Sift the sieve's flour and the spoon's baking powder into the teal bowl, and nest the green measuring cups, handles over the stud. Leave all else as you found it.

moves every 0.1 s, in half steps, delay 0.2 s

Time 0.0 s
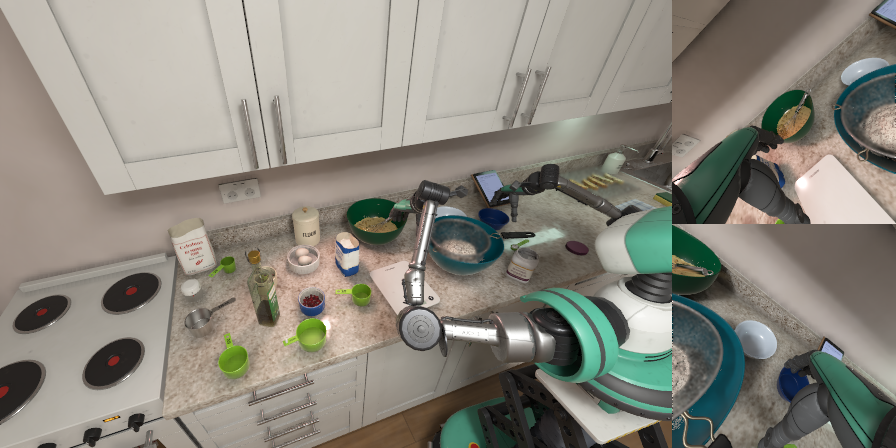C537 R657669485500600499475501597096t515488623i521606624m504606625r487607622l472604602e739656445 L558651441500600501525501403096t515512623i521394624m504394625r487393622l472396602e545656353

hold
R501490499499496504500t500506501i500494501m500494500r500494500l500496502
R503476500497488511500t500511501i500489501m500488500r500488500l500491504
R503476500497488511500t500511501i500488501m500488500r500488500
Rt500512500i500488500m500488500r500488500l500496502 L501498499
Rt500512500i500489500m500488500r500488500l501494503
R500498500501500501500t500512500i500490500m500488500r500488500l501489503
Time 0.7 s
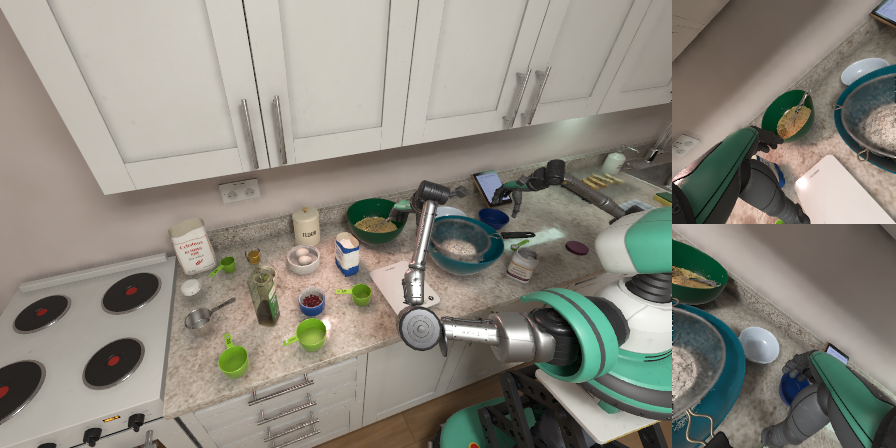C537 R657666485495600498469501595075t515501624i521591626m504592625r488592622l472596606e742656445 L558651441500600501525501403096t515512623i521394624m504394625r487393622l472396602e545656353

Rt500512500i500490500m500489500r500489500l500489502
Rt500510500i500495500m500498500r500495500l500491500
Rt500499500i500499500m500498500l500499500
R500500500t500499500i500499500r500498500l500496500
Rt501512498i500491499m500494499 L500500500 B498502501
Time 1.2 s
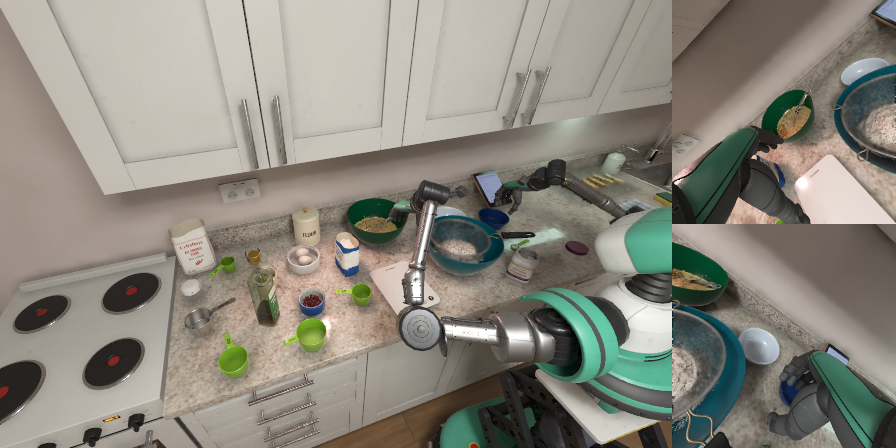C537 R657666485494600498469500595047t515517625i521579626m504580625r488579622l472582609e742656445 L558651441500600501525501403096t515512623i521394624m504394625r487393622l472396602e545656353

Rt500504500i500498500m500499500 B492508502
Rt501514498i500492499m500495499 B484516504
Rt499495500i500503500m500500501 B476523507
B471528509
Rt499492501m500502500 B467532510
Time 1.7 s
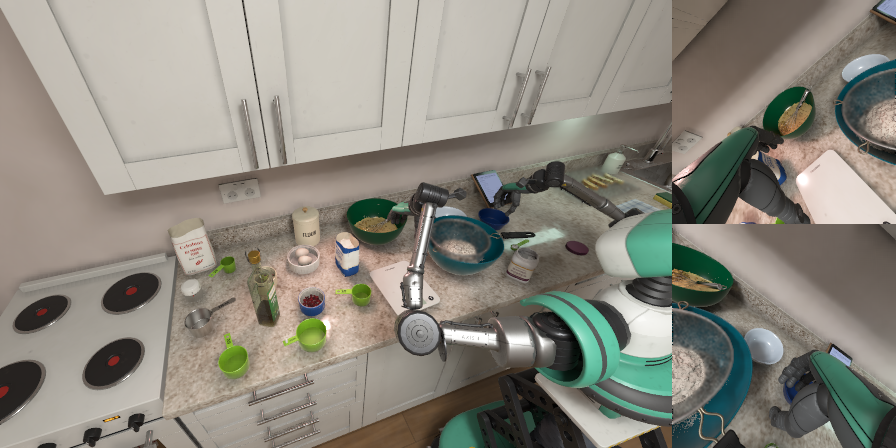C537 R652666479494600498468500595032t516526623i521572625m504575625r488577622l472579609e737656438 L553651433500600500527500404096t515512623i521394624m504394625r487393622l472396602e541656345

B466534509
B467532509
B471529509
B476524508
B482517505
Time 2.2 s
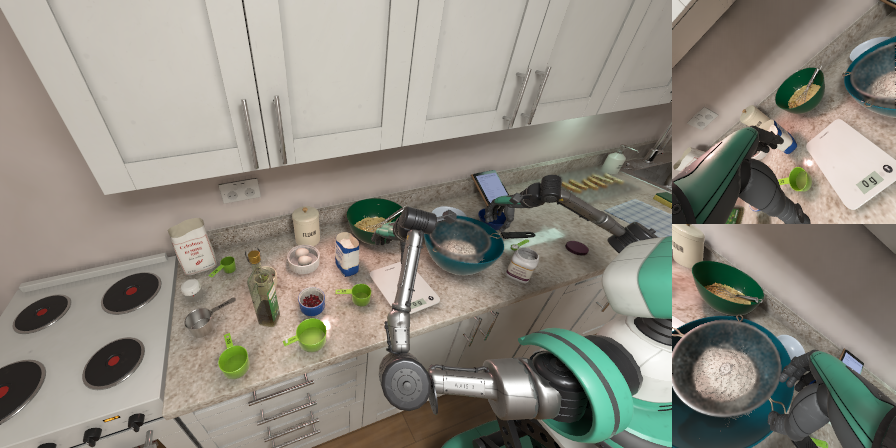C537 R635666456494600498464500593044t514518624i521576625m504577625r488577622l472579609e722656420 L538651407500600501530501405096t515512623i521394624m504394625r487393622l472396602e529656320

B490509503
hold
hold
hold
hold
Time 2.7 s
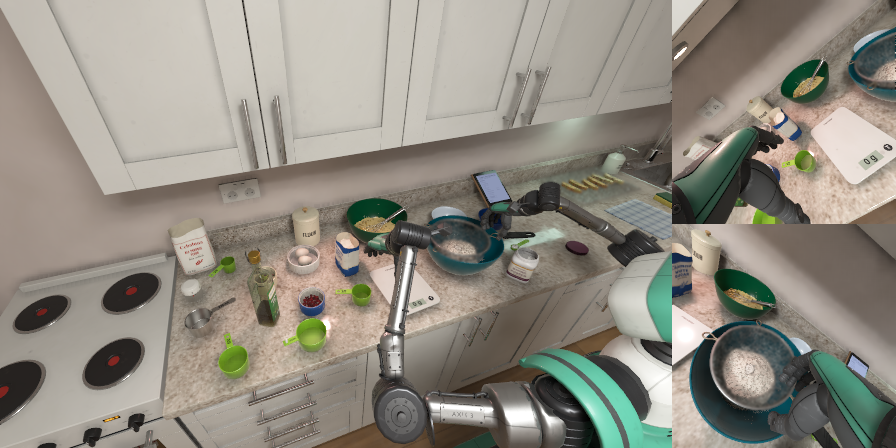C537 R631666450494600498463500593044t514518624i521576625m504577625r488577622l472579609e718656414 L534651400500600501531501405096t515512623i521394624m504394625r487393622l472396602e526656312

hold
hold
Rt500497501i500505501m500502501r500499499
Rt500488502i501514502m500509502r500486494l501494500
Rt500478500i502519501m501519501r501470478l504475492
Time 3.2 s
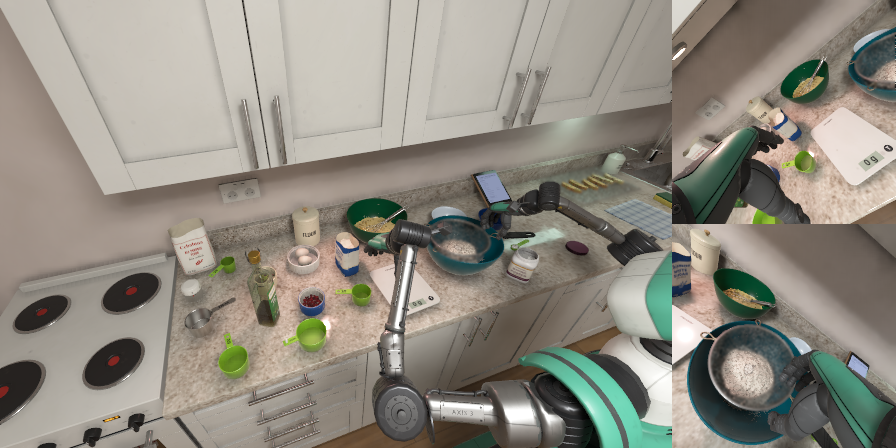C537 R631666450494600498463500593045t514517625i521578626m504577625r488576621l472579609e718656414 L534651400500600501531501405096t515512623i521394624m504394625r487393622l472396602e526656312

Rt501476498i502522498m502524500r502468459l507461470
Rt501483497i502515497m502520498r503482457l504470457
Ri501508498r501494473l501490465
Rl500499484
Rm500501500r500500494l501500494
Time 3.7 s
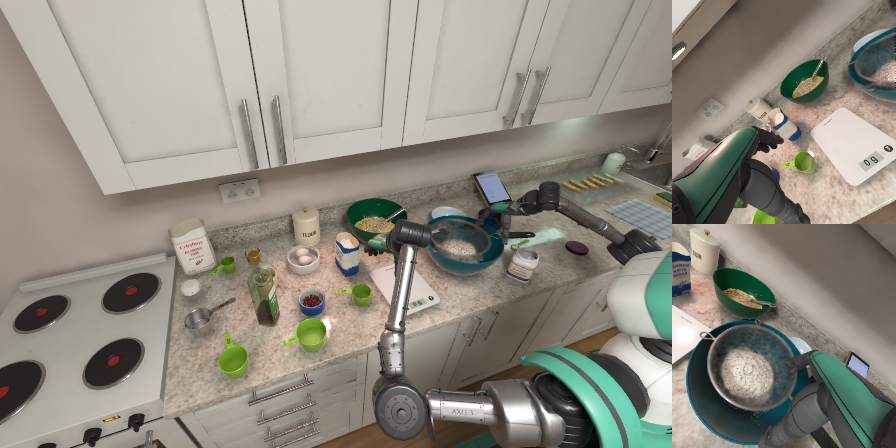C537 R631666450494600498463500593096t515489623i524604625m506606625r490540572l478538567e718656414 L534651400500600501531501405096t515512623i521394624m504394625r487393622l472396602e526656312

Rl501500496
R500496500497500503500t500507501i500497501m500496500 L499498499501498501500
R501478499487500516500t500513501i500491501m500491500 L486484497506492508500
R503454494475502528500t500515501i500489501m500488500 L470470496510482518500
R504432493460504542500t500513500i500489500m500488500 L456454493514472528500
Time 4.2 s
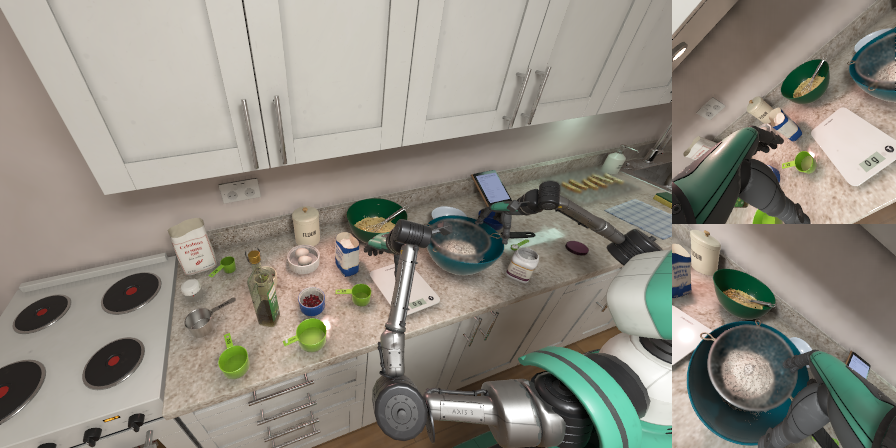C537 R630664450490599494463502593091t515495624i524601626m506602625r490540566l479539560e718656414 L533650400498600502533503406096t515512623i521394624m504394625r487393622l472396602e526656312

R504418490450502555500t500513500i500490500m500488500 L448446493517466534500
R504414490445502561500t499513500i500489500m500488500 L442442493520464537500
R504414490445504561500t500508500i500490500m500488500 L441442494520464537500
R503414489445504561500t500505500i500490500m500494500 L441442494518464538500
R501416487445504561500t501509499i500498500m500497500l500500499 L441444494518464538500
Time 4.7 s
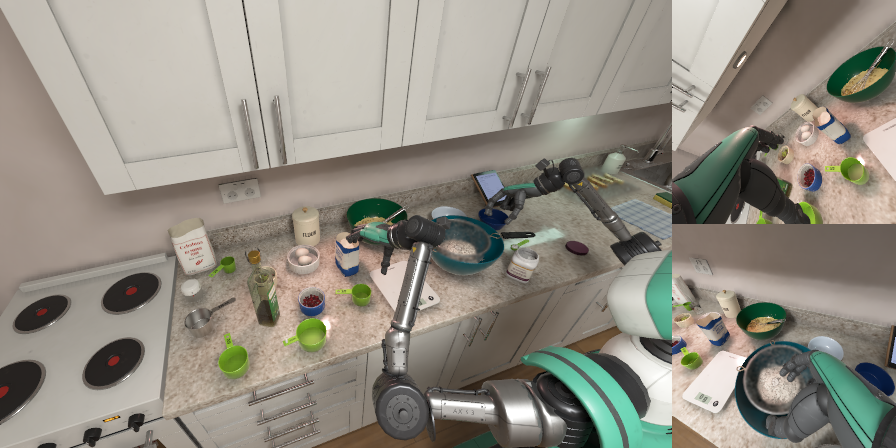C537 R629643446446573458460523589051t515516624i524583626m506582625r490540566l479539560e721659414 L518636399467594513554530421096t515512623i521394624m504394625r487393622l472396602e526654312

R499418487445502561500t500499500i500499500m500498500l501500500 L442444496518464538500
R497420486445502561500t500504499i500495499m500496499l501500500 L443448497518466535500
R500426489445502561500t501515497i499488498m500490498r500500498l500500498e489558492 L455458497516472530500
R504434493443502559500t500501500i500499500m500499500r500500501l499500500 L467470499511480523500
R510448504442502558500t499493501r500500501l500500501 L482484499
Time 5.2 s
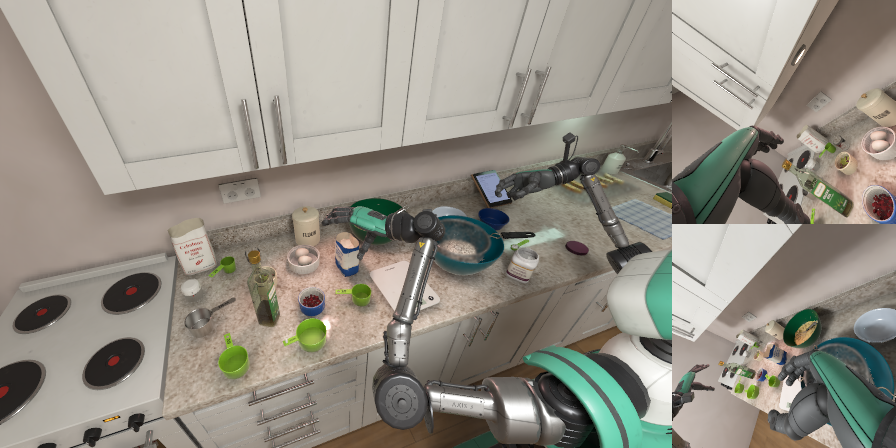C537 R628619443421508439446538575034t516525623i523573625m506574624r490540565l479539559e720670412 L503622398437577512561558447096t515512623i521394624m504394625r487393622l472396602e527653316

R516460513441500557500 L493494499501496504500
R523476523438498557500
R528488534436498555500
R537502545436496552500
R544514555436494549500
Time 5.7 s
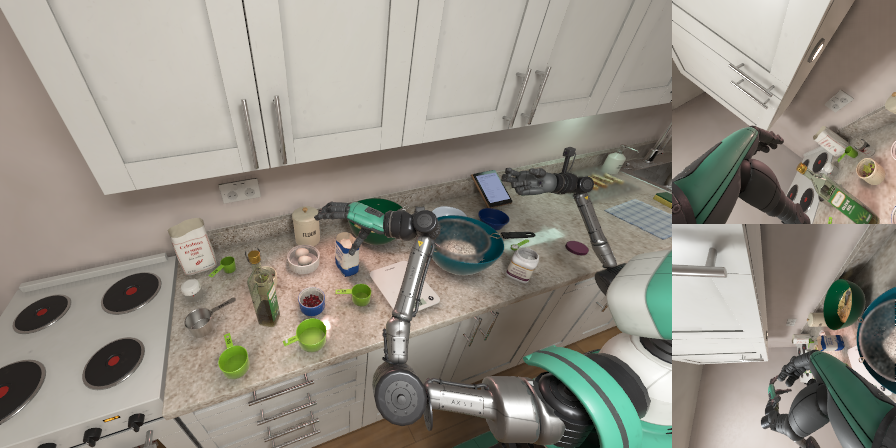C537 R634607448435439455426540554043t515518624i524576625m506576625r490540566l479539560e717688406 L500620398433573511560563451096t515512623i521394624m504394625r487393622l472396602e527653317

R551524562435492548500
R552528566434492549500
R554528568434492549500
R555528569435492548500
R555526569435492548500
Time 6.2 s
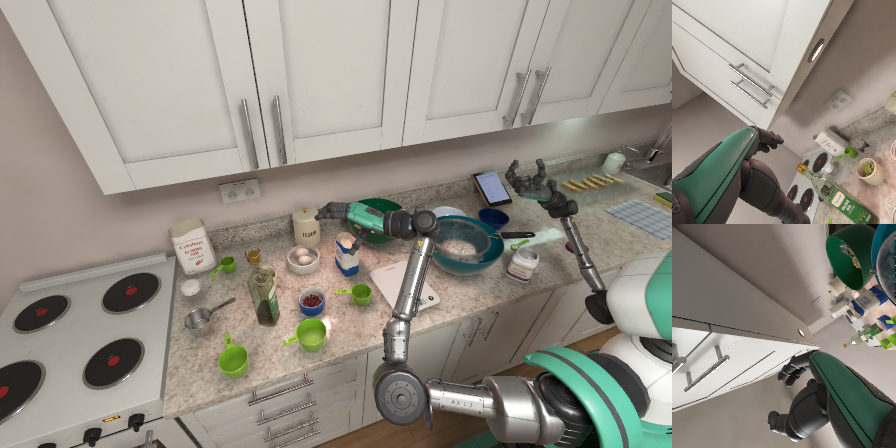C537 R648611466473404501408526528043t515518624i524576625m506576625r490540566l479539560e711704397 L500620398433573511560563451096t515512623i521394624m504394625r487393622l472396602e527653317

R555522569436492549500
R557520568435492551500
R557518568434492549500
R555518566435492548500
R555516566435490548500
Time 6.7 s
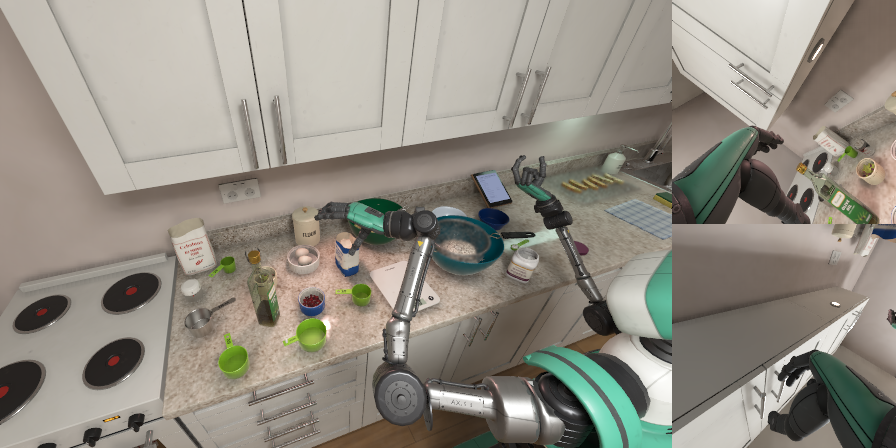C537 R665618486513418556401494515043t515518624i524576625m506576625r490540566l479539560e713707394 L500620398433573511560563451096t515512623i521394624m504394625r487393622l472396602e527653317

R552520561434492547500
R548528551432494545500
R540538537431494547500
R533546524429496545500
R525554511429496542500
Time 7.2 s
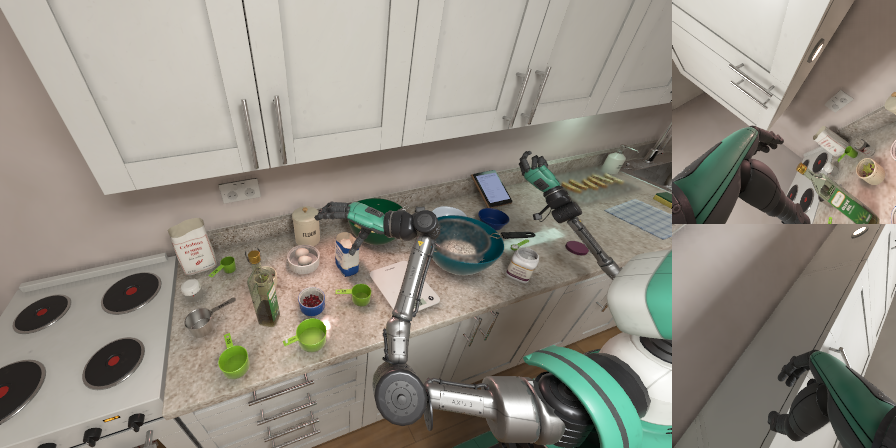C537 R679627502534474591410462523043t515518624i524576625m506576625r490540566l479539560e733691399 L500620398432573511560563451096t515512623i521394624m504394625r487393622l472396602e527653317

R520562500429498542500
R511572486428498541500
R503574477432500537500
R501548482456500524500
R499518493
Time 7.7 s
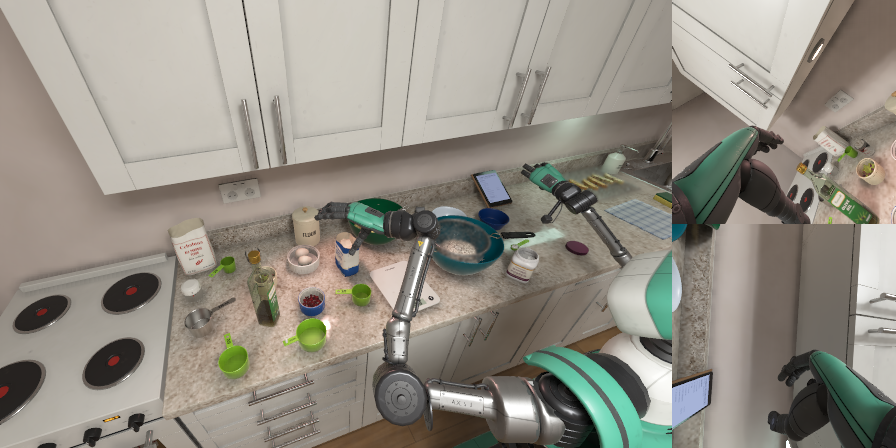C537 R683647501529544585427453549043t515518624i524576625m506576625r490540566l479539560e736686401 L500620398433573511560563451096t515512623i521394624m504394625r487393622l472396602e527653317

hold
R500498500
hold
hold
R503498500
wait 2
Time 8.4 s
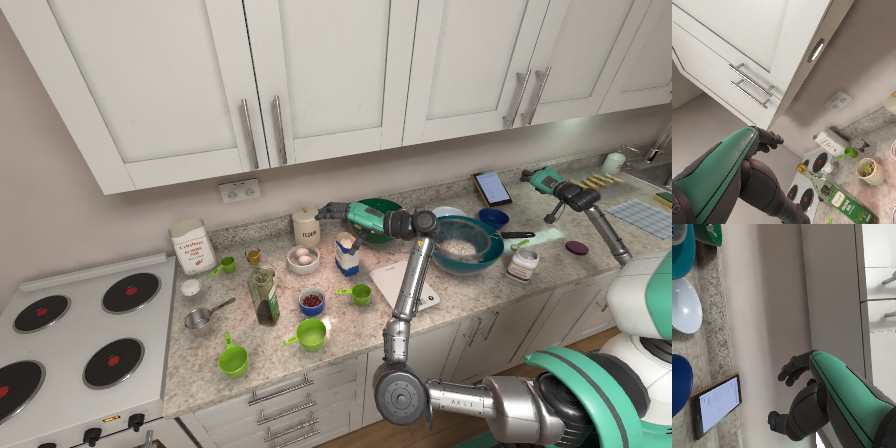C537 R683650500527551581429454553043t515518624i524576625m506576625r490540566l479539560e735686401 L500620398433573511560563451096t515512623i521394624m504394625r487393622l472396602e527653317

hold
R500536489470500516500
R501572476441500531500 L500498500501502501500
R500590469426500540500
R503592469426500540500
R503592469426500540500
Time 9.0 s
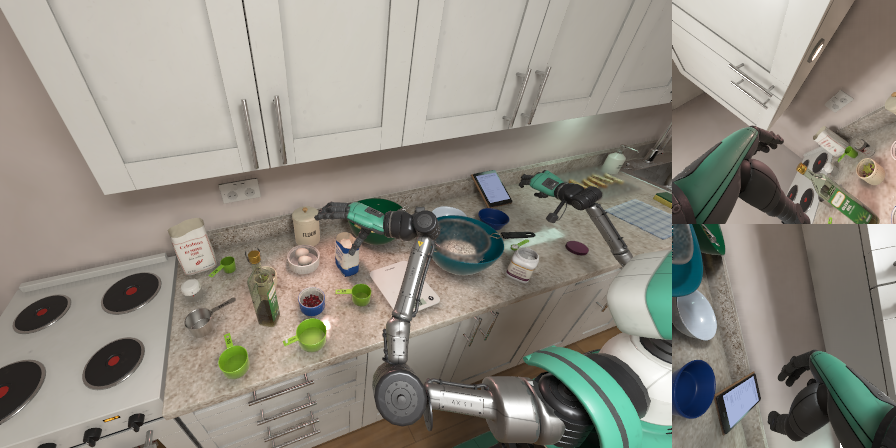C537 R683660496518574565435460564043t515518624i524576625m506576625r490540566l479539560e734686402 L500620398432573512560564451096t515512623i521394624m504394625r487393622l472396602e527653316

R503594472428500538500
R503596475431498535500
R504596476439500533500
R503588483456500524500
R501578490472500514500
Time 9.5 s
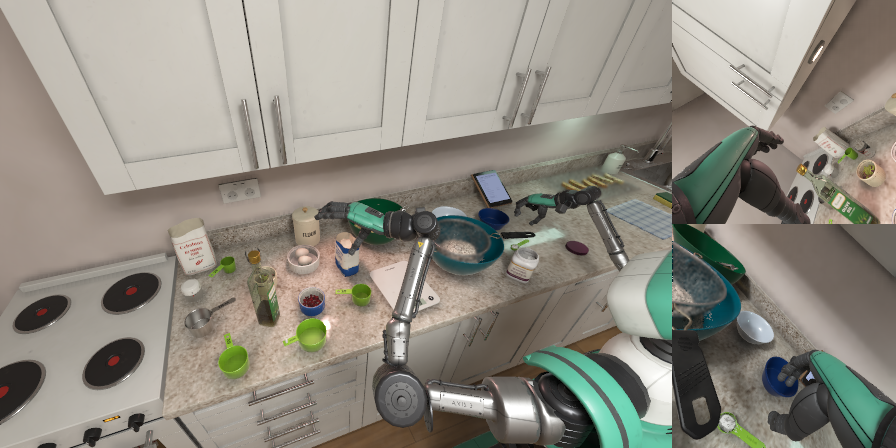C537 R683686486487599507445487582043t515518624i524576625m506576625r490540566l479539560e730691401 L500620398432573512560564451096t515512623i521394624m504394625r487393622l472396602e527653316

R501562496
R500546497496500501500
R500524500
R500508500
hold
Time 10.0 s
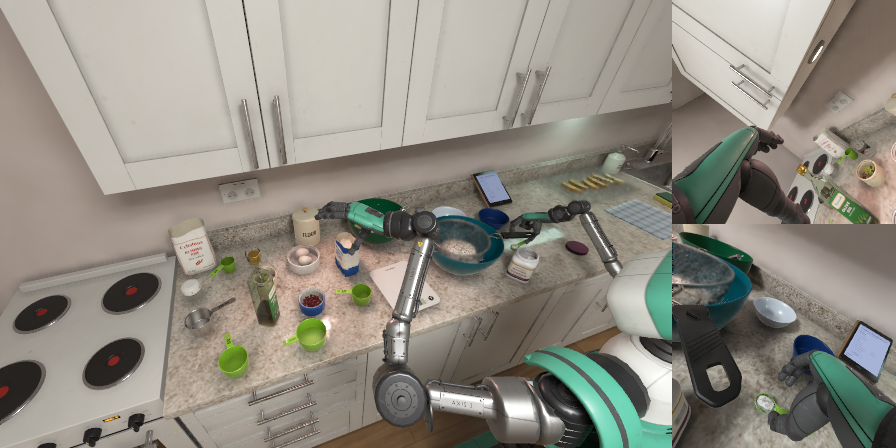C537 R682703483477597489446496584043t515518624i524576625m506576625r490540566l479539560e730695398 L500620398432573512560564451096t515512623i521394624m504394625r487393622l472396602e527653316

hold
hold
R499502496
R497504494
R496504493
R496504493
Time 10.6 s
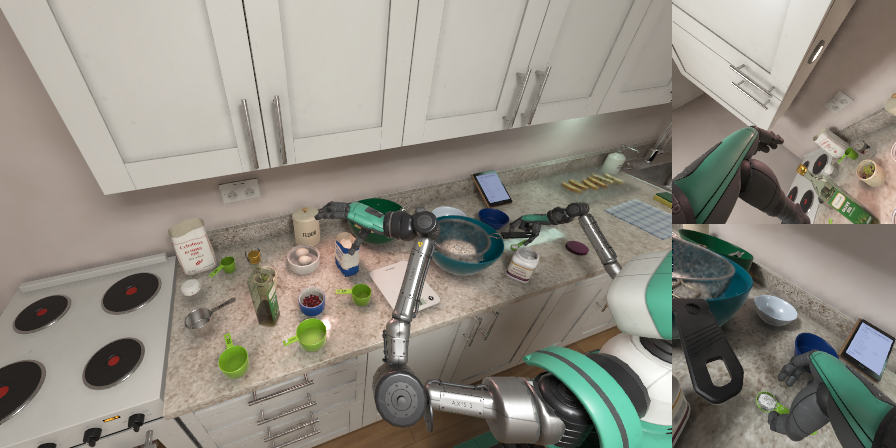C537 R682704483477597489446496584043t515518624i524576625m506576625r490540566l479539560e730696397 L500620398432573512560564451096t515512623i521394624m504394625r487393622l472396602e527653316

R494506492
R494506492
R494506494
R496506496
R497506494
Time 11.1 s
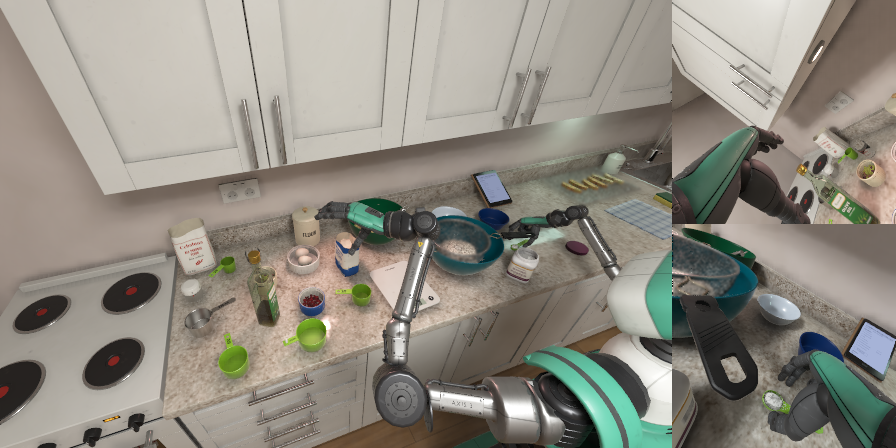C537 R681705481477597489446496584043t515518624i524576625m506576625r490540566l479539560e730698396 L500620398432573512560564451096t515512623i521394624m504394625r487393622l472396602e527653316

R497508494
R499510496503500500500
R499510499
R500510500500500500500
R500508500
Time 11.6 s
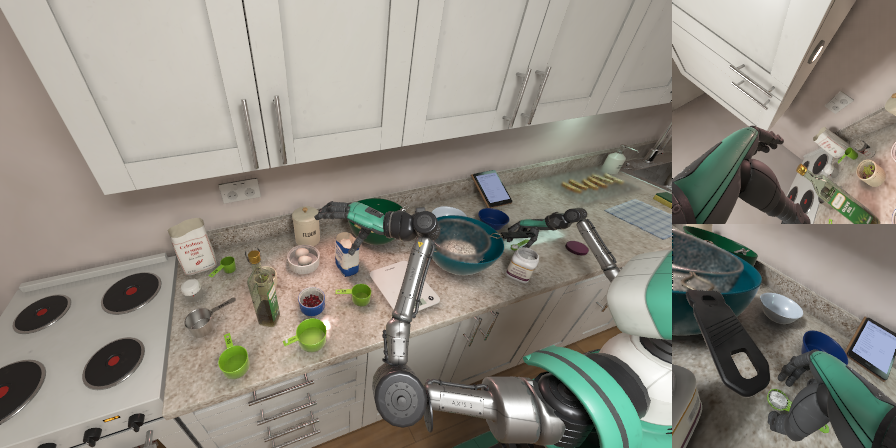C537 R680708480477597490446495584043t515518624i524576625m506576625r490540566l479539560e731699394 L500620398432573512560564451096t515512623i521394624m504394625r487393622l472396602e527653316

R500508500
R500508500
R500508500
R500508500
R500508500
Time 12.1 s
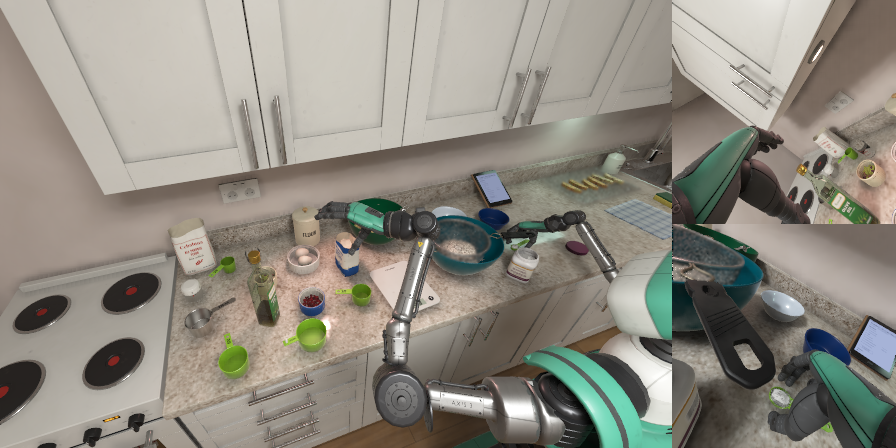C537 R680710480477597490446496584043t515518624i524576625m506576625r490540566l479539560e731700394 L500620398432573512560564451096t515512623i521394624m504394625r487393622l472396602e527653316

R500508500
R501508499
R501508499
R500500500
hold
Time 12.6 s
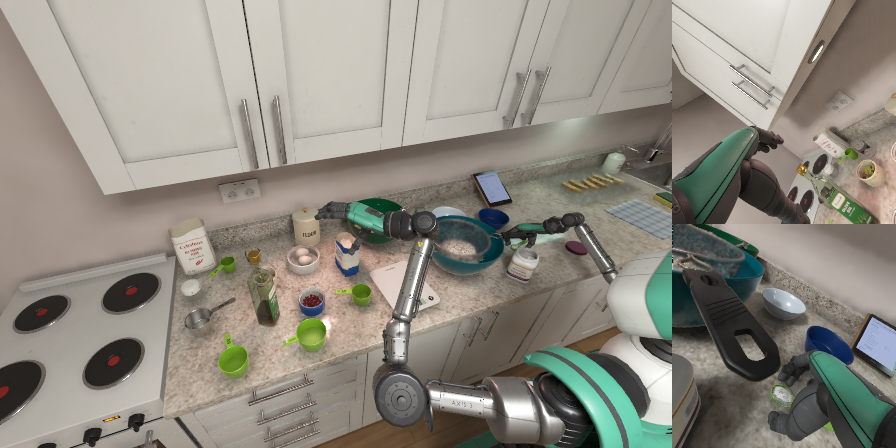C537 R680712480477597490446496584043t515518624i524576625m506576625r490540566l479539560e731701393 L500620398432573512560564451096t515512623i521394624m504394625r487393622l472396602e527653316

Rt500498501
Rt500499500
Rt500499500
hold
hold
R500496500
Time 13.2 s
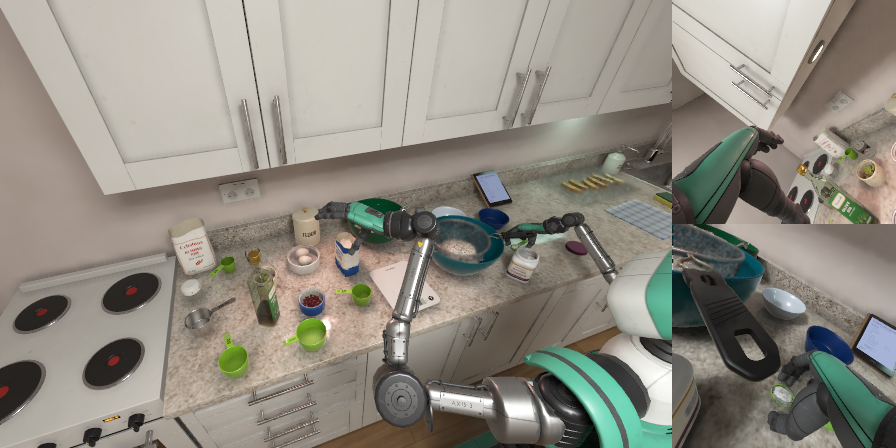C537 R680712480477597490446496584043t515518624i524576625m506576625r490540566l479539560e731700394 L500620398432573512560564451096t515512623i521394624m504394625r487393622l472396602e527653316

R500494500
hold
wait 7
R499500501t500503500i500497500m500498500
Rt500508500i500491500m500492500
Rt500512500i500489500m500489500
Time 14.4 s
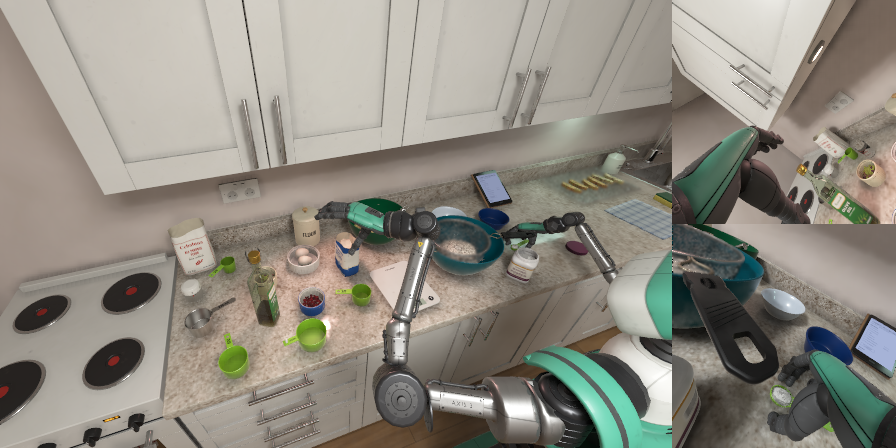C537 R680711480477597490446496584043t515517624i524576625m506576625r490540566l479539560e730700394 L500620398432573512560564451096t515512623i521394624m504394625r487393622l472396602e527653316

Rt500503500i500499500m500499500r500500499l500500499
Rt500505499i500498499m500498499r500500497l500500497
Rt500503500i500497500m500496500r500500501l501500500
Rt500502500i500497500m500498500r500500501l500500501
Rt501504499i500497500m500499500r500501498l500500499
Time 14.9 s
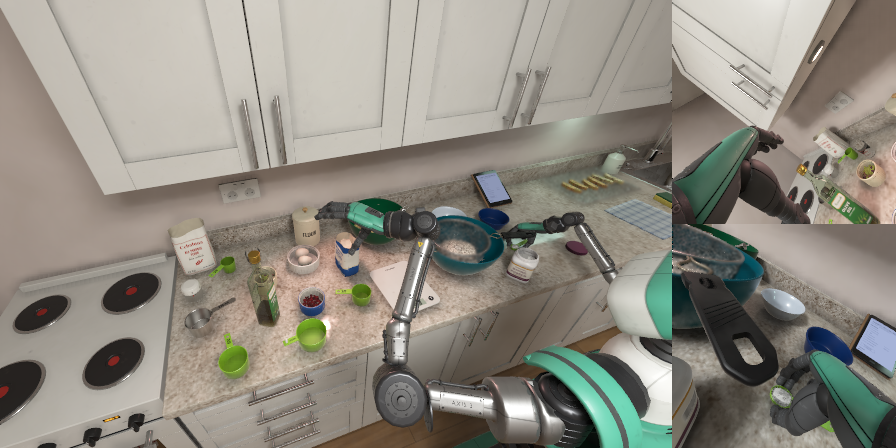C537 R680711480477597490446496584025t515527624i524567625m506568625r490540565l479539558e730700394 L500620398432573512560564451096t515512623i521394624m504394625r487393622l472396602e527653316

Ri500498499r500500497
Rt501506499i500496499m500497499r500500497l501500497
Rt500504499r500500497
Ri499497500l500501498
Rm500498500r500501498
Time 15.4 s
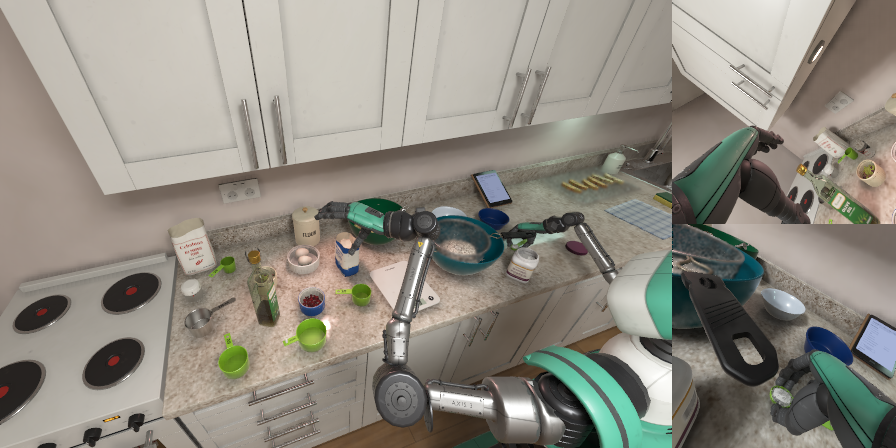C537 R680711480477597490446496584024t515528624i524566625m506567625r490540562l479539556e730700394 L500620398432573512560564451096t515512623i521394624m504394625r487393622l472396602e527653316

R500496500
R496478507
R490458516
R486444520500498500500
R483436523500496500500
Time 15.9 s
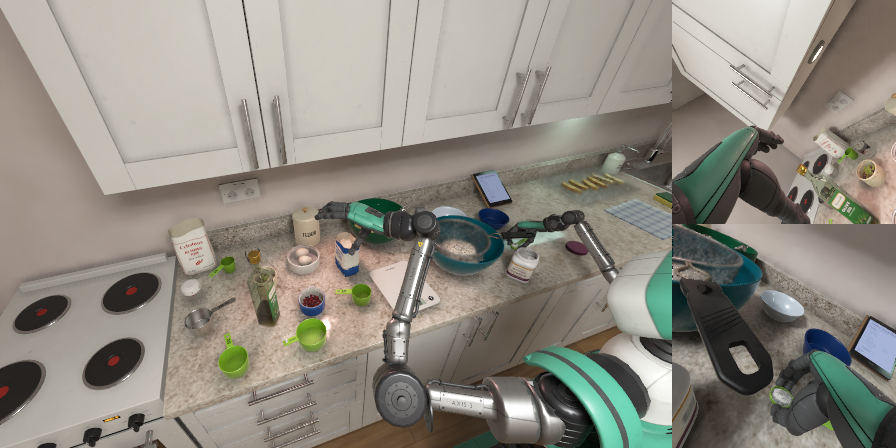C537 R679707482477597490446496584024t515527624i524566626m506567625r490541560l478540555e729698396 L500620398432573512560564451096t515512623i521394624m504394625r487393622l472396602e527653316

R483422525500490500500
R480412528500486500500
R476404527500482500500
R469404523500480500500
R455410508503476500500i500497499m500498499
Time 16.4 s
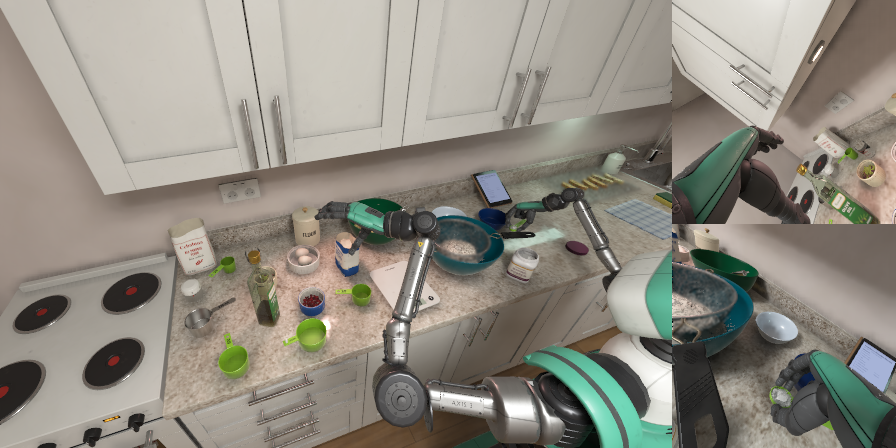C537 R674687489478597487438496578024t515527624i524566626m506567625r490541560l478540555e721683408 L500620398432573512560564451096t515512623i521394624m504394625r487393622l472396602e527653316

R439422490503476500500t501505499
R424442469500476500500l500500499
R418458455500476500500m500498499r500500499
R415472449500478500500
R415476446500478500500
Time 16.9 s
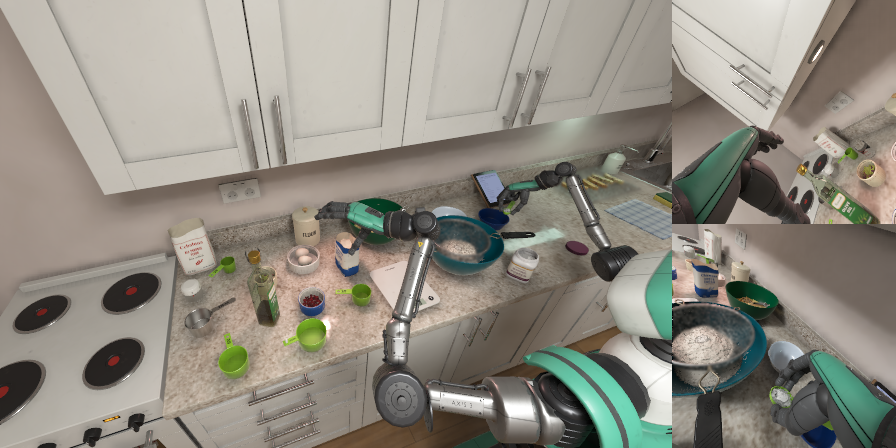C537 R658669485482597483422496563024t515527624i524566626m506567625r490541560l478540554e709669414 L500620398432573512560564451096t515512623i521394624m504394625r487393622l472396602e527653316

R414476445500478500500
R415476443500478500500
R415478443500480500500
R415478443501478499500e459482499
R415476443510474490500e472460503
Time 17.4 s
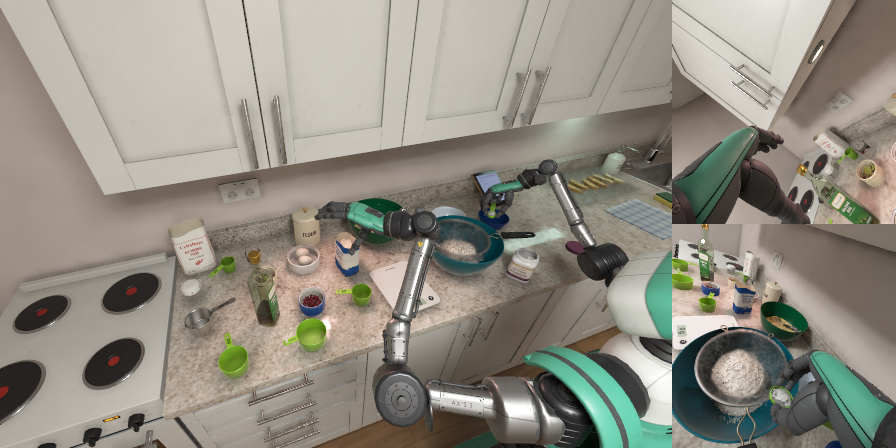C537 R635663471486597480412496547024t515527624i524565626m506567625r490541559l478540554e698668414 L500620398432573512560564451096t515512623i521394624m504394625r487393622l472396602e527653316

R419476448520470477500e475436503
R438480458533468462500e477418500
R459486470542470452500e480412497
R479492482551472446500e482426493
R490496487554474446500e483442492
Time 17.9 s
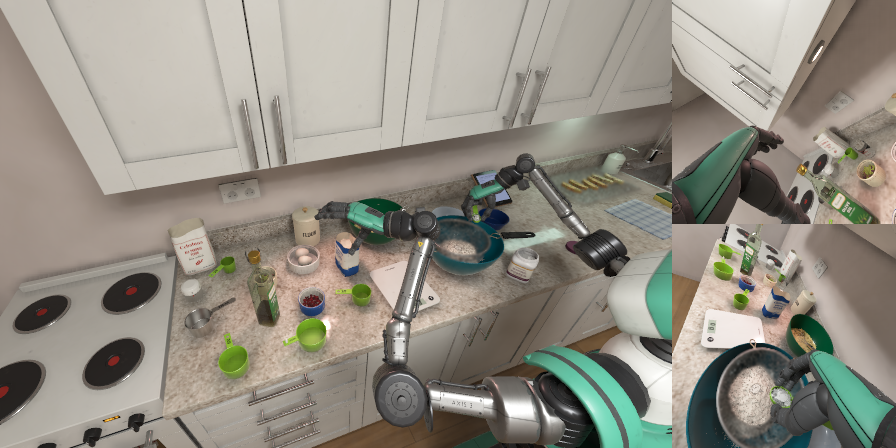C537 R618658460515599501404514523024t515527624i524565626m506567625r490541559l478540554e691651414 L500620398432573512560564451096t515512623i521394624m504394625r487393622l472396602e527653316

R494498489557474449500e490458493
R496500490559474452500
R496500490562474455500
R499502490565474458500
R500504492566474462500
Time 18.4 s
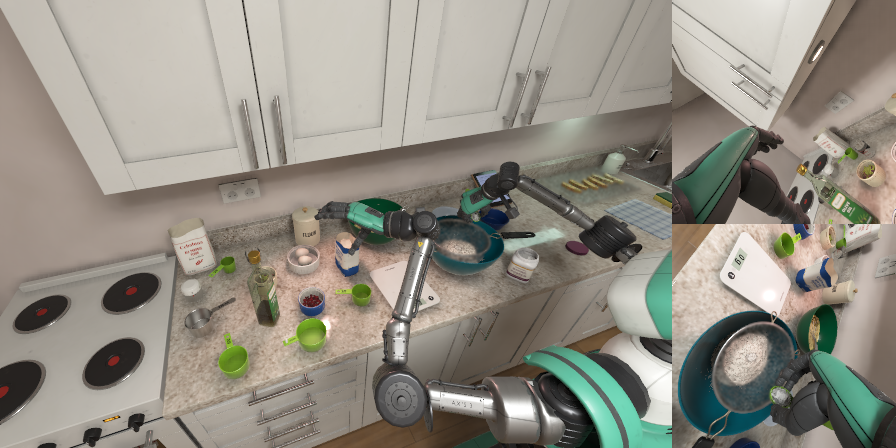C537 R618656459549568554414548517024t515527624i524565626m506567625r490541559l478540554e689641412 L500620398432573512560564451096t515512623i521394624m504394625r487393622l472396602e527653316

R501504493569474465500
R501504493571474469500
R504504496571476472500e535494504
R506506497572476476500
R506506500574474480500
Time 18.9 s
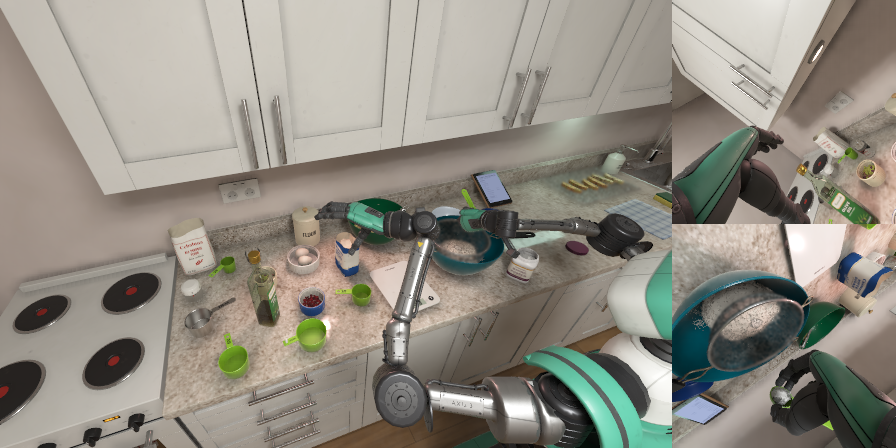C537 R618655459544505590426558533024t515527624i524566626m506567625r490541559l478540554e696641414 L500620398432573512560564451096t515512623i521394624m504394625r487393622l472396602e527653316

R504504501574474483500
R504502501572474484500
R503502503559478489500
R503500503542484492500
R501498501524492496500
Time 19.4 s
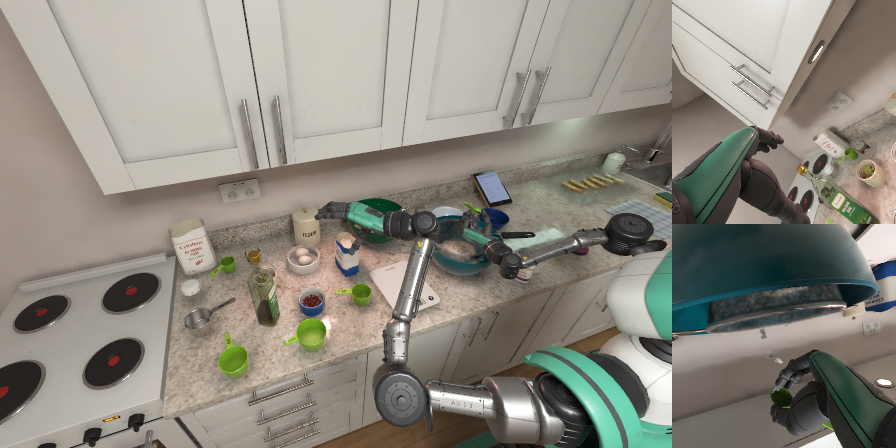C537 R618654459520444581425544549024t515527624i524566626m506567625r490541559l478540554e704642414 L500620398432573512560564451096t515512623i521394624m504394625r487393622l472396602e527653316

R500498500
hold
hold
hold
hold
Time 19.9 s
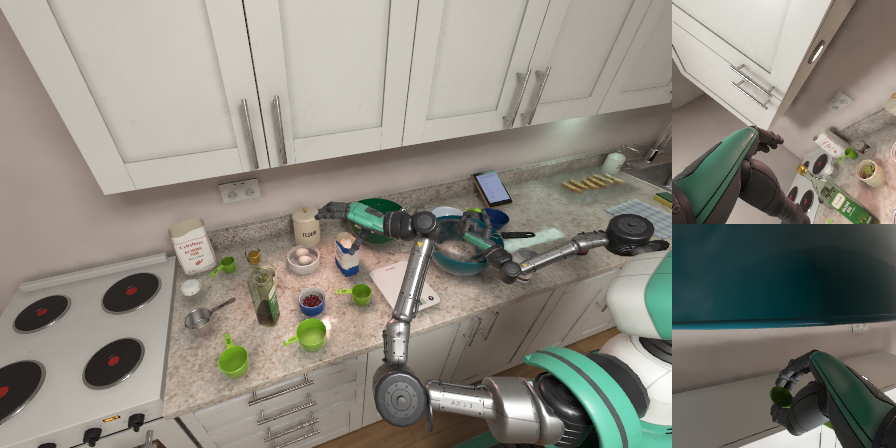C537 R618653459516436575424540550024t515527624i524566626m506567625r490541559l478540554e705642414 L500620398432573512560564451096t515512623i521394624m504394625r487393622l472396602e527653316

R499498499482508504500
R499498496462514507500
R500496497442522513500
R504496501426528520500
R511498508419530530500
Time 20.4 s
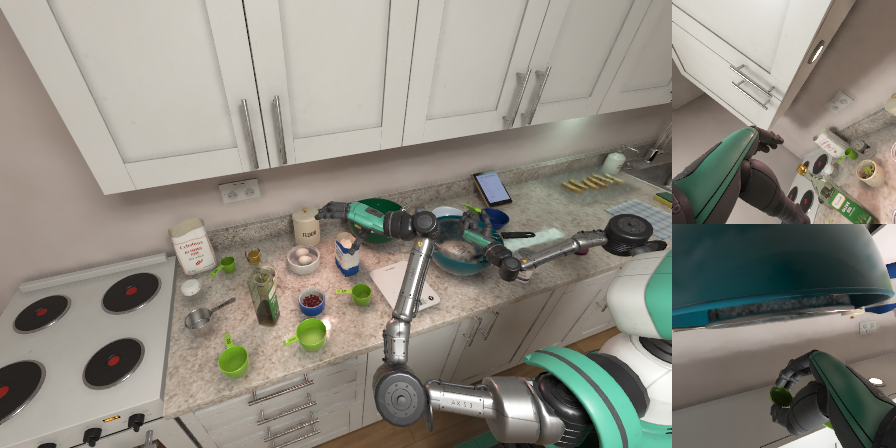C537 R618654459526456586426548547024t515527624i524566626m506567625r490541559l478540554e703642414 L500620398432573512560564451096t515512623i521394624m504394625r487393622l472396602e527653316

R523500517419530535500e489506500
R538504530422532544500e507508501
R552506541428532552500e525512503
R568514551434534558500
R582514559439536564500
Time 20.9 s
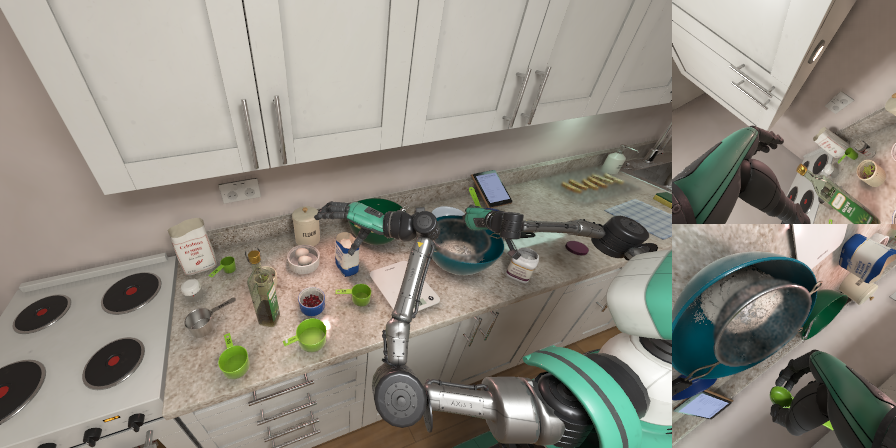C537 R627658465552533579419548533024t515527624i524566626m506567625r490541559l478540554e702645415 L500620398432573512560564451096t515512623i521394624m504394625r487393622l472396602e527653316

R590518565445538566500
R596520568448538566500
R598522569448538566500
R599524568448540566500
R599530565449540565500
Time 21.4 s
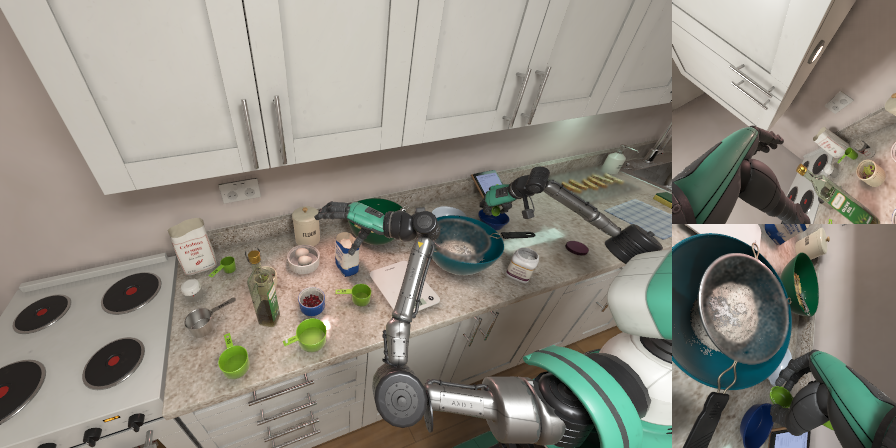C537 R649665479532590531413516546024t515527624i524566626m506567625r490541559l478540554e718654414 L500620398432573512560564451096t515512623i521394624m504394625r487393622l472396602e527653316

R596540559452540562500
R588558542460538554500e555540482
R575576521470536541500
R557592497483532525500
R537598480493526513500
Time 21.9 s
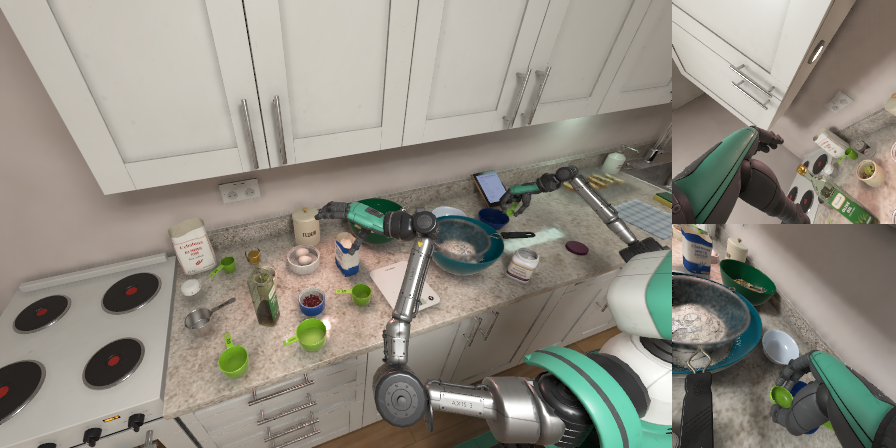C537 R671679490485598490431497573024t515527624i524565626m506567625r490541559l478540554e731664410 L500620398432573512560563451096t515512623i521394624m504394625r487393622l472396602e527653316

R524596470497520503500
R520588469500516500500
R517574469500510500500
R517562472
R514544480
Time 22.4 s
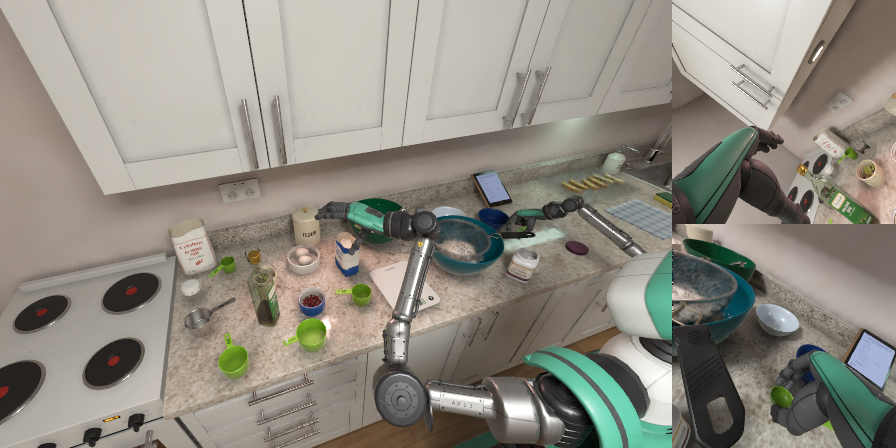C537 R678702483477597490446496584024t515527624i524565626m506567625r490541559l478540554e747676399 L500620398432573512560564451096t515512623i521394624m504394625r487393622l472396602e527653316

R510534487
R504524493500500500500
R500518497t500504500
R500508500t500501500i500499500m500499500
Rt500499500i500501500m500501500
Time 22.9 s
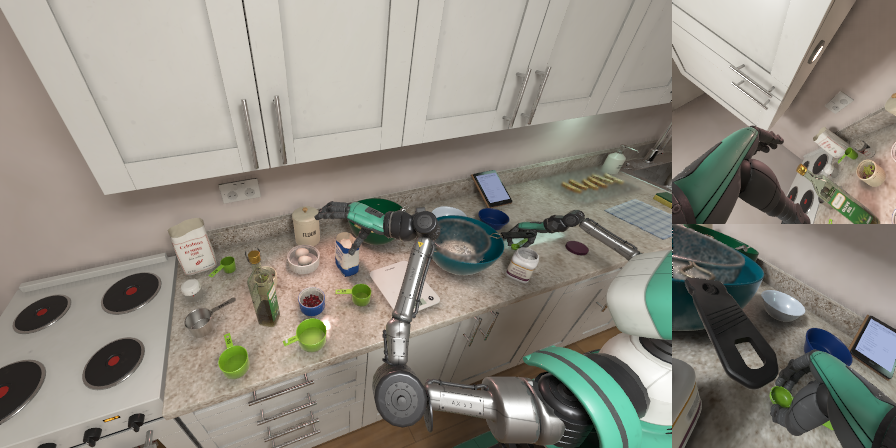C537 R680711480477597490446496584024t515527624i524565625m506567625r490541559l478540554e750678395 L500620398432573512560564451096t515512623i521394624m504394625r487393622l472396602e527653316

Ri500502500m500502500
Rt500498500i500502500m500502500
Rt500498500i500503500m500503500
Rt500494500i500507500m500506500r500500502l500500501
Rt500493500i500508500m500507500r500499504l500500502
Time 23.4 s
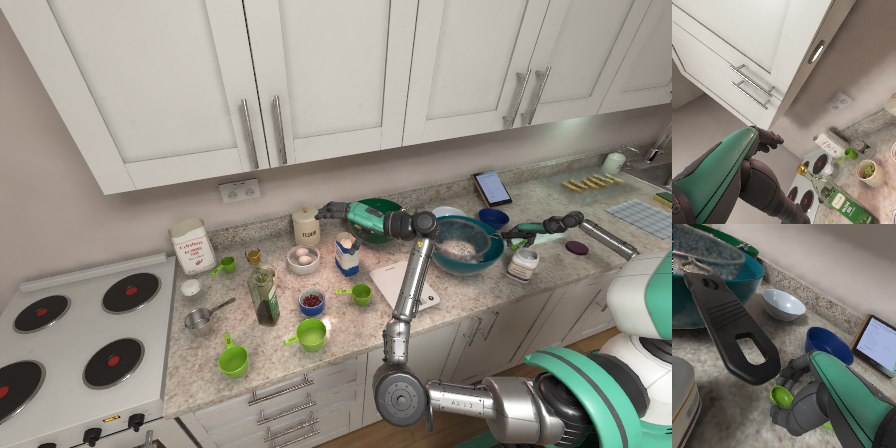C537 R680711480477597490446496584029t515525624i524568626m506569625r490541559l478540554e750678395 L500620398432573512560564451096t515512623i521394624m504394625r487393622l472396602e527653316

Rr500499505
Rl500500502
hold
Rr500500502l500500502
hold
Rl501499502
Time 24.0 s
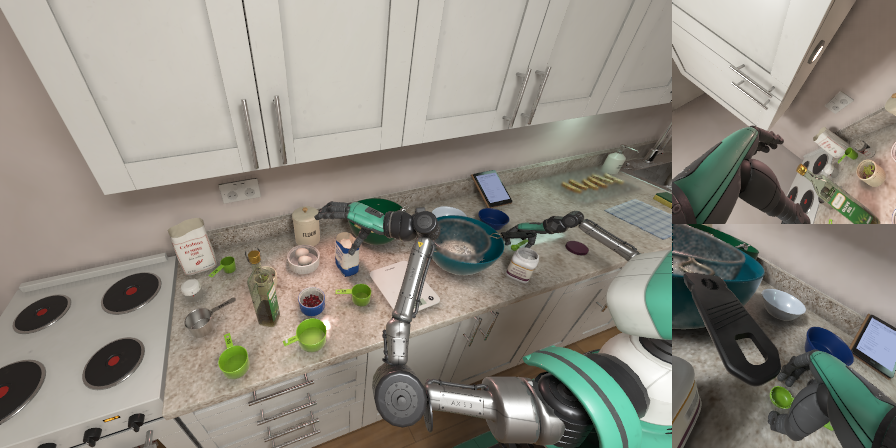C537 R680711480477597490446496584043t515518624i524576626m506576625r490540566l478540558e750678395 L500620398432573512560564451096t515512623i521394624m504394625r487393622l472396602e527653316

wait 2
R500480500
R500456500e501480504
R501436501503502500500
R503428503504506501500
R504418510507510501500
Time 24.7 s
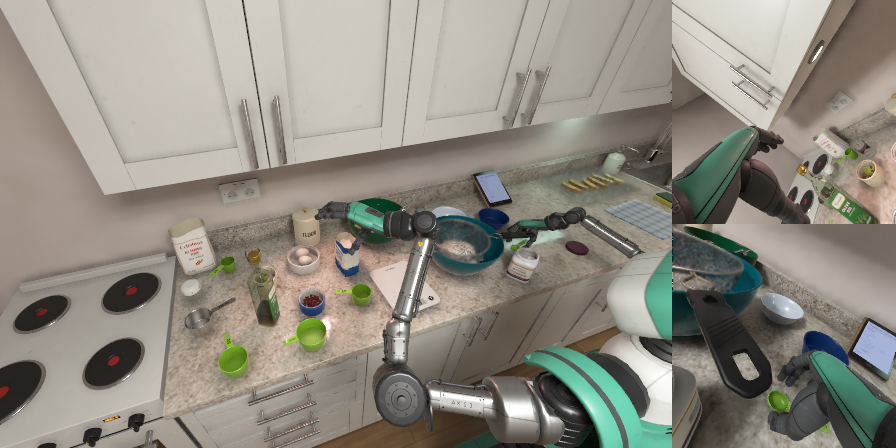C537 R680703480477597491446495584043t515518624i524576626m506576625r490540566l479539559e750675396 L500620398432573512560564451096t515512623i521394624m504394625r487393622l472396602e527653316

R506404517511514503500
R504398518514516503500
R503398514516518504500
R490404504518522504500
R475414486524528504500
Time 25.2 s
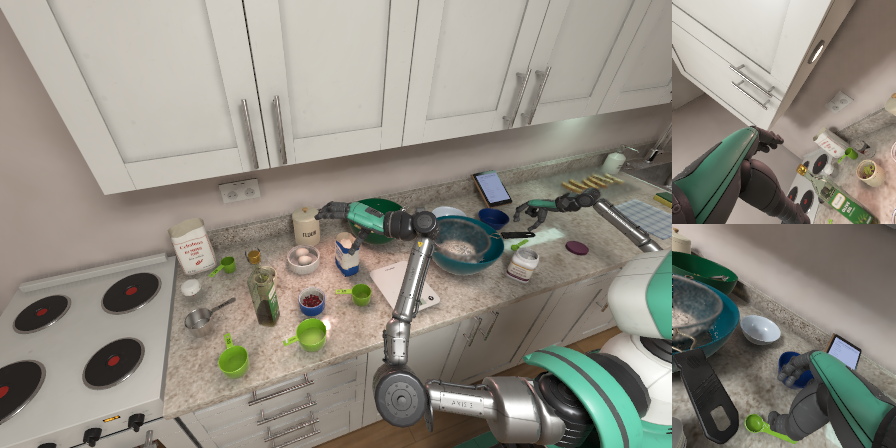C537 R681679485474597504458485589043t515518624i524576626m506576625r490540566l479539559e750669398 L500620398432573512560564451096t515512623i521394624m504394625r487393622l472396602e527653316

R453444462530532504500
R435472441531534506500
R428498434528532506500
R431510436524528507500e486518508
R448512450518522507500
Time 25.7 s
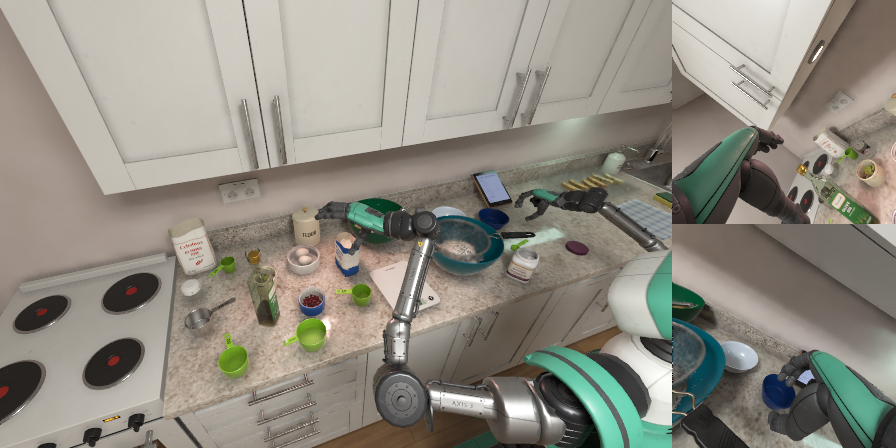C537 R668667476476591535484461591043t515518624i524576626m506576625r490540566l479539559e751669397 L500620398432573512560564451096t515512623i521394624m504394625r487393622l472396602e527653316

R465508465513516504500
R482502482
hold
R500500500500500500500
hold
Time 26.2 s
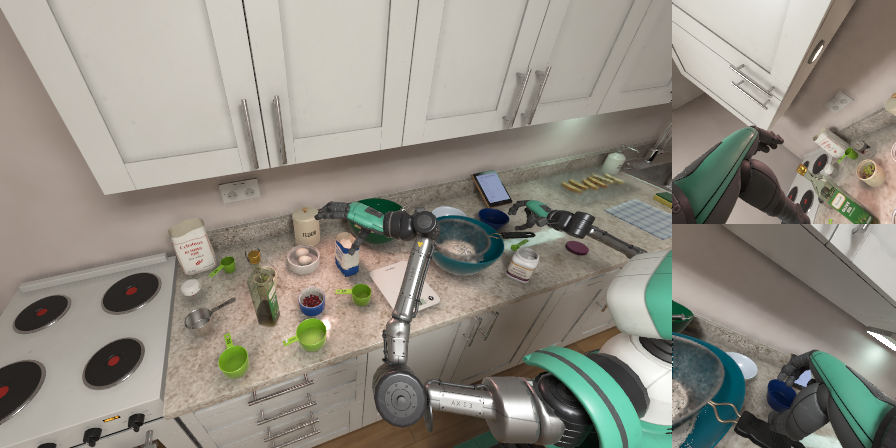C537 R660668468479586546496452587043t515518624i524576626m506576625r490540566l479539559e747672400 L500620398432573512560564451096t515512623i521394624m504394625r487393622l472396602e527653316

hold
Rt501500500i500501500
Rt516505501i500510500m500505502r500500501
Rt541527493i502534495m500521503r500498514l501498505
Rt551549477i502550484m499544498r496524546l497507529
Rt534563461i502548476m498558484r492575547l487542544
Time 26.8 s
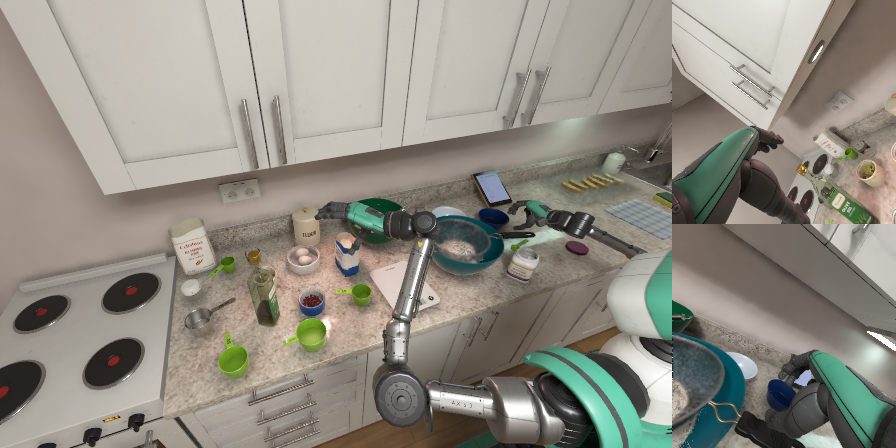C537 R660668468478586546496452587047t535526625i525591625m506585627r491539571l479538561e747672400 L500620398432573512560564451096t515512623i521394624m504394625r487393622l472396602e527653316

Rt495563456m498546480r492603510l477575523
Rt485539471i500512490m499525484r496576483l485570497
Rt490514489i500507493m500512489r501522488l495532489
Rt498502499i499496502m500503497r501502498l500509493
Rt502498502i498473512m500483510r501490507l500500499
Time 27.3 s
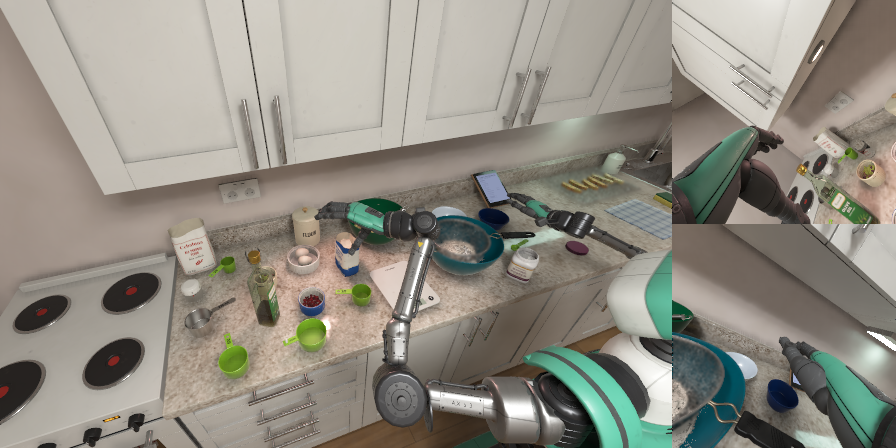C537 R660668468478586546496452587027t559602575i527640600m504648607r482639603l459614593e747672400 L500620398432573512560564451096t515512623i521394624m504394625r487393622l472396602e527653316

Rt503496503i497452510m500456514r502470510l503486506
Rt501497503i498454500m500447505r503452505l507467506
Rt503496503i499470493m500459494r503455495l508460498
Rt503497502m500479493r501476493l505474494
Rm500492496
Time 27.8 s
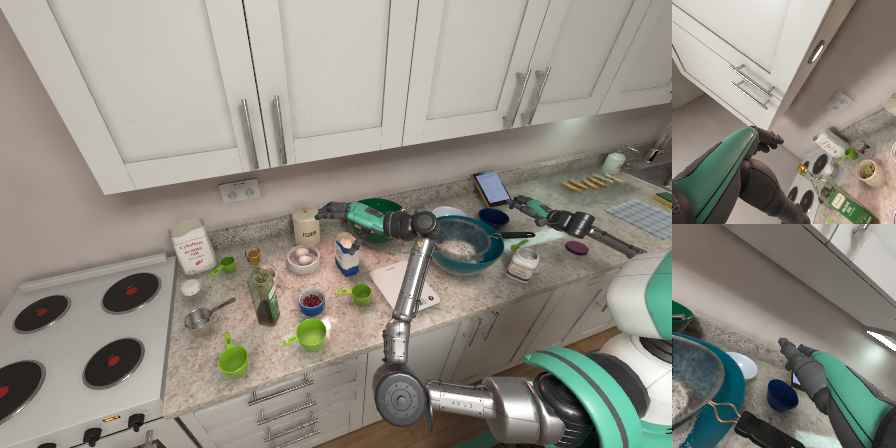C537 R660668468478586546496452587000t561598579i523585607m504592615r486588611l466581598e747672400 L500620398432573512560564451096t515512623i521394624m504394625r487393622l472396602e527653316

Ri500499499r500497498l500496497
R501502499l500497498
R501520499
R501540499499498499500
R500560497
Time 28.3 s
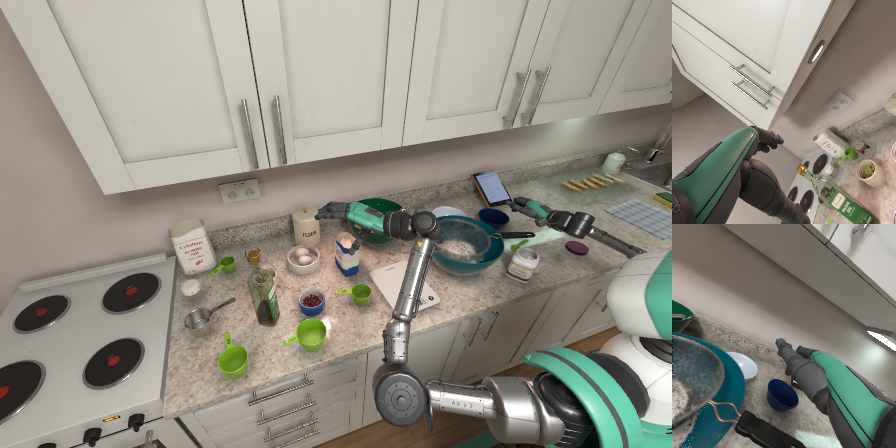C537 R660670468478586546496452587000t564596580i523580605m505584611r487579606l468569591e747673399 L500620398432573512560564451096t515512623i521394624m504394625r487393622l472396602e527653316

R500574497499496499500
R499578499
R500572500e510514484
R499556499
R499542499
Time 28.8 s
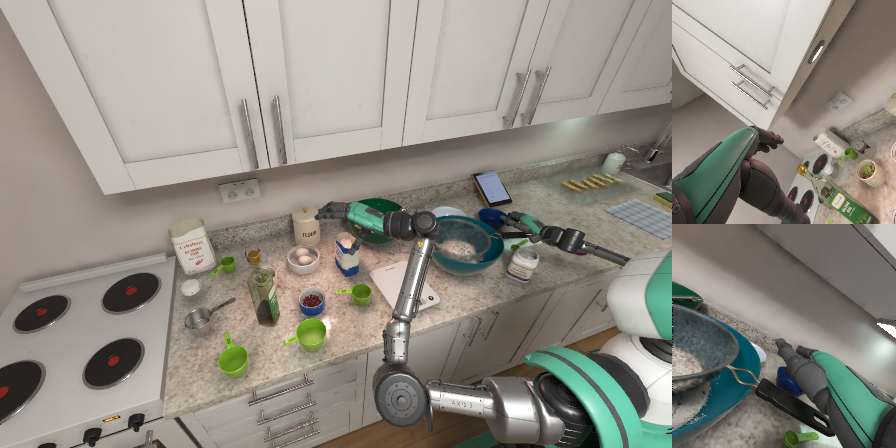C537 R660688468478587545493453588000t564596580i523580605m505584611r487579606l468568591e751677395 L500620398432573512560564451096t515512623i521394624m504394625r487393622l472396602e527653316

R500524500
hold
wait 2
R501500499
R501504499
R499506499
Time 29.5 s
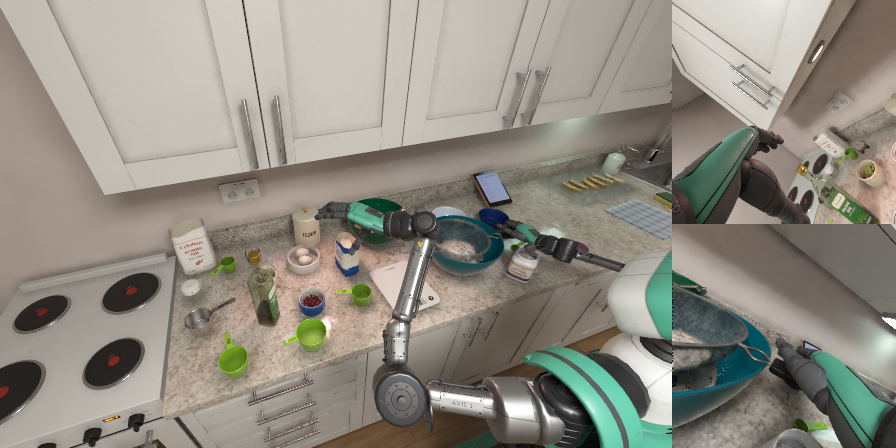C537 R660694468478587545493453588000t564596580i523580605m505584611r487579606l468568591e751679393 L500620398432573512560564451096t515512623i521394624m504394625r487393622l472396602e527653316

R500508500
R500508500
R500510500
R500510500
R500500500
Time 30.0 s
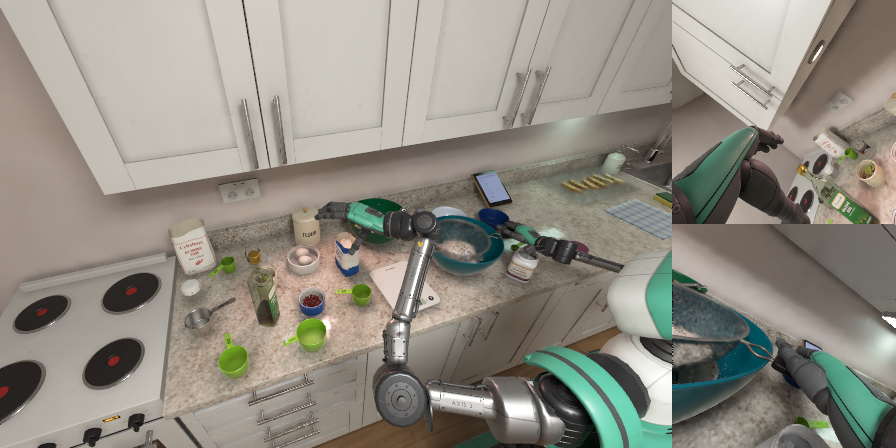C537 R660696467478587545493452588000t564596580i523580605m505584611r487579606l468568591e751679393 L500620398432573512560564451096t515512623i521394624m504394625r487393622l472396602e527653316

R500496500
hold
Rt501499500
hold
hold
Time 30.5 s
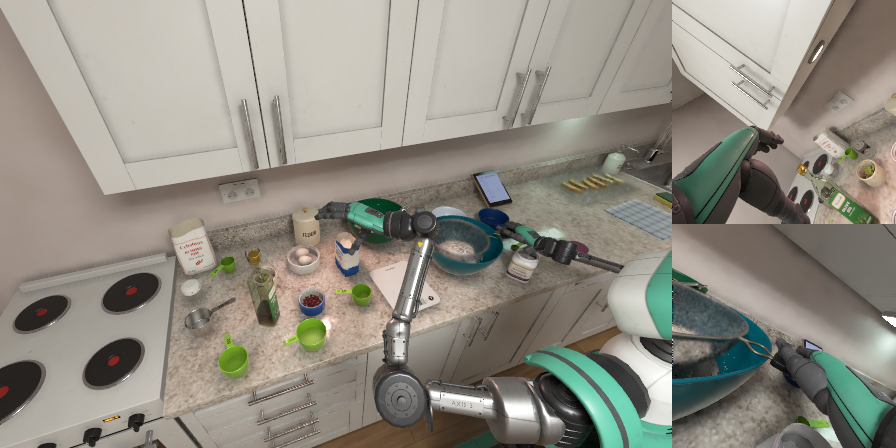C537 R660696467478587545493453588000t564596580i523580605m505584611r487579606l468568591e751679393 L500620398432573512560564451096t515512623i521394624m504394625r487393622l472396602e527653316

Ri500497499m500496499r500496498l500497499
Ri499487493m500485492r501486492l502490493
Rt499500500i499487493r501487492l502490493
Ri500489492m500487491r501488491l501491492
Ri500490491m500489490r500490490l499501501
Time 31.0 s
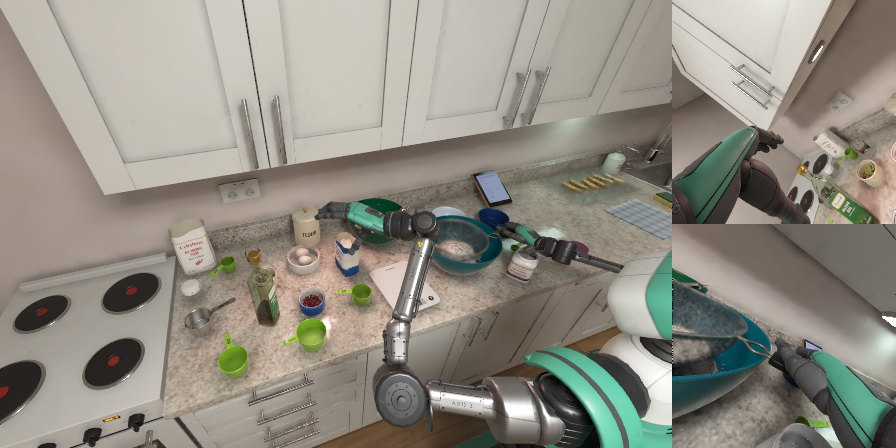C537 R660696467478587545493453588000t565595580i523571600m505574606r487569601l470561587e751679393 L500620398432573512560564451096t515512623i521394624m504394625r487393622l472396602e527653316

Ri500492490m500490489r500491490
Ri500493490m501492489r500492489
Ri500494490m501494489r500494489l500501501
Ri500494490m500493488r500494489
Ri500494489m500493488r500494488
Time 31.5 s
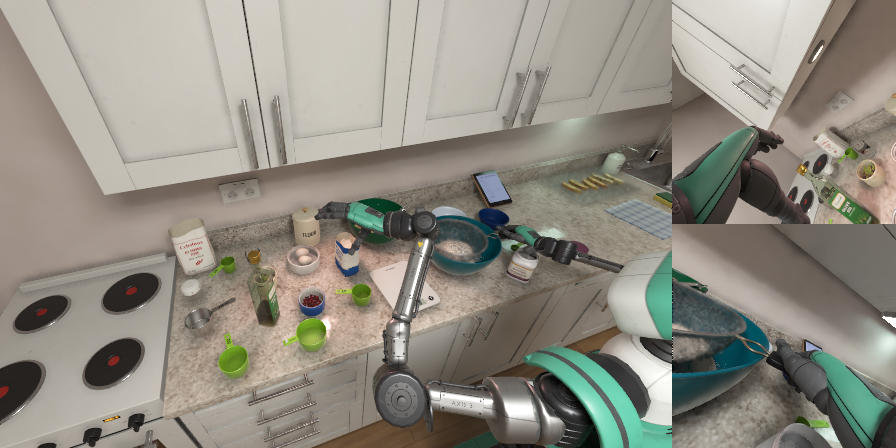C537 R660696467478587545493453588000t564595579i523557585m505558589r488553584l469561586e751679393 L500620398432573512560564451096t515512623i521394624m504394625r487393622l472396602e527653316

Ri500495489m500494488r500495488
Ri500500501m500500501r500500501l500498498
Ri500501500m500501500r501500500
Ri500500499m500500499l500497498
Ri500500498m500500498r500500499l501497498
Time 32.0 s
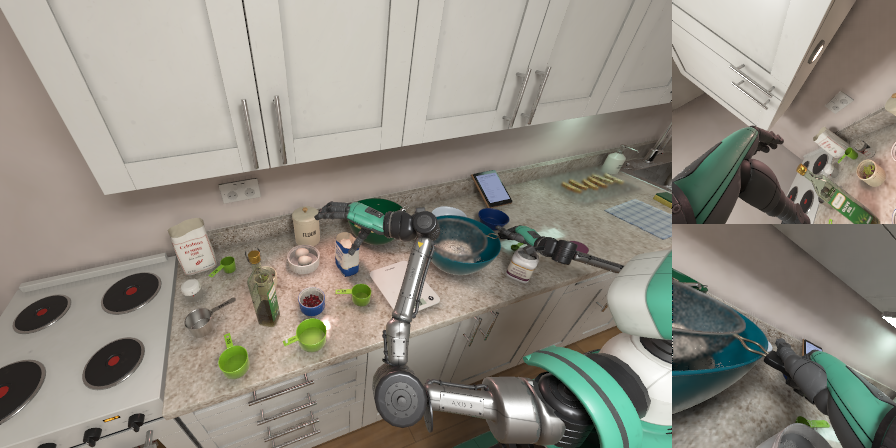C537 R660695467478587545493453588000t564595579i523551574m505550577r488547572l469559585e751679393 L500620398432573512560564451096t515512623i521394624m504394625r487393622l472396602e527653316

Ri500500498m500500498r499500498l501497497
Ri500500498m500500498l501497497
Ri500500497m500500497r500500497
Rm500500497r500500497
Ri500500497m500500497l500499499
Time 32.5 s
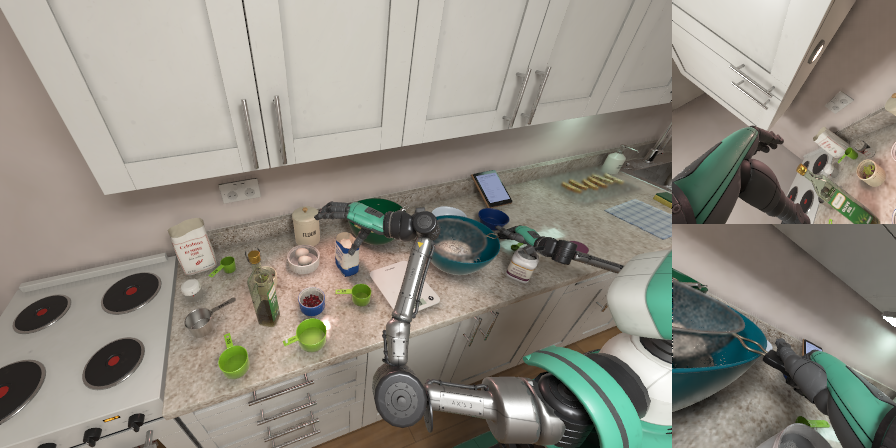C537 R660696467478587545493453588000t564595579i523551572m505550573r488547569l471555581e751680393 L500620398432573512560564451096t515512623i521394624m504394625r487393622l472396602e527653316

Rr500500498
Ri500500498m500500498
hold
Rr500500499
R503488500499500499500m500500499
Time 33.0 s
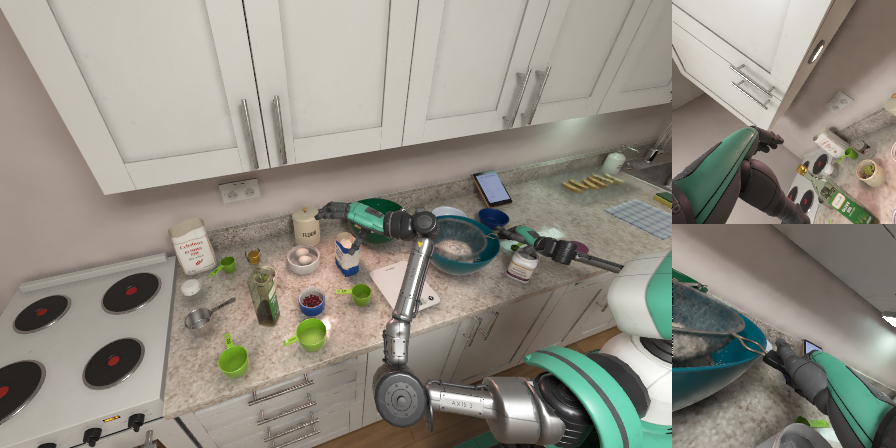C537 R660696467478587545493453588000t564595579i522550571m505551569r488547565l471554580e751679393 L500620398432573512560564451096t515512623i521394624m504394625r487393622l472396602e527653316

R503474500i500500499l500499498
R506460503499502501500
R507454504497502503500l500498498
R514448508494502503500t499501500m500500499l500498498
R520448514493502504500t496502500i500500498r500500499
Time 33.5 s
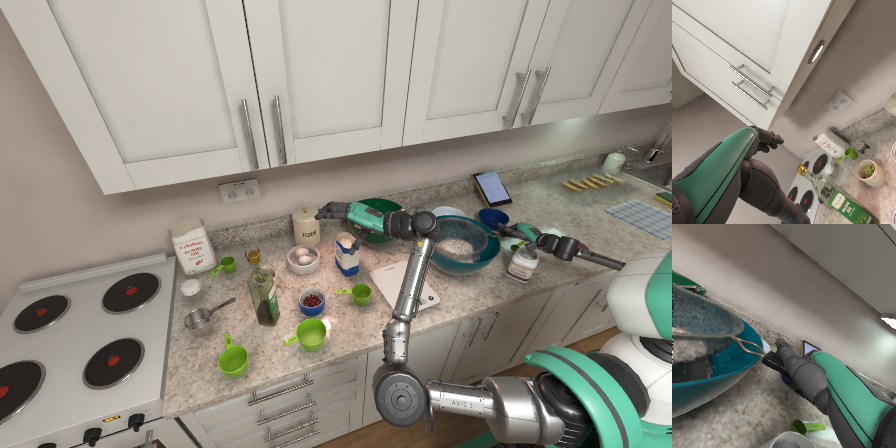C537 R661690468478587544494454588000t564595579i522549571m505550568r488547565l471553578e751677394 L500620398432573512560564451096t515512623i521394624m504394625r487393622l472396602e527653316

R520454514494504506500t494503499l500498498
R516464510496504507500t493503499i500500498m500500498l500499498
R508476506496502507500i501501495m500500497r500500498
R506488503t496502499l500499499
R501494499500500506500i500502494m500500497r500500498l500499499
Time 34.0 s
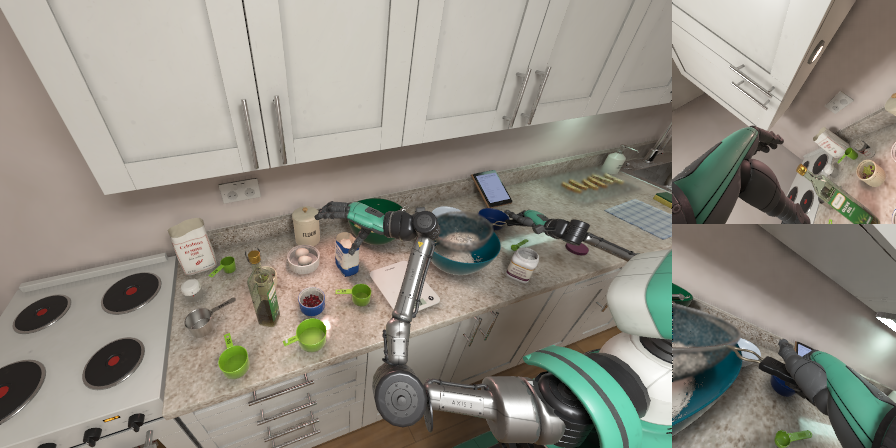C537 R665680471478589541497458591000t558598579i522547573m505550567r488547564l471551575e751674395 L500620398432573512560564451096t515512623i521394624m504394625r487393622l472396602e527653316

Rm500500497r500500498
R499498499500500506500i500501495r500500498l500499499
R500498500t499500500m500500497r500500498l500499499
Rr500500498
R501496499i500501495m500500497l500499499
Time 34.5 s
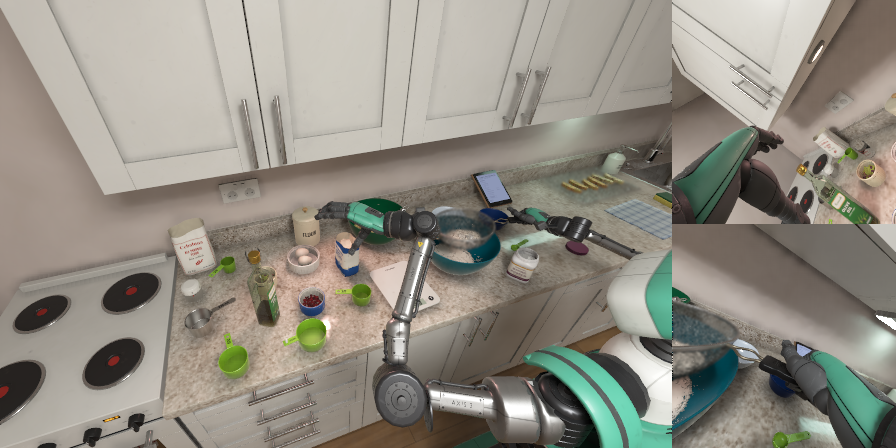C537 R665679471477589540498458591000t555600578i522547571m505549565r488547561l471550574e751674395 L500620398432573512560564451096t515512623i521394624m504394625r487393622l472396602e527653316

Rr500500498l500499499
hold
Rm500500497r500501498l500499499
Rr500501498
Ri501501496l500499499
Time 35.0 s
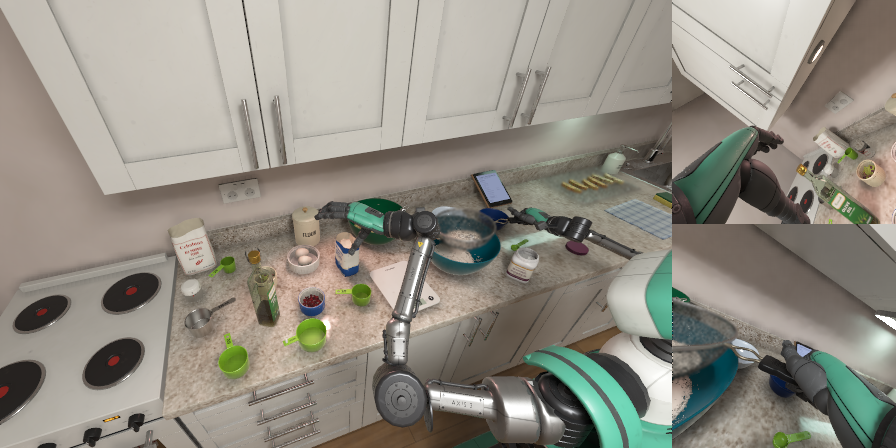C537 R665679471477589540498458591000t554600578i522546569m505548564r488546559l471549573e752674395 L500620398432573512560564451096t515512623i521394624m504394625r487393622l472396602e527653316

Rm500501497r500501498l500499499
R497496503500498508500
R486496523506488520500i500501496r500501498l500499499
R470496541510480530500m500501497l500499499
R450496527507478524500i500501496r500501498e489510506
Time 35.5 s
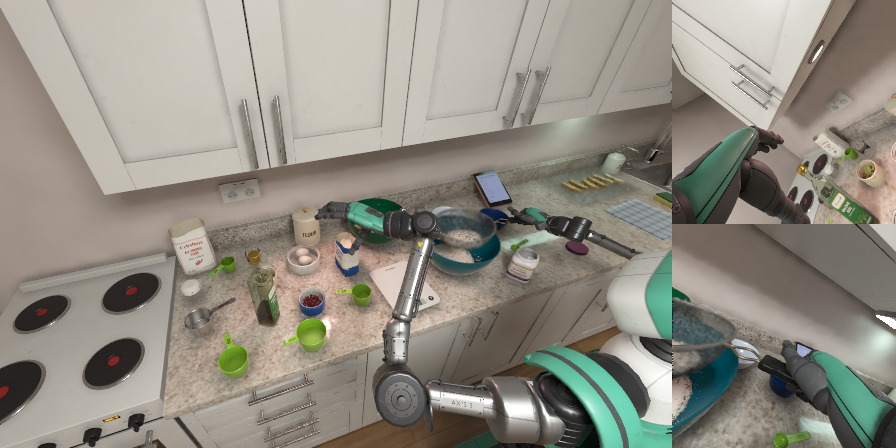C537 R664679472474588541497457590000t554600578i523545569m505547563r488546558l471548572e752674395 L500620398432573512560564451096t515512623i521394624m504394625r487393622l472396602e527653316

R455496506504486513500i500501496l500499499
R547498507500508506500i500501496m500501497r499501498
R622500517499524504500l500499499
R513496499500502506500i500502496m500501497r500501498l500499499
R366494473500472506500r500501498e422534555
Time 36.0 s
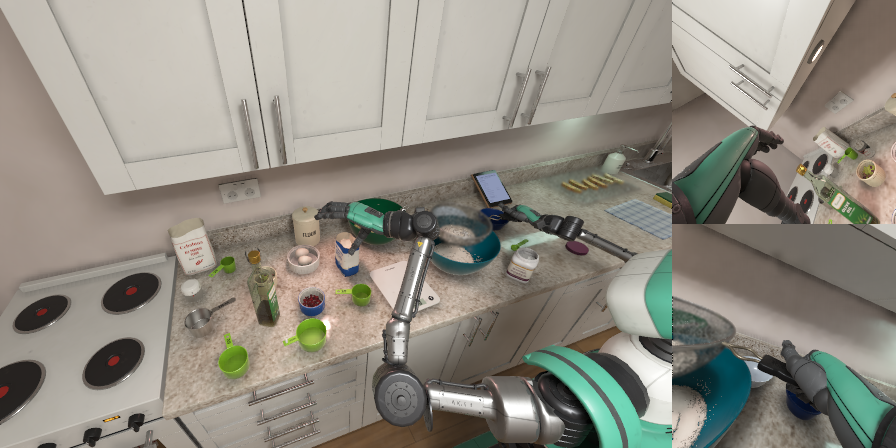C537 R664679478463583543496453588000t554600578i522544567m505546562r488545557l471547571e756673391 L499621398432573512560563451096t515512623i521394624m504394625r487393622l472396602e527653316

R448498490499490504500i501501495l500500499e476510518
R610498520499524501500r500501498l501500499e566464451
R547496504499508504500t501500500m500501497l500500499e523488483
R391494473500476506500i500502496r500501498l500500499e429530548
R456498490499492504500i500501495r500501498e476512518
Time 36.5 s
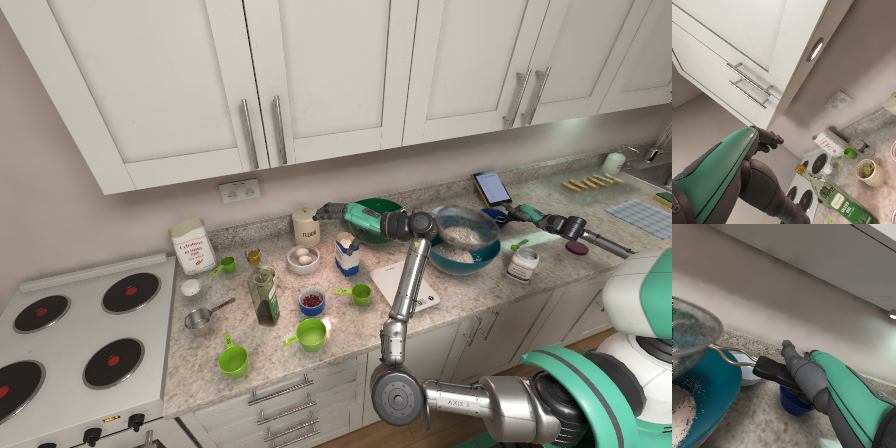C537 R669679479465583545499452588000t554600578i522543566m505546561r488545556l471546569e755674392 L499621399433573512560563451096t515512623i521394624m504394625r487393622l472396602e526653316

R606500521497524503500l500500499e565466452
R540498506499506504500t502499501i500501497m500501497r500501498l500500499e523490483
R388494473500474506500t504498501i501502496l500500499e429530548
R458498489499492504500t503499501l500500499e476512518
R609500521497524503500t502499500l500500499e565464452
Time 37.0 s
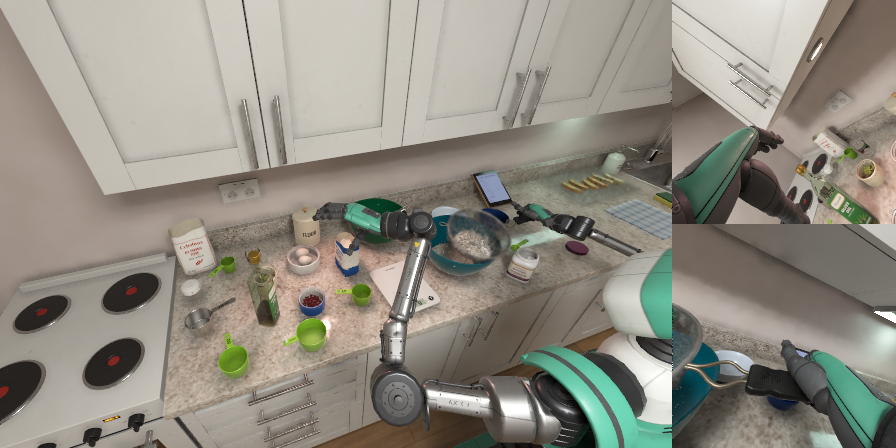C537 R662679477461582542494452588000t556599578i522543565m505545561r488544555l471546568e750677396 L501619398432572512559564451096t515512623i521394624m504394625r487393622l472396602e527653316

R540498506497506503500t503499501i500501497r500501498l500500499
R385494473499474504500t505498501i500501496l500500499
R455498489499492504500m500501496l500500499
R607500520497524503500l500500499e565464452
R540498506497506503500r500501498l500500499
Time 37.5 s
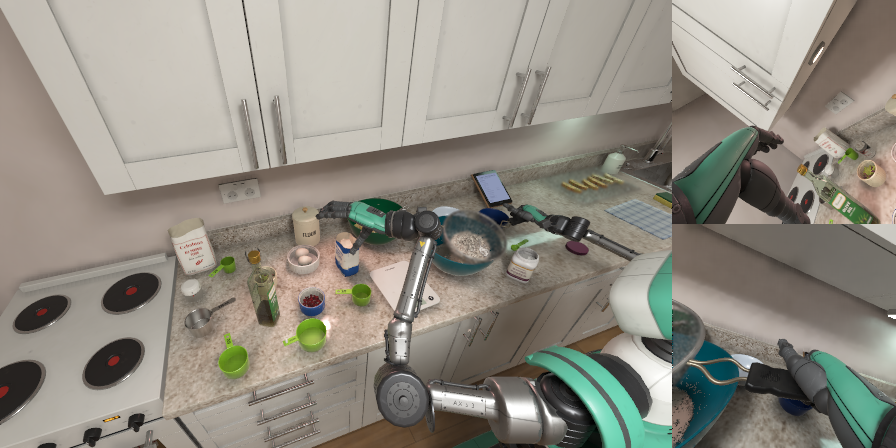C537 R653679476458582540490452587000t564596580i522542563m505545560r488544554l471546566e750677396 L501619398432572512559564451096t515512623i521394624m504394625r487393622l472396602e527653316

R385494473499474504500l500500499
R455498489499492504500l500500499
R607500520497524503500l500500499e562468452
R537498506497506503500i500502496l500500499e523484486
R385494473499474504500l500500499e428528549
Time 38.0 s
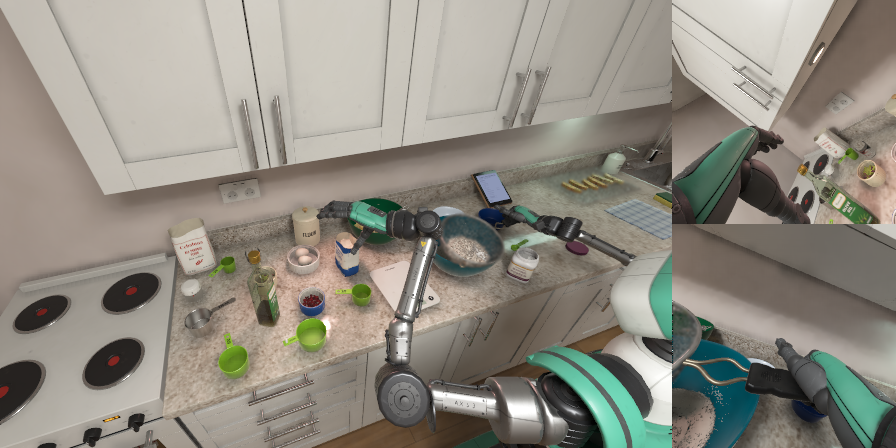C537 R661679478462582543496452588000t565596580i522542563m505544559r488544554l471546565e755675391 L499621398432573512560563451096t515512623i521394624m504394625r487393622l472396602e527653316

R455496489499490504500r500501497l500500499e475512520
R607500520499524501500l500500499e564466453
R540498506499506501500m500502497l500500499e520488486
R385494473499474504500l500500499e425530549
R455496489497490506500i501501495l500500499e473514518
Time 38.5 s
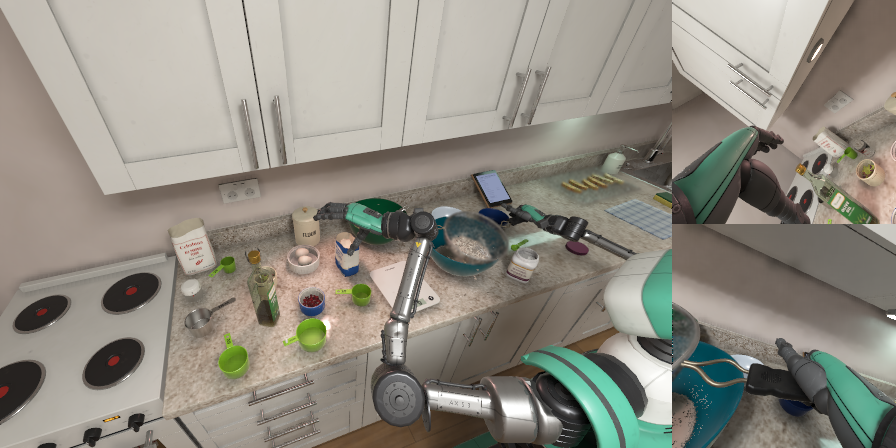C537 R670679479465582545500452588000t565596580i522542563m505544559r488544554l471546563e755674391 L499621398433573512560563451096t515512623i521394624m504394625r487393622l472396602e526653316

R607500520497524503500l500500499e562466455
R537498506497506503500l500500499e517488489
R384494475499474504500l500500499e426530551
R455496489499490504500l500500499e473512518
R607500520497524503500l500500499e561470453
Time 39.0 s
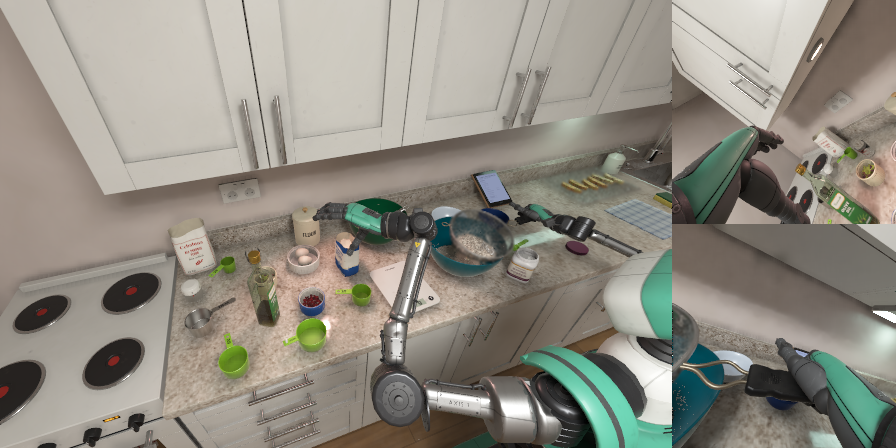C537 R662679477461582542495452588000t565596580i522541563m505544559r488544554l471546561e750677396 L501619398432572512559564451096t515512623i521394624m504394625r487393622l472396602e527653316

R538496504499508501500l500500499e518490487
R385494473499474504500l500500499e426528551
R453498490497490503500l500500499e475510520
R606498521497524503500l500500499e562466455
R538496504499506504500l500500499e520490486
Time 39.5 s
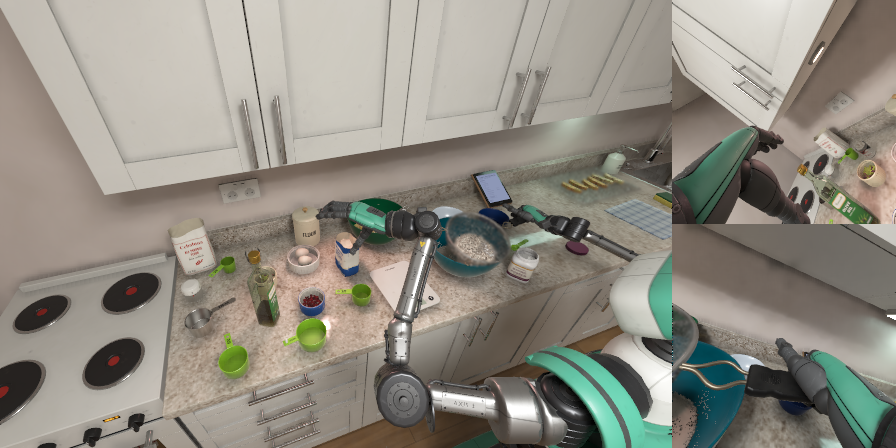C537 R654679476458582540490452587000t565596580i522541562m505544559r488544554l471546560e750677396 L501619398432572512559564451096t515512623i521394624m504394625r487393622l472396602e527653316

R385494473499474504500l500500499e428530549
R455496489497490503500l500500499e473514518
R607500520499524501500l500500499e559466455
R540498506500508503500l500500499e520488486
R385494473499474504500l500500499e428530549
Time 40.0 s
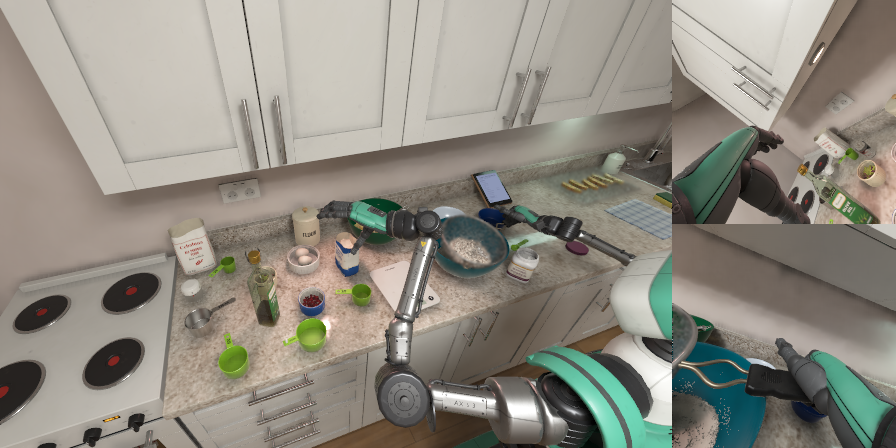C537 R661679478462582542495452588000t565596580i522541562m505544559r488544554l471546558e755675391 L499621398432573512560563451096t515512623i521394624m504394625r487393622l472396602e527653316

R455496489496490504500e470512521
R607498520497522503500l500500499e561468453
R537498506499506504500e520490486
R385494473499474504500l500500499e426528551
R455496489497492503500e473510521
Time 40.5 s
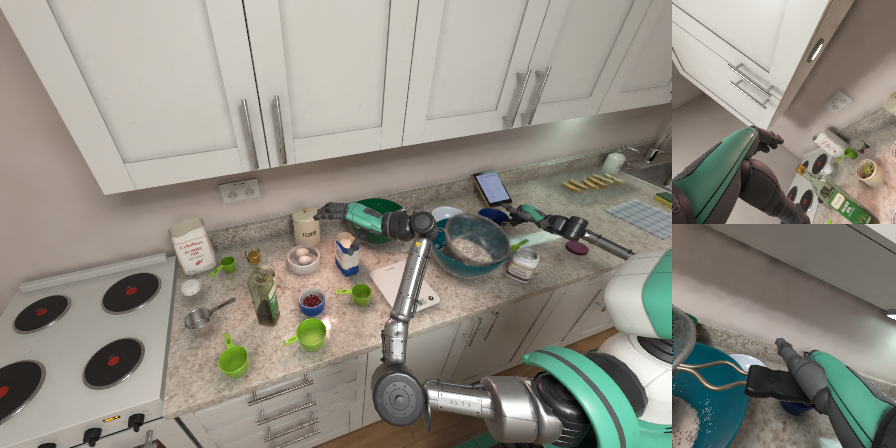C537 R670679479465582545500452588000t565596580i522541563m504544559r488544554l471546557e755675391 L499621398433573512560563451096t515512623i521394624m504394625r487393622l472396602e526653316

R606498521496524501500l500500499e561466456
R537498506497506503500e518490487
R385494473499474504500l500500499e428530549
R455498489499492504500e473512518
R607498520499524501500l500500499e561470453
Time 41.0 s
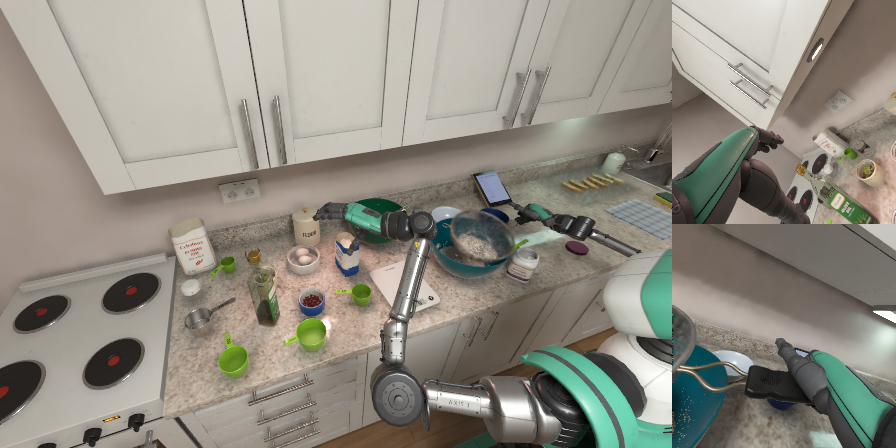C537 R662679477461582542495452588000t565596580i522541563m504544559r488544554l471546555e749678396 L501619398432572512559564451096t515512623i521394624m504394625r487393622l472396602e527653316

R538496504499506501500e520490486
R385496473499474504500e428528549
R456498490499492504500l500500499e476508518
R613498523497524503500
R566496510497512503500
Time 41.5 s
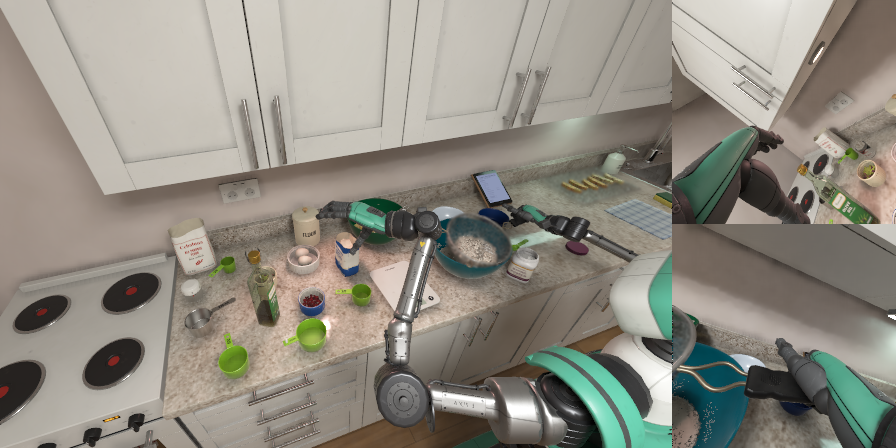C537 R654679476458582540490452587000t565596580i522541562m505544559r488544554l471546554e750678396 L501619398432572512559564451096t515512623i521394624m504394625r487393622l472396602e527653316

R421494480499482504500l500500499
R407496480499482504500
R489498500497500503500
R530498507497506503500l500500499
R521498501
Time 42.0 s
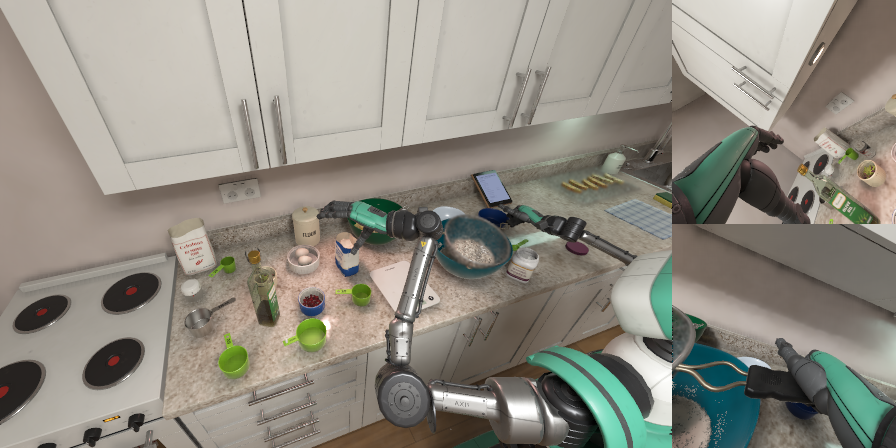C537 R657679477460582542493452587000t565596580i522541562m504544559r488544554l471546553e751678394 L500620398432573512560564451096t515512623i521394624m504394625r487393622l472396602e527653316

R507496499497500503500
hold
Rl500500499
R499498499
hold
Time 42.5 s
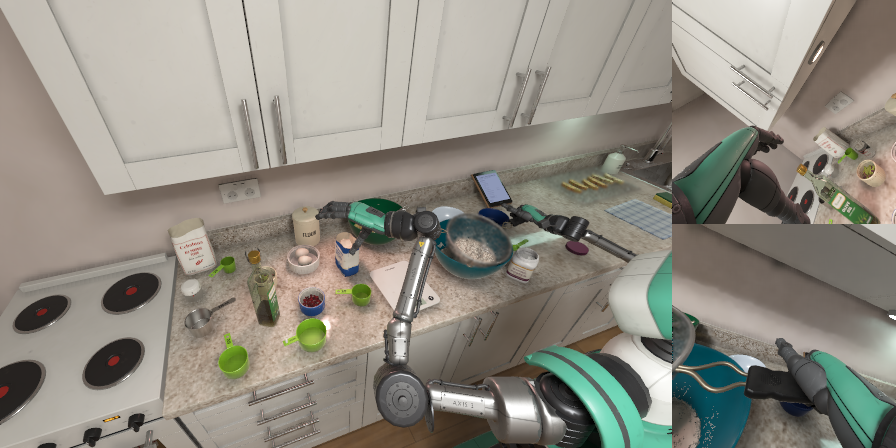C537 R661679477461582542494452588000t565596580i522541562m504544559r488544554l471545553e752677394 L500620398432573512560564451096t515512623i521394624m504394625r487393622l472396602e527653316

hold
Rl500500499
hold
hold
hold
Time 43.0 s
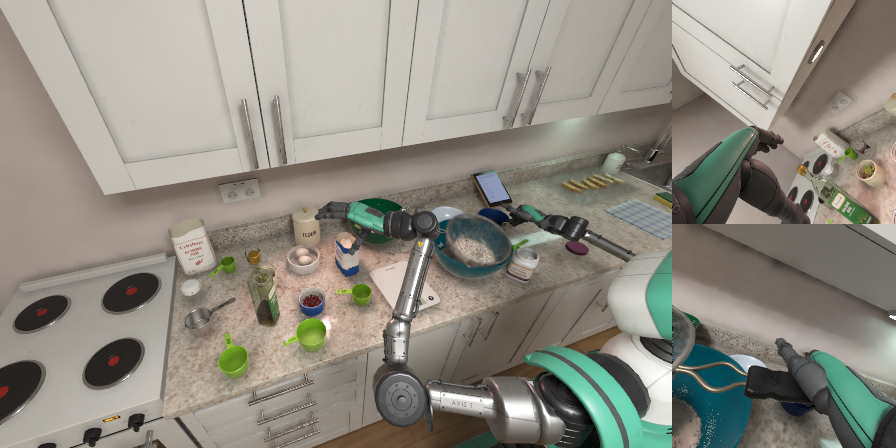C537 R661679477461582542494452588000t565596580i522541562m504544559r488544554l471545552e752677394 L500620398432573512560564451096t515512623i521394624m504394625r487393622l472396602e527653316

Rl500500499
hold
hold
hold
hold
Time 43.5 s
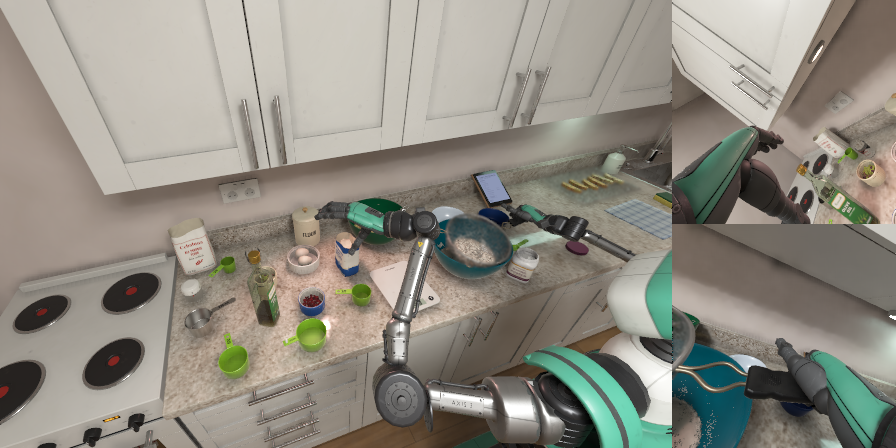C537 R661679477461582542494452588000t565596580i522541562m504544559r488544554l471544551e752677394 L500620398432573512560564451096t515512623i521394624m504394625r487393622l472396602e527653316

Rl500500499
hold
hold
hold
hold
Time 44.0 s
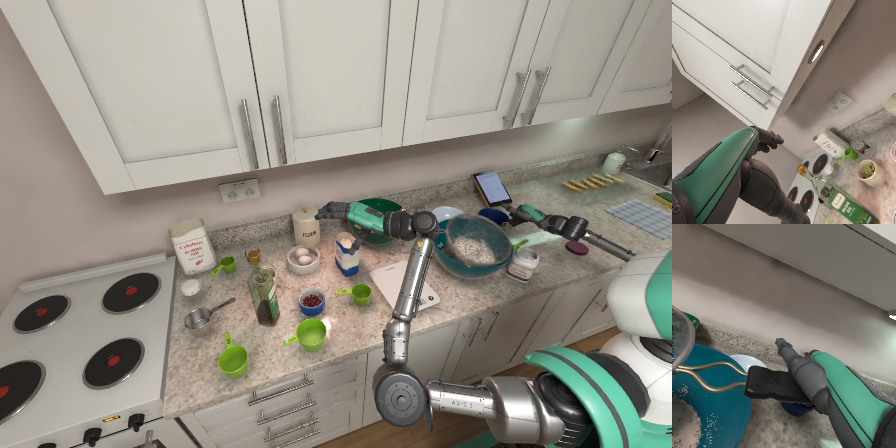C537 R661679477461582542494452588000t565596580i522541562m504544559r488544554l471544550e752677394 L500620398432573512560564451096t515512623i521394624m504394625r487393622l472396602e527653316

Rl500500499
hold
hold
hold
hold
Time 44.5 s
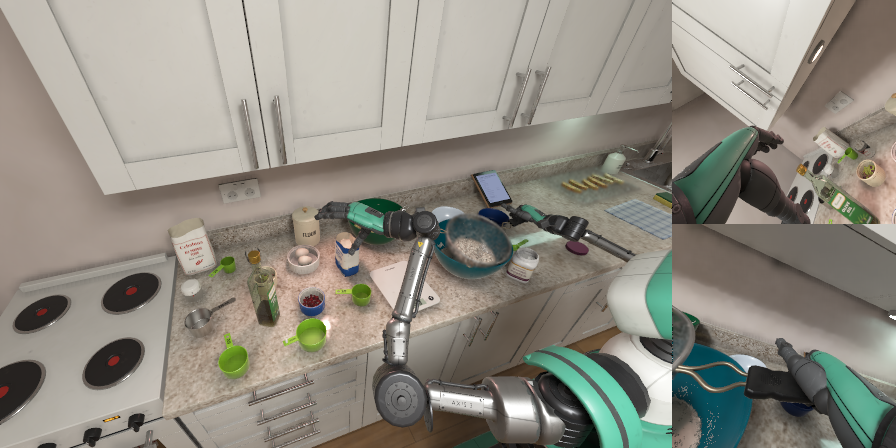C537 R661679477461582542494452588000t565596580i522541562m504544559r488544554l471544550e752677394 L500620398432573512560564451096t515512623i521394624m504394625r487393622l472396602e527653316

hold
Rl499500499
hold
hold
hold
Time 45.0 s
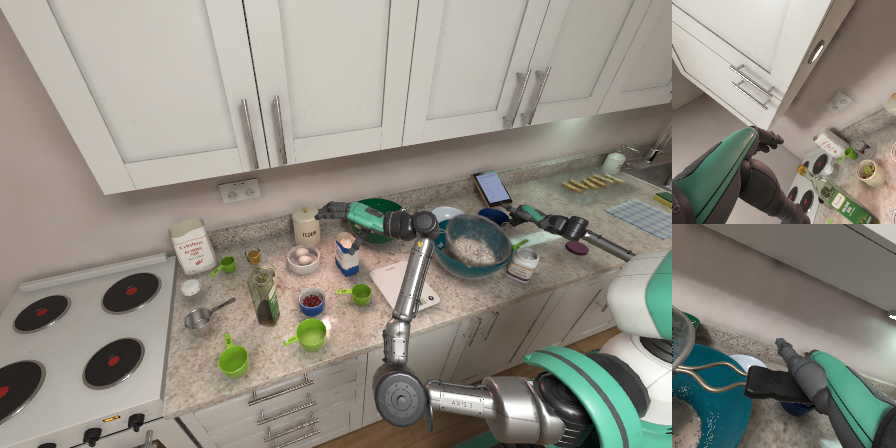C537 R661679477461582542494452588000t565596580i522541562m504544559r488544554l471543549e752677394 L500620398432573512560564451096t515512623i521394624m504394625r487393622l472396602e527653316

R507500510487502499500l500501499
R516504524477504497500
R520508531472504494500
R523510534470504493500
R521510535470506493500
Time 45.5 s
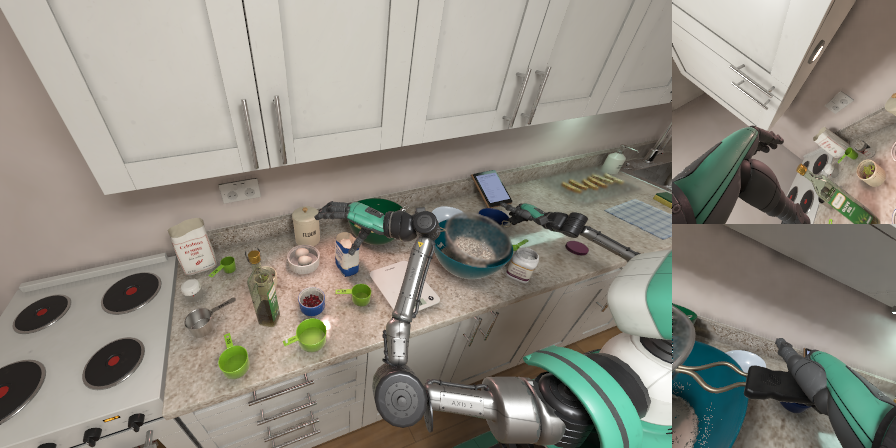C537 R663680480465587535495460592000t565596580i522541562m504544559r488544554l470543548e749676397 L500620398432573512560564451096t515512623i521394624m504394625r487393622l472396602e527653316

R516508530472506494500
R483504506480502497500
R467498490
R544498518e523488489
R616496548e555480470
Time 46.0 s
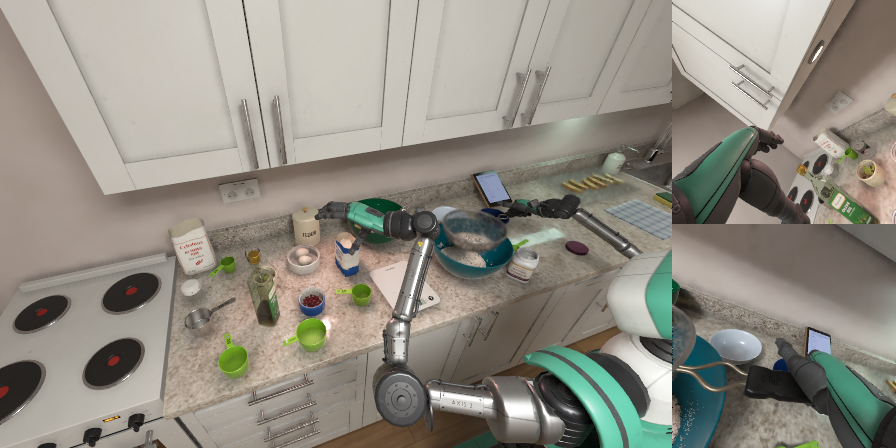C537 R664683485472594517495481598000t564596580i522541562m504544559r488543554l470543548e740675403 L500620398432573512560564451096t515512623i521394624m504394625r487393622l472396602e527653316

R514496503e508496497
R374500442e439516533
R451498479e482506510
R606492547e551486472
R547496516499502504500e521494490
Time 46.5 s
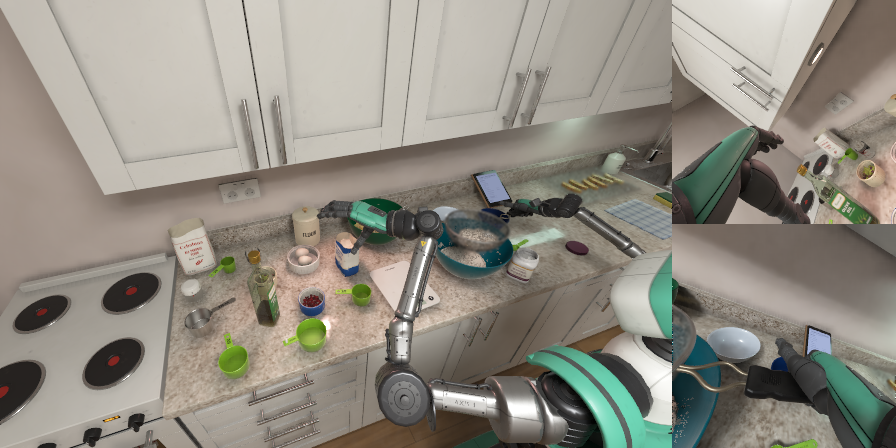C537 R660683483472594517494480598000t564596580i522541562m504544559r488543554l470543548e740674403 L501619398432572512559564451096t515512623i521394624m504394625r487393622l472396602e527653316

R398498449e446512528
R458496480e483504508
R605494548e551486472
R542496517e523494489
R395498449
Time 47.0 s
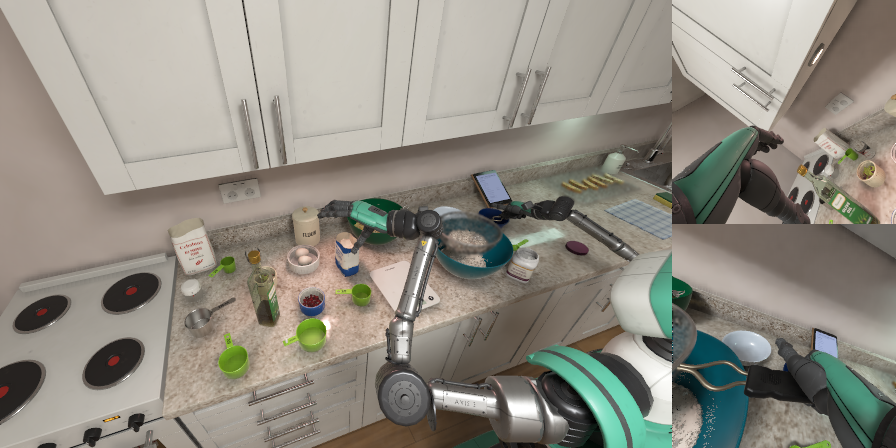C537 R667683487473595518496480598000t564596580i522541562m505544559r488543554l470543548e745673401 L499620398432573512560563451096t515512623i521394624m504394625r487393622l472396602e527653316

R458496480
R606494547
R545496517
R398498449e449508528
R458498480e486500508
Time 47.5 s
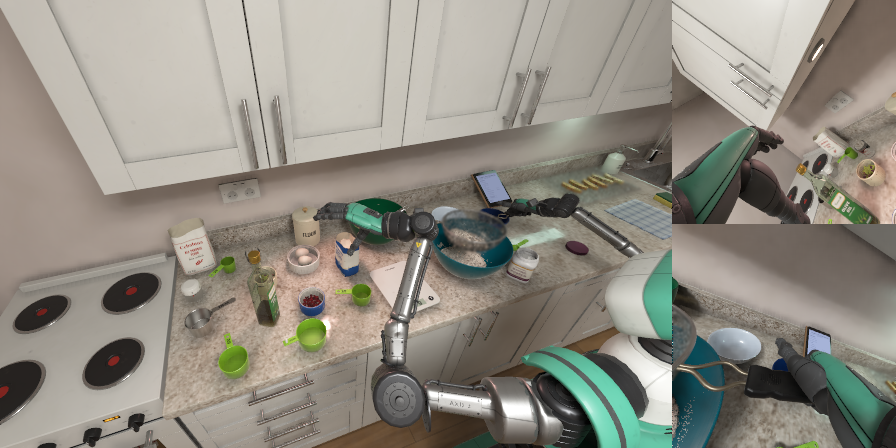C537 R675683490473595518496480598000t564596580i522541562m504544559r488543554l470543548e745673401 L499621398433573512560563451096t515512623i521394624m504394625r487393622l472396602e526653316

R606496547e554480472
R542496517
R397498450
R458498480
R606494547
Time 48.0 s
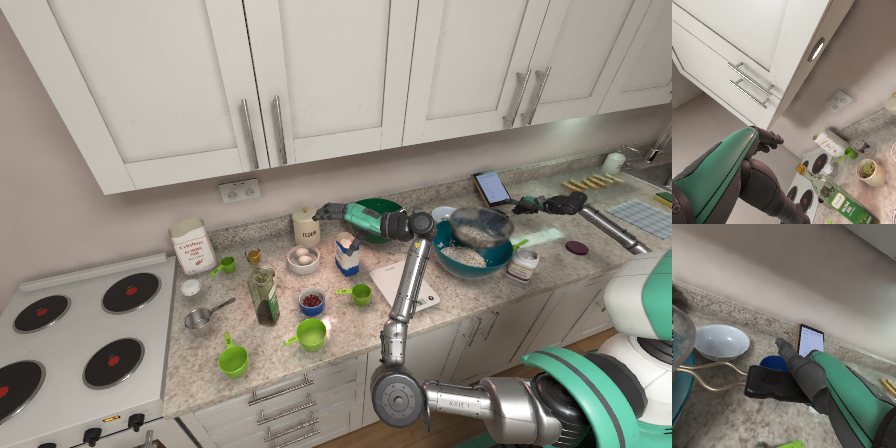C537 R668683487472594518495480598000t564596580i522541563m504544559r488543554l470543548e740674403 L501620398432572512559564451096t515512623i521394624m504394625r487393622l472396602e527653316

R544496516e523492489
R395498449e449508528
R458498480e484502510
R606496547e551486472
R544496518e521496487
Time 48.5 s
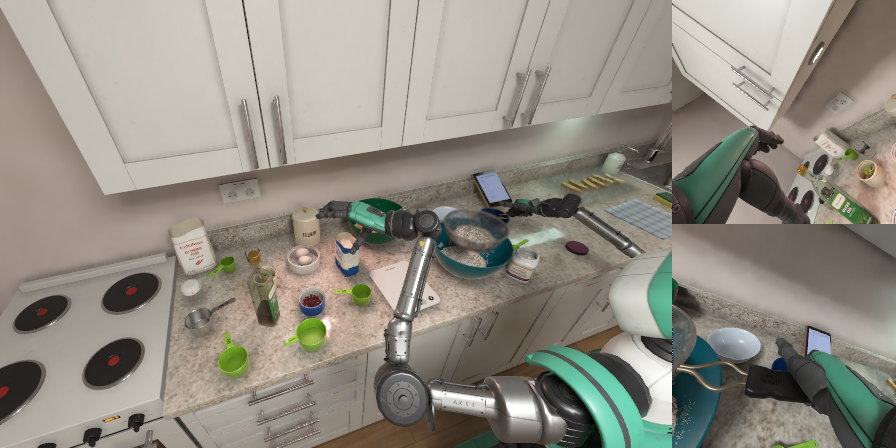C537 R660683483471594518495480598000t564596580i522541562m505544559r488543554l470543548e741674403 L501619398432572512559564451096t515512623i521394624m504394625r487393622l472396602e527653316

R397496450e446514528
R459498479e483506508
R606494547e552486470
R542494517e521494490
R395500449e446514528
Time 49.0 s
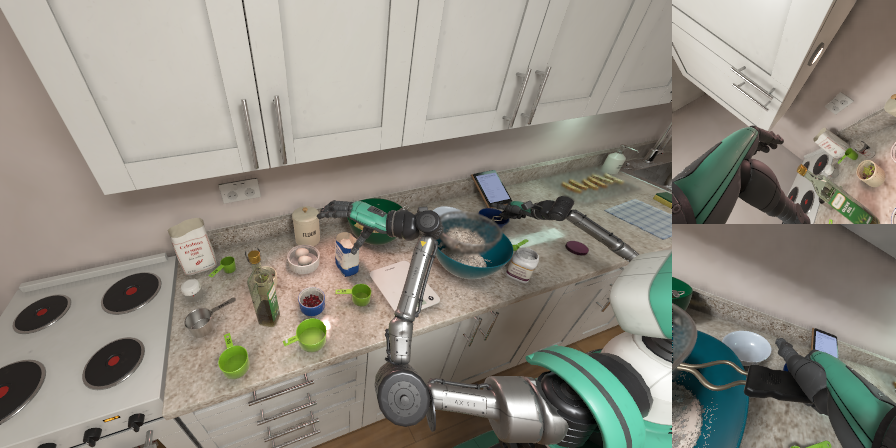C537 R667683487473595518496480598000t564596580i522541562m505544559r488543554l470543548e745673401 L499621398432573512560563451096t515512623i521394624m504394625r487393622l472396602e527653316

R458500480e483506508
R612492550e554484469
R574494528e535490482
R434498465e467510518
R415498460
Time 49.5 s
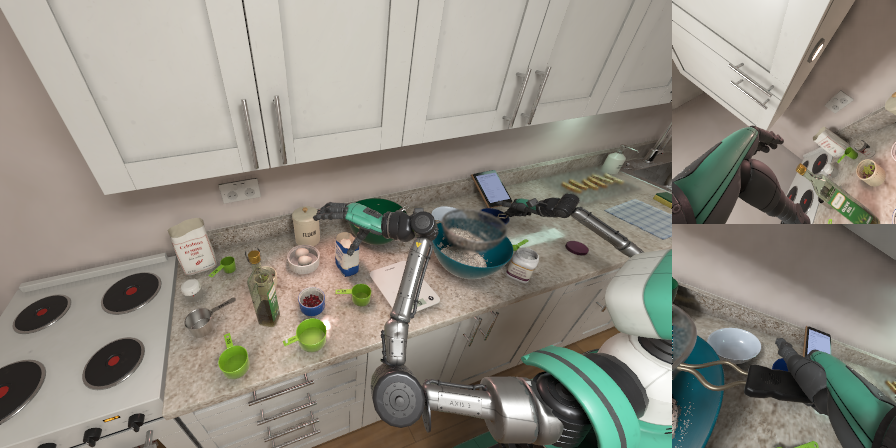C537 R676683491473595518496480598000t564596580i522541562m505544559r488544554l470543548e746672400 L499621398433573512560563451096t515512623i521394624m504394625r487393622l472396602e526653316

R490496496
R531494514
hold
R508498500
hold
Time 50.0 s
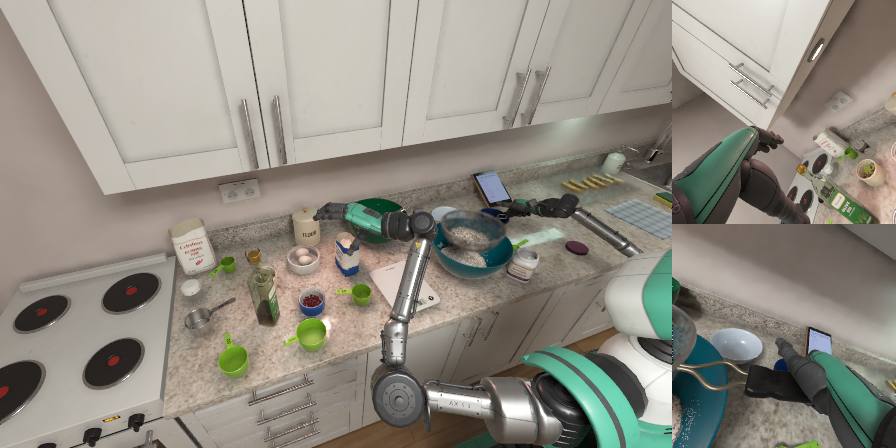C537 R667683487473594518496480598000t564596580i522541562m505544559r488543554l470543548e743673402 L499620398432573512560563451096t515512623i521394624m504394625r487393622l472396602e526653316

hold
hold
R499498499
hold
R499496499
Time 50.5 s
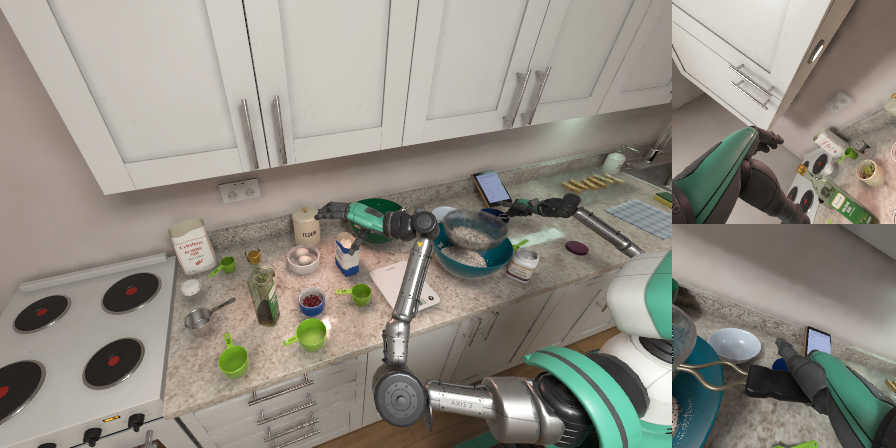C537 R668683487472594518496480598000t564596580i522541562m505544559r488543554l470543548e743673402 L500620398432573512560564451096t515512623i521394624m504394625r487393622l472396602e527653316

hold
hold
hold
R470498484499500504500
R462498479501500504500
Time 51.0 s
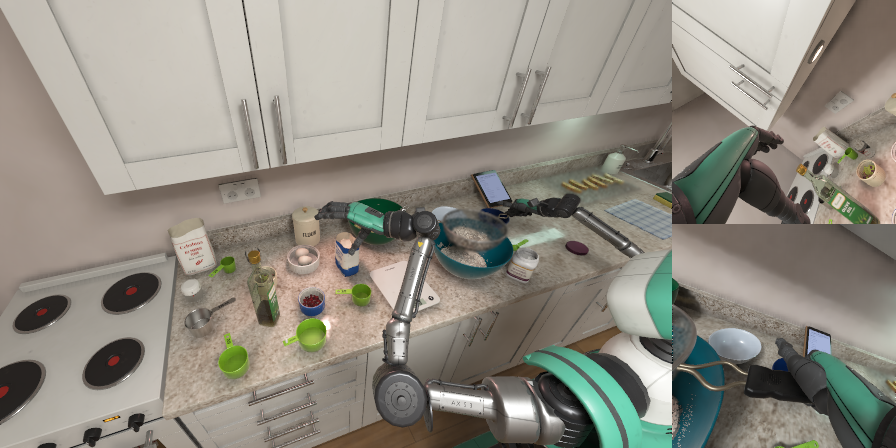C537 R667683487472594518496480598000t564596580i522541562m505544559r488543554l470543548e743673402 L500620398432573512560564451096t515512623i521394624m504394625r487393622l472396602e527653316

R548498517
R630498554
R514498503e506494497
R360498436e434510538
R445496476e482502513
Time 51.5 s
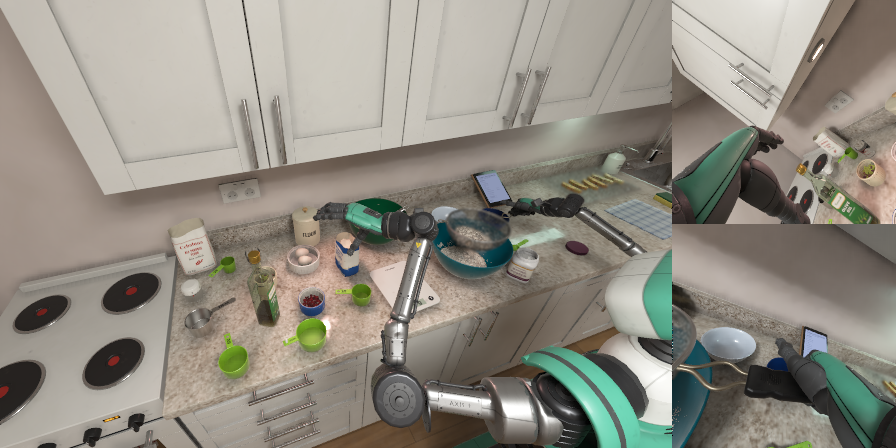C537 R678683491473594520497479598000t564596580i522541562m504544559r488544554l470543548e746673400 L500620398432573512560564451096t515512623i521394624m504394625r487393622l472396602e526653316

R616496551e557484469
R551494520e524492487
R388498445
R455498477
R615494552
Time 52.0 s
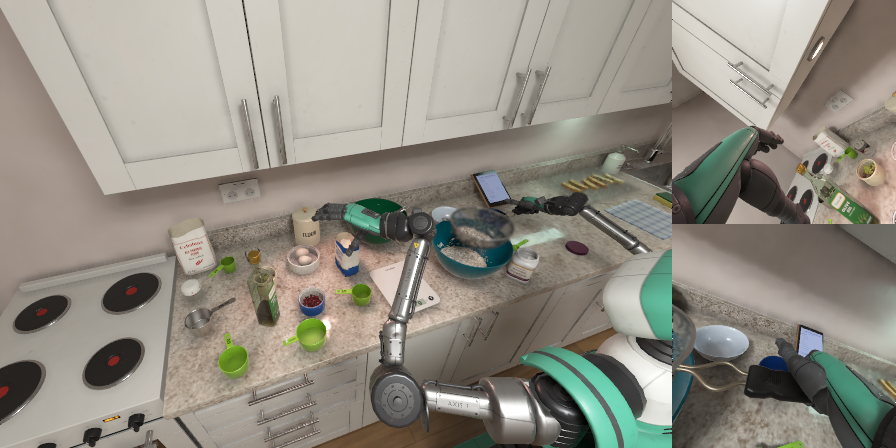C537 R668683487471594519496479598000t564596580i522541562m504544559r488543554l470543548e741674403 L501619398432572512559564451096t515512623i521394624m504394625r487393622l472396602e527653316

R545494520e523492489
R385498445e442510533
R456498479e483502511
R617494552e557482469
R547496518
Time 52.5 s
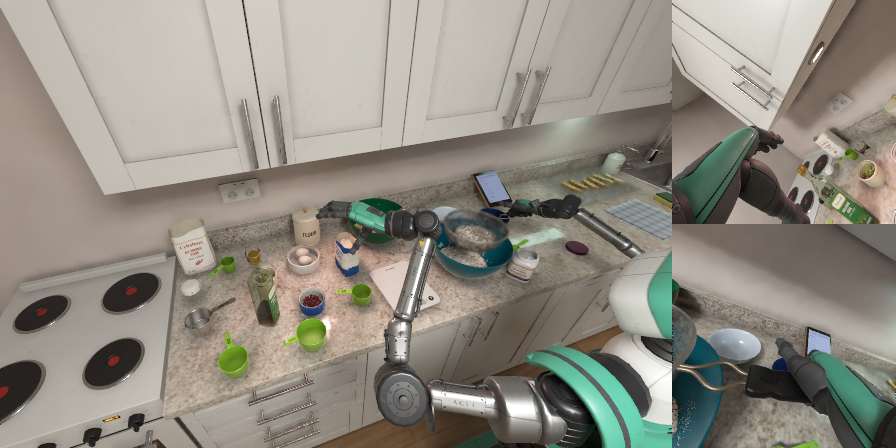C537 R659683483471594519495479598000t564596580i522541562m505544559r488543554l470543548e741674403 L502619398432572512559564451096t515512623i521394624m504394625r487393622l472396602e527653316

R385498442
R455498477
R617494552e557480469
R548496520e523490489
R385498445e441512531
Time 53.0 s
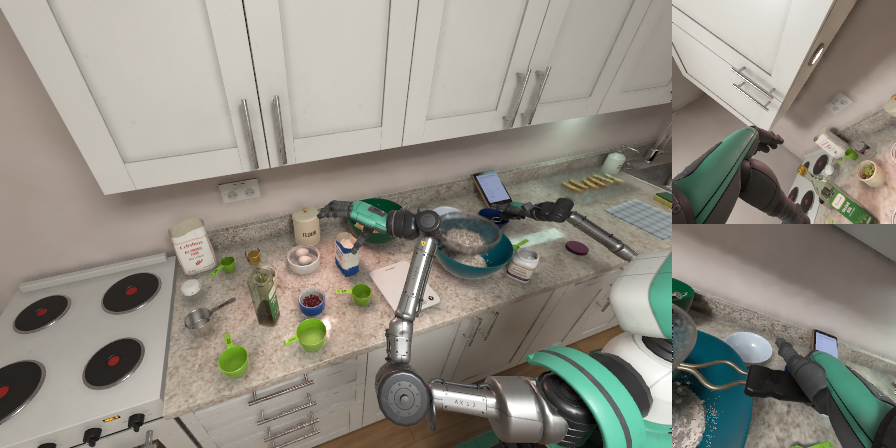C537 R667683487473594520496479598000t564596580i522541562m505544559r488543554l470543548e746673400 L499621398432573512560563451096t515512623i521394624m504394625r487393622l472396602e527653316

R455498477e482504510
R617494552e557482469
R548496520e523494489
R385500445e439516533
R455498477499498504500e482506510
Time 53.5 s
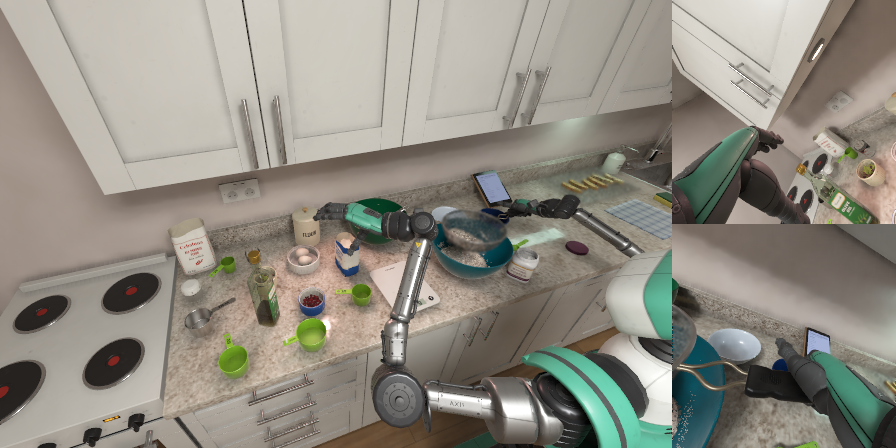C537 R676683491473594520497479598000t564596580i522541562m505544559r488544554l470543548e746673400 L499621398433573512560563451096t515512623i521394624m504394625r487393622l472396602e526653316

R616494551e557484469
R547494518e523492489
R385498445e439514533
R456496479e482504510
R617496552e557484469
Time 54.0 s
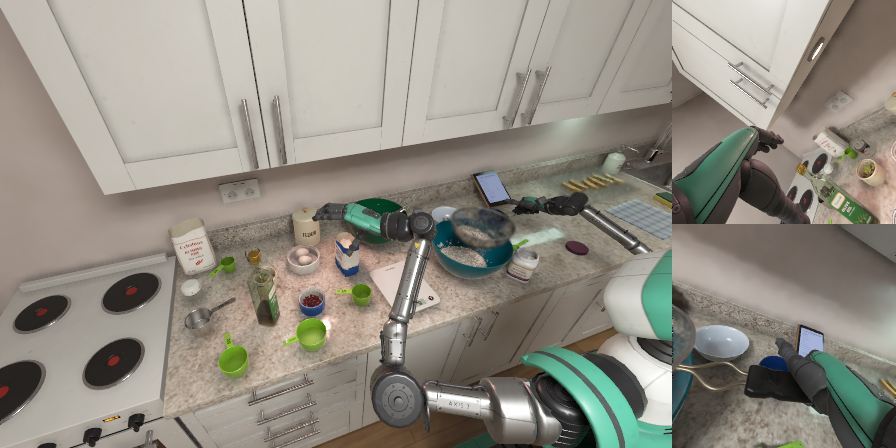C537 R668683487471594519495479598000t564596580i522541562m505544559r488544554l470543548e741674403 L501619398432572512559564451096t515512623i521394624m504394625r487393622l472396602e527653316

R547494518e523494489
R384498443e439516533
R455498477e482506510
R619494551e557484469
R548494520e523492489
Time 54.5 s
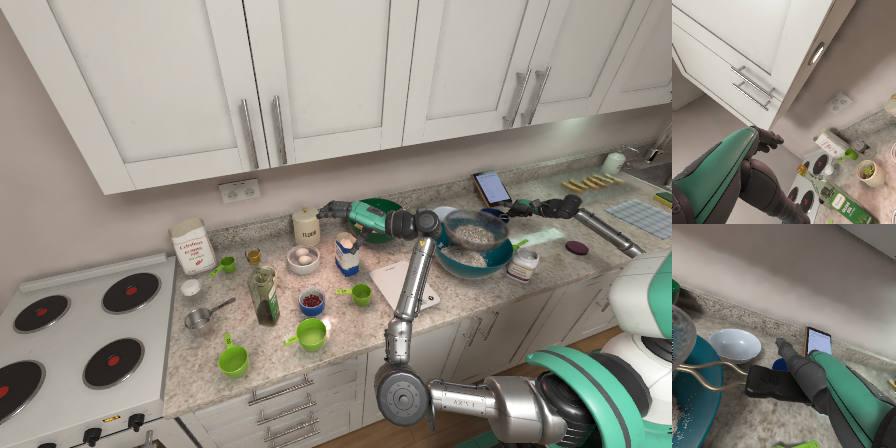C537 R659683483471594518494479598000t564596580i522541562m505544559r488543554l470543548e741674403 L502619398432572512559564451096t515512623i521394624m504394625r487393622l472396602e527653316

R385498445e439514533
R455498477e480504511
R616496551e558482467
R547494518
R385498445
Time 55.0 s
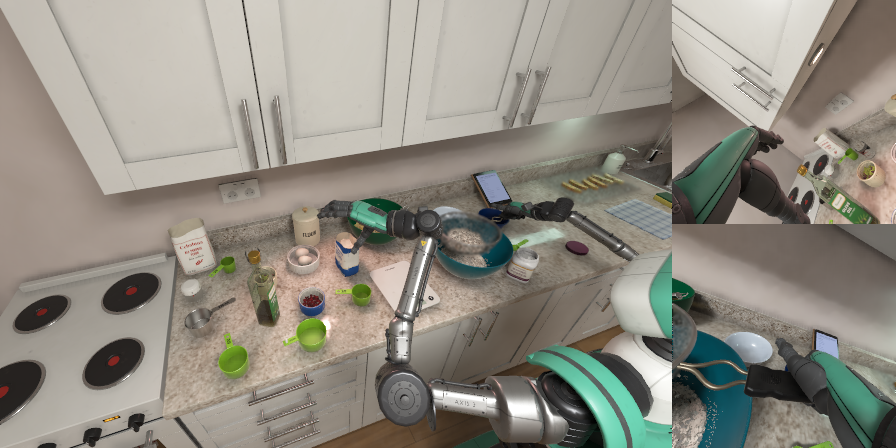C537 R667683487473594519495479598000t564596580i522541562m505544559r488543554l470543548e746672400 L499621398432573512560563451096t515512623i521394624m504394625r487393622l472396602e527653316

R456498479
R617494552
R547496518e523490489
R384500443e442510533
R456498479e483502511
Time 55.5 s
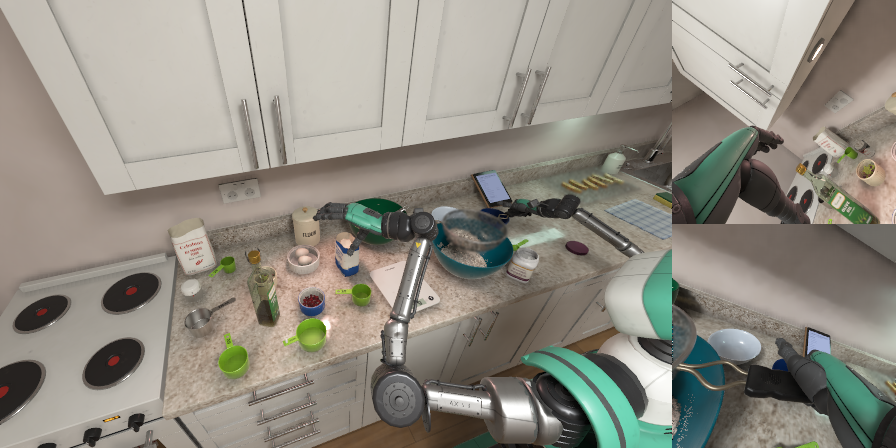C537 R676683491473594519496479598000t564596580i522541562m505544559r488544554l470543548e746673400 L499621398433573512560563451096t515512623i521394624m504394625r487393622l472396602e526653316

R617494552e557482469
R547494518
R384498443
R455498477
R617494552e557480469
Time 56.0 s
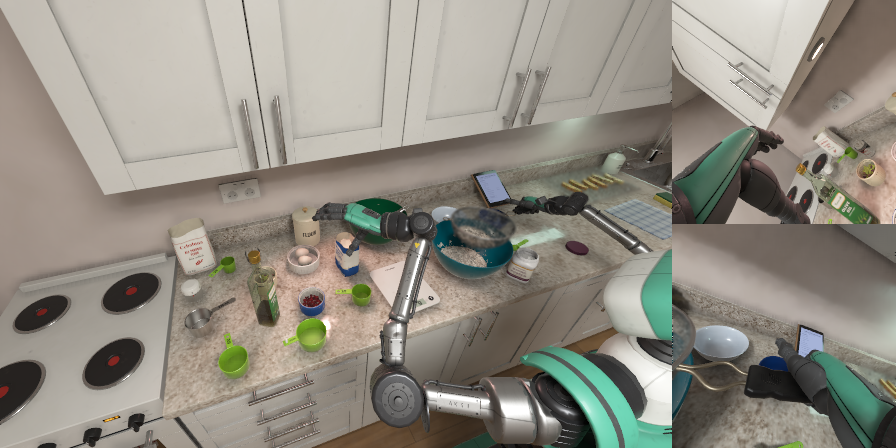C537 R668683487471594519495479598000t564596580i522541562m505544559r488544554l470543548e741674403 L501619398432572512559564451096t515512623i521394624m504394625r487393622l472396602e527653316

R548496520e523490489
R380498442e438512534
R424498463
R576494534
R596496540
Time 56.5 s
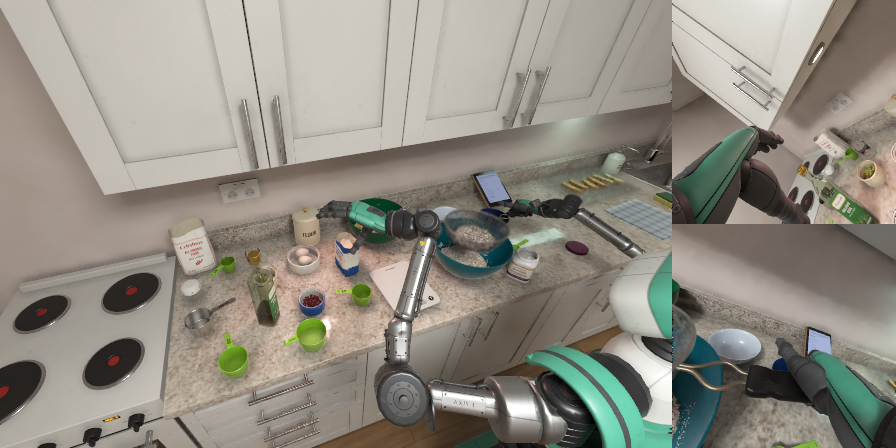C537 R658683482471594518494479598000t564596580i522541562m505544559r488543554l470543548e740674404 L502619398432572512559564451096t515512623i521394624m504394625r487393622l472396602e527653316

R513498499
R467498482
R476496490
hold
hold
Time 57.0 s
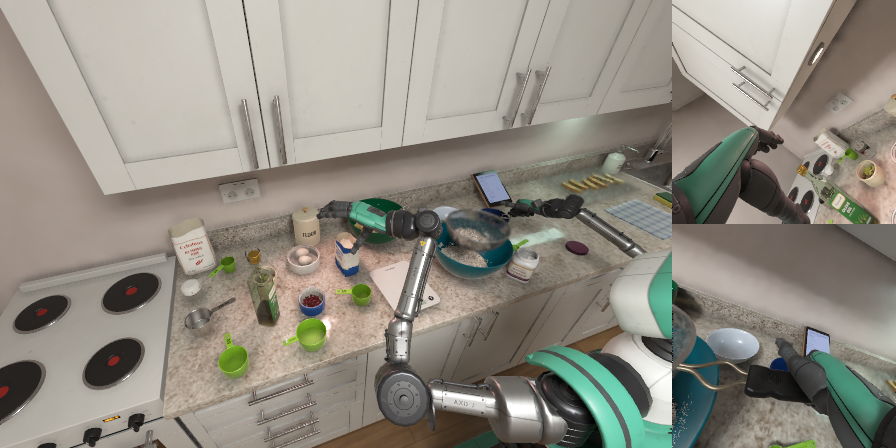C537 R669683487471594519496479598000t564596580i522541562m505544559r488544554l470543548e744674401 L501620398432572512559564451096t515512623i521394624m504394625r487393622l472396602e527653316

hold
hold
R503498500
R504498499
hold
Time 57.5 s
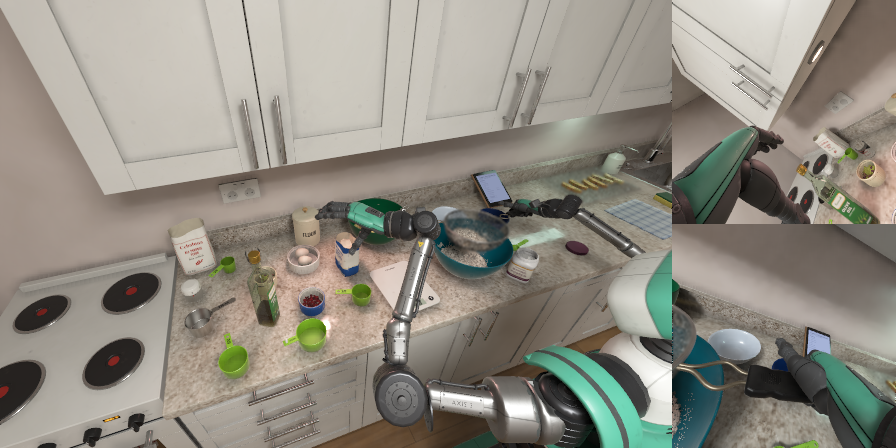C537 R668683486471594519495479598000t564596580i522541562m505544559r488544554l470543548e744674401 L500620398432573512560564451096t515512623i521394624m504394625r487393622l472396602e527653316

hold
hold
R467496487499502501500
R455496483
R542496520e521486490
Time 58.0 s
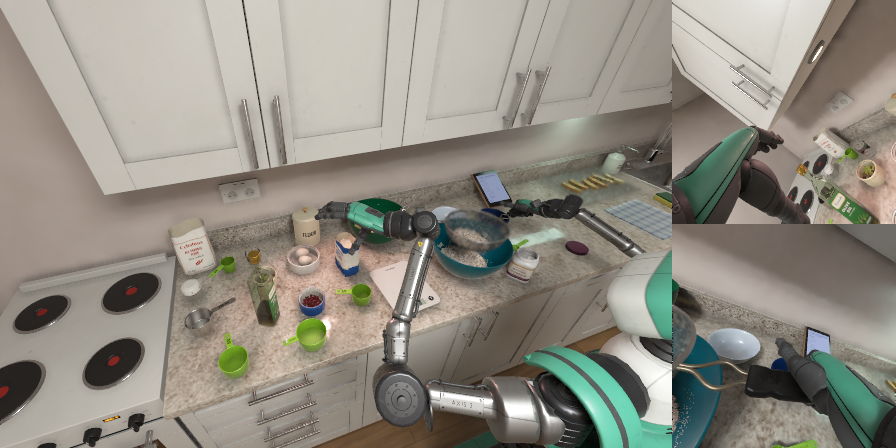C537 R667683486472594519496479598000t564596580i522541562m505544559r488544554l470543548e743674402 L500620398432573512560564451096t515512623i521394624m504394625r487393622l472396602e527653316

R626496555
R514496503
R360500436
R446498477
R616492554e557480469
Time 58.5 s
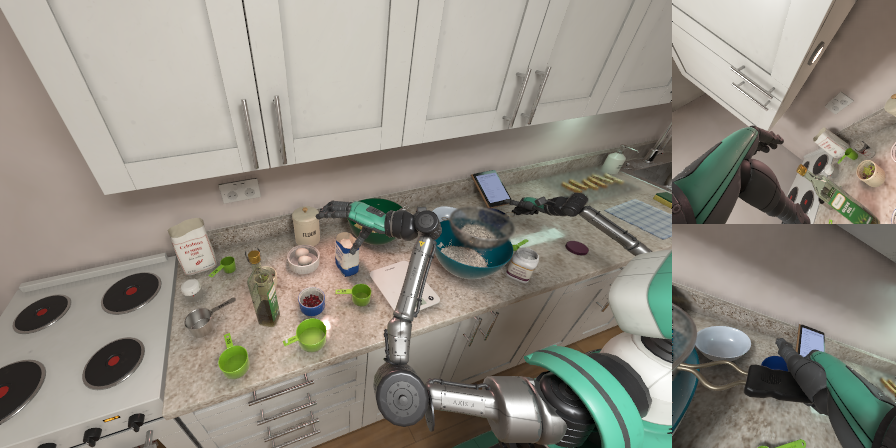C537 R664683485472594519496479598000t564596580i522541562m505544559r488544554l470543548e741674403 L502619398432572512559564451096t515512623i521394624m504394625r487393622l472396602e527653316

R551494520e525488489
R390498443e443510531
R455500477
R615494552
R547498518
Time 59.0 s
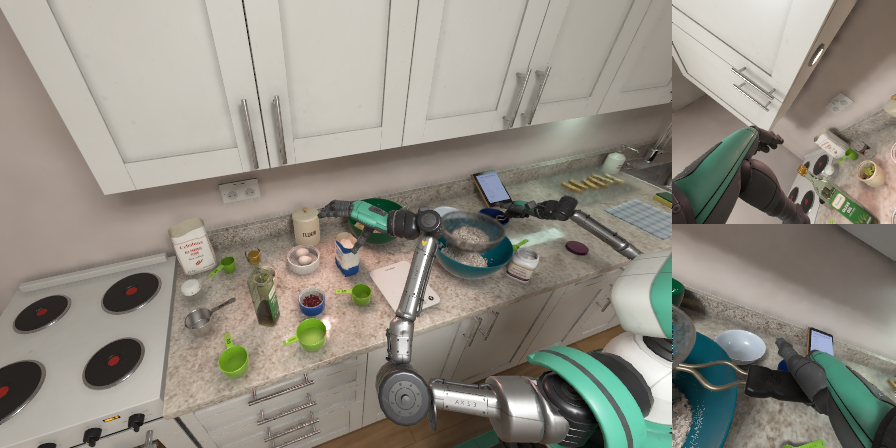C537 R663683485472594519495479598000t565596580i522541562m505544559r488544554l470543548e741674403 L501620398432572512560564451096t515512623i521394624m504394625r487393622l472396602e527653316

R385498445e442512533
R456498479e483502511
R617494552e557482469
R547496518e524494487
R384498443e441514531
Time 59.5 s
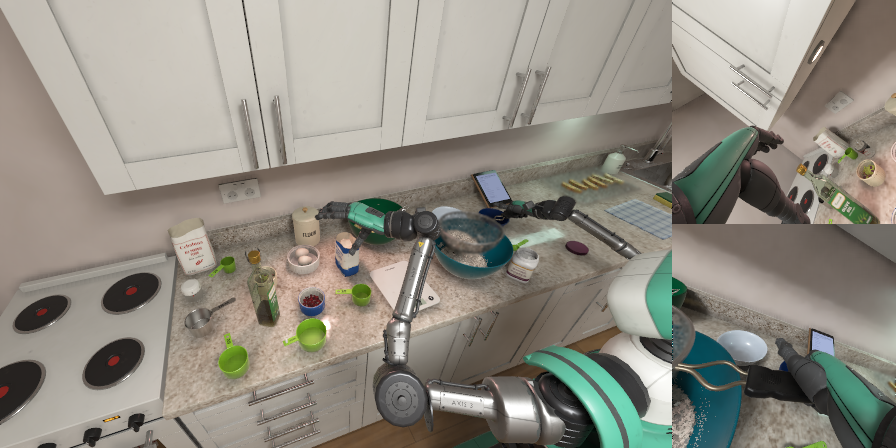C537 R673683489473594519496479598000t564596580i522541562m505544559r488543554l470543548e746672400 L499621398433573512560563451096t515512623i521394624m504394625r487393622l472396602e527653316

R455498477e482506510
R617494552e555484467
R547498518e523494489
R385498445e441514531
R456500479e482506510
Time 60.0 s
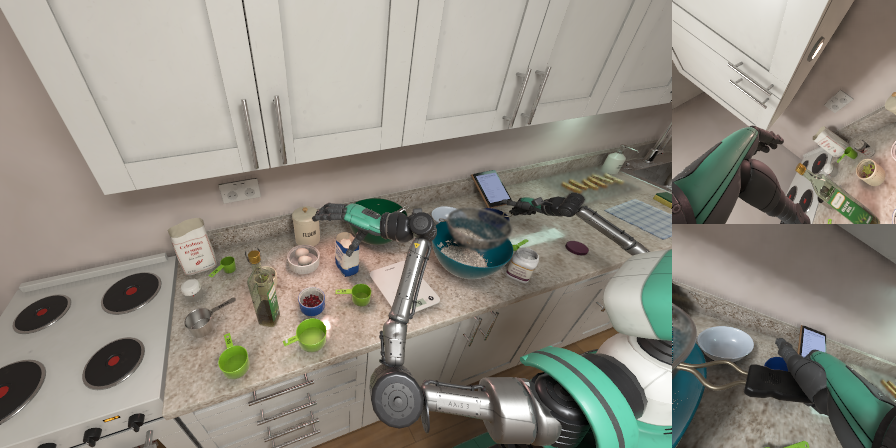C537 R674683489472594519497479598000t564596580i522541562m505544559r488543554l470543548e746672400 L500620398432573512560564451096t515512623i521394624m504394625r487393622l472396602e526653316

R617492552e557482469
R547496518e523494489
R384498443e439516533
R455498477e482506510
R617494552e557484469
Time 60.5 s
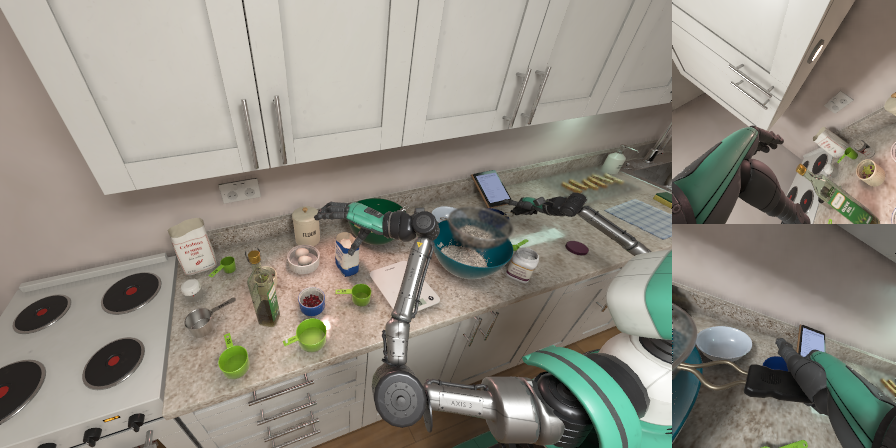C537 R664683485472594519496479598000t564596580i522541562m505544559r488544554l470543548e741674403 L502619398432572512559564451096t515512623i521394624m504394625r487393622l472396602e527653316

R547496518e523494489
R384498443e439514533
R456498479e482504510
R617494552e558482467
R547498518
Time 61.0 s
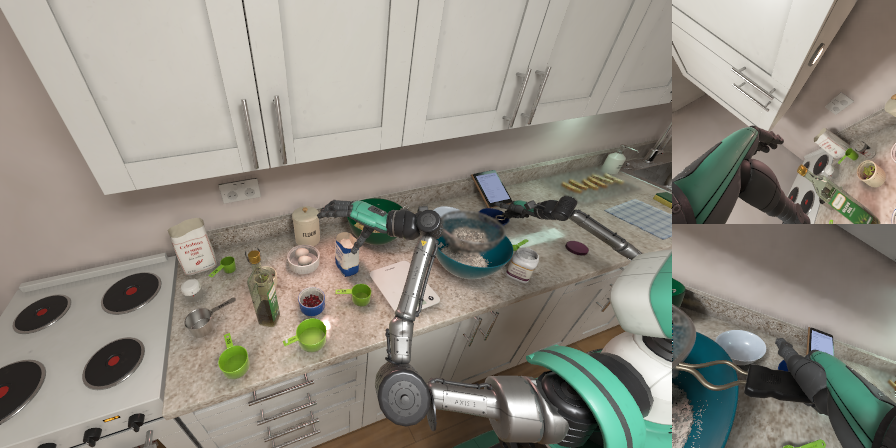C537 R662683484472594519495479598000t565596580i522541562m505544558r488544553l470543548e741674403 L500620398432572512560564451096t515512623i521394624m504394625r487393622l472396602e527653316

R384500443
R456498479
R617494552e558480467
R547496518
R385498445
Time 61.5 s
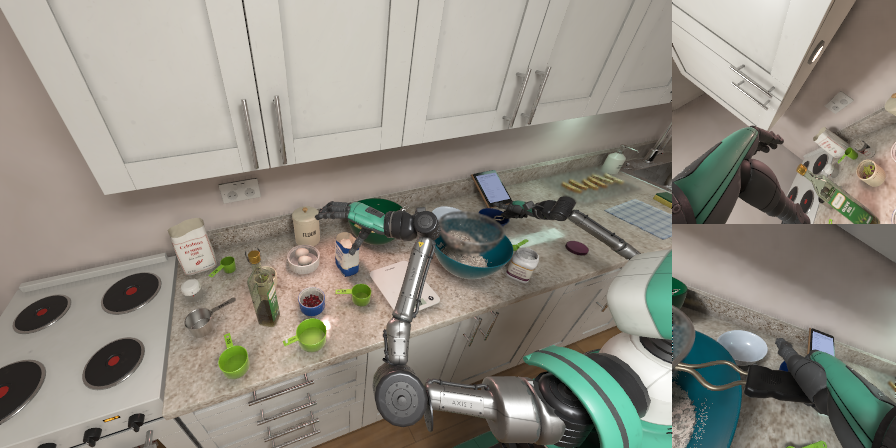C537 R672683489473594519496479598000t564596580i522541562m505544559r488543554l470543548e746672400 L498621398433573512560563451096t515512623i521394624m504394625r487393622l472396602e527653316

R456498479
R617494552e555482467
R547496518e524490487
R384498443e442512533
R455500477e483506511
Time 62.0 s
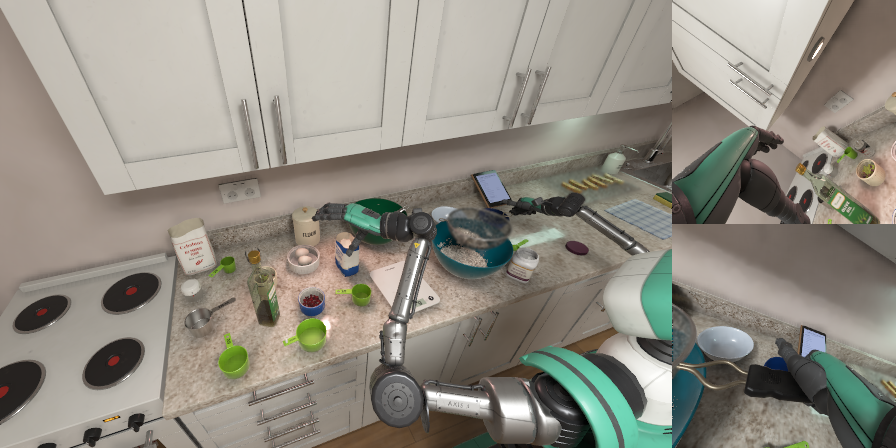C537 R674683489472594519497479598000t564596580i522542562m505544559r488543554l470543548e746672400 L500620398432573512560564451096t515512623i521394624m504394625r487393622l472396602e526653316

R616494554e555484467
R548496520e521494487
R385498442e441514531
R455500477e483506511
R616494554e557482469
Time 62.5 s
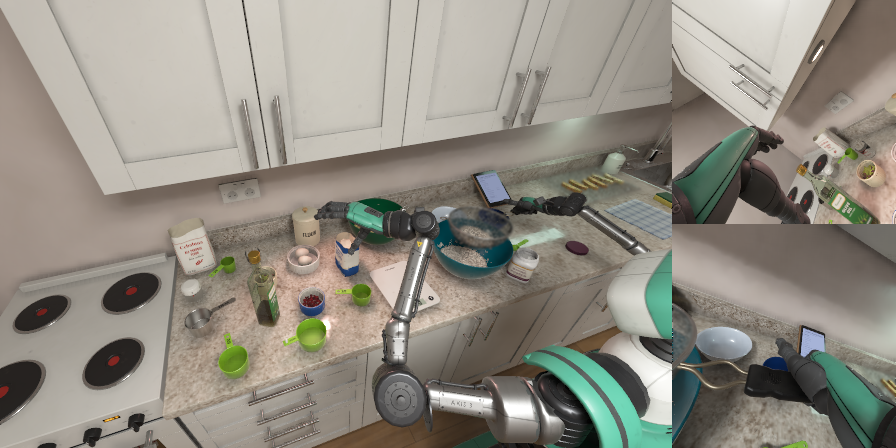C537 R664683485472594519496479598000t564596580i522541562m505544559r488544554l470543548e741674403 L502619398432572512559564451096t515512623i521394624m504394625r487393622l472396602e527653316

R548496520
R385498445
R455500477
R617494552e557482469
R547494518e525488489
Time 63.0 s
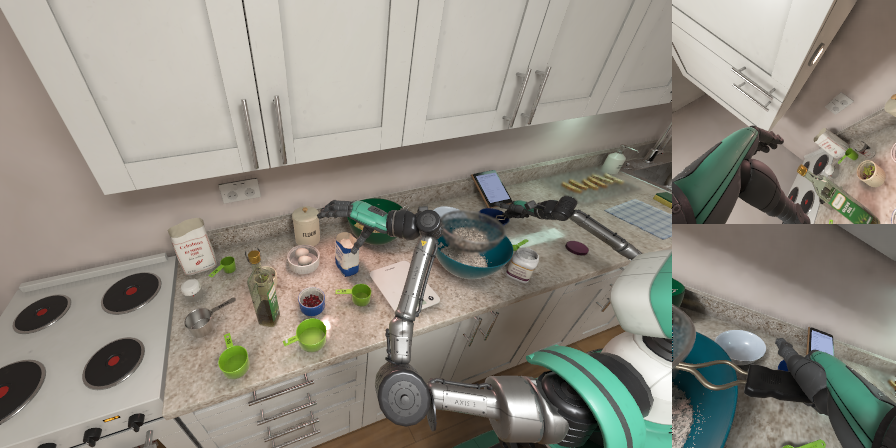C537 R662683484472594519495479598000t565596580i522541562m505544558r488544553l470543548e741674403 L500620398432573512560564451096t515512623i521394624m504394625r487393622l472396602e527653316

R380498442e438512534
R422498465e467510518
R576494534e541490476
R596496540
R513498499
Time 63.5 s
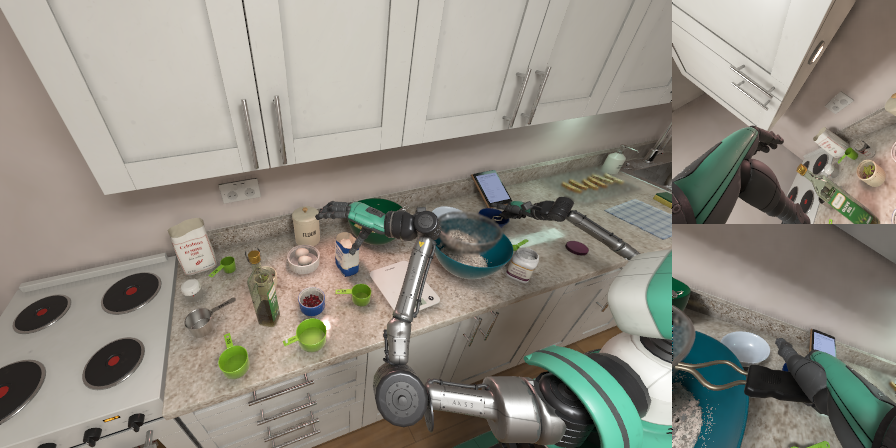C537 R668683487473594519496479598000t564596580i522541562m505544559r488543554l470543548e744673401 L499621398433573512560563451096t515512623i521394624m504394625r487393622l472396602e527653316

R467500482
R476496490
hold
hold
hold
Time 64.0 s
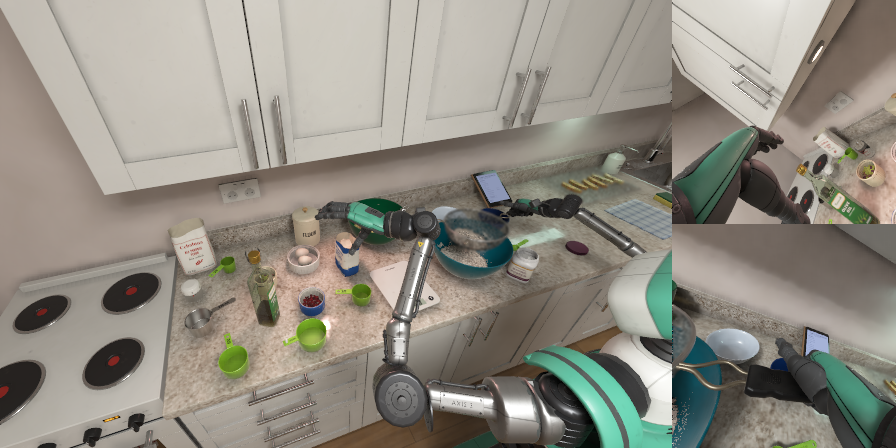C537 R668683487472594519496479598000t564596580i522541562m505544559r488544553l470543548e744673401 L499620398432573512560563451096t515512623i521394624m504394625r487393622l472396602e527653316

hold
hold
hold
R467500487501496501500
R456502484503494503500
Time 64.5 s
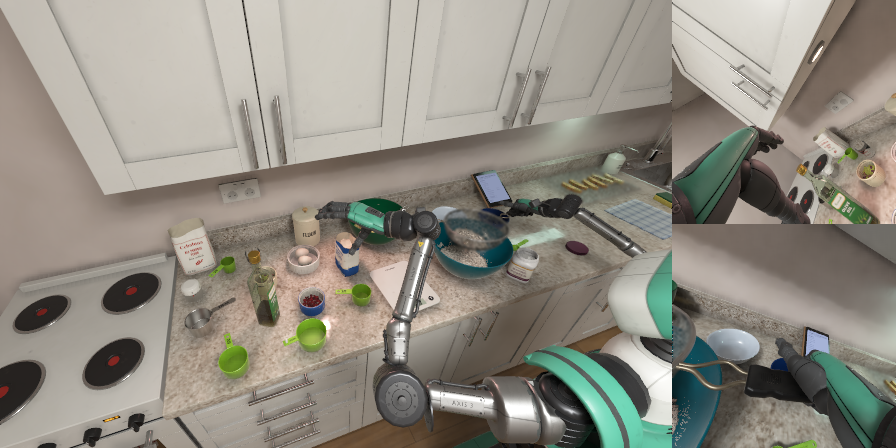C537 R668683487472594519496479598000t564596580i522541562m505544559r488544553l470543548e744673401 L500620398432573512560564451096t515512623i521394624m504394625r487393622l472396602e527653316

R541502521501504504500
R620500555499512504500
R511498503499500504500e507492499
R366498436500486503500
R451498476499496501500
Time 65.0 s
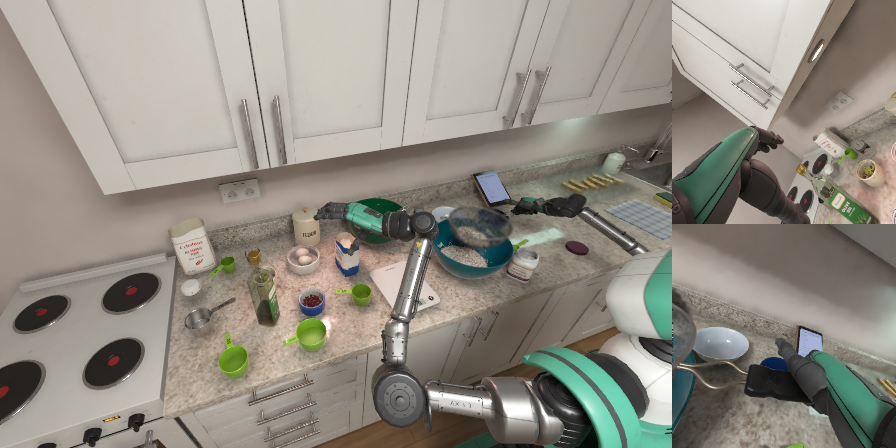C537 R674683490472594521497477597000t564596580i522542562m505544559r488543554l470543548e746673400 L501620398432572512559564451096t515512623i521394624m504394625r487393622l472396602e526653316

R613496551499512501500
R548496520497504503500
R393500446499488504500e449510528
R456498479500496503500e486500508
R610494551500512500500e550482473
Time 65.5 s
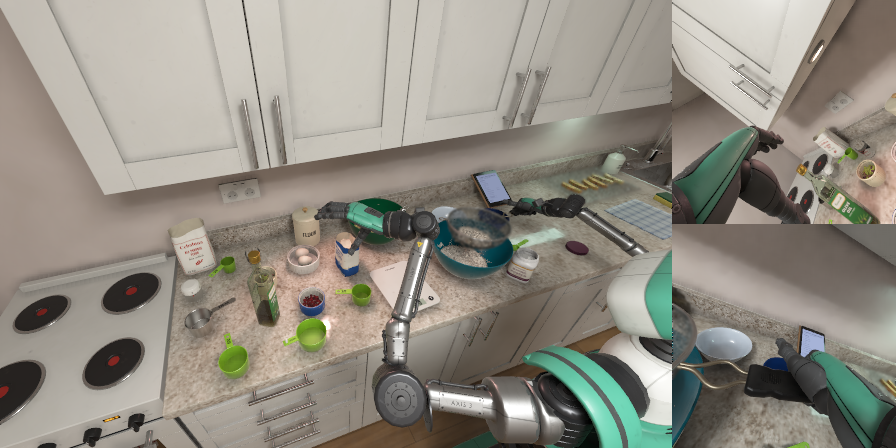C537 R663684485471594520493477597000t564596580i522541562m505544558r488544553l470543548e742674403 L502619398432572512559564451096t515512623i521394624m504394625r487393622l472396602e527653316

R544496518499504501500e518494490
R390500446499488504500e449514528
R458498480499496504500e484504510
R613496551499512501500e548486472
R545496517497504503500e520494489
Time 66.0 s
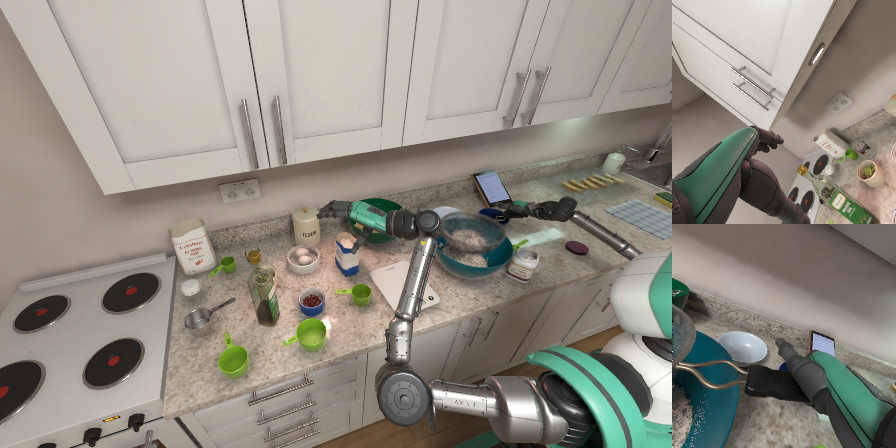C537 R662684485472594520493477597000t565596580i522541562m505544558r488544553l470543548e742674403 L500620398432573512560564451096t515512623i521394624m504394625r487393622l472396602e527653316

R388498445499488504500e449514528
R456500479500496503500e484506510
R612494552499512501500e548484472
R547494518497504503500e520494489
R390500443499488504500e449514528
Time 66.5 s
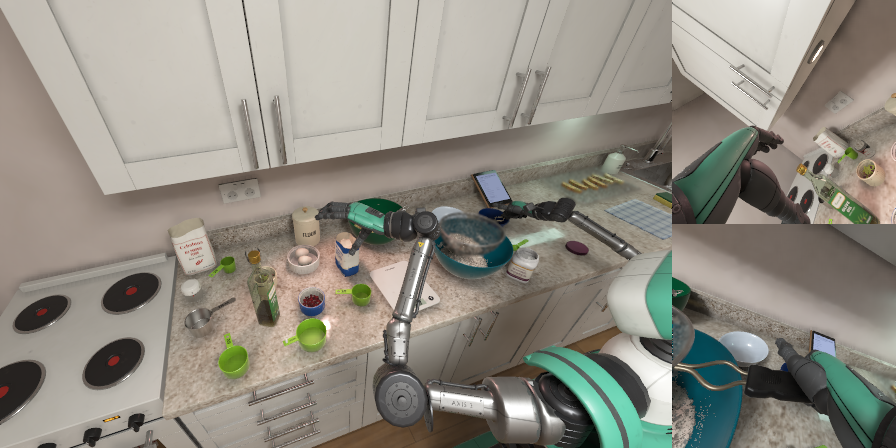C537 R672683490473594522497477597000t565596580i522541562m505544559r488543554l470543548e746672400 L499621398433573512560563451096t515512623i521394624m504394625r487393622l472396602e527653316

R456502479499496501500e484506510
R612494552500512500500e548484472
R545496520500504503500e520494489
R390500443499488504500e450514527
R458500477497496503500e484506510
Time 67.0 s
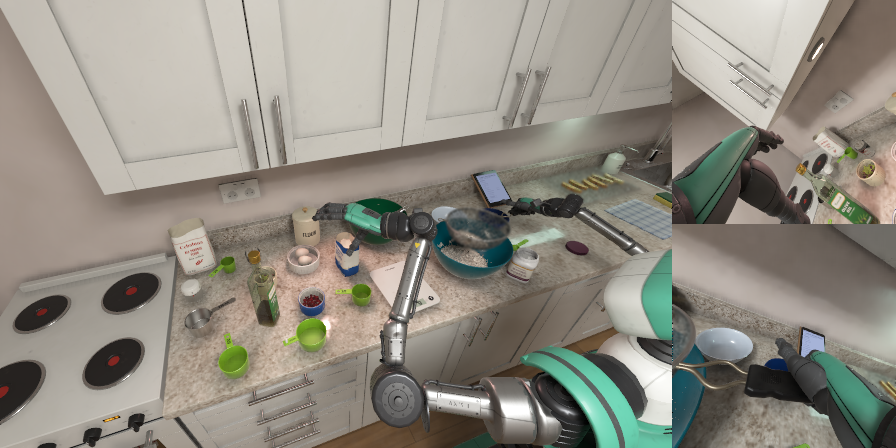C537 R673683490473594522497477597000t564596580i522542562m505544559r488543554l470543548e746672400 L500620398432573512560564451096t515512623i521394624m504394625r487393622l472396602e526653316

R612494552499512501500e548486472
R545496520499504504500e520494489
R388500445499488504500e449514528
R458500477499496501500e484506510
R613496551500512500500e548486472
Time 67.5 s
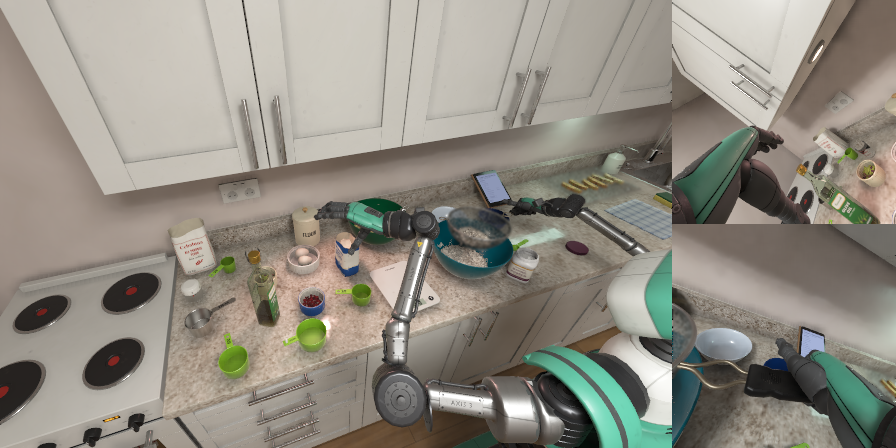C537 R663684485471594520493477597000t564596580i522541562m505544558r488543553l470543548e742674403 L501619398432572512559564451096t515512623i521394624m504394625r487393622l472396602e527653316

R545494520500504503500e520494489
R388498445499488504500e448514527
R456500479497496503500e484506510
R613496551499512501500e550484473
R547498518499504501500e520496489
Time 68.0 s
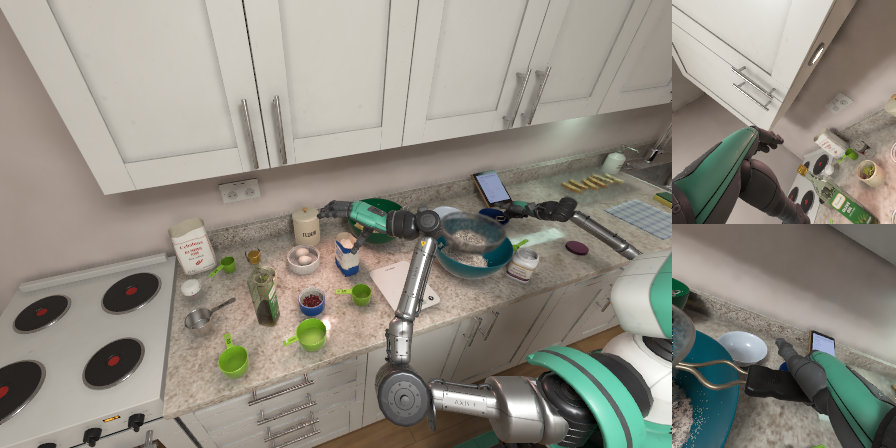C537 R662683485472594520493477597000t565596580i522541562m505544558r488544553l470543548e742674403 L500620398432572512560564451096t515512623i521394624m504394625r487393622l472396602e527653316

R390498446499488504500e448514527
R456498479500496503500e482506510
R612496550499512501500e550484473
R544496518497504503500e521492490
R390500446499490504500e449514528
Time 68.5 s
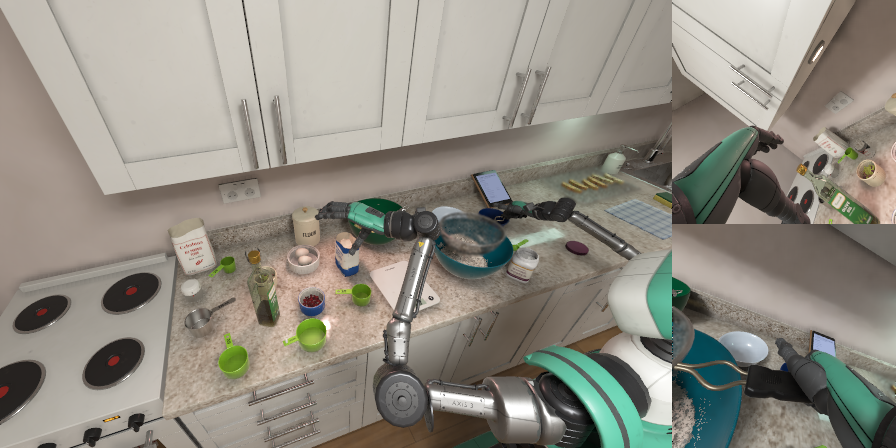C537 R672683489473594522497477597000t564596580i522541562m505544559r488543553l470543548e746673400 L499621398433573512560563451096t515512623i521394624m504394625r487393622l472396602e527653316

R458498480500496503500e483506508
R613494551500512500500e548486472
R545494517499504501500e520494489
R388502445499488504500e449514528
R456498479499496504500e484504510
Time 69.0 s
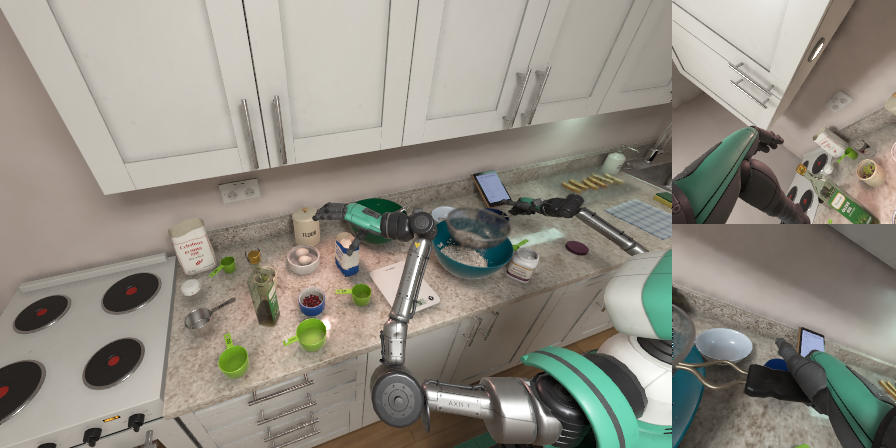C537 R673683490473594521497477597000t564596580i522542562m505544559r488543554l470543548e746673400 L500620398432573512560564451096t515512623i521394624m504394625r487393622l472396602e526653316

R613496551499512501500e548486472
R544494518499504501500e518494490
R388500445499488504500e449514528
R456500479500496503500e484506510
R613496551499512501500e548484472
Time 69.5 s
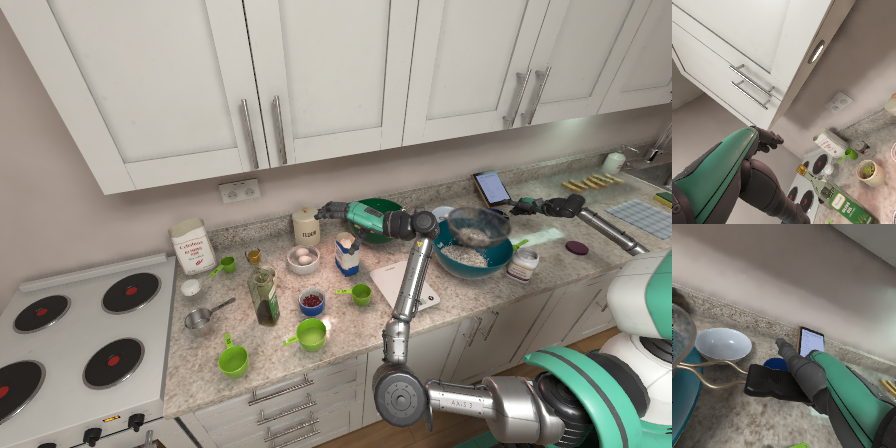C537 R663684485471594520494477597000t564596580i522541562m505544558r488543553l470543548e742674403 L501619398432572512559564451096t515512623i521394624m504394625r487393622l472396602e527653316

R545496520499504501500e518494490
R390500446499488504500e449514528
R456500479499496501500e484506510
R617494552499512501500e550484470
R575494530500506503500e533490482
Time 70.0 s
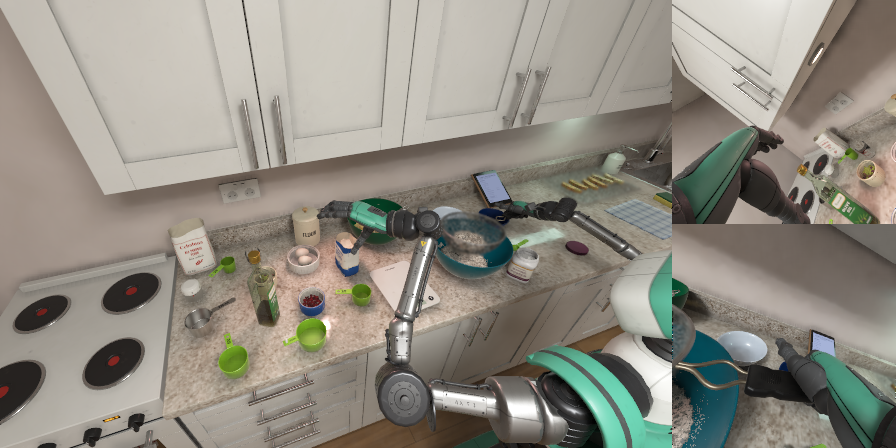C537 R662684485472594520494477597000t565596580i522541562m505544558r488544553l470543548e742674403 L500620398432573512560564451096t515512623i521394624m504394625r487393622l472396602e527653316

R428498462499492504500e467510518
R411500459
R490496499500500500500
R533498516499504501500
R524498507
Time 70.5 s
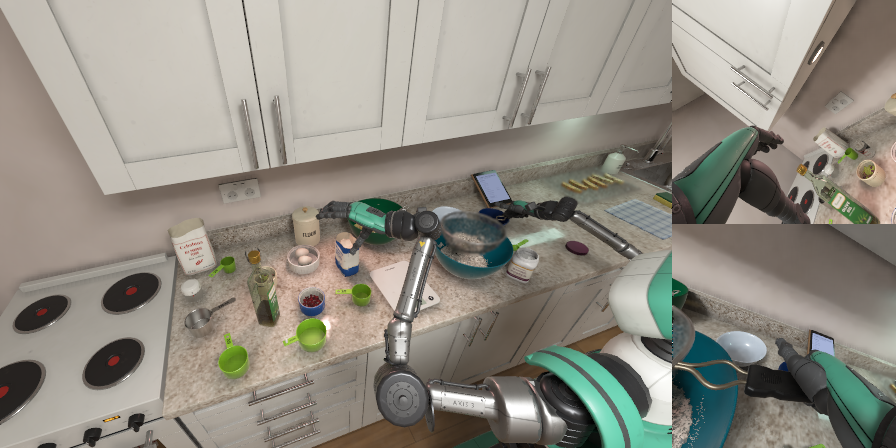C537 R665683486472594521495477597000t564596580i522541562m505544558r488543553l470543548e743674402 L499620398432573512560563451096t515512623i521394624m504394625r487393622l472396602e527653316

hold
hold
hold
hold
R499498499
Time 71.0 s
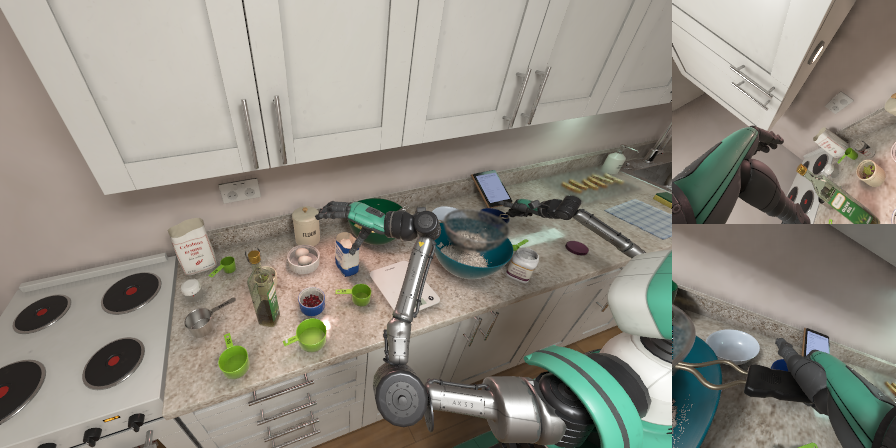C537 R668683487472594521496477597000t564596580i522541562m505544558r488543553l470543548e744673401 L500620398432573512560564451096t515512623i521394624m504394625r487393622l472396602e527653316

R496498499
hold
hold
hold
R473498487500496503500
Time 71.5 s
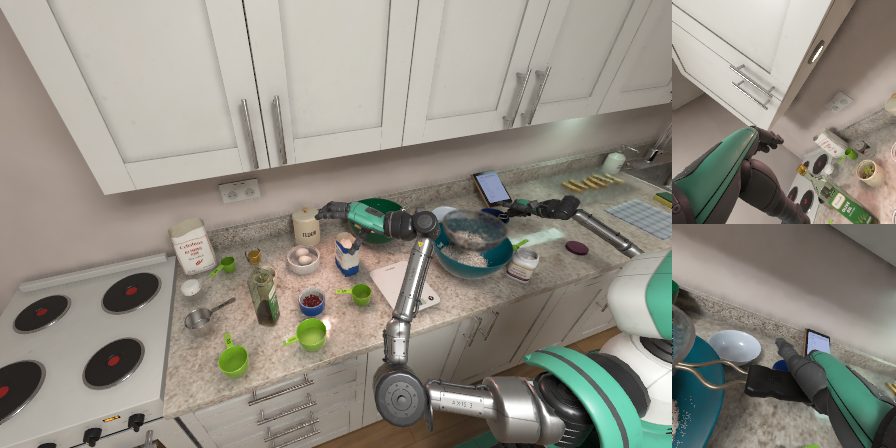C537 R667683487472594521496477597000t564596580i522541562m505544558r488543553l470543548e743674402 L500620398432573512560564451096t515512623i521394624m504394625r487393622l472396602e527653316

R466498483501494501500
R547500518500506503500
R622498551500518503500
R513498501499502504500e506494497
R368498439499480501500e448508530
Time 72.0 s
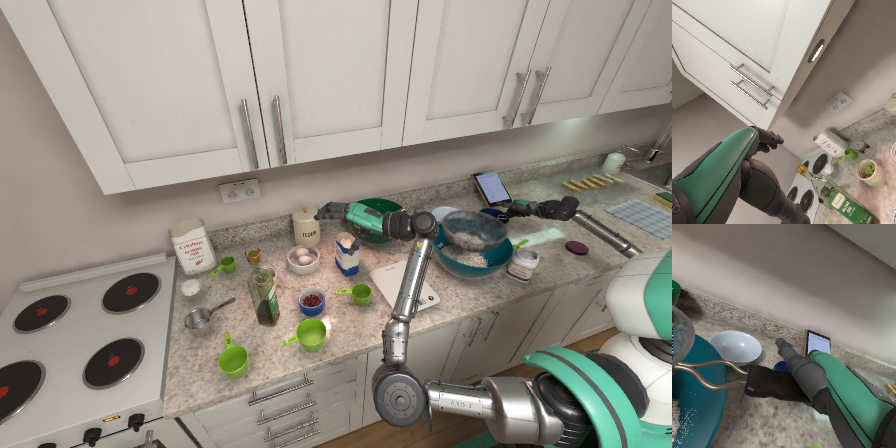C537 R675683490473593523499476597000t564596580i522541562m505544559r488543553l470543548e747673399 L499620398432573512560563451096t515512623i521394624m504394625r487393622l472396602e527653316

R451498479499494501500e484502510
R610498551499518501500e545486475
R547496518500506503500e518496490
R393498446499482504500e453514524
R459498479499494501500e484504510
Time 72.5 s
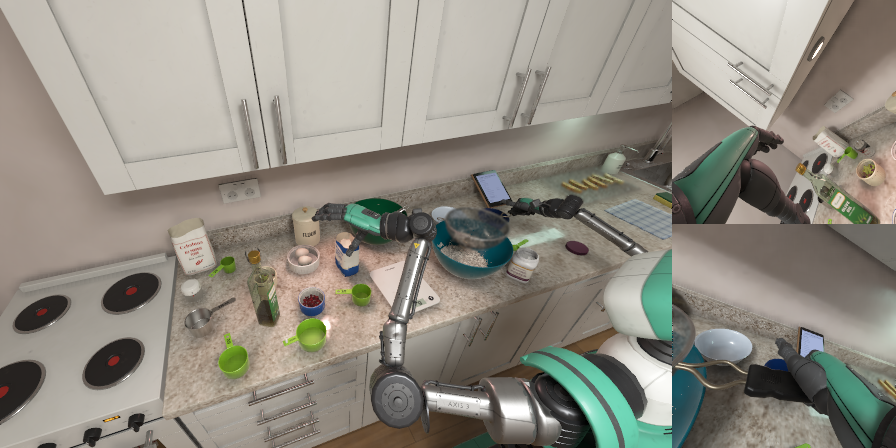C537 R673683490473593523499476597000t564596579i522542562m505544559r488543553l470543548e746673400 L500620398432573512560564451096t515512623i521394624m504394625r487393622l472396602e526653316

R610496551499518501500e545486475
R542498517499506501500e518496490
R390500446499482504500e452512525
R459498479499494501500e486504508
R613496551499518501500e545486475
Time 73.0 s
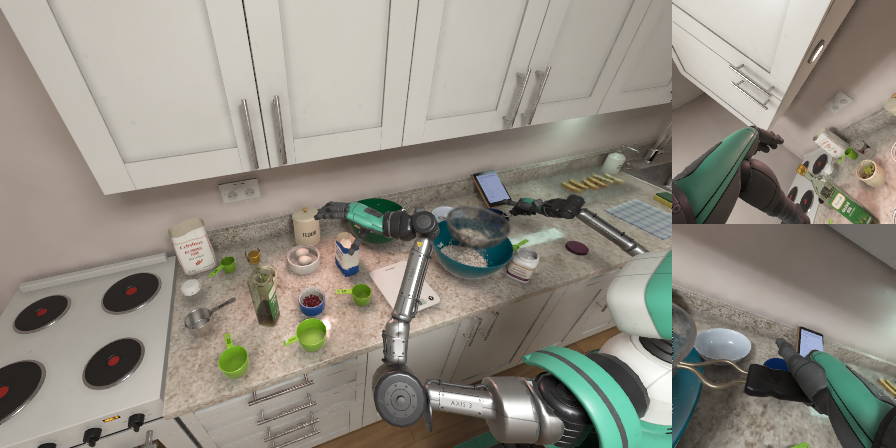C537 R663684485471593521493476597000t564596579i522541562m505544558r488543553l470543548e742674402 L501619398432572512559564451096t515512623i521394624m504394625r487393622l472396602e527653316

R544496518500506503500e518496490
R390500446499482504500e452514525
R456498479499494501500e484504510
R610496551500518500500e545486475
R544496518499506501500e518496490
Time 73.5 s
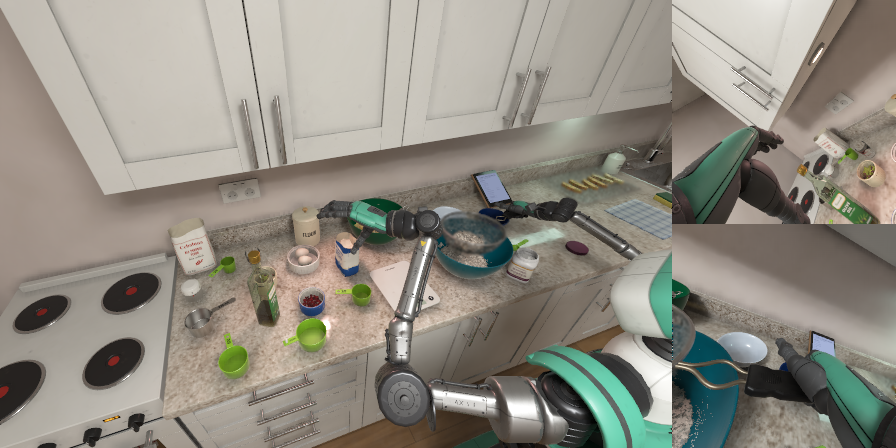C537 R662684485471594521493476597000t565596580i522541562m505544558r488544553l470543548e742674402 L500620398432573512560564451096t515512623i521394624m504394625r487393622l472396602e527653316

R391500445499482504500e453514524
R459498479500494503500e486504508
R610496551499518501500e545486475
R544496518499506501500e517494492
R390500446499482504500e452512525
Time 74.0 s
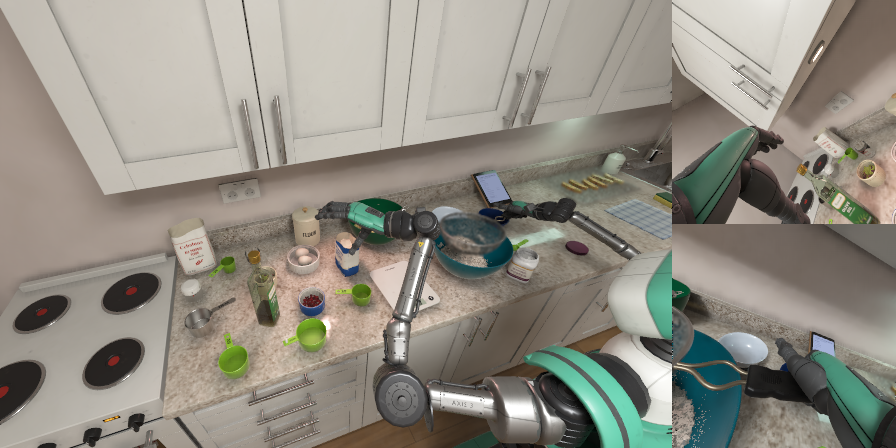C537 R672683490473594523499476597000t565596580i522541562m505544558r488543553l470543548e746673400 L499621398433573512560563451096t515512623i521394624m504394625r487393622l472396602e527653316

R458498480499492501500e486504508
R612496550500518500500e545486475
R544496518499506501500e518496490
R390500446499482504500e452514525
R458498480499494501500e486506508
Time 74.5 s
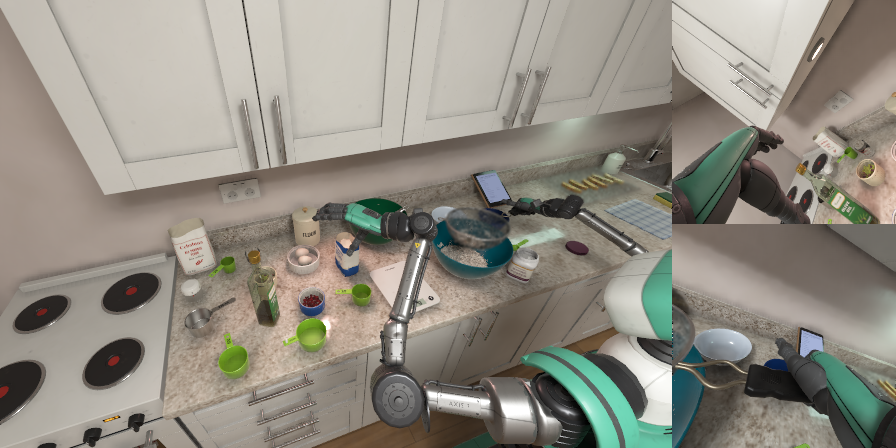C537 R673683490473594523498476597000t564596579i522542562m505544559r488543553l470543548e746673400 L500620398432573512560564451096t515512623i521394624m504394625r487393622l472396602e526653316

R612496550499518501500e545486475
R544496518499506501500e518494490
R391500445499482504500e453512524
R458500480500494503500e486506508
R610496551500518500500e545486475
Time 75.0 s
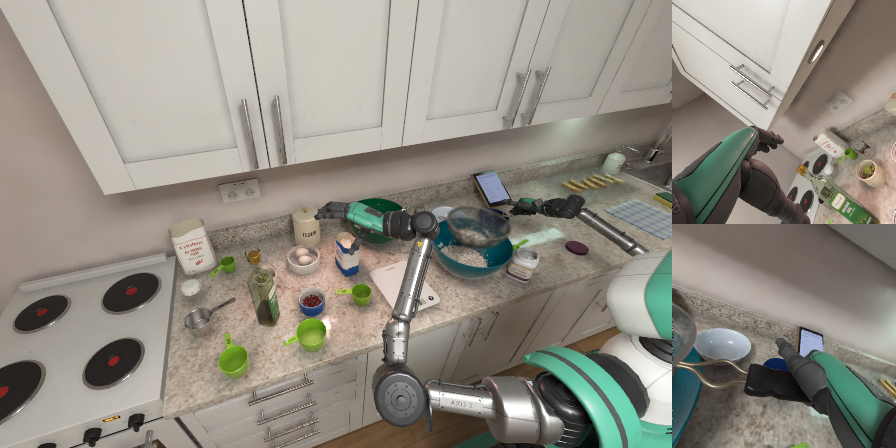C537 R663683485471593521493476597000t564596579i522541562m505544558r488543553l470543548e742674402 L501619398432572512559564451096t515512623i521394624m504394625r487393622l472396602e527653316

R544496518499506501500e517496492
R390498446499482504500e452512525
R459500479499494501500e487504507
R612496550500518500500
R544496518499506501500
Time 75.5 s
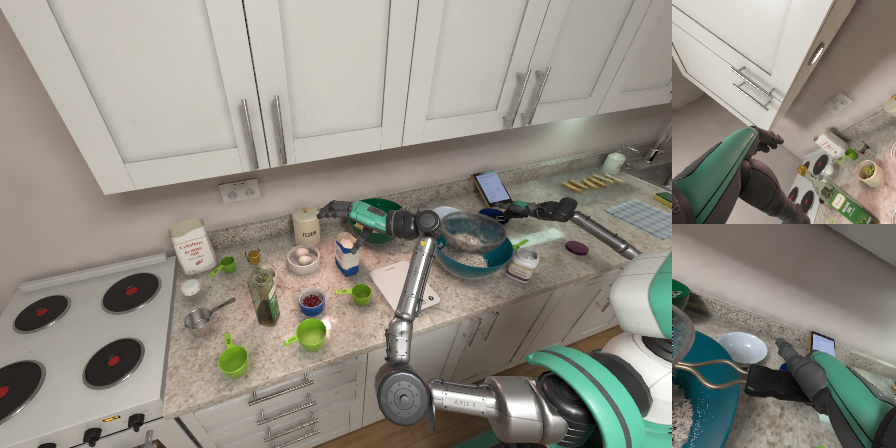C537 R662683485472594521493476597000t565596580i522541562m505544558r488544553l470543548e742674402 L500620398432572512560564451096t515512623i521394624m504394625r487393622l472396602e527653316

R390500446499482504500
R458500480500494503500m501501497e486504508
R610496551499518501500e548482475
R544496518499506501500e518492490
R391498445499482504500e452512525
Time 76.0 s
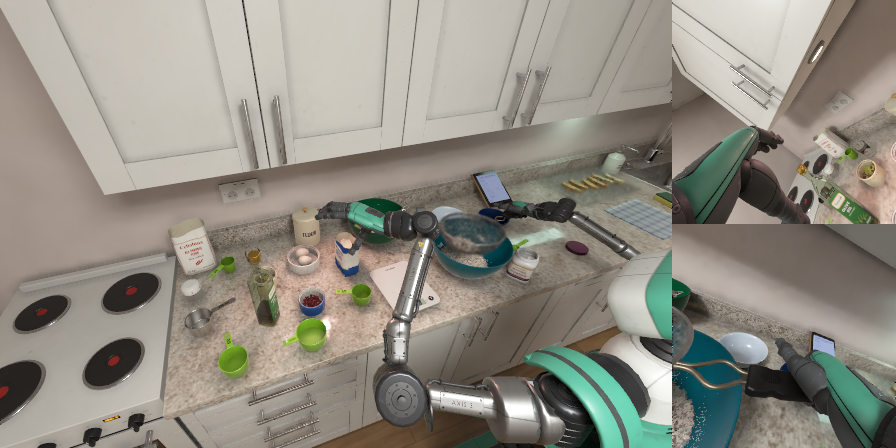C537 R672683490473594523498476597000t565596579i522541562m505544558r488543553l470543548e746673400 L499621398433573512560563451096t515512623i521394624m504394625r487393622l472396602e527653316

R458498480499494501500e486504508
R610498551500518500500e544486476
R544496518499506501500e518496490
R391500445499482504500e453514524
R459500479499494501500e486504508
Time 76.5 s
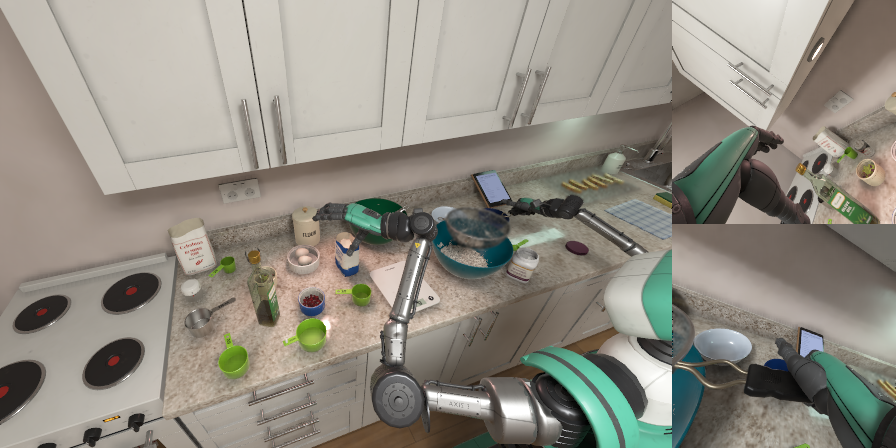C537 R673683490473593523498476597000t564596579i522542562m505544558r488543553l470543548e746673400 L500620398432573512560564451096t515512623i521394624m504394625r487393622l472396602e526653316

R610496551500518500500e545486475
R544496518499506501500e517494492
R390500446499482504500e452514525
R458498480500494503500e486504508
R610496551500518500500e545486475
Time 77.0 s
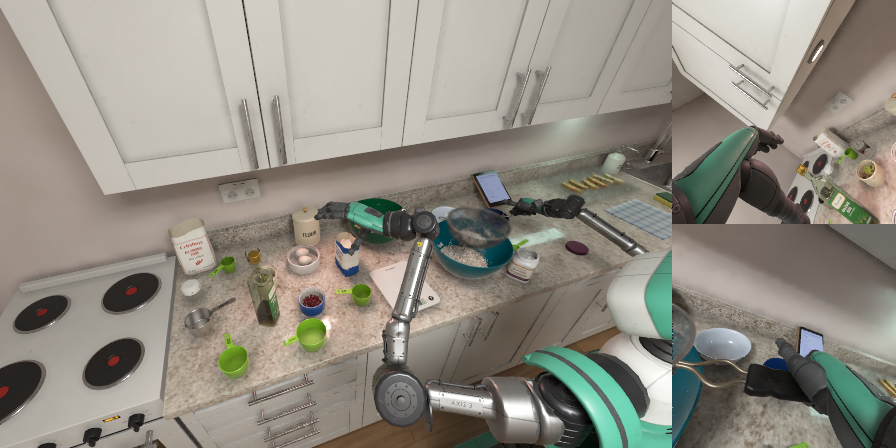C537 R663683485471593521493476597000t565596579i522541562m505544558r488543553l470543548e742674402 L501619398432572512559564451096t515512623i521394624m504394625r487393622l472396602e527653316

R544496518499506501500e518494490
R387500443497480503500e450514527
R429498466499490501500e473508516
R574496534500512500500e533492482
R588496540e537490480
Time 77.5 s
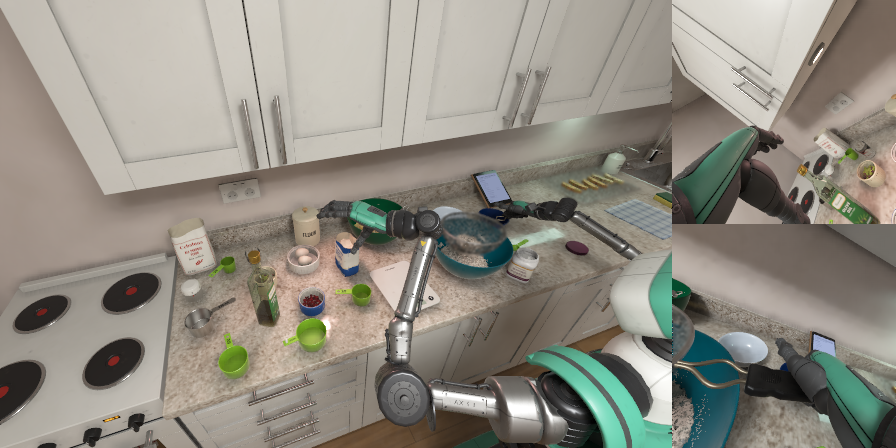C537 R660684484471594521492476597000t565596579i522541561m505544558r488543553l470543548e741674403 L500620398432573512560564451096t515512623i521394624m504394625r487393622l472396602e527653316

R510500499499500504500
R469498483
R477496492
hold
hold
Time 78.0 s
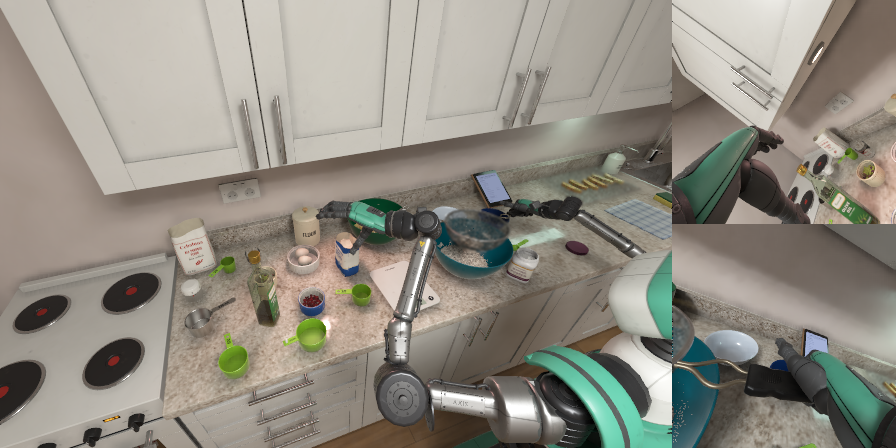C537 R668683487472593522496476597000t565596579i522541562m505544558r488543553l470543548e744674401 L500620398432573512560564451096t515512623i521394624m504394625r487393622l472396602e527653316

hold
hold
R503498497
R504498499
hold
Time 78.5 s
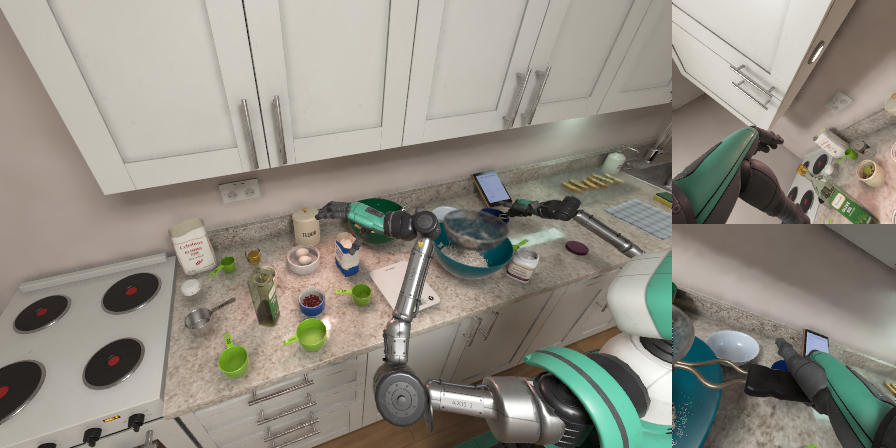C537 R668683487472593522496476597000t565596579i522541562m505544558r488543553l470543548e744674401 L500620398432573512560564451096t515512623i521394624m504394625r487393622l472396602e527653316

R503500500
hold
hold
R472496489501492501500
R462494484503490500500
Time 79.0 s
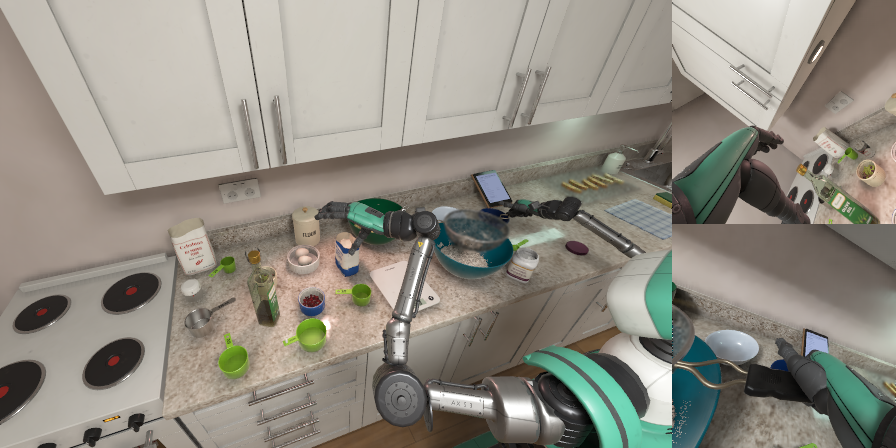C537 R668683487472593522496476597000t565596579i522541562m505544558r488543553l470543548e745674401 L500620398432573512560564451096t515512623i521394624m504394625r487393622l472396602e527653316

R541494518503510500500
R615496550501528501500
R510498501499502501500e506496497
R374500439497468503500e459508524
R455498480499490501500e487502507
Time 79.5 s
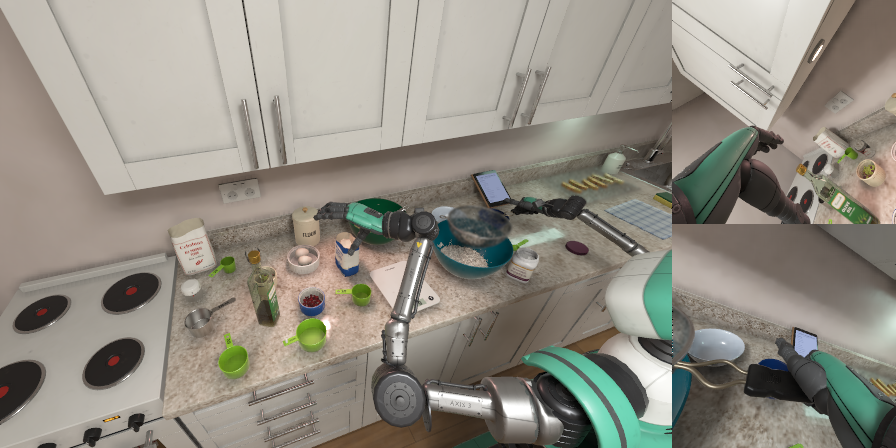C537 R674683490474593525500474597000t564596579i522542562m505544558r488543553l470543548e746673400 L501620398432572512559564451096t515512623i521394624m504394625r487393622l472396602e526653316

R606498550499528501500e535488479
R542498517500508503500e514496492
R397500448500470503500e463512520
R462498482499490501500e487504507
R606494550499530501500e534488480
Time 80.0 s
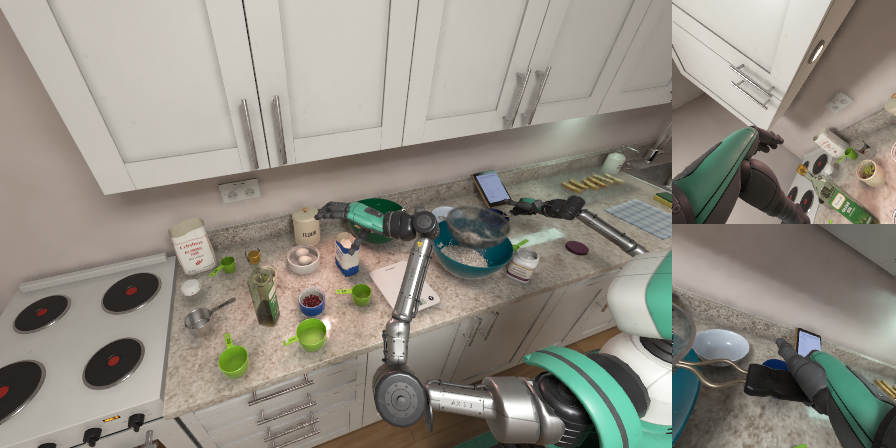C537 R664683485471593522491474596000t565596579i522541562m505544558r488543553l470543548e743674401 L501619398432572512559564451096t515512623i521394624m504394625r487393622l472396602e527653316

R540498517499510501500e513498493
R394500448500472503500e462512521
R462500482499490501500e490504507
R609494550499528501500e537486480
R541498516499510501500e514496492
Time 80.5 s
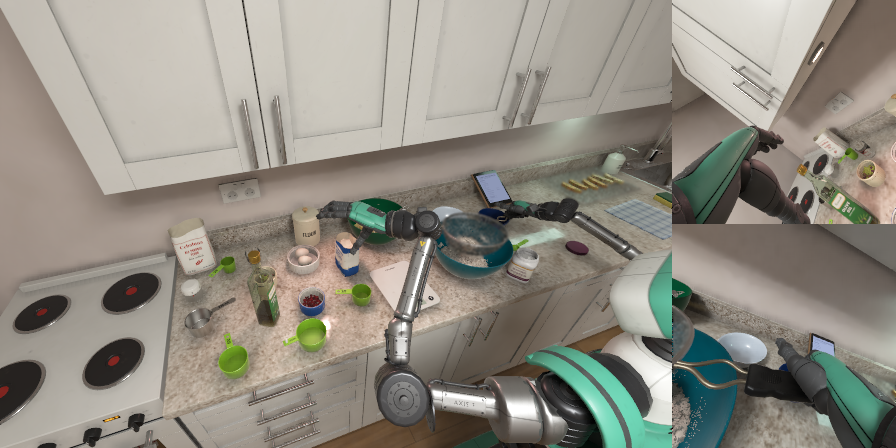C537 R663683485472593523491474596000t565596579i522541561m505544558r488543553l470543548e743674402 L500620398432573512560564451096t515512623i521394624m504394625r487393622l472396602e527653316

R394498448500472503500e462510521
R460498480499490501500e487504507
R607496551499528501500e537488480
R541498518500510503500e514496492
R395500449500472503500e463512520
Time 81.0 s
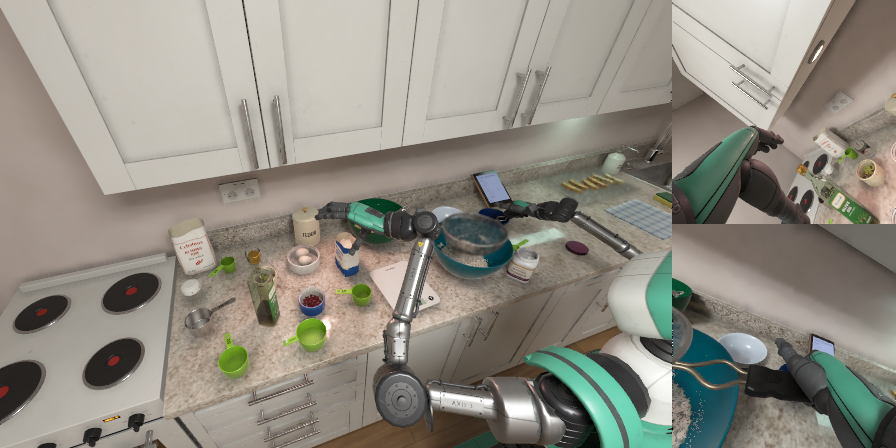C537 R673683490474593525499474597000t565596579i522541562m505544558r488543553l470543548e746673400 L499621398432573512560563451096t515512623i521394624m504394625r487393622l472396602e527653316

R460498480499490501500e487504507
R607496548500528500500e537488480
R541498516499510501500m500502497e514496492
R395500449499472504500r500501498e462512521
R462498482499490501500e487502507
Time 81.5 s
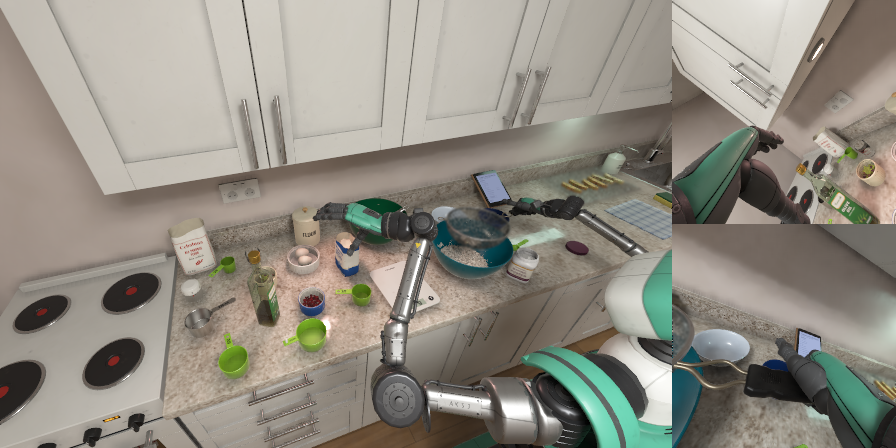C537 R673683490474593525499474597000t564596579i522542562m505544559r488544553l470543548e746673400 L500620398432573512560564451096t515512623i521394624m504394625r487393622l472396602e526653316

R606498550500528500500e537488480
R540496517500510503500e514494492
R397500448499472504500e462512521
R462498482499490501500e487504507
R607498551499528499500e535486482
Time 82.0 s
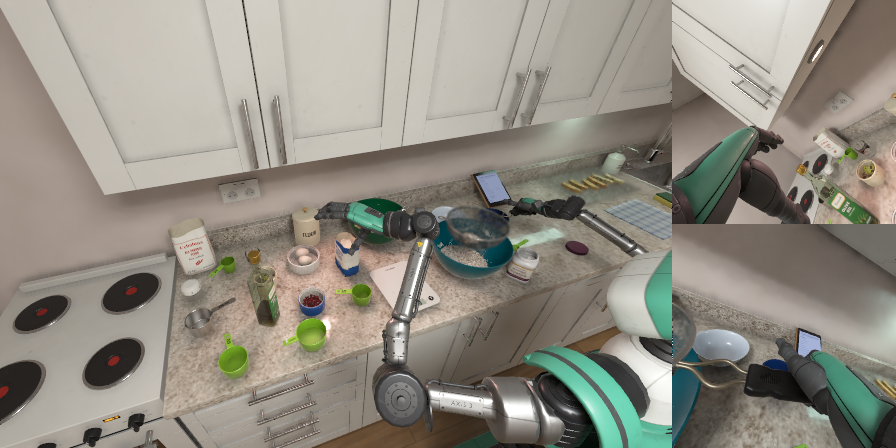C537 R664683485471593522491474596000t564596579i522541562m505544558r488544553l470543548e743674401 L501619398432572512559564451096t515512623i521394624m504394625r487393622l472396602e527653316

R540496517499510501500
R397498448500472503500r499501497
R463498480500492503500
R609496550499530501500
R540498517499510501500e516492493
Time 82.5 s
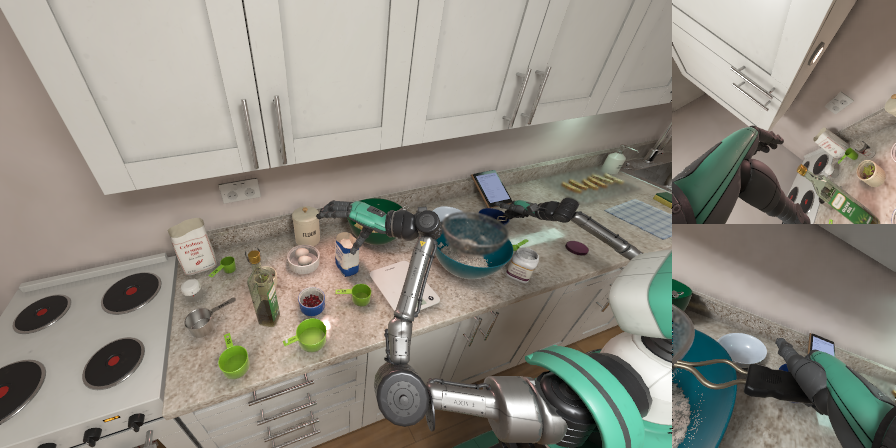C537 R663683485472593523491474596000t565596579i522541561m505544558r488544553l470543548e743675402 L500620398432573512560564451096t515512623i521394624m504394625r487393622l472396602e527653316

R394502448499470501500e465506521
R462500482499490501500e489502506
R607496551499528501500e535488479
R542498517499510501500e514494492
R397500448500472503500e463512520
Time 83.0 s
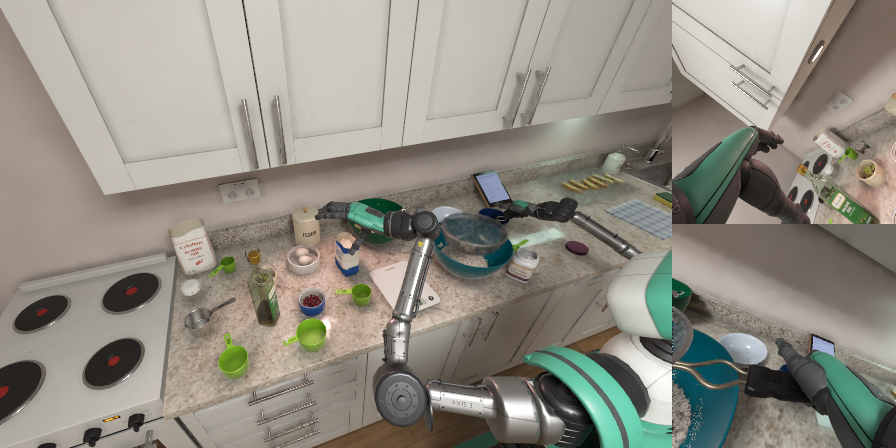C537 R672683490474593525499474597000t564596579i522541562m505544558r487544553l470543548e746673400 L499620398432573512560563451096t515512623i521394624m504394625r487393622l472396602e527653316

R462498482500492500500e490504507
R607496551500528500500e537488480
R541498518499510501500e514496492
R397500448499472504500e463512520
R462500479499490501500e489504506
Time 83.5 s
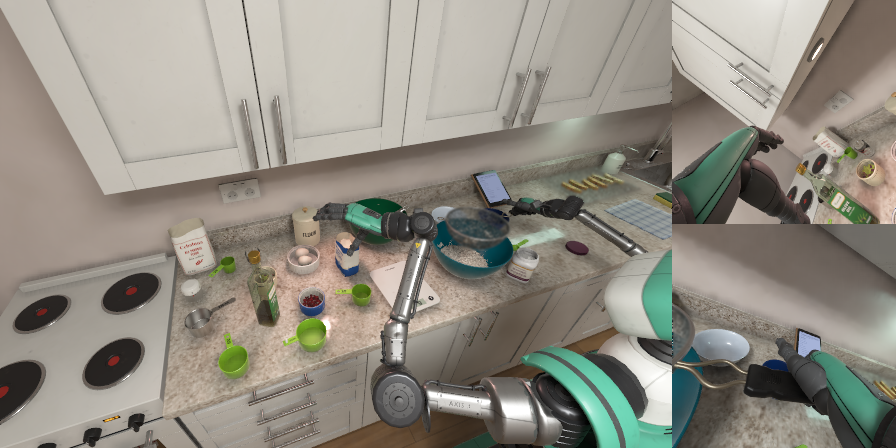C537 R673683490474593525499474597000t564597579i522541562m505544558r487544552l470543548e746673400 L500620398432573512560564451096t515512623i521394624m504394625r487393622l472396602e526653316

R609496550499528501500e537488480
R541496518500510503500e514494492
R395500449500472503500e462512521
R462498482500490500500e487504507
R607496548499528501500e535488482
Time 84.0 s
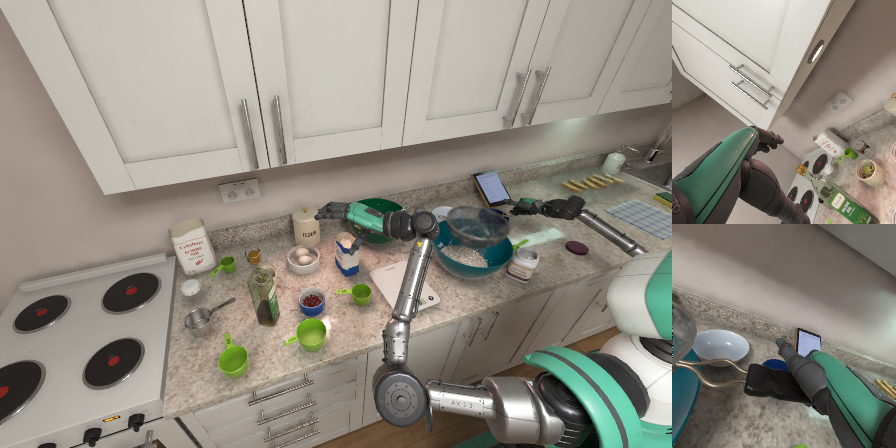C537 R664683485471593523491474596000t564596579i522541561m505544558r487544552l470543548e743674401 L501619398432572512559564451096t515512623i521394624m504394625r487393622l472396602e527653316

R540498517497510503500e513496493
R395500449499472501500e462512521
R462498482500490500500e489502506
R609496550500528500500e538488479
R541498516500510503500e514496492
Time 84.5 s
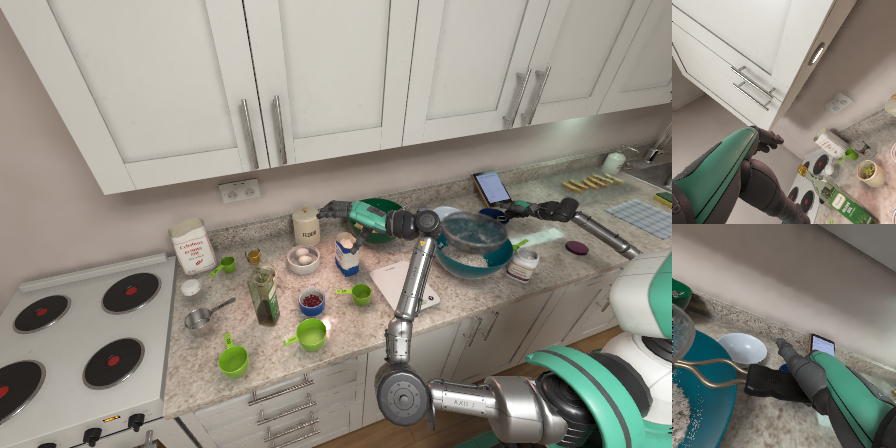C537 R663683485472593523491474596000t565596579i522541561m505543558r487544552l470543548e743674402 L500620398432573512560564451096t515512623i521394624m504394625r487393622l472396602e527653316

R394502448499472504500e462512521
R462498482499492501500e487502507
R613496554500530500500e537486480
R569496530499516501500
R431500465499480504500
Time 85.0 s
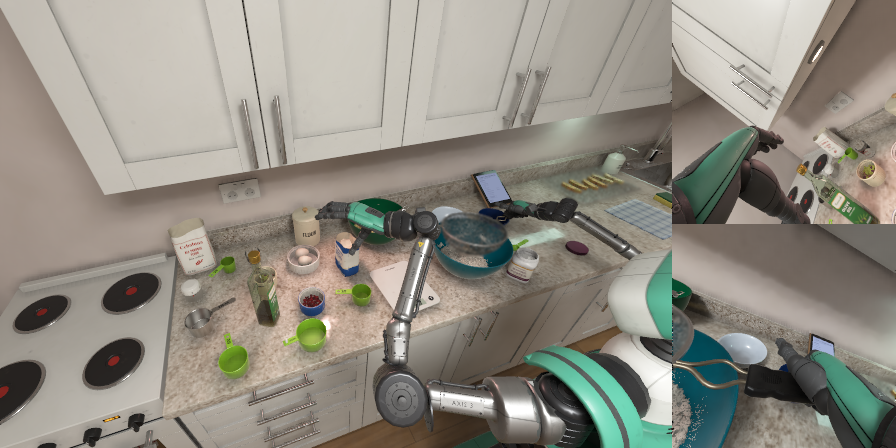C537 R673683490474593525500474596000t564596579i522541562m505543558r487544552l470543548e746673400 L499621398432573512560563451096t515512623i521394624m504394625r487393622l472396602e527653316

R418500463499480501500
R494498500500500500500
R531496514500508500500
R521498507
hold
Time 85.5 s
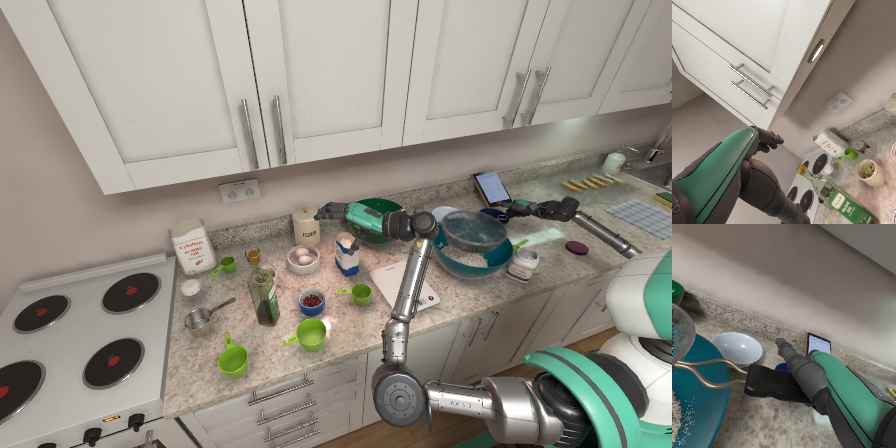C537 R667683488473593524495474596000t564596579i522541562m505544558r487544552l470543548e744674401 L499620398432573512560563451096t515512623i521394624m504394625r487393622l472396602e526653316

hold
R499498499
hold
R500498500
R499498499
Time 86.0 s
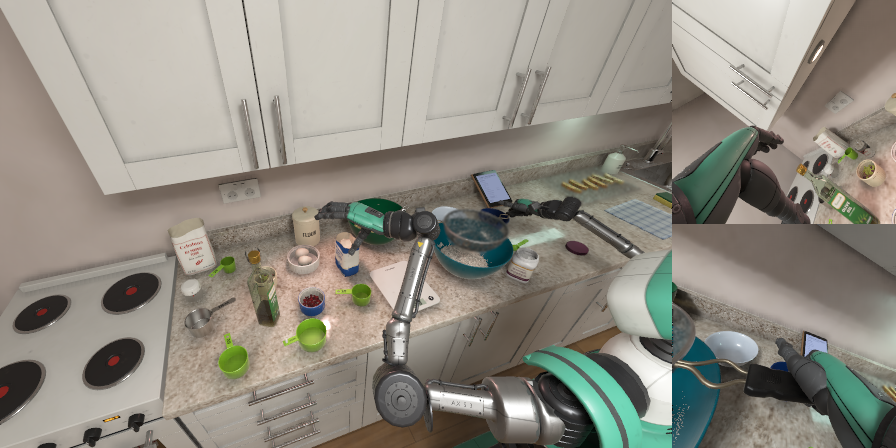C537 R668683488473593524495474596000t564596579i522541562m505544558r487544552l470543548e744674401 L500620398432573512560564451096t515512623i521394624m504394625r487393622l472396602e527653316

hold
R499498499
hold
hold
R501514482501510501500
R500530463504518501500
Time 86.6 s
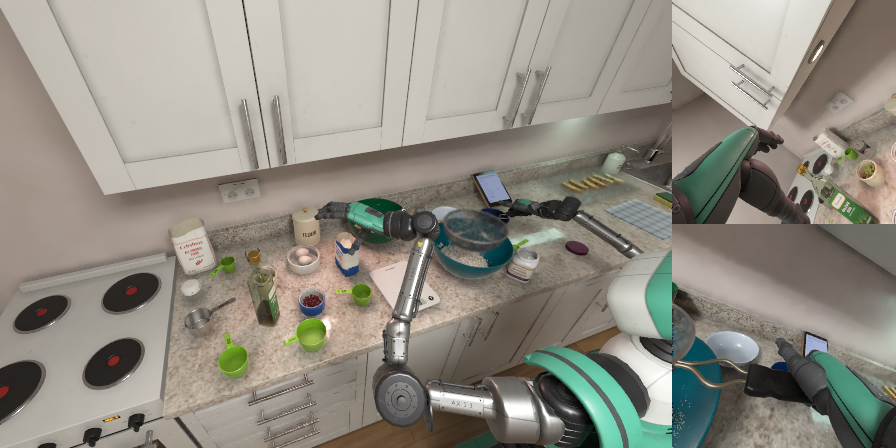C537 R668683488473593524495474596000t564596579i522541562m505544558r487544552l470543548e744674401 L500620398432573512560564451096t515512623i521394624m504394625r487393622l472396602e527653316

R499542453506522500500
R500542458506522500500
R500544472503514500500
R500540489e506506492
R501530499e504502496
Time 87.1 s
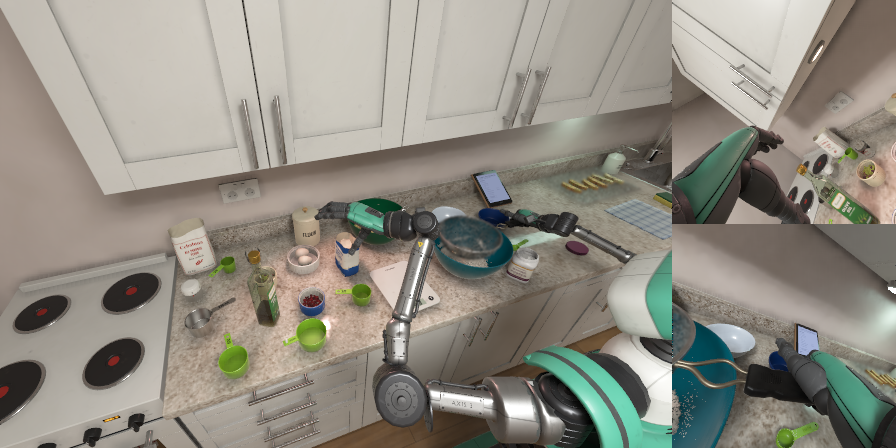C537 R668692479478592533510469595000t564596579i522541562m505544558r487544552l470543548e747679397 L500620398432573512560564451096t515512623i521394624m504394625r487393622l472396602e527653316

R500520500500500500500t500499500r500501498l500500499e503502497
R499512499i500502508m500500510r501498510l501498508
Ri500515531m500511536r501505534l501504528
Ri501533540m500535550r500527549l498524541
Rr499536539l496527531
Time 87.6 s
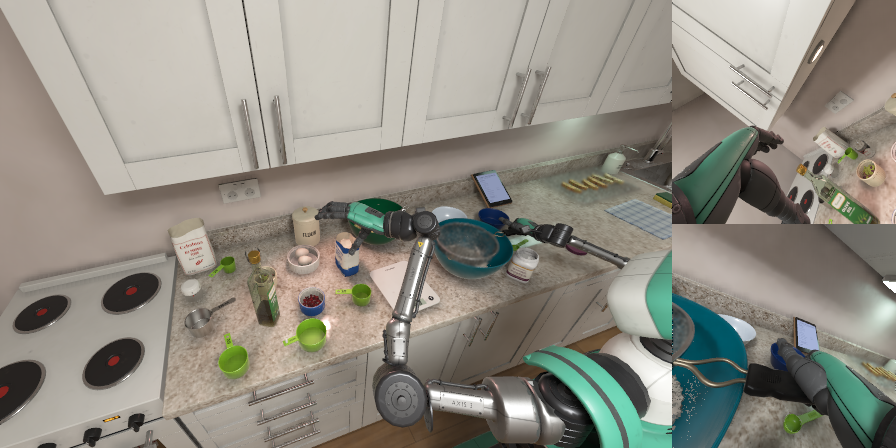C537 R668697478479592533511468594000t563596579i522542567m505543564r488542558l471541553e748679396 L500620398432573512560564451096t515512623i521394624m504394625r487393622l472396602e527653316

Rt500500501i501520511
Ri500512503m500513504r499513504l499508502
Ri500507502l500503501
hold
hold
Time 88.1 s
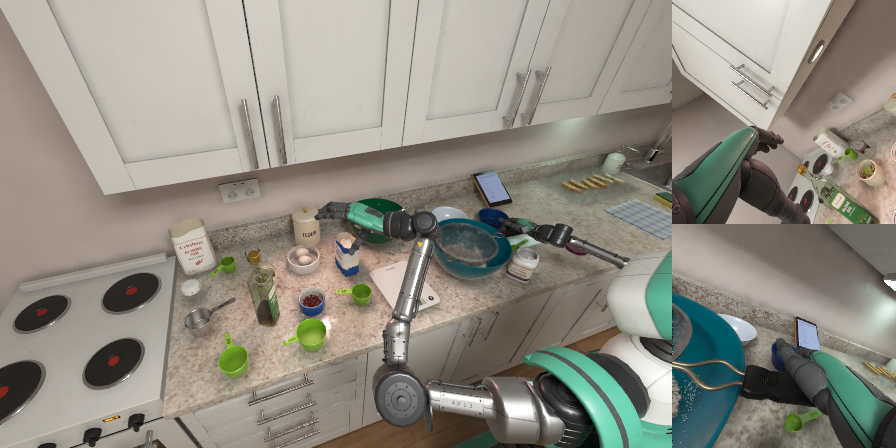C537 R668698478479592533511469594000t564596580i523578604m505581611r487577605l468568591e748679396 L500620398432573512560564451096t515512623i521394624m504394625r487393622l472396602e527653316

hold
hold
hold
hold
hold
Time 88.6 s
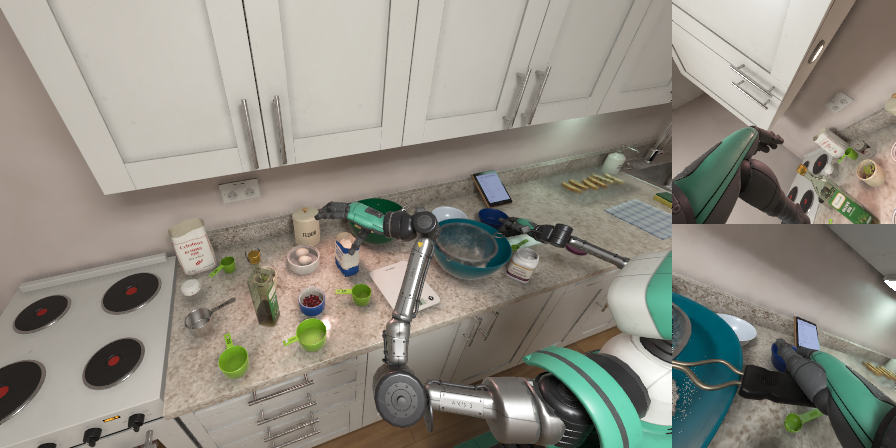C537 R668698478479592533511469594000t564596580i523580605m505584611r487578605l469569591e748679396 L500620398432573512560564451096t515512623i521394624m504394625r487393622l472396602e527653316

hold
R501480501
R503456500
R500430500
R499420499
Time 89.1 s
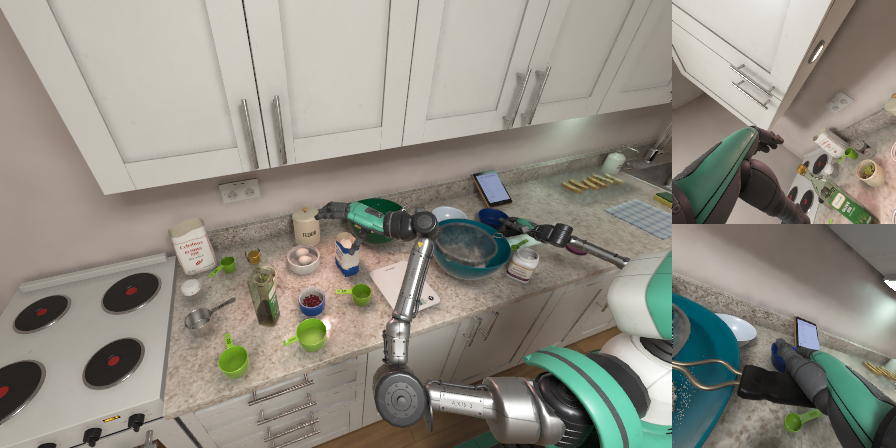C537 R668695479479592533511469594000t564596580i523580605m505584611r487578605l469569591e748678397 L500620398432573512560564451096t515512623i521394624m504394625r487393622l472396602e527653316

R499414499
R500418497
R501434499
R501452499
R500474500
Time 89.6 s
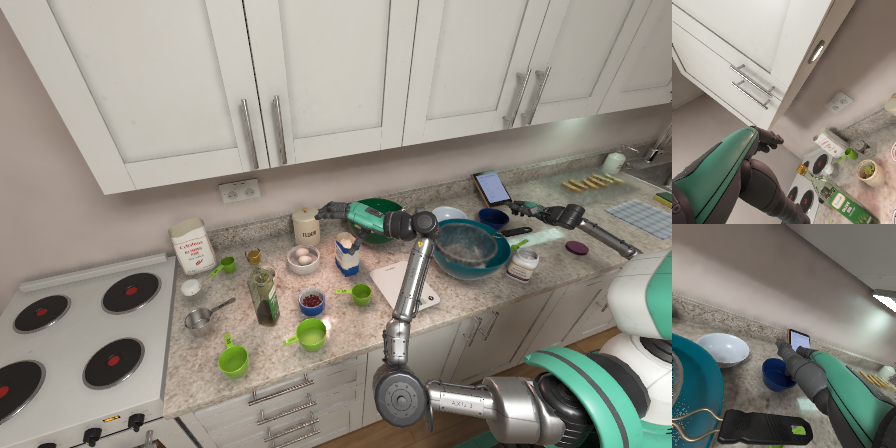C537 R668675478479592533511469594000t564596580i523580605m505584611r487578605l469569591e744673401 L500620398432573512560564451096t515512623i521394624m504394625r487393622l472396602e527653316

Re500490503
hold
hold
hold
hold
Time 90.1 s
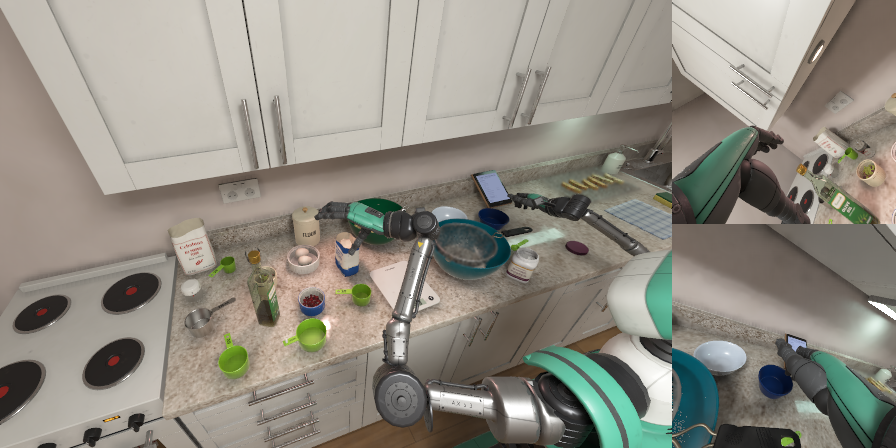C537 R668670478479592533511469594000t564596580i523580605m505584611r487578605l469569591e744671402 L500620398432573512560564451096t515512623i521394624m504394625r487393622l472396602e527653316

R500494500 L501494499
R501482499e489502497 L501482496e503496508
R500464497e480496494 L501464496501500501500e506488514
R501450496503500500500e477484492 L501450496e510476516
R501444496e477476494 L501444496e510470521
R501448499e479474496 L501446499e510470521
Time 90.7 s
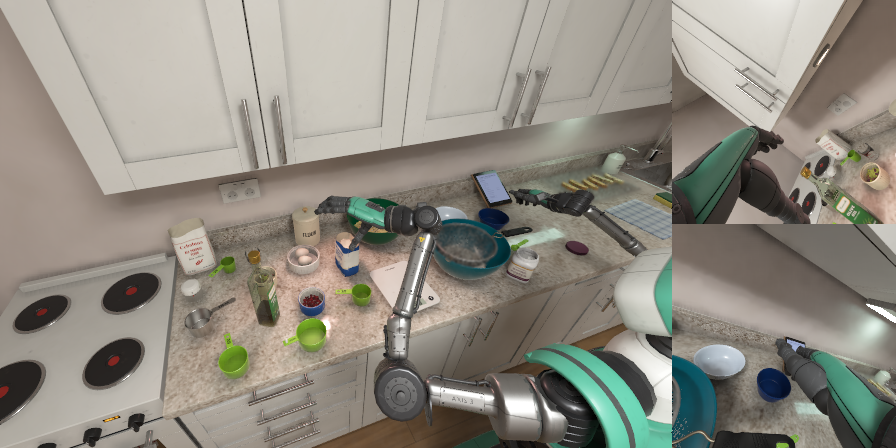C537 R668663478478592533510468594000t564596580i523580605m505584611r487578605l469569591e740670401 L500613397432572512559564451096t515512623i521394624m504394625r487393622l472396602e528651319

R500458503e482474496 L500456503e510472516
R500462503e484474493 L500462503e508474511
R501462501e486472492 L499462501e508472508
R500460500e484470493 L500460500e510470510
R500460500e482470493 L500460500e510470513
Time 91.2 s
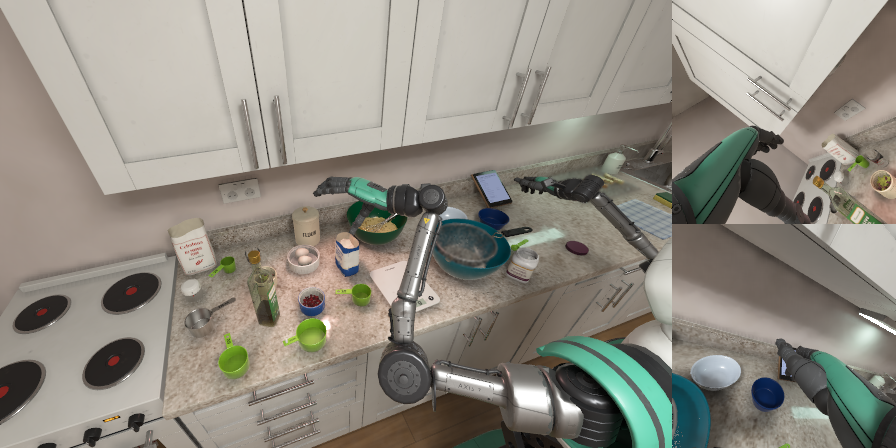C537 R668651478479592533510468594000t564596580i523580605m505584611r487578605l469569591e736663400 L500601397432572512559564451096t515512623i521394624m504394625r487393622l472396602e530643323

R500460500e482472493 L500460503e511472514
R499468501e480476492 L500464503e511476514
R499478501499500499500e480484489 L500476503e511484511
Re480498492 L500492503e511500511
R500500500 Le507506510
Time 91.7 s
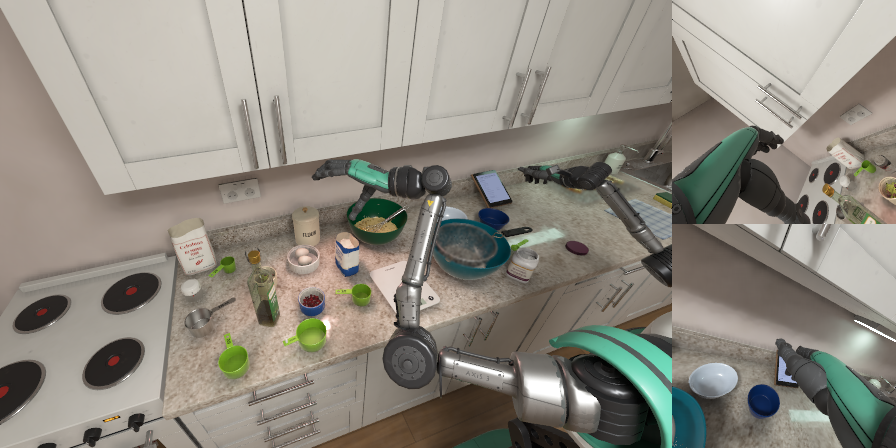C537 R668642478479592533510468594000t564596580i523580605m505584611r487578605l469569591e731656398 L500592398432572512560564451096t515512623i521394624m504394625r487393622l472396602e533637326

hold
hold
hold
hold
B500502500
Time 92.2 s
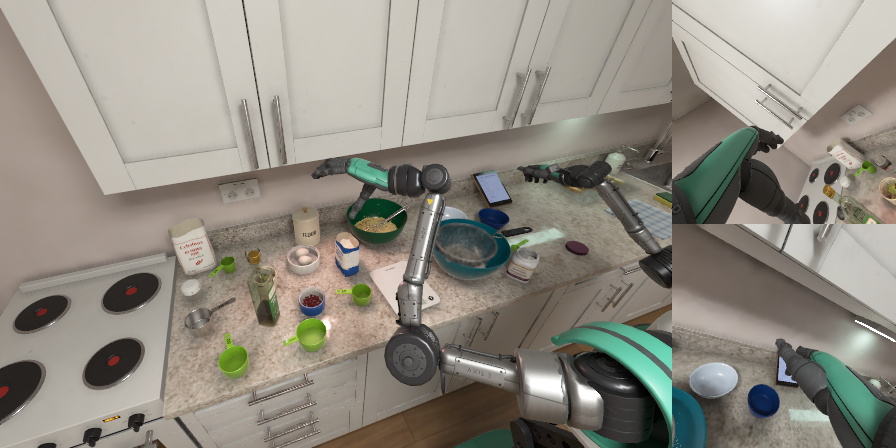C537 R668642479479592533510469594000t564596580i523580605m505584611r487578605l469569591e730657397 L500592398432572512560564451096t515512623i521394624m504394625r487393622l472396602e534638327

B500506500
R500498500 B500511500
B500515500
L492500497499500499500 B500519500
L494500497 B500524500
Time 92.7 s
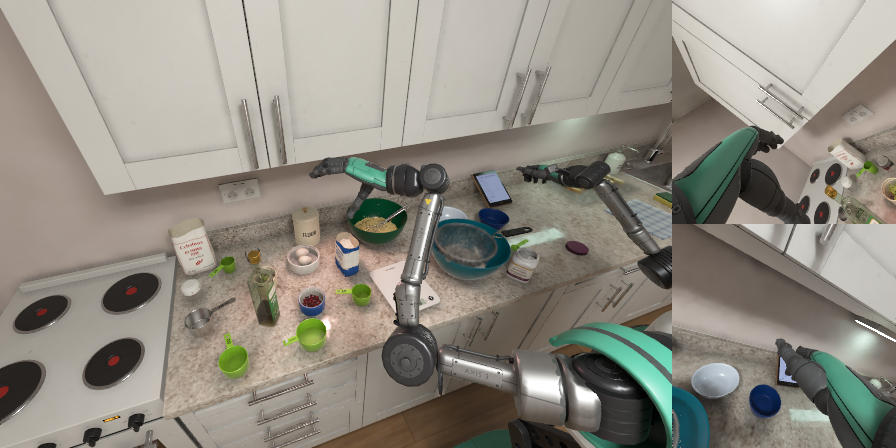C537 R665642477479592533510469594000t564596580i523580605m505584611r487578605l469569591e726657396 L497592397432572512559564451096t515512623i521394624m504394625r487393622l472396602e530638326

B500528501
B500532501
B500535500
B500539500
B500542500
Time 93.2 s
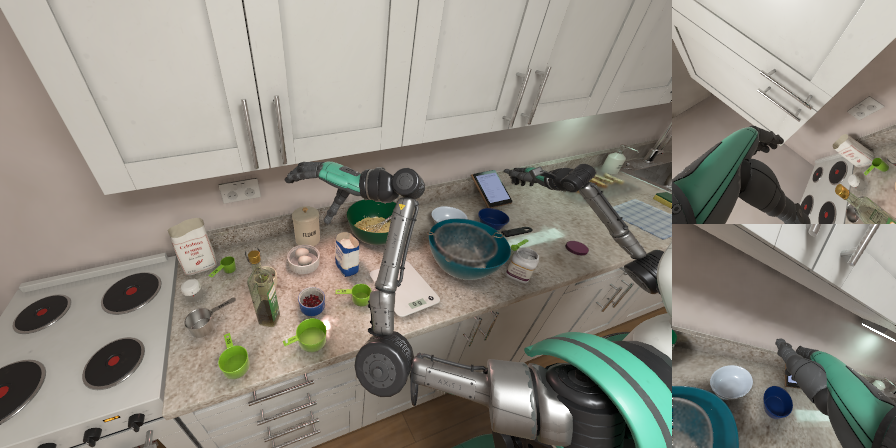C537 R650642473479592533510469594000t564596580i523580605m505584611r487578605l469569591e712657392 L482592392432573511560563451096t515512623i521394624m504394625r487393622l472396602e516637321

B500546501
B500549501
B500552501
B500555500
B500557500
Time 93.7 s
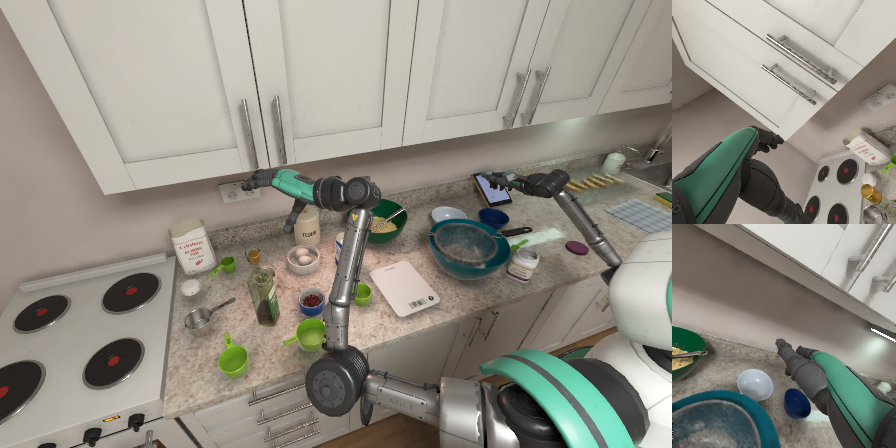C537 R626642465479592533510469594000t564596580i523580605m505584611r487578605l469569591e688657384 L459592384432573511560563451096t515512623i521394624m504394625r487393622l472396602e493637313

B500559500
B501560501
B501562501
B500563501
B500564500
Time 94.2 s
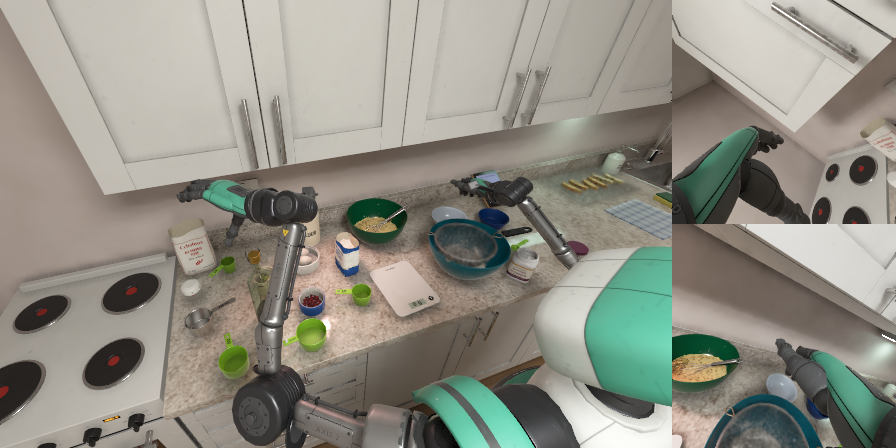C537 R596642456479592533510469594000t564596580i523580605m505584611r487578605l469569591e658657375 L429592374432573511560563451096t515512623i521394624m504394625r487393622l472396602e463637304

B500565501
B500565501
B500565501
B500564500
B500564500
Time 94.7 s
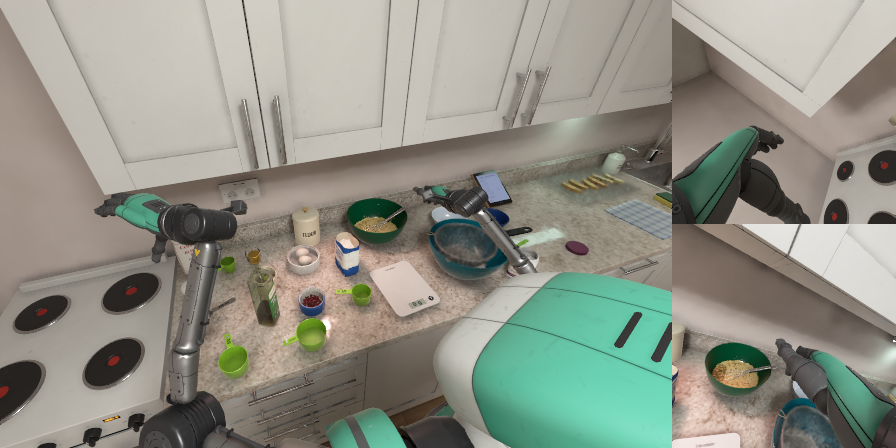C537 R564642445479592533509469594000t564596580i523580605m505584611r487578605l469569591e626657364 L396592363432573511560563451096t515512623i521394624m504394625r487393622l472396602e431637293

B500563501
B500562501
B500560501
B500558500
B500556500
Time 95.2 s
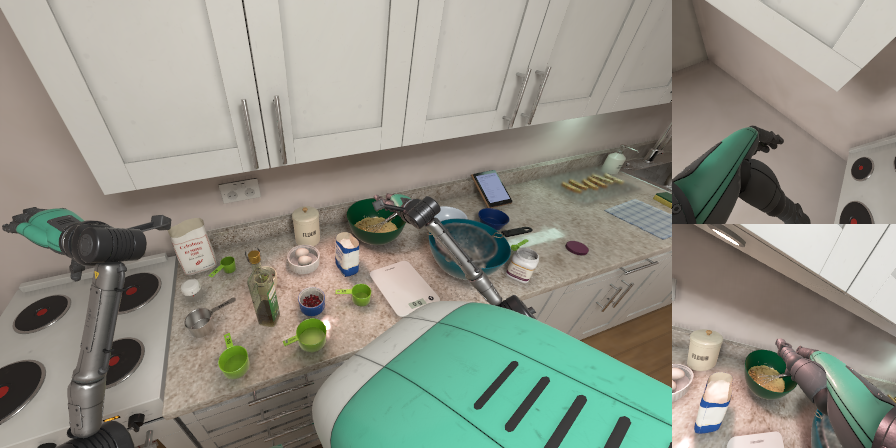C537 R532642435479592533509469594000t564596580i523580605m505584611r487578605l469569591e595657354 L365592352432573511560563451096t515512623i521394624m504394625r487393622l472396602e400637282

B500554500
B500551501
B500548501
B500545501
B501542500
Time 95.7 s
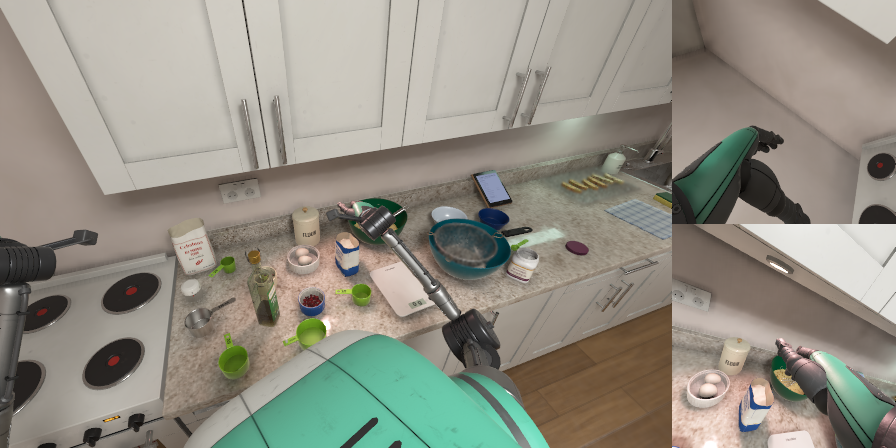C537 R505642426479592533509469595000t564596580i523580605m505584611r487578605l469569591e568657345 L338592343432573511560563452096t515512623i521394624m504394625r487393622l472396602e374637273

B501538500
B500534500
B500530501
B500526501
B500522500
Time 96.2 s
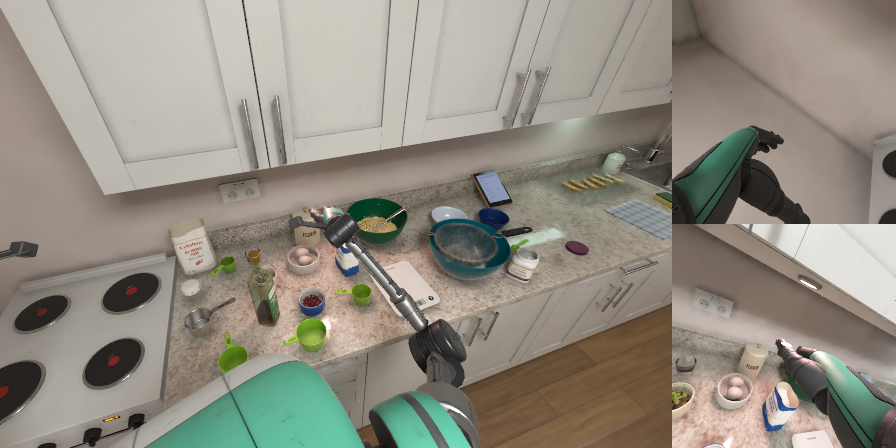C537 R487642420479592533509469595000t564596580i523580605m505584611r487578605l469569591e550657339 L320592337432573510560563452096t515512623i521394624m504394625r487393622l472396602e355637267

B500518500
L504498501 B500514500
B500509500
B500505500
hold
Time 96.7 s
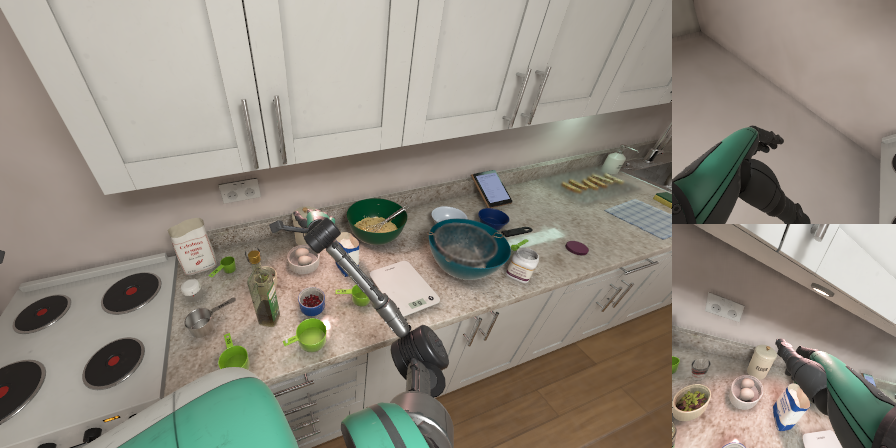C537 R478642417479592533509469595000t564596580i523580605m505584611r487578605l469569591e542657337 L311592334432573510561563452096t515512623i521394624m504394625r487393622l472396602e347637264

hold
hold
hold
hold
Rt501500500
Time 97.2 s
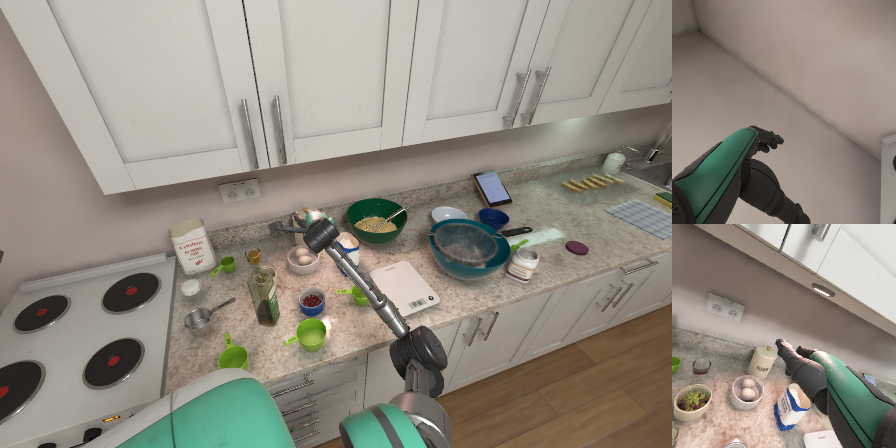C537 R479642417479592533509469595000t564596580i523580605m505584611r487578605l469569591e541657337 L312592334432573510560563452096t515512623i521394624m504394625r487393622l472396602e347637264

Rt509489506i500503507m500502501r500499500
Rt511462525i500512517m501506506r500491497l501495498
Rt493431539i501524516m501513510r501472483l503485494
Rt454414536i501521509m501518511r503466470l507474483
Rt447433519i500509503m501512507r501476468l508478474
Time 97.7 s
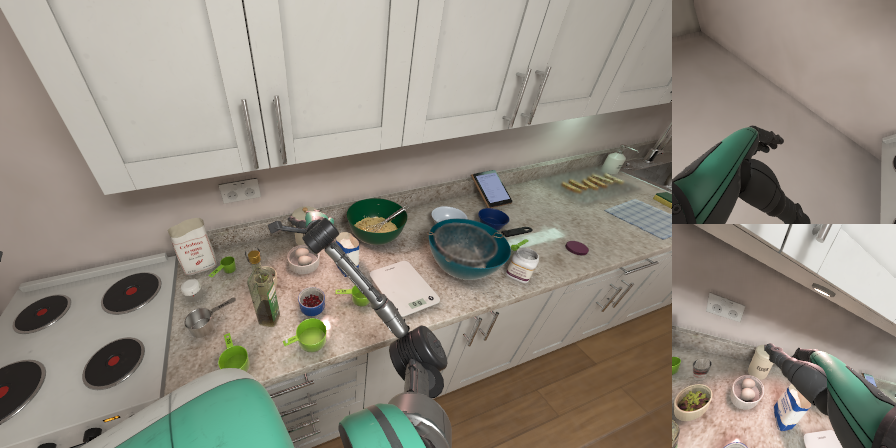C537 R478642417479592533509469595020t574558606i523596622m505592618r489564599l470562589e541657337 L312592334432573510560563452096t515512623i521394624m504394625r487393622l472396602e347637264

Rt460462503i500501501m501508503r501491482l508488477
Rt483483497r501498491l505497487
Rt491493498r500499496
R499500496t495501500i500497501m500496500l501500498 L504502501500502500500
R493500476496504499500t497507502m500497500 L518512510499508496500
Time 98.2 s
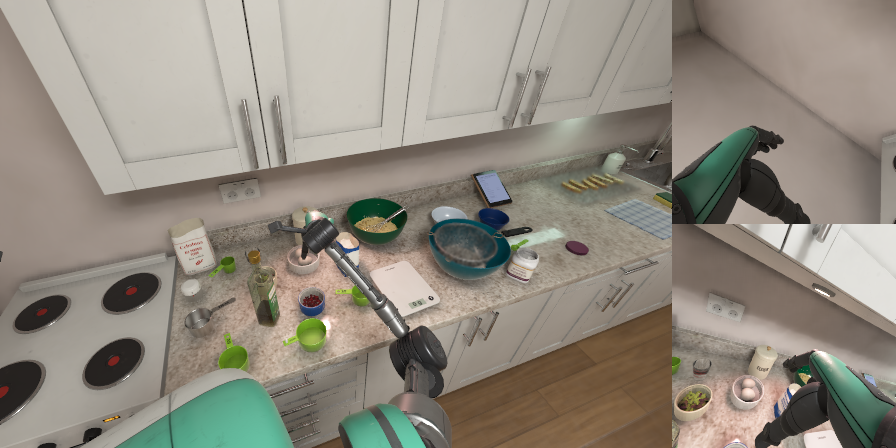C537 R478642417479592533509469595096t518489624i524604625m507606625r490540567l479539560e541657337 L312592334432573510560563452096t515512623i521394624m504394625r487393622l472396602e347637264

R484502450490510496500t500520504i500491502m500491501r500500497l500500498 L535524521496516490500
R476500425486516494500t500503501i500501500m500499500r501500500l500499500 L557538534494526486500
R470502411483518494500t500509501i500498500m500495500r500501499l500500499 L568548540494530483500
R472502415483516494500t500490497i500506498m500502499r500500501l501500501 L564546538494530483500
R475502426486514494500t500492498 L554538531494526486500
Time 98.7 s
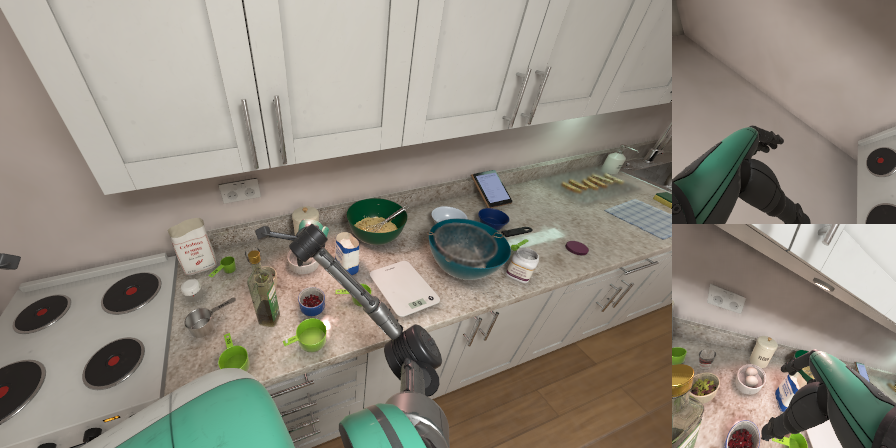C537 R474643403484595526517476596082t515501626i523597627m506600626r490540565l478539559e537657338 L323600341441579518557556440096t515512623i521394624m504394625r487393622l472396602e348641266

R472502432486512494500t500491498r500500501e508442523 L551534531496524487500
R463508426486512494500m500501500e548376534 L557538534494526486500
R463520424483516494500e545346531 L564542538494530483500
R455536424480518494500e503366523 L569548541493532482500
R442544431482516496500e463400517 L568550542493532482500
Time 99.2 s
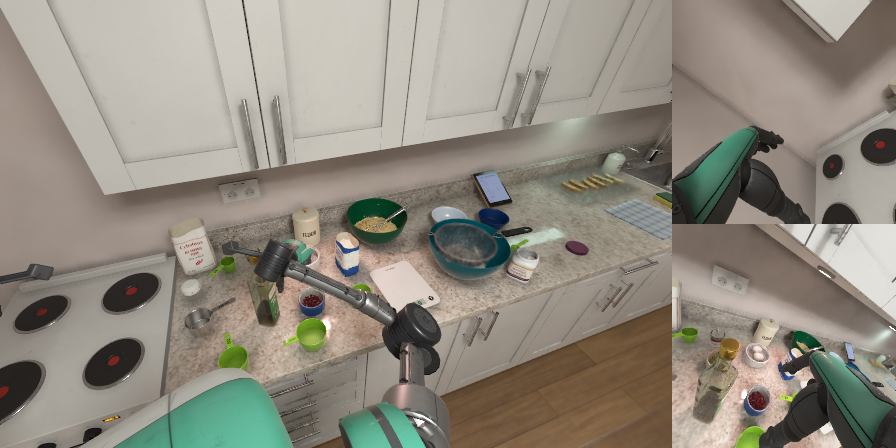C537 R465645383492598517528486595091t515493624i523597627m506601625r490540566l479539560e539638344 L338610350458587527546546424096t515512623i521394624m504394625r487393622l472396602e352647270

R428556442484514496500e438430514 L558544538496528484500
R422564456487512496500e426454511 L541534530496520487500
R422568467490508496500e418462506 L525518517499512493500
R422572473492506497500e419468501
R421572477493506499500e417468496
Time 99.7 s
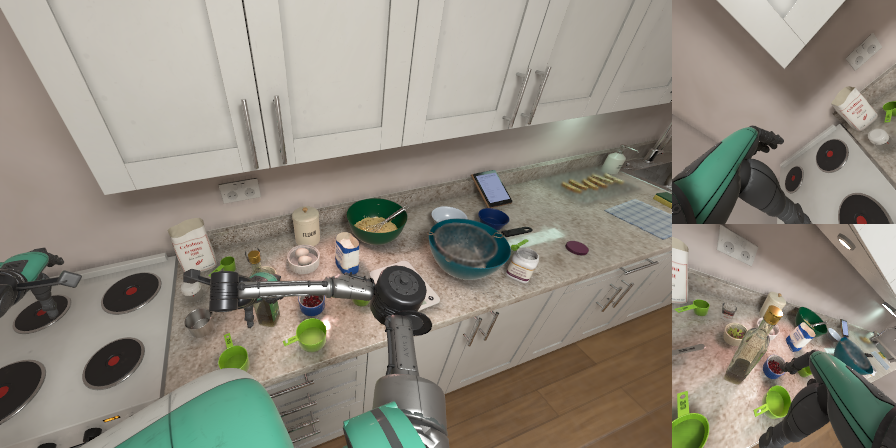C537 R448660369498600505540496592092t515492624i523597627m506601625r490540566l479539560e524620347 L352621358474592530534537414096t515512623i521394624m504394625r487393622l472396602e356652274

R421576477493506499500e408482490
R422570479493506499500e407502486
R426574480493506499500e417528484
R443576483e432542486 L500502500
R465572490497502500500e455540489
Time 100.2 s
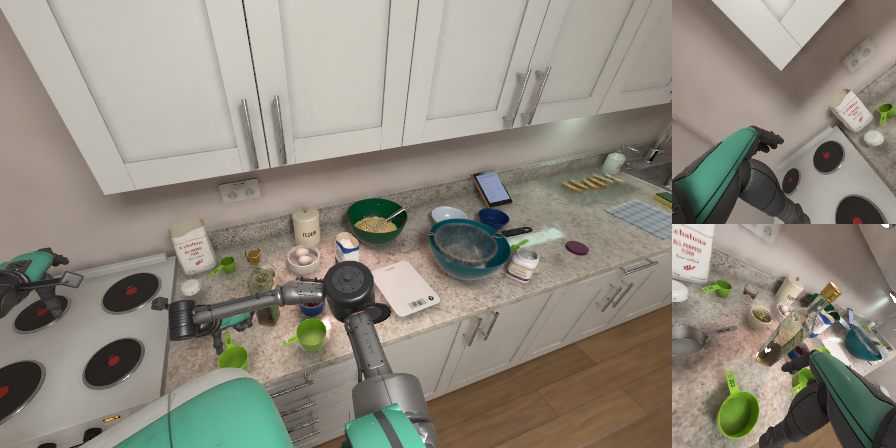C537 R428680364500600499545501589092t515492624i523597627m506601625r490540566l479539560e500618345 L353621358474592530534538414096t515512623i521394624m504394625r487393622l472396602e356652274

R482562496
R493552499
R499532499
R501514499
hold
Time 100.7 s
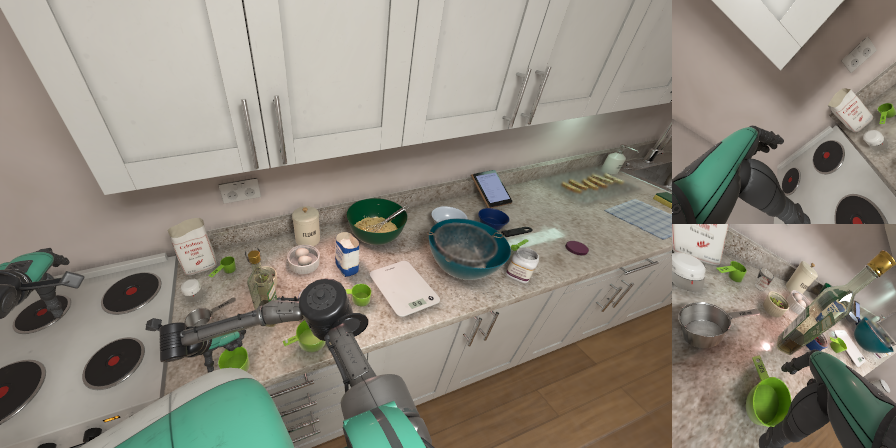C537 R422695362500600498546502589092t515492624i523597627m506601625r490540566l479539560e493626343 L353620358474592530534538414096t515512623i521394624m504394625r487393622l472396602e356652274

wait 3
R501500501
hold
hold
R503500500
R508510503
R514520503500498500500t500502500m500497500
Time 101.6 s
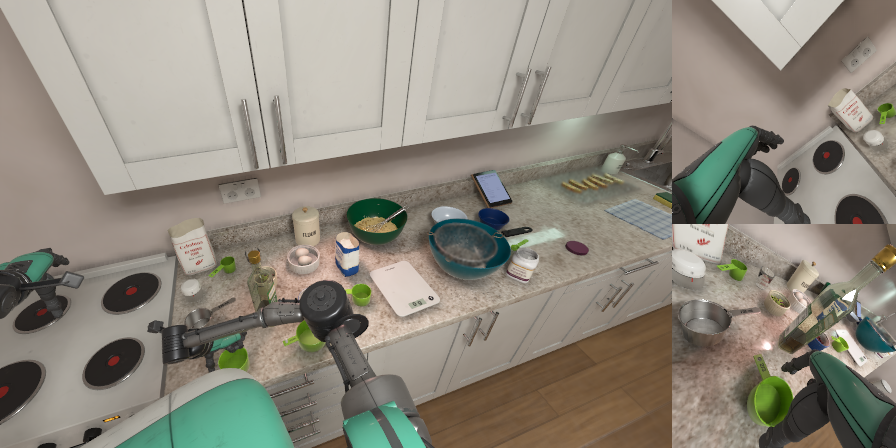C537 R423695362500600498546502589092t515492624i523597627m506601625r490540566l479539560e494627343 L353620358474592530534538414096t515512623i521394624m504394625r487393622l472396602e356652274

R513526501i501502498
R507526501501498501500m500498500
R503524500
R500522500i500504498
R500512500i500504498
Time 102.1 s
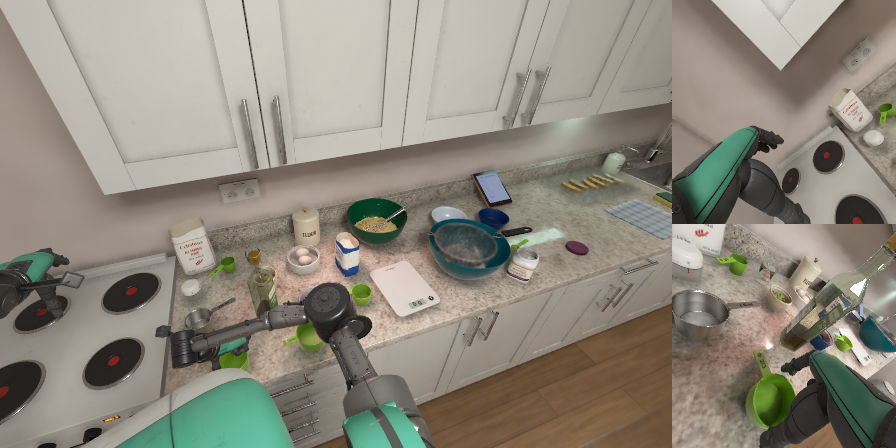C537 R425701363500600498545502589087t515494624i524595627m506599625r490540566l479539560e496630344 L353620358474592530534538414096t515512623i521394624m504394625r487393622l472396602e356652274

Ri500504498
Ri500500499
Rt500504500i500506498m500497500
Rt500506500i501502498m500494500
Rt500506500i501499498
Rt500506500i500496498m500495500
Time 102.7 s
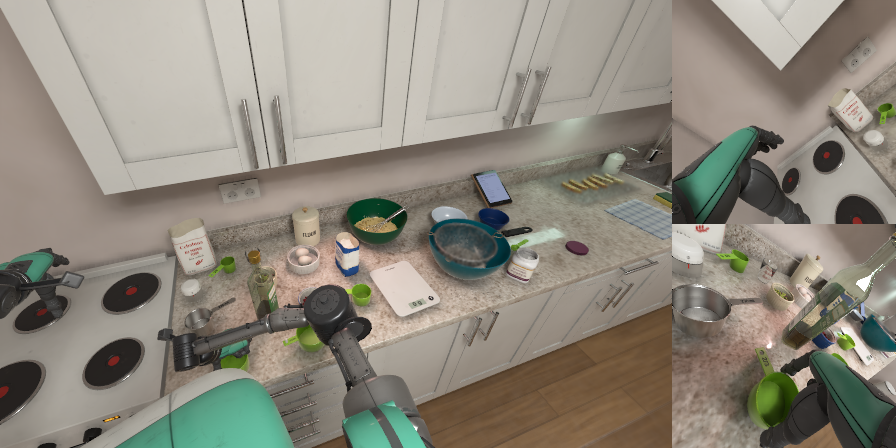C537 R425703363500600499545501589082t515498624i523596627m506596625r490540566l479539560e496631344 L353620358474592530534538414096t515512623i521394624m504394625r487393622l472396602e356652274

Rt500505500i500494499m500495500
Rt500505500i500503500m500497500r500500499
Rt500510501i500501501m500496500r500500497l500500498
Rt500513501i500499501m500494500l500500497
Rr500500497
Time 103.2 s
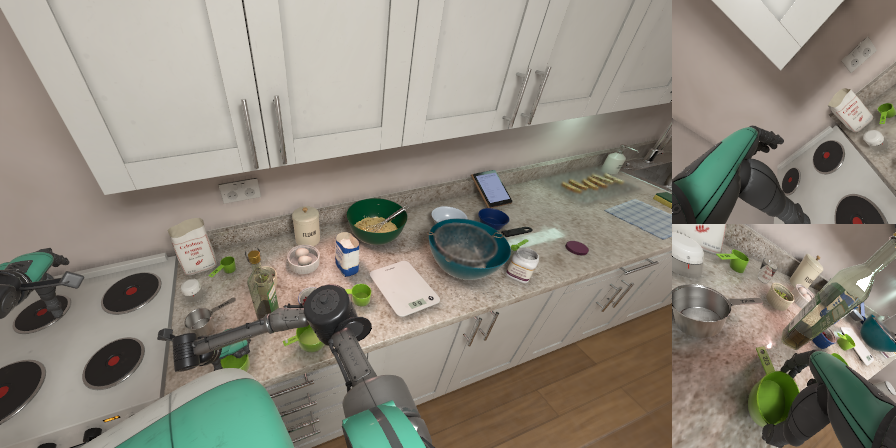C537 R425703363500600499545501589075t516503624i524594626m506593625r490540565l479539559e496631344 L353620358474592530534538414096t515512623i521394624m504394625r487393622l472396602e356652274

Ri500496500m500491500r500500497l501501497
Rr500500497
Rr500500497l501501498
Rr500500497l500500498
R500496500
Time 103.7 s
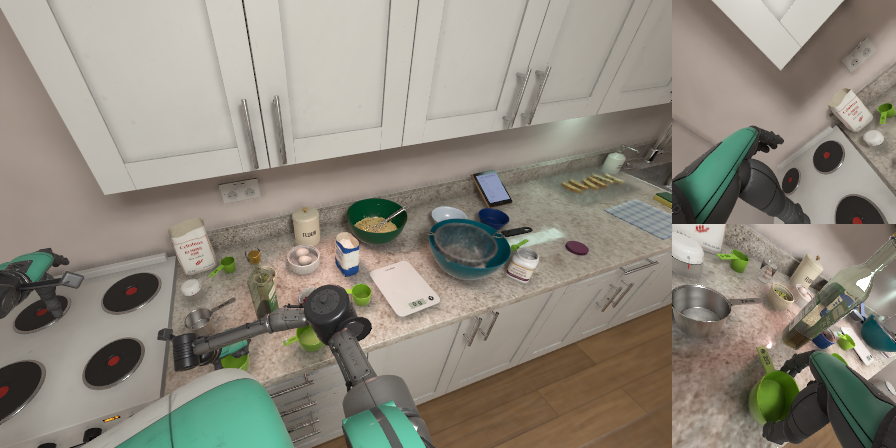C537 R425703363500600499545501589073t516504625i524593626m506592625r490540560l479540555e496631344 L353620358474592530534538414096t515512623i521394624m504394625r487393622l472396602e356652274

R501476499500498500500t499511500i499498501r500501497l500500498
R504452499500496500500e511470506
R521436493500486500500e531456511
R541430484500474500500t500511500i500497500r499501499l500501499
R566430479500458500500
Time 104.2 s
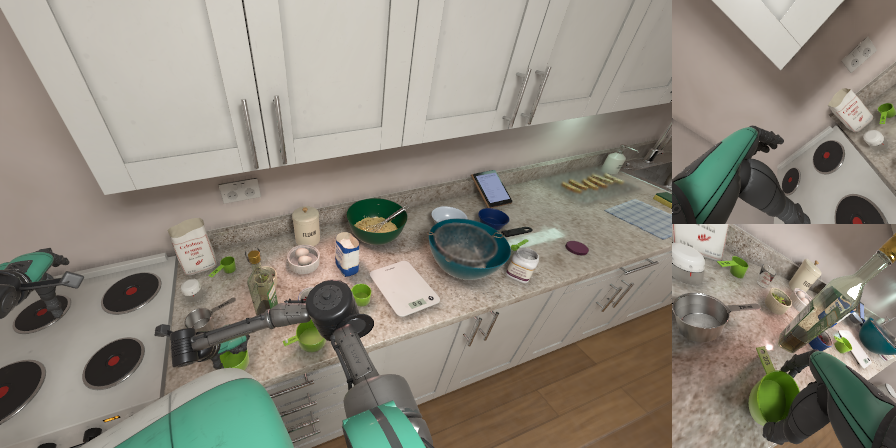C537 R426695362500600499541501591073t515504625i523593627m506593625r490541557l479540552e499625345 L353621358475592530534538414096t515512623i521394624m504394625r487393622l472396602e356652274

R582436477499448499500
R588448486499442499500r500502499l500501499
R582460503500440500500e639470489
R575474521501438499500e637480476 Le499498499
R569482535501438499500
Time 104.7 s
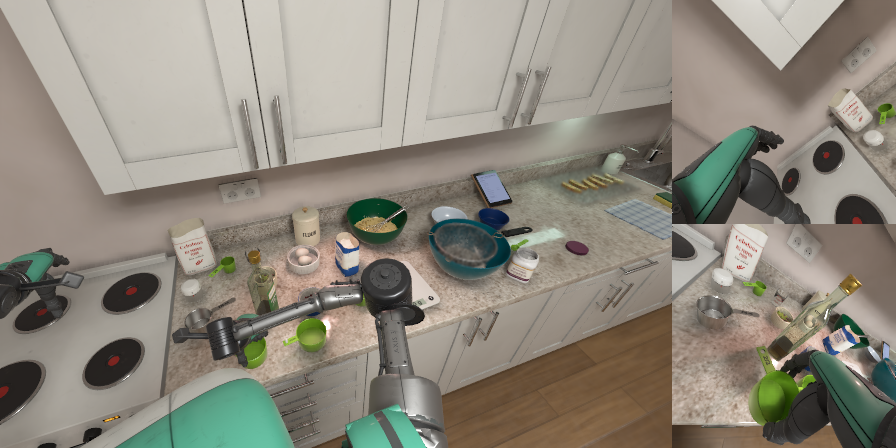C537 R446680359500600498496502600073t515504625i524593626m506593625r490543556l478542551e530615346 L353621358475592530534538414096t515512623i521394624m504394625r487393622l472396602e356652273

R565492545499440499500
R564492555500440500500
R564498558500440500500
R562500557500440500500
R562500557501440499500
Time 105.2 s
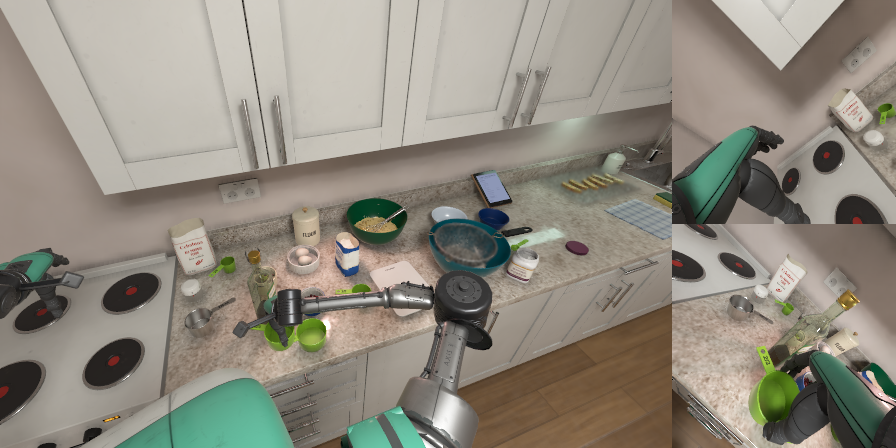C537 R463678371502600499444502583073t515504625i524593626m506593625r490543556l478542550e560617335 L353620358475592530534538414096t515512623i521394624m504394625r487393622l472396602e356652273

R559504557501440499500
R551522548501448499500
R538542538501460501500
R521550521500476500500e503510500
R508544508
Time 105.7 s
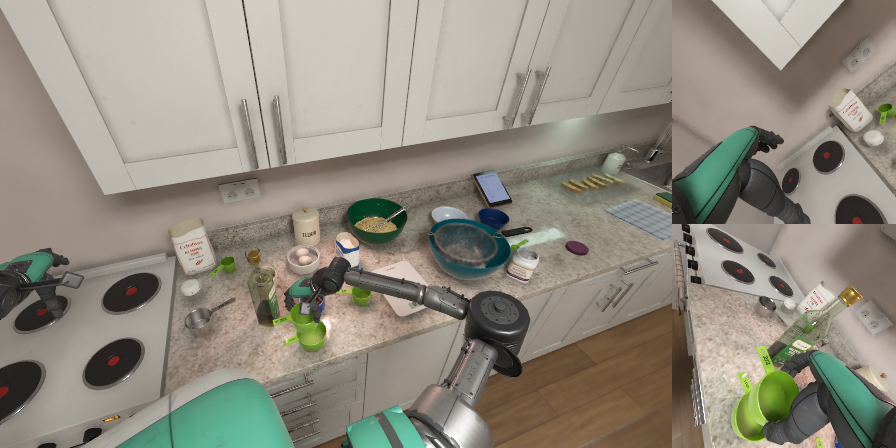C537 R477682383502600499413502549073t515504625i524593626m506593625r490543556l478542550e569621328 L353620358474592530534538414096t515512623i521394624m504394625r487393622l472396602e356652273

R500526500
hold
hold
R501500499
hold
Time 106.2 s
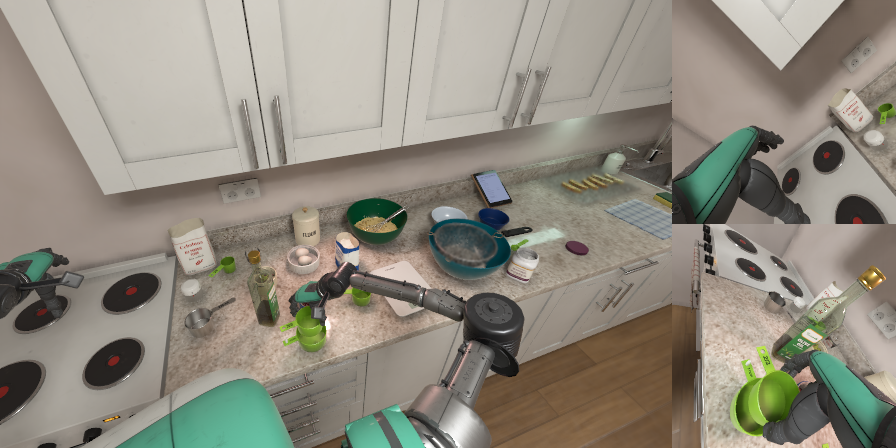C537 R478688384502600499411502545073t515504625i524593626m506593625r490543556l478542550e568622329 L353620358474592530534538414096t515512623i521394624m504394625r487393622l472396602e356652274

hold
R500500497
R501500493
R503502492
R503506492501498501500
R501508493
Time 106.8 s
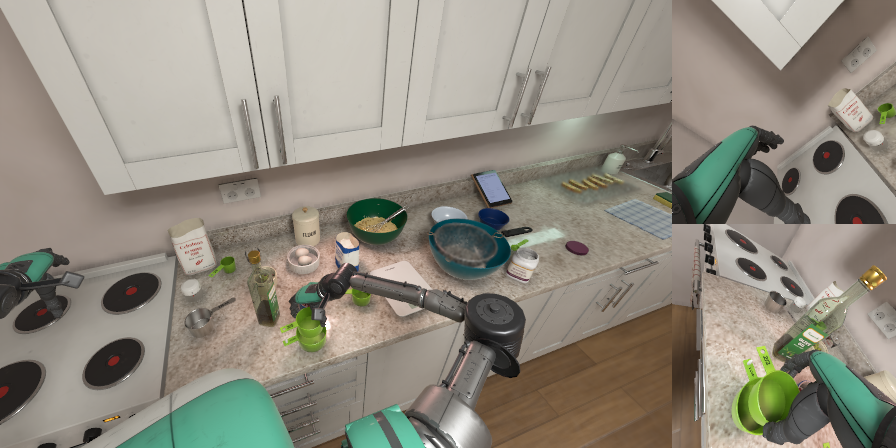C537 R479689383502600500411502545073t515504625i524593626m506593625r490543556l478542550e569622329 L353620358474592530534538414096t515512623i521394624m504394625r487393622l472396602e356652274

R499508496
R499508499
R500510500
R500510500
R500510500
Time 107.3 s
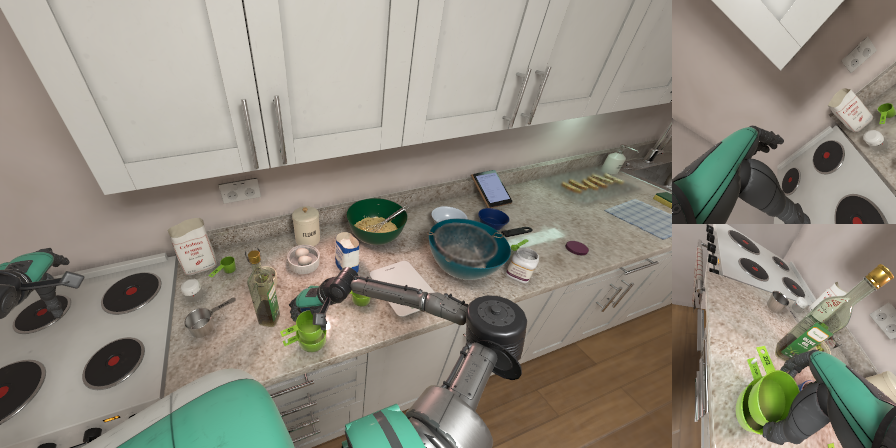C537 R479691382502600500410501544073t515504625i524593626m506593625r490543556l478542550e569623328 L353620358474592530534538414096t515512623i521394624m504394625r487393622l472396602e356652274

R500510500
R500512500
R500510500
R500510500
R500510500
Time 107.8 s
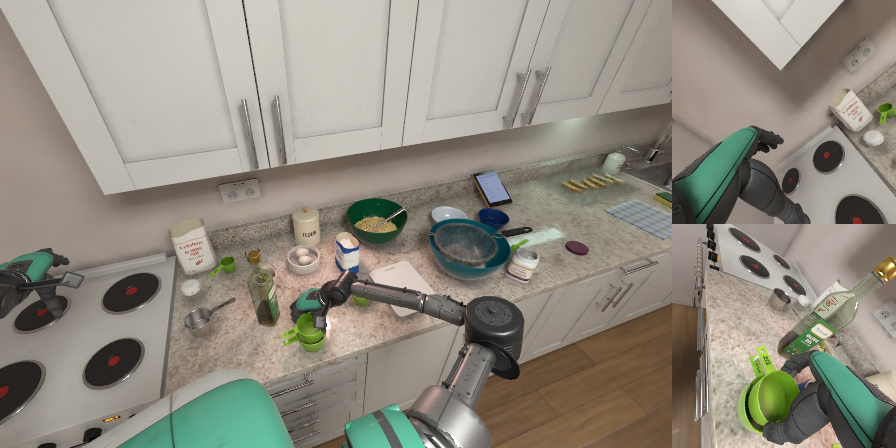C537 R479694382502600500410501544073t515504625i524593626m506593625r490543556l478542550e568624329 L353620358474592530534538414096t515512623i521394624m504394625r487393622l472396602e356652274

R500510497
R500510497
R500510500
R500510500
R500510500
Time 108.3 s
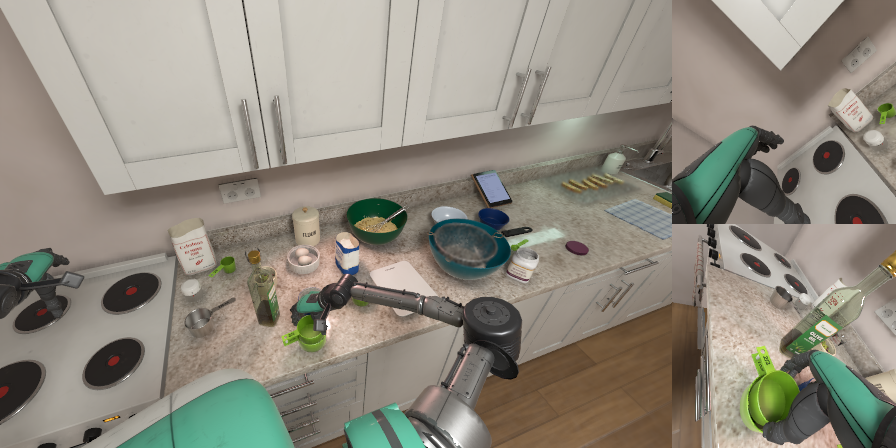C537 R479697382502600500410502544073t515504625i524593626m506593625r490543556l478542550e568625329 L353620358474592530534538414096t515512623i521394624m504394625r487393622l472396602e356652274

R500510500
R500508500
R500508500
R500506500
R501506499
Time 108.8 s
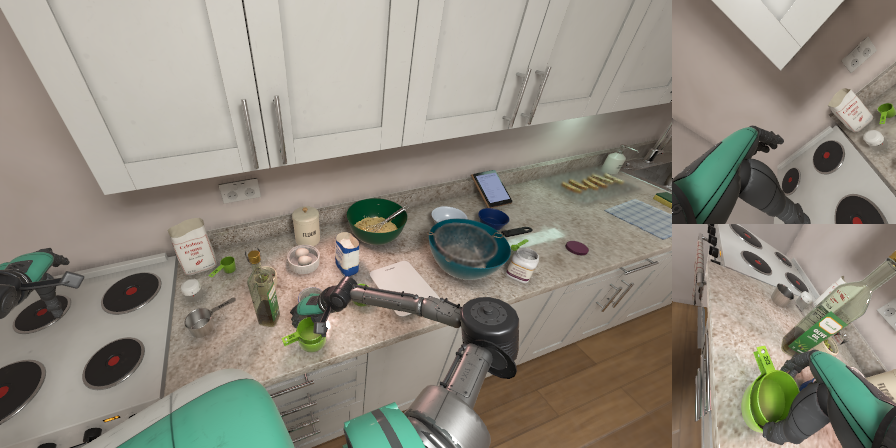C537 R479700382502600500410501544073t515504625i524593626m506593625r490543556l478542550e568626329 L353620358474592530534538414096t515512623i521394624m504394625r487393622l472396602e356652274

R501506499
R500506500
R500498500
hold
hold
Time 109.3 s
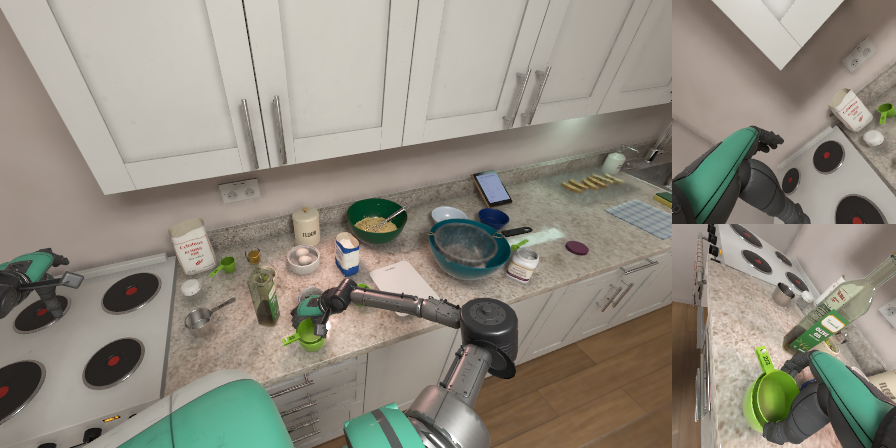C537 R479701382501600500410501544073t515504625i524593626m506592625r490543556l478542550e568626329 L353620358474592530534538414096t515512623i521394624m504394625r487393622l472396602e356652274

hold
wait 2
R500498500
R500496500t500508500i500498500m500494499
Rt500503500i500499500m500498500
Rt500499500i500501500m500501500
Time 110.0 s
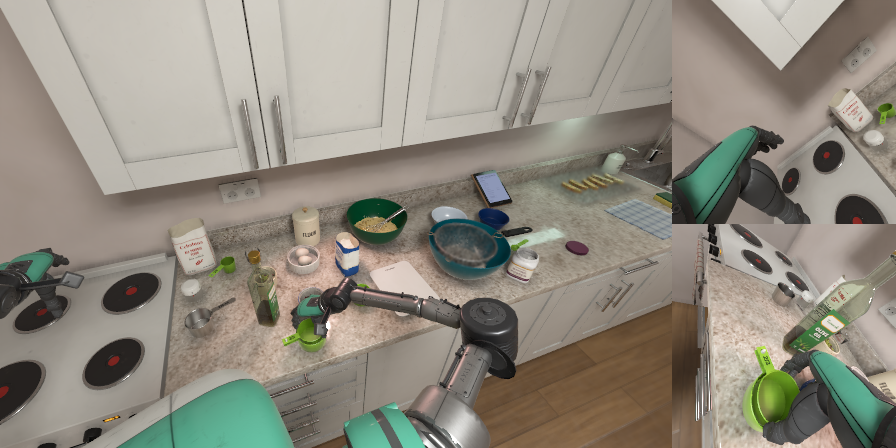C537 R479701382502600500410501544073t515504625i524593626m506592625r490543556l478542550e568626329 L353620358474592530534538414096t515512623i521394624m504394625r487393622l472396602e356652274

Rt500499500i500502500m500501500
Rt500498500i500502500m500502500
Rt500498500i500503500m500502500
Rt500495500i500503500m500504500r500499502l500499501
Rm500503500r500498504l500499503
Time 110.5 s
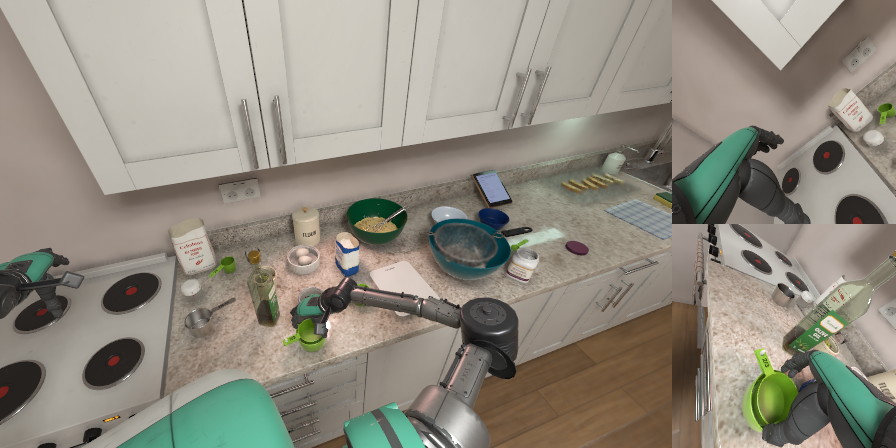C537 R479700382502600500410501544079t515501625i524596626m506595625r490543556l478542550e568626329 L353620358474592530534538414096t515512623i521394624m504394625r487393622l472396602e356652274

Rt500497500r500497505l501498506
Rr500499506l501499503
R500496500t500499500i500500499l501498503
R500478500r500500504l501499503
R501458499t500497500i500503500m500503500r500500502
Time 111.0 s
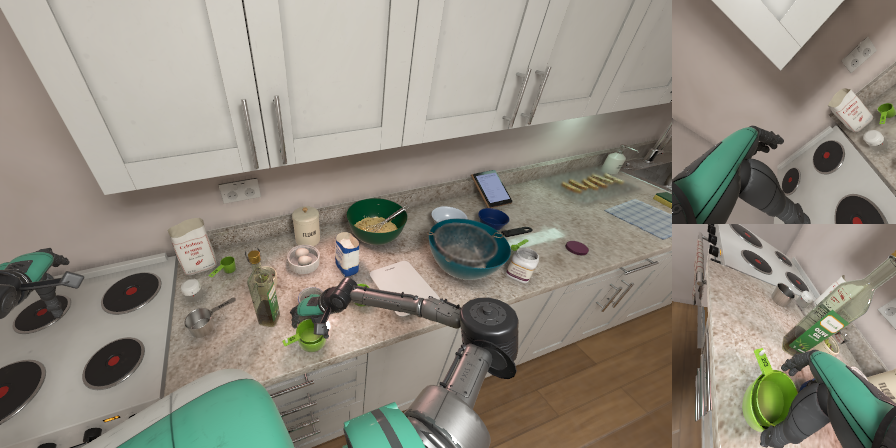C537 R479700382502600500410501544086t515496625i524597626m506598625r490541563l479540556e568626329 L353620358474592530534538414096t515512623i521394624m504394625r487393622l472396602e356652274

R501442499i500503500r500500502l500500502
R500438500m500502500
R500460500l500500501
R500484500
hold
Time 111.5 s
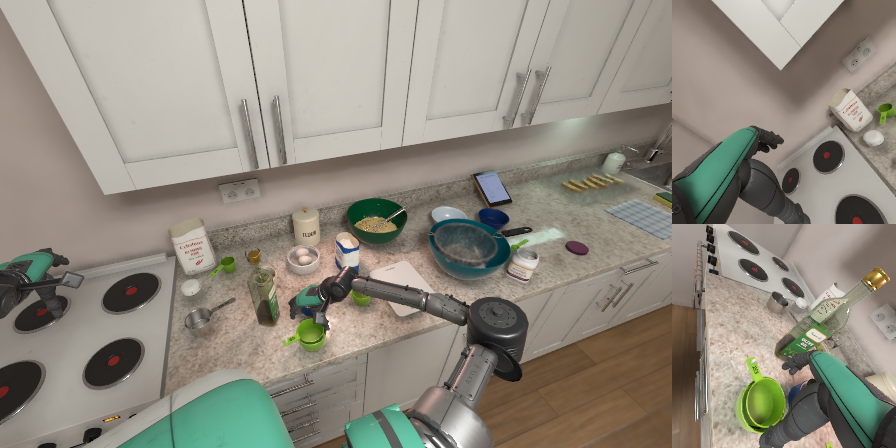C537 R479688382501600500410501544092t515493624i524600625m506600625r490541566l479539559e570623328 L353620358474592530534538414096t515512623i521394624m504394625r487393622l472396602e356652274

hold
R516498516500512500500t500502500i500497500m500497500
R535496533500526500500t500505500i500495500m500495500
R557494551500540500500
R569494564500550500500t500503500m500498500
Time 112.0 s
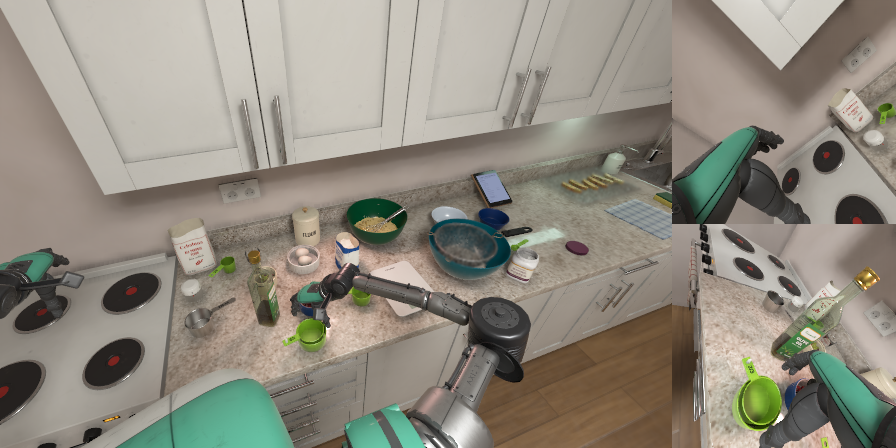C537 R482687385502600500415502552086t515496625i524597625m506598625r490541566l479539559e571623327 L353620358475592530534538414096t515512623i521394624m504394625r487393622l472396602e356652274

R576494571500556500500t500501500m500499500e511494489
R578494572500556500500e506492494
R576492574500556500500
R575492572501556499500
R575494572501556499500
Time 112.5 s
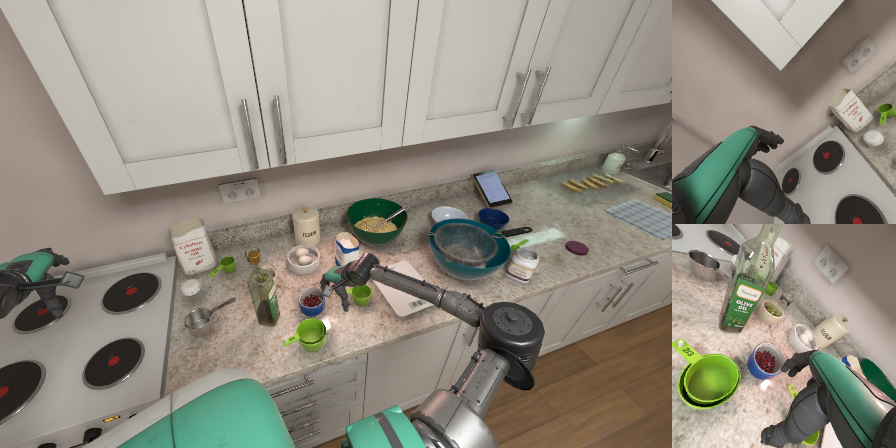C537 R502686403501600499448502586081t515499625i524595625m506595625r490541566l479539559e573623324 L353621358474592530534538414096t515512623i521394624m504394625r487393622l472396602e356652274

R572502569500554500500
R557524554499542499500
R535542535500528497500
R517550517501514499500
R506542506
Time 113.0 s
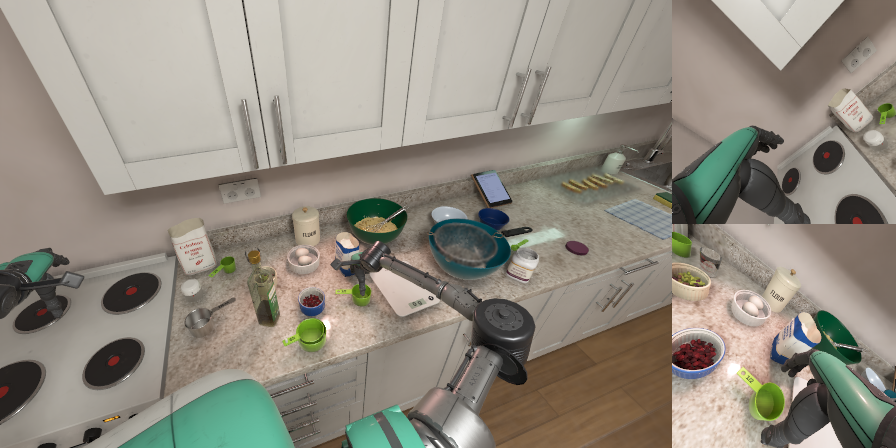C537 R518690418501600498487502599081t515499625i524595625m506595625r490541566l479539559e570624327 L353620358474592530534538414096t515512623i521394624m504394625r487393622l472396602e356652274

R503524500e496500504
hold
R499498499
R499500499
hold
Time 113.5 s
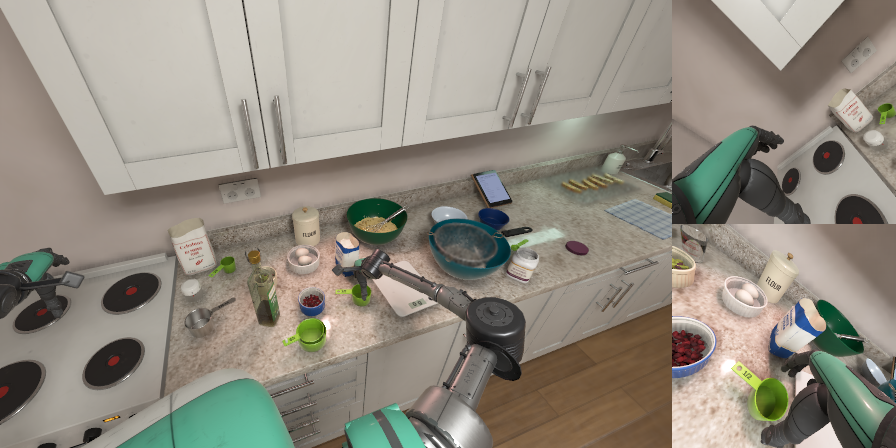C537 R519696419501600499489502599081t515499625i524595625m506595625r490541566l479539559e569624328 L353620358474592530534538414096t515512623i521394624m504394625r487393622l472396602e356652274

hold
R499510504i500499500
R497520506t500505501i500497501m500497500r500500499l500500499
R499526504t500501500i500498500m500498500r500499500l500500501
R499524501t500501500m500499500l501500500
R500522500t500505500i500497500m500498500r500500499l501501499
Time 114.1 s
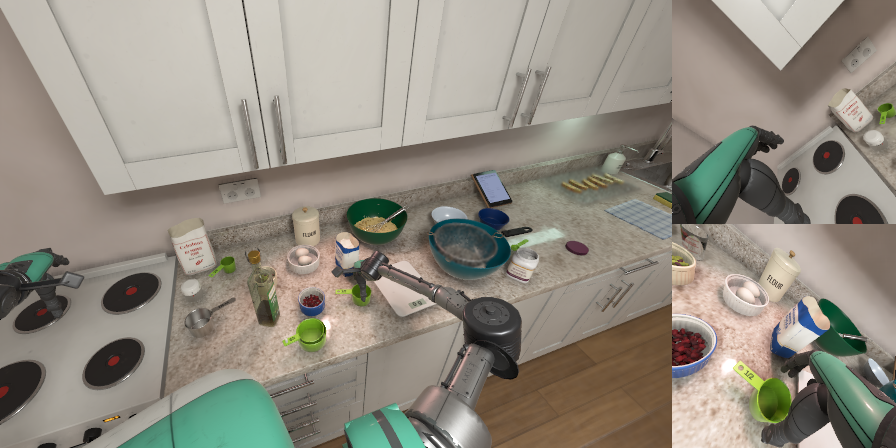C537 R518699420501600498489502599077t515501625i524593626m506593625r490540565l478539559e568625329 L353620358474592530534538414096t515512623i521394624m504394625r487393622l472396602e356652274

R501520499t500499500i500501500m500499500r500501500l500501500
R501514499t500503500i500498500m500497500
Rt500498500i500501500m500501500r500500501l500500501
Rm500501500
Rt500500499i500498500m500497500
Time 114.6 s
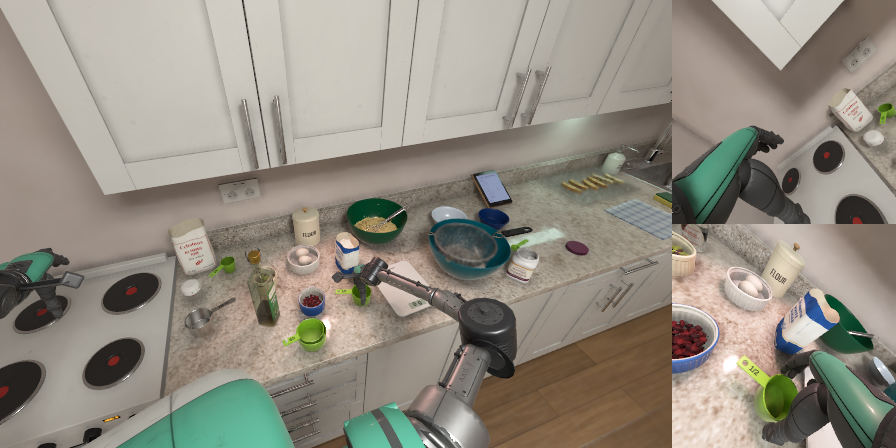C537 R518703420501600499489502599074t515502625i524592626m506592625r490540566l479540560e567627330 L353620358474592530534538414096t515512623i521394624m504394625r487393622l472396602e356652274

Rt500507500i500492500m500493500
Rt500509500i500491500m500495500
Rt500504500i500496500m500495500
Rt500498500i500501500m500499500
Rt500503500i500499500m500497500r500500499l500500499
Rt500509500i499496500m500496500r500500497l500500497
Rt500512499i499495499m500495499
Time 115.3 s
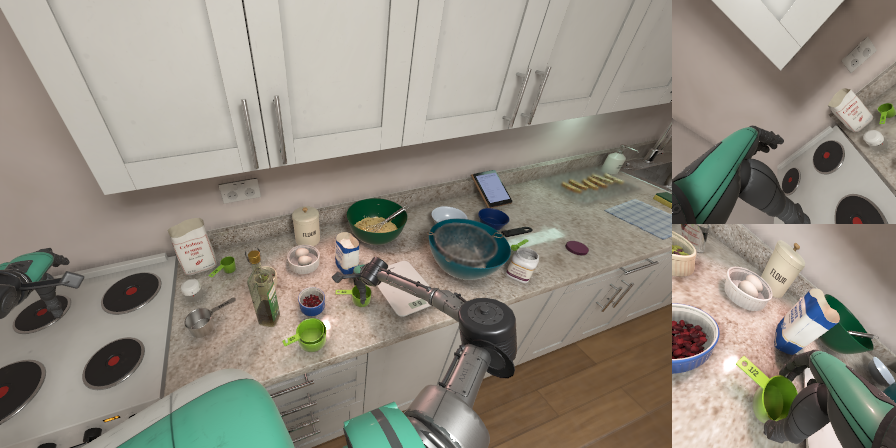C537 R518703420501600499489502599064t515506625i524585626m506586625r490540566l479539559e567627330 L353620358474592530534538414096t515512623i521394624m504394625r487393622l472396602e356652274

Rr500500497l501501497
Rt500511500i500494500m500493499r500500497
Rm500492499r500500497l501501498
Rr500500497l500500498
Rt501512499m500493499r500500497l500500498
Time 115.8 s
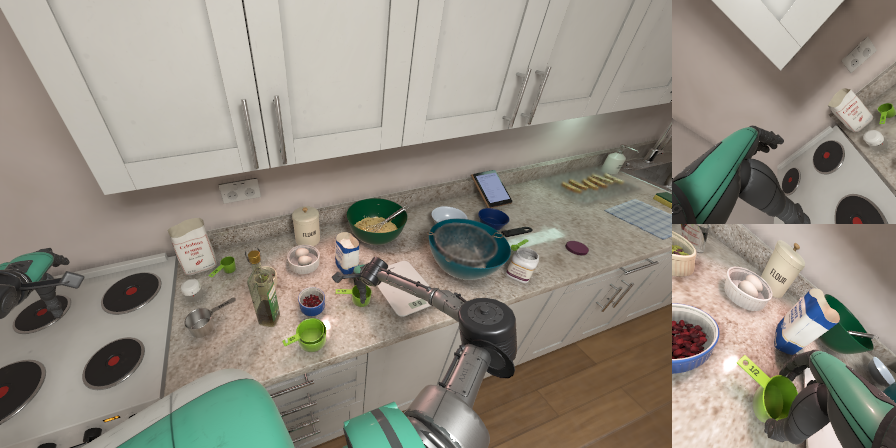C537 R518703420501600499489502599061t515508625i524583625m506585625r490540561l479541555e567627330 L353620358474592530534538414096t515512623i521394624m504394625r487393622l472396602e356652274

R500494500
R499476499r500501498l500501498
R496456496
R483442483500494500500
R466442466499488499500r499501499l500501499
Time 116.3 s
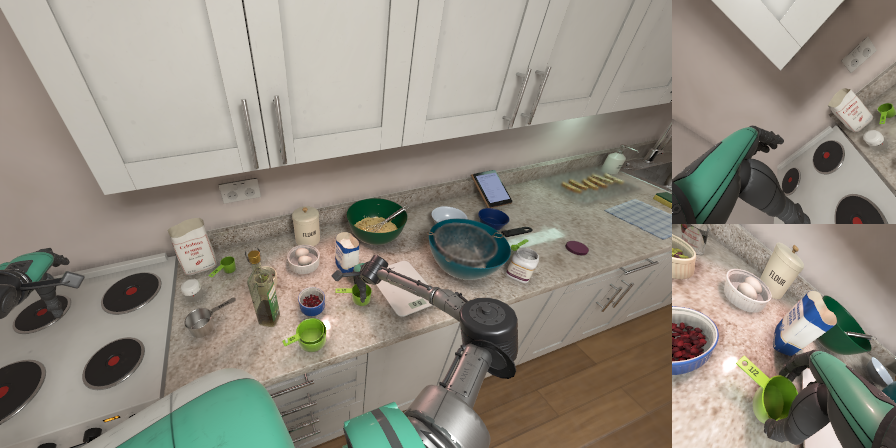C537 R518699420501600499489501599061t516508624i524583626m506585625r490541558l478541552e568626329 L353620359474592530534538414096t515512623i521394624m504394625r487393622l472396602e356652274

R443450446500482497500
R429462432500476497500e510486490
R424468426501474499500t500512499r500501499e506488494
R424468426501474499500e503486497
R422470425500474497500
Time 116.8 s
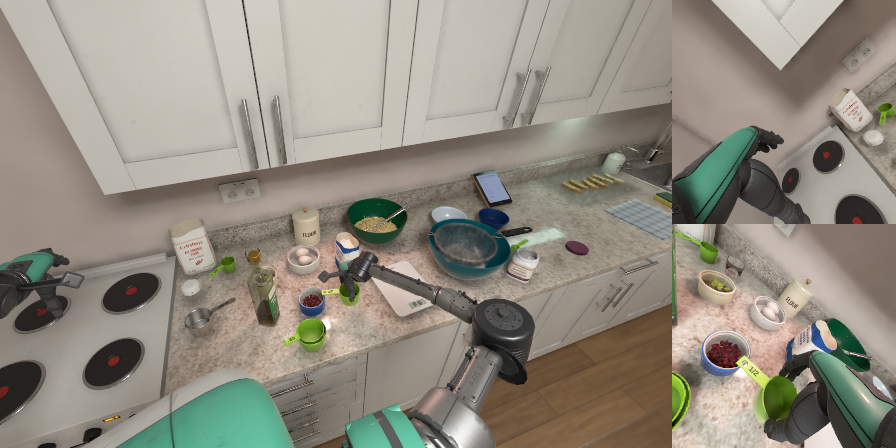C537 R503687406503600500472501596061t516508624i524583626m506585625r490542556l478542551e571622326 L353620358474592530534538414096t515512623i521394624m504394625r487393622l472396602e356652274

R421466426500474497500
R424470426500474497500
R426476429499474499500
R441502443499480499500
R459530462499486499500
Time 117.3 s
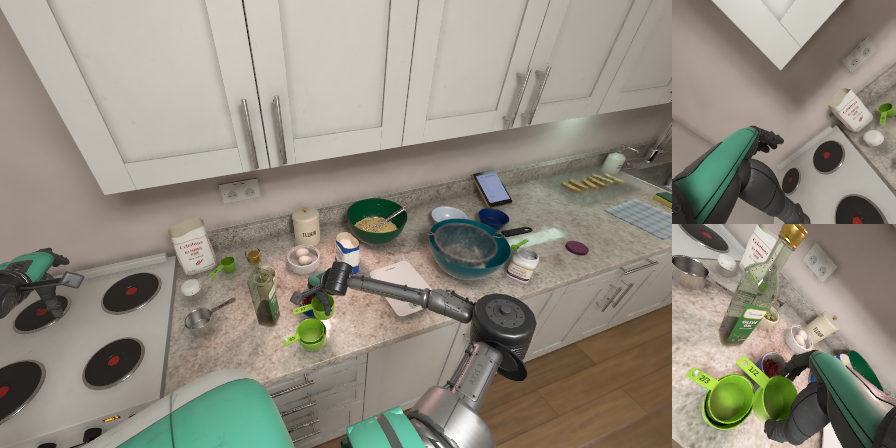C537 R483679387505600502451501587061t515508624i524583626m506585625r490542556l478542551e569620328 L353620358474592530534538414096t515512623i521394624m504394625r487393622l472396602e356652274

R480544480e489502511
R494540494
R500524500
hold
hold
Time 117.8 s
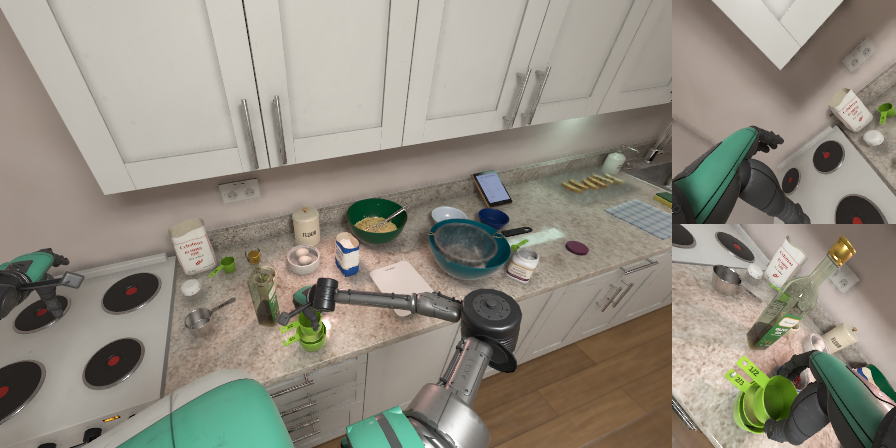C537 R478688382506600501446502584061t515508624i524583626m506585625r490542556l478542551e567621330 L353620359474592530534538414096t515512623i521394624m504394625r487393622l472396602e356652274

hold
R500502500501498501500
R499506501
R499510501500498500500
R500512503500498500500
R500512503
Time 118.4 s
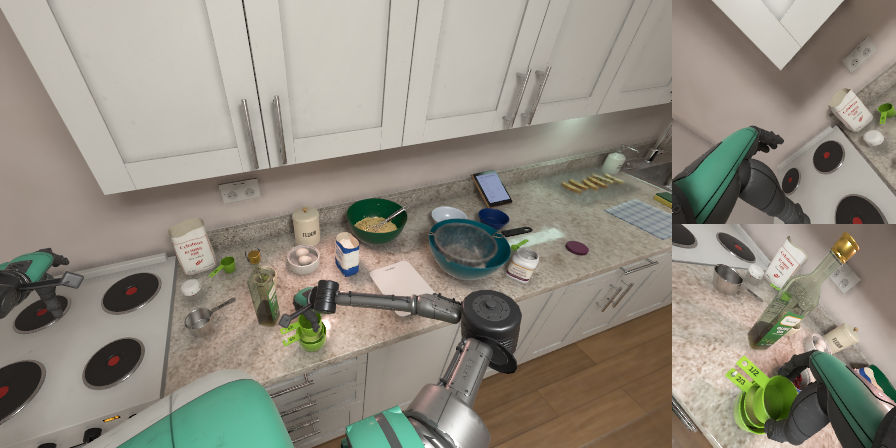C537 R478688382505600502445501583061t515508624i524583626m506585625r490542556l478542551e567621330 L353620358474592530534538414096t515512623i521394624m504394625r487393622l472396602e356652274

R501510501501498499500
R500510500
R500510500501498501500
R499510501t499512500r500501500
R500510500500500500500
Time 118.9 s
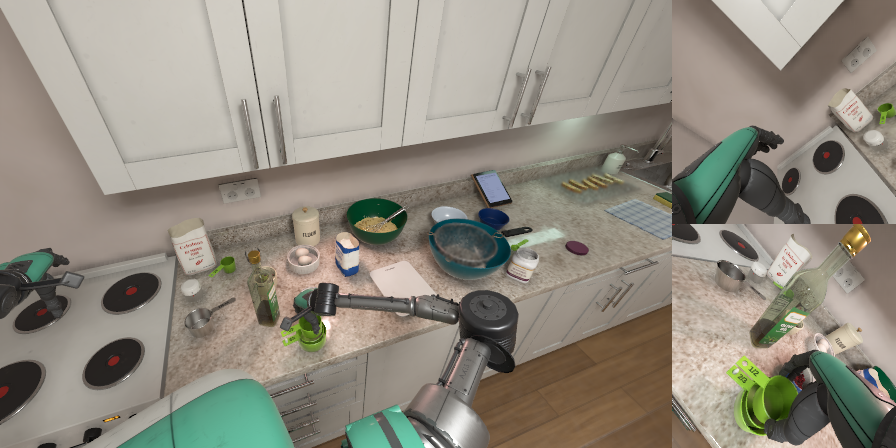C537 R478692383506600502443501582061t515508624i524583626m506585625r490542556l478542551e566622331 L353620358474592530534538414096t515512623i521394624m504394625r487393622l472396602e356652274

R500512500
R500512500
R500510500
R500510500
R500510500
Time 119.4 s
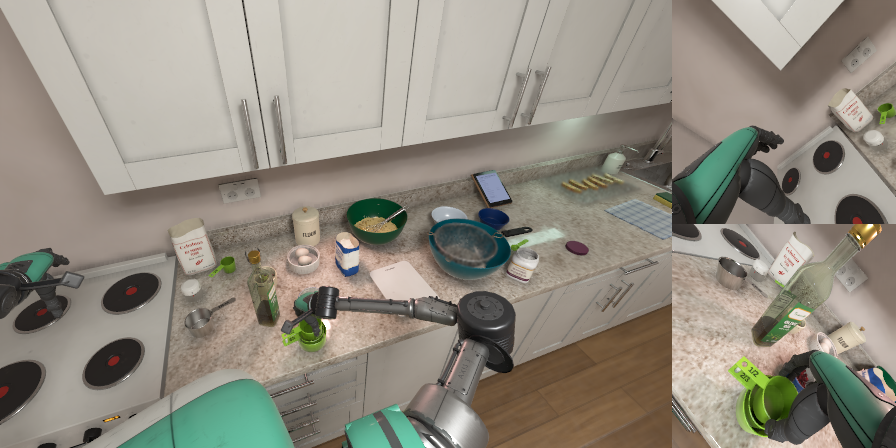C537 R478695383506600503443501582061t515508624i524583626m506585625r490543556l478542551e566623331 L353620358474592530534538414096t515512623i521394624m504394625r487393622l472396602e356652274

R500512500
R500512500
R501510499
R501510499
R500512500
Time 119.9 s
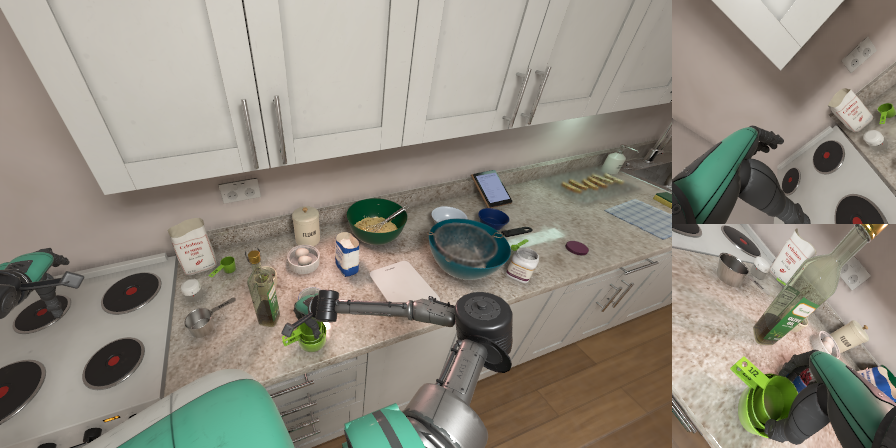C537 R478698383506600503443501582061t515508624i524583626m506585625r490543556l478542551e565625331 L353620358474592530534538414096t515512623i521394624m504394625r487393622l472396602e356652274

R500510500
R499508499
R499508499
R500498500t501512499
hold
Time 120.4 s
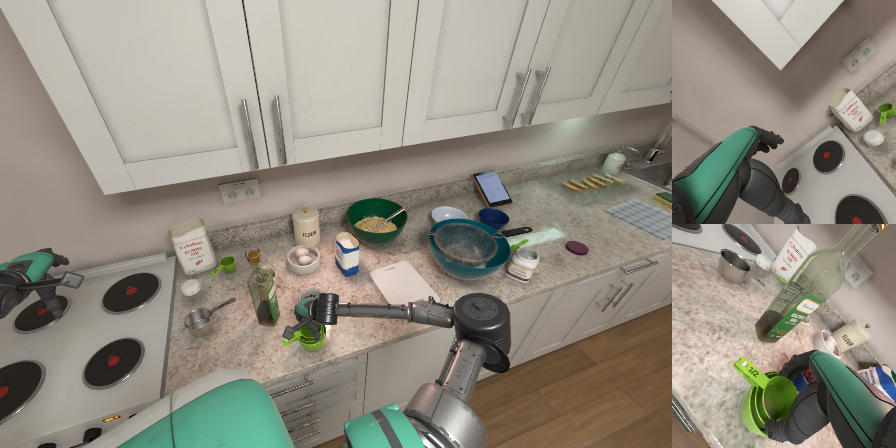C537 R477700383505600503443500582061t514508624i524583626m506585625r490543556l478542551e565625332 L353620358474592530534538414096t515512623i521394624m504394625r487393622l472396602e356652274

hold
R500500500
hold
hold
R500496500
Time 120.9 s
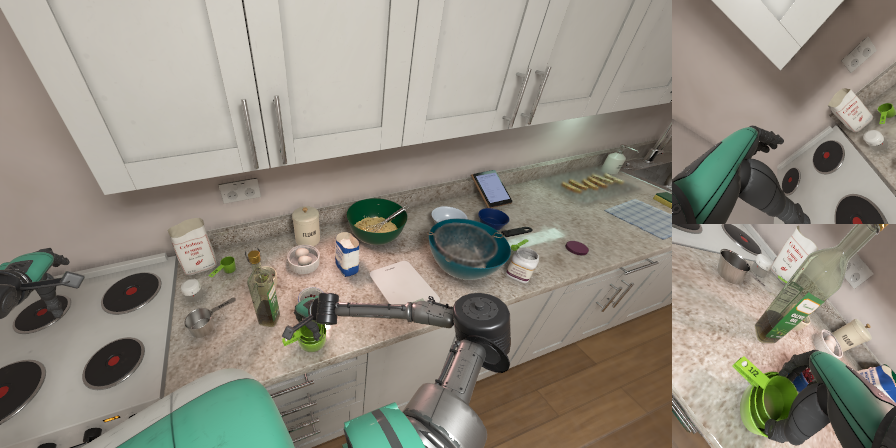C537 R478700383506600503443501582061t515508624i524583626m506585625r490543556l478542551e565625332 L353620358474592530534538414096t515512623i521394624m504394625r487393622l472396602e356652274

R500496500t501509500i499496500m500495500
Rt500503500i500499500m500498500
Rt500499500i500501500m500501500
Rt500499500i500501500m500501500
Rt500498500i500502500m500502500
Rt500498500i500503500m500502500
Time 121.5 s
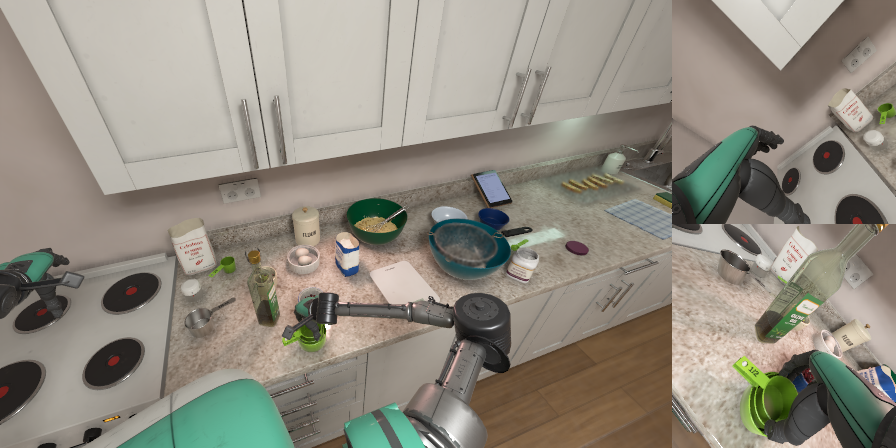C537 R478699383506600503443501582064t515506624i524584626m506586625r490543556l478542551e565625332 L353620358474592530534538414096t515512623i521394624m504394625r487393622l472396602e356652274

Rt500497500i500503500m500503500
Rt500498500i500503500m500502500r500498503l501498502
R500496500r500497504l500499502
R501478499t500501500r500498507l500499504
R501456499t500498500i500504500m500503500l500499503
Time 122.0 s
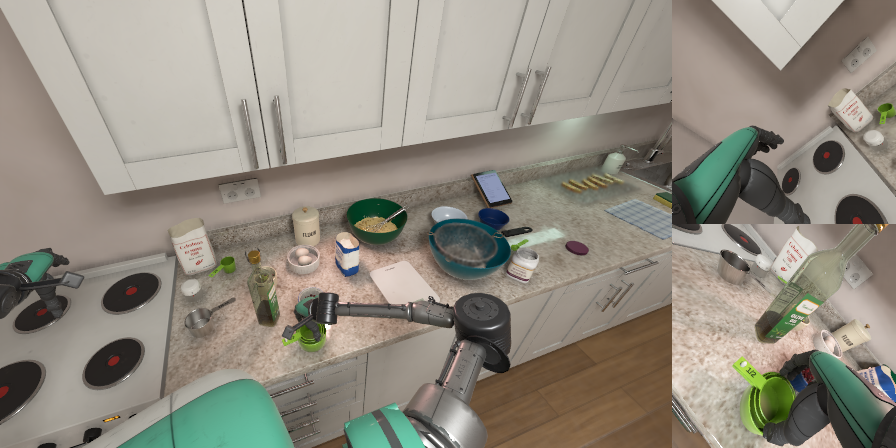C537 R478699383506600503443501582070t515503624i524588626m506589625r490542558l479541552e565625332 L353620358474592530534538414096t515512623i521394624m504394625r487393622l472396602e356652274

R501442499t500496500i500506500m500505500r500500504l501497504
R499440499r500500502l501498503
R499460499r500500502
R500484500l500500502
hold
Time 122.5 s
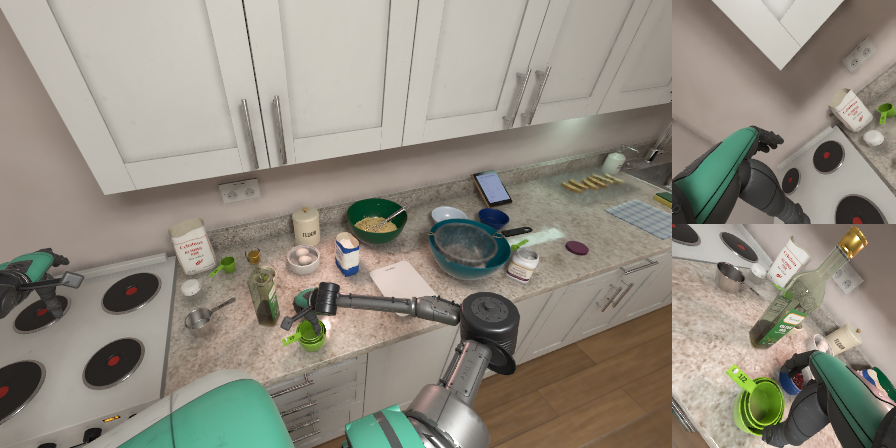C537 R477687383505600503443501582079t515500624i524594626m506594625r490540565l479538558e567622330 L353620358474592530534538414096t515512623i521394624m504394625r487393622l472396602e356652274

hold
Rl500501501
hold
R501486499
R503464500500502500500
R516438507500508500500
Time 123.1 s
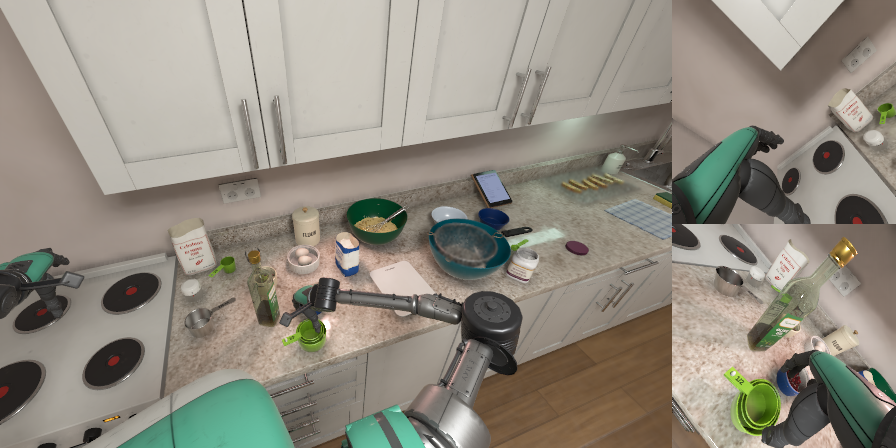C537 R478686383506600503443501582080t515500624i524594626m506594625r490540566l478539560e567622330 L353620358474592530534538414096t515512623i521394624m504394625r487393622l472396602e356652274

R535420516499520501500e517478480
R552412521499530501500e520474477
R562410525500536503500
R565412528500538503500
R566412530497538503500
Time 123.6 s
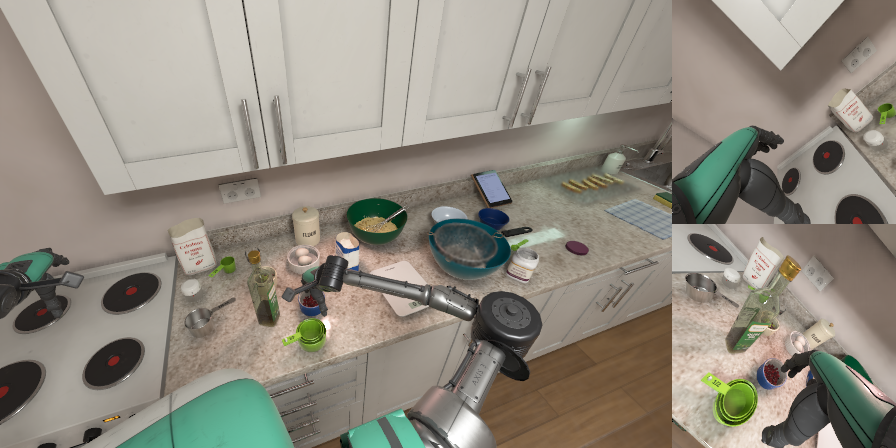C537 R487666387504600501460500592080t515500624i524594626m506594625r490540566l478539560e572617325 L353620358474592530534538414096t515512623i521394624m504394625r487393622l472396602e356652274

R566412530497538503500
R566412530499538501500
R565412528499538501500
R562416528499536501500
R552428524499530501500e493476501
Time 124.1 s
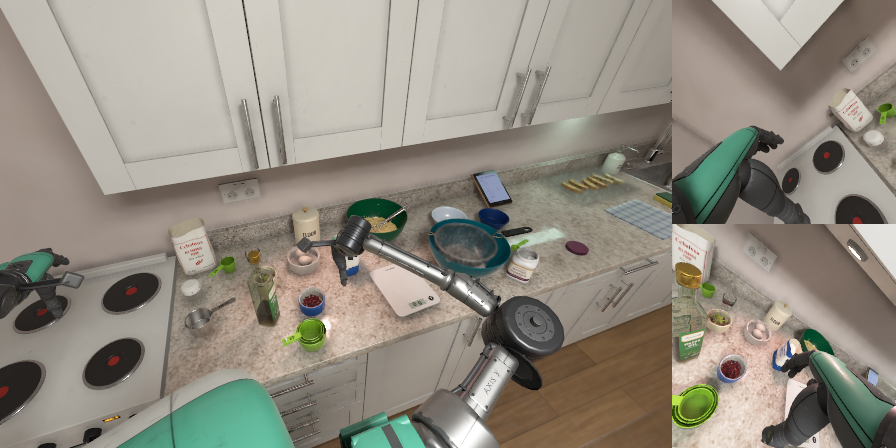C537 R505643394501600499494501600080t515500624i524594626m506594625r490540566l478539560e574614322 L353620358474592530534538414096t515512623i521394624m504394625r487393622l472396602e356652274

R538446518500524500500
R524466510500516500500
R510486504
hold
hold
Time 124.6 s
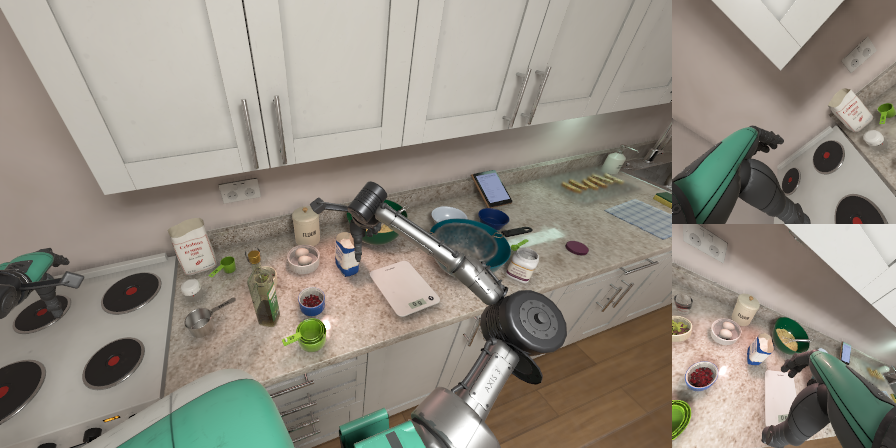C537 R514631398500600498513502599080t515500624i524594626m506594625r490540566l478539560e573610322 L353620358474592530534538414096t515512623i521394624m504394625r487393622l472396602e356652274

hold
R500500500
L500500500
R500508500e497520506 L500508500e501510504
R500524500e496546513 L500524500e501528507
R500542503499500499500e494570517 L500542503e501546510
R501550504e496580518 L499550504e501554510
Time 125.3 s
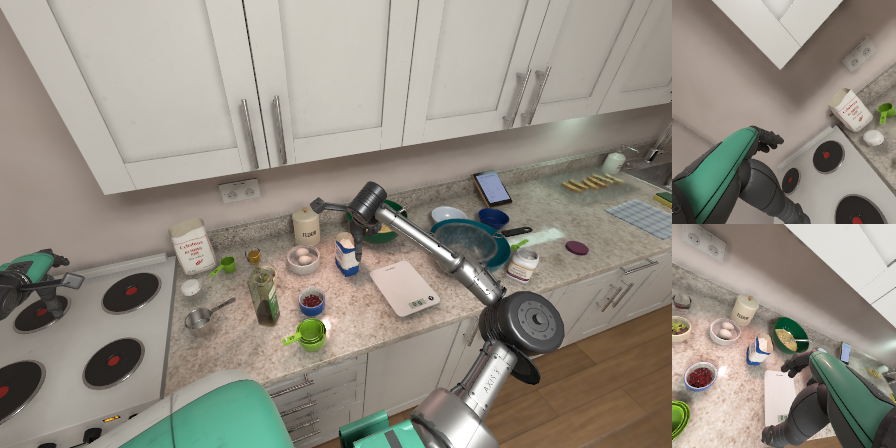C537 R514634398500600498512502599080t515500624i524594626m506594625r490540566l478539560e573614323 L353623358475592530534538414096t515512623i521394624m504394625r487393622l472396602e356655274

R500560503e496582516 L500558503e500558506
R500552500e499572513 L500552500e499554507
R501546499e496566513 L499546499500500500500e499550510
R501540499e496560513 L500540500e497546511
R500542500e496560513 L500540500e497546511
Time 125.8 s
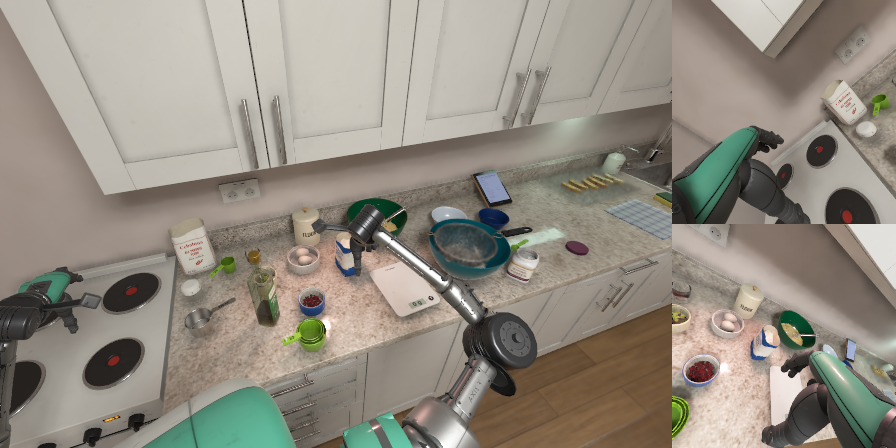C537 R514648399501600498512502599080t515500624i524594626m506594625r490540566l478539560e572634327 L352637359475592530534537414096t515512623i521394624m504394625r487393622l472396602e356670276

R500540500e496560513 L501540499e497546511
R500540500e494562514 L501540499e497546511
R500538497e494562514 L501538499e496544513
R500532497e492562517 L500530497e494540517
R500518497e489556520 L500518497e494530520
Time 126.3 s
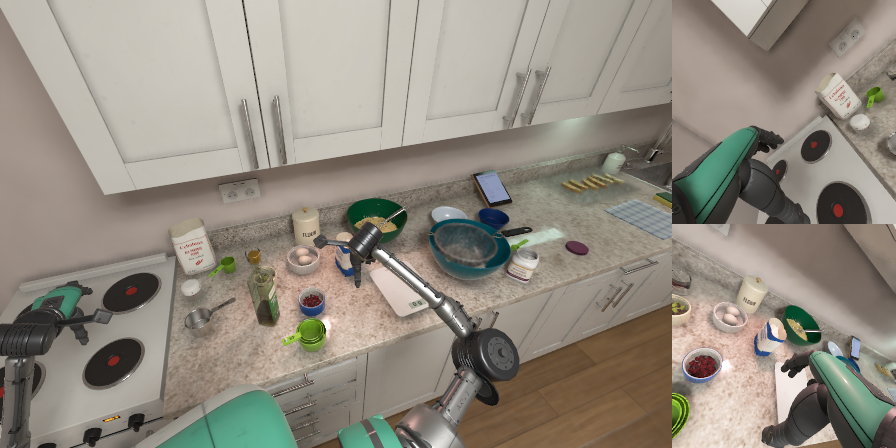C537 R514659399501600498512502599080t515500624i524594626m506594625r490540566l478539560e571650330 L353648359475592530534538414096t515512623i521394624m504394625r487393622l472396602e355682279

R500504497e489536514 L500504497e499514513
R501496499e493512507 L500496497
hold
hold
hold
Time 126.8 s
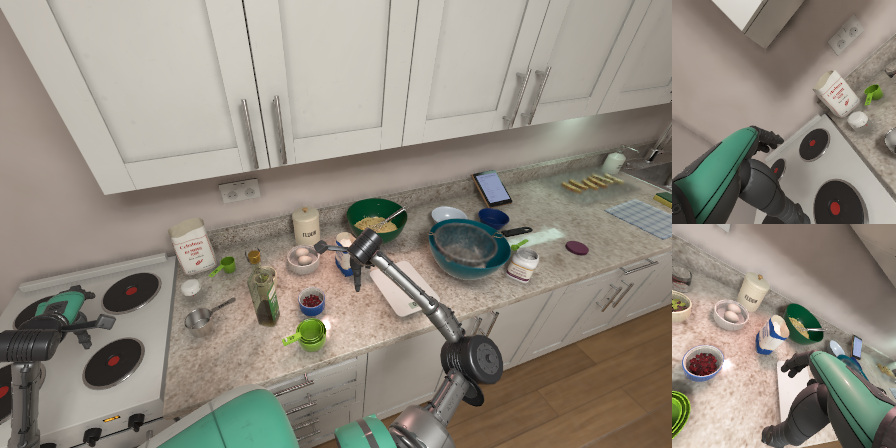C537 R514660398501600498512502599080t515500624i524594626m506594625r490540566l478539560e569658333 L353649358475592530534538414096t515512623i521394624m504394625r487393622l472396602e355685281

B501499500
B505496500
B513491499
B521485499
R503506508500500500500 B528479498
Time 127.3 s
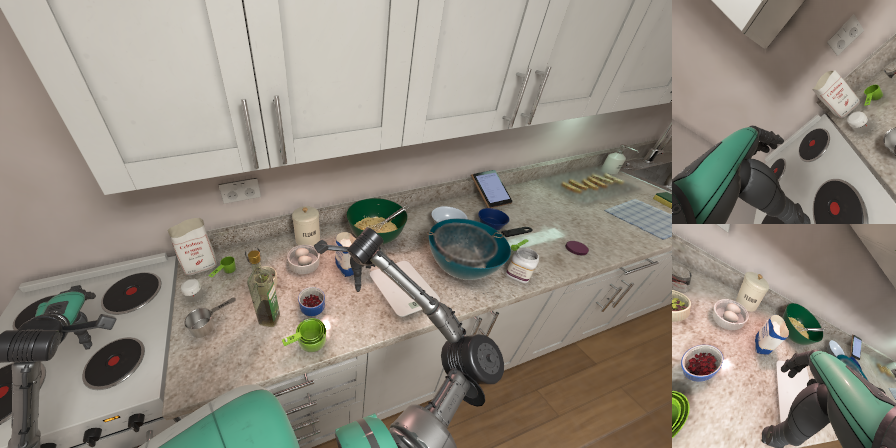C537 R514660400501600498512502599080t515500624i524594626m506594625r490540566l478539560e570658336 L353649360475592531534538414096t515512623i521394624m504394625r487393622l472396602e356686284

B533475498
B536473498
B537472498
B536473498
B533475498
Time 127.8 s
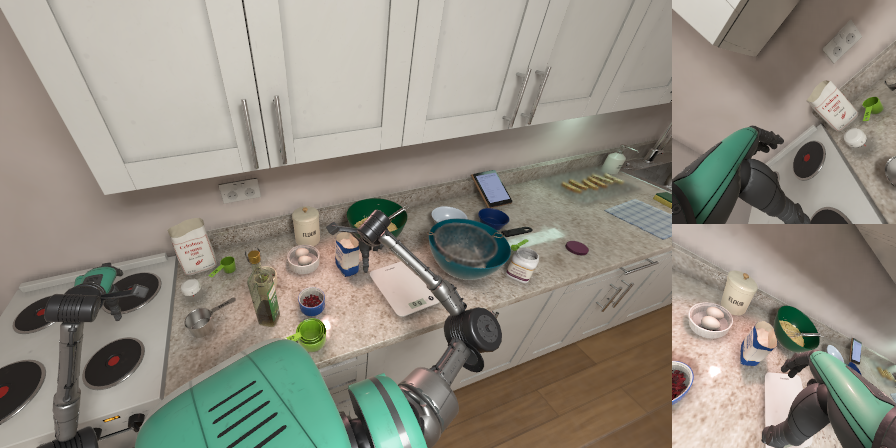C537 R523661421501600498513502599080t515500624i524594626m506594625r490540566l478539560e577658355 L361650382475592530533537413096t515512623i521394624m504394625r487393622l472396602e362686305

B528479499
B522483499
B515489499
L499498493
hold
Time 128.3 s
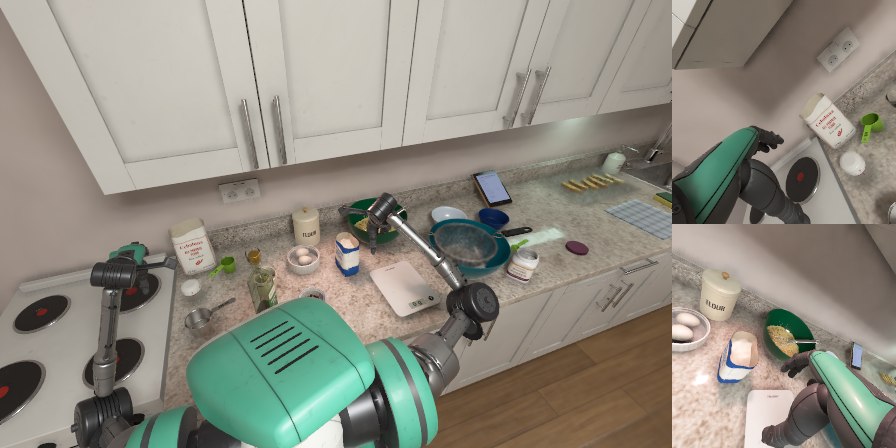C537 R529661438501600498513502599080t515500624i524594626m506594625r490540566l478539560e583658371 L367650400475592530533537413096t515512623i521394624m504394625r487393622l472396602e368686322

hold
hold
hold
hold
hold
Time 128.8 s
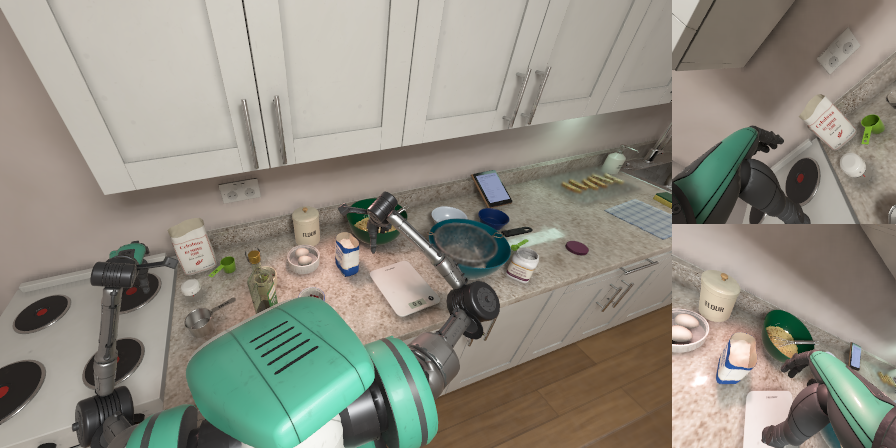C537 R529661437501600498514502599080t515500624i524594626m506594625r490540566l478539560e583658371 L367650399475592530533538413096t515512623i521394624m504394625r487393622l472396602e368686322

hold
hold
hold
Li501500500r500507501l500501501
Li502500500m501500500r500533498l501518507
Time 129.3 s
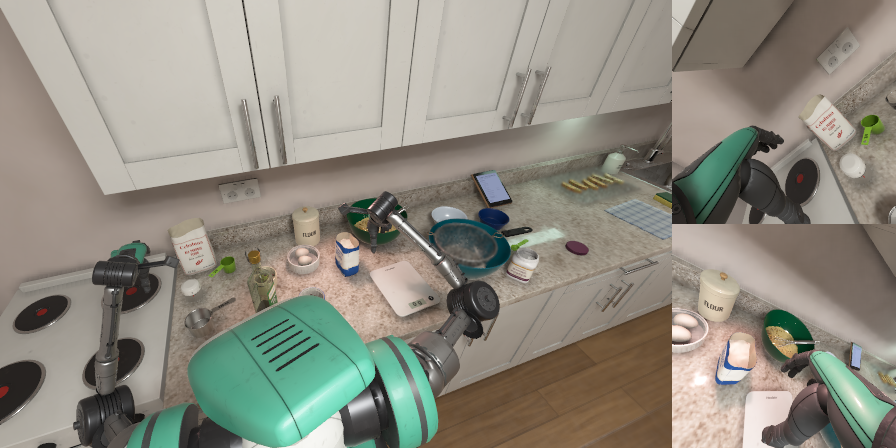C537 R529661437501600498514502599080t515500624i524594626m506594625r490540566l478539560e583658371 L367650399475592530533538413096t515512623i521394624m504394625r487393622l472396602e368686322

Lm502500500r501561474l505549500
Li502500500r502553453l507561474
Lr499527452l505540454
Lr501506475l502514463
Lr501501494l500501484
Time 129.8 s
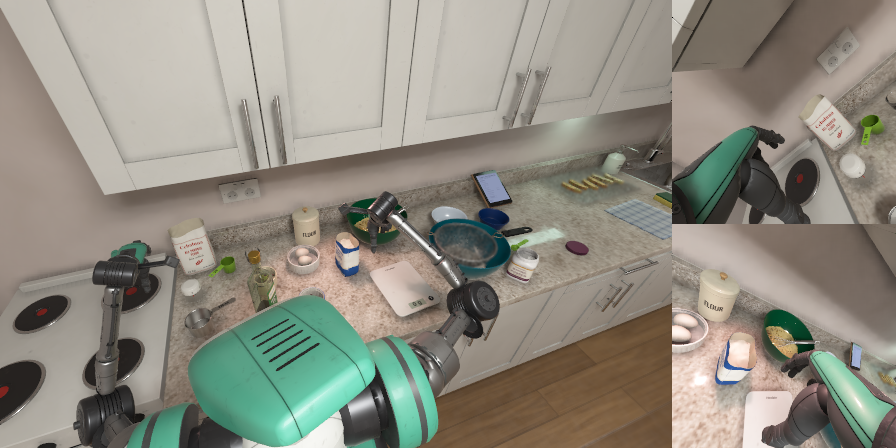C537 R529661437501600498514502599080t515500624i524594626m506594625r490540566l478539560e583658371 L367650399475592530533538413096t515512623i524395624m506394625r489460577l479461579e368686322

Lr501500498l500499494
L506504506497500500500t500495501i500508501m500505500r500499496l500499496
L518514521494502500500t500490501i500514501m500511500r500499496
L534526542489504500500t500488501i500513500m500512500
L548536562484506499500t500487500i500504500m500512500
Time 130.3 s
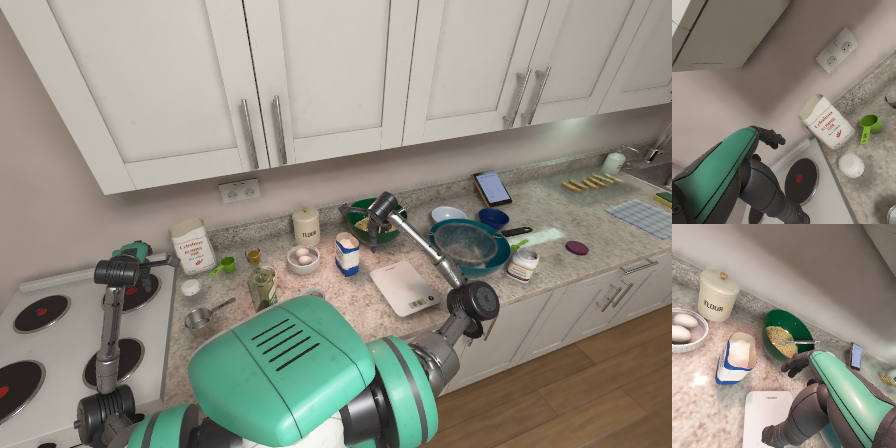C537 R529661437501600498514502599080t515500624i524594626m506594625r490540566l478539560e583658371 L369651401475593529532536412090t515507624i524404626m506400625r490460567l478461560e369685323

L557542574480506500500t500495500i500504500m500505500
L561546578480506500500t500496500m500505500
L558548581480508500500t500493500i500505500r500500499l501500499
L552548583483508500500t500498500i500501500m500501500r501500500l501500500
L545548588483506500500m500501500r501500500
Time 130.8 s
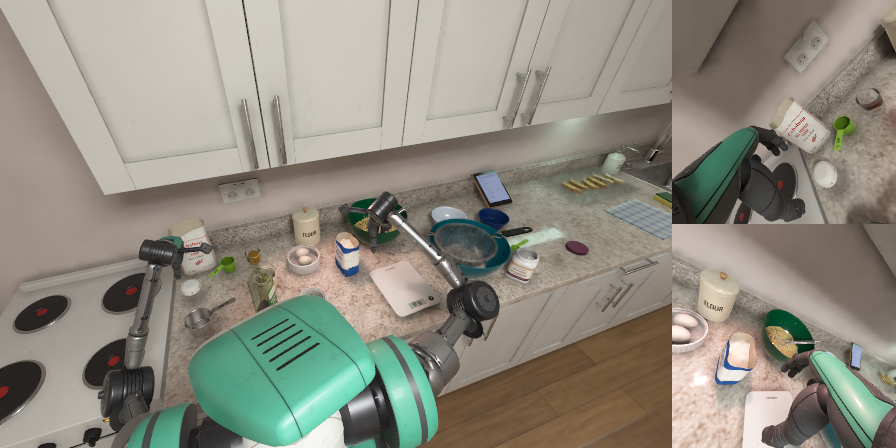C537 R529661437501600498514502599080t515500624i524594626m506594625r490540566l478539560e583658371 L383663419477596513527520406067t515494624i524413625m506412625r490460566l479461559e378682336

L538548592484504499500r500500501
L528548596487504499500r499500500
L520548599489506500500
L514548596492504500500
L508548593494504500500
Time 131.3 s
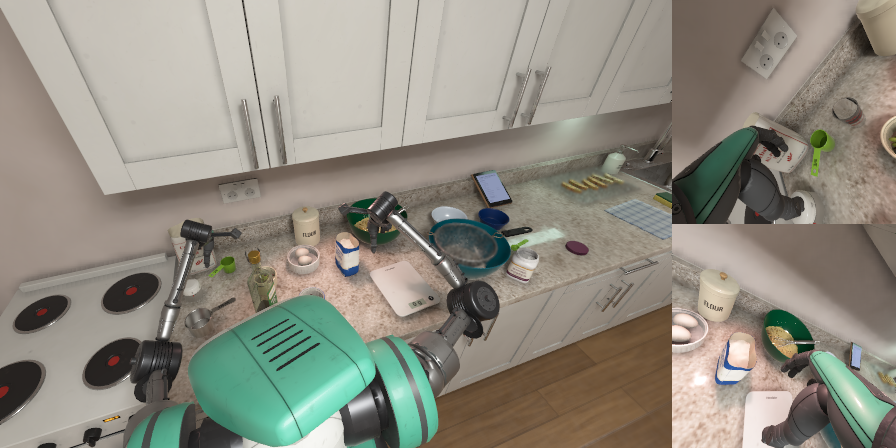C537 R529661437501600498514502599080t515500624i524594626m506594625r490540566l478539560e583658371 L393675442477597500523505403066t515494624i524413625m506412625r490460566l479461560e392674349

L507550581494504500500
L504558555
L501560533
L499554516
L497538506
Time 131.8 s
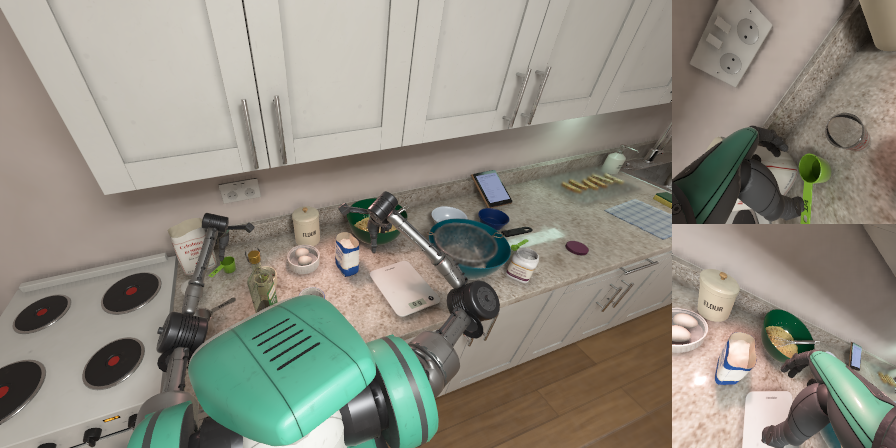C537 R529661437501600498514502599080t515500624i524594626m506594625r490540566l478539560e583658371 L395690459477597495520500402066t515494624i524413625m506412625r490460566l479461560e406664356

L500520500500500500500
L500506500
hold
hold
L503510500501502499500t500498500i500501500
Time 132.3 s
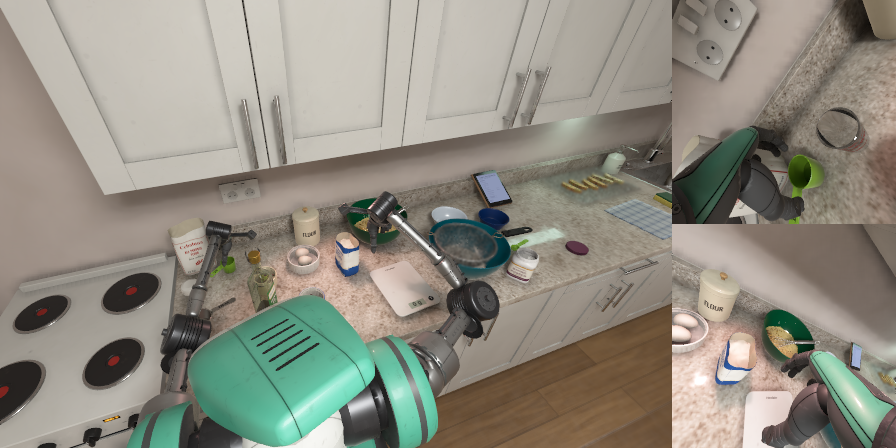C537 R529661437501600498514502599080t515500624i524594626m506594625r490540566l478539560e583658371 L395695460477597495520500402066t515494624i524413625m506412625r490460566l479461560e406666356

L504522501501504499500t500494500i500503500m500503500r500500499l500500499
L503528503t500498500i500502500m500502500r501500500l500501500
L501526501t500496500i500502500m500502500l500500499
L500526500t500501500i499500500l500500501
L500522500i499500500r499500500
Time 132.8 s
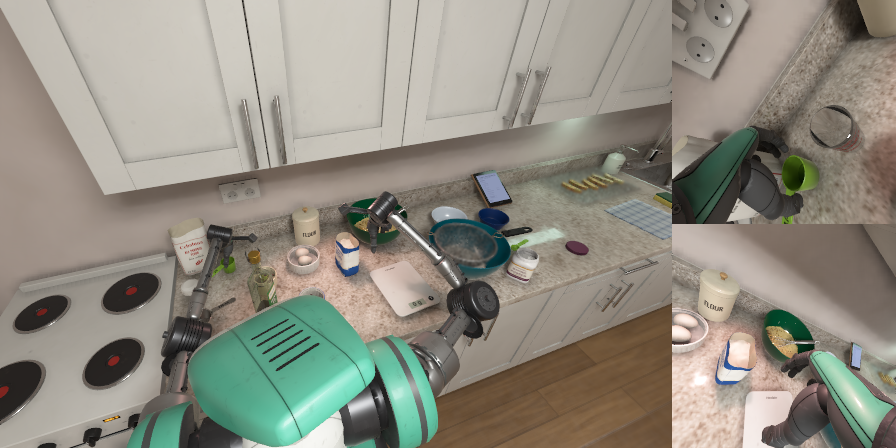C537 R529661437501600498514502599080t515500624i524594626m506594625r490540566l478539560e583658371 L395700461477597496519500402060t515490624i524415625m506415625r491460566l479461559e406669356

Li500499500
Li501500500
hold
Lt500495500i500506500m501506500
L500500500i500511500m501510500
Lt500495500i500505500m500505500
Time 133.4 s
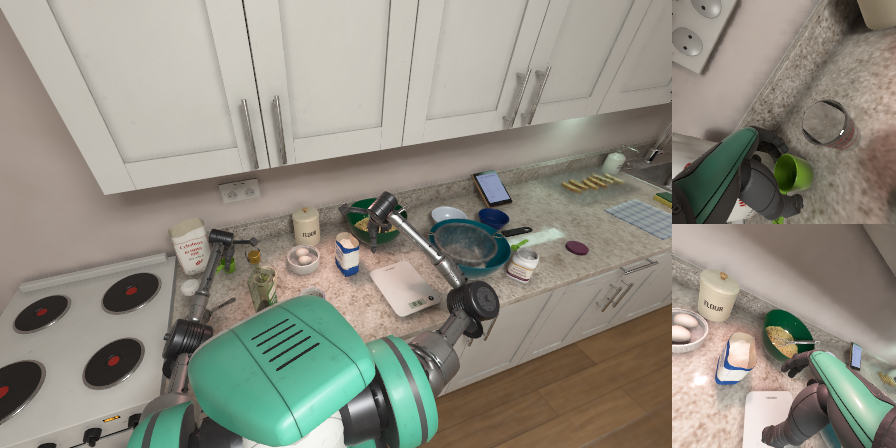C537 R529661437501600498514502599080t515500624i524594626m506594625r490540566l478539560e583658371 L395703461477597496519500402061t515491624i524415625m506415625r490460566l478461560e406670355

Lt500496500i500505500m500505500
Lt500499500i500501500m500501500l500500499
Lt500495500i500503500m500504499r500500499
Lt500490499i499505499m500505498r500500497l501500497
Lt500488498
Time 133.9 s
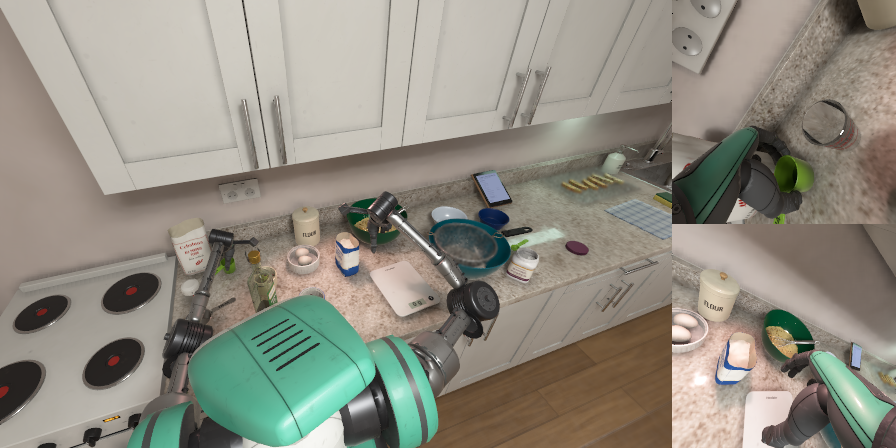C537 R529661437501600498514502599080t515500624i524594626m506594625r490540566l478539560e583658371 L395703461477597496519500402048t515487625i524424626m506423625r490460566l478461559e406670355

Lt500487498i499506499m500507499r500500497l501499497
Lr500500497l501499497
Lt501489499r500500497
Lr500500497l500500498
hold
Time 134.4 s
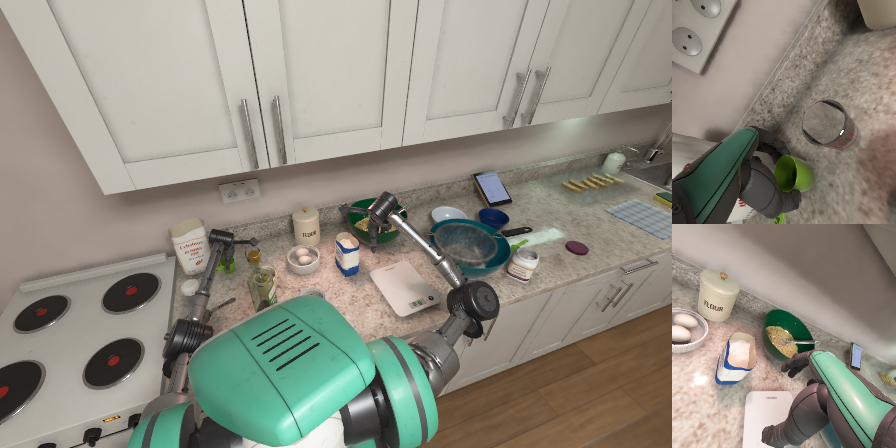C537 R529661437501600498514502599080t515500624i524594626m506594625r490540566l478539560e583658371 L395703461477597496519500402046t515485624i524424625m506424625r490460561l479460555e406670355

L500486497r500499497l500500498
L500464497
L499446487499502499500
L499440465496506499500r500499499l500499499
L493444436492510497500
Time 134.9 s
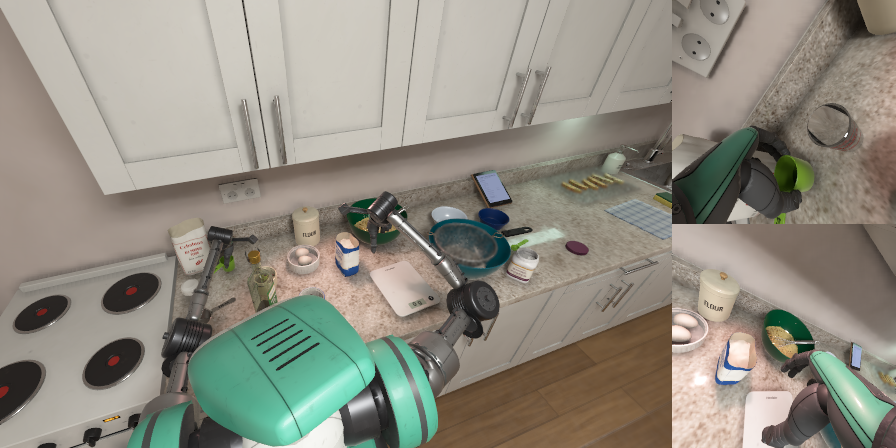C537 R529661437501600498514502599080t515500624i524594626m506594625r490540566l478539560e583658371 L396697460478597496518500402046t516486624i524425625m506424625r490459558l479460552e405668356

L490454411487514493500e435536466
L490460397484516490500t500488498r500499499l500499499
L492462393484518490500
L494462393484518490500
L499464391484518490500
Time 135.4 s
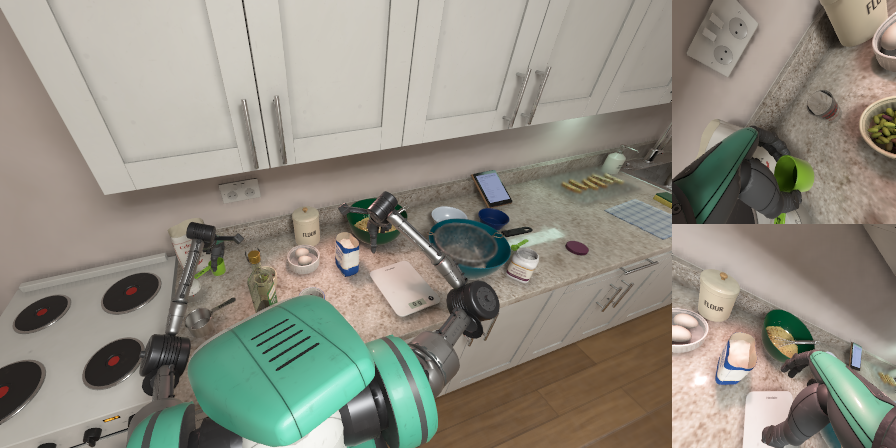C537 R529661437501600498513502599080t515500624i524594626m506594625r490540566l478539560e583658371 L393685438482598489506490401046t516485624i524425625m506424625r490458556l478458551e391677347

L504466391486516492500
L511470390489516492500e452510458
L523476390492516492500e438500446
L533480391493514490500e434492439
L544488394496514490500e439490436
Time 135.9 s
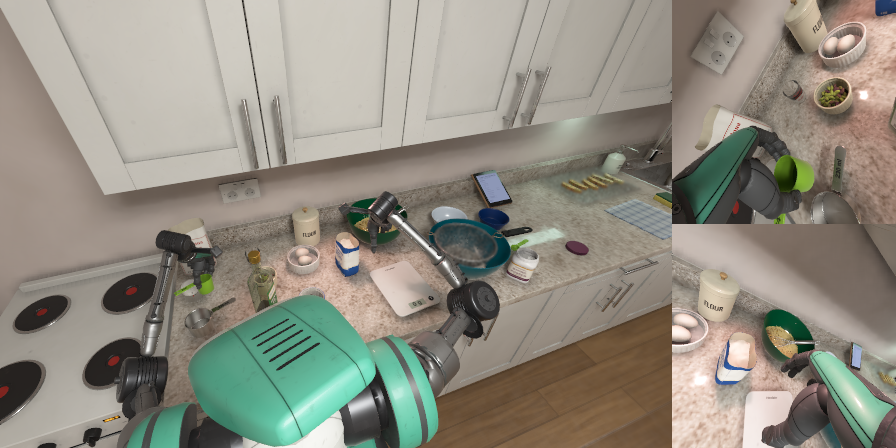C537 R529661437501600498513502599080t515500624i524594626m506594625r490540566l478539560e583658371 L395676410486598484490482402046t515485624i524425625m506424625r490458556l478458551e378682336

L550490397499512490500e442484434
L557494398501512490500e445478431
L558494400501512490500e448470431
L564494402503510492500e455460435
L571492410503508492500e463452443
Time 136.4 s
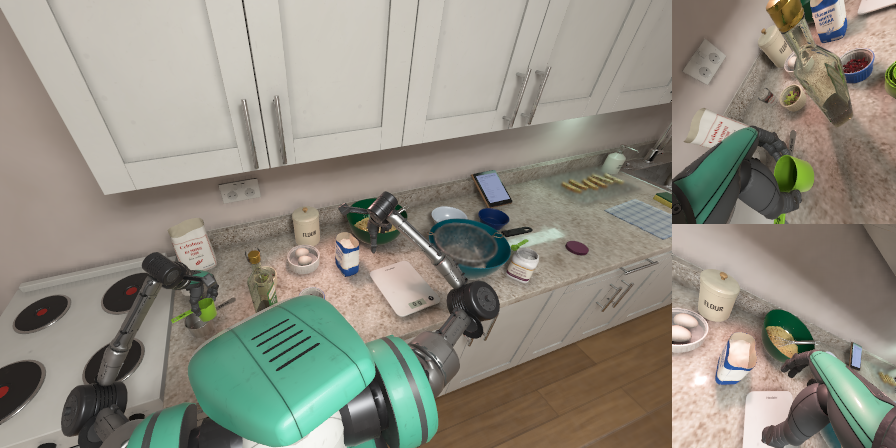C537 R529661437501600498514502599080t515500624i524594626m506594625r490540566l478539560e583658371 L408674383491599486477484404046t515485624i524425625m506424625r490458556l478458551e363677319

L583490422503506492500e476448467
L596486441504504493500t499488499r499499499e496458510
L606484462507500493500e513460547
L610482483508498497500e528446574
L612486501508498497500e544442586
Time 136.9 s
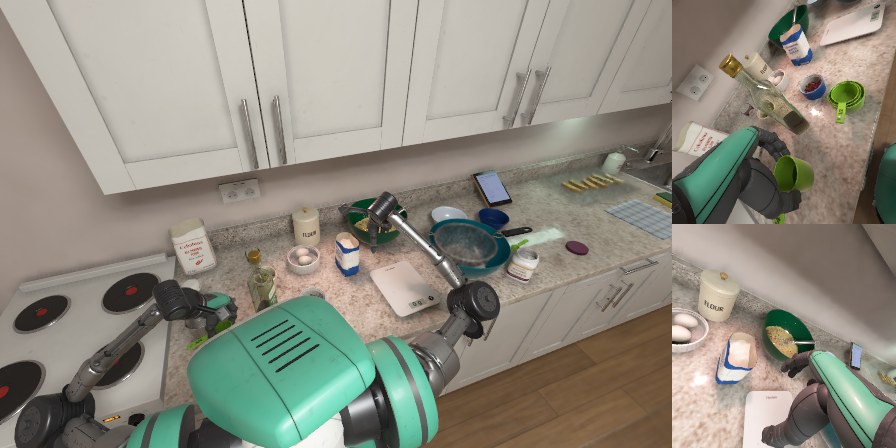C537 R529661437501600498514502599080t515500624i524594626m506594625r490540566l478539560e583658371 L430671365495600492473491404046t515486624i524425625m506424625r490457556l478458551e359665316

L613492514508500500500e558452595
L609502527510504501500e562454585
L602514540511508503500e565462574
L595526552510512504500e568480565
L589536561508516506500e568498559
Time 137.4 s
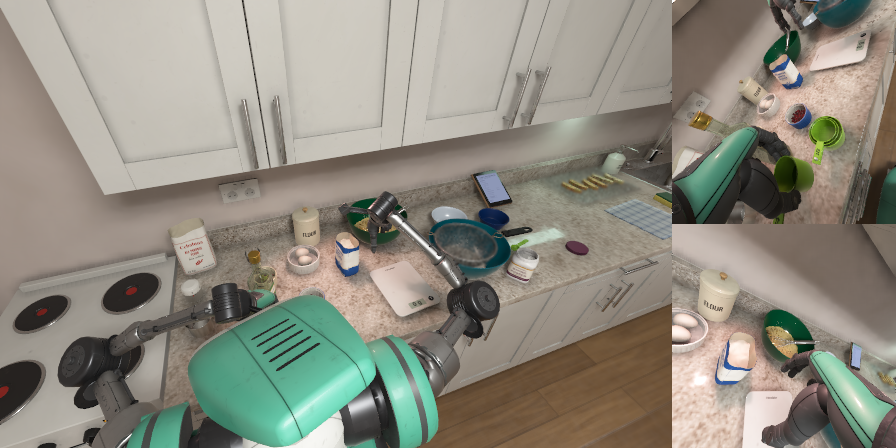C537 R529661437501600498514502599080t515500624i524594626m506594625r490540566l478539560e583658371 L458671369494600500471498404046t514486624i524425625m506424625r489457556l478458551e374652338

L578542561507516504500
L564552552507514504500
L545552537507510501500
L521548518
L506534506
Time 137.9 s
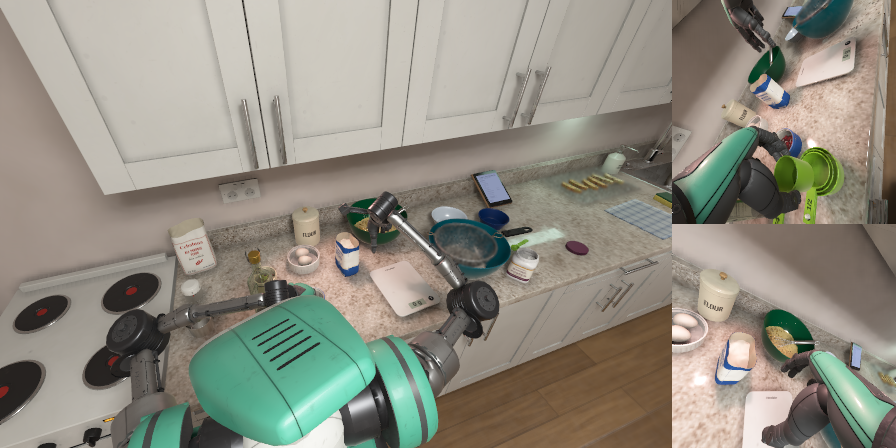C537 R529661437501600498514502599080t515500624i524594626m506594625r490540566l478539560e583658371 L477682383489599507460502409046t514486624i524425625m506424625r489457556l478458551e388654349

L499516501t502488498
hold
hold
hold
L501500499
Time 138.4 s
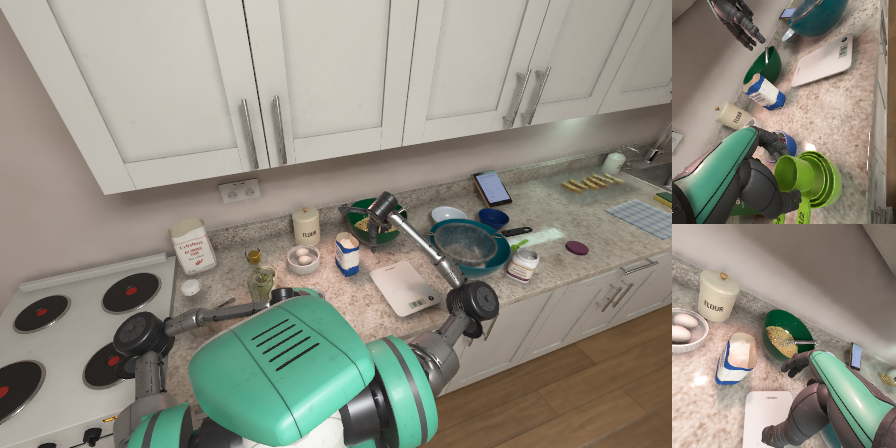C537 R529661437501600498514502599080t515500624i524594626m506594625r490540566l478539560e583658371 L478687384490599508459503409046t516486624i524425625m506424625r489457556l478458551e388657349

L504502499499500499500
L507506499
L507508499500502497500t500488499
L506510500
L503510500
L501510499
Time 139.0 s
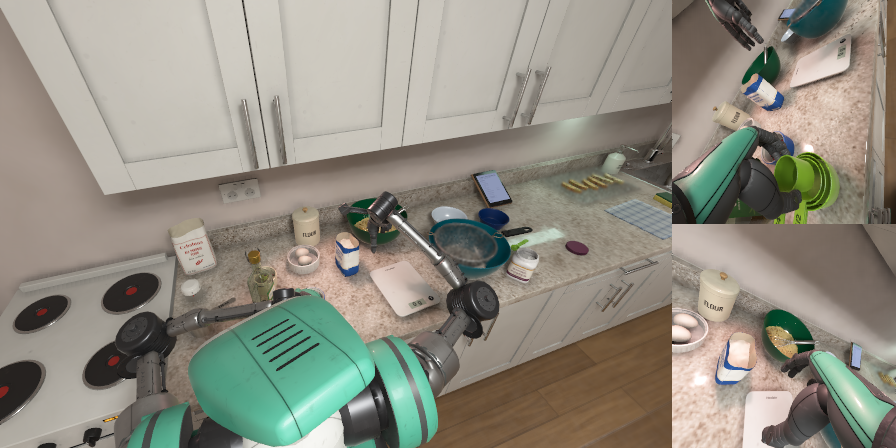C537 R529661437501600498514502599080t515500624i524594626m506594625r490540566l478539560e583658371 L479688383491599507458503409046t516486624i524425625m506424625r489457556l478458551e389658350

L500512497
L499512499
L500512500
L500510500
L500510500
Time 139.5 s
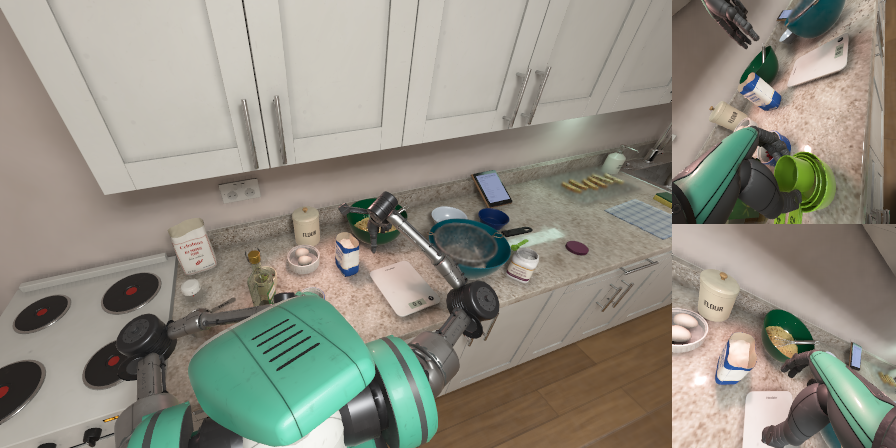C537 R529661437501600498514502599080t515500624i524594626m506594625r490540566l478539560e583658371 L479692383491599507458503409046t516486624i524425625m506424625r489457556l478458551e388660349

L500510500
L500512500
L499512499
L499512499
L500510500
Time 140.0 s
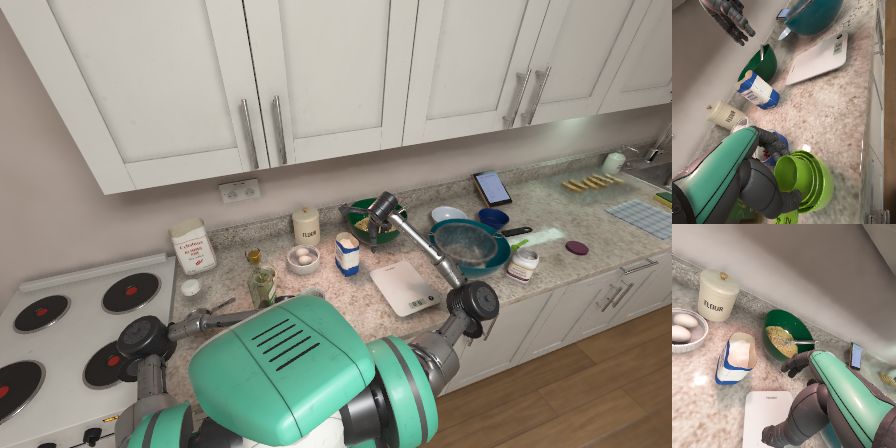C537 R529661437501600498514502599080t515500624i524594626m506594625r490540566l478539560e583658371 L479695383491599507458503409046t516486624i524425625m506424625r489457556l478458551e388661349

L500508500
L500506500
L501506499t499488499
L501508499
L500508500e499496499
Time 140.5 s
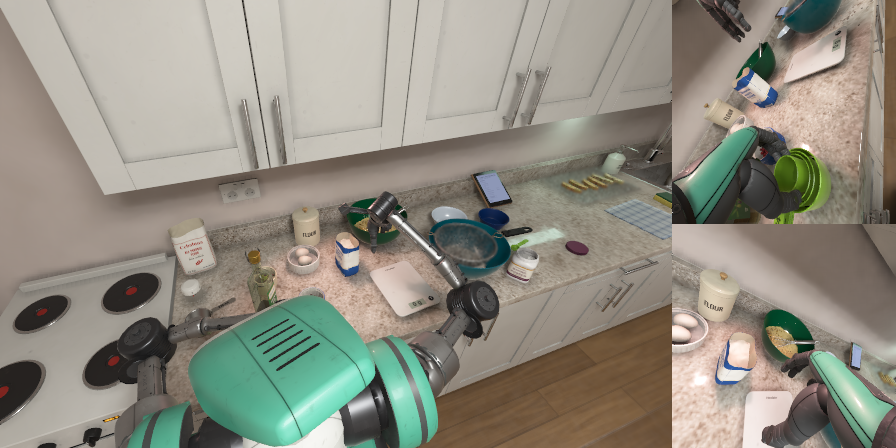C537 R529661437501600498514502599080t515500624i524594626m506594625r490540566l478539560e583658371 L479697383491599507458503409046t515486624i524425625m506424625r489457556l478458551e388662349

L500498500e500500500
hold
L500500500
hold
hold
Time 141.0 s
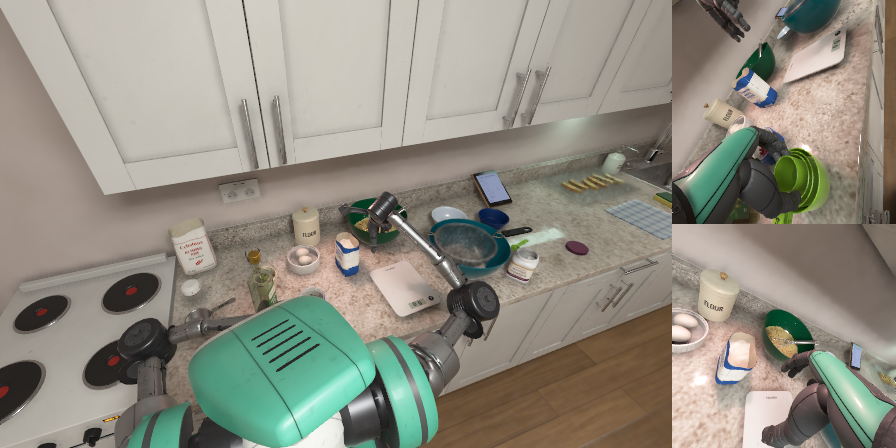C537 R529661437501600498514502599080t515500624i524594626m506594625r490540566l478539560e583658371 L480697383492599507458503409046t514486624i524425625m506424625r489457556l478458551e388663349

hold
L500498500
L500496500t501491499i500504500m500505499
Lt500497500i500501500m500502500
Lt500501500i500499500m500499500
Lt500501500i500499500m500499500
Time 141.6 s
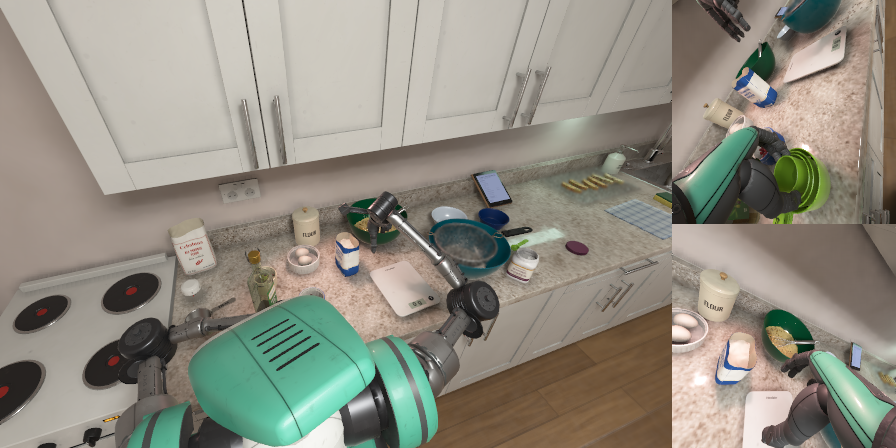C537 R529661437501600498514502599080t515500624i524594626m506594625r490540566l478539560e583658371 L480697383491599507458503409047t514486624i524425625m506424626r489457556l478458551e388662349

Lt500502500i500498500m500498500
Lt500502500i500497500m500498500
Lt500503500i500497500m500497500
Lt500501500i500496500m500496500r500501502l500501501
Lt500499500r500502506l501503503
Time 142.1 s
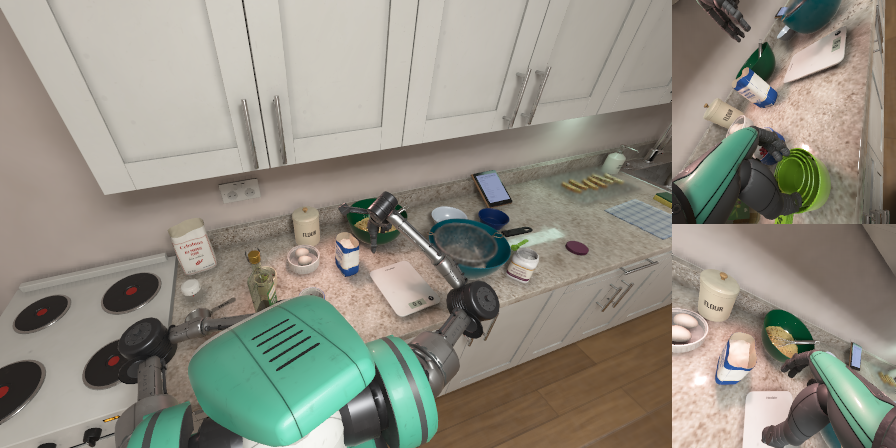C537 R529661437501600498514502599080t515500624i524594626m506594625r490540566l478539560e583658371 L480697383491599507458503409053t514489624i524421625m506421626r489457556l478458551e388662349

Lr500501504l500501504
L500496500t501499500r501503504l501501503
L500478500r501502504l500499504
L500456500t500502500i500497500m500498500
L500442500t500504500i500495500m500495500r500500502
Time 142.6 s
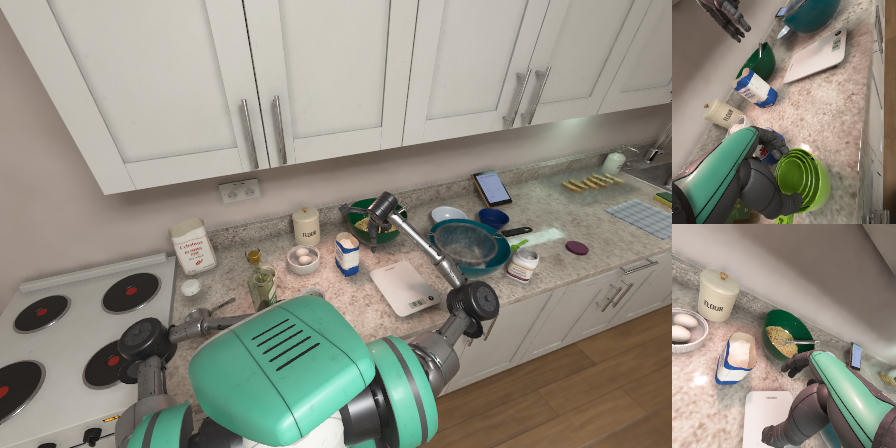C537 R529661437501600498514502599080t515500624i524594626m506594625r490540566l478539560e583658371 L480695384492599507458503409056t515489624i524419625m507418626r490461562l478460556e388662349

L500440500t500504500r499499502l501501502
L500460500
L499484499
hold
hold
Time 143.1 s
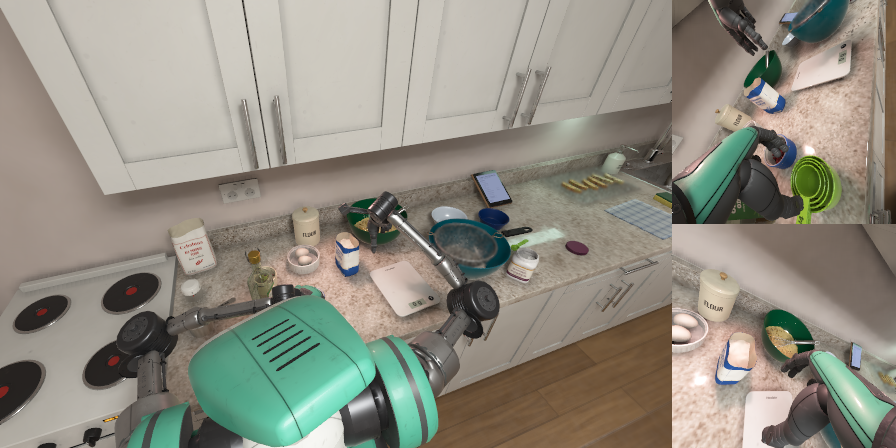C537 R529661437501600498514502599080t515500624i524594626m506594625r490540566l478539560e583658371 L480684383491599507458503409064t515493624i524414625m507413626r490460565l479461559e390657350

L501480501r500500501
L503456500
L508432503
L513416504e523450508
L518406507e527426504
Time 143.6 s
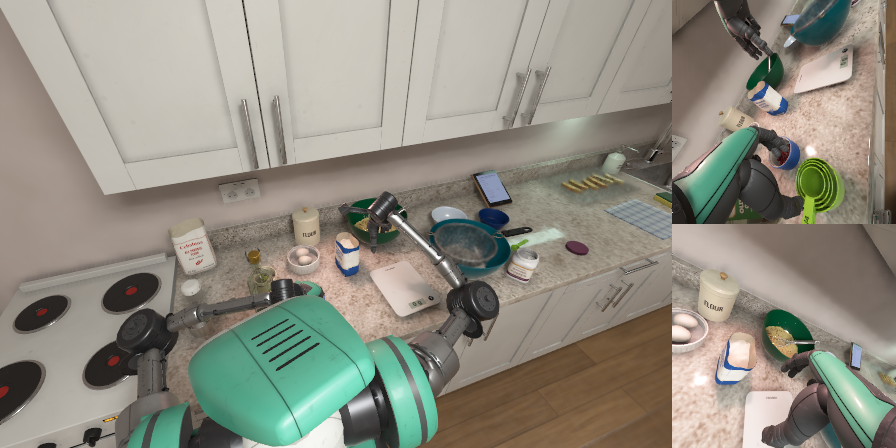C537 R529661437501600498514502599080t515500624i524594626m506594625r490540566l478539560e583658371 L480676384491599507458503409065t515493624i524414625m507413626r490460566l479461559e391653351

L521404507e527418499
L521408507e528422494
L520414506e525428489
L516434504e520444489
L510456504
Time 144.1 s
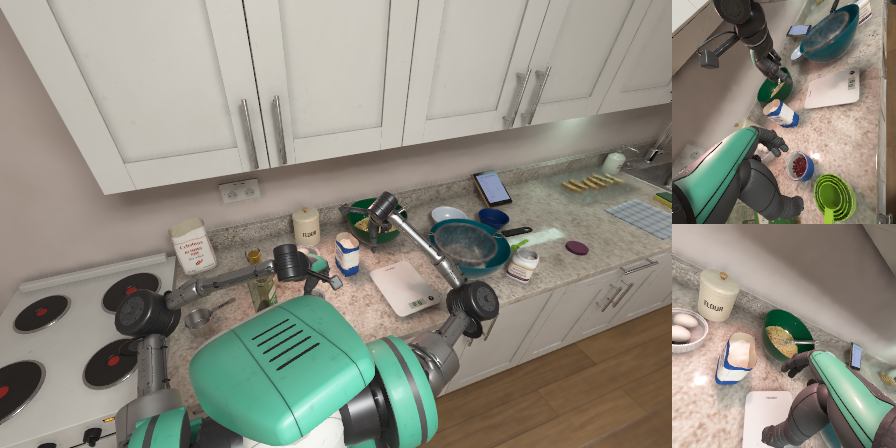C537 R529661437501600498513502599080t515500624i524594626m506594625r490540566l478539560e583658371 L485653385491599507458503409065t515493624i524414625m507413626r490460566l479461559e398634350

L503478503
hold
L500500500
hold
hold
hold
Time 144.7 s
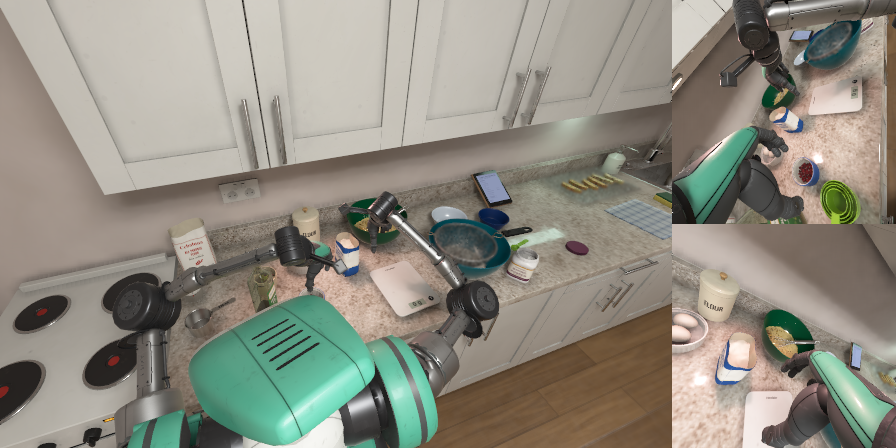C537 R529661437501600498514502599080t515500624i524594626m506594625r490540566l478539560e583658371 L487647386491599507458503409065t515493624i524414625m507413626r490460566l479461559e400630349

hold
hold
hold
hold
hold
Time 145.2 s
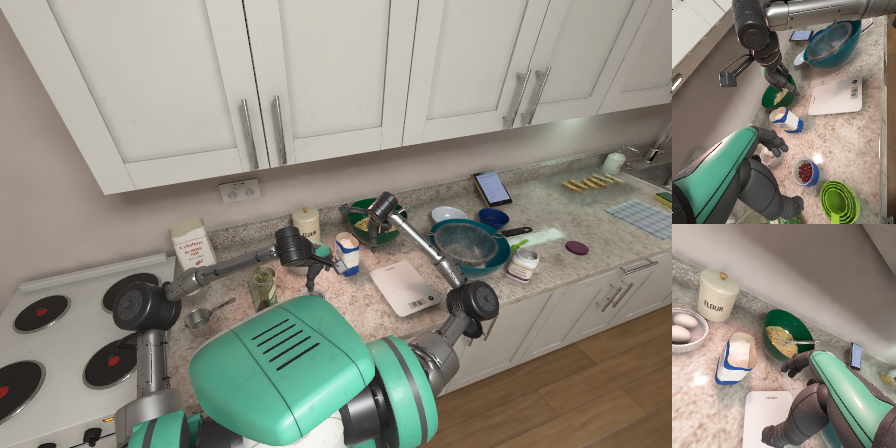C537 R529661437501600498514502599080t515500624i524594626m506594625r490540566l478539560e583658371 L487647386491599507458503409065t515493624i524414625m507413626r490460566l479461559e400630349

hold
hold
hold
hold
hold
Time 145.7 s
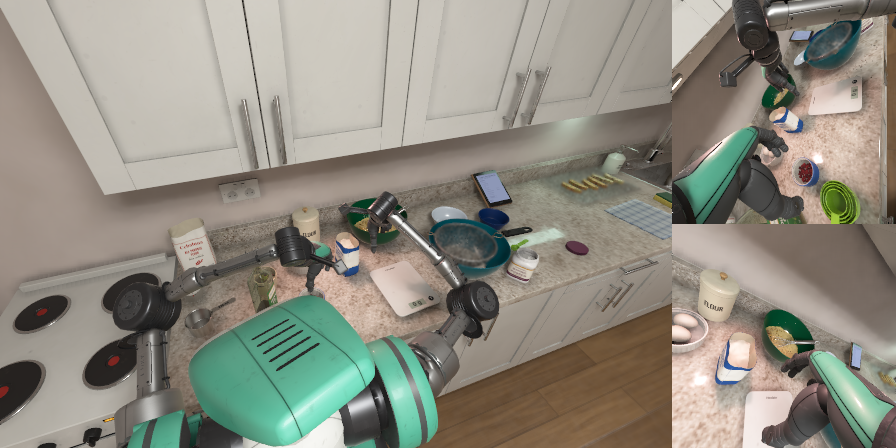C537 R529661437501600498514502599080t515500624i524594626m506594625r490540566l478539560e583658371 L487647386491599507458503409065t515493624i524414625m507413626r490460566l479461559e400630349

done
